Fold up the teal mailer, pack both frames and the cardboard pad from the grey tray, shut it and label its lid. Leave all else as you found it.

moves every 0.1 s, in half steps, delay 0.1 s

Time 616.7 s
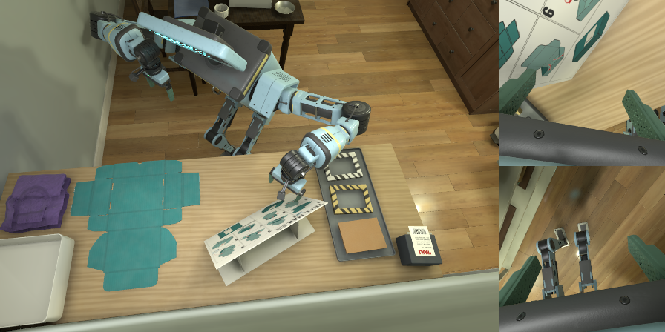C564 R414734451500600500421500562110e357692502 L542741344500600499421501562110e600693394

hold
R500496500 L500496500
R500484500e497506488 L500482500e500484502
R500466500e496502483 L500466500e502470501
R500454500498500500500e498488484 L500454500498500500500e502462501
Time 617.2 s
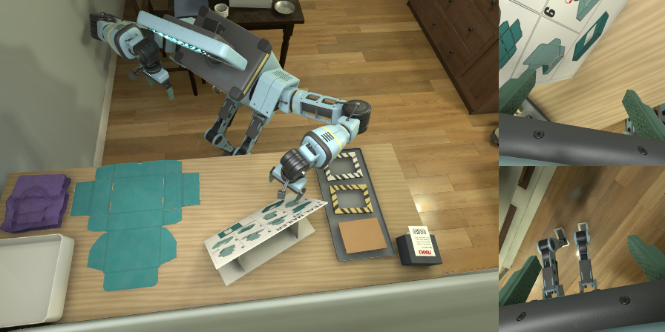C564 R414731451500600500421500562110e356692502 L542738344500600499421501562110e600692394

R500446500e501478487 L500448500e502460500
R500448502e502472491 L500448500e501462498
R500452500e504468493 L500450500e501464498
R500456500500500502500e503470495 L500456500e501464498
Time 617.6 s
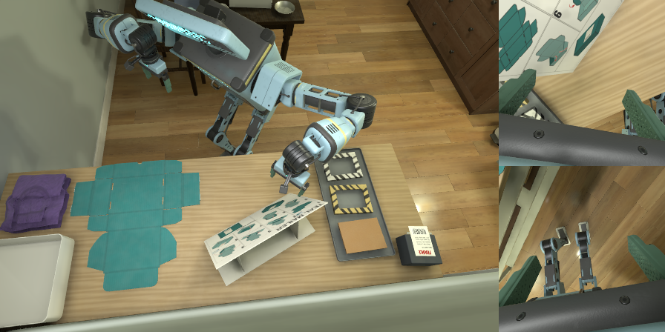C564 R414719452500600499421500562110e356688499 L542727344500600499421501562110e600684394

R500458500e503470497 L500458500e501466498
R500462500e504472499 L500462500e501470498
R500466500e502476500 L500466500e503474497
R498468500e502478500 L500468500e503474495
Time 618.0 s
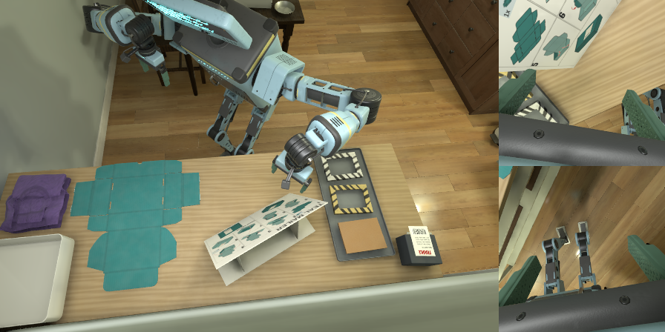C564 R414710452499600499421500562110e357681498 L542718344500600499421501562110e600676393

R498476499502500500500e502480501 L500476500e503474495
R500492498501500498500e501496498 L500492500502500500500e501486494
Re500506498 L500502500
hold
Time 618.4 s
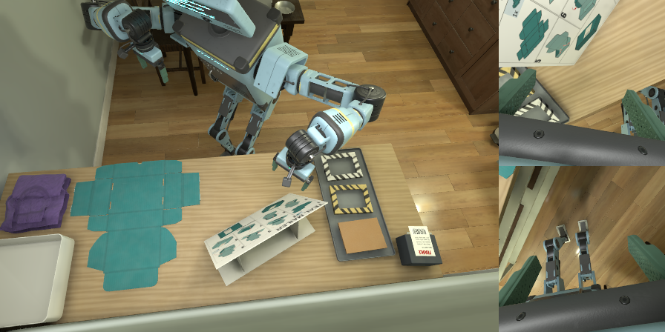C564 R414707451501600500421500562110e358678498 L542714344500600500421501562110e601671392

hold
L500496500
hold
B501499502
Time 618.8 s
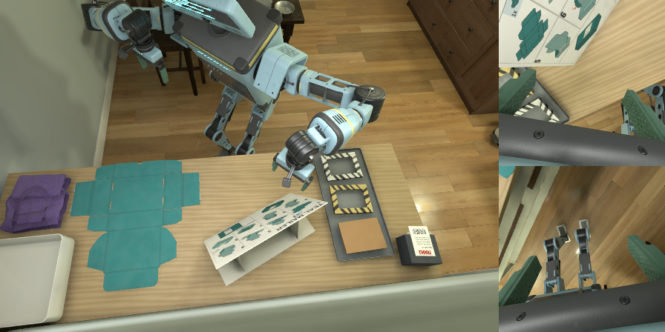C564 R414707451500600500421500562110e358679498 L542714344500600499421501562110e601672392

B503495505
B505491509
B507487514
B509484518
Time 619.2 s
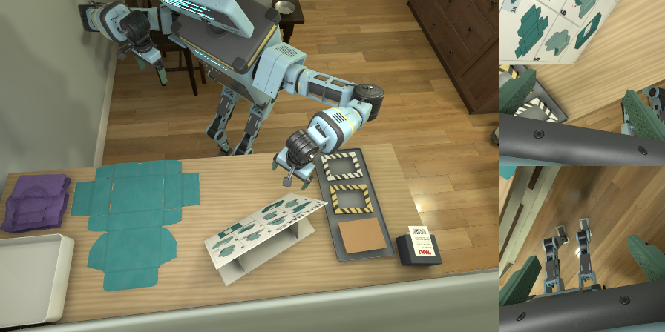C564 R411707450500600500420500560110e354678495 L542714346500600499420501560110e599672395

B511480522
B513477526
B515474530
B516471532
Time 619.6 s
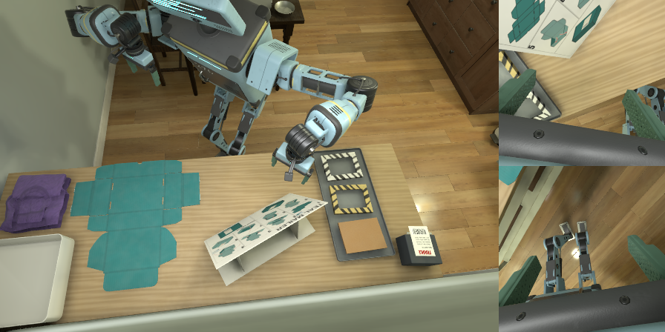C564 R405707446500600500416500554110e346678488 L542714350500600499416501554110e597672402

B518469535
B520467538
B521466539
B521464540
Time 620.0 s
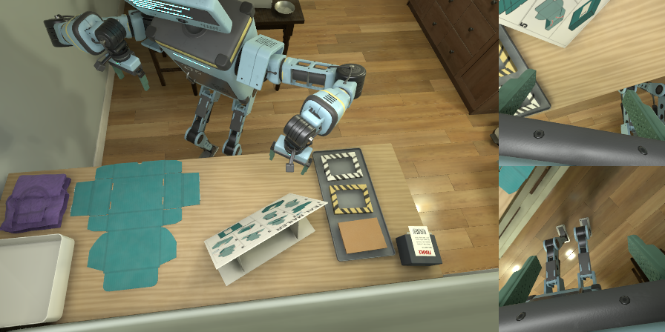C564 R394707438500600500411500545110e332678474 L541714358500600499411501545110e590672415

B521463542
B522463542
B522462543
B522463543
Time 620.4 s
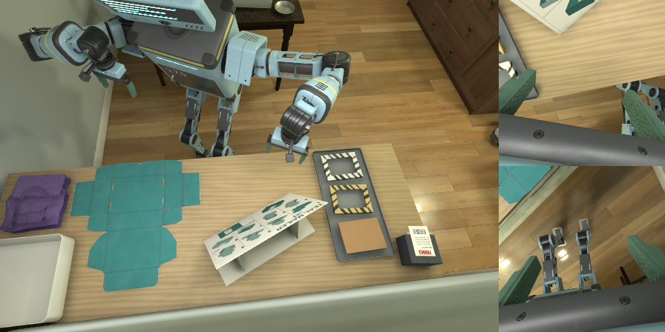C564 R383707428500600500406500533110e317678456 L539714367500600499406501533110e581672429

B522464541
B521465539
B520466539
B519468537
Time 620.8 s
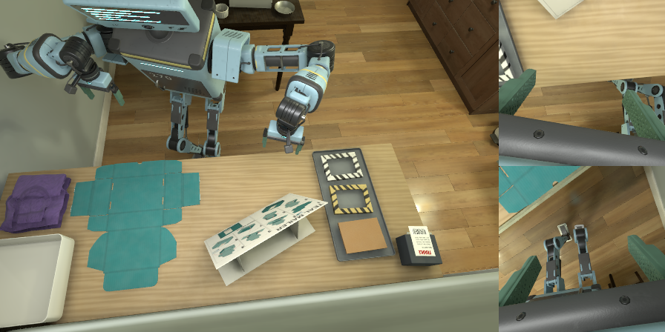C564 R374707416500600500402500521110e304678436 L536714375500600499402501521110e569672442

B517470534
B515472531
B514475527
B512479524
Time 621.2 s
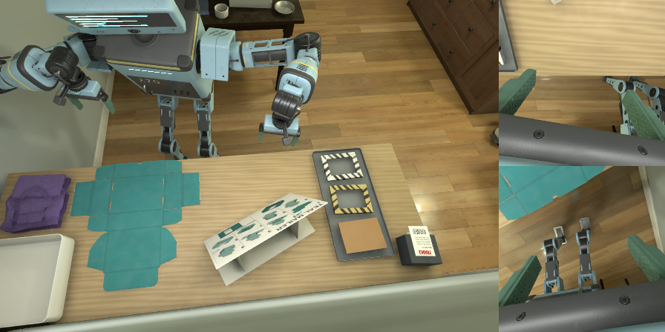C564 R367707406500600500401500511110e296678418 L533714382501600500401501511110e559672452

B510482520
B508486516
B506490512
B504494507
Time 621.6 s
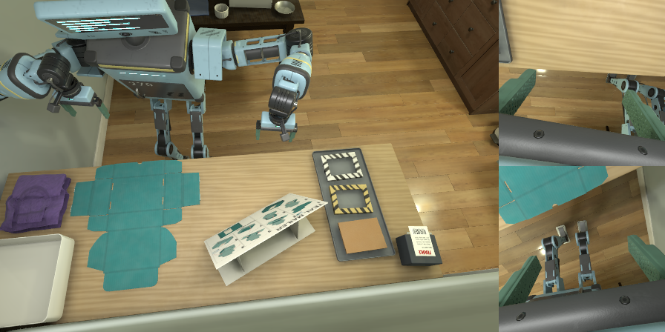C564 R364707400500600500400500506110e292678406 L531714385501600500400501506110e552672458

B501497503
hold
hold
hold
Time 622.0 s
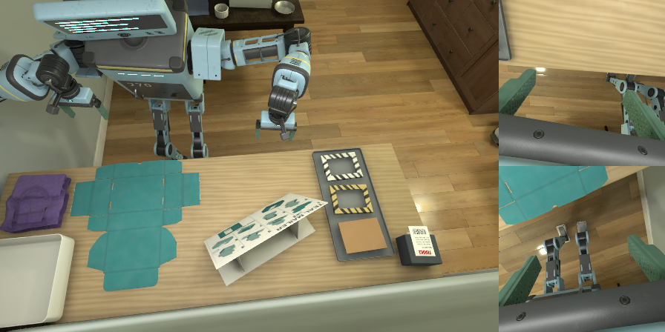C564 R364707399500600500400500505110e291678404 L531714386501600500400501505110e550672459

hold
R506516466500498500460e499490502
R513536435500494498460e499484504
R513556433500494498460e500506498
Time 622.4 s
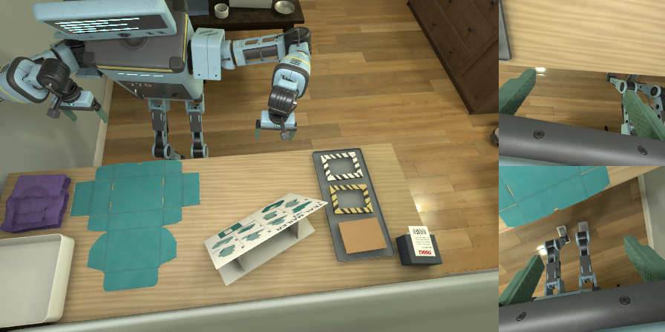C564 R365709394500600500400500503094e291678404 L531714386501600500400501505110e551672459

R510574446499494496460
R507588461499494496460
R506592472500494498460
R505592480500494498460
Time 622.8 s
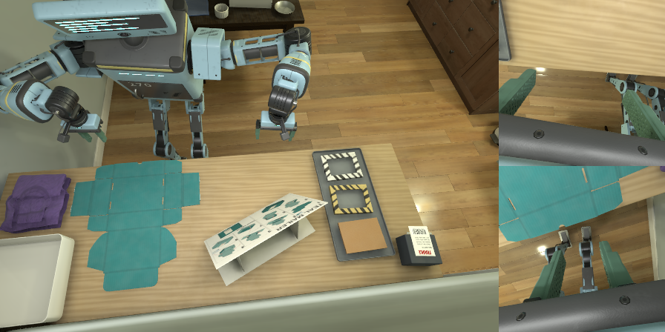C564 R367726384502600500400502499037e291683403 L531714386501600500400501505110e551672459

R504594485500494498470
R502592489500494498500e495544503
R501596494500494498500e495546505
R501594496500494498500e499556504
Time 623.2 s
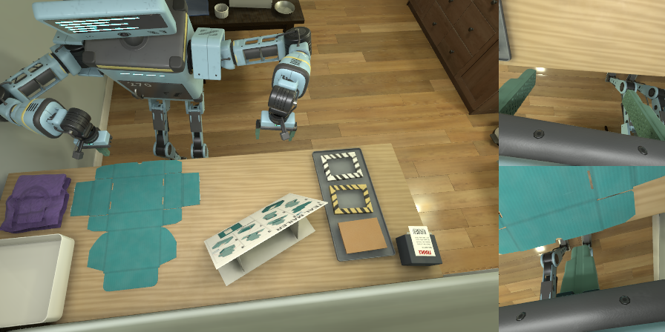C564 R367746381504600501400504494000e291694403 L531714386501600500400501505110e551672459

R500588498500494498500
R500552498
R500518500
hold
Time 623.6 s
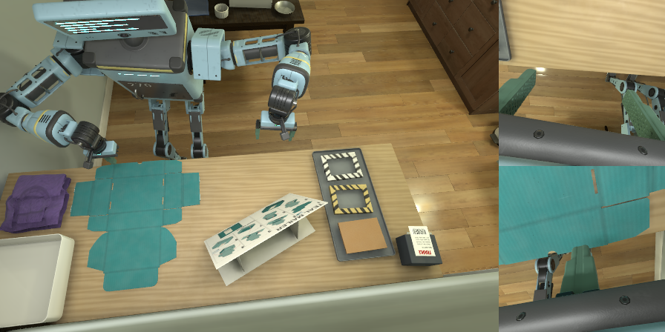C564 R367761380505600501401505491000e291704404 L531714386501600500400501505110e550672459

hold
hold
L498504500
L496510499500498502500
L493520498501494506500e505520495
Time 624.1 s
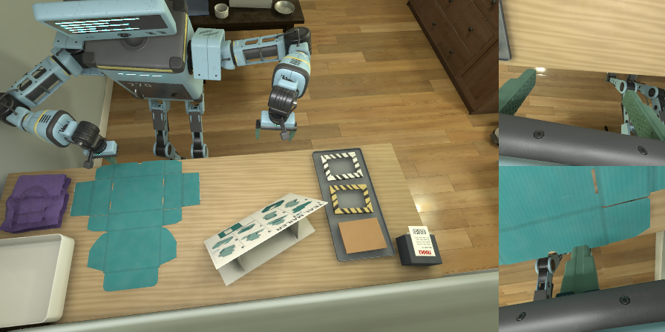C564 R367761381505600501401505491000e291704404 L531715386501600500400501505110e550672459

L488532495502490508500e508534492
L482542492500488508500e508540490
L471550491500488510500e507546486
L460558487503488514500e507558478
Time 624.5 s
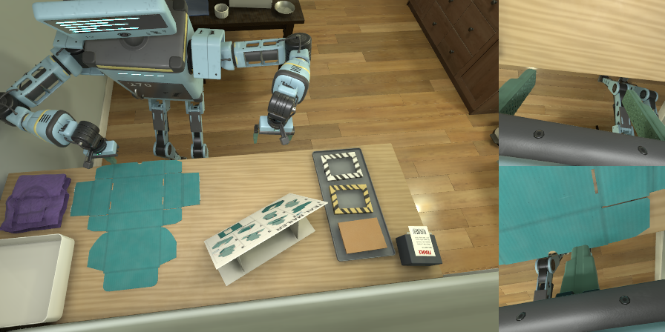C564 R368761380505600501401505491000e291704404 L528721385496600500400496498110e552678457

L448562482504486516500e505562468
L435566479506486515500
L421568478505488513500e497564453
L406564475505490513500e489564445
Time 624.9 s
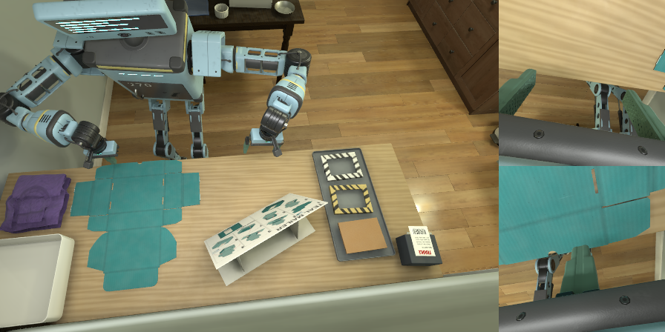C564 R368761381505600501401505491000e291704404 L517735381485599502402485488110e553692451

L391556475505492513500e483564436
L379554478507494511500e474560426
L372544481506496509500e466550420
L367534487505500505500e459542413
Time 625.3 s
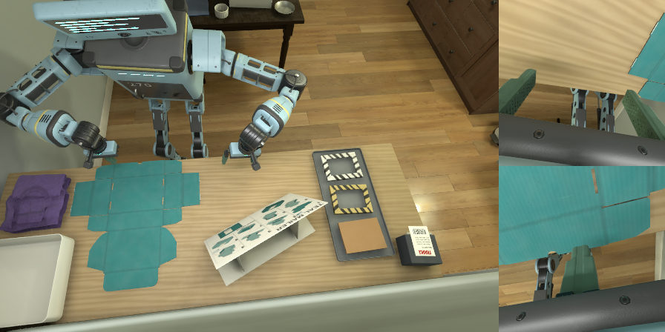C564 R368761381505600501401505491000e291704404 L494748376476597506405477481110e549705437

L365530494504502501500e451532409
L367522501502502500500e448518412
L372516508500504498500e442506415
R500500500 L382514516499506494500e439498418
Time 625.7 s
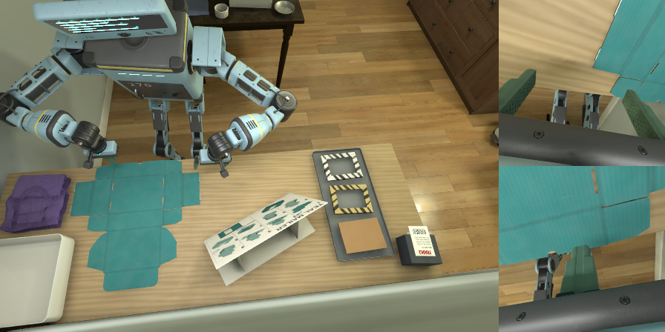C564 R367761380505600501401505491000e291704404 L465755374475596509405477480110e538712417

L394510521498506492500e438488422
L409510524496506491500e438482431
L422508525495506489500e437476437
L436508526493504489500e442472446
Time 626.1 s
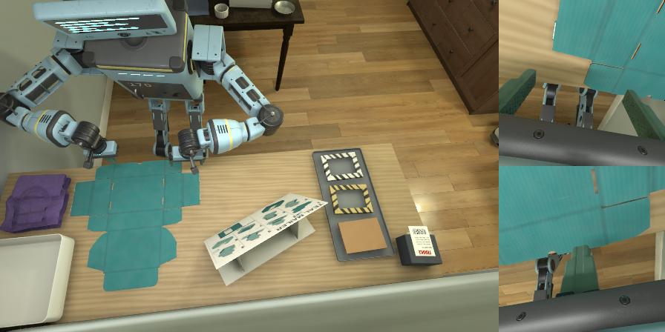C564 R367761380505600501401505491000e291704404 L442757379481598508403482485110e524710400

L448508525493504489500e446472455
L460508522493504489500e454474464
L470508520494504491500e458474471
L479508515494502493500e464478478
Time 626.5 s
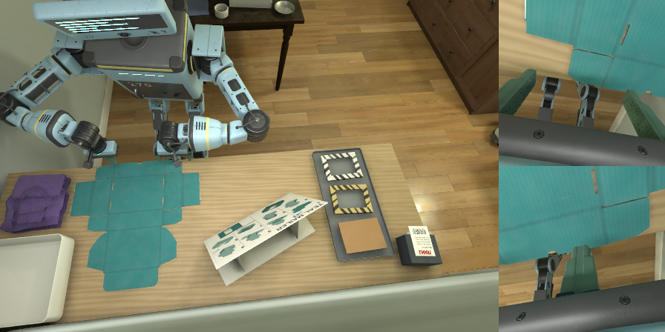C564 R367761380505600501401505491000e291704404 L430759384490599503401490489110e512704390

L486504510495502495500e476482485
L491504506497500497500e483488490
L495502503498500499500
hold
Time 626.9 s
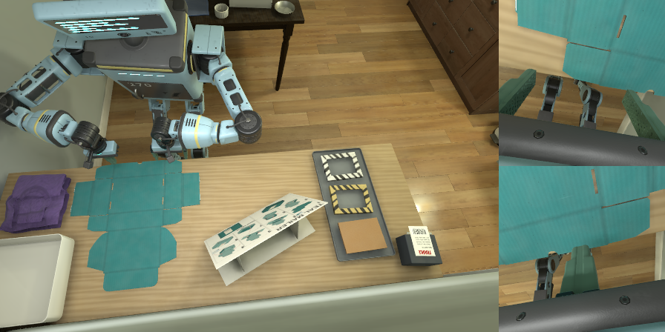C564 R367761380505600501401505491000e291704404 L426761386494600500401495490110e506700387

hold
hold
R498530499500498498500 L500528498502500500465
R497560495 L499556494501500498500
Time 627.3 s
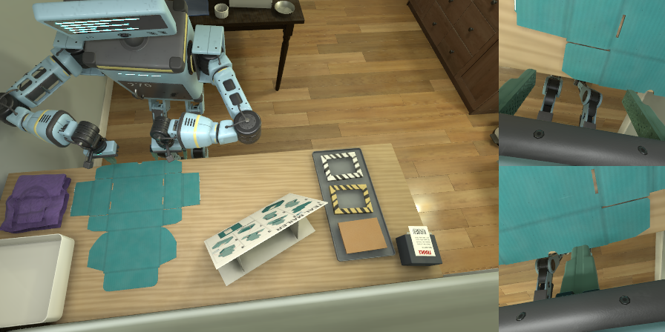C564 R368761380505600501401505491000e291704404 L426761386495600499401494490110e506700386

R495574495 L499568494
R495568495 L497560495500498498500
R498556499 L500538498
R500542500 L500512498
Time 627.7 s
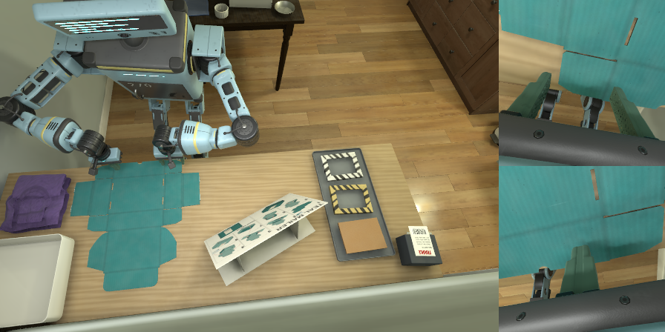C564 R367775380506600501401506490000e290711405 L426773385496600500401496490075e504708386

R500530500
R500526500
R500514500
R502506500 L502500501
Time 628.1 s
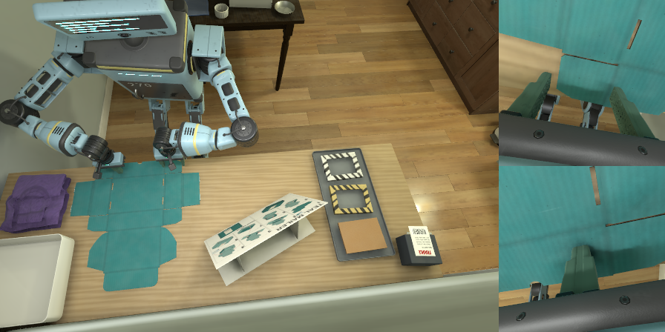C564 R366782380506600500401506490000e291715406 L426775385496600500401496489075e503709387

R511506502502498500500e509498494 L511500502
R521506503e516500488 L521500501
R528508504 L516500500
R528508504
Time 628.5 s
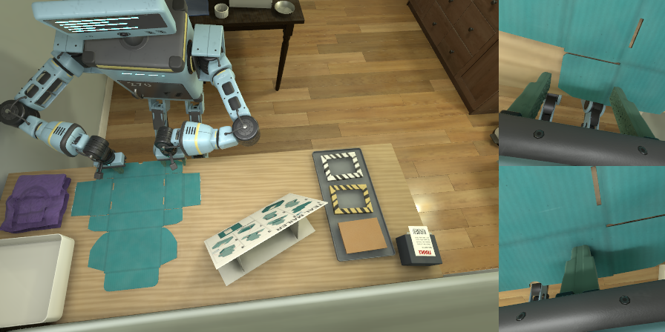C564 R368782380505600501401506489000e293715405 L428775385496600500401496489075e506708388

R519506504
hold
hold
hold
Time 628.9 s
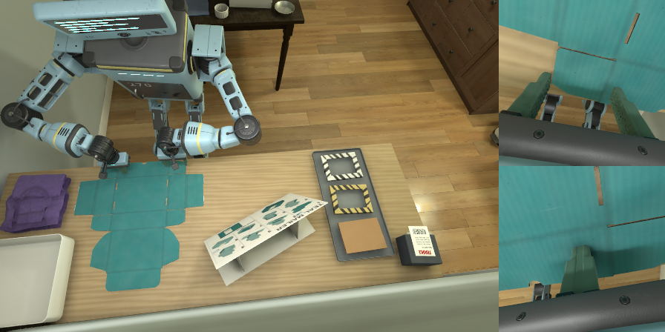C564 R371782380505600501401505489000e295715403 L429775385496600500401496489075e506708388

L509518494498504500500
R504508501 L516534490
R504512501 L513534493
R502516501 L501526496500502502500
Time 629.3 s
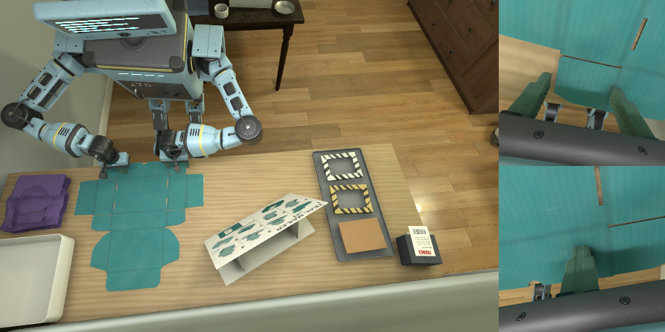C564 R372782380505600501401505489000e295715403 L431779384496600499400496491075e508710389

R502516501 L487516497e488504495
L479506497
R502516501501500498500 L477496497499500504500
L483482498498500509500
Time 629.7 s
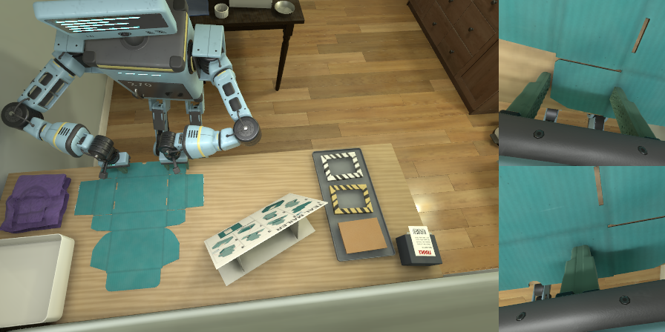C564 R372782380505600501401505489000e295716403 L429781384497600499400497492076e506711388

L487460497499500521500
L481446496497500532500
L474440496495500538500
L466440494496502542500
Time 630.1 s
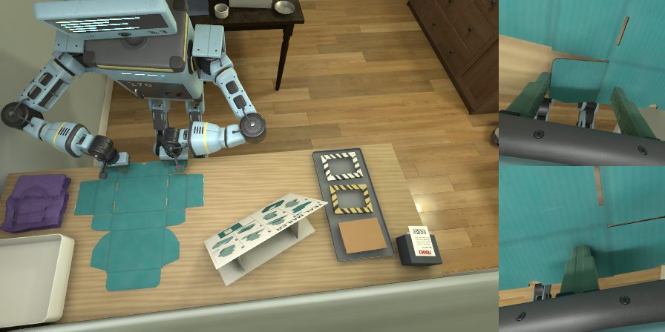C564 R372782380505600501401506489000e295716403 L428773384483599498402483491077e511709391

L455446494496502542500e534494523
L449452492496500542500
L442464491496500542500
L440478492497500540500
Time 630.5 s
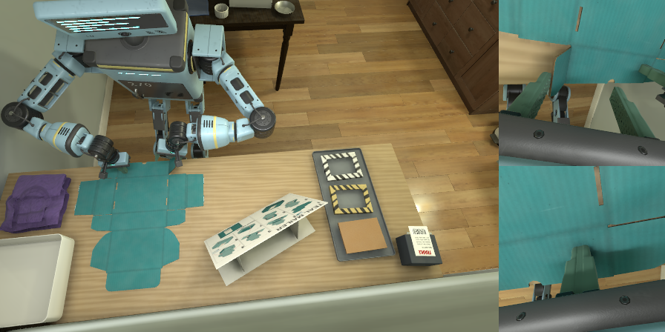C564 R372782380506600500401506489000e295716403 L420760383457590495410457492075e519707395

L438496492498500527500
L437512493
L441532494
L447546494
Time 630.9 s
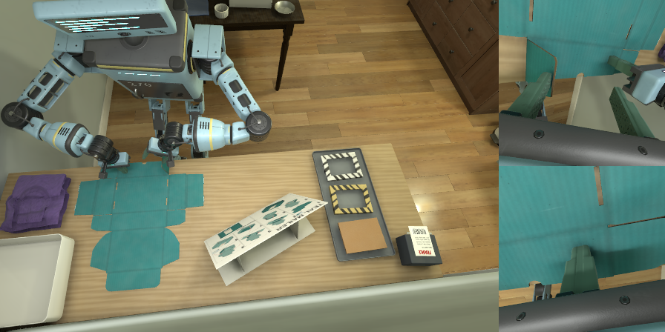C564 R372782380506600500401506489000e295716403 L407759382445583495417445493075e515711394

L460542495e464526486
L470544497e474524494
L479544497e479526499
L483542498e484524500
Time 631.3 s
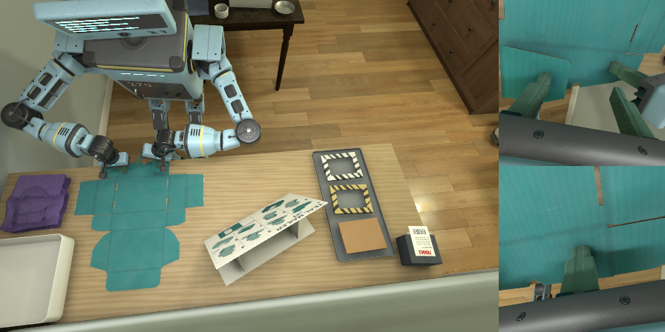C564 R372782380506600501401506489000e295716403 L399769381444583494418444493075e507717391

L491530498
L495508497
L495474497500500498500
R502514501 L495442497501500494500
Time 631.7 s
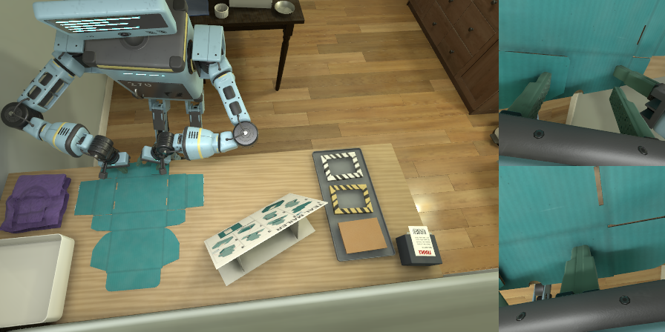C564 R372782380506600501401506489000e295716403 L398773381445583494417444493075e504720391

R500498502500502500500 L500426498502502483500
R498484500500504500500 L506432492503500477500
R500480484 L522460462503500477500e481444480
R502486467 L538490429501500479500e496460491
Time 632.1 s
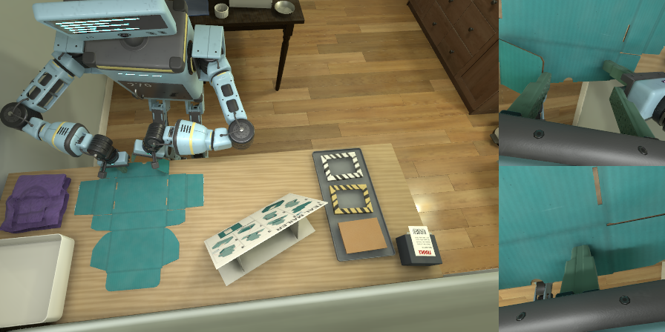C564 R371780380506600500401506491000e295715403 L398758380455589495411455493075e500711386

R504494458502502500500 L557510420502500481500e513478501
R506496455 L571520429502500481500e522488507
R506494455 L581524443502500481500e529490511
R504494458 L588530456502500481500e534494514
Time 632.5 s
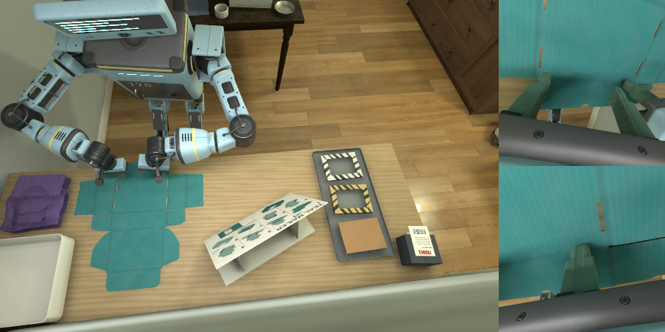C564 R372779370506600501401506492000e298714401 L411760364469595496405469492075e501705385

R504494458 L593532469502500481500e540496519
R502496458 L598536478502500481500e543498523
R504496458 L596536487502500481500e541500523
R505498460 L597538493502500481500e541502525
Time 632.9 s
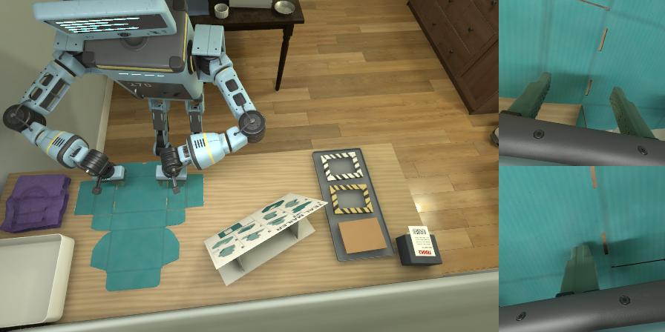C564 R373778361506600501401506492000e301712398 L432767357482598498402482492075e510703389

R504496458 L597538499502500481500e541500527
R503494460 L589534503502500483500e537500526
R502496475 L556522503502500489500
R500500492 L521508501
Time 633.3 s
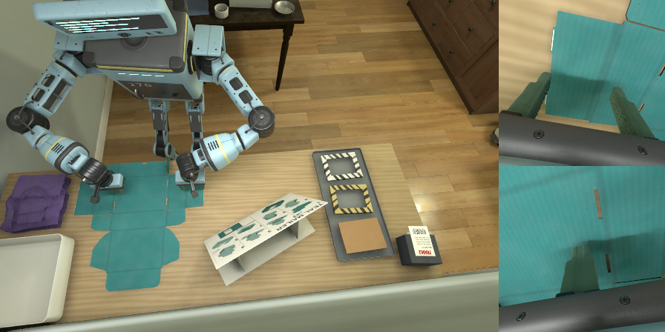C564 R374777353506600501401506492000e306712395 L452774357495600499400495492075e518704394

L500502502500500498500
L498500500
hold
hold
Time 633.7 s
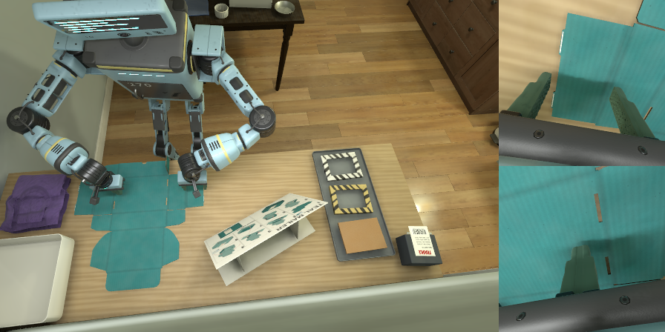C564 R374777352506600501401506492000e306712395 L452775357496600499400496492075e519704395

R500516502 L500516502
R500532502 L501532504
R500540502 L501534504
R500536500498500500500 L500526500
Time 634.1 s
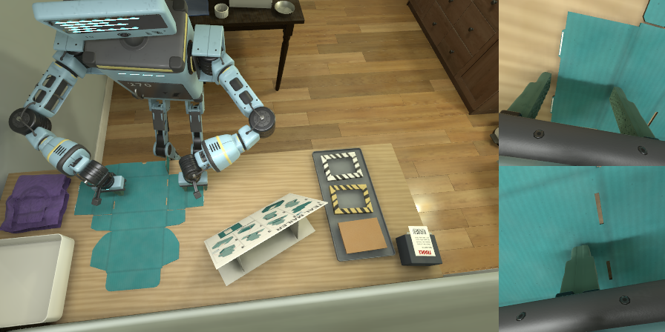C564 R374781353506600501401506492000e307713395 L453779358496600499400496492075e519706395

R500522500 L489516498
L479506497500500502500
L477496497
L485484497500500508500
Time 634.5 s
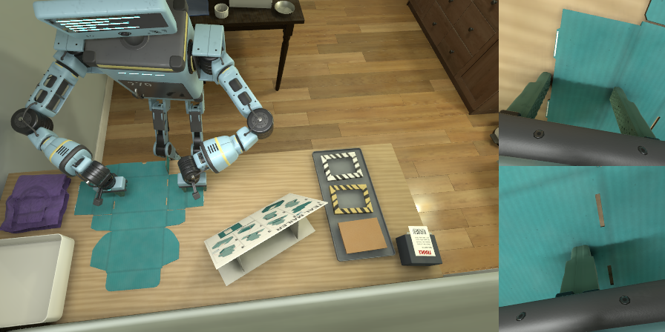C564 R374783353505600500400505492000e307715395 L451781358496600499400496492076e517707394

L487464497498500519500
L485448496497500532500e537484526
L476444495497500538500
L468444495495500540500
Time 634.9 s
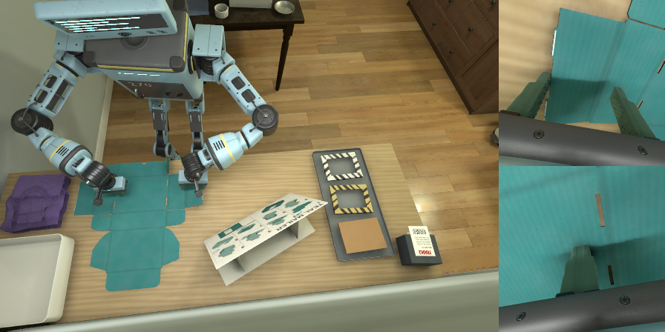C564 R374783353505600500400505492000e307715395 L450773358482598498402482491076e522705397

L460448495495502540500
L453454495496502542500
L447464494498500542500
L443478493497500540500
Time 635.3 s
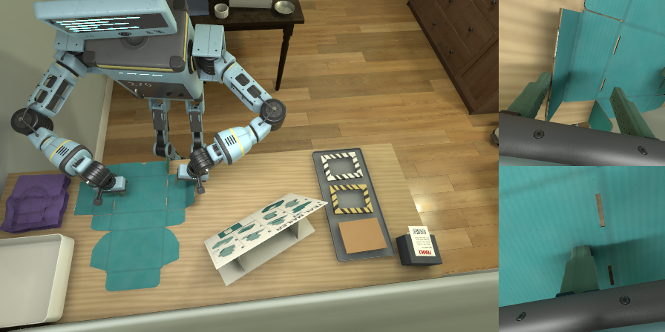C564 R374783353505600500400505492000e307715395 L443762357456590496410456492076e528705403

L441496494498500527500
L439512494e474512477
L431528494
L433544494
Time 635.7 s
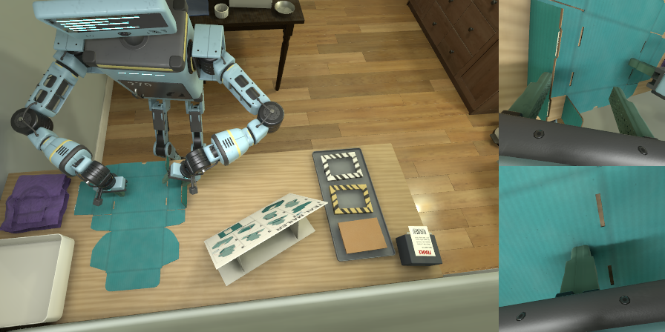C564 R374783353505600500400505492000e307715395 L431759356444583495417444493074e526707402

L453548495
L479550497
L494540499
L498518499
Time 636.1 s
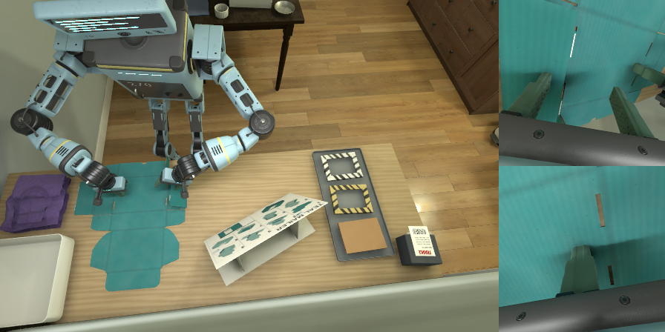C564 R374783353505600500400505492000e307715395 L423769356444582495418443493075e519713397

L493470498501500496500
R500516500 L489426497500502492500e491454480
R500500502 L491408496501502485500e483438473
R501484498 L498416490503500477500
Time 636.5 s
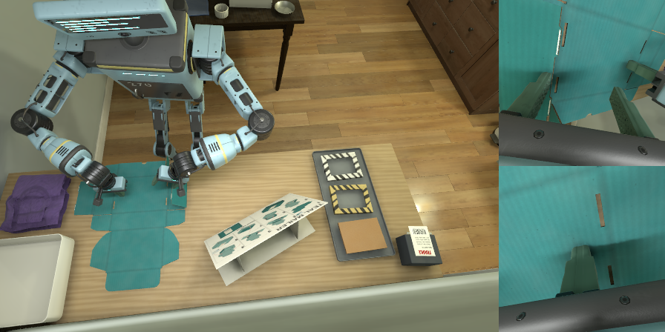C564 R374783353505600500400505492000e307715395 L421760355447585495415447494075e518709395

R504480472e512482489 L503450454504500472500
R506484447 L507488416504500472500
R505492437 L514516398504500472500
R505492435 L521532400502500473500
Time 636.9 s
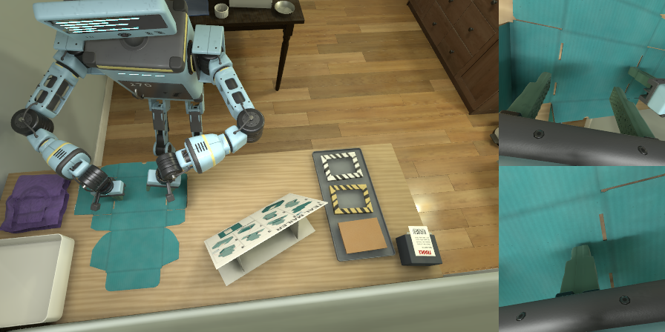C564 R374779345505600500400505492000e310712393 L422752343465594497407465492075e508700387

R505494437 L533556422501500471500e435502477
R507494437 L545576446501500471500e449512484
R507494437 L554592475501500471500e469524493
R506494441 L551594498500500475500e487528499
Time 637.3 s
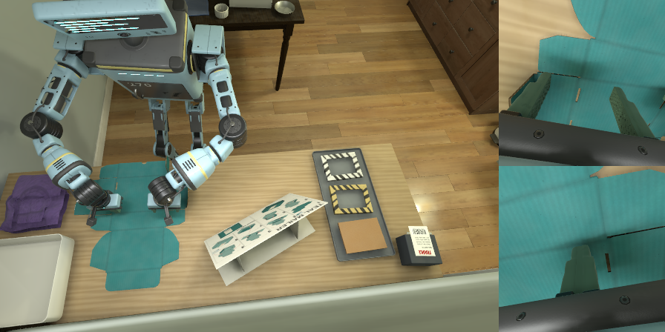C564 R375778331505600501400505492000e320711389 L430764328486599499401486492075e493700382

R503492462 L532556503499500486500
L513522503501500494500
hold
hold
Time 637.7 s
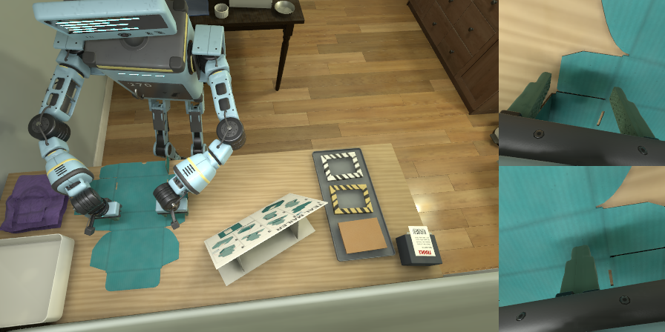C564 R376777325505600501400505491000e328710387 L436775328495600500400495492075e491704382

hold
L500500500
R500502500
hold
R502502500
R502502500
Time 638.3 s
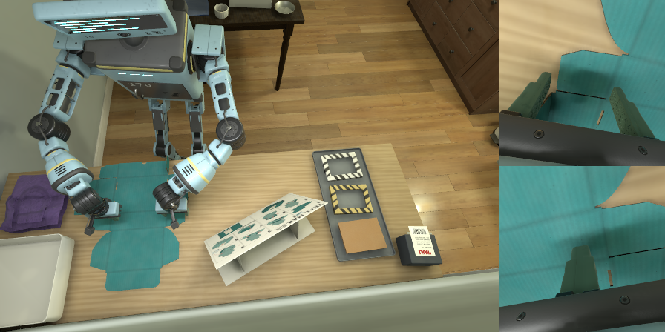C564 R376777325505600500400505492000e328710387 L436774328496600500400496492075e491704382

hold
hold
R498514500502498500500 L500516500
R498530499 L500532498
R500538498 L500536498
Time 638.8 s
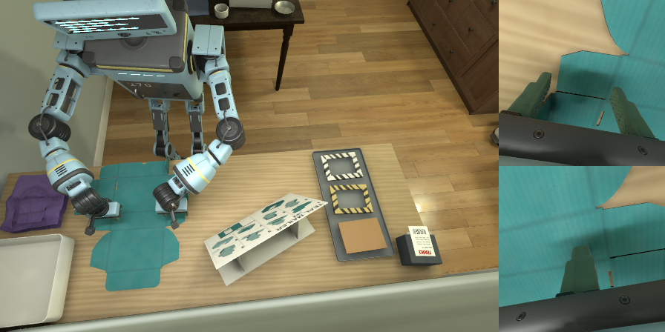C564 R376778325505600501401505491000e329711387 L436775328495600499400495492075e491704382

R500534498 L498526499
R500520500 L488514501
L479506499
L479496499500502502500
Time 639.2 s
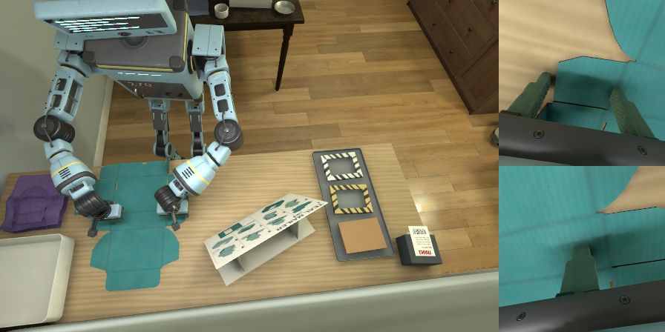C564 R376783325505600501401505491000e331713387 L435780328496600499400496492076e489707382

L485482497500502508500
R500518500 L485460497498500519500
L481446496497500530500
L474440496497500538500
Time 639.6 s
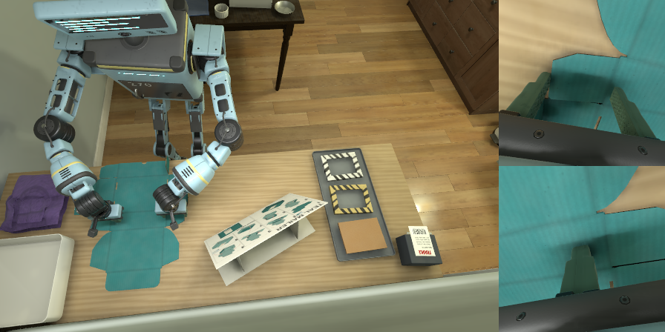C564 R376783325505600501401505491000e331713387 L434777328492600499401492492076e490707382

L466440496497502540500e543494514
L457446494498502542500e529498511
L449452494498500542500
L445466493497500540500
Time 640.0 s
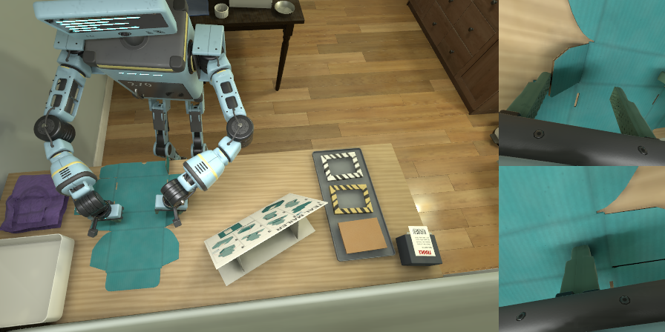C564 R376783325505600501401505491000e331713387 L429764328466594497406466493076e499705384

L443478493497500538500
L439496494498500525500
L439512494
L441532494
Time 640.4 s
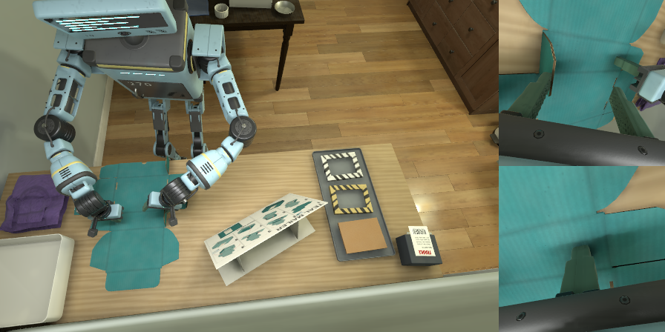C564 R376783325505600501401505491000e331713387 L417756327445583495417445493074e500708385

L447548494
L457544494
L470546497500500502500
L479548497e477518499
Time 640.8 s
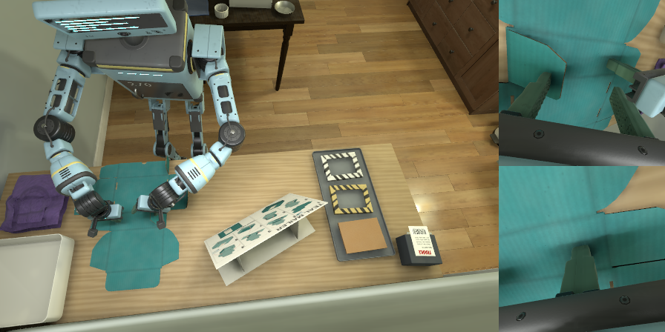C564 R376783325505600501401505491000e331713387 L406764326444583495417444494075e490713383

L485542497
L489528497
L495510497
L497474497499500496500
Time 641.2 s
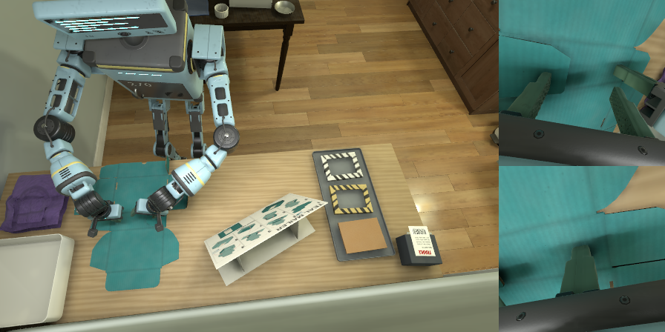C564 R376783325505600501401505491000e331713387 L403772326444583496418444493075e486716383

R500516500 L497442497500500492500
R500500502 L499426496503500485500
R495482505502500500540 L503434505503500477460
R477462522500500500540 L509456539503502477460e511450495
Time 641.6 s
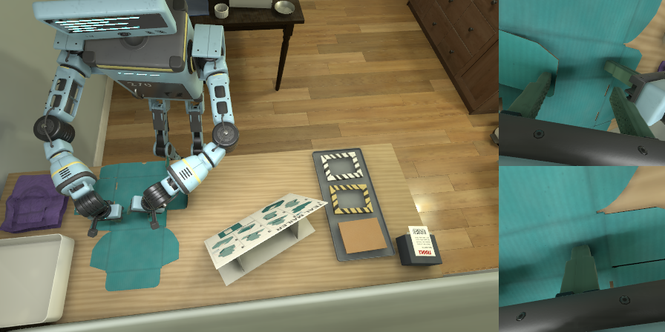C564 R376783325505600501401505491000e331713387 L402762326449586496414449493075e485710381

R455452544500500500540e411474515 L518482576501502479460e538462503
R450466568500500500540e399480526 L523500595502500481460e545472508
R456480581500500500540 L522504598502500483460
R459494588502500500529 L519510594502500483472
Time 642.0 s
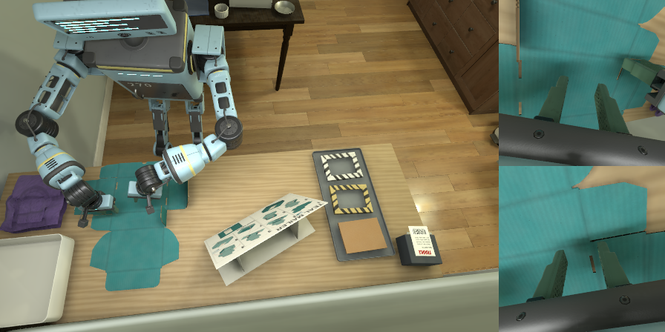C564 R368775333505600501401505491047e315709391 L406756339464593497407464493028e491700381

R462502589 L517516595504500481500
R464504591 L515520595504500481500e509488502
R467506592 L514528593504502481500e500492500
R469510592 L511538588502502481500e489502497
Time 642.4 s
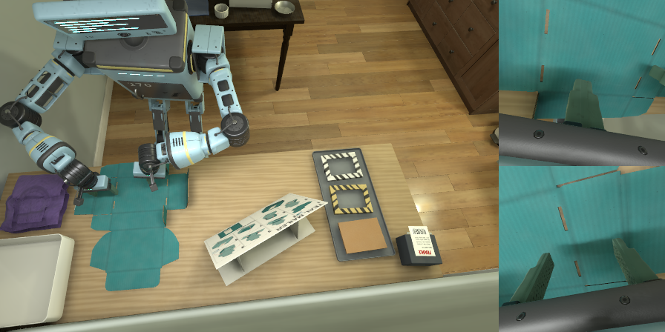C564 R360774352505600501401505491076e297709400 L410759360477597498403477492000e495698382

R470512589 L508550583502500483500e480512495
R470512589 L504560575504500483500
R473510585e454496546 L501562564504500483500
R482508554 L499542539502500489500
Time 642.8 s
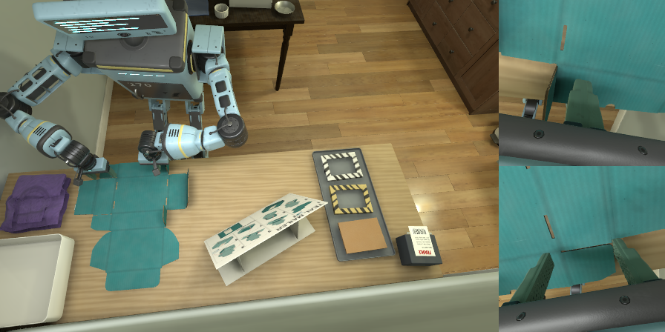C564 R354776372506600501401506491076e284710411 L412770377491600499401490492000e492700381

hold
hold
R502502500
R500504500 L498504500
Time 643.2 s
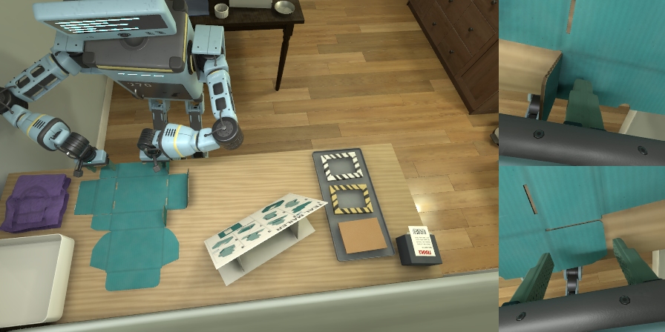C564 R352776379506600502401506491076e281709415 L412775382495600499400495492000e488702381

R498518499 L496518499
R500532498499502502500 L495534497502500500500
R500534498 L497540497
R502526500 L500536498
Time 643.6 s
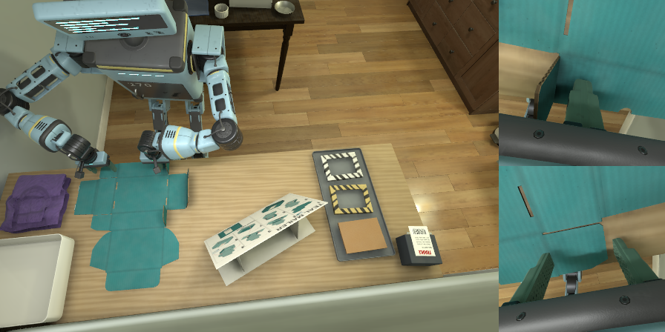C564 R352781379505600501400505492076e282712415 L411780382496600500400496492000e487706381

R511514502 L500520500
R519504502
R521494501501500496500 L500520500
R513482501502500491500
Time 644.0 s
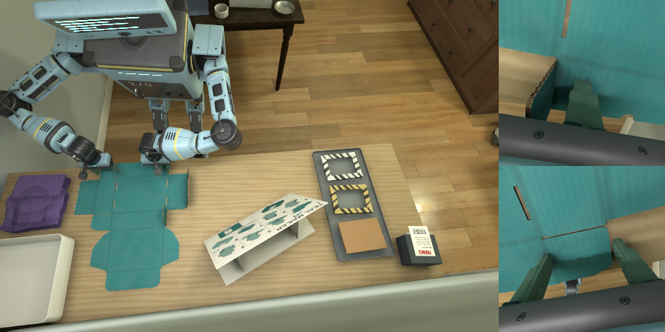C564 R353783379504600501400504492076e283713413 L411781382496600499400496492000e487706381

R515462501502500481500
R518448500503500470500
R527440502503498462500
R533440502502498458500e473482531
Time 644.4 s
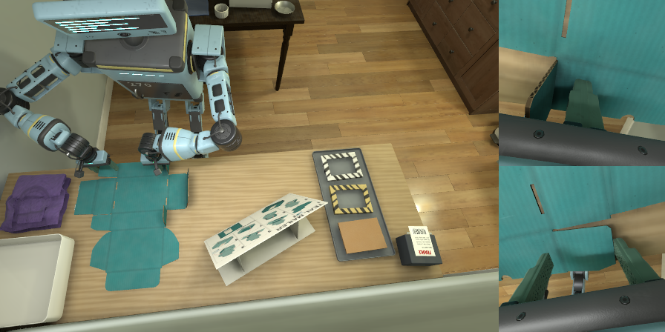C564 R354776379514599502401514493077e280711417 L411781382496600500400496492000e487706381

R544446504504498458500
R550454504504500458500
R557466505504500458500
R561480504503498460500
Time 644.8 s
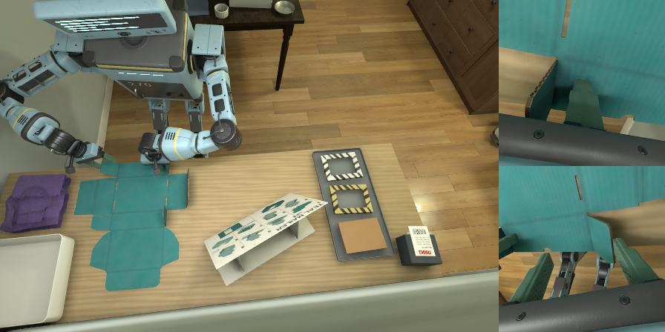C564 R361763380541591504409541493076e275708422 L411781382496600499400496492000e487706381

R563496505504498472500
R563514503
R560534502
R554546501
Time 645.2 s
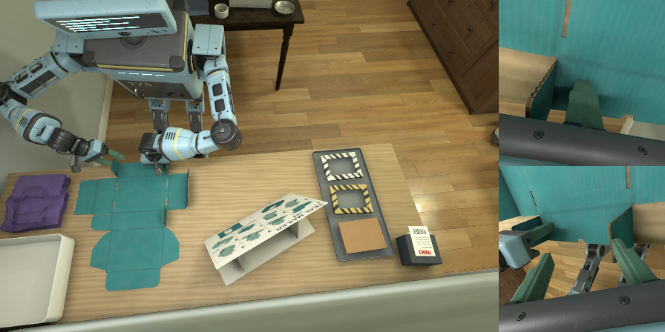C564 R373759381556583505417556493075e277711420 L411781382496600499400495492000e487706381

R541542500e524520480
R529546501
R520546499
R514542499
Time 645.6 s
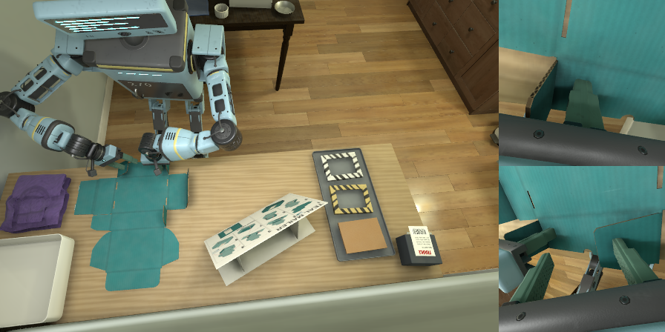C564 R383769381557582506418557493075e283716415 L411781382496600499400496492000e487706381

R508528498
R504508499
R504476499499502504500
R504444499500500508500 L500518500
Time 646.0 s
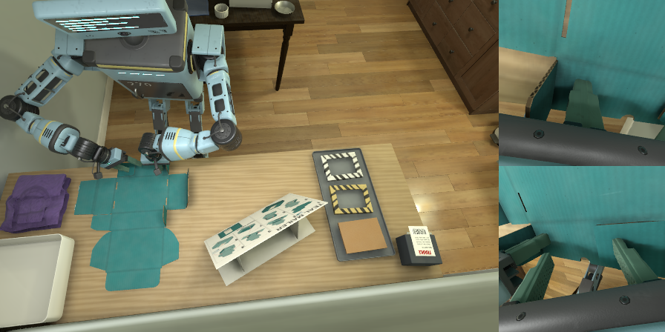C564 R384774382556582505418557493075e285719414 L411781382496600499400496492000e487706381

R501426498499500515500 L500502500
R496432493499500521500 L501486494
R493458454497500523500e531456458 L503482462
R491486414499500521500e544468452 L506488431
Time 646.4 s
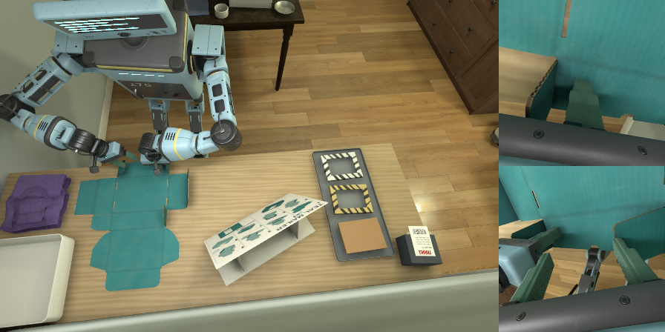C564 R384761381547588504412547493076e287712409 L411780382496600500400496492000e487706381

R487502394500500518500e549482455 L507496416e497488497
R481508394498500517500e548486462 L506496412e493490498
R475512395496500517500 L506496414e487494497
R470518400498500519500 L507498416
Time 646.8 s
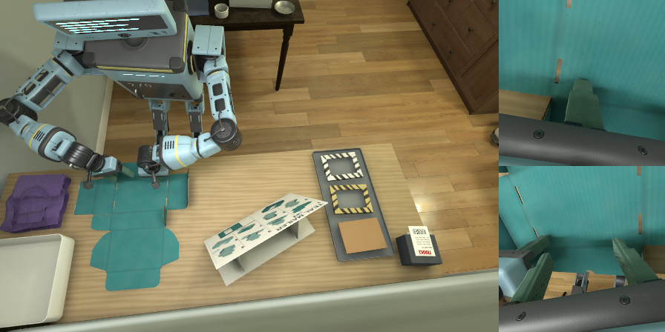C564 R381760360533594504406534493076e297707399 L412778365495600500400496492000e487703380

R460524403498500519500 L508498414
R450530405498500517500 L508498416
R442540413496500519500 L507498416
R434546421496500519500 L505496417
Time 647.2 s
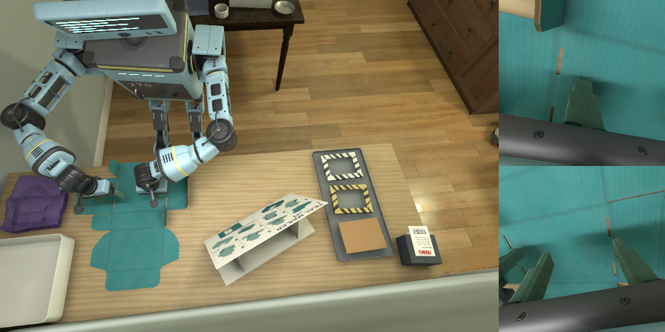C564 R373765339520598503402521492076e308706393 L414777346495600501400495492000e482704380

R426550431496500519500 L506496414e452500495
R425552444498500517500 L507498418
R451536469498500511500 L504498450
L503500485
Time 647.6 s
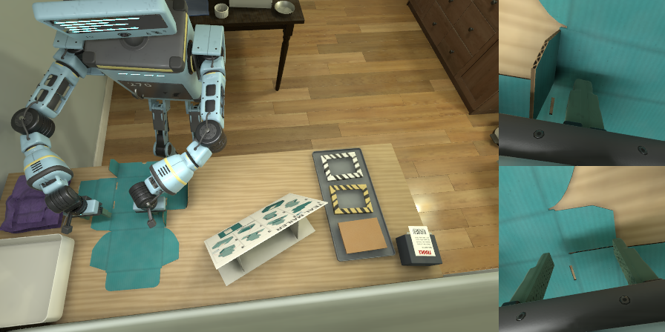C564 R358775324507600502401507492076e316708390 L415776328495600501400495492000e472705379

hold
L502500500498500500500
R500506498 L500504500
R500520498498500500500 L502514500498500500500
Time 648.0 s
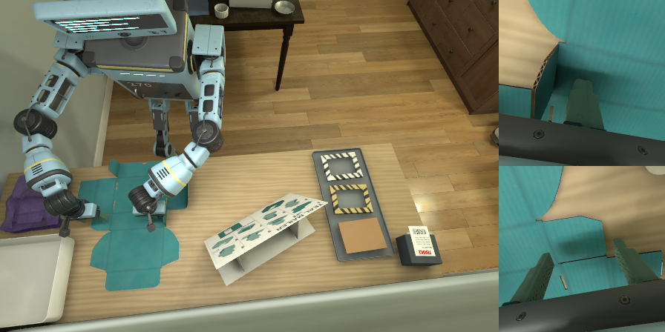C564 R356776323505600502400505492076e317708390 L415776326495600500400495492000e471705379

R502534501e504510501 L504524501
R502536501 L504532501
R504528499 L502534500498500500500
R511518502 L500522500
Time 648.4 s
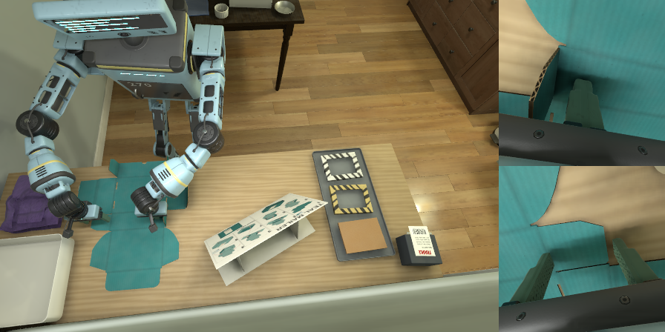C564 R356782323505600501400505492076e318710390 L416780326495600499400495492000e471707379

R519506502
R518494500500500498500 L500520502
R514480499501500494500
R514460499502500481500
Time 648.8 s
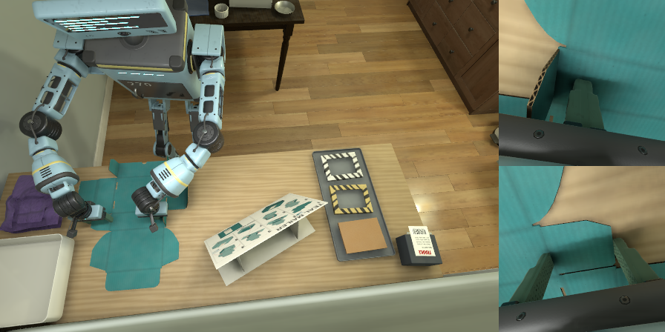C564 R358783324504600500400504492076e319711390 L416780326495600498400495492000e471708379

R518448500503500468500
R527440500503500462500
R533440502503498460500
R544446502503498460500
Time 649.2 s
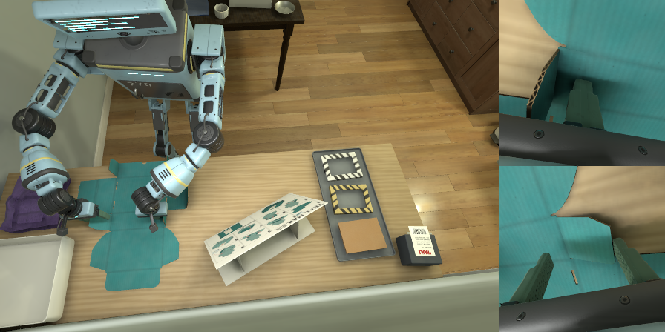C564 R360773324522598502403522493077e313709391 L416780326495600498400495492000e471708379

R550454502505500460500e489502505
R556464503505500460500
R558478502503498462500 L500520502502500500500
R560496502502498475500
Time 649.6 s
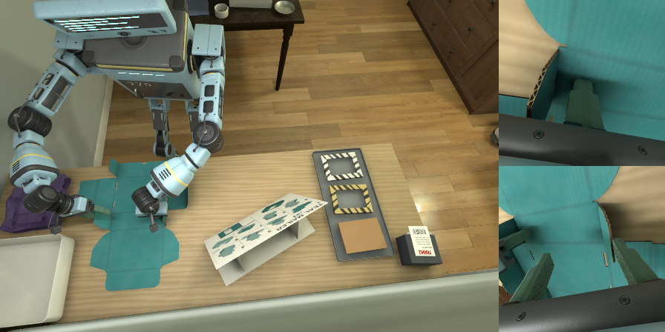C564 R368761324547588504412547494076e310709392 L416780326495600498400495492000e471708379

R562512501
R560532502
R552546502
R539542501
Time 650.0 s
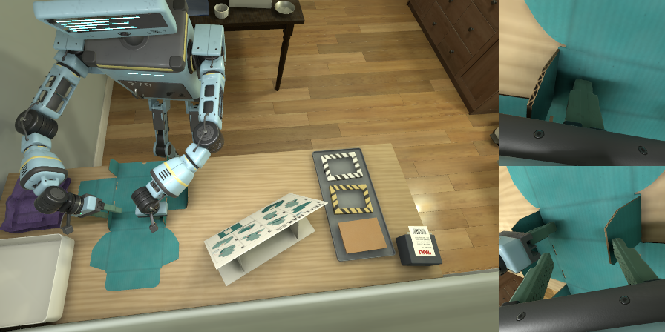C564 R381762325556583505417556494076e315713391 L416780326495600498400495492000e471708379

R529546499
R522546497
R518542498
R510528498
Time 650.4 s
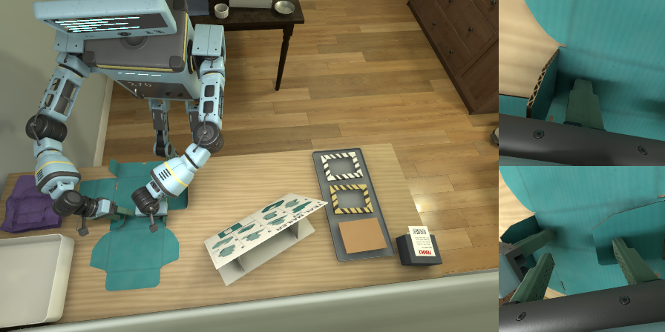C564 R388772326556582505418557493076e321718391 L416780326495600498400495492000e471708379

R504510499
R503474497499500502500e491478496
R504442499500500508500 L500518502
R500426498500502516500 L500502502
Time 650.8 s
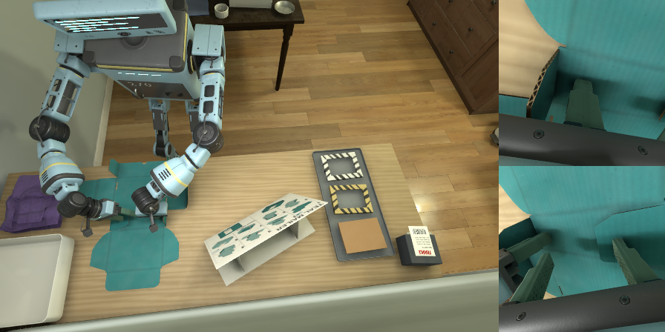C564 R389773326556583504417556493076e321718391 L416780326495600498400495492000e471708379

R493434506499500523500 L501486504
R478460538497500523500 L498482519
R462490573499500521500 L496484534e529482499
R442512582498500519500e419488530 L496494542
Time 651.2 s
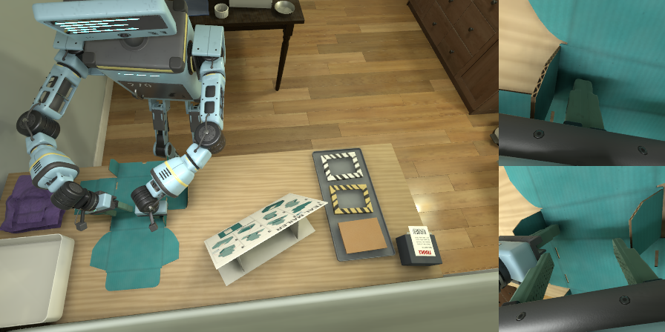C564 R388759329543590503410543493076e317708389 L416778328495600499400495492000e473706379

R431518570498500519500 L496496542
R419524557500500518500 L498496542
R412532544500500518500 L496496544
R407534531500500516500 L496496544
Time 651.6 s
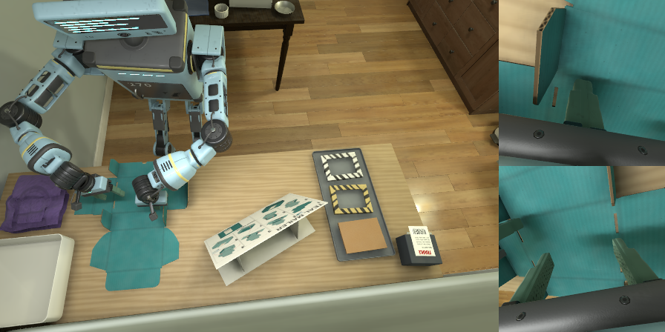C564 R373763344529596502405530493076e301706397 L415777337495600498400495492000e479704379

R405536523500498518500e453496534 L496496544
R404536513500498518500e460492530 L498496542
R402536505498500519500 L498496542
R402536501498500519500 L496496542
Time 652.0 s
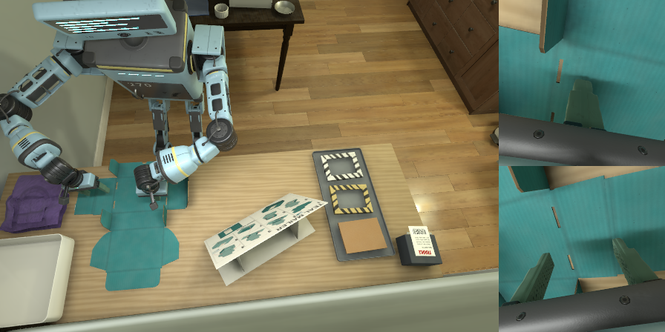C564 R353770350516599501402517492076e290705405 L414776346495600498400495492000e484703380

R409534497498500517500 L495496540e511490502
R444522497498500511500 L498498525
R481508498
hold
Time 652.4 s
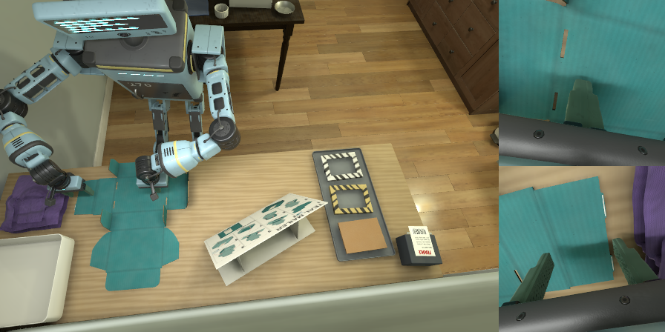C564 R335776350505600500400505492076e285706410 L413775354495600498400495492000e486702380

hold
hold
hold
R500520500502500501500 L499516502
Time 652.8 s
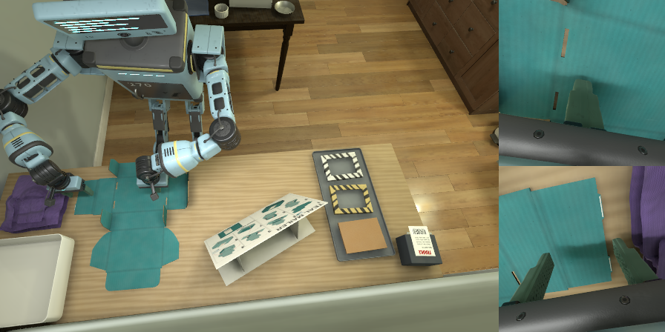C564 R335776350505600500400505492076e285706410 L414775354495600499400495492000e486702380

R498536500 L499530502502498501500
R498538500 L498536500
R501526498 L498534500
R513516501 L500522502
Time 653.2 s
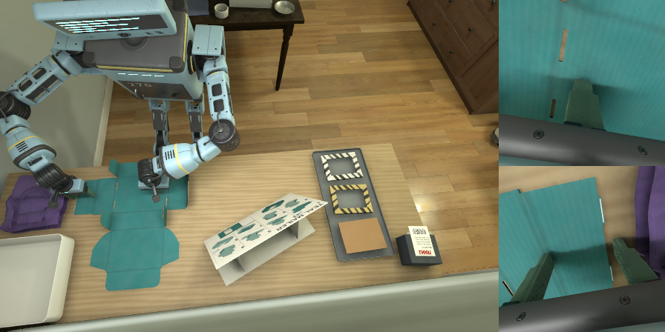C564 R334783349504600501400504492076e286708409 L413781354494600500401495491000e485705380

R521506501
R521496501501500496500
R515482501502500491500
R513464501502500481500
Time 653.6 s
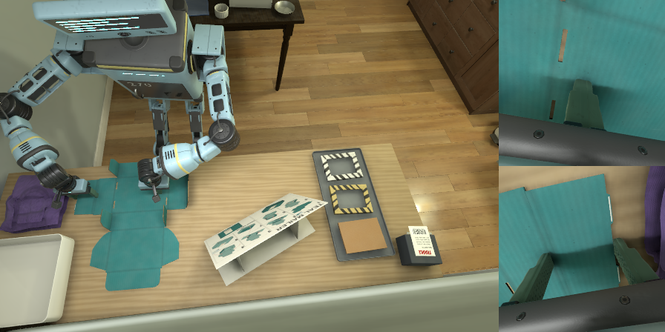C564 R336783350504600501400504492077e287709408 L413781354495600499401495491000e485705380

R517450502503500470500e478484518
R523444503503498462500
R531444501505498460500
R540450503505500460500
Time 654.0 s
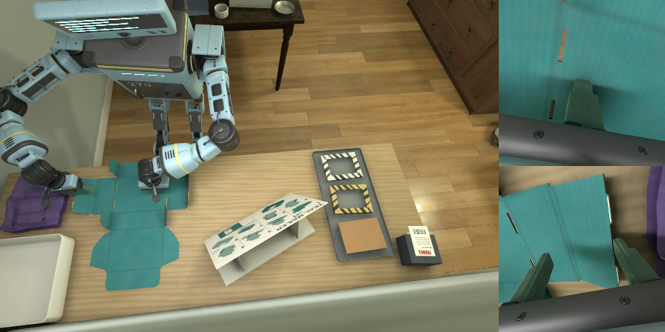C564 R338772350524597503403525492077e283707412 L413781354495600499401495491000e485705380

R548456503505500460500
R554466503504498458500
R557478505503498460500
R559496504502498473500
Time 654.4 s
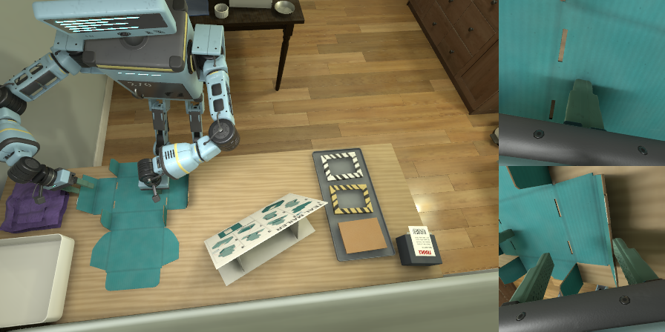C564 R346762351549587505413550494076e281707415 L413781354495600499401495491000e485705380

R563512503
R569530504e523514478
R566544502501500498500e527516477
R548546501 L500518502
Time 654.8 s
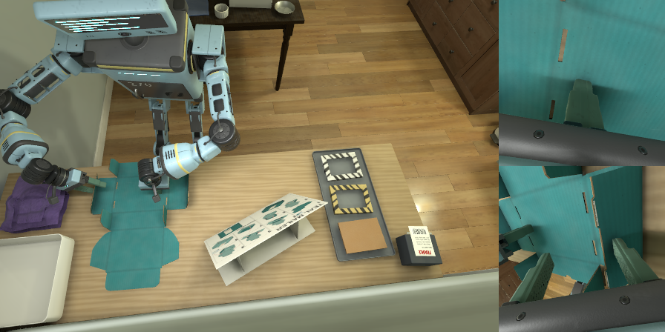C564 R360765352556583506417556493076e283710412 L413781354494600499401494491000e485706380

R522550499
R506540499
R500516498
R504472499501500504500
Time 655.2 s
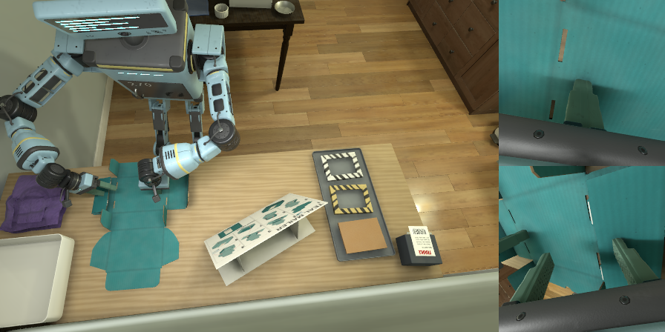C564 R365772352557582506418557493075e287715410 L413781354494600499401494491000e485705380

R511428502500500508500 L500514502
R510408500498500517500 L500500500
R502416493497500523460e510440475 L498482500500500500540
R500446457492502525460e528448464 L493468498500500498540
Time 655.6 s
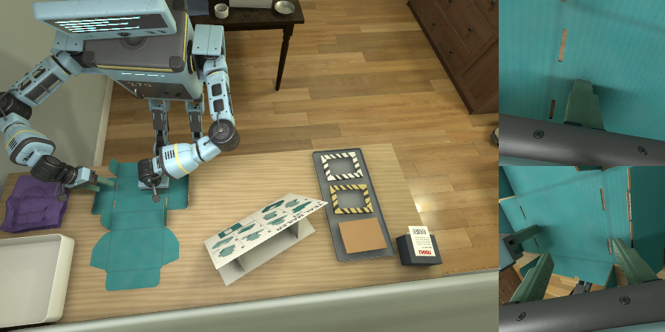C564 R366756351546588504412547493067e288705406 L413779354495600500400495491002e485705380

R501480419485504524460 L486466495500500498540
R501498401483504523460 L478476493501500498540
R502504397481504523462 L471488489501500498540
R502510399481504523500 L466496488500500498540
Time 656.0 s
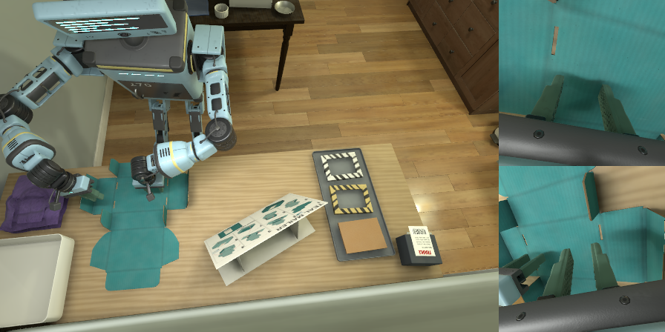C564 R366753335532594494406532491017e296701399 L410774353496600500400496491052e482702380

R503518401481504523500e576488459 L464502488500500498540
R504534406481504523500e578496465 L464504488501500498500
R505550417479504524500e577510469 L464506488501500498500
R503572446479504524500e555524483 L467510490499500496500
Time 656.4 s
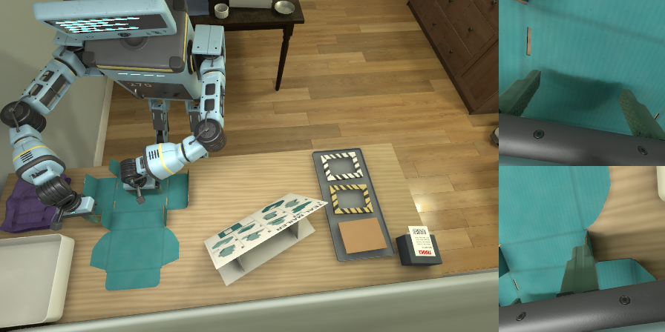C564 R366758314515597481401513491000e313699390 L402774350498600500400498491099e473703379

R502582473481504523500e534530494 L469510489
R500558492489502513500 L480506495
hold
R500502500498500500500 L500500500500500500500
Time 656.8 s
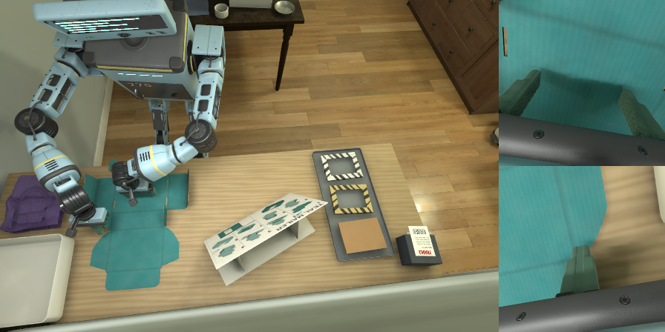C564 R367771309502595470400500492000e321704387 L397775349500600500400500491099e465704379

L500502500
hold
hold
hold
L502516500
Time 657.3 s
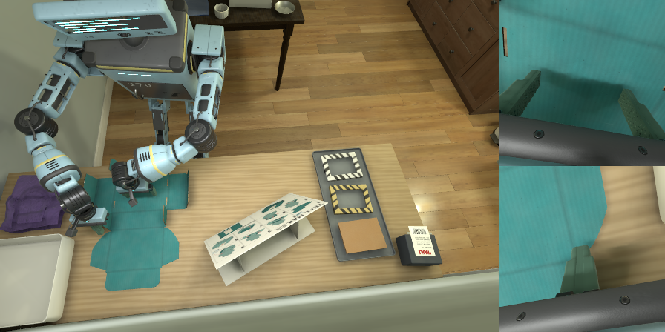C564 R367771309502595470400500492000e321704387 L397776349500600500400500491099e465704379

R500500502 L502532500e494512501
R503502512 L500538500
R503500522 L498530500500502500500
R502488533498500500500 L500522500
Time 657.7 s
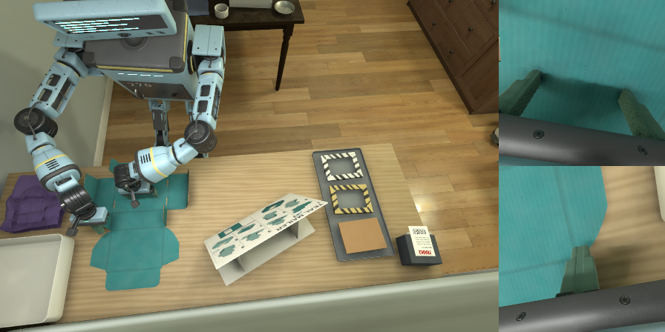C564 R367771310502595470400500492000e320704388 L397780348500600500400500491099e464706379

R499476537
R495470548
R494472561
R495480571e451480520
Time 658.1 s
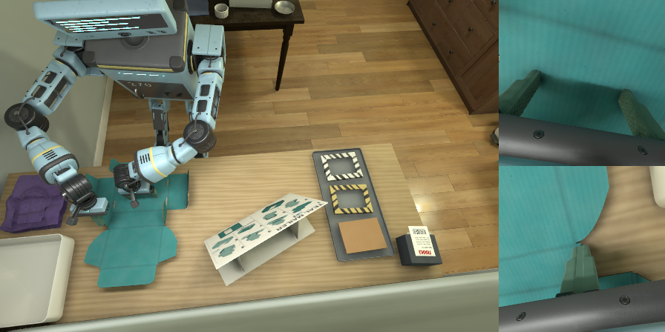C564 R367766318502595468400499492000e312701390 L397781348501600500400501492099e463706379

R496494577e454484521
R495510575
R493524572
R493532555
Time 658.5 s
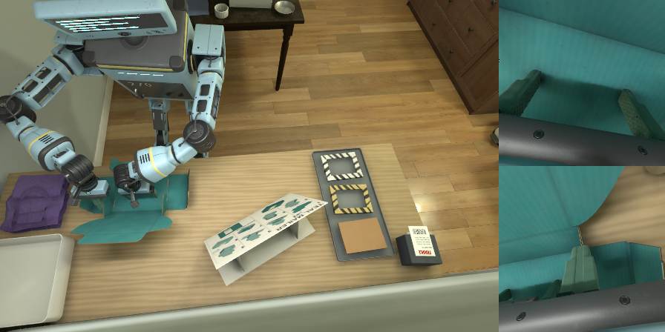C564 R366762333502595467400500492000e302698395 L397781348501600500400501492099e463706379

R496532534
R500510500
R501484469
R503468454
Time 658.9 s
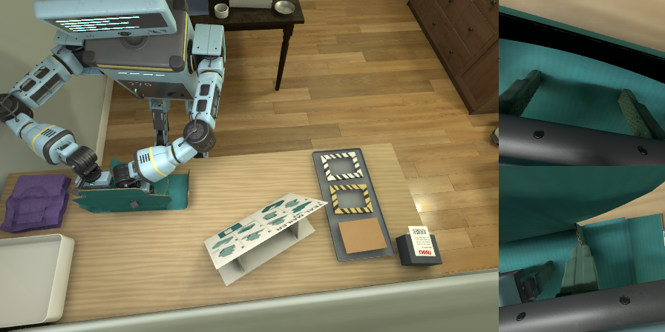C564 R366764341502595469400500492000e299699397 L397781348501600499400501492099e463706379

R502458465502500500500e514474490
R498456519506500501500e496470501
R495458573511500502500e471472517
R492470603515500501500e459480526
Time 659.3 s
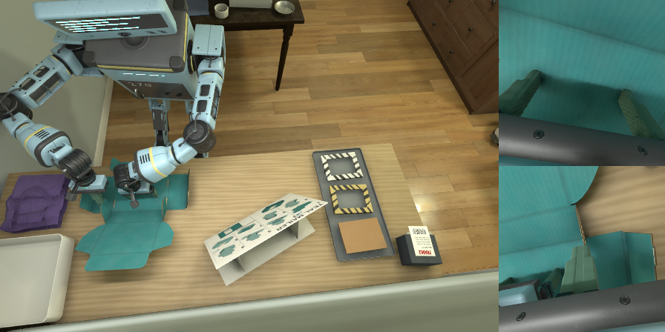C564 R366756337502596471400500492000e301694396 L397781348501600500400501492099e463706379

R490482611515500501500e463486525
R490498613515500503500e465494525
R490506613515500503500e469500524
R488514614515500501500e469504526
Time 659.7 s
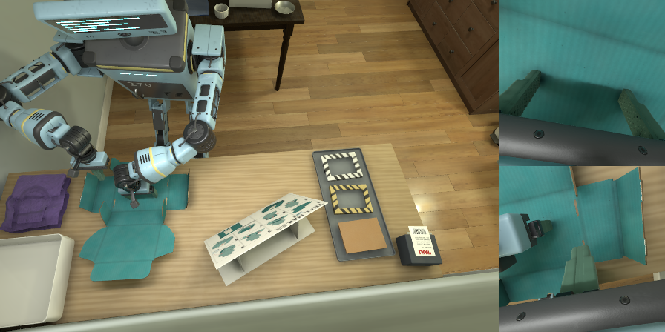C564 R365752360501598480400500492000e292691401 L397781348501600500400501492099e463707379

R488526612516500500500e475512523
R488540606517502502500e481520517
R490558595515500503500e485530514
R491580566515500501500
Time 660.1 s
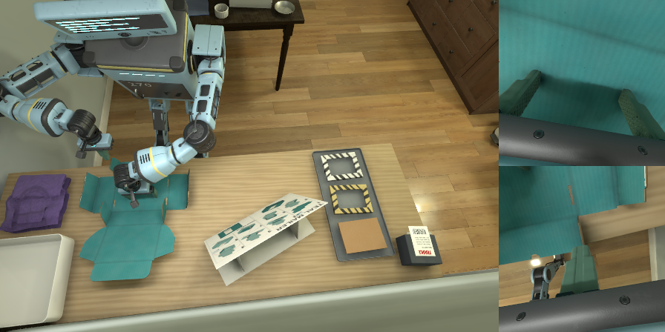C564 R362756385500600491400500492000e287694406 L397781348501600500400501492099e463707379

R494590536515500501500
R497560515
R499522504
R500502498502500500500
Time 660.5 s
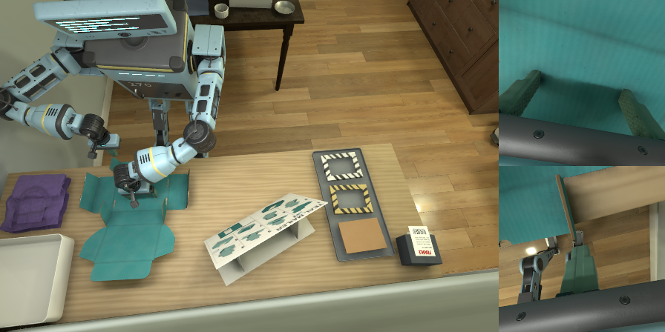C564 R361772395500600500400500492000e286702408 L397781348501600500400501492099e463706379

hold
hold
hold
hold
R499502496
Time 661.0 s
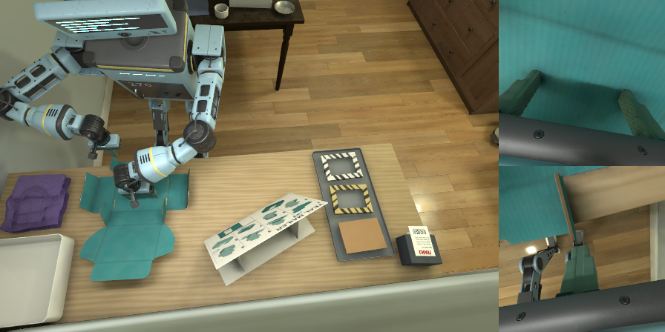C564 R361772395500600500400500492000e286702408 L397781348501600500400501492099e463706379

R499502494
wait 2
R500500498
hold
R502500493500502500500
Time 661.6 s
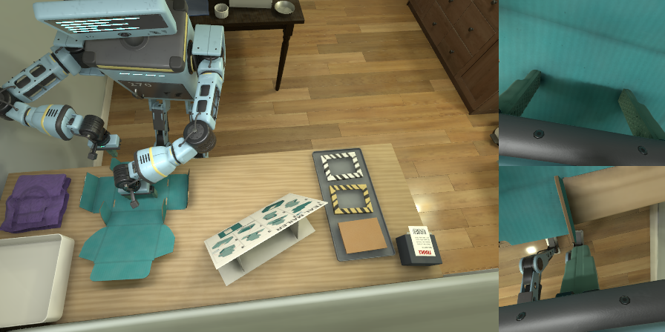C564 R361772395500600500400500492000e286702408 L397781348501600500400501492099e463706379

R507500488500506500500
R507492480
R505480470500502500500
R504470456
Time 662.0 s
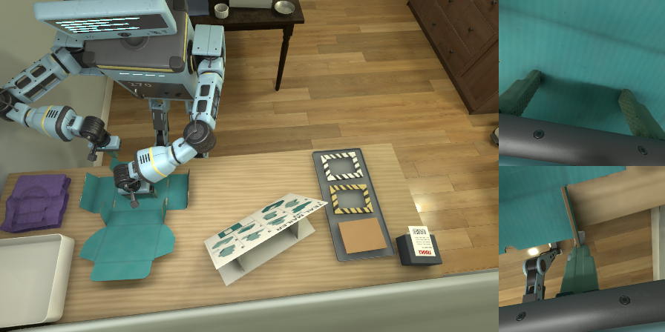C564 R362770392500600500400500495000e287702407 L397781348501600500400501492099e463706379

R504464441e511474487
R503468429e517472484
R506480422
R506498420 L501522504
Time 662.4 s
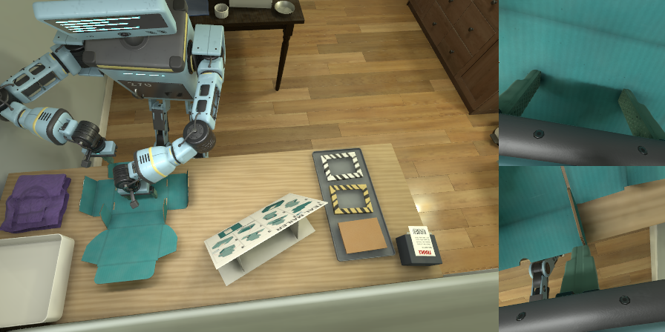C564 R363763381500600501400500495000e289697404 L397781348501600499400501492099e463706379

R506516420
R502532432
R501540452
R498540474 L501498504494502501481
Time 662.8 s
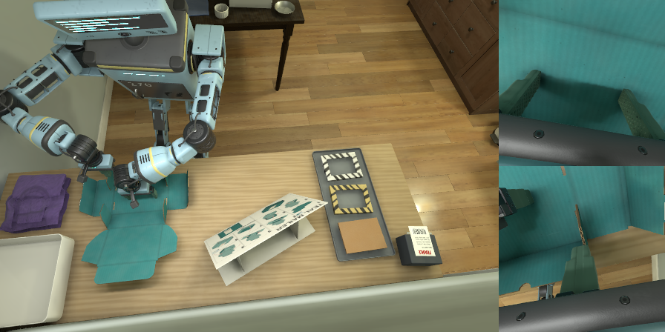C564 R365763365500600499400500495000e295697400 L397781348501600499400501492099e463706379

R496534493 L501458506479502499500
L514422507467502500500e543434492
L533412519463502499500e559424496
L556438528465502498500e568440502
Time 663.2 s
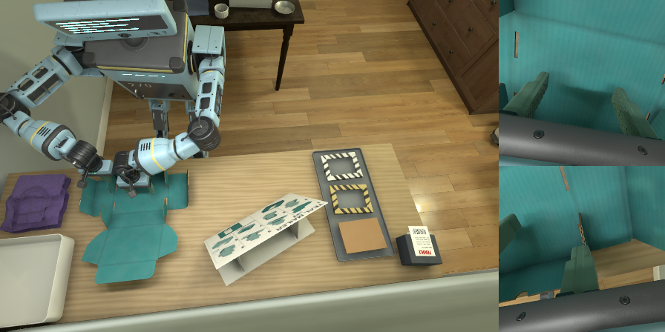C564 R365765362500600498400500495000e296698399 L399770349501598482400500493080e468699378

L576466533465502498500e578456508
L587492535464502496500
L587508535466502496500
L566532517475502498500
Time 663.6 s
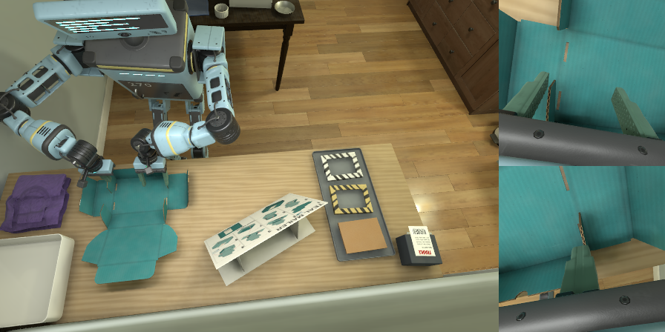C564 R365765362500600498400500495000e296698399 L416763357502589455400500494080e484689379

L531560482487500499500e515532503
L508570463e491536498
L498558466
R498506499502500500500 L499540478
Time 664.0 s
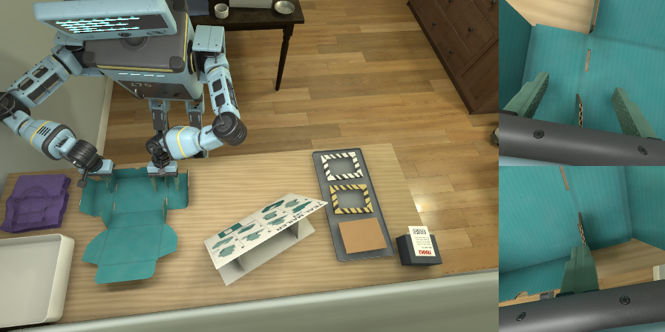C564 R365765362500600498400500495000e296698399 L423775353503585447400500495080e490695380

R498470474496500499500 L500532490
R501444436487500499500e512468491 L500526498
R505444408484500500500e528468481 L500522502
R507464393484500500500e538482477
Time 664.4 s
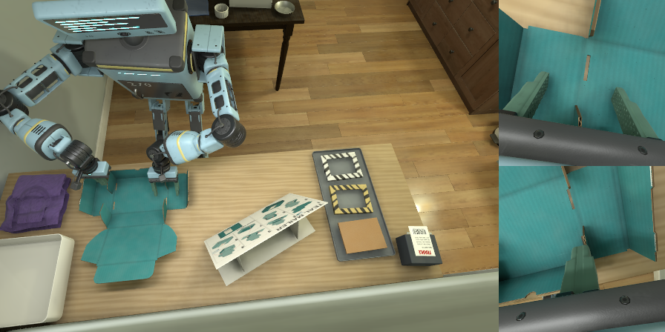C564 R365756350500599490400500495000e299693397 L422779350502586449400500495080e489698381

R506480389483500498500e541494476
R505494386483500498500e546502477
R505510386483498498500e552512475
R506536398481500498500
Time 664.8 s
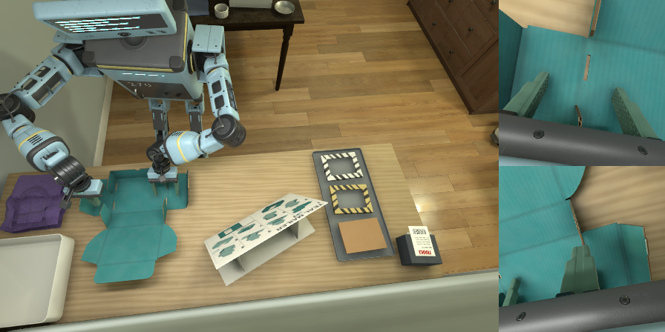C564 R366754329501598480400500495000e306693393 L422779350502586449400500495080e489698381

R502566423482500500500
R499566453485500499500
R499536480
hold
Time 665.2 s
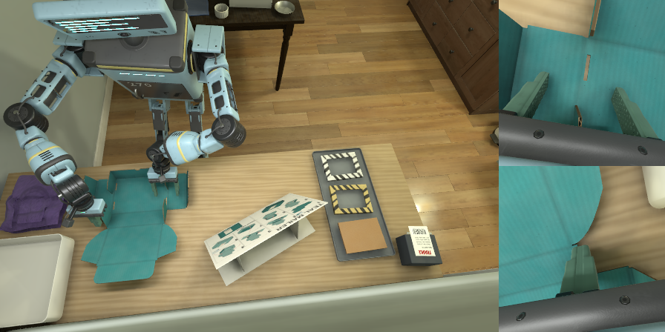C564 R366765315502595470400500495000e315700389 L422779350503586449400500495080e489698381

R500502500
hold
hold
hold
R500502502
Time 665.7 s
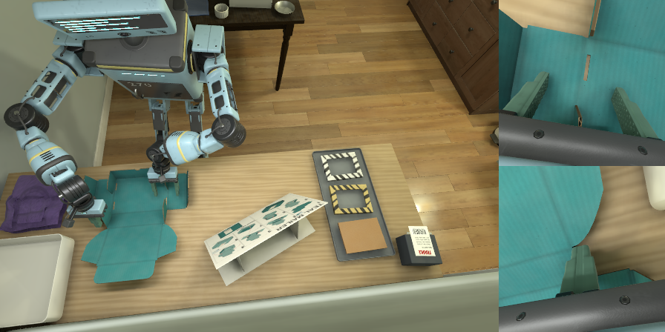C564 R366765314502595469400500495000e315700389 L422779350503586449400500495080e489698381

hold
hold
hold
R505502503500494500500
R509500510500490502500
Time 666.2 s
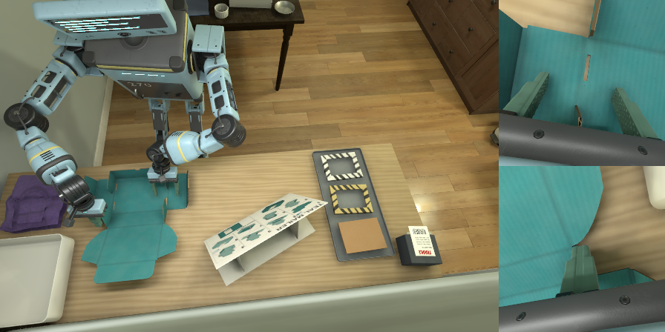C564 R366765315502595469400500495000e314700389 L422779350503586449400500495080e489698381

R504494526500492502500
R500488541
R493488557e457484517
R494492569e455484519 L503516503496500499460
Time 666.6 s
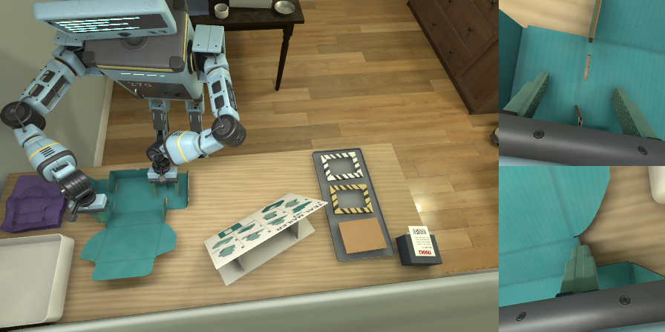C564 R367764320503595469401499490000e310700391 L422779350503586449400500495080e489698381

R493504574e454494523 L503516503496500499460
R494518569e462504522 L501516504496500499460
R495530555 L499516502496500501471
R494538536 L495516503498500500471
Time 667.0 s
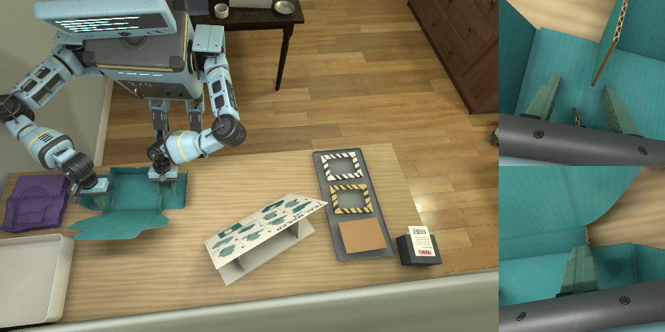C564 R366762335503595468401499490000e301697396 L423779351504586449400501494045e489698381

R496536517 L493512504496496501500
L494508501494492501483
L499508502
L500508500
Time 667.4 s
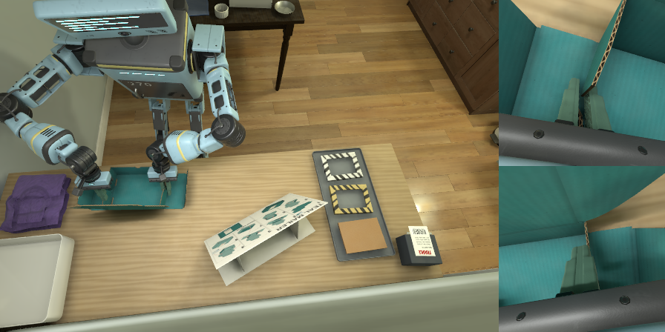C564 R366764341503595468401499490000e299698397 L422779351504585448400500492005e489699380

hold
R495522497503500497500
R494500499509498486500
R493476504516496473540
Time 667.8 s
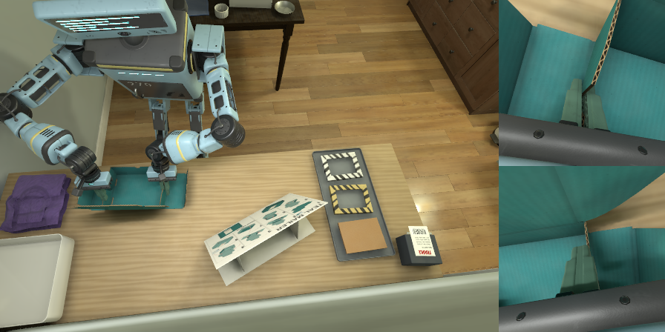C564 R366764341504595469401501489000e298698397 L421779351503585448400499492003e488699380

R488454509519494467540
R480442509516494465540
R468450512516494465540 L504508499
R460460514516494465540 L504504499
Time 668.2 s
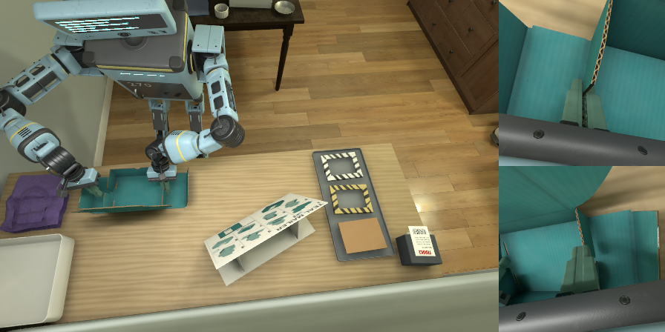C564 R363755342526595481404523487000e290698404 L422779351505585448400500491002e488699380

R453474518516494465540
R451488518517494467540
R453510518517494467540e472520536
R458528514517494467540
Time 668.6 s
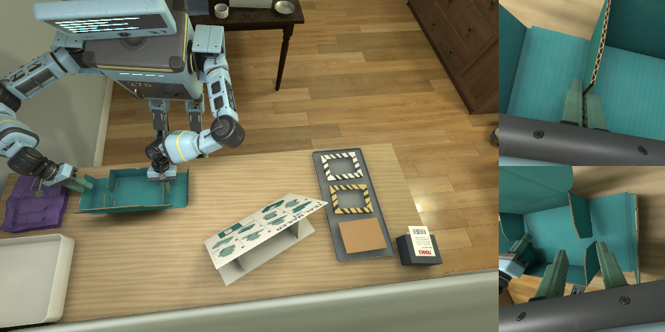C564 R353749346550587493413549488044e281701413 L422779351505585447400500490002e488699380

R471544509519494467540
R487550505517494467538
R497536503509496479500
hold
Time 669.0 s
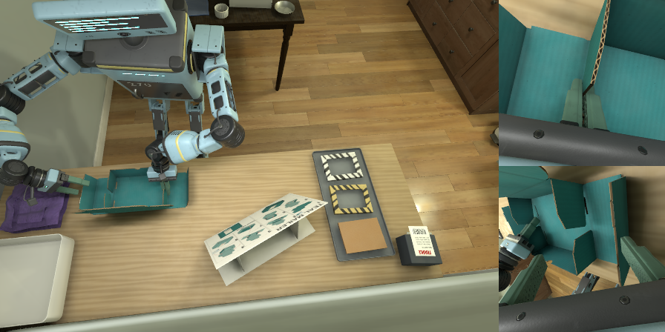C564 R346757349570571506429570492101e279708417 L422779351505585448400500490002e488699380

hold
hold
hold
R511466495491504523500
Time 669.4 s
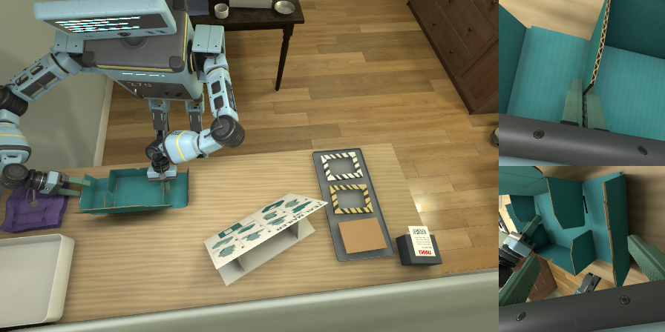C564 R346759349572569507431572492110e279710417 L422779351505585448400500490002e488699380

R526436488480508544460
R547436474475510551460
R563462464476510553460e546440442
R571496454476510553460e566450431
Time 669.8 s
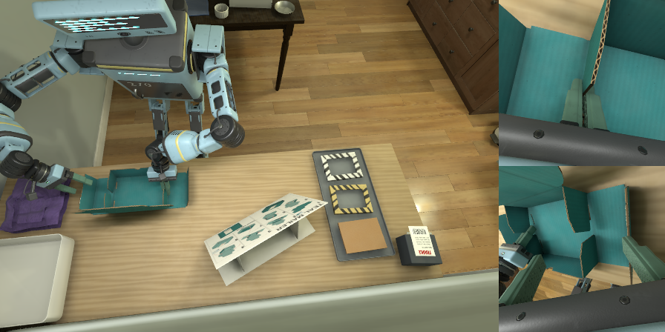C564 R352749346552585495415551489090e280701413 L422779351505585447400500490002e488699380

R567526453475510551460
R548558462475510551460 L500508500
R528574471477508549460 L500510500
R512554483485504530467
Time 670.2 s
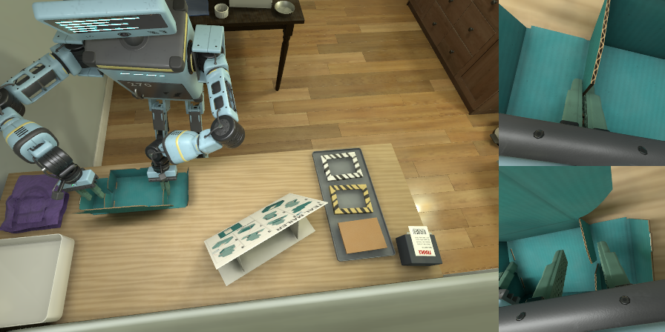C564 R365753337514596476401512489033e297693398 L422779351505585448400500490002e488699380

R502522493
hold
R499504502
R501516504
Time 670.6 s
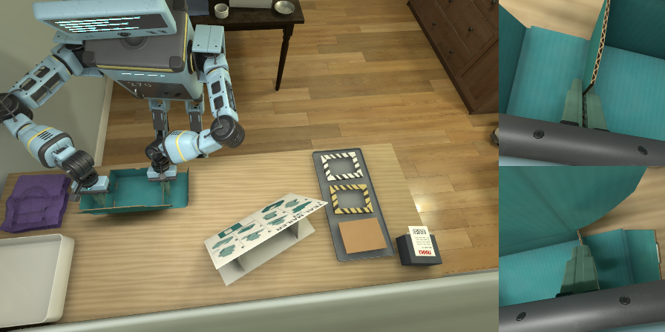C564 R367760335501595469400498490000e302695395 L422779351505585448400500490002e488699380

R499528506 L500510500496500501520
R499522504
hold
L502510501498500499500
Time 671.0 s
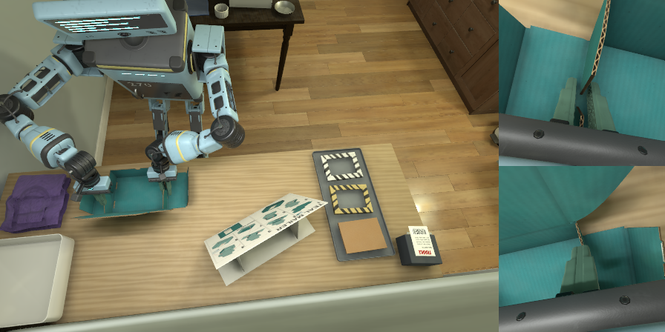C564 R367763336501595469400498490000e302696395 L422779351505585447400500490022e488699380

R499510502
R498514511 L500508502
R497520521
R496526526502502501500e493504504
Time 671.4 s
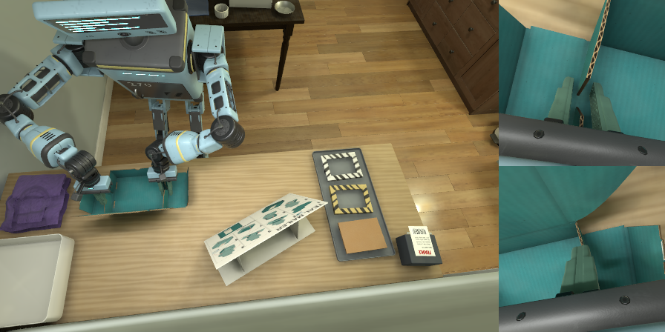C564 R367763337501595469400498490000e302696395 L422779351505585448401500490022e488699380

R495528524
R497524513
L500508502498500499478
hold
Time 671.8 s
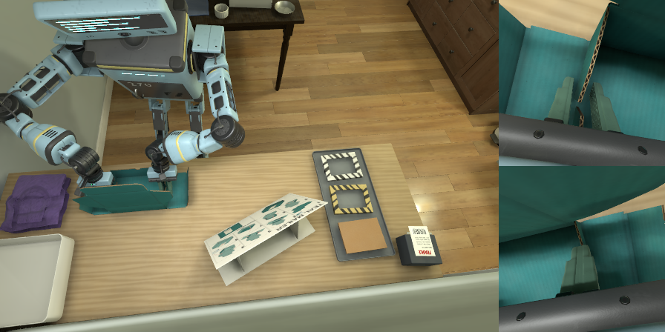C564 R366766342501595470400498491000e300697396 L422779351505585447401500490022e488700380

hold
hold
hold
hold
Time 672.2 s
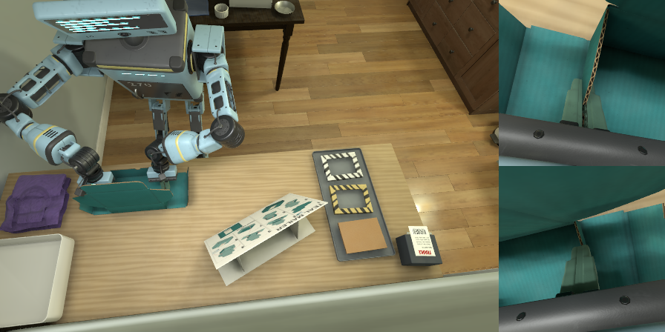C564 R366766342501595470400498491000e300697396 L422779351506585448401501490002e488699380

R498484499506498484500
R496458501513494470540
R487442505514494466540
R478444511516494465540
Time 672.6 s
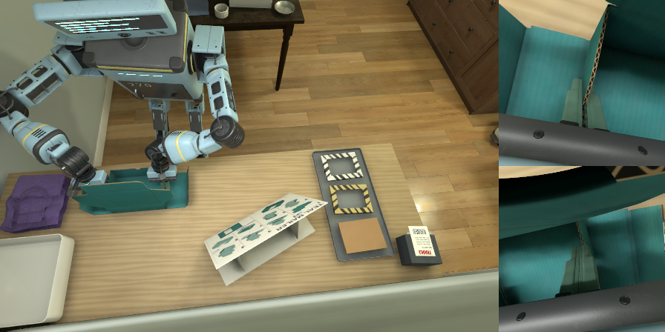C564 R366760342515596476401512489006e296697399 L422779351506585448400501490002e488699380

R468450514516494465540 L500506500
R461460516517494467540 L500504500e496496499
R451474518519494467540
R448488517517494467540
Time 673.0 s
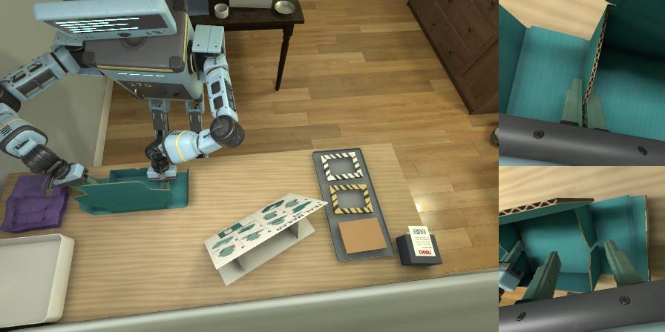C564 R358750346539591489408538488064e285697408 L422779351506585448400501490002e488699380

R452510516516494465539
R460528514516494465500
R474544510517494467500e493534514
R487548505515496470500
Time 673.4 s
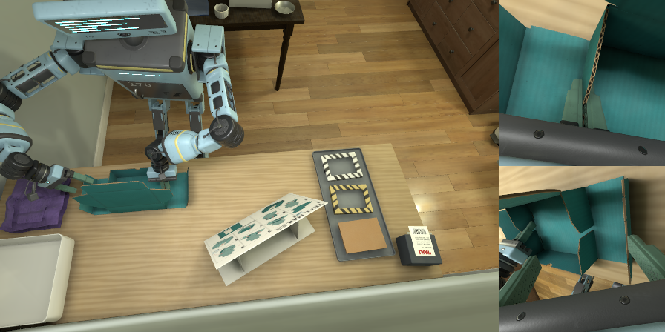C564 R348753349561579502422561491110e278703416 L422779351506585448400501490002e488698380

R494532501510498481500
R498512500
hold
R502502500500500500500
hold
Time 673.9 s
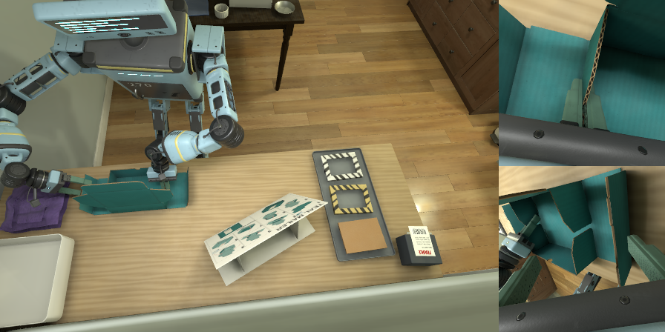C564 R347759350570571507429570494110e279708417 L422779351506585448400501490002e488699380

R502506500 L500500500
R506532501 L500480500
R513558501501498498500 L500460500
R521562503 L500466500
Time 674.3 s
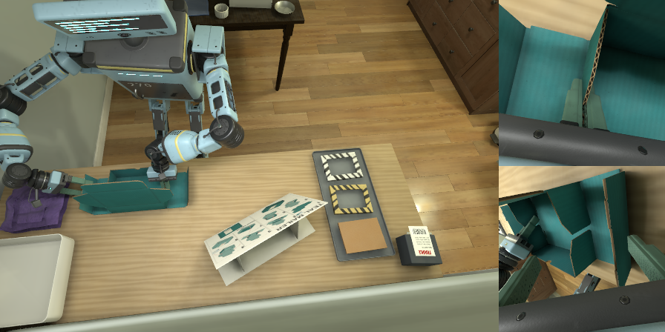C564 R348762350570571507430571494110e279709416 L422777351506584447400501490002e488698380

R528550504 L500486500
R540526505
R550504504
R540484505e506488490 L500512500
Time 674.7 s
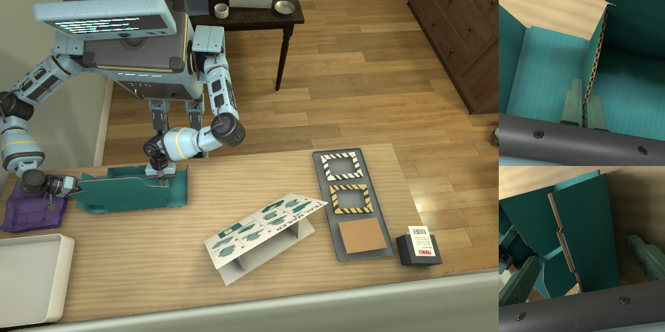C564 R354772350571570508431572494110e283715414 L422773351506584447400501490002e489696380

R524468505 L500528500
R521458503 L496534501
R530458505 L496532501500500500500e489516498
R538458505 L498520500
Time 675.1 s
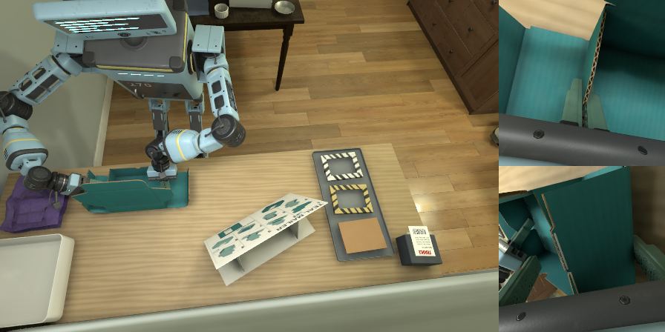C564 R360766351571570508430571493110e283712413 L423778351505584446400499490003e489699380

R540466505500500498470
R534486504 L500512502
R525504502501500496500
hold
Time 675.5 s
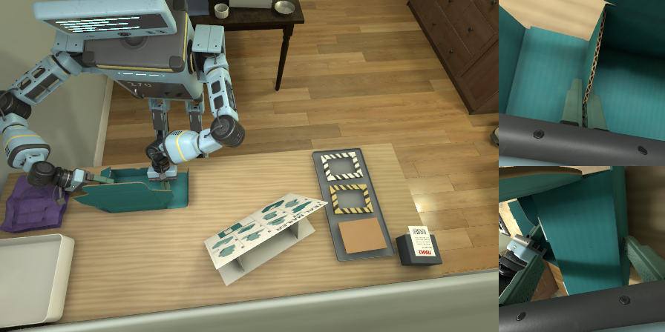C564 R368760352571570508430571493093e285710411 L422779351505585447400499490002e488699380

R504502499
hold
R502500500500500500482
hold
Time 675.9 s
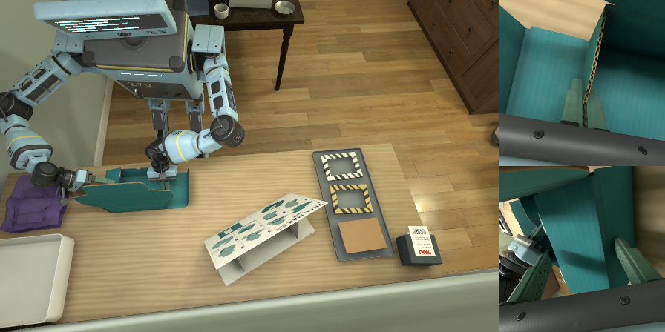C564 R370761352572569508431573493080e285711410 L422779351505585447400500490002e488699380

hold
R500500498
R500506500500500508496
R502516500499500523500
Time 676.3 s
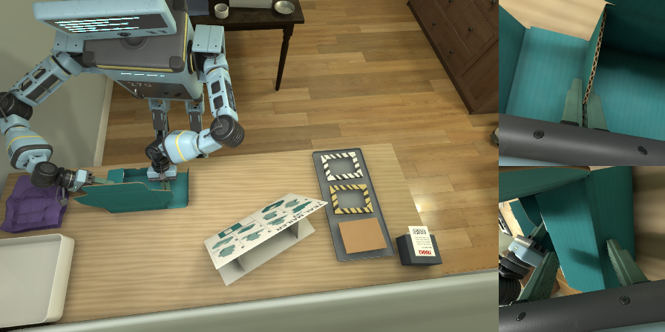C564 R370761352572569508431572493062e285711410 L422779351505585447400500490002e488699380

R504522499498500533497
R504524499497500538500e520466473
R504524499495500538500
R502524500495500538500
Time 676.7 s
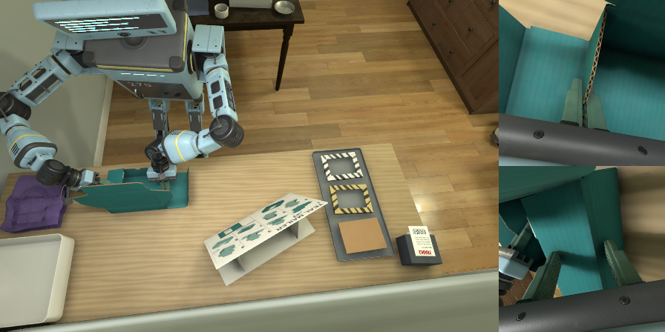C564 R370764352555583507417556492056e289706406 L422779351506585447401501490002e488699380

R500526498497500540488
R496528499497500540500
R498532499492502535485
R491534496483504531500
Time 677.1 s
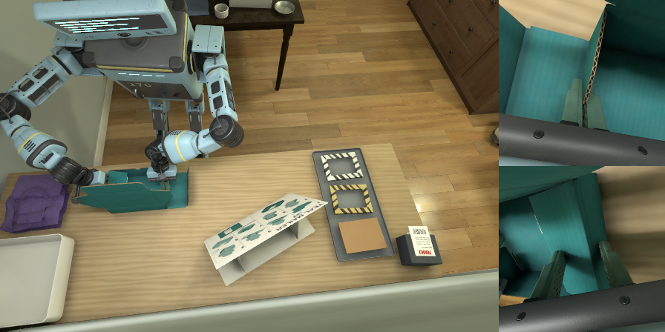C564 R369769352528596504405529491044e296700399 L422779351506585447401501490002e488699380

R495532495476502526490
R492524494470502522488e505488497
R494520493471502515490e502492500
R494520493475502508490e497500503
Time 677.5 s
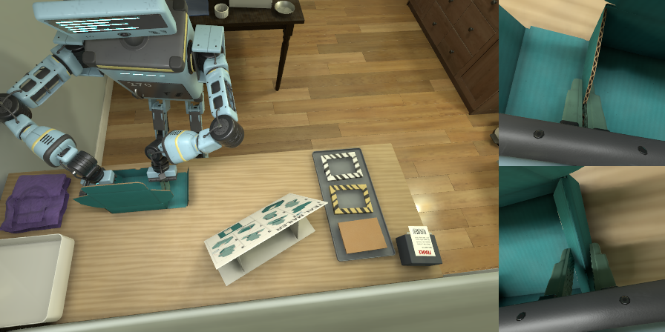C564 R367773351507599487401506490021e299697397 L423779351506585447401501490002e488699380

R496520493480500503500
R496520493482500500500
R496522491475502500500
R496524491467502498500
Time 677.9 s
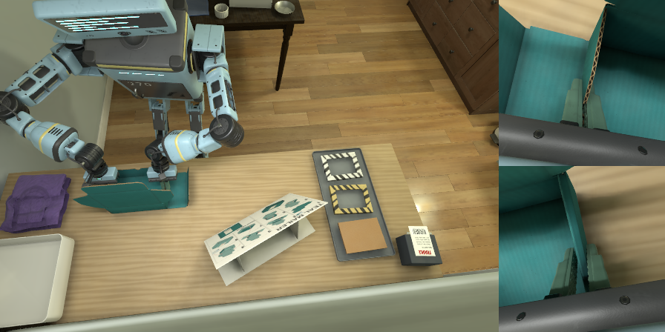C564 R366773351503595470401500490014e298696398 L423779351506585447401501489002e487699380

R496524491462500497494
R494524493463502499500
R497524495469502499500
R497524497
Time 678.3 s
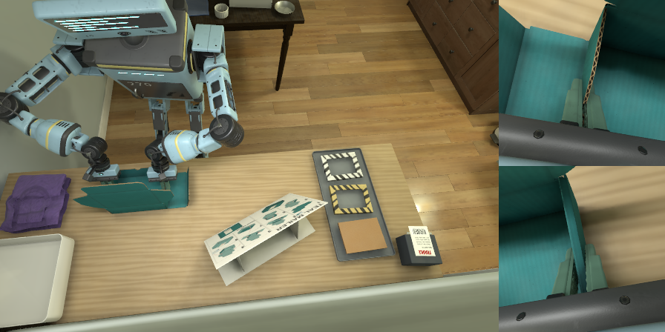C564 R366774350506584446401500489011e293701401 L423779351506585447401501489002e488699380

R498522499497502503496
hold
R500522498502504501500
hold
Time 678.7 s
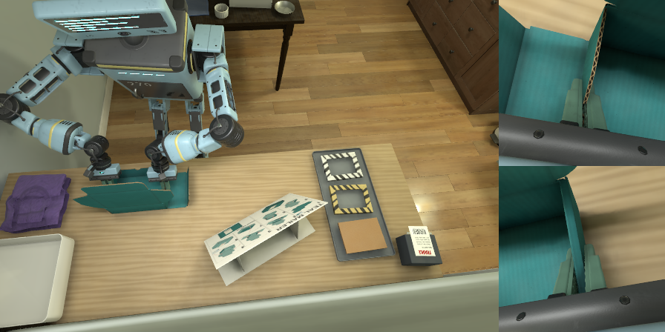C564 R366775350507580440401500489009e292703402 L423779351506585447401501489002e487699380

hold
hold
hold
R500524498
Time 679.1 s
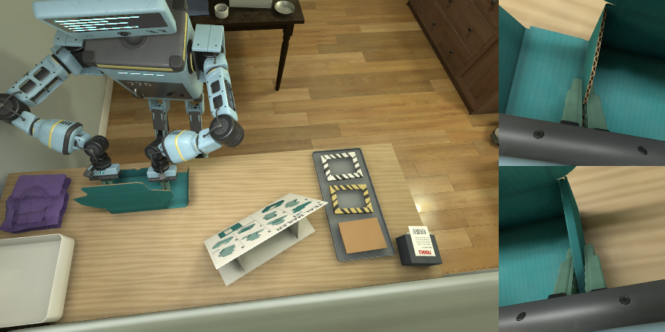C564 R366775350507580440401500489009e292703402 L423779351506585447401501489002e488699380

R500528498
R500534498
R500542498e513516493
R500550498
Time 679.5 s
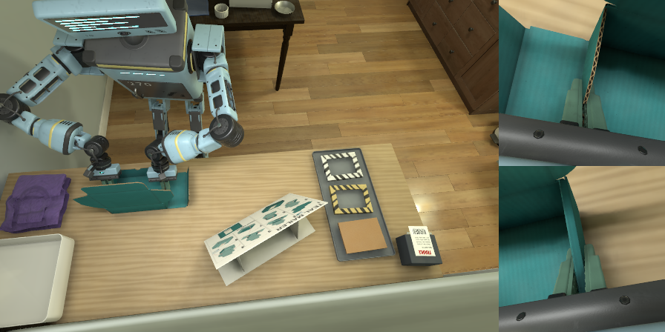C564 R366775350507580440401500489009e292703402 L423779351506585447401501489002e487699380

R500556498503504503507
hold
R500540500504502501507
R499534496499502502500
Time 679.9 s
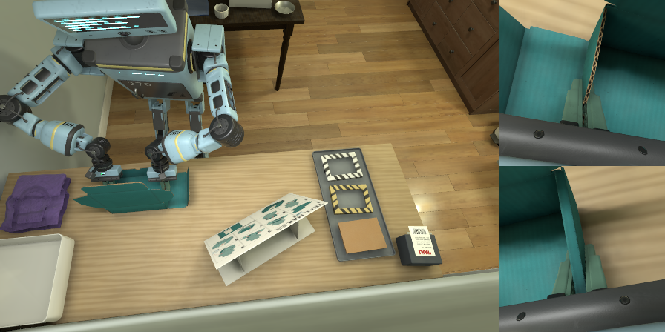C564 R366778350506581441401500489010e293704402 L423779351506585447401501489002e487699380

hold
hold
R501532496
R501536496
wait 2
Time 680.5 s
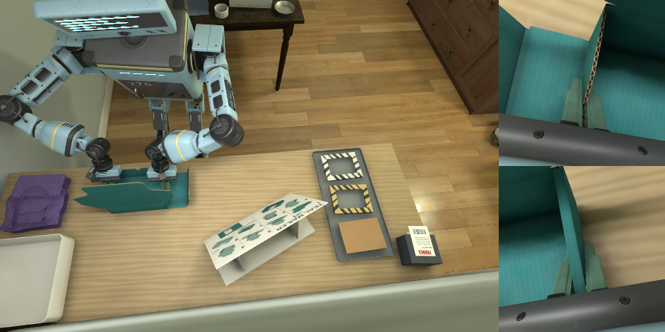C564 R366778350506581442401500489010e294704402 L423779351506585447401501489002e487699380

hold
R499534496498502500510 L498512500498502500540
R499534496498502500509 L498512500498502500540
L500512500498502500540
L500512500
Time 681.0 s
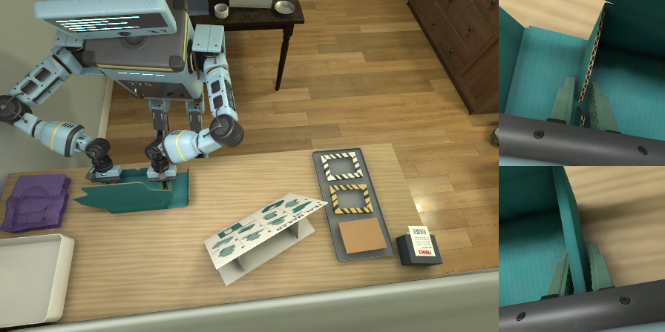C564 R366779350507582443401500489019e293704402 L422779351506585447401500490027e487699380

hold
hold
L501492512
L498456533
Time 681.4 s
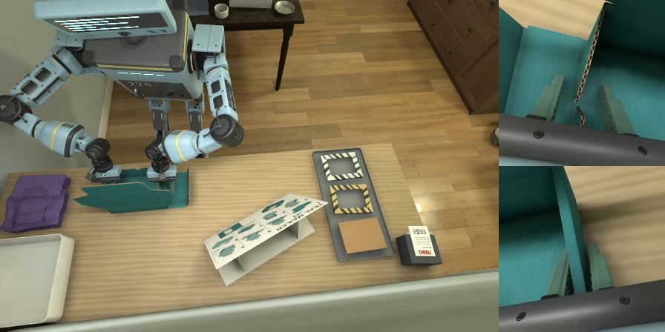C564 R366779350507582443401501489019e294704402 L422779351506585447400500490045e488699380

R499530494 L496432536499502506500e521460503
L498434519509506520500e551458514
R499520494 L505446503515508529540
R499500494 L511448495518508531540
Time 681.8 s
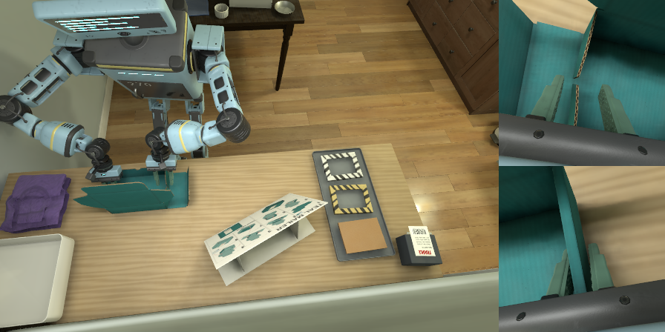C564 R366779350506582444401500489019e294704402 L422764358493588452401488493047e498691383

R501490494492502502481 L518452498518508531540
R499490494 L522452499516508531540
L529456501518508531534
L535462500518508531500
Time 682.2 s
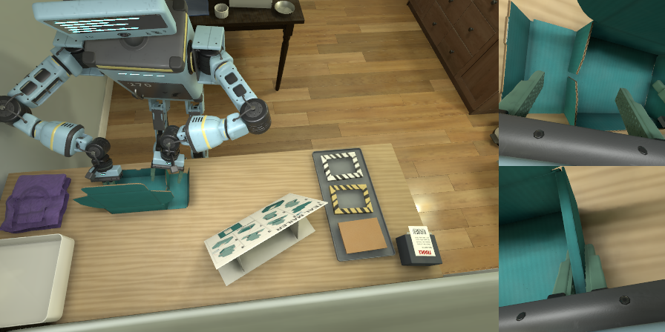C564 R366777349506581442401499490009e293704401 L426755358473589463405469496098e512689390

R500502500 L539468499518508533500e576500560
Re503496497 L543476500518508533500e567506558
L545492499518508531500e557518556
L543512498516508531500
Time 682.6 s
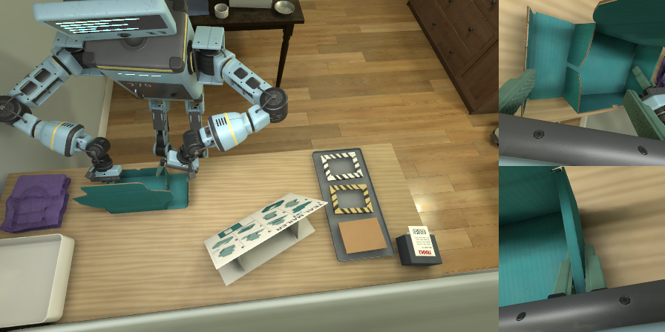C564 R366777349506580441401499490009e293704401 L435748358450583477415448496110e528689402

L533532500516508531500
L521544501516508531500
L509538502512506526500
L502520501
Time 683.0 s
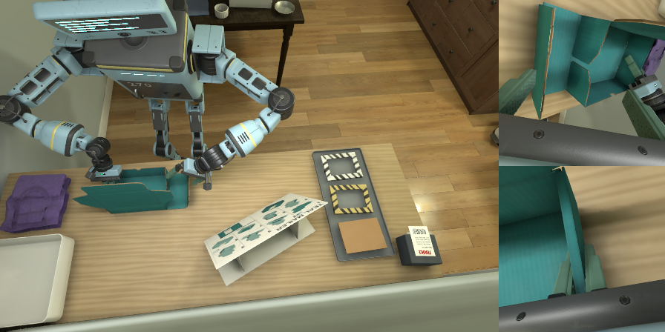C564 R366777349506581441401499490009e294703401 L441755358431572490429430493110e536697411

hold
hold
L499502502
R500488500 L494520499502502500500
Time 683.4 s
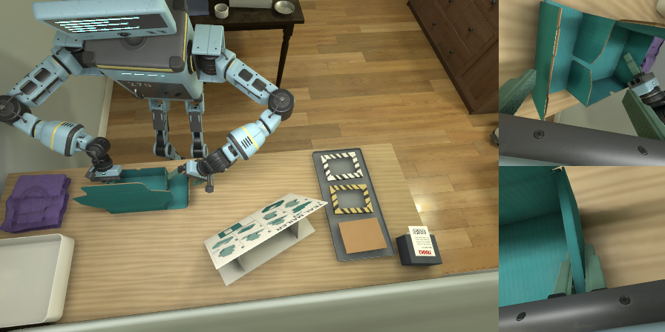C564 R366777349506581441401499490009e294703401 L441756358429569491431428493110e536700412

R500466500 L482550494502504500500
R500462500 L473564492
R500478500 L472558494e475520473
L467540498
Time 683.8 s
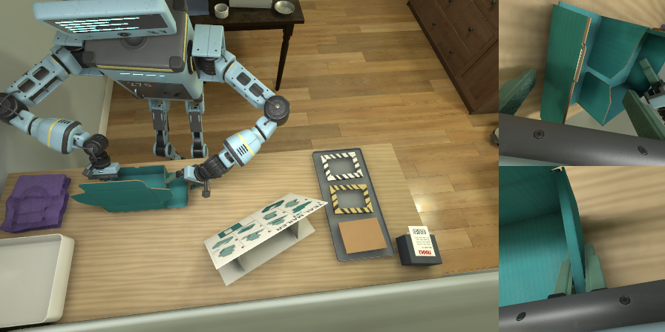C564 R366771349505580441401499490009e293701402 L437766357429570494431428494110e533704408

L452516497
R500506498 L453492495
R500522498 L470474497
R502532501 L477462497500500500500
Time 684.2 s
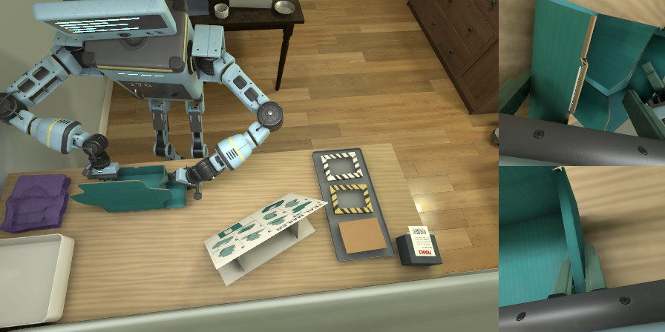C564 R366772349504580441400498490009e293701402 L429768356429570493430429494110e527706402

R505536503 L473458498
R504528501e507512496 L467456498
L460460497
L462474497500500502470e476484479
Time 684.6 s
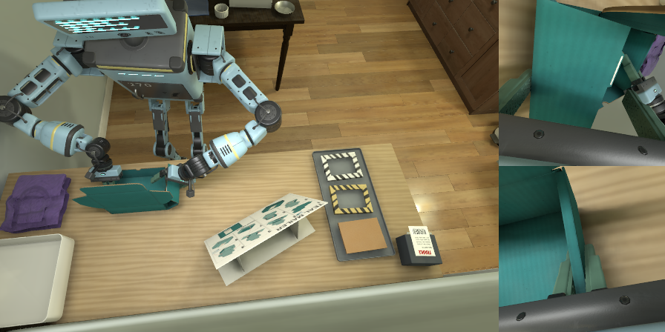C564 R366777349506581441400500490009e293704402 L423759355429570493430429494110e525702399

L470496497501500504500e482496484
L481506498
hold
hold
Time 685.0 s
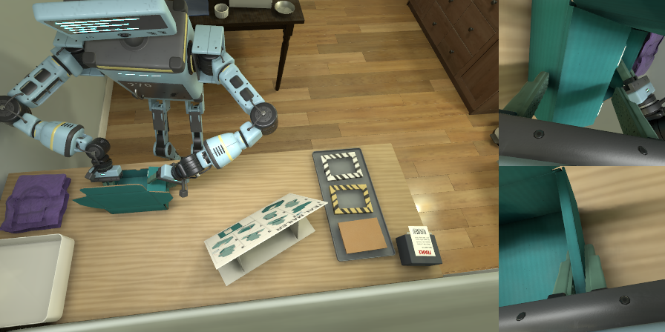C564 R366778349506581442400500490009e293704401 L417758355428569494431428493080e521700396

R500506500498500500500
L500500500500500502482
hold
hold
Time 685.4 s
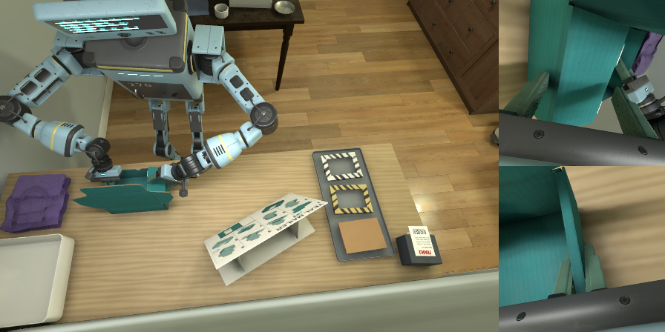C564 R366778349506581442400500490009e293704401 L417758355428569494431427493080e521700396

hold
hold
hold
L496506499500500492495
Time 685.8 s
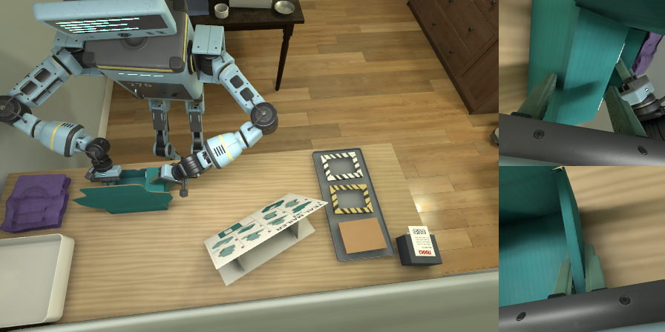C564 R366778349505581442400500490009e293704401 L418758355428569494431427493063e521700396

L496516499501500477500
L494520501502502467500
L494524499505500462500
L496526499505500460496
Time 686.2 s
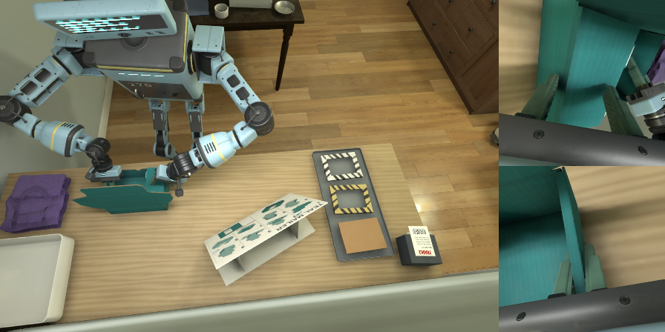C564 R366778349505581442400499490009e294704401 L417761355441581495419441493058e516695392

L498526499503500460500
L498530500503500460490e433468469
L502532500505500460500e429474472
L502534500499498463485e435480477
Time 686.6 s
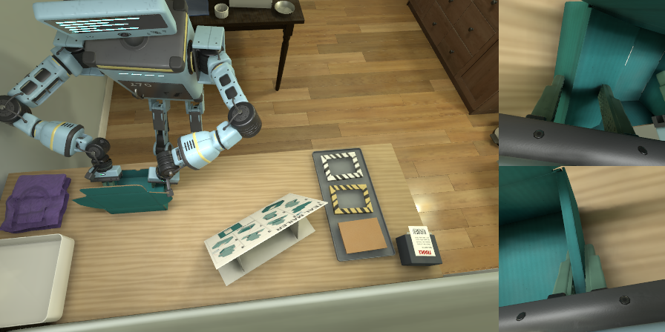C564 R366778349505581442400499491009e293704401 L418766355468595497406468492044e503688385

L510536500490496467500e442478483
L506530499481496472490e447482486
L509524496475496473488e450482489
L505520495474498479490
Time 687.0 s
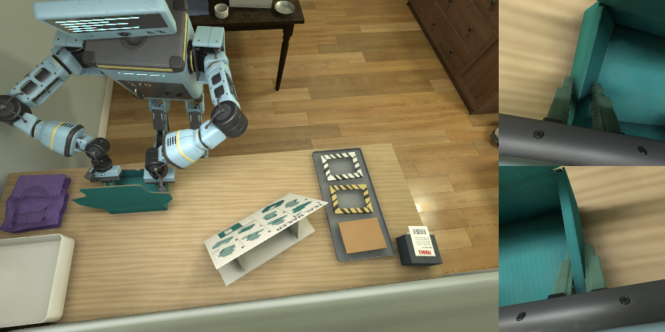C564 R366778349505581441400499491009e293704402 L420770355493599488401492491022e490682381

L505520495476500487490
L505520495480500493500
L504520493480500495500
L504522493476498495493
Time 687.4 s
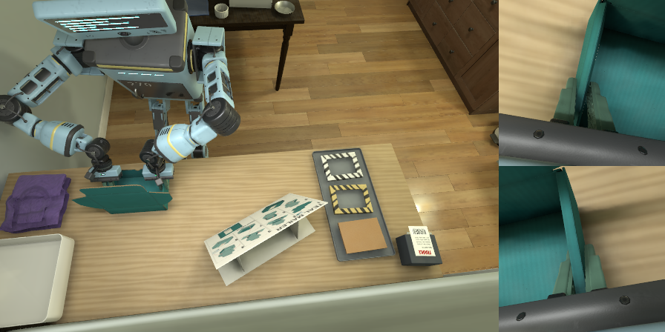C564 R366778349505581441400499491009e293704402 L421771355503596471400500491014e484679380

L504524493468498495500
L502526491464500494500
L502528489462500495500e479548491
L500526490471498499500e490550492
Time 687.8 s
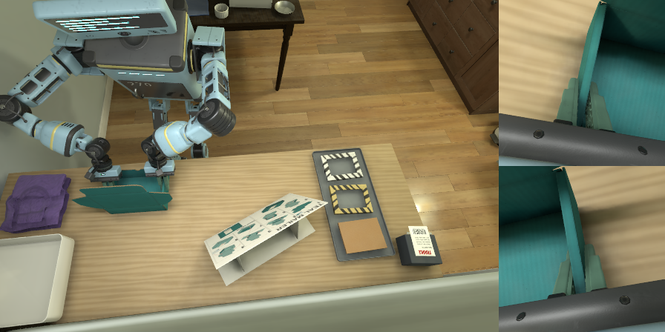C564 R366778349505581441400499491009e294704401 L421772354506586449400501491010e480679380

L499522494485498499500
L499518494496500499496
hold
hold
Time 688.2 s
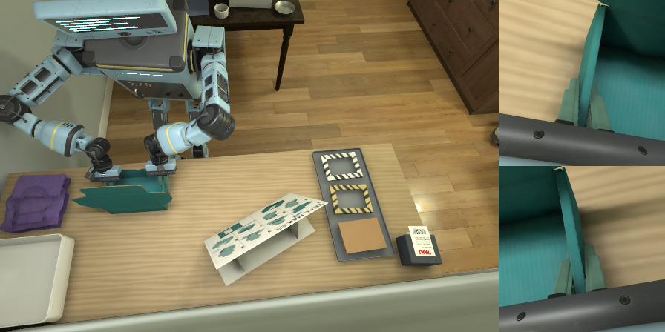C564 R366778349505581441400499491009e293704402 L422773354506580440400501491009e479684379

hold
hold
hold
hold
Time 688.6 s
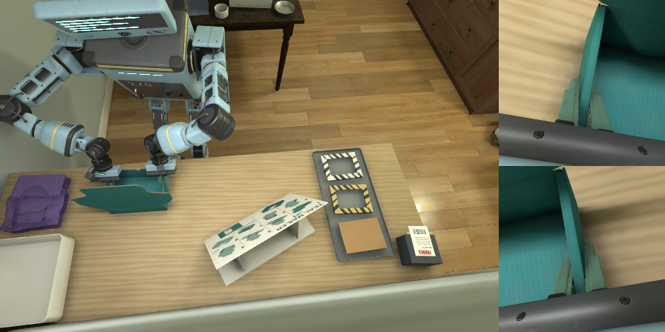C564 R366778349505581441400499491009e293704402 L422773354506580440400501491008e479684379

L499520494
L499524494
L499530494
L499538496
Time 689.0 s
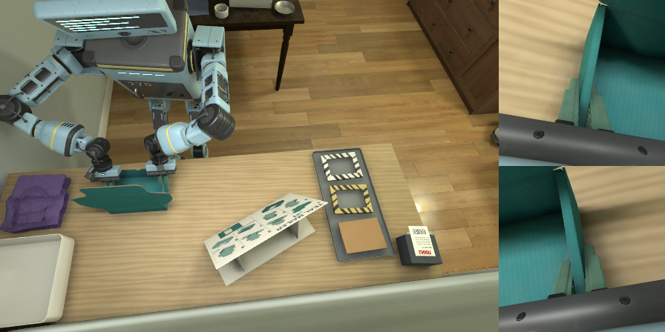C564 R366778349505581441400499491009e293704402 L422773354506580440400501491009e479684379

L499546496
L499550496504498501507e497542497
Le501540498
hold
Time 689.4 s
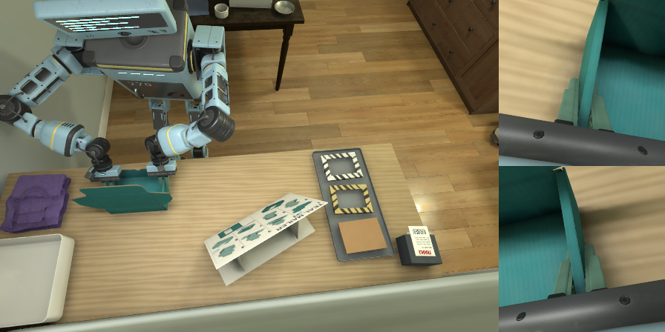C564 R366778349505581441400499491009e294704401 L422775354506580440400501491009e479687379

L499530494498498500507
hold
hold
hold
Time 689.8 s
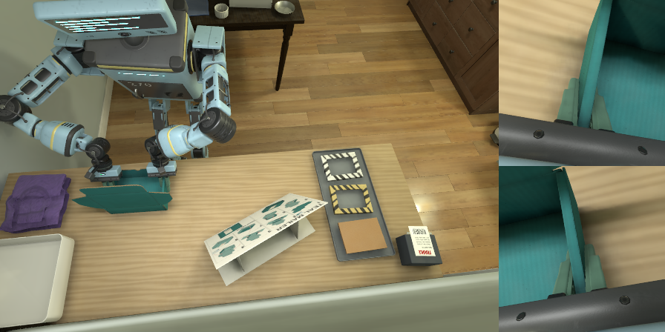C564 R366778349505581441400499491009e293704401 L422776354506581442400501490010e480688379

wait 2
L499530494
L499534494
L499536494
L499536494496500499507
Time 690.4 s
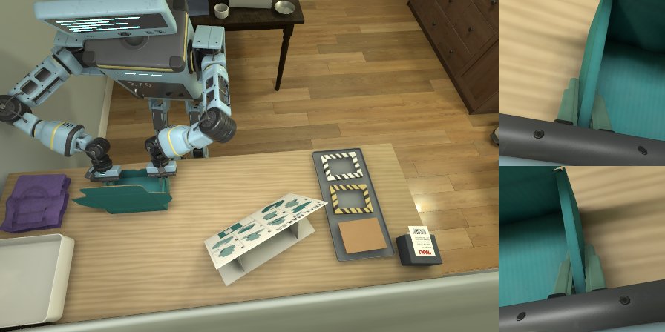C564 R366778349505581441400499491009e293704401 L422777354506581442400501490010e480688379

hold
hold
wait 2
R504506501498498500515 L498534492494500499514
hold
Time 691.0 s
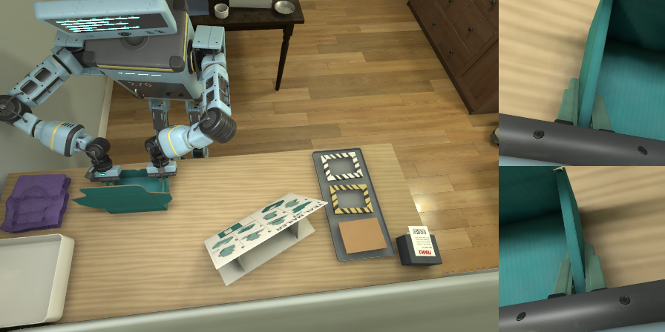C564 R366778349505581441400499491010e293704401 L422777354506582442400500490017e480689379

hold
R500506498500500500500 L502532491493498496500
R500490498500500500516 L502508491493498496516
R501460498 L504466491e494476501
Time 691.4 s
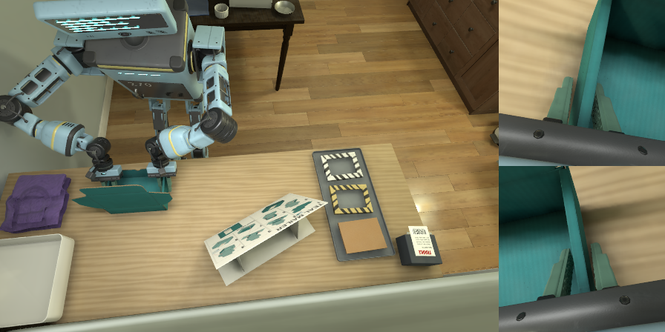C564 R366778350505581441400499490031e294704401 L421777354504583444400499491031e481689379

R499428506 L501424498e501446506
R499406521 L499396515e505432511
R516418541512506499510 L520420522505504497510e533442517
R549448560536516497500 L554466510524514496500e574460525
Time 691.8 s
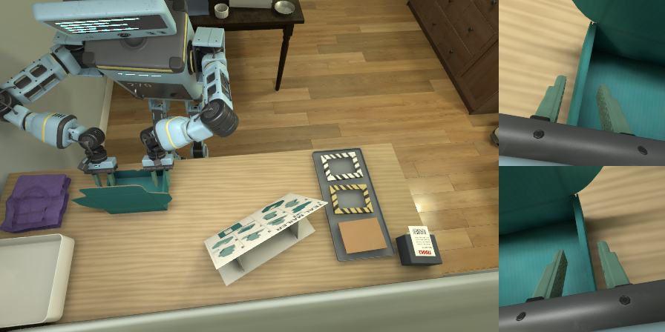C564 R366761352505581441400500491047e291697403 L421761356506581442400501491047e482679380

R576468568553522498500 L580498499538520497500e601474533
R584472574557522499500 L590508497543522498500e602488539
R582468577557522499500 L586504498543524498500
R581470581559524498500 L582506501542524496500
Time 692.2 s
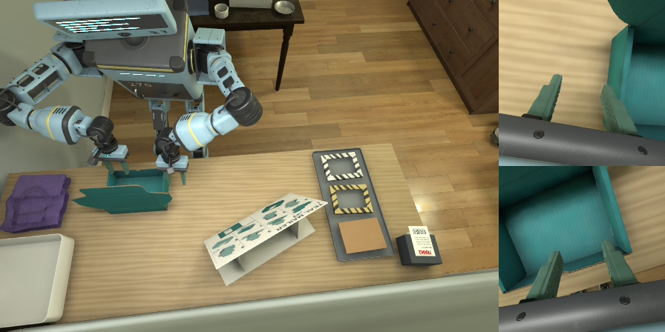C564 R382752367500597474400502507050e303689394 L439759356501594466400504506050e501672387

R564476563547518497500 L584506500542524496500
R534486529522508499500 L588504499544524496500
R508498506506502499500 L566502502534518498500
R498502500 L530500503
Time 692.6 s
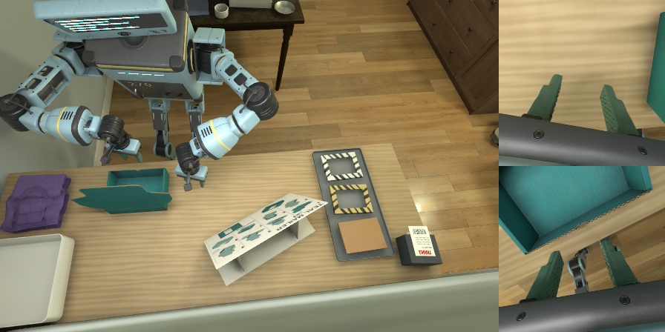C564 R393748377500600500402500517050e316688389 L457760356500600497403501524050e515674394

L504500501504502499500
hold
hold
B500501500
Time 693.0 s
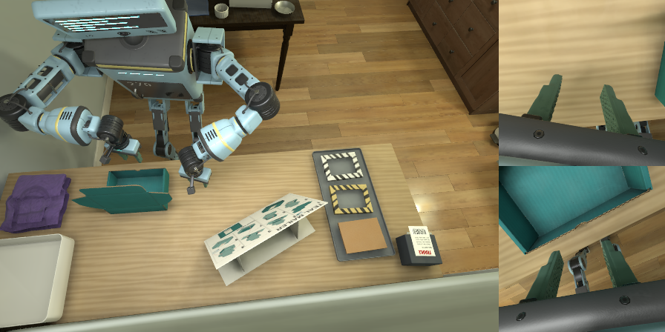C564 R392748378500600500402500518050e315688389 L458760357500600501403500526050e517675395

L500502500 B500502501
Le498494499 B500505502
B500507502
B500510503
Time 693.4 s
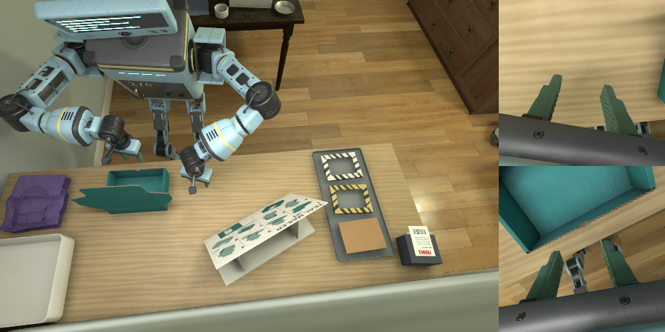C564 R394748377501600500401500517050e316688389 L460760357500600501403500526050e518675395

B501512504
B501515505
B501517505
B501519506
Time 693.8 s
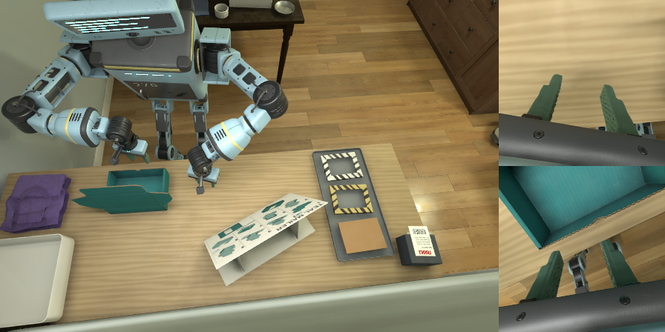C564 R401748377501600500401500516050e323688387 L467760357500600501403500525050e524674396

B501521507
B501524508
B501526508
B501527509
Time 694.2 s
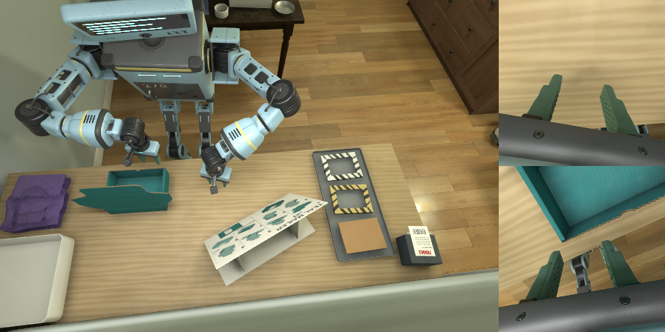C564 R415748376500600500401500513050e337688384 L482760357500600501402500522050e538675398

B501528510
B501531510
B501533510
B501534511
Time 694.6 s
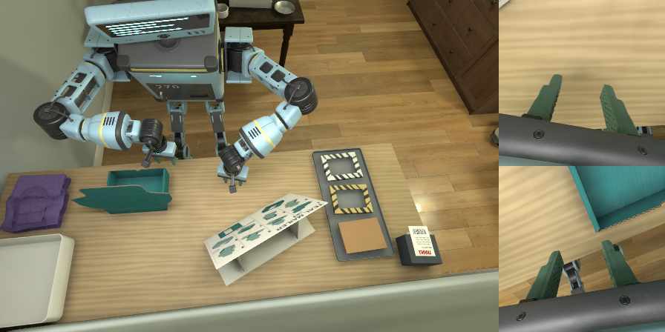C564 R429748375501600500401500511050e349688382 L496760359500600501402500520050e550675400

B502534512
B502536512
B501537512
B501538512
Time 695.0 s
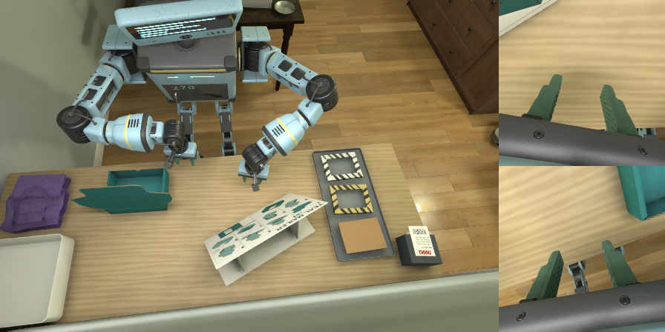C564 R448748374500600500400500507050e367688378 L516760360500600501401500516050e567675404

B502539513
B502539513
B501540513
B501540513
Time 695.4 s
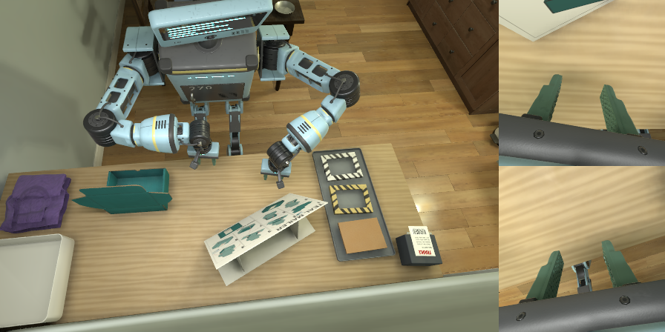C564 R469748375500600500400500503050e388688376 L537760363500600501401500512050e587675409

B502540513
B502540513
B501540513
L500500500 B501540513
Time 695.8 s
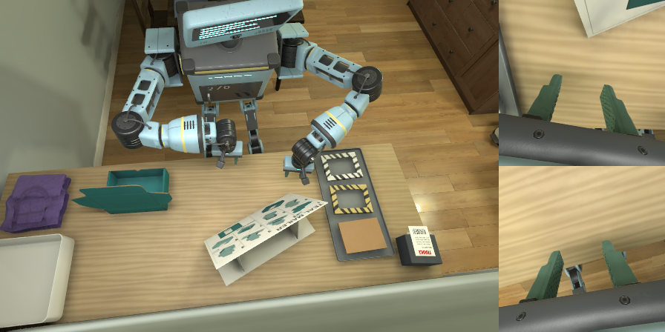C564 R491748376500600500400500499050e410688374 L559760367500600501400500508050e607675415

B501539513
B502538513
B502537512
B502537512
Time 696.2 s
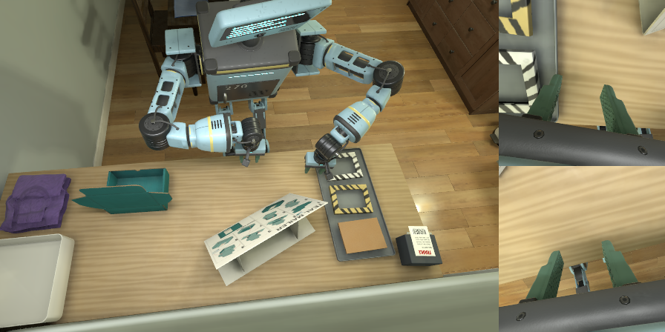C564 R512748378500600500400500496050e431688373 L581760372500600501400500504050e627675422

B501536512
B501534511
B501532510
B501531510
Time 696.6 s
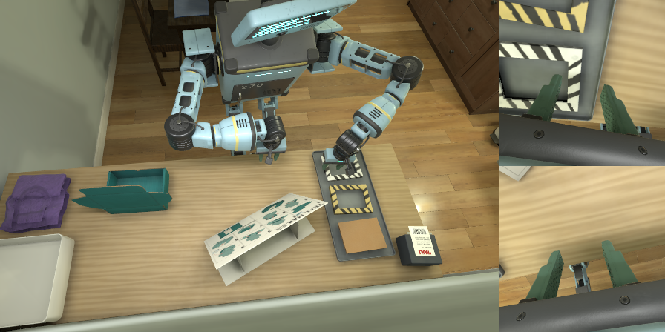C564 R530748381500600500400500492050e450688372 L600760377500600501400500501050e644675428

B501530510
B501528510
B501526509
B501524508
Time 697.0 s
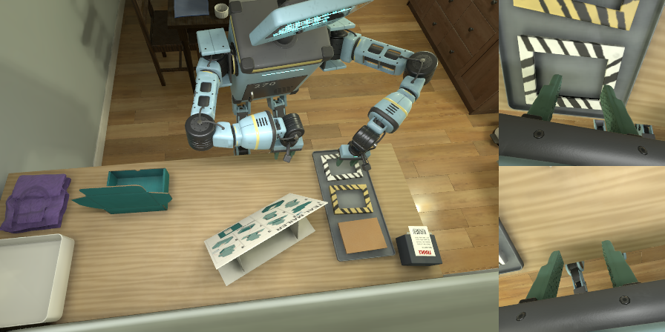C564 R546748384500600500401500489050e467688373 L615760382500600501400500498050e659675434

B501522507
B501520506
B501518506
B501516505
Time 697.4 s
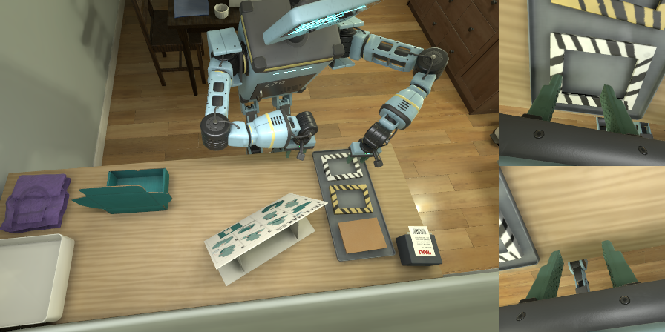C564 R557748386500600500401500487050e479688373 L627760386500600501400500496050e669675439

B501513504
B501510503
B500508503
B500506502
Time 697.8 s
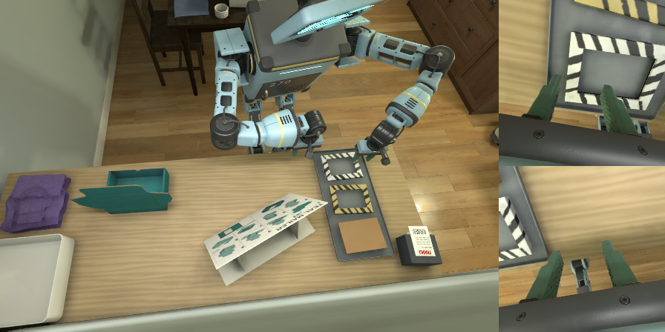C564 R564748387500600500401500486050e486688374 L633760388500600501400500495050e676675442

hold
hold
hold
hold
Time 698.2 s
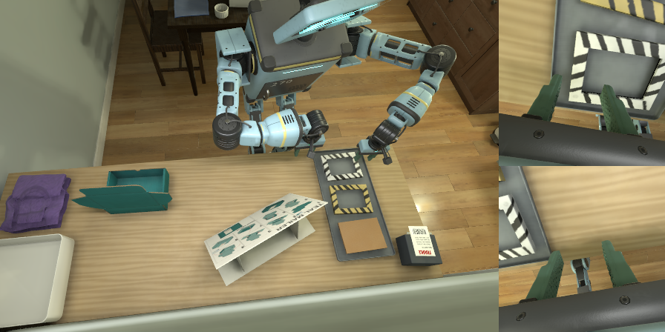C564 R565748387500600500401500486050e488688374 L634760388500600501400500494050e677675443

hold
hold
hold
hold
R533504510 L506500464
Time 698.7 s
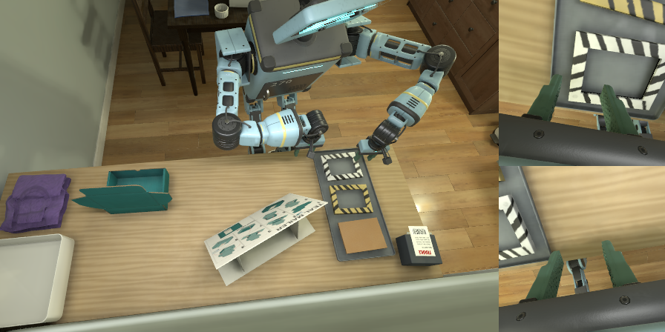C564 R565748387500600500401500486050e488688374 L634760388500600501400500494050e677675443

R569510520500502500500 L511500425500502500500
R586514523 L513502410
R581514520 L512502413498502500500e459514450
R577518522500502500500 L510500413
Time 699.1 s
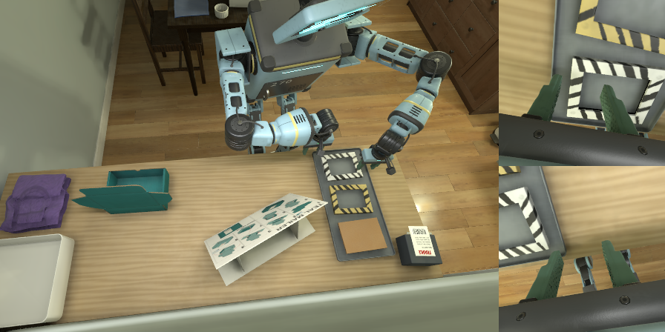C564 R577750391500600501401500487050e500690374 L636760375500600501400500495050e672677436

R575524523e579510520 L509498418498502500500
R570536518 L506500449
R560544516498502499500
R533530510
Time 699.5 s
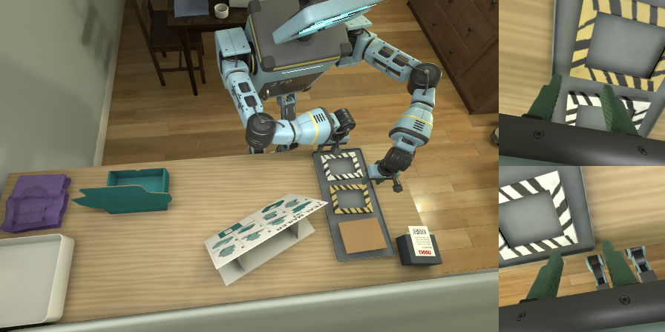C564 R595757395500600501401500488050e520695379 L638760359499600501400499496050e664681427

R511510503
hold
hold
hold
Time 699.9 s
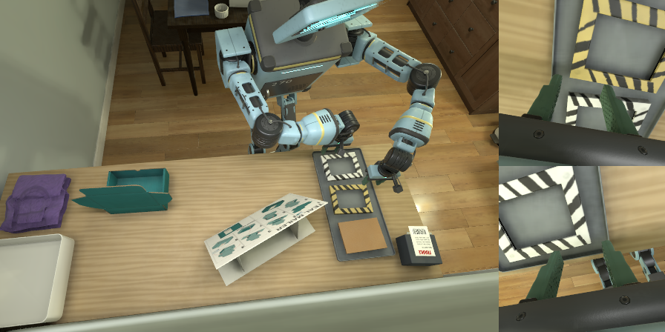C564 R598760396500600500401500488050e522695380 L638760360500600500400500496050e664681427

hold
R500498500
hold
hold
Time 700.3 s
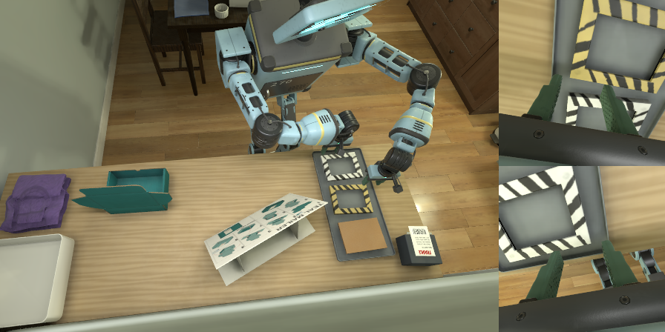C564 R598760396500600500401500488050e522695380 L638760360500600500400500496050e664681427

hold
R504530474500498502500 L506526472
R506564449502496501500 L512554446500498498500
R506586449 L510578448500496498500
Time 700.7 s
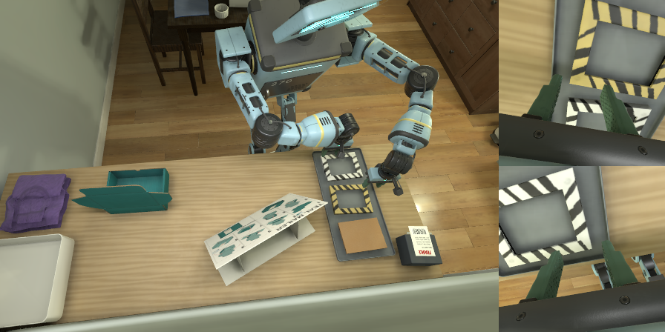C564 R598764393499600500401499487050e522697380 L639763356500600500400500496050e662683426

R506584466500498500500e506540509 L506580464
R503566487e508530508 L503564485
R501540498e503520505 L501540496
R500520500e500510502 L500518500
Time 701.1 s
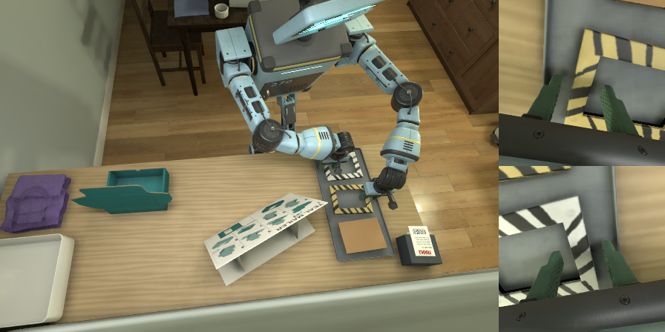C564 R599780387499600501401499486050e523706382 L640778349501600500400500495050e654695420

hold
hold
R500498500500500500463 L500500500500500500463
hold
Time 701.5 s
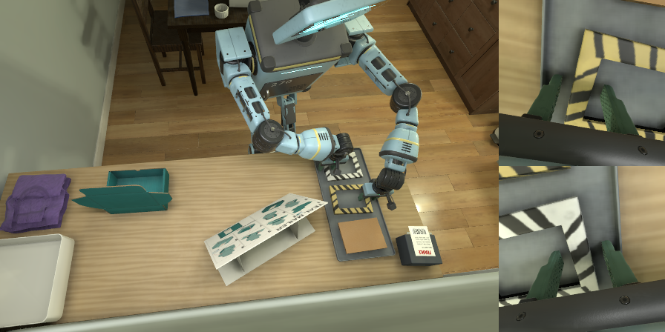C564 R599781387499600500401499486050e524707382 L640779349501600500400501495047e654697419

hold
L500500500
hold
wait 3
R500464500 L500464500
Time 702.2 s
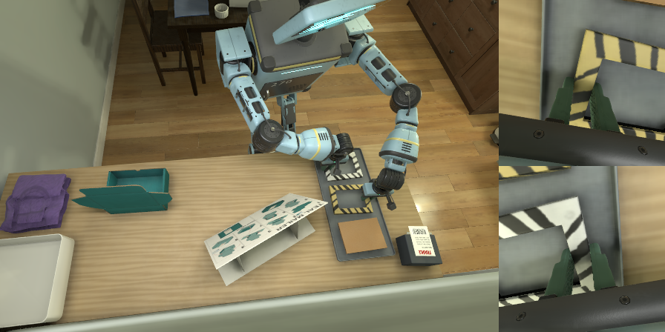C564 R599781387499600500401499486021e524707382 L640779349501600500400501495021e654697419

R494432499500498498500 L500426502500498500500e514450509
R459434491500492498500 L500400508500490500500e521432518
R422456484502486500500 L495398524500482500500e528430524
R404466478502482501500 L490404546500478500500e540426538
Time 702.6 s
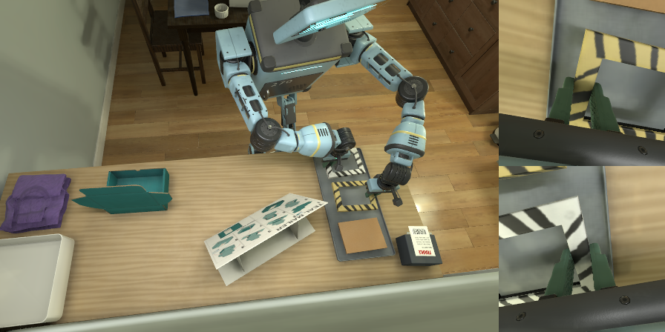C564 R595771386500600500401500483021e519701379 L640766350501600499400501492021e657688421

R405468480500482500500 L485414567502478500500e548430552
R405468480500482500500 L486430588502478501500e551440558
R405468480500482502500e447484494 L482444597500478502500e548446564
R404468478500482502500e404474496 L480462604502478501500e547456565
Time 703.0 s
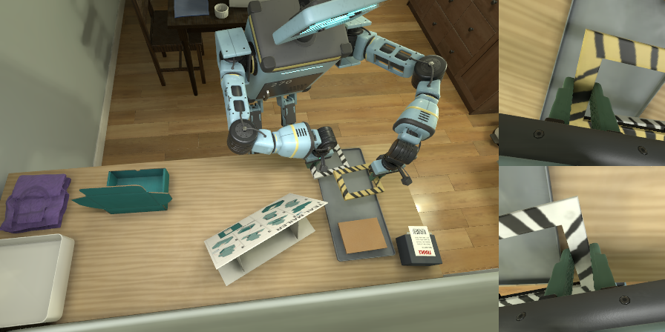C564 R574764381500600500405500470021e498696374 L637748364501600499403501475021e667673432

R402470478500482498500e396476503 L479474608502480501500e543468566
R404466478500482498500e398478510 L479478610502480501500e539474567
R405468480500482500500e405480517 L479484610502478500500e536480565
R405468480500482502500e405482523 L480492612502478501500e538500563
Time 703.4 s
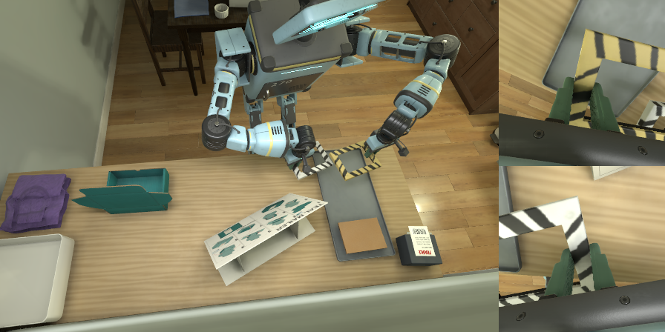C564 R554757376500600500410500457021e476691375 L633741387501600499408500460021e676665446

R411470480502484501500e414486527 L480496606500480502500e537514559
R446482488502490500500 L487498565500486500500e523512536
hold
L500502500502500501500
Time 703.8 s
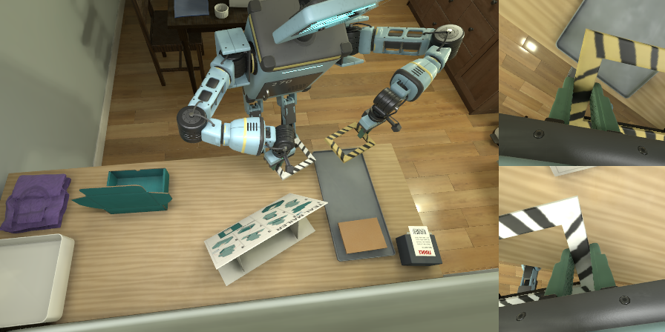C564 R536751373500600500415500447021e459688380 L629739407501600499415500448021e683665458

R503500497
hold
hold
B500498499
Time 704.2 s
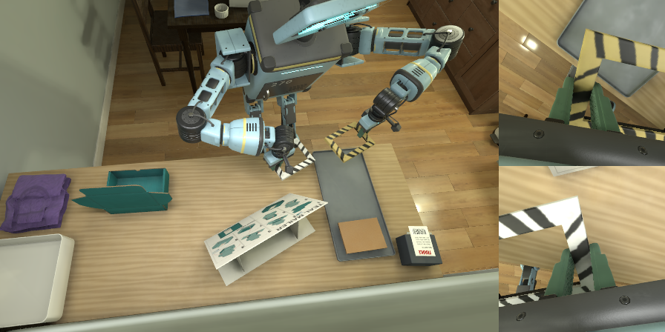C564 R536751372500600500415500447021e459688380 L629740407500600500415500448021e683666458

B500496497
R498500500500500500500 B500492495
B499489493
B499486491
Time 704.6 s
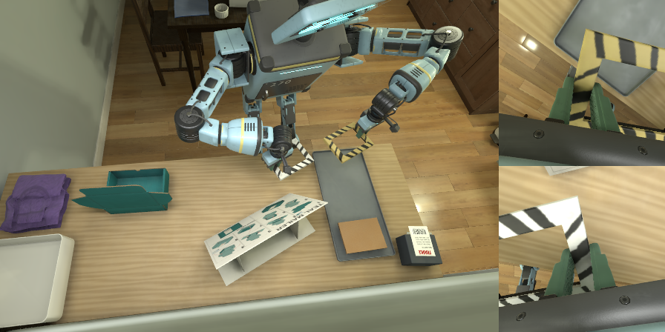C564 R534751372500600500415500448021e456688380 L627740406500600500414500449021e681666456

B499483489
B500480487
B499477485
B499475484
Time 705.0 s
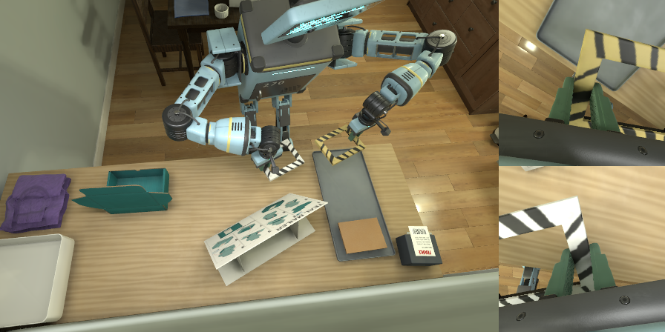C564 R523751371500600500413500451021e446688382 L617740402500600500413500451021e673666450

B499473482
B499470480
B498468479
B498467478
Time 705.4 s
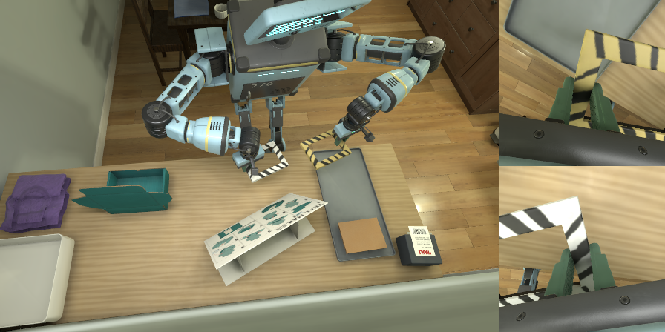C564 R505751370500600500411500455021e429688385 L601740396500600500410500456021e659666441

B498465477
B498463476
B498462476
B498462476
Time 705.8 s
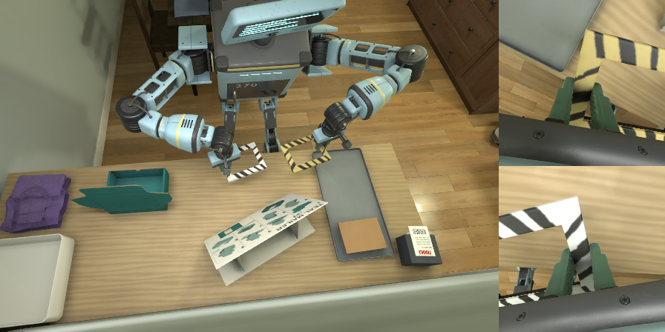C564 R482751370500600500408500462021e407688390 L579740389500600500407500463021e641666430

B498462475
B498461474
B498461474
B498461475
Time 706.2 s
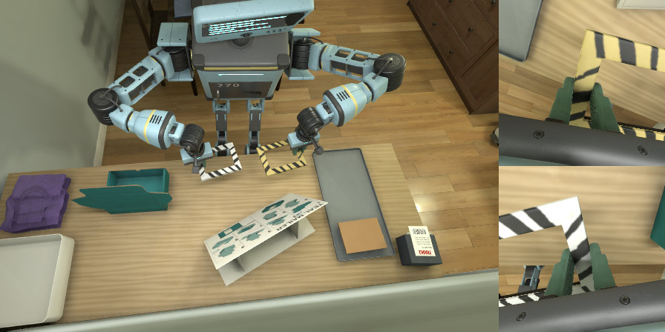C564 R456751372500600500405500469021e383688398 L555740383500600500405500470021e619666419

B498462475
B498462475
B498463475
B498464476
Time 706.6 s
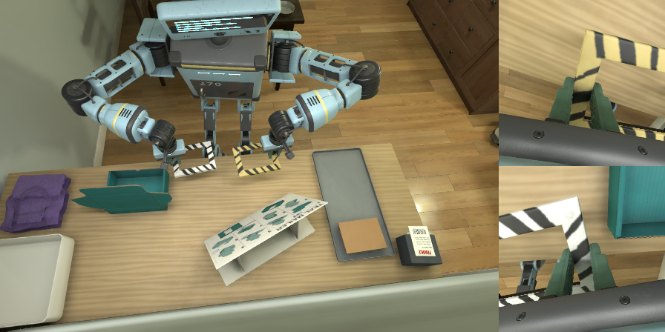C564 R431751376500600500403500476021e360688407 L531740380500600500403500477021e598666410

B499466478
B499468479
B499469480
B498472482
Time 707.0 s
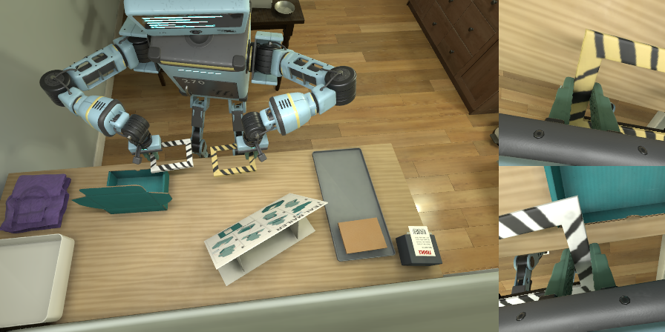C564 R409751381500600500401500483021e340688417 L508740378500600500401500484021e577666404

B498474483
B499476485
B500479486
B500483488
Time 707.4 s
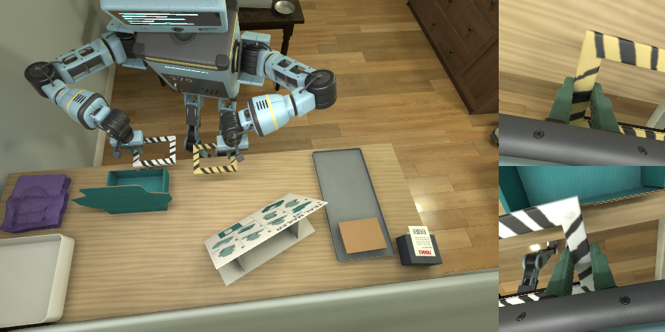C564 R392751386500600500401500488021e325688425 L491740378500600500401500489021e561666400

B499485490
B499488492
B500491494
B500494497
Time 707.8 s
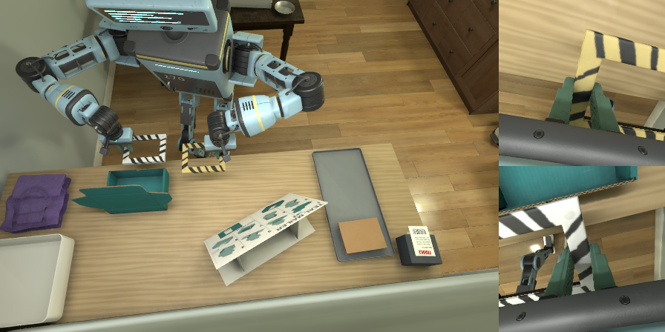C564 R382751389500600500400500491021e317688431 L481740378500600500400500492021e552666398

hold
hold
hold
hold
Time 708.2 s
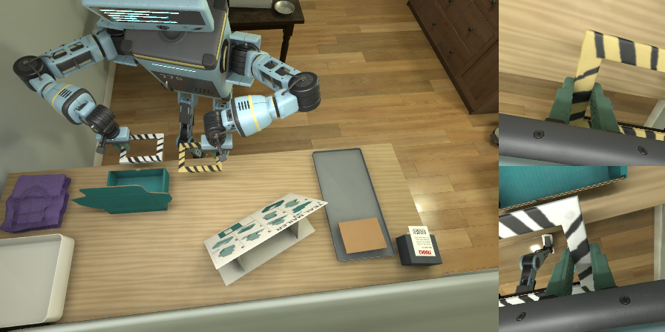C564 R380751390500600500400500492021e315688432 L479740378500600500400500493021e550666398

hold
R495502462 L487508491
R492504424 L477518481
R490506408 L471522474
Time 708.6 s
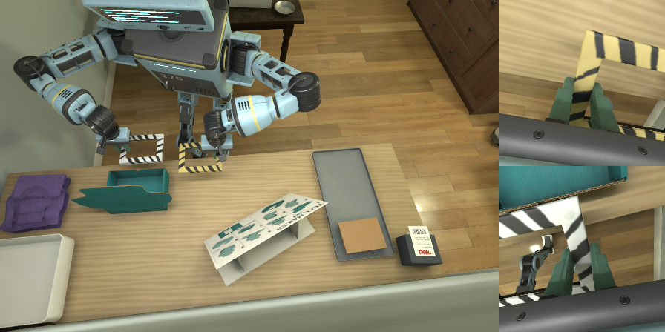C564 R380751385500600500400500492021e318689429 L477741377500600500400500493021e547666395

R490506408 L471522474
R489506410e541502463 L472520476
R489510412e544502463 L472520478499500502500
R490522414e545512464 L472520476
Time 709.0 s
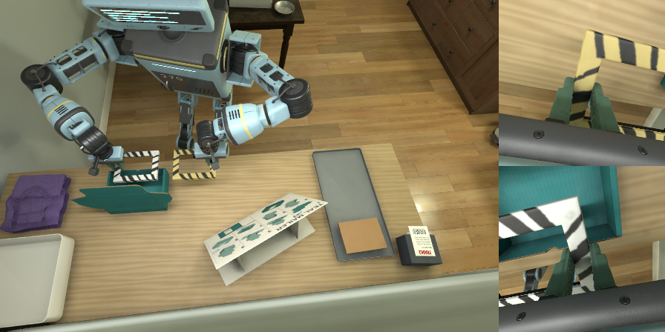C564 R378753367500600501400500492021e324690423 L472745372501600500400501493021e542667391

R491540422498502500500e544524469 L472520476
R494562448e534532477 L472520476
R498580476e522540489 L472520476
R498596492e515548494 L472522478
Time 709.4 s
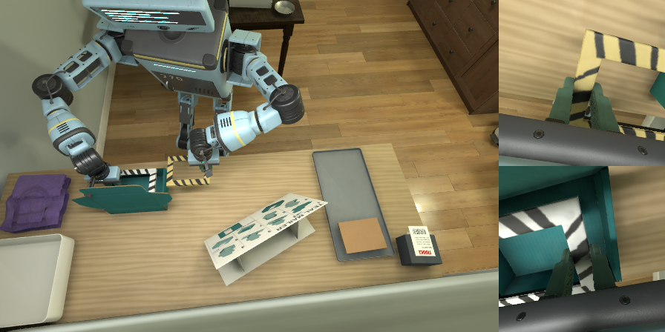C564 R376761352499600501400499493021e333694416 L466749366500600500400500493021e535670387

R499594496e512548499 L472520478
R500568500e508536500 L472520478
R500538500498500500515e504518501 L474518477
R500514500 L485510487
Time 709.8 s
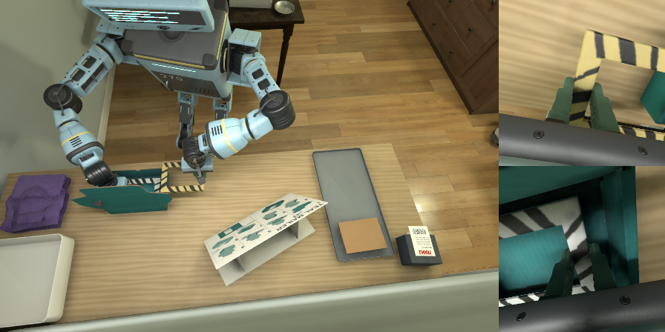C564 R376780351499600500400499493021e336704415 L460754361500600500400500493021e528672384

hold
R500500502 L500500500
R500492500
R500454500
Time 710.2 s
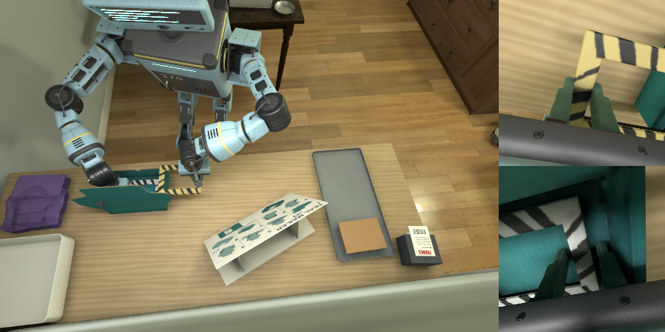C564 R376782351499600499400499493036e337705415 L458756360500600500400500493021e525673383

R496410501
R483396504
R465406508e467450518 L494498499
R438426509e461458526 L459498493
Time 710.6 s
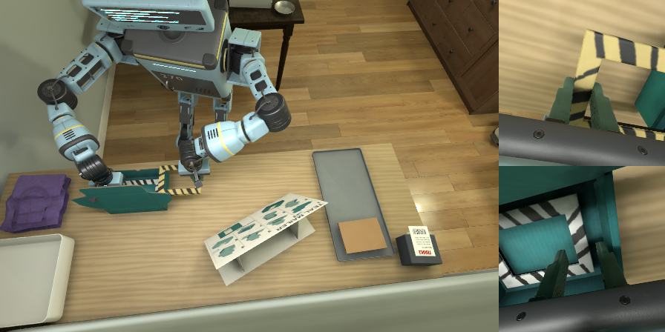C564 R374766351499600499400499493036e333697416 L458756360500600500400500493021e525673383

R418446510e455470534 L421496486
R404466513e452484538 L400498485
R398480514e454492540 L398498486
R398486512500500498500e458494539 L402496485
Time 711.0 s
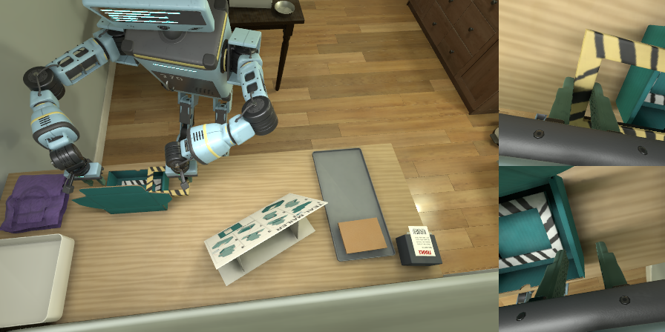C564 R357754353499600500400499493036e323691423 L444755357500600500400500493021e512675380

R406494510 L404500486
R440498508 L402508487e404524503
R480500503 L406518488e405528508
L425542489e420538511
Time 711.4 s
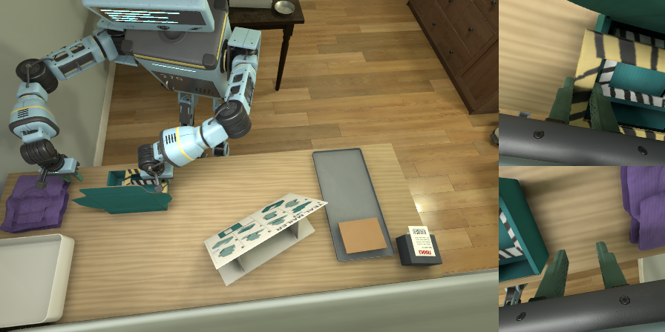C564 R338751356500600499400500493036e316690430 L419756354500600500400500493021e485680380

L449568492
L474582496
L493576498499500502500
L500556500
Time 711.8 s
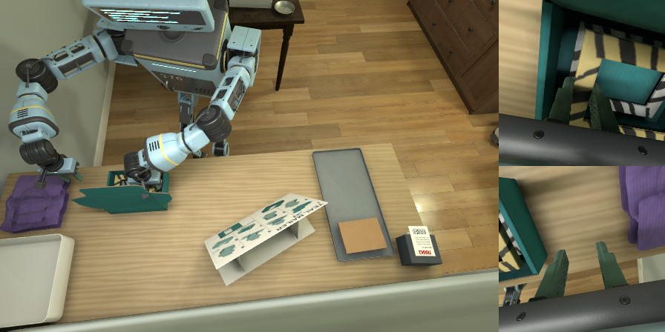C564 R339752356500600500400500493036e316690430 L410768353501600500400501493021e476689381

L502536500500500500515
L500514500500500500500
hold
L502504501
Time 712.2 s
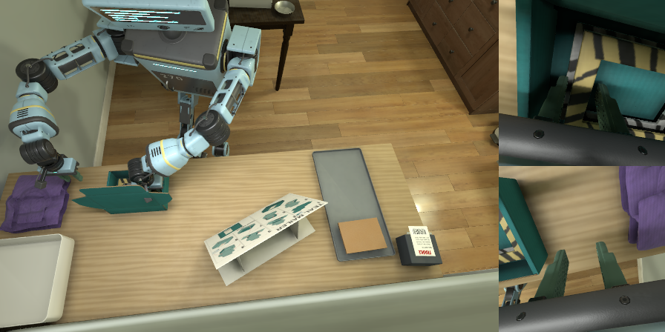C564 R339752356500600499400500493036e316690430 L410776352500600499400500493036e475695382

hold
hold
R511490520486506501500 L502470501e508476498
R524482541472514503500 L504436499e512454497
R530474557464518503500 L503412503e514444497
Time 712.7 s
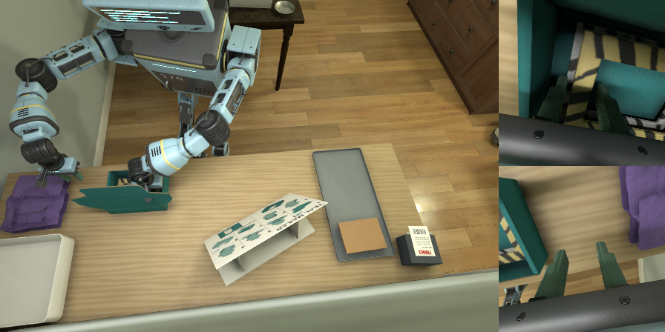C564 R340751357499600496400499494036e314690433 L410775352500600500400500493036e476693381

R535472561461520501500 L505412521e520442497
R538472565459522502500 L523420525499502496540e534440498
R541468568455522503500 L564450511491512490540e552444496
R538472563461520501500 L601480500486522483540e569452496
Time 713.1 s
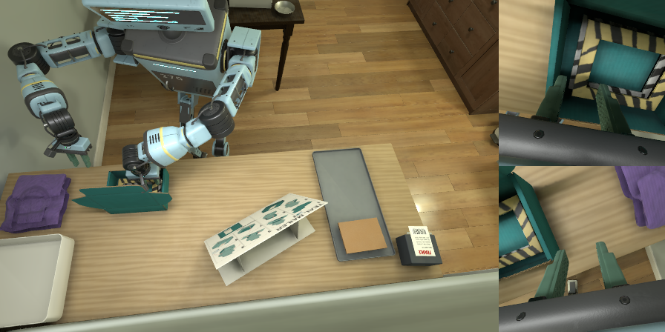C564 R347745370494594467401497510036e303688450 L412756356500600499400500493046e481680381

R521484536477512499500 L616492495483526479540e574456499
R506496509 L616492493482526478535e568458502
R500504500 L616494493482526478500e570460508
L613488491480526478500e567458513
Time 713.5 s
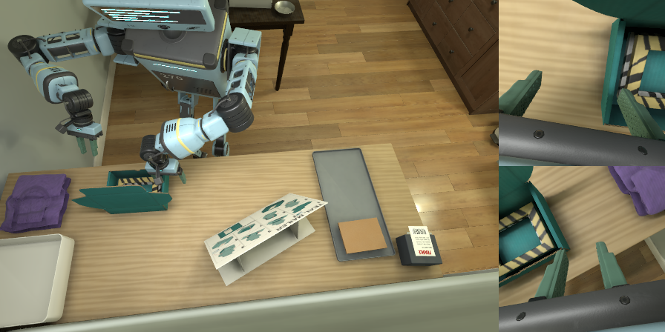C564 R352741378490586450402500520036e300689458 L435753355513598485402515510104e497670380

L614492495482524478500e567466515
L614488495483524479500e574474517
L612488494483524479500e592498515
L612490494482524478500e600528513
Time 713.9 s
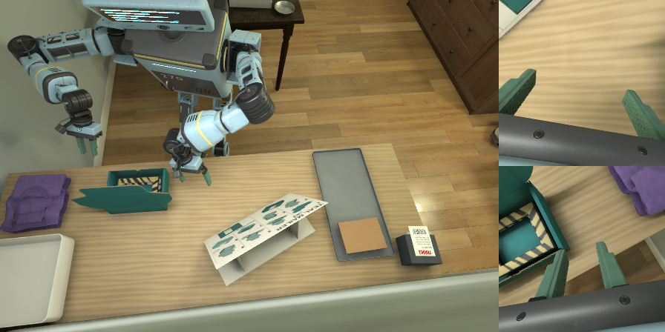C564 R352741378490586451402500520036e300689458 L460750354523592468409532525110e513663383

L611488492480526478500e608534521
L612490494480526478500e612542531
L611488492481524480500e613546543
L611488492481524480500e616556556
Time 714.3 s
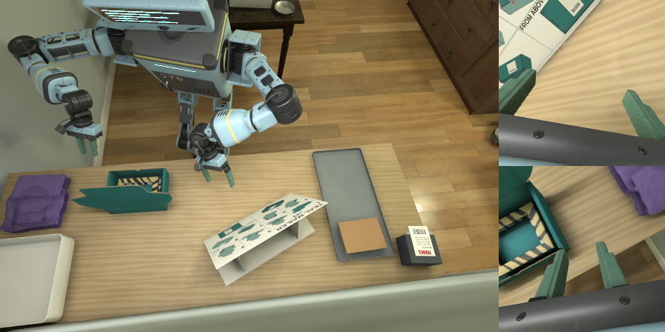C564 R352741378490586451402500520036e300689458 L484748352530582450421550536110e536670388

Re500500500 L610488494480524478500e618566572
L609486492480524478500e609562587
L607486493480524478500e606562606
L608486495480526478500e598564626
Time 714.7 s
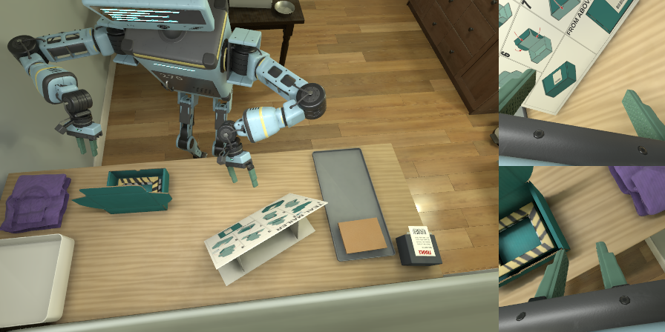C564 R352741378490586451402500520036e300689458 L508745351531569434437567541110e562682403

L612484494480526478500e588546641
L610486496480524478500
L608484495481526480500
L608488497481526480500
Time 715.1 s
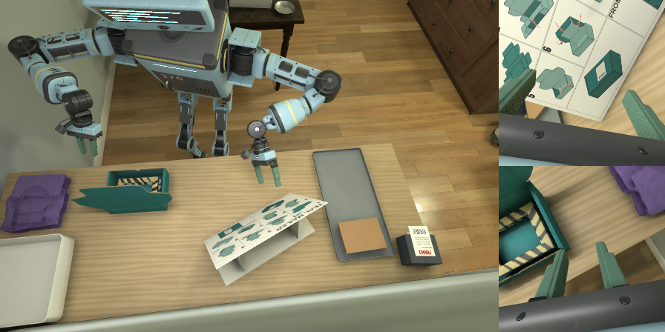C564 R352741378490586451402500520036e300689458 L532742350527554420457581540110e581694432

L608486497480526478500
L608484497480524478500
L606486497481524480500e495520600
L604486497481526480500
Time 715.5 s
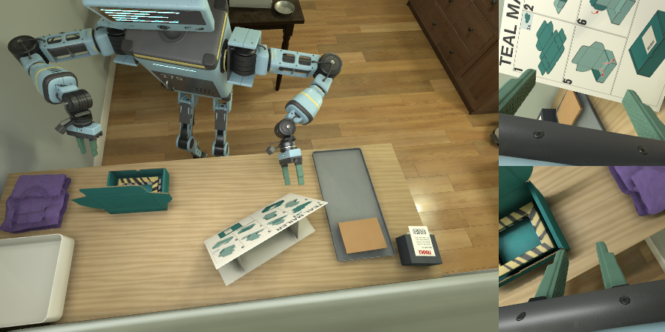C564 R352741378490586451402500520036e300689458 L555739349518538409478591534110e585700461

L604486497481526480500
L591488501484522483500
L552494502491514490500
hold
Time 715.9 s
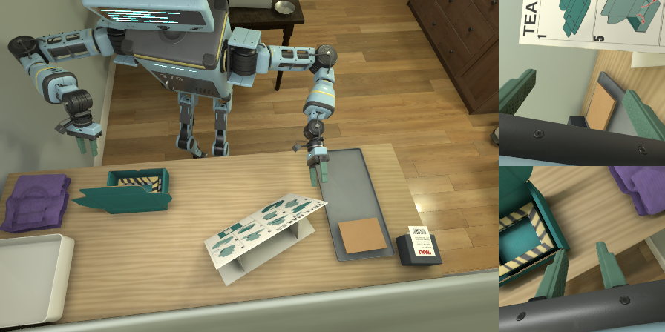C564 R352741378490586451402500520036e300689458 L578737348505524403497597524110e584704475

hold
L498500499
hold
hold
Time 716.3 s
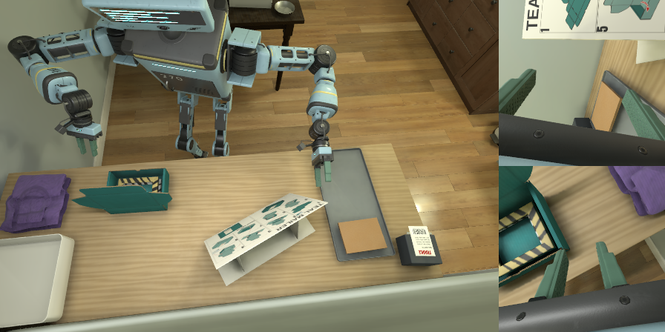C564 R352741378490586451402500520036e300689458 L579736348503523403500597523110e583705476

B499502501
B498507502
B497513504
B496519506
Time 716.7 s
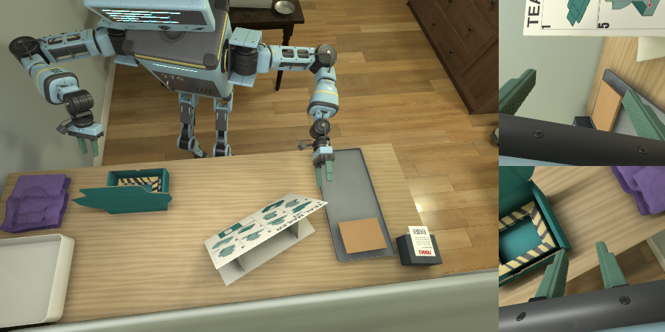C564 R354741378490586451402500519036e301689458 L581736349504523403499597523110e585705476

R504498499 B495524509
B493529510
B492532511
B492534511
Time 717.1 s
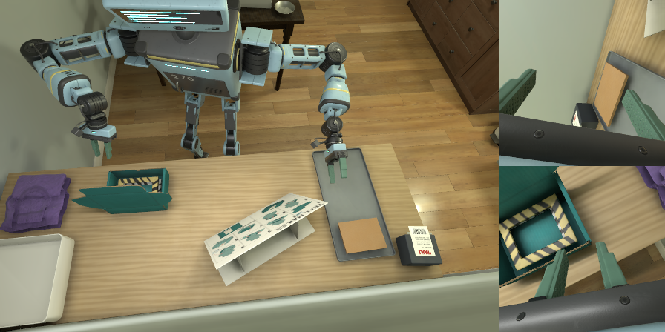C564 R371741376492587450401500516036e316689453 L599736354507523403499597523110e599705481

B492535512
B491535512
B491533512
B492531511
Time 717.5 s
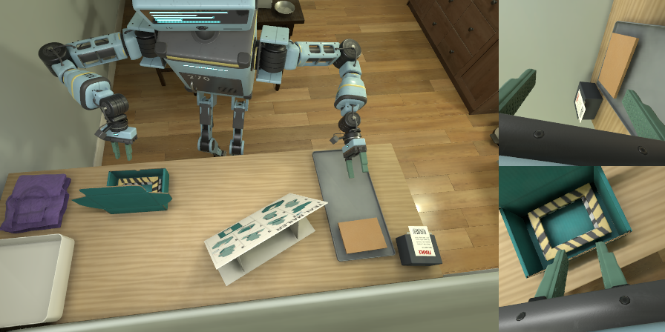C564 R389741374493587450401500513036e329689450 L617737359510523403498597523110e611705486

B493529510
B494525508
B496519507
B497514505
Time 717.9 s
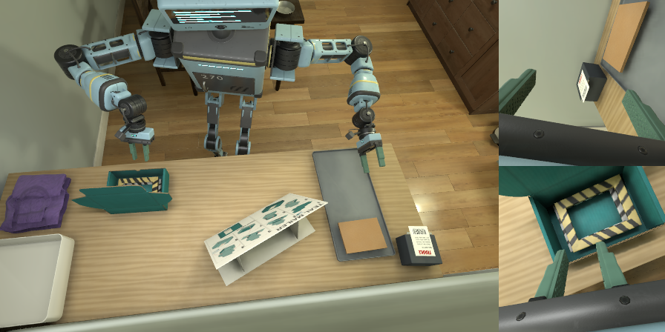C564 R404741373495586450401500510036e343689448 L633737365513523403497597523110e624705492

B498508503
hold
hold
hold
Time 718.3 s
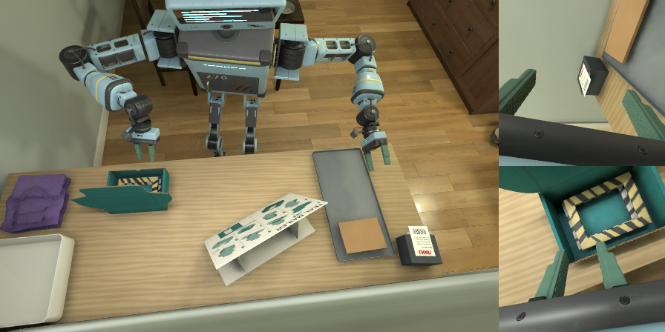C564 R408741373495586450400500509036e348689447 L637737367513523404497597522110e628705494

hold
hold
L496508460
L491514420
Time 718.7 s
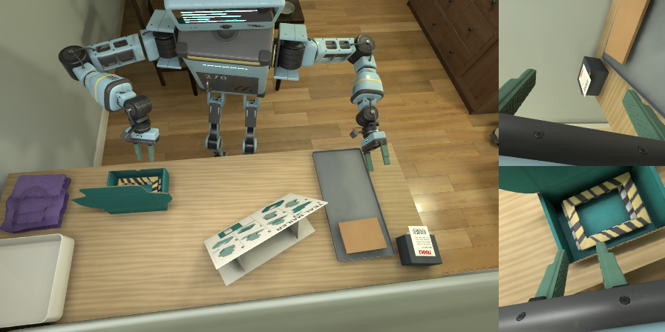C564 R408741373495586450400500509036e348689447 L637737364513523404497597523110e629705491

L489518404
L491524412
L495526435e506496422
L498526459e505474437
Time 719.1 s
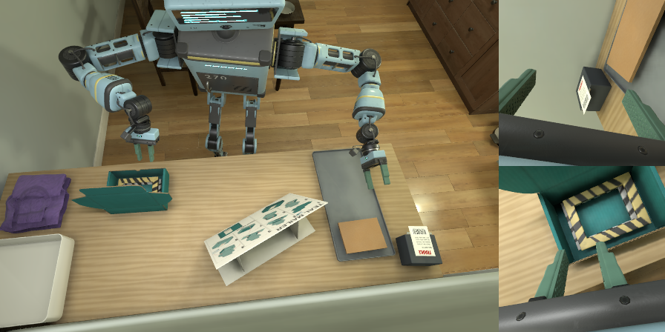C564 R408741373495587450400500509036e348689447 L634741346513523403497597522110e631707475

L499530469e504456441
L495530470
L495522479
L498512490
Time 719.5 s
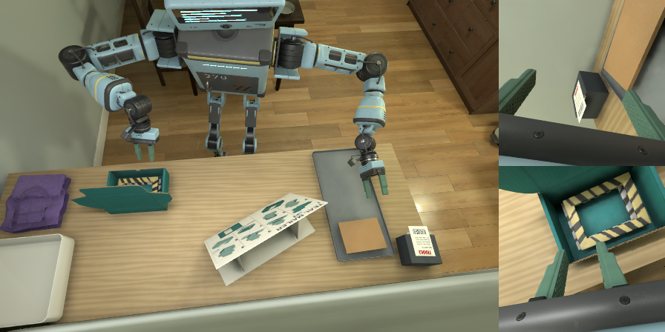C564 R408741373495586450400500509036e348689447 L634747339513522403497597522110e631699462

L500502498500500502500
hold
hold
L489510488
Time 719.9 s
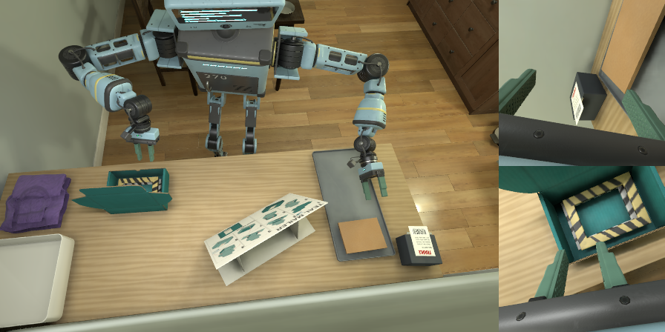C564 R408741373495586450400500509036e348689447 L634748339513523403497597522110e631698459

L472524468498500499500
L460536454496500499500e479484413
L458544453e475500415
L466552461496498501500e473516424
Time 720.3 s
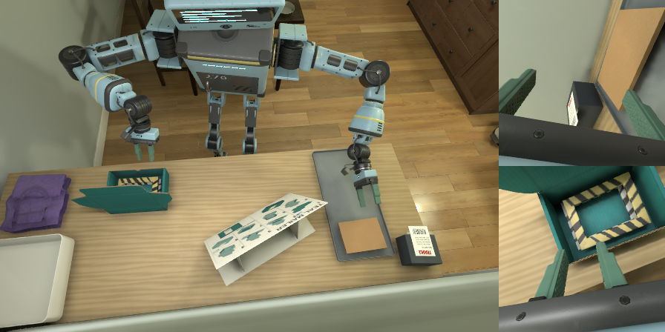C564 R408741373495587450400500509036e348689447 L628753331513520403498598520110e629694447

L474554467e471526433
L483554479498498500500e479534454
L492538492e486524477
L500526500e494516491
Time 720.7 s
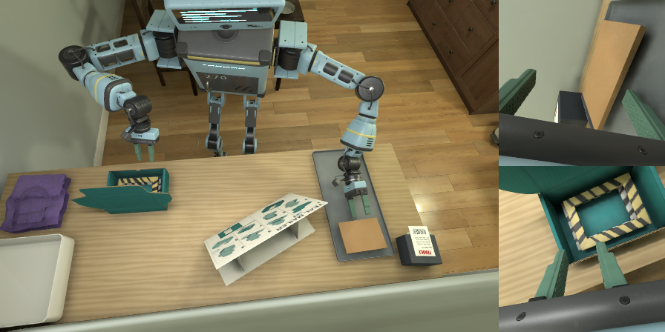C564 R408741373495587450400500509036e348689447 L623764325514518403497598518109e623699433

hold
hold
hold
hold
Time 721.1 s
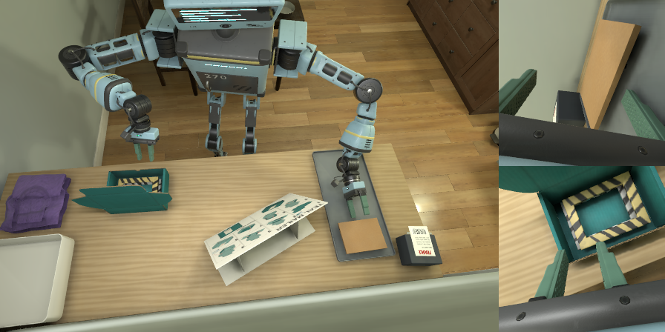C564 R408741373495586450400500509036e348689447 L623764325514517402497599517108e622701432

L502502500
L501494496
L503496487e500506502
L504498474e494514493
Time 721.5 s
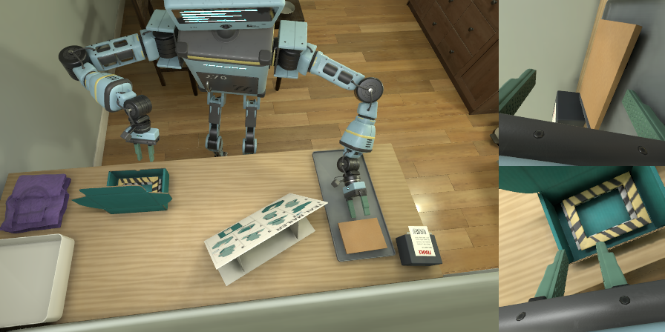C564 R408741373495586450400500509036e348689447 L623764325514518403497598518110e623700433

L505500470e490514486
L505498468e489512480
L505500478
L502500489500500500460
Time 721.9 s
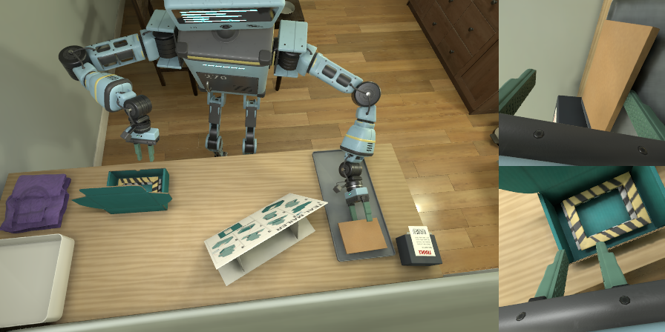C564 R408741373495587450400500509036e348689447 L624764318514518403497598518110e621703430

L501498498502500500460
L500500500506500501460
L502500500513500501460
L502500500517500502460
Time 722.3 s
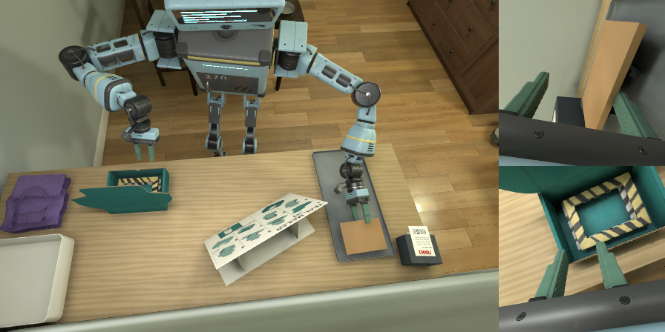C564 R408741373495586450400500509036e348689447 L624764317514521403497598521073e621703429

L500500500517500504460
L500500500517500504460
L500500500519500502471
L500498500517500502500
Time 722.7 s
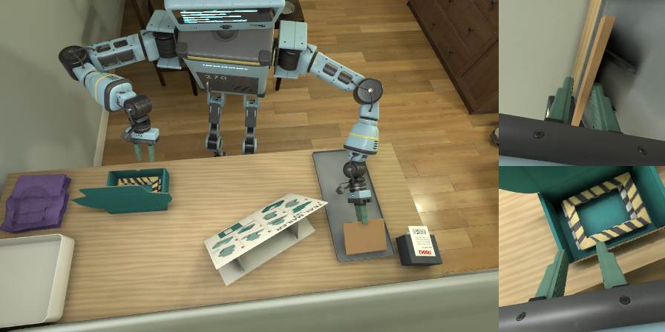C564 R408741373495586450400500509036e348689447 L624764317514534407495594534015e621700430

L498498500511500502500
L498500500504500501497
hold
hold
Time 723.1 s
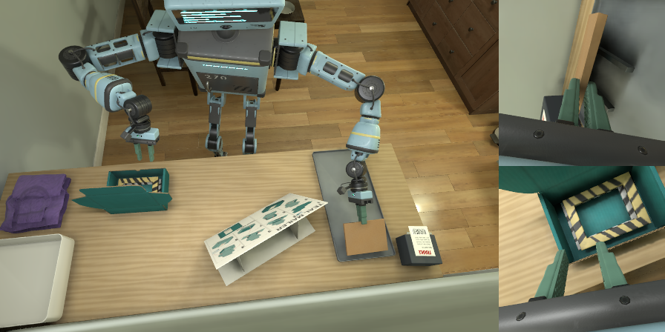C564 R408741373495586450400500509036e348689447 L624763318513541410494591540008e621697429

R514486488514510482516 L499460506e514494525
R528470479528518464500 L498426519500502498500e527484551
R535460475535520459500 L495428555500506500500e537488586
R534460477535522459500 L488452585500512500500
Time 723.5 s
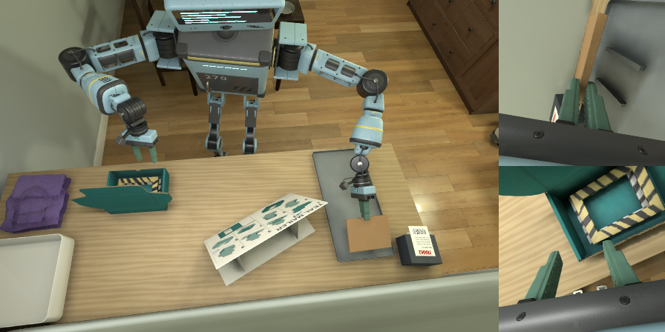C564 R411737370506592462403515519052e349688444 L623754321513541410494591540008e624695435

R536460477535522459500 L485460600498514499500
R535460475535522459500 L482462603498514499500
R535458473535522459500 L480462604500512500500
R535458473533522459500e514502482 L477464602500512500500e502496613
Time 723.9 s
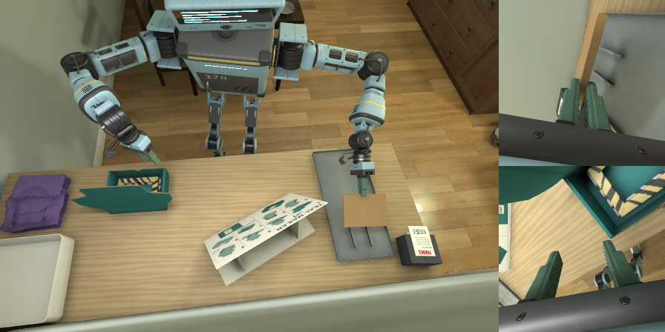C564 R419728364531594484416535542052e354686436 L620745343504540409498592540008e631697460

R535458473533520459500 L473464601500514500500
R534456471535520459500 L466466599500514500500
R534456471535522459500 L449470588500514500500
R534454471533522459500 L440476574500514500500
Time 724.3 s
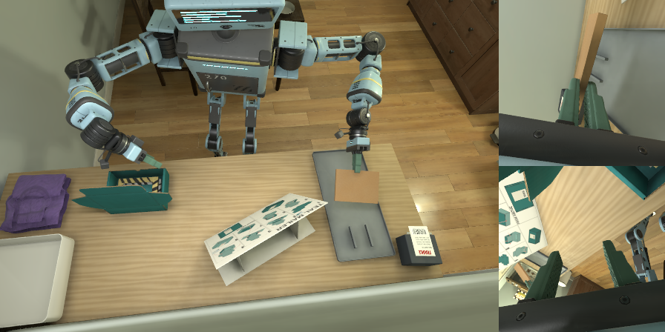C564 R426719358558582500438544565052e360687428 L613738364496540409502591540008e631694484

R532452472533522459500 L459488545
R532452470535522459500 L485498516
R533452465535522459500
R533452465533522459500
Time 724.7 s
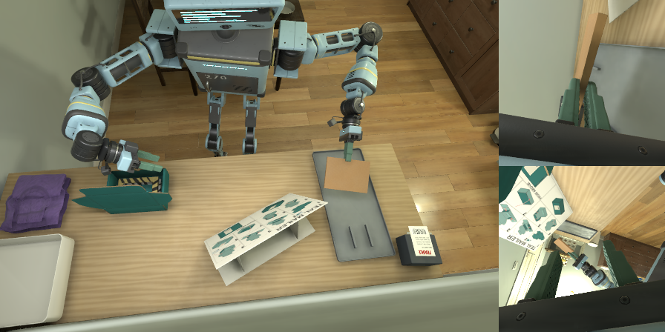C564 R433708352581559507464539585052e366690422 L606735372491540409504591540008e629690493

R531450466533522459500e523532484
R529450466533522459500e524544482
R528452464535522457500e527554483
R528452462535522459500e528556487
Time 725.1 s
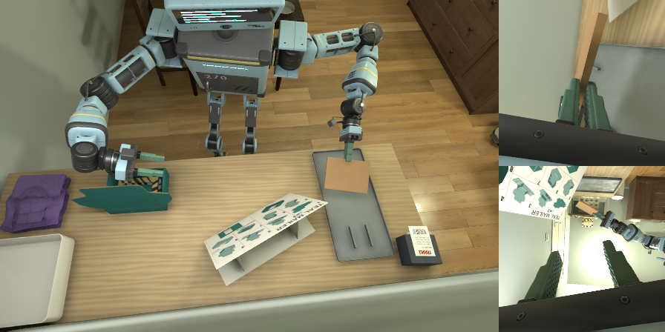C564 R440698344595530503490523597052e372696417 L606735372491541409504591540008e629690493

R526450463535522459500e528558489
R523456466532520461500e527556491
R514470480519512475500e517536496
hold
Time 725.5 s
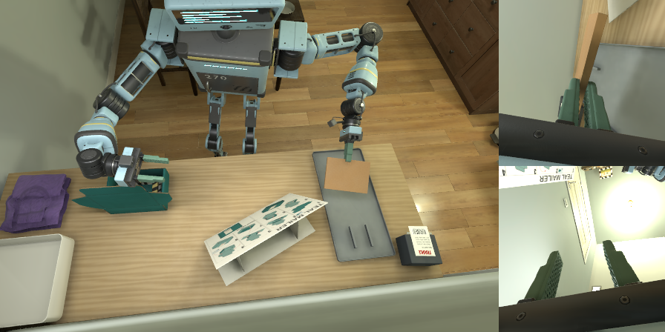C564 R445688336600501492508499600052e378708414 L606735372491541409504591540008e629690493

R500498500
hold
hold
B500498500
B500496501
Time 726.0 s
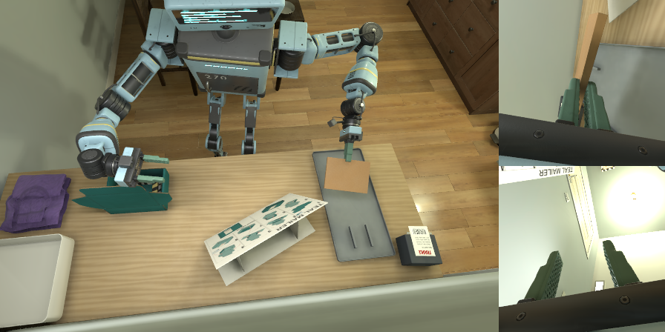C564 R446687336600500491509498600052e379710414 L606735372491541409504591540008e629690493

B500493502
B499490502
B499487502
B499484503
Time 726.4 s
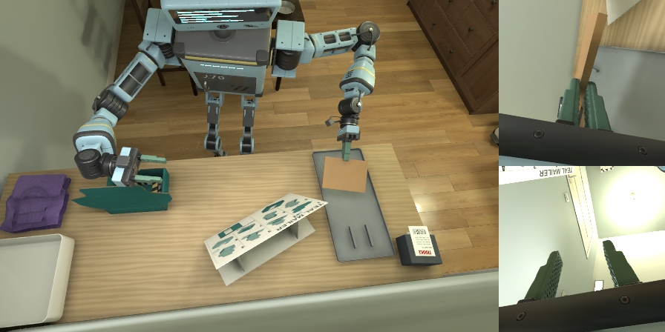C564 R443687336600500492508499600052e376709414 L603735373492541409503591540008e626690494

B499481504
B499479505
B499476505
B498474505
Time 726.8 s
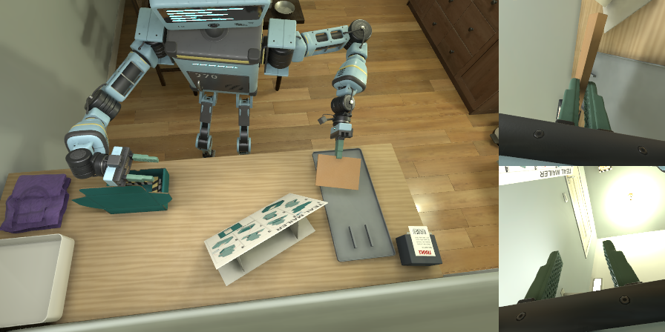C564 R437687337600500493507499600052e369709414 L596735376493541409503591540008e618690497

B498472506
B498470507
B498468507
B498466507
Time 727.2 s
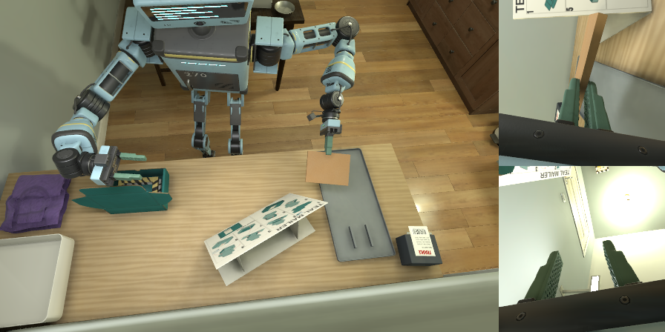C564 R427687338600500495505499600052e359709414 L586735380494541409502591540008e606690501

B498465507
B498464507
B498463508
B498462508
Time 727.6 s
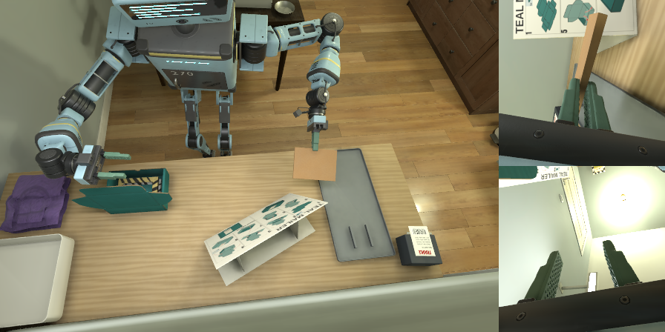C564 R415687339600500497503499600052e345709413 L573735384496541409501591540008e591690506

B498461508
B498460508
B498460509
B498460509
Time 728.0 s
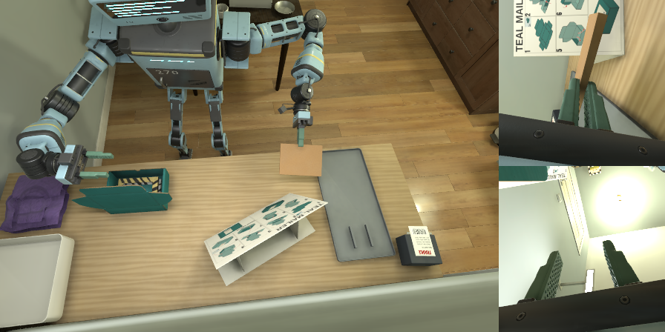C564 R402687340600500499501499600052e331709412 L559735389499540409500591540008e574690511

B497461508
B497461508
B498462508
B498463508
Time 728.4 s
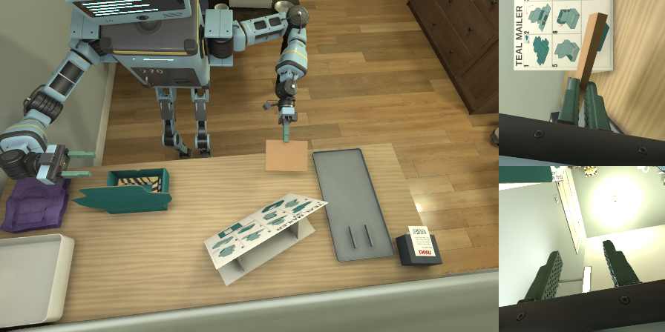C564 R389687340600500502498499600052e315709411 L544735394501540409499591540008e556690516

B498464508
B498465508
B498466507
B498468506
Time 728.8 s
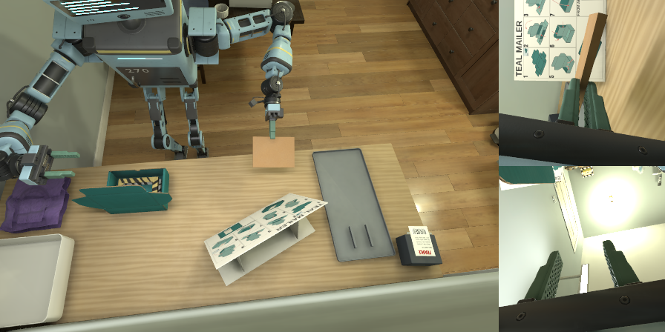C564 R377687340600500504496499600052e302709409 L531735398503540409498591540008e540690520

B498470506
B499472506
B499475505
B499477505
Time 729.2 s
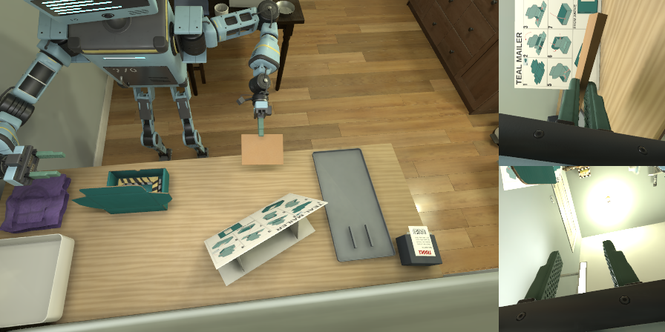C564 R367687340600500506494499600052e290709407 L520735400505540409498591540008e526690523

B499480505
B499482504
B499485503
B499487502
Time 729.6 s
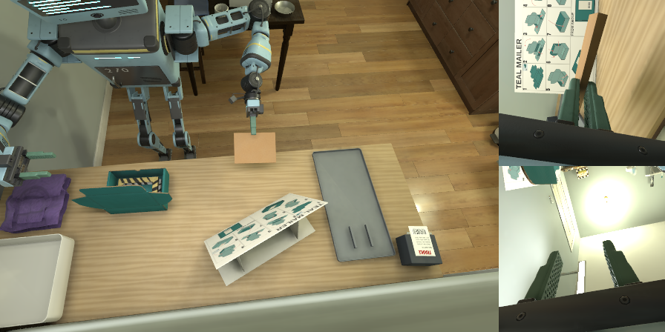C564 R360687340600500507493499600052e282709406 L513735402506541409497591540008e516690525

B499490502
B499493502
B500496501
hold
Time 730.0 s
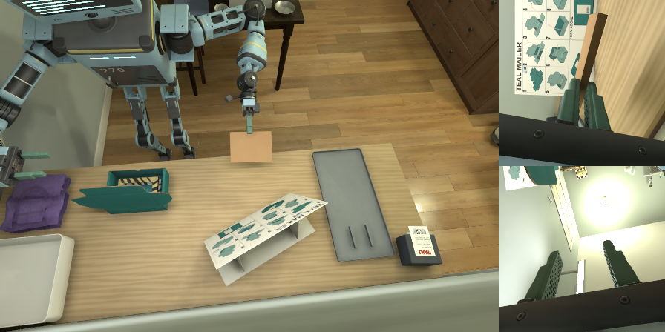C564 R357687340600500508492499600052e278709406 L509735403507541409497591540008e512690526

hold
hold
hold
hold
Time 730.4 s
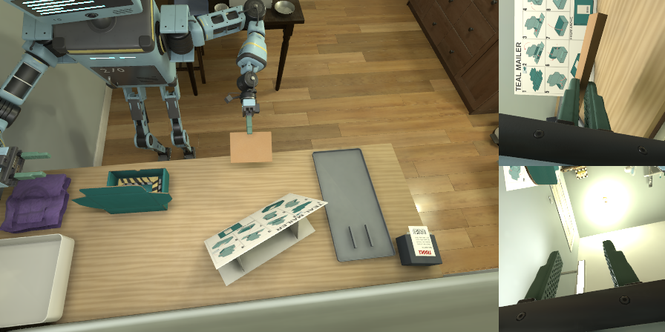C564 R357687340600500508492499600052e278709405 L509735402507541409497591540008e511690526

hold
hold
L464504472
L428508441
L409508431
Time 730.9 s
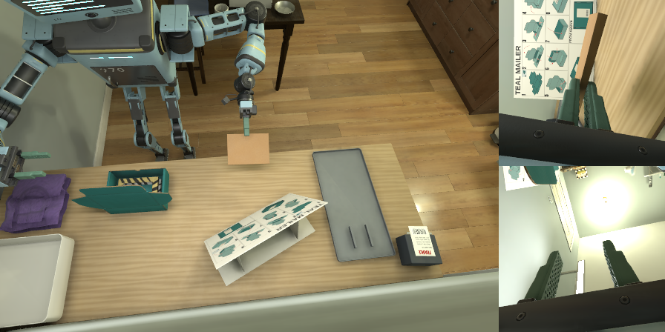C564 R357687340600500508492499600052e278709405 L504736399506540409497591540008e512692523

L407508438
L405506447
L400506452
L397506457
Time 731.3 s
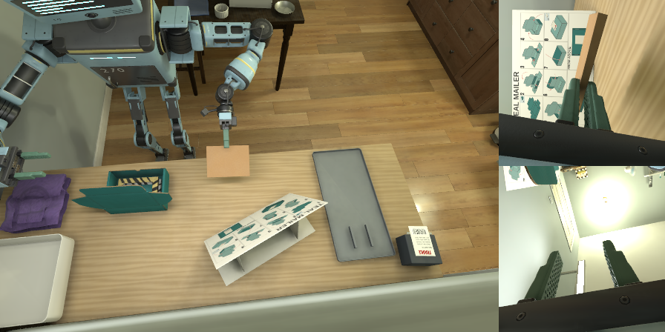C564 R357687340600500508492499600052e278709405 L484737386507540409497592540008e519696502

L396504459
L395502466e486488364
L392502470
L391502475500500500500
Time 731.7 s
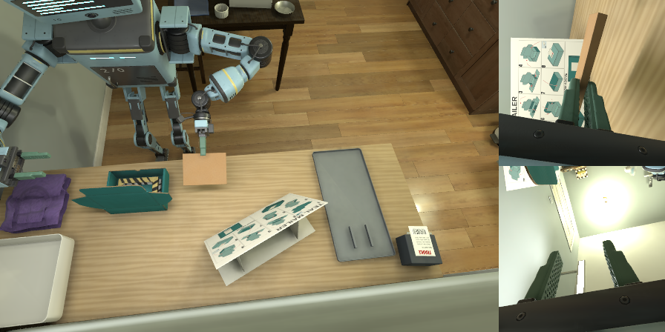C564 R357687340600500508492499600052e278709405 L461738377507540409497592540008e518694474

L390504479
L393502483e435500374
L390500487e421500379
L389498490e414506389
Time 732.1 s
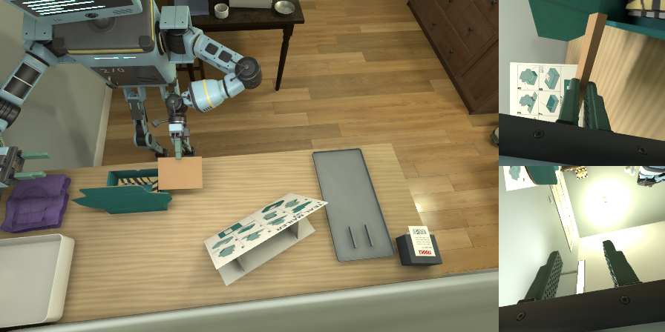C564 R357687340600500508492499600052e278710405 L437739373507540409497592540008e507694445

L387500492e406512399
L389504494e396516410
L388500494e392516421
L390502496500500502500e392518436
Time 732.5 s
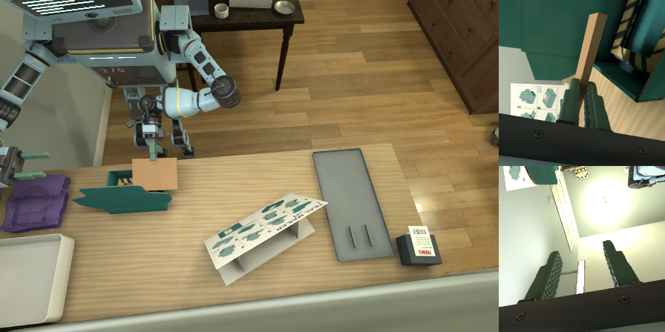C564 R357687340600500508492499600052e278709405 L413739371507540409497592540008e486696423

L397502498e397516449
L436500499
hold
hold
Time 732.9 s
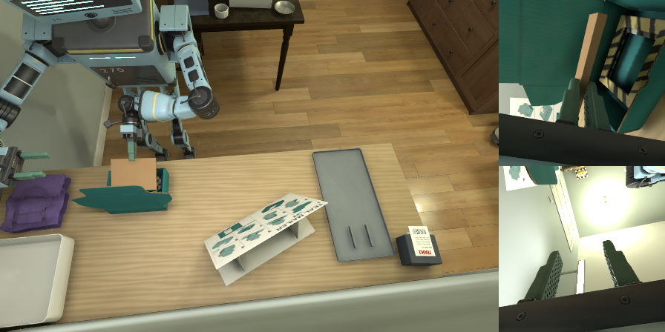C564 R357687340600500508492499600052e278709405 L395739371507540409496591540008e466699412

hold
L500500500
hold
L495514487500500498500
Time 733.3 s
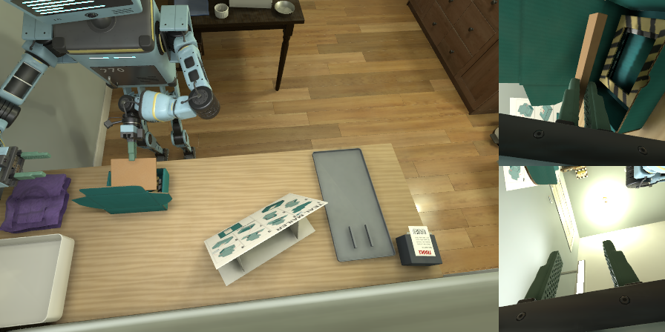C564 R357687340600500508492499600052e278709405 L396739371507540409496591540008e466699412

L485538464
L481562457501500498500
L488578466501498498500
L495574479e479536499
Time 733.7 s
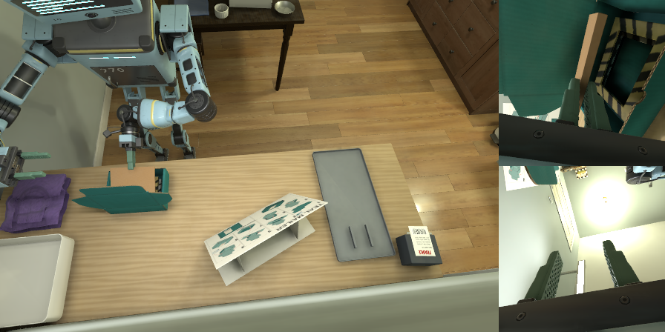C564 R357687340600500508492499600052e278709405 L393748364508541409498591541008e462704411

L498556492
L499536496508500500510
L501518496523500501500
L502512491533500502519
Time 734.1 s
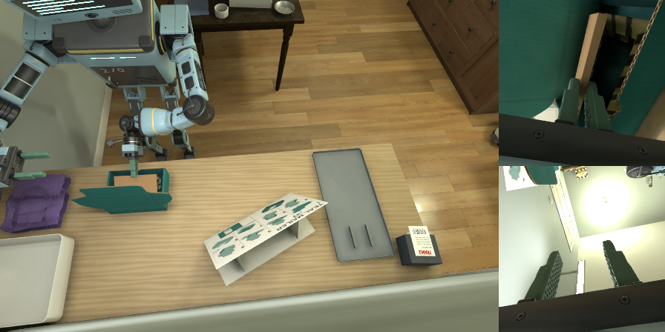C564 R357687340600500508492499600052e278710405 L392759362509545411498589545016e459710411

L502516491538500503500
L500518492538500505508
L500518492538500505500e504482499
R502512489 L500518492538500503500
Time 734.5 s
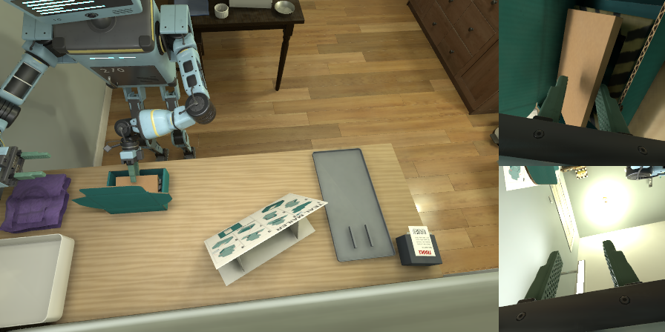C564 R357687340600500508492499600052e278709405 L393763360508568427495573568036e462707411

R505534470 L501518494538500503500
R508552457 L501522498540500503500
R510554456 L500520500538500503500
R510556463500500502500 L498518509538500503500
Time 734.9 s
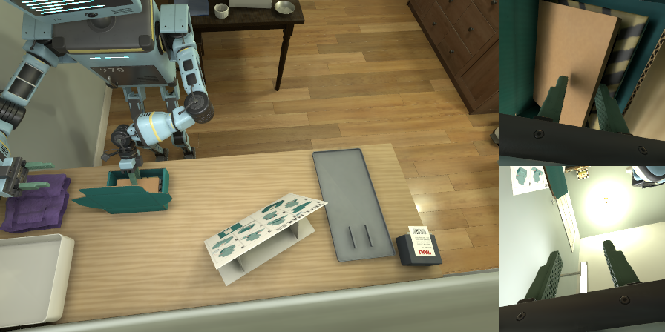C564 R358695333600500508492498600052e284709403 L393767359506586450494551586036e461705411

R509560469 L498514517538500505500
R510566475 L498484519530500503500
R512568483 L499434515515500501500
R508552492 L514404509506500507508e530448503
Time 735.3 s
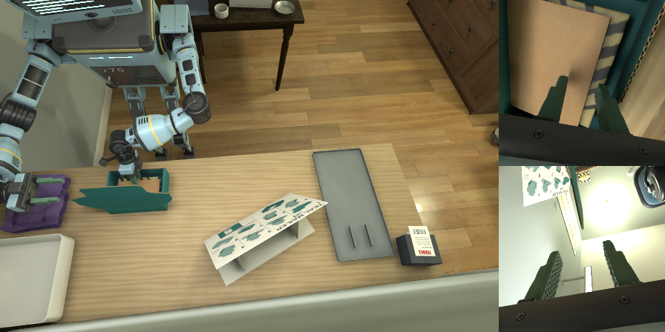C564 R360709327600501508492498600052e296708400 L392766362504596472493529596036e459705410

R503524497 L543404506506502517500
L566414501508502525500
L576426492510504526500
L583434484511504528500
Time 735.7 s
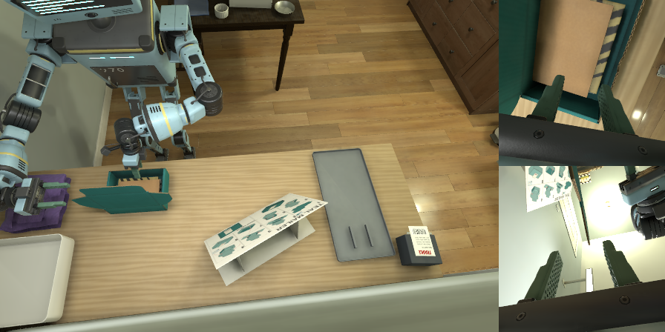C564 R361714327600501508492498600052e301708399 L402746363490597477491523597044e471696414

L585440475511504528500
L587448469510502526500
L589452460509502527500e538494528
R500500500502500500500 L587458450509504529500
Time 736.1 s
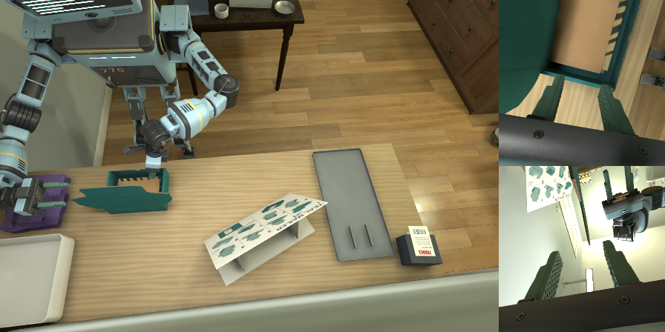C564 R361714327600501508492498600052e301708399 L421733357470594485490512599044e485695422

L581464441509504529500
L566478439510502524500
L538490446506502517500
L521498450505502513500
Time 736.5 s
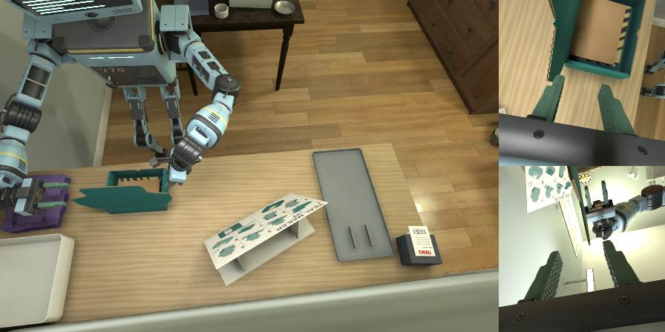C564 R361714327600501508492497600052e301708399 L437726345451587492490503599044e485695422

L517500451505502511500
L515500459502500510500
L507502480501500504500
hold
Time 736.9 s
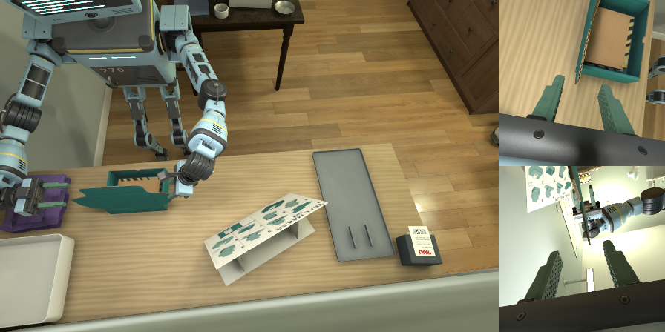C564 R361714327600501508492497600052e301708399 L440726336444583496492500600044e473693415

hold
L502500500
hold
hold
R522502507500500500496 L481522498500500500496
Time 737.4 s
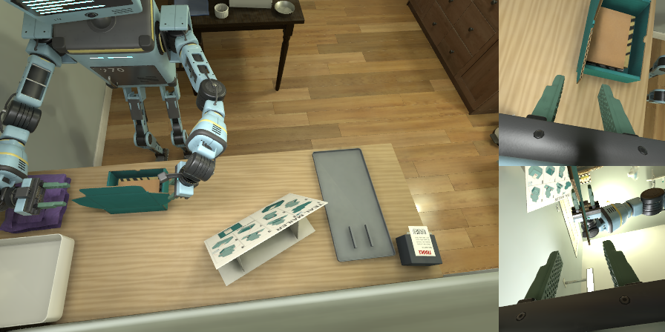C564 R361714327600501508492497600052e301708399 L440726336444583496492500600044e472693414

R547504515 L463544499500500502500
R556508517 L456554498
R551506516500498500460 L460546497500498502460
R531504511500498502460 L473528500
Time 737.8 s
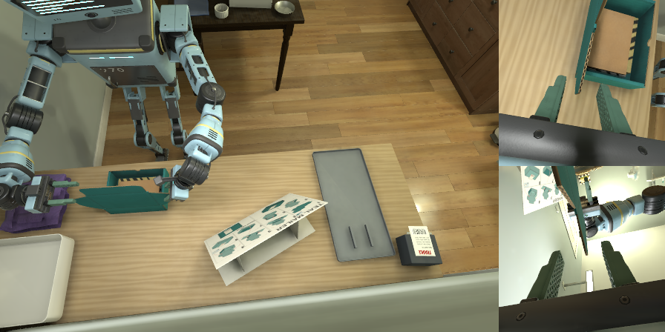C564 R369715329600501508492497600048e300713400 L434733336444583496492499600040e471698414

R511502503500500500466 L492510500
L500500500500500500500
hold
R500500500 L500500500
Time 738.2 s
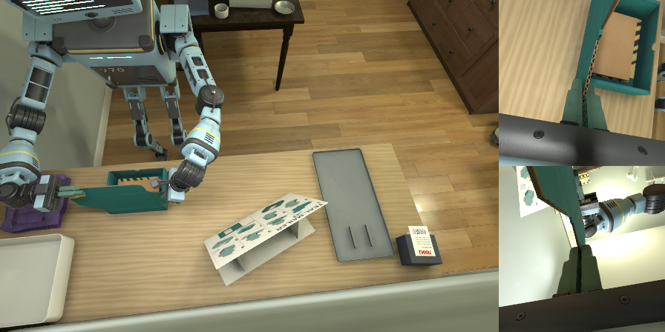C564 R373715331600501509491497600002e301715401 L431737336443582496491499600002e470700414

R499500502496500501500
R498502511475500498500e480510503
R498502519452500495500e471520507
R497506523443498495500e472524511 Le500492500
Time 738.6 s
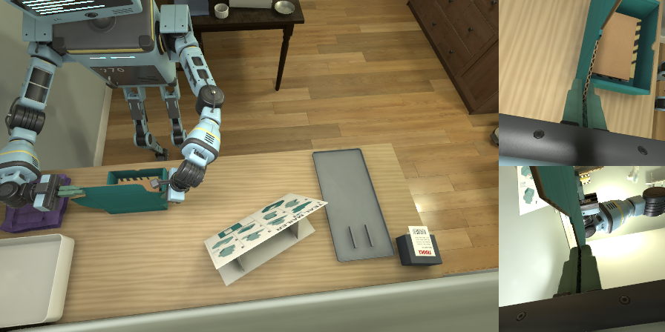C564 R373715331600501509491505599002e298716401 L431737335443582496491499600002e470700414

R497508523441498496500
R499512521439498494500
R499514521439498494500
R498516519439498494500
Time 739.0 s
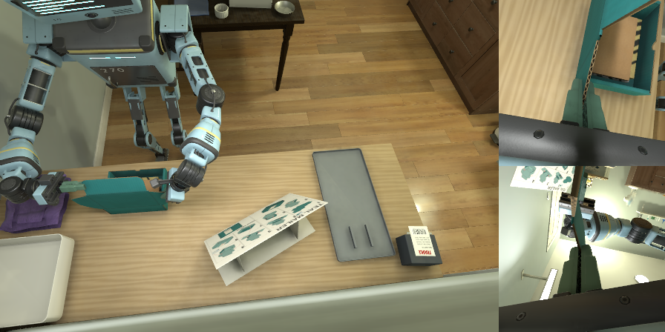C564 R373716336600501509492546588002e293722404 L431737335443582495491500600002e471699414

R498520519439498494500
R499522515439498494500
R499524515439498496500
R498524511441498496500e496516509
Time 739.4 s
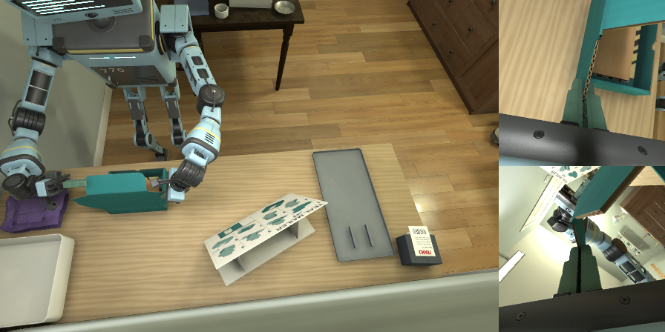C564 R372719340600500508495581558002e291728407 L431737335443582495491500600002e471699414

R500526508441498496500e498514507
R499528506439498496500e506516507
R501528504439498496500e510514508
R500528500441498496500
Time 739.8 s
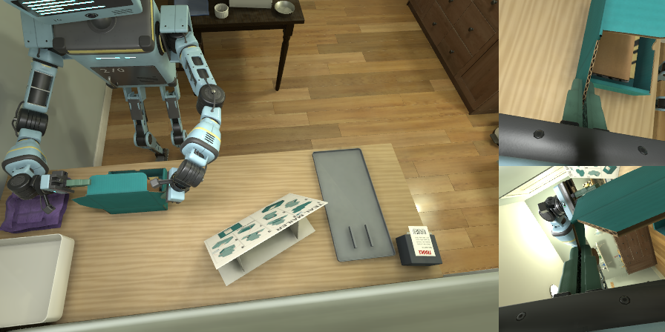C564 R372724342600500508498599517002e291732409 L431737335443582495491500600002e471699414

R500528498441500496500
R501528496441500496500
R500528492441500496500
R502528489442500498500
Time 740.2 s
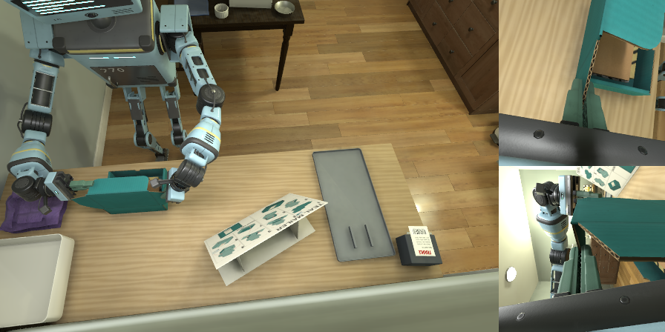C564 R372729341600500509503596472002e294734410 L431737335443582495491500600002e471699414

R501526487442500498500
R501526485441500496500
R502524483441500496500
R501522479441502496500
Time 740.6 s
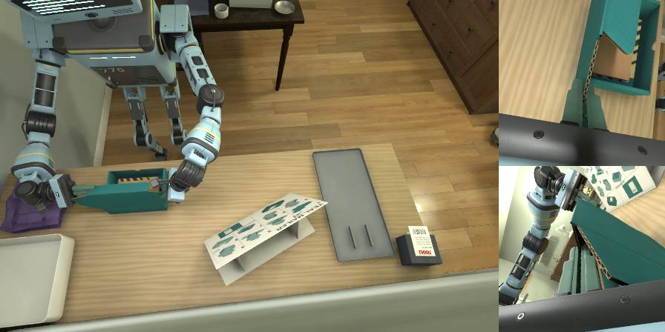C564 R373733339600500509506574433002e299734409 L430737335443582495491500600002e471699414

R502520481450502498500
R501510494490502500500e499494496
R499502506530500503512
R498502509530500505500
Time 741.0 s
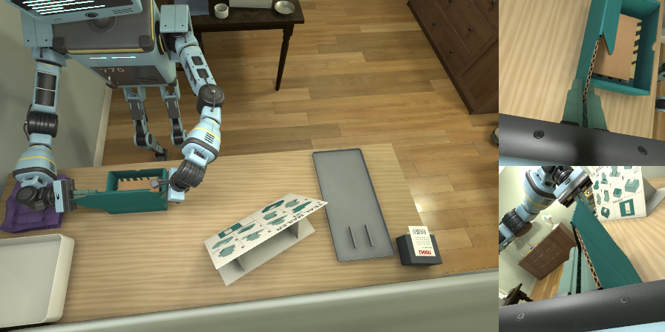C564 R373735337600500509508551414002e302731407 L431737335443582495491499600002e471699414

R499504504513502503500
R500502500
R491502498502500501500
R452500497511500502500
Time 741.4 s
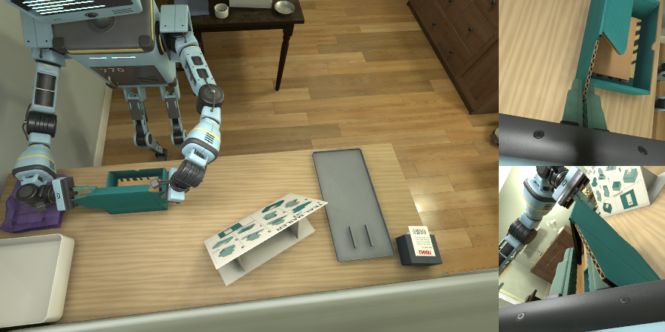C564 R373735338600500509507562422014e300733408 L431737335443582496491499600002e471699414

R415496498515500504522
R421492505496492519500
R453484511472484536500
R471482509461480544500
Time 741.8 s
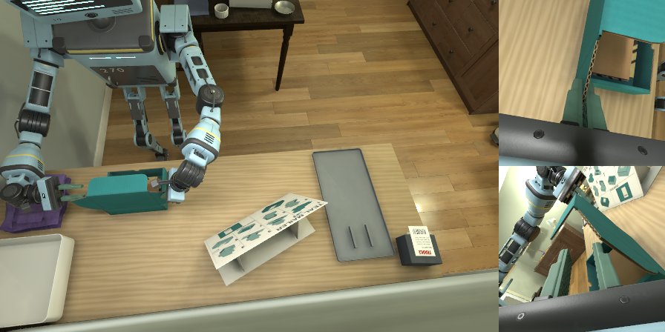C564 R359734338599507511504565424035e293730408 L430737335443582496491499600002e471699414

R474482502459480545500
R476482493461480544500
R477482483459480545500
R485484473459480545500
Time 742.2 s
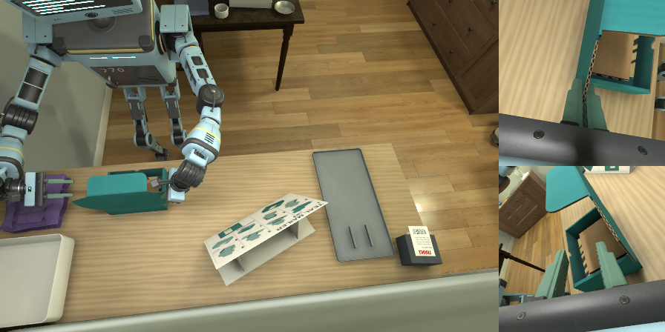C564 R353730338586547518499537407036e291713402 L431737335443582496491499600002e471699414

R492490467461480544500
R500504465461480544500
R509520469463482542500
R531550482477490526500e524496498
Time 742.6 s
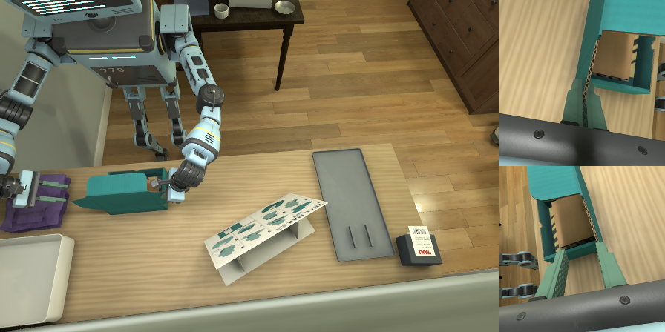C564 R351729332566574513505513401036e297702399 L431737335443582496491499600002e471699414

R549570497492498508464
R535556502
R515516501
hold
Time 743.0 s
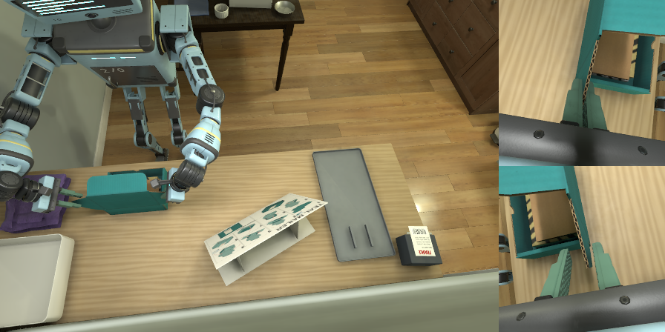C564 R358740330556582508509503400021e302704398 L431737335443582496491499600002e471699414

hold
hold
hold
hold
R499500506498514500500 L499500506498486499500
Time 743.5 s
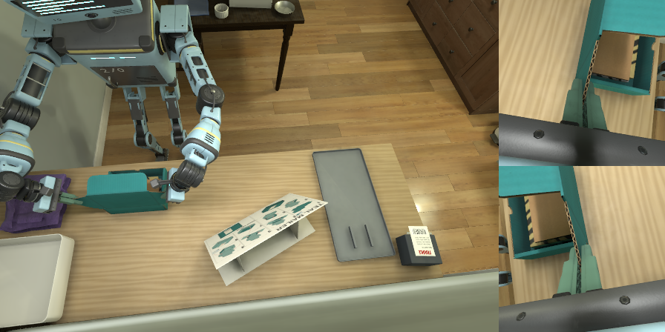C564 R358740330556582507509503400002e302704398 L431737335443582496491499600002e471699414

R499500515496528501500 L497500513496472499500
R499500523494532499500 L497500521494466499500
R500502525494540499500 L495500524494460499500
R502504526494548499500 L493500524492452502500
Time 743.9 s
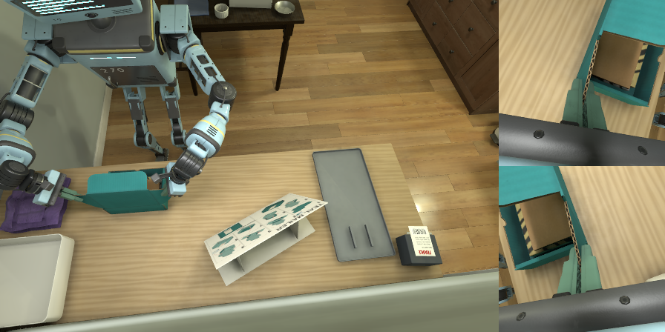C564 R358740333557582493489499401002e291711401 L430737338446582481471503596002e481702420

R505504528493552498500 L490500527492448502500
R507506529493556498500 L486500528493446504500e547490542
R509508529493556498500 L484502527491446506500
R510510526493556498500 L483502525491446506500
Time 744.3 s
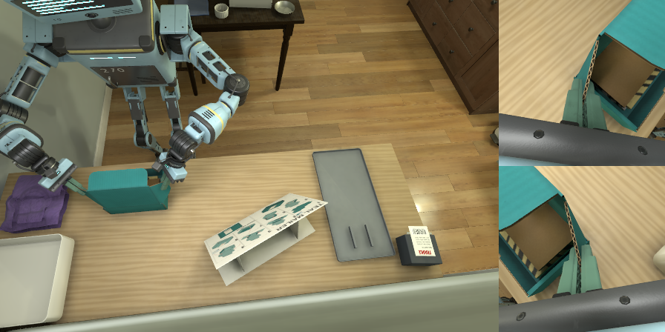C564 R360740339551579465451494413002e278718408 L428738344457579456436508577002e494702430

R514510523493554496500 L480502521491446506500
R515512521493554496500 L478504520492446508500
R517512519495554495500 L477506516492448508500
R519514518494554493500 L475506514492448510500
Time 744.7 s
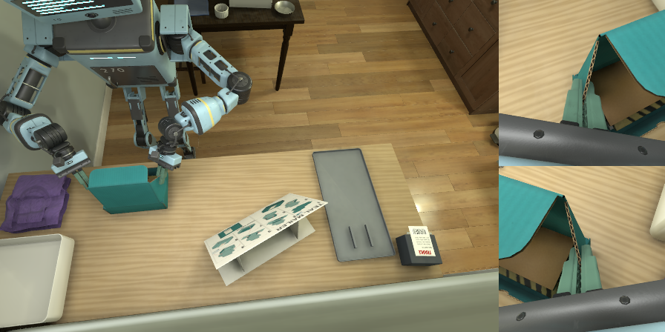C564 R362741344535573442419492441002e277723410 L425739349477573436410509543002e497703433

R520514516494554493500 L474506512493448512500
R522514513494552493500 L472506511491448513500
R522514513494550491500 L471508509491450513500e452526464
R522516513491546490500 L473510509489454513500e449526467
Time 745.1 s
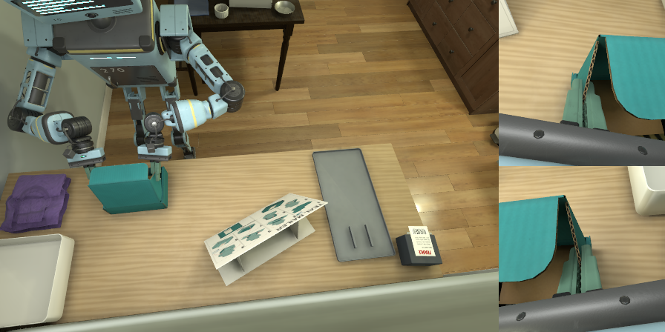C564 R366742347514567427402498479002e287730409 L421740352501566425400504503002e490709428

R516524517482534492500 L477516516480468511500e465534484
R510534524468516495500 L483526525468486506500e486544503
R505540528463504499500 L486532528463498501500e500548516
R502542524463500501500 L490534527463502501500e501548520
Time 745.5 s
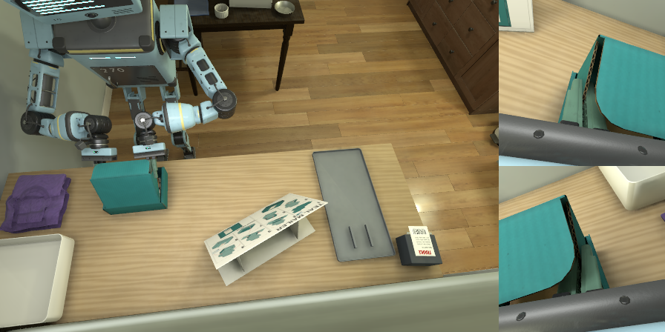C564 R368746352502550413400505501002e294737412 L418744356515548414402497481002e483716424

R503542520466498502500 L491534523465504498500e503542522
R502542516466496506520 L493534520468506497500
R502530510481498507500 L493524514481506498500
R500514502495500505500
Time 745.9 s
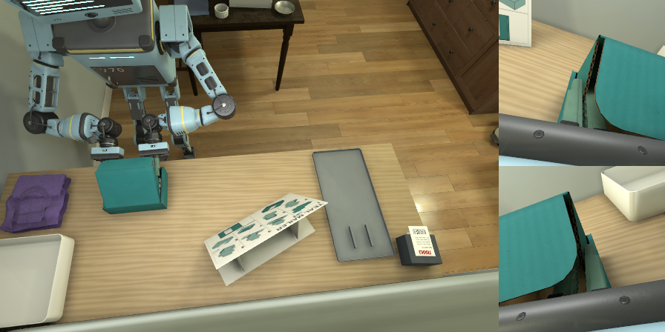C564 R368754357504524403400506497017e289745419 L417750360515523404402495483002e483726429

L498506500
R500502502 L498506500502502501500
R496494536501498504500e492500502
R492484576499494506500e481504509
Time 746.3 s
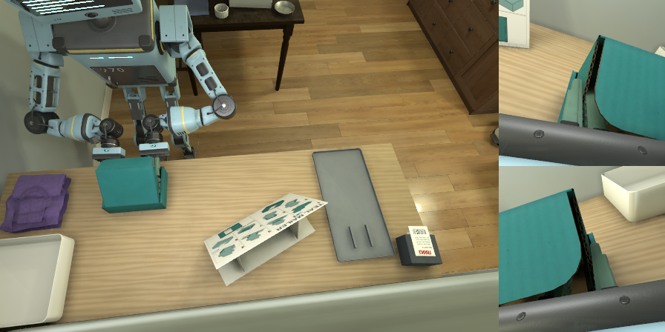C564 R368754358504524403400505497023e289746420 L416750361514521403401495485002e483727429

R475480566509482519500e450482504
R455480527520468532500e415448496
R450468498524460539500e406418488
R459458491526460541540e422406482
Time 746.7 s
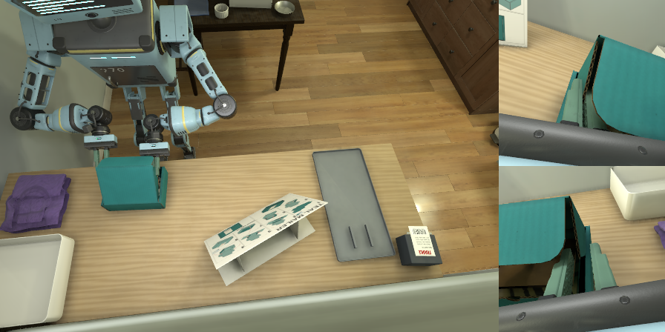C564 R362749368516534407403489480022e278741420 L416750361513521403401494486002e483727430

R477446489526460541540e447400476
R492442485528460540540
R506442484528460540540
R519444485528458540540
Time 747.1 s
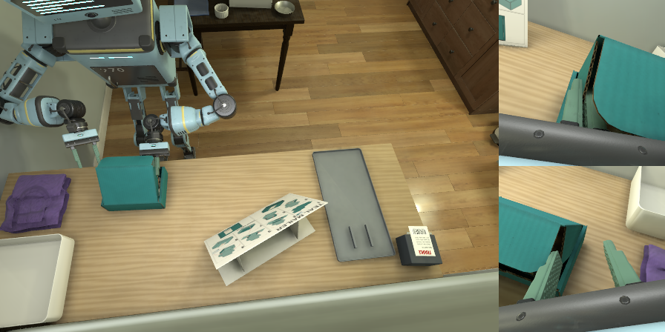C564 R357738365527558423420468449061e266720415 L416750361513522403401494485002e483727430

R540446488528456539539
R557452490528456539500
R570466493527458537500
R577482494529458534500
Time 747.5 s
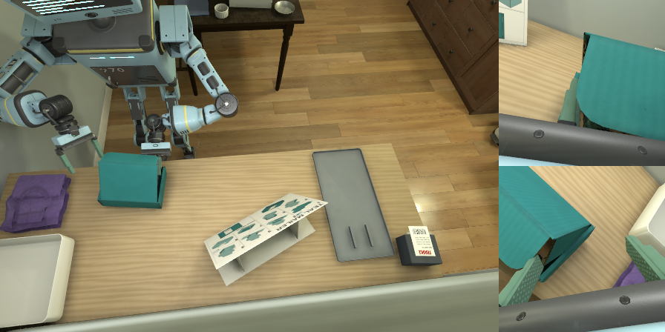C564 R363728361524580445453460421105e273703407 L418750361511522403401491487007e485726431

R581500495531460534500
R583516496529462534500
R586532498527462535500
R586546500526466531500
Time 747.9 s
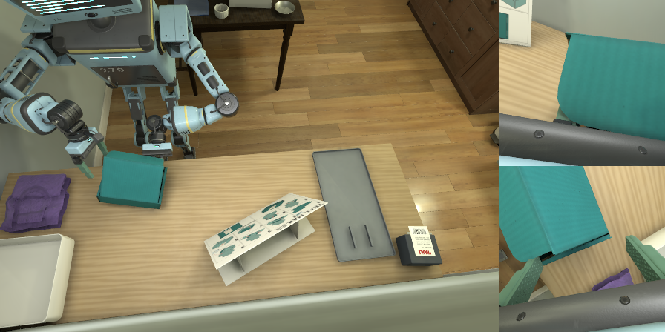C564 R374727359509595470494471405106e294692399 L420751361513521403402491485011e486727432

R491496498493510489500 L498500499502500500500
R493496498494510491500
hold
hold
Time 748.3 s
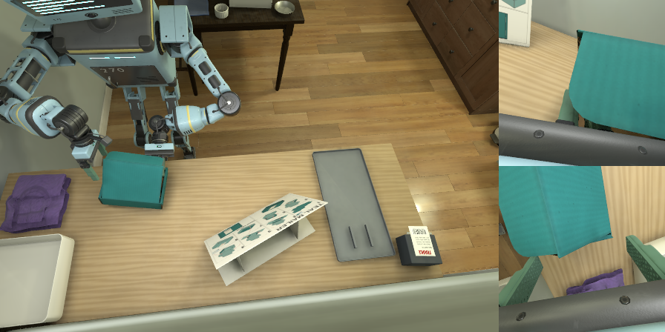C564 R374728359501598478509478403106e301689398 L420751361511520403402489486008e488727433

hold
R506504501 L489504498
R496504501 L484504500504498491500
R494502501499506494500 L482504500505498488500
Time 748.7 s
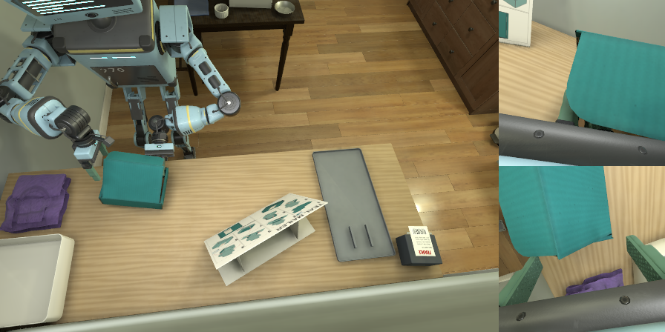C564 R375728359501597477508477403107e303689397 L420751360512520403402488486008e487727433

R492500502 L484504500505498488500
R492500502 L486506501505498488500
R492500502 L486506501505496488500
R490498502 L487508499505496486500
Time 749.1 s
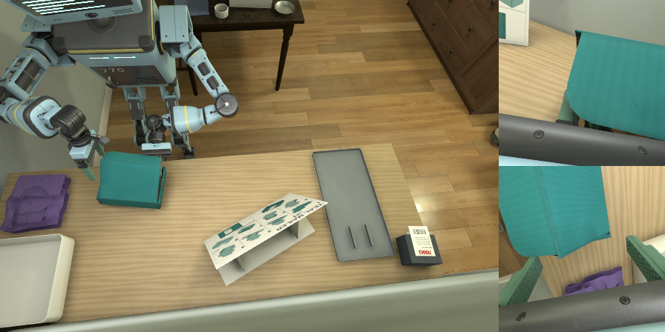C564 R371728359502597476507476403107e299690398 L418751361512521403401491486008e485727431

R492500502 L487508499
R491504498
hold
hold
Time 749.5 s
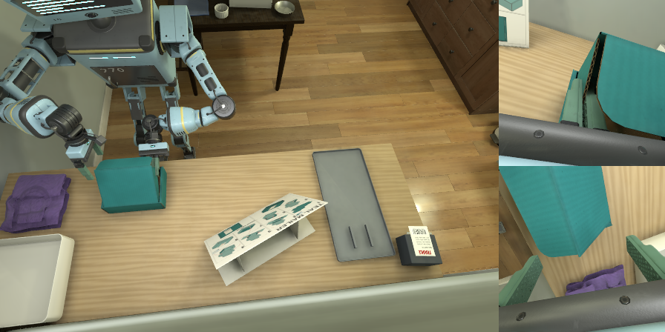C564 R370727359503597477506477403107e297690398 L416751361514522403401496484002e482728429

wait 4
R500502500
hold
hold
hold
R525502502500498502500
R550506504503494503500
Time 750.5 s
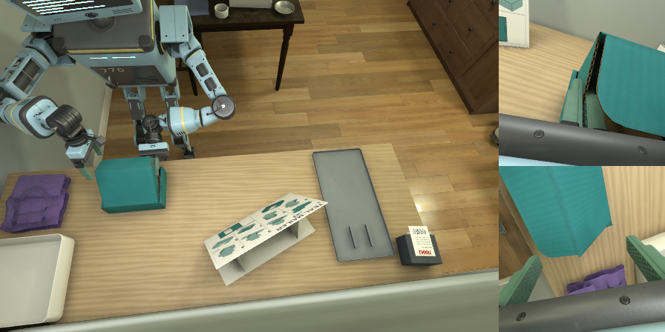C564 R370727359503597477505477403107e297690398 L416751361514522403401497484002e482728429

R559518506503494503500
R548532505502494501496
R529550501
R510556500
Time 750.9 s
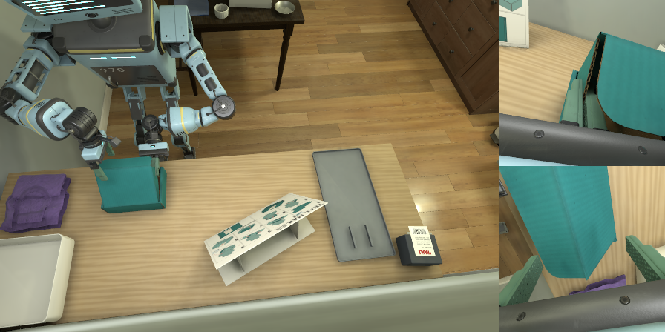C564 R380731360502598479510479403103e307692397 L416751361514522403401497485002e482728429

R500540500e496514501
hold
hold
R500502500500500500478 L502504500504500499520
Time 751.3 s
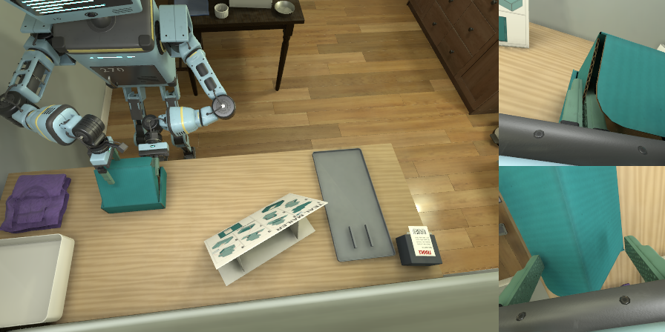C564 R382739360502598479510479403103e307695397 L416751361514522403401497484002e482727429

hold
hold
L500500498500498500500
L499498506
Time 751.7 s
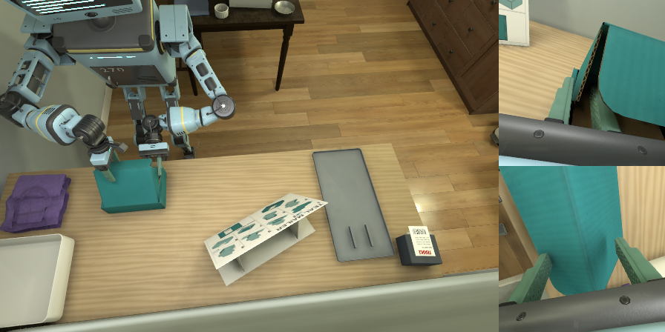C564 R382739360502598479510479403081e307695397 L416751361515523404401497484022e482728429

L494490545e502500501
R500504500500500500492 L497480581e510502508
R499524506 L531480579e540496527
R498546511500500500490 L565486558e565484548
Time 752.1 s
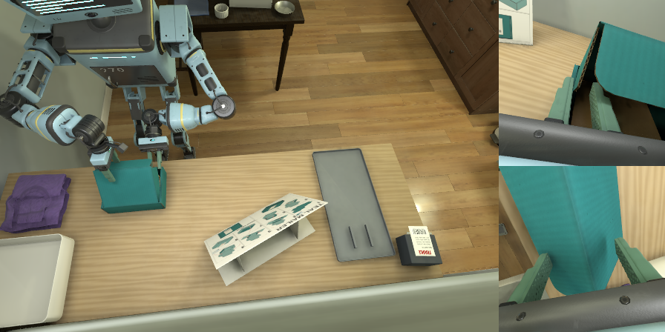C564 R382739360502598479510479403074e307695397 L415749370515523404401497484022e483728430

R500556508 L553494531
R499554506498500500500 L521498509
R497548505492500500500
R497538503485500499500
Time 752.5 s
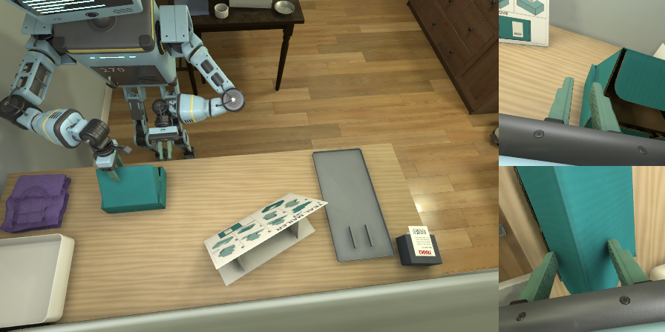C564 R382749362502598478510478403064e306701398 L425747378515523404401497484022e492725437

R499522502
R500510502
R500504500500500500500
R500504500500500500493
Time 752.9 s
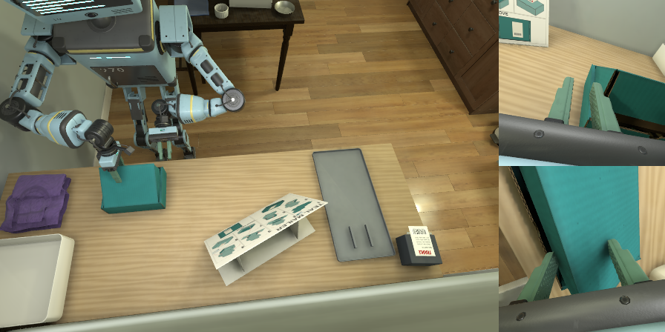C564 R381753363503596471510471405064e304703398 L424747378515523404401497484022e492725437

hold
hold
hold
R500508502500500500500
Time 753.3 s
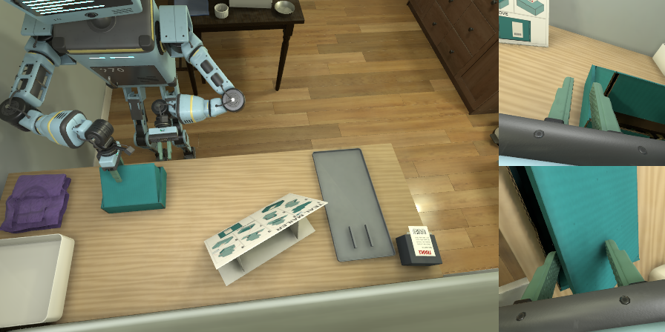C564 R381754363503596471510471405058e304703398 L424747378515523404401497484022e492726437

R499518506498500500500
R500526508498500500497
R498530509504500501500
R499528513508500500522
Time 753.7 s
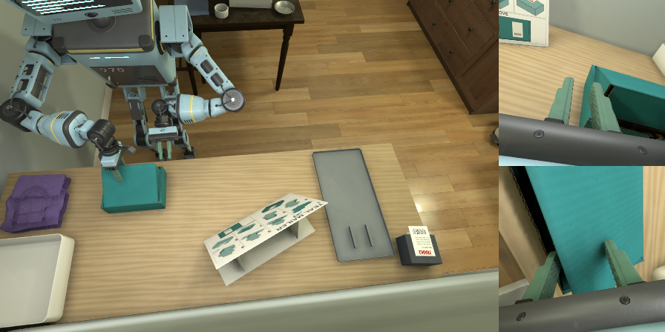C564 R381757364503595469510469405056e304705398 L424747378515523404401497484022e492726437

R496526519508500500500
R497528523506500501524
R498532517
R498532511
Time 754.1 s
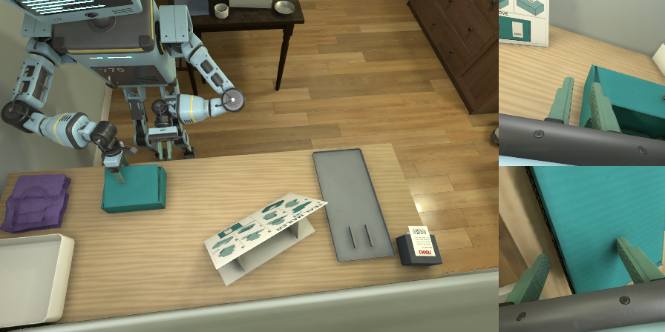C564 R381762368503596473510473404084e303708399 L424747378515523404401497484022e492726437

R499530506e500508502
R499526504
R500518502
R499512502
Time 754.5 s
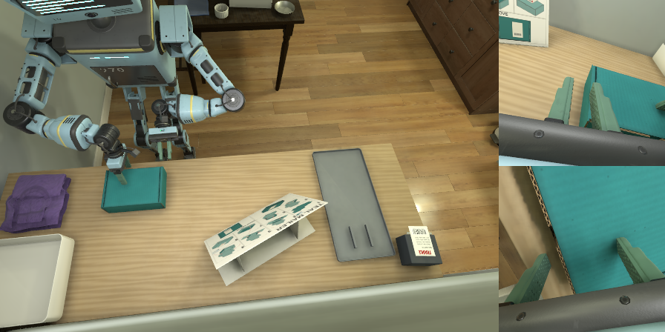C564 R381768369503596473510473404084e303710399 L424747378515523404401497484022e492725437

hold
hold
R500462502 L546502493505508480514
R500422502 L590502489511516458500e578436559
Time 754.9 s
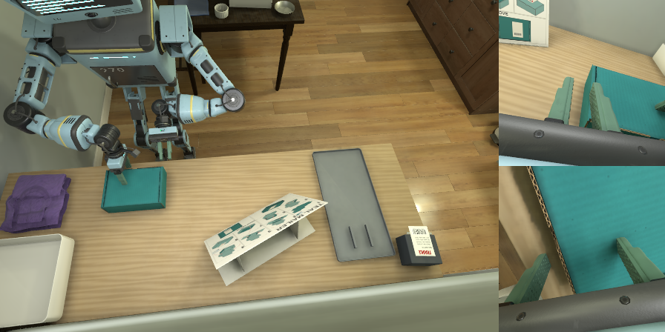C564 R380766369503596474510473404084e303709399 L428748377514524404401503486029e495723439

R502406501 L612500487511518450500e584422576
R500420502 L611504490511518450500e572430585
R500422500 L608502486513518450500e558438589
R500432500 L606502487513518450500e545448586
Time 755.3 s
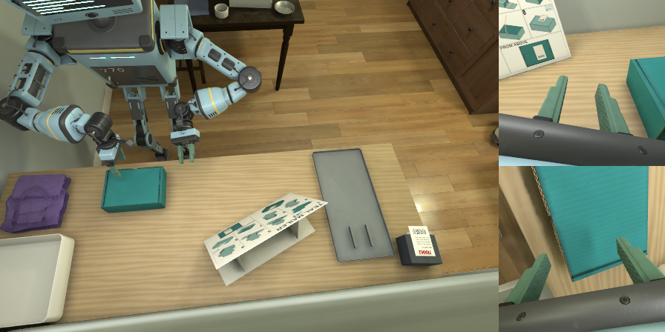C564 R381749369503596474510474404084e303702398 L449748375511526404407536499036e508711452

R500458500 L608502488511516450500e537456584
R500486500 L610504488511516450500e527466580
L610502486513518450500e520470573
L608504486513518452500e513476563
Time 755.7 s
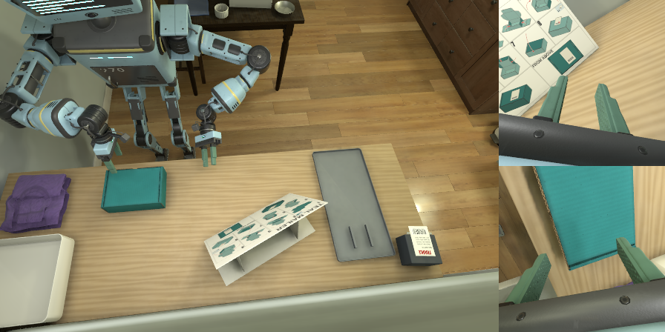C564 R381741369503597474510474404084e303697398 L473748372510530405428568514036e517701470

L608502488511518452500
L608502488511518450500
L610502488513518450500
L610502486513518450500
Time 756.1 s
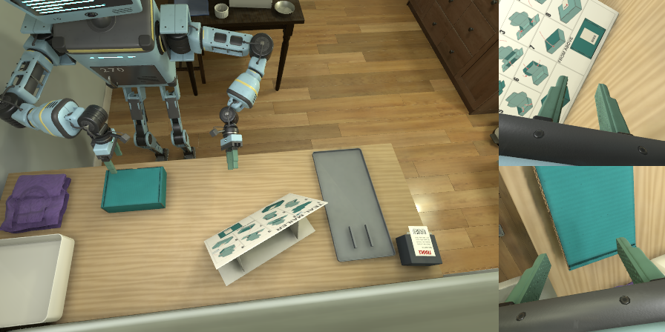C564 R381741369503597474510474404084e303697398 L496749369510535407459587528036e519697482

L610502486511516450500
L602500488509516453500
L562500493507510469500
hold
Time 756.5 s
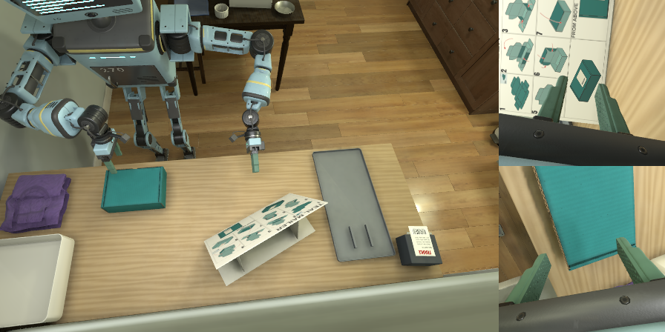C564 R381741369503597474510474404084e303697398 L519749366512539409495592538036e519696486

hold
hold
L500502500
hold
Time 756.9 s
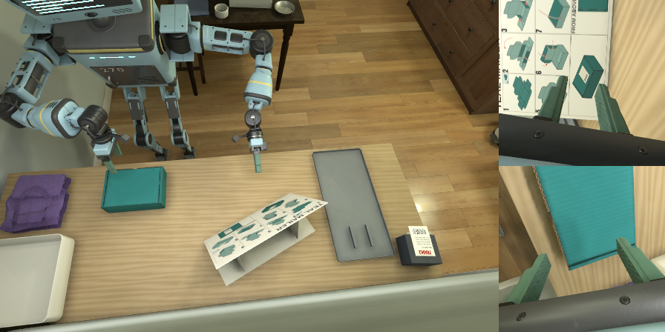C564 R381741369503597474510474404084e303697398 L519749366512539409497592539036e519696485

hold
R500498502
hold
hold
hold
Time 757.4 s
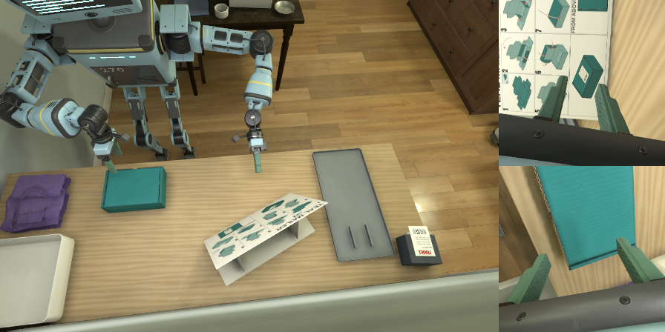C564 R381741370503597474510474404084e303697398 L519749366512539409497592539036e519696485

hold
B500502500
B500504499
R502500500 B500506499
B500507499
B501509499
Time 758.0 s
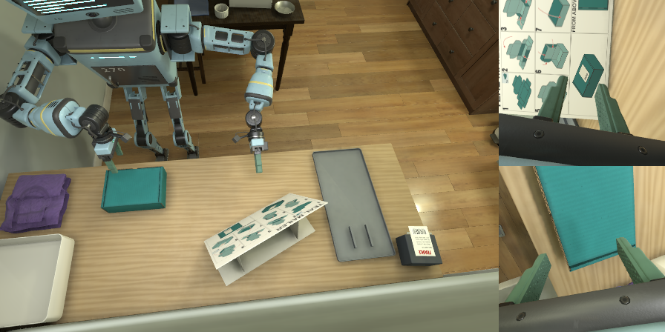C564 R382741370503597474510474404084e304697398 L520749366512539409497592539036e521696485

B501512499
B501514499
B500515498
B500517498
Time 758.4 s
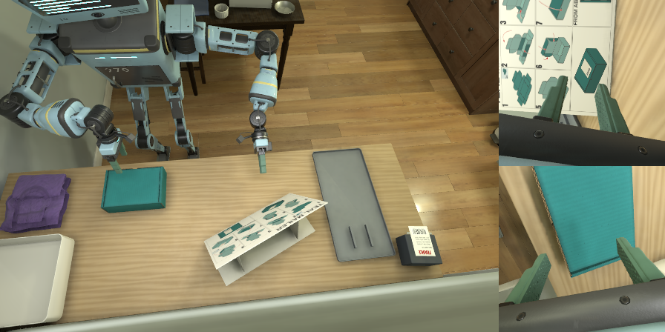C564 R386741369503597474509474404084e309697398 L525749365512539409497592539036e526696485

B501519498
B501520498
B501522498
B501524497
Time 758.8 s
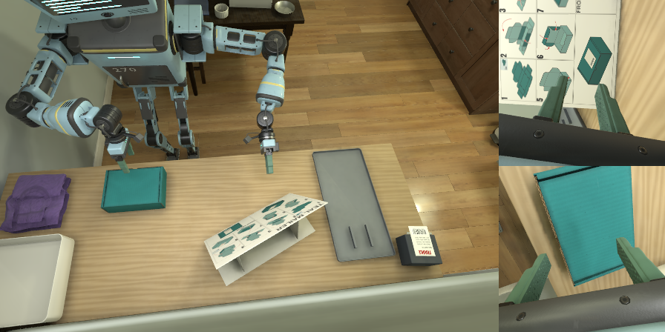C564 R394741370502597474509474404084e316697399 L532749365511539409497592539036e534696484

B501526497
B501527497
B501528497
B502530497
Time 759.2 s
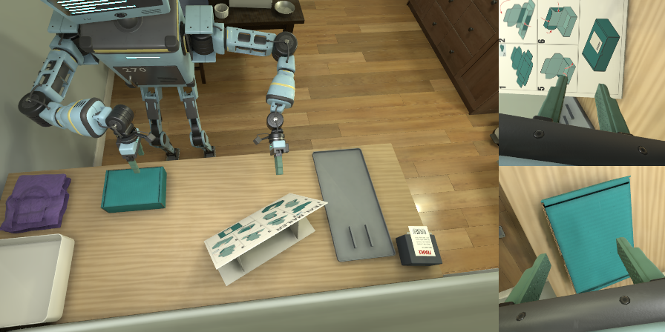C564 R404741370502597474508474404084e327697400 L542749364511539409498592539036e544696483

B502531497
B501532497
B501533496
B502534496
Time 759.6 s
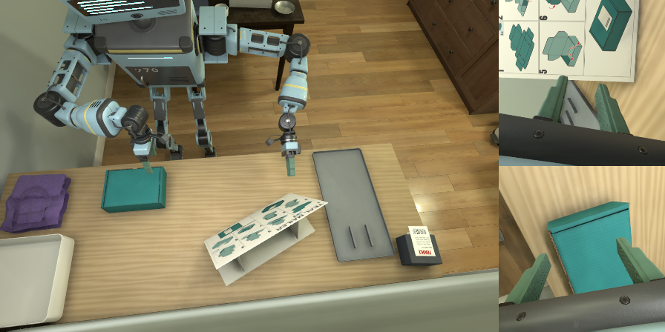C564 R416741370502597474507474404084e339697400 L554749362510539409498592539036e558696482

B502536496
B501536496
B501537496
B502538496
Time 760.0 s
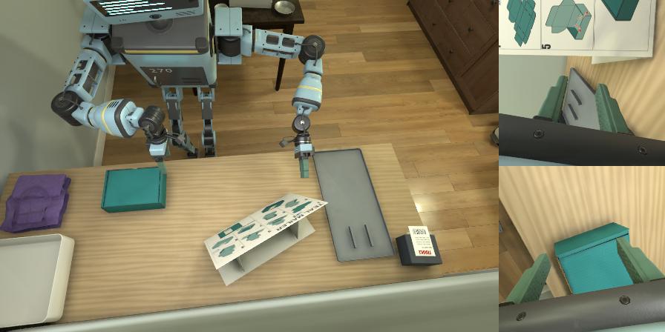C564 R430741370502597474506474404084e353697401 L568750360509539408499592539036e573696480

B502539496
B502540496
B502540496
B502540496
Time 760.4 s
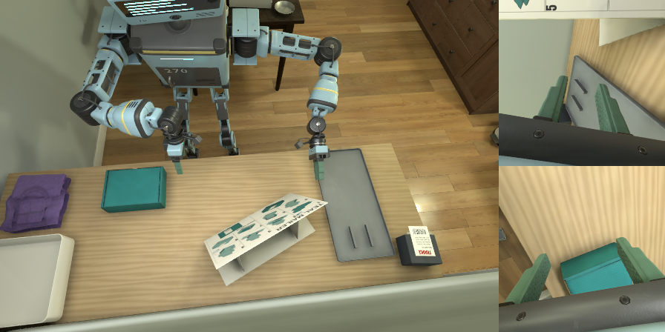C564 R445741369501597474505474404084e369697402 L583749358507539408499592539036e590696478

B502540495
B502541495
B502541496
B501541496
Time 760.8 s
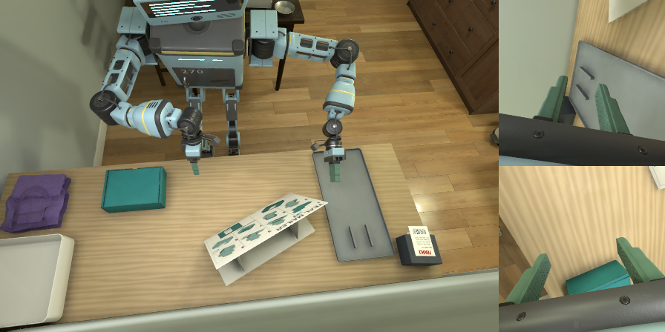C564 R461741369501597474503474404084e385697402 L599749356506539408500592539036e607696475

B501541496
B502541495
B502540495
B502540496
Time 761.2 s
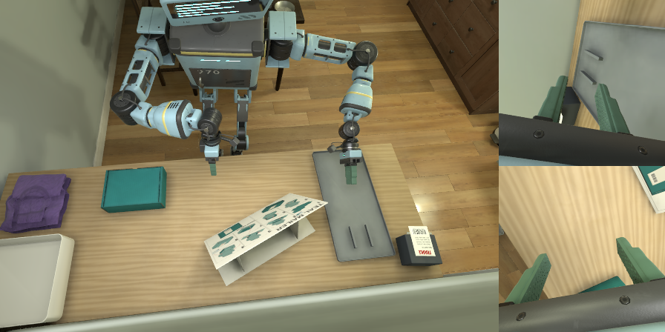C564 R477741368501596474502474404084e402697402 L615749354505539408500592539036e625696473

B502539496
B502539496
B502538496
B502537496
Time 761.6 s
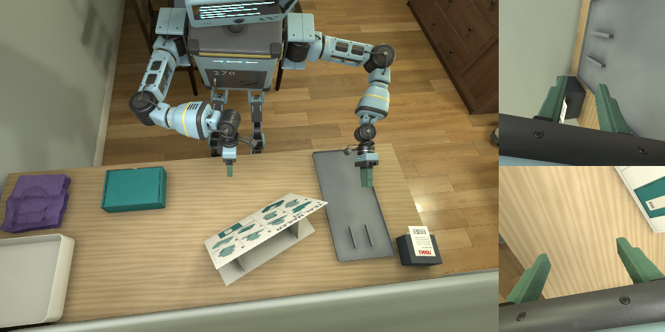C564 R493741367500597474501474403084e418697402 L630749351504539408501592539036e641696470

B501537496
B501536496
B502534496
B502534496
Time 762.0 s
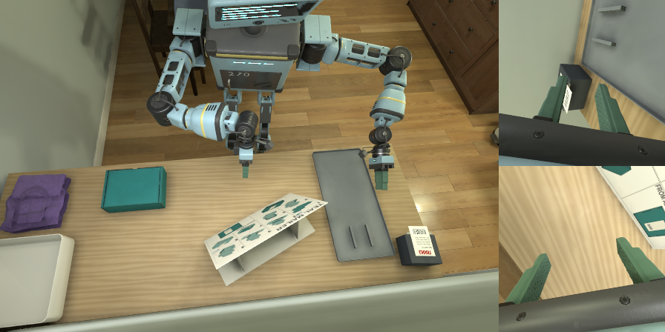C564 R509741366500597474500474403084e436697402 L646749348503539408501592539036e661696466

B501532497
B501531497
B501530497
B501529497
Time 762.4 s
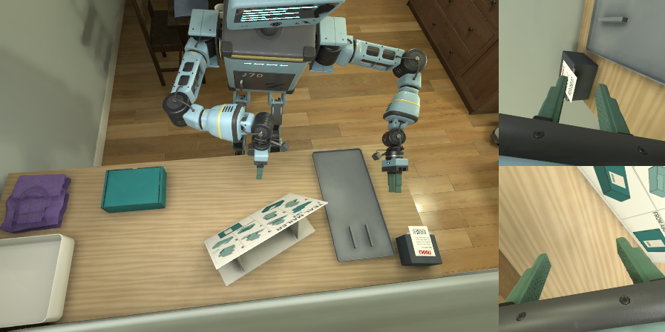C564 R520741365500597474499474403084e446697402 L657749346502539408502592539036e671696464

L500500500 B501527497
B502525497
B501524497
B501522498
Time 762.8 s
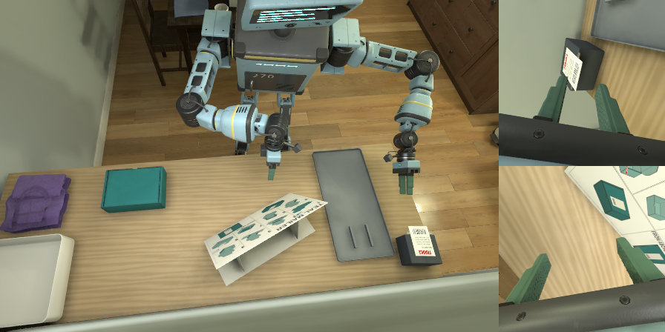C564 R531741364499597474498474404084e457697402 L668749343501539408502592539036e683696462

B501521498
B501519498
B501517498
B501515498
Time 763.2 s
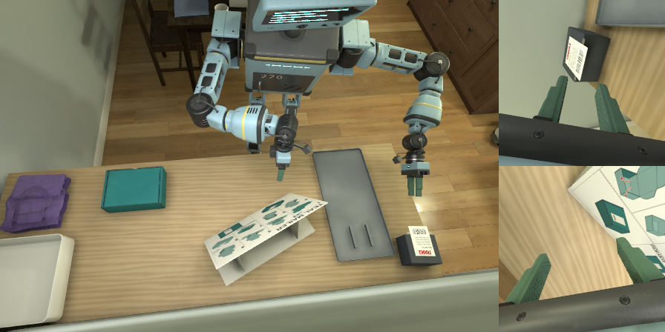C564 R539741363499597474497474404084e466697401 L676749342500539408502592539036e692696460

B500514499
B500512499
B500510499
B501508499
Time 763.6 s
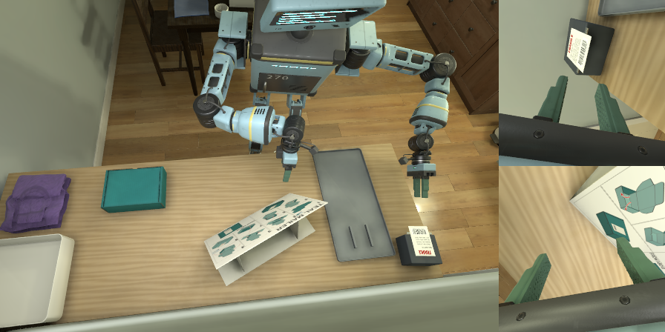C564 R545741363499597474497474404084e471697401 L681749341500539408502592539036e698696459

B501506499
B500503499
B500502500
hold
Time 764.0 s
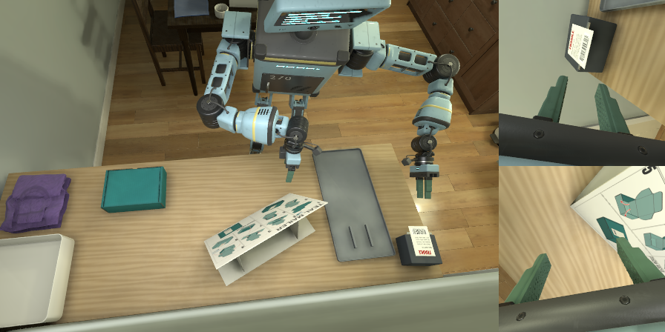C564 R547741362499597474496474404084e474697401 L684749340500539408502592539036e700696458

hold
hold
hold
L499502496498500500494
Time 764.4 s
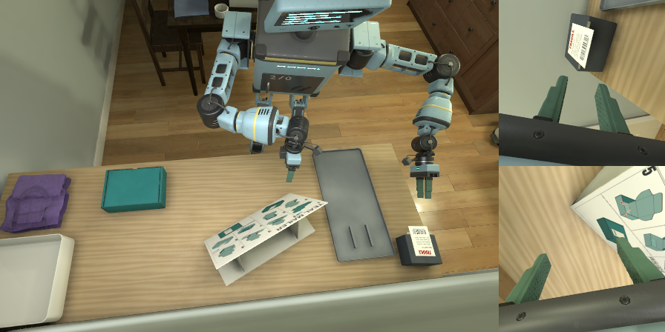C564 R547741362499597474497474404084e474697401 L684749340500539408502592539036e700696458

L493516479494500499500
L486532458488498501500
L481540445484498502500
L481540439482498502500
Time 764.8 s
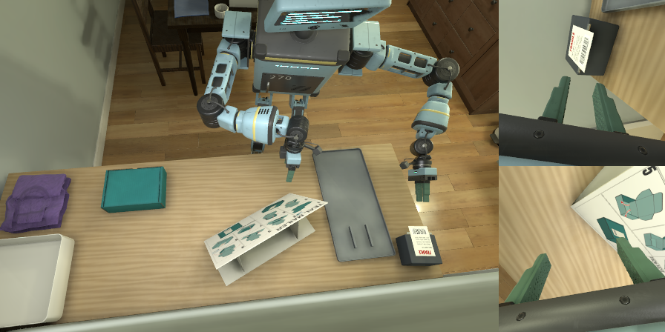C564 R547741362499597474497474404084e474697401 L682753335500535406502594535030e699698453

L485538436482500502500
L488534435482500502500
L495526437484498502500
L499514443488498501500
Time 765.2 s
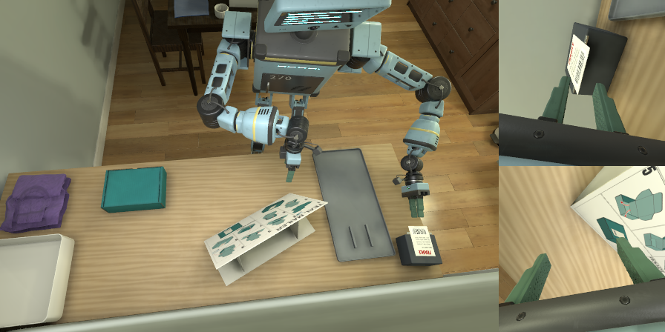C564 R547741362499597474497474404084e474697401 L679760321500522402501598522030e692708439

L501506463
L501500485498500499500
hold
L500500502500500500470
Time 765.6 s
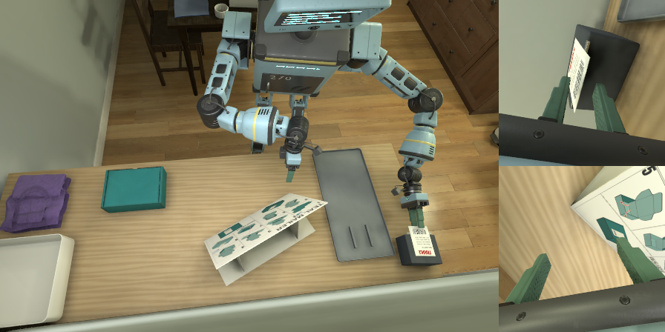C564 R547741362499597474497474404084e474697401 L679762313500516401501599516030e687714432

hold
hold
hold
L500504500
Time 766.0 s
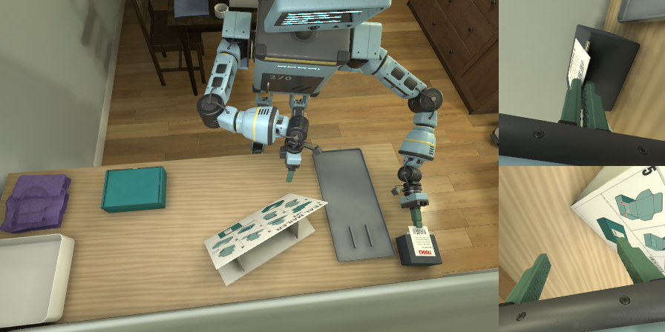C564 R547741362499597474497474404084e474697401 L679762313500515401501599515001e688714432

L499502504506500501500
L501490512510500500500
L500470518510500500500
L499448523510500500500
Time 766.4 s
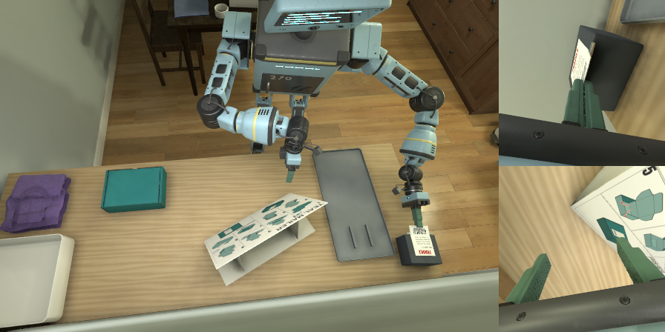C564 R547741362499597474497474403084e474697401 L679760314500518402501598518000e689712433

L498440519511500502500
L500438516508500500500
L500454510506502501500
hold
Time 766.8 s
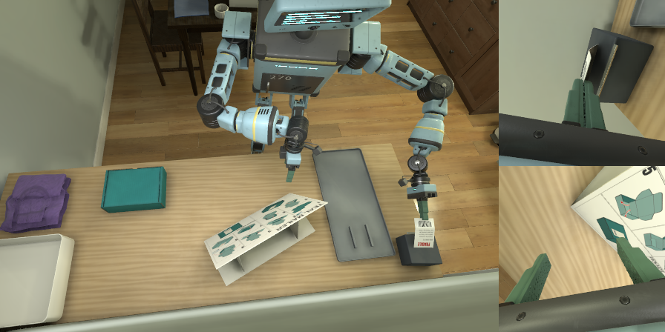C564 R547741362499597474497474404084e474697401 L679748318501525403501597525000e694702439

L498498500
hold
hold
R476500504496516493500 L477478499500496500500
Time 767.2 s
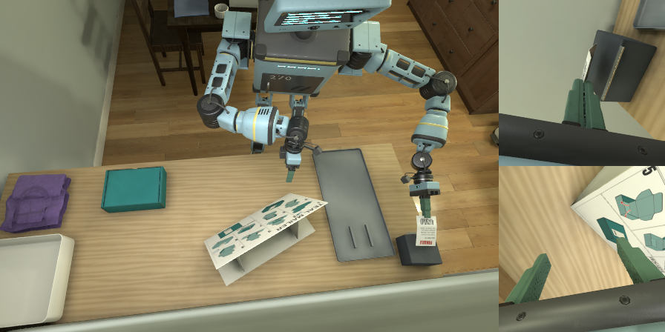C564 R547741362499597474497474404084e474697401 L678746319500526403501597526000e694701440

R443500510494540483500 L445450501500492500500
R421500513493554479500 L422432502500490500500
R417500514490556478500 L418432503500490500500
R421500513490556478500 L420434503500490500500
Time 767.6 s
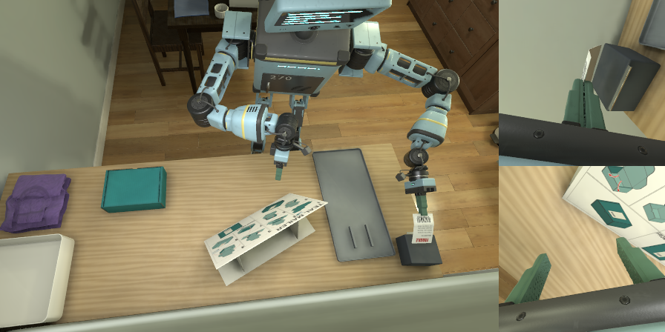C564 R535741364502595469465472411084e458701407 L666735319505526404499597526000e693696437

R423502514492556477500 L425434504502490500500e484472467
R421502513492556477500 L420430503500490500500e478468458
R419500513490556478500 L420432503500488500500
R419500513490556478500 L422434502500488500500
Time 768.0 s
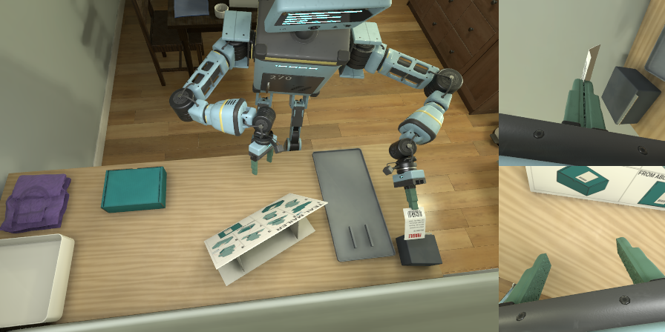C564 R517741367504592461427476436084e442705417 L649721320513527404497596526000e689690429

R419500513492556477500e437504556 L422432502500490500500
R419500513493556479500 L422434502500490500500
R419498513490556478500 L420432503500490500500
R419500513490556478500 L420434503500490500500e443462444
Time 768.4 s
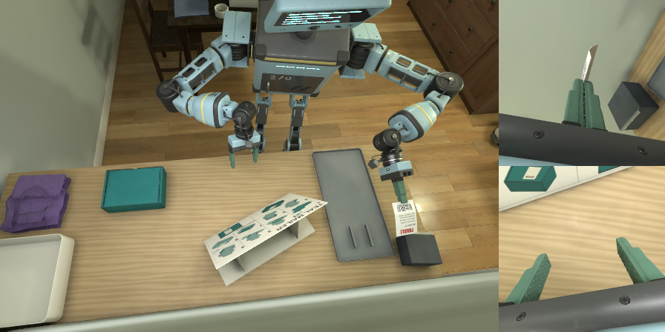C564 R500741371501589454404487474084e429707430 L632706321520527406495596526000e680684418

R419500513492556477500 L422432502500490500500e438456447
R443500512494538485500 L422434502502488500500e432456449
R476498504497516495500 L420430503500488502500e426458450
R496504501 L422438502500490502500e424458459
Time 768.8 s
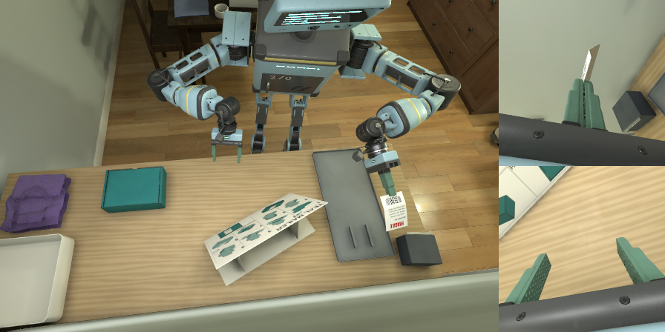C564 R486740373497586450400500506084e422706440 L617693322527527408493596526000e669676410

L424432502500490500500
L445454503
L474478502500498500500
hold
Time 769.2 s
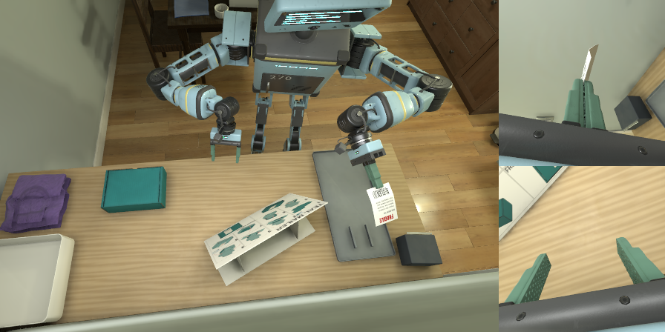C564 R485741373496586450400500507084e422706440 L602680323533528410491596526000e654668402

hold
hold
hold
hold
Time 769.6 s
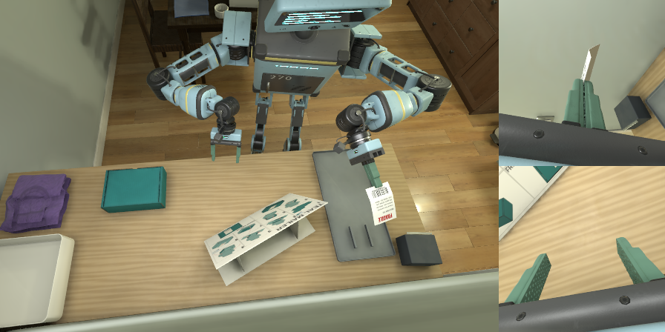C564 R486741373496586450400500507084e422707440 L602680323533528410490596526000e654668402

B500498500
B500496499
B500494498
B499491497
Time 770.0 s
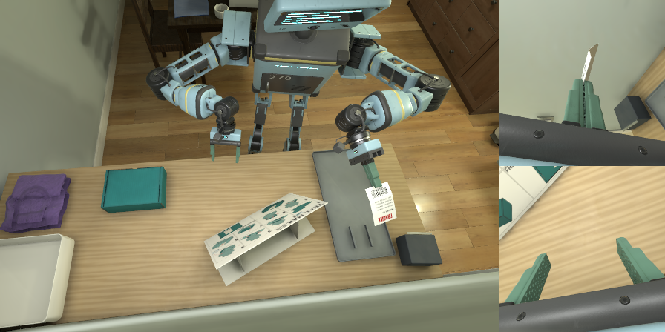C564 R485741373496586450400500507084e421707440 L601680323533528410490596526000e653668402

B499488496
B499486496
L498500500 B499484495
B499482495
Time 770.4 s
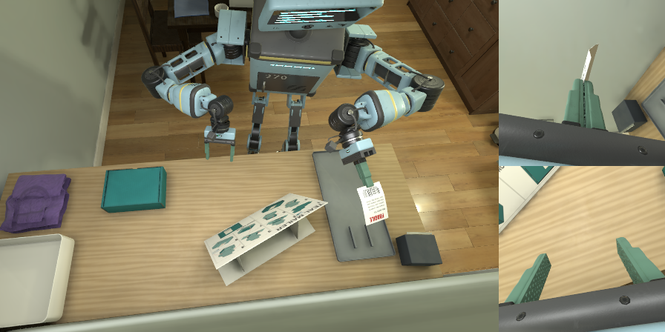C564 R478741375496586450400500508084e414707443 L593680323532528409491596526000e645668402

B499480494
B499478493
B499475492
B498474492
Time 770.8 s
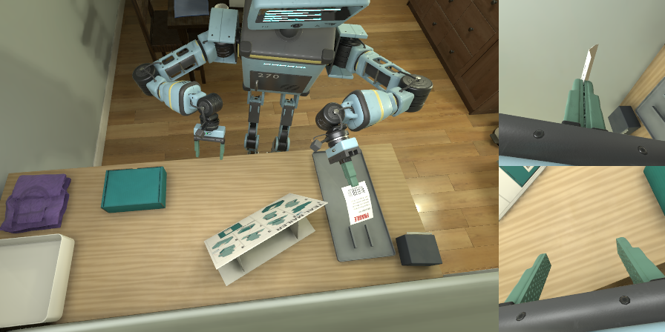C564 R468741377495586450400500510084e406707446 L582680323530528409491596526000e637668401

B498472492
B498470491
B498468490
B498467490
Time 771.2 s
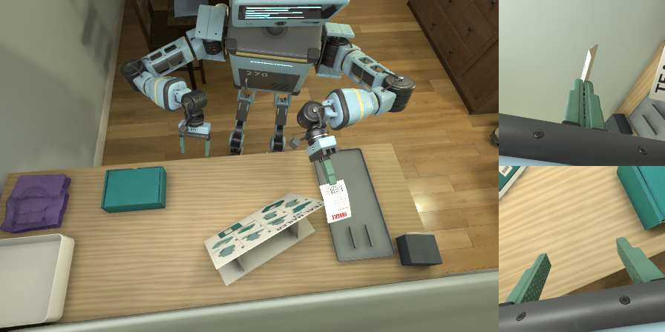C564 R453741381493586450401500512084e393707452 L566680325528528408492596526000e622668401

B498466490
B498465489
B497464489
B497463489
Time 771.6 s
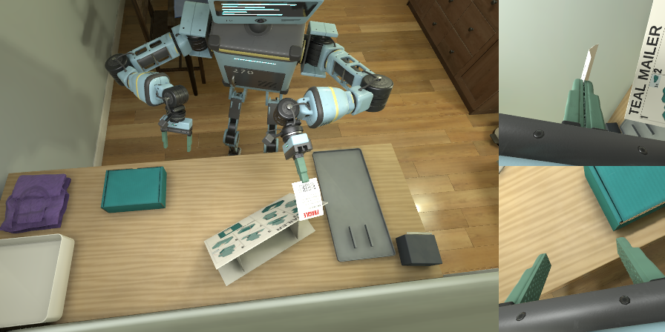C564 R435741386492586450401500516084e377707459 L546680326525528407493596527000e605668401

B498461488
B498461488
B497461488
B497460488
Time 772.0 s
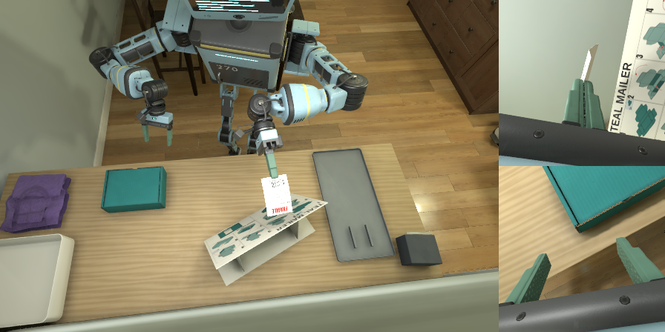C564 R414741393490586451402500519084e359706467 L523680329522528406494596527000e585668401

B497459488
B498460488
B498460488
B497460488
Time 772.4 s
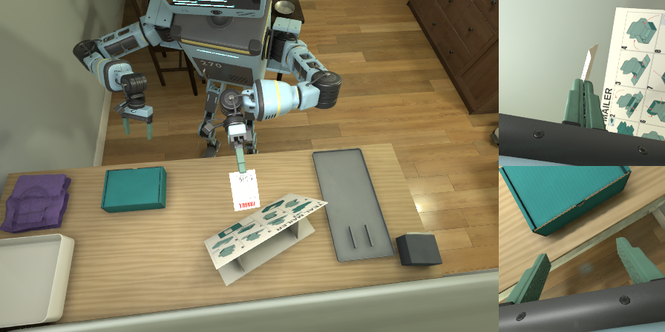C564 R393741401488586451403500523084e341707477 L500680333518528406495596527000e564668403

B497460488
B497461488
B498462488
B498463489
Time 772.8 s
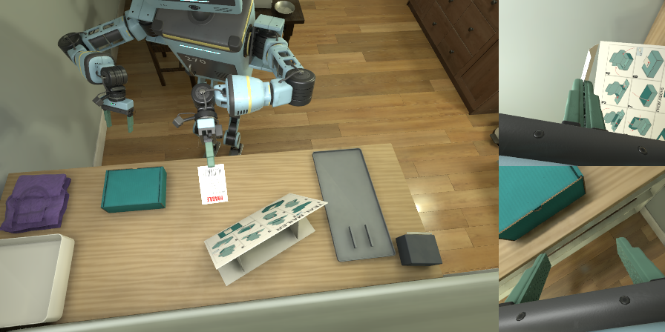C564 R373741410487586452403500526084e324707488 L477680338515528405496596527000e543668405

B498464489
B497465489
B498466489
B498467490
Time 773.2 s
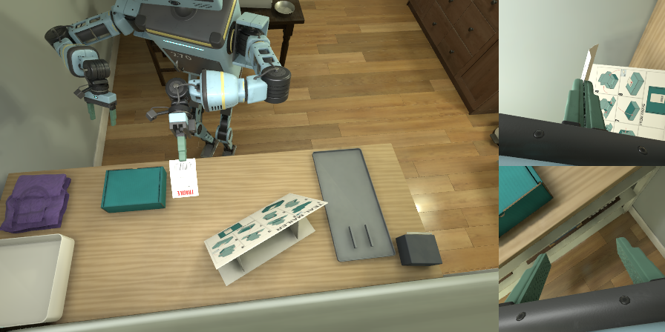C564 R354741418485586452404500529084e308707498 L456680342512528405497596528000e525668408

B498468491
B498470491
B498472491
B498474492
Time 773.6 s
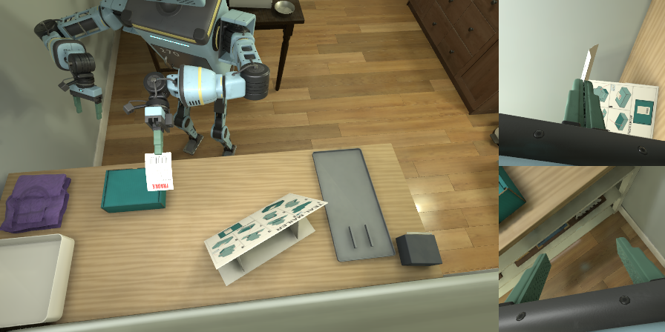C564 R337741427483586453405500533084e291707509 L435680348509528404498596528000e505668411

B499476493
B499478494
B499480494
B499482494
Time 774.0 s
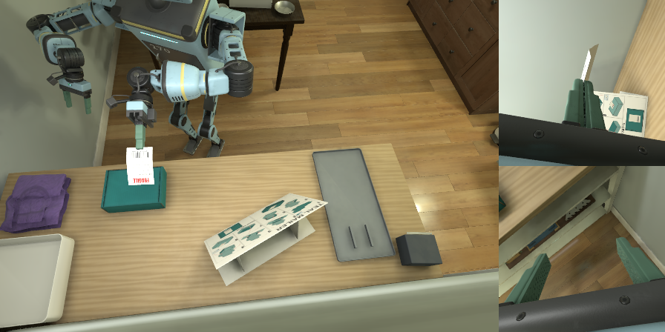C564 R326741432483586453406500534084e284707514 L424680352507528404498596528000e496668413

B499485495
B499487496
B499489497
B500491497
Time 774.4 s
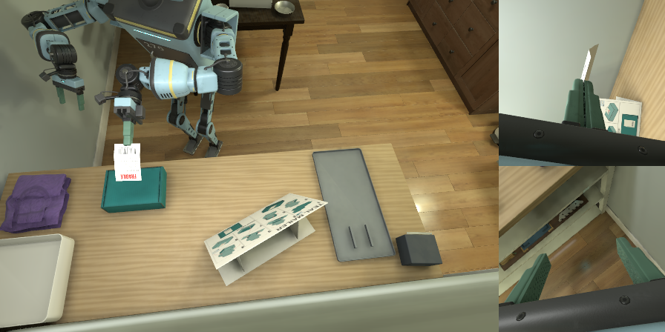C564 R318741436482586453407500536084e277707519 L415680354505528404499596528000e488668415

B500494498
B500496499
hold
hold
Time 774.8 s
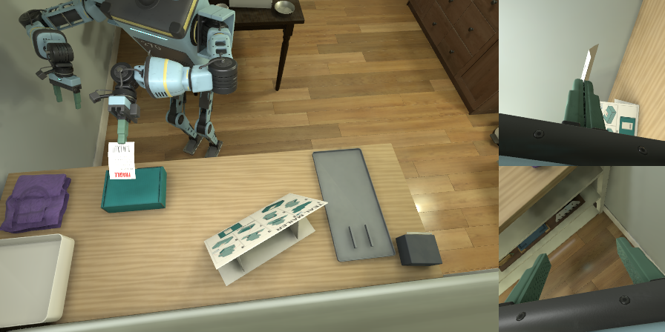C564 R315741438482586453407500536084e275707521 L411680356505528404499596528000e484668416

L496506501
L475534508
L451566518
L440584523500498500500
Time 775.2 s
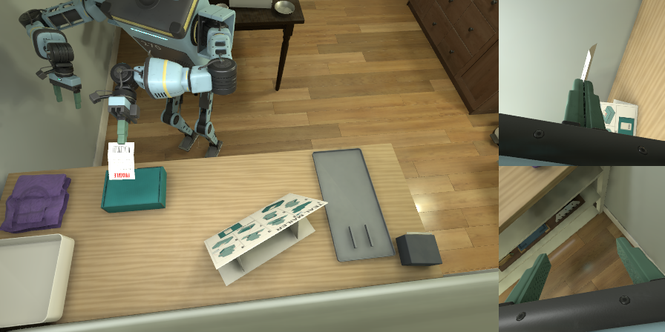C564 R315741438481586453407500536084e275706521 L409683356505528404499596528000e482670415

L440586523e434532489
L444586522
L447586521500498500500
L449590518
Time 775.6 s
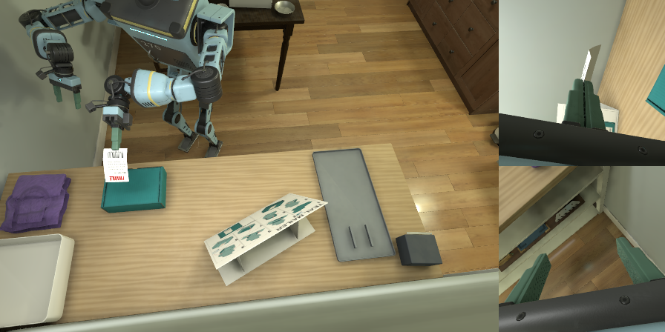C564 R315741438481586453407500536084e275707521 L396701361506527404498596527000e469677412

L450592516
L457594517e446550505
L463596515500498500500e449550508
L472596511e455554509
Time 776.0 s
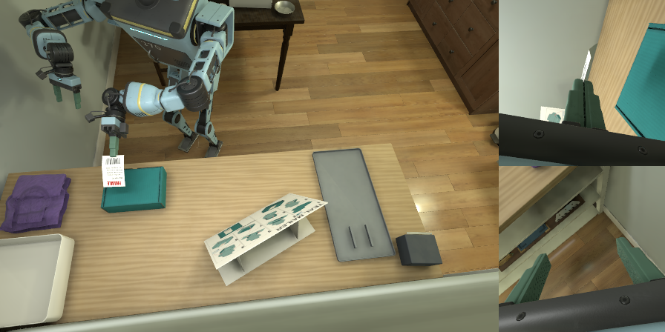C564 R315741438481586453407500536084e275706521 L385721365507527404498596527000e456689413

L481594509
L493558504
hold
hold
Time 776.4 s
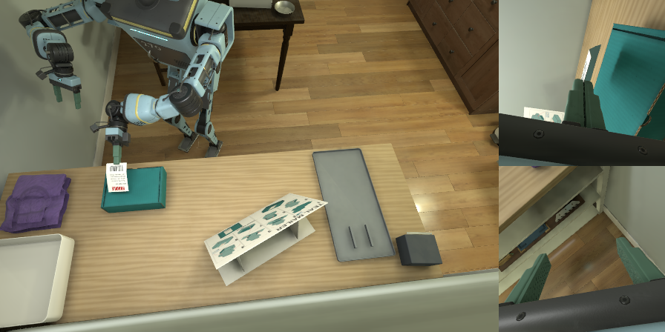C564 R315741438481587453407500536084e274707521 L381739366508527404498596527000e449699415

L500500500
L502502500
L516514496500498498500
L527528491
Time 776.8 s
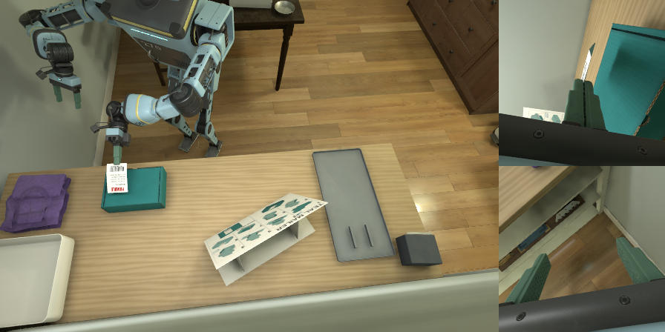C564 R315741438481586453407500536084e274707521 L381739366507527404498596527000e449700415

L523540492
L512544497498498500500
L505544503
L500538508e491518506
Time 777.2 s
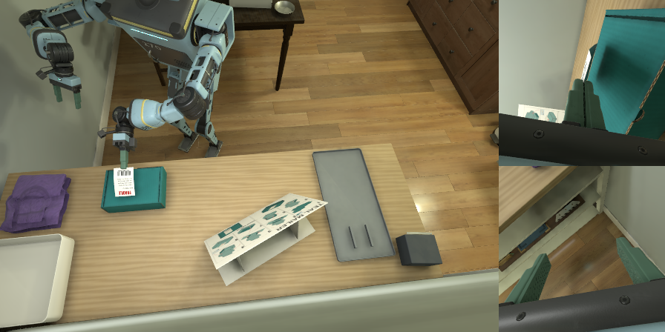C564 R315741438481586453407500536084e274707521 L386747365509526404498597526000e451704414

L498532511504500501500
L500526508511500502500
L501520504521500501500
L500512500532500503500
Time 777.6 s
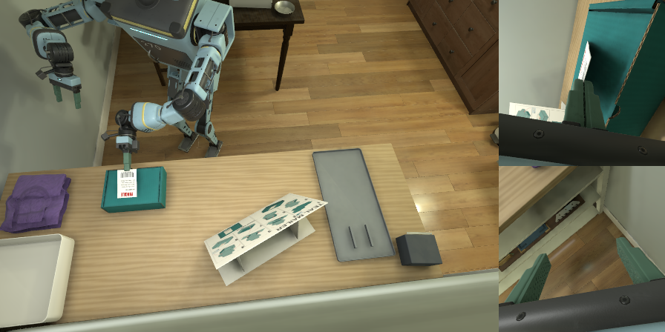C564 R315741438481586453407500536084e275707521 L386754367509529405498596529000e450708415

L500506498536500504500
L500502498538500503500
L501500496538500503500
L501500496534500504500e513482495
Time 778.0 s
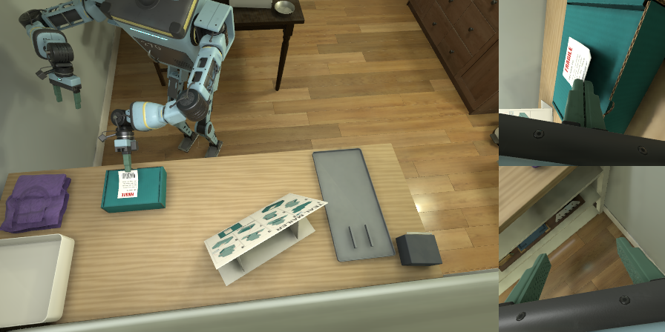C564 R315741438481586453407500536084e275707521 L386756367509552415496585552000e454706414

L501500498521500501500
L500498500506500501500
L500496500
L498492500500500500513
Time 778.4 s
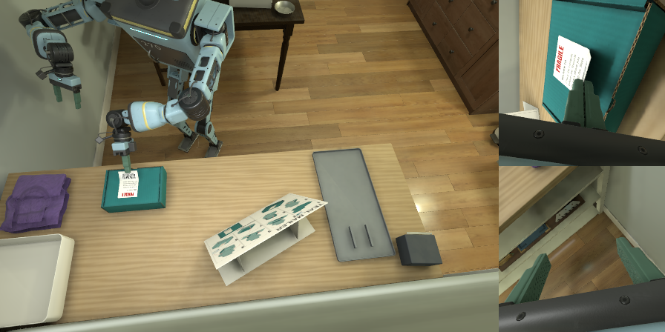C564 R315741438481586453407500536084e275707521 L386756366507566425495575566000e456703413

hold
hold
hold
L500498502
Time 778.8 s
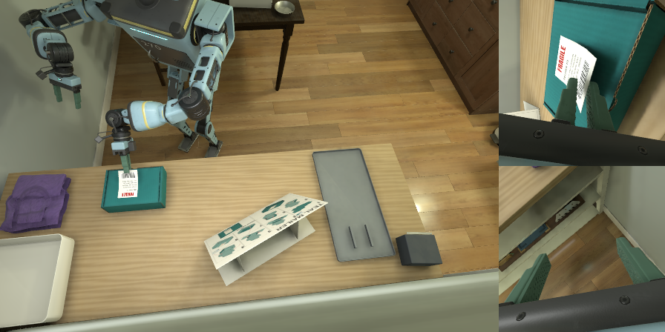C564 R315741438481586453407500536084e275707521 L386755366508566425495575566013e456703413

L499490515
L498478525
L497472532504500501500
L497474530511500502500
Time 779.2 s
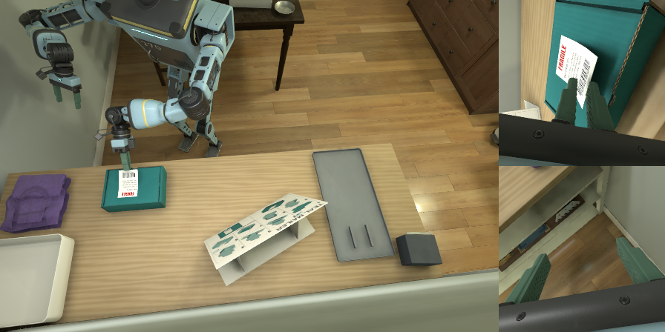C564 R315741438481586453407500536084e275707521 L385753369507566425495575566013e456702413

L498484517508500500500
hold
hold
hold
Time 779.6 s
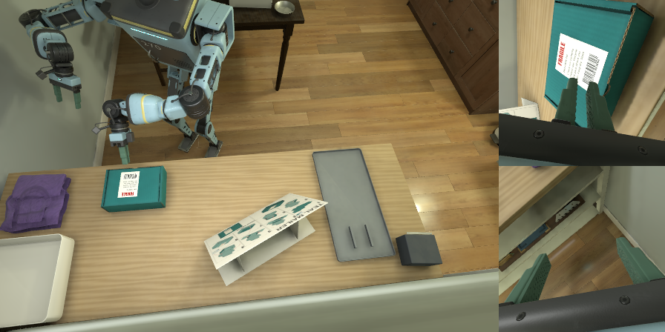C564 R315741438481586453407500536084e275707521 L385749373507569428494572569013e457700413

L501504463502500500487
L501510426504500501500
L501516409506498501500
L502522413506500501500e476506504
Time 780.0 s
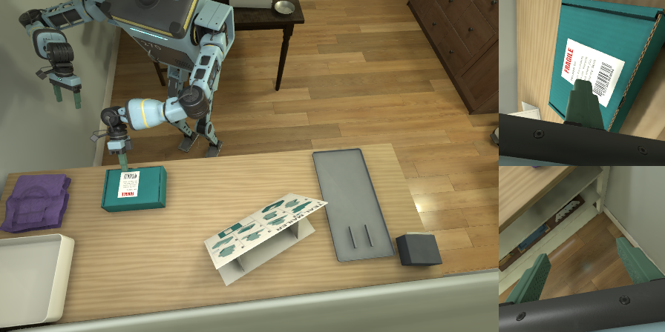C564 R315741438481586453407500536084e275707521 L385751363507571430494570571000e456701413

L500536424504500501500e473512507
L501548436504500501500
L499548463
L499534488500500502500
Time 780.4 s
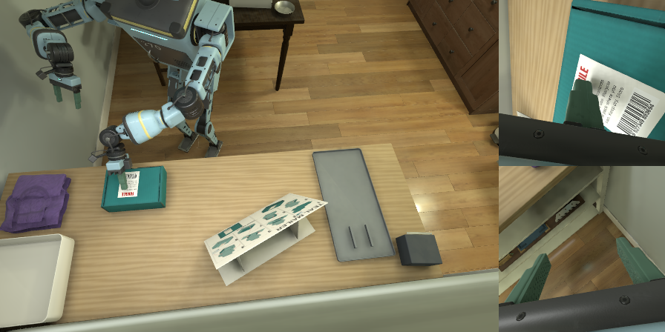C564 R315741438481586453407500536084e275707521 L385759347508574433493567574000e450704415

L498506500
L500488508
L496486536
L494494559
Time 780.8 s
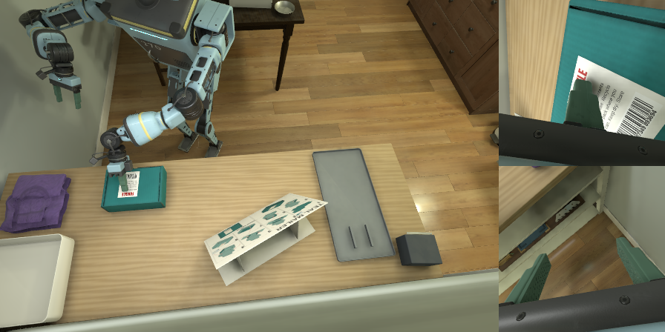C564 R315741438481586453407500536084e275707521 L385759348507574433493568573000e450705415

L497514546
L500524516
L500506502
L498484507
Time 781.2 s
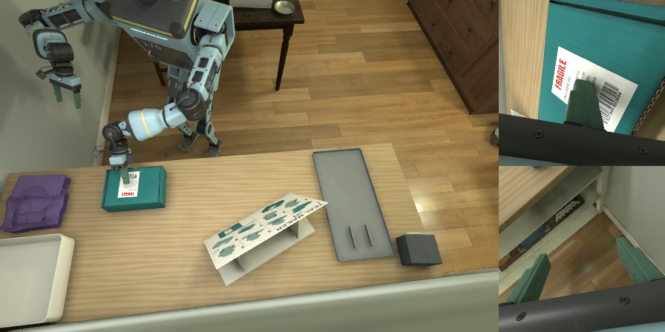C564 R315741438481586453407500536084e275707521 L385761356507573433493568573000e453706415

L496484536e507484496
L494494561
L495514548
L498524517
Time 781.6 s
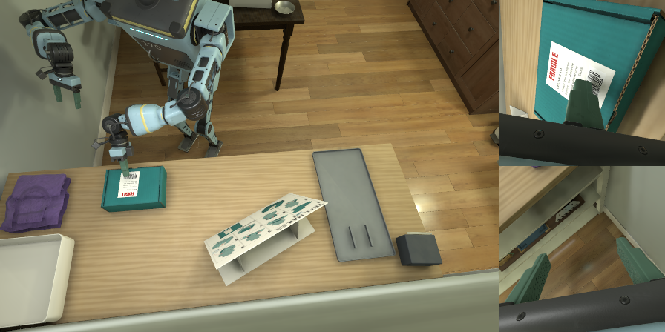C564 R315741438481586453407500536084e275706521 L384759365507574433493568573000e454704414

L500506502
L500476500500500500540
L499444502
L500420510
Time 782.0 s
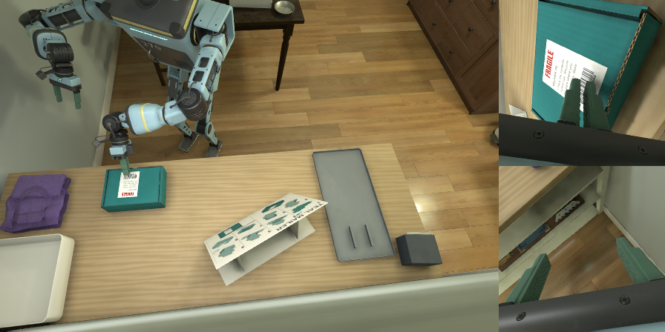C564 R315741438481586453407500536084e275707521 L384758366507574433493568573013e454705414

L498414525e507452494
L496422542e505454497
L493432555
L494446559
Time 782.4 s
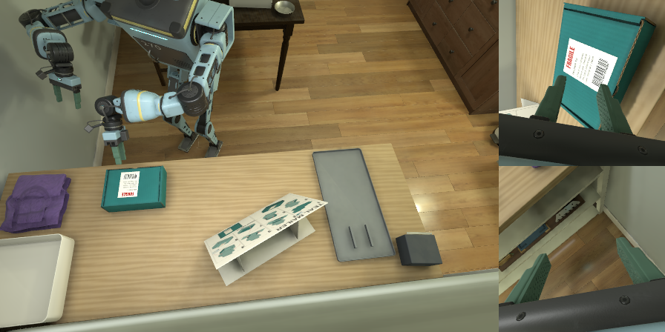C564 R315741438481586453407500536084e275706521 L383740373507574433493568573040e455696413

L495466540
hold
hold
hold
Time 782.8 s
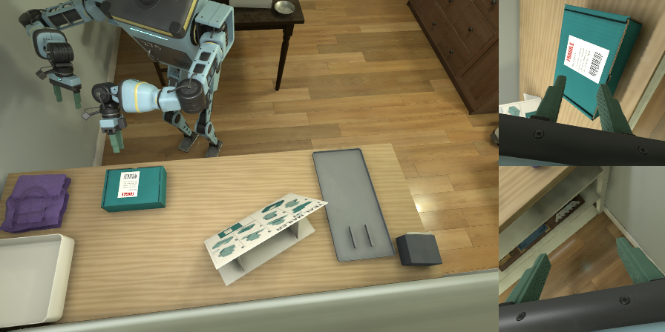C564 R315741438481586453407500536084e275706521 L382734379507574433493568573040e455692413

hold
hold
hold
hold
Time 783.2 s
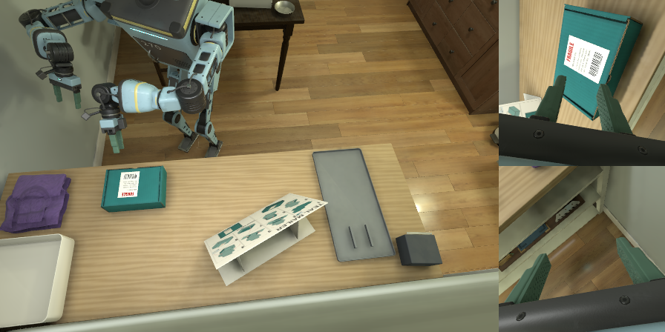C564 R315741438481586453407500536084e275706521 L382734379507574433493568573040e455692413

hold
hold
hold
hold
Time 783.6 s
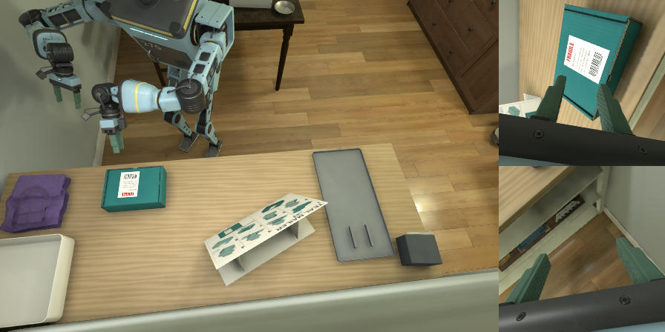C564 R315741438481586453407500536084e275706521 L382734379507574433493568573040e455692413

done
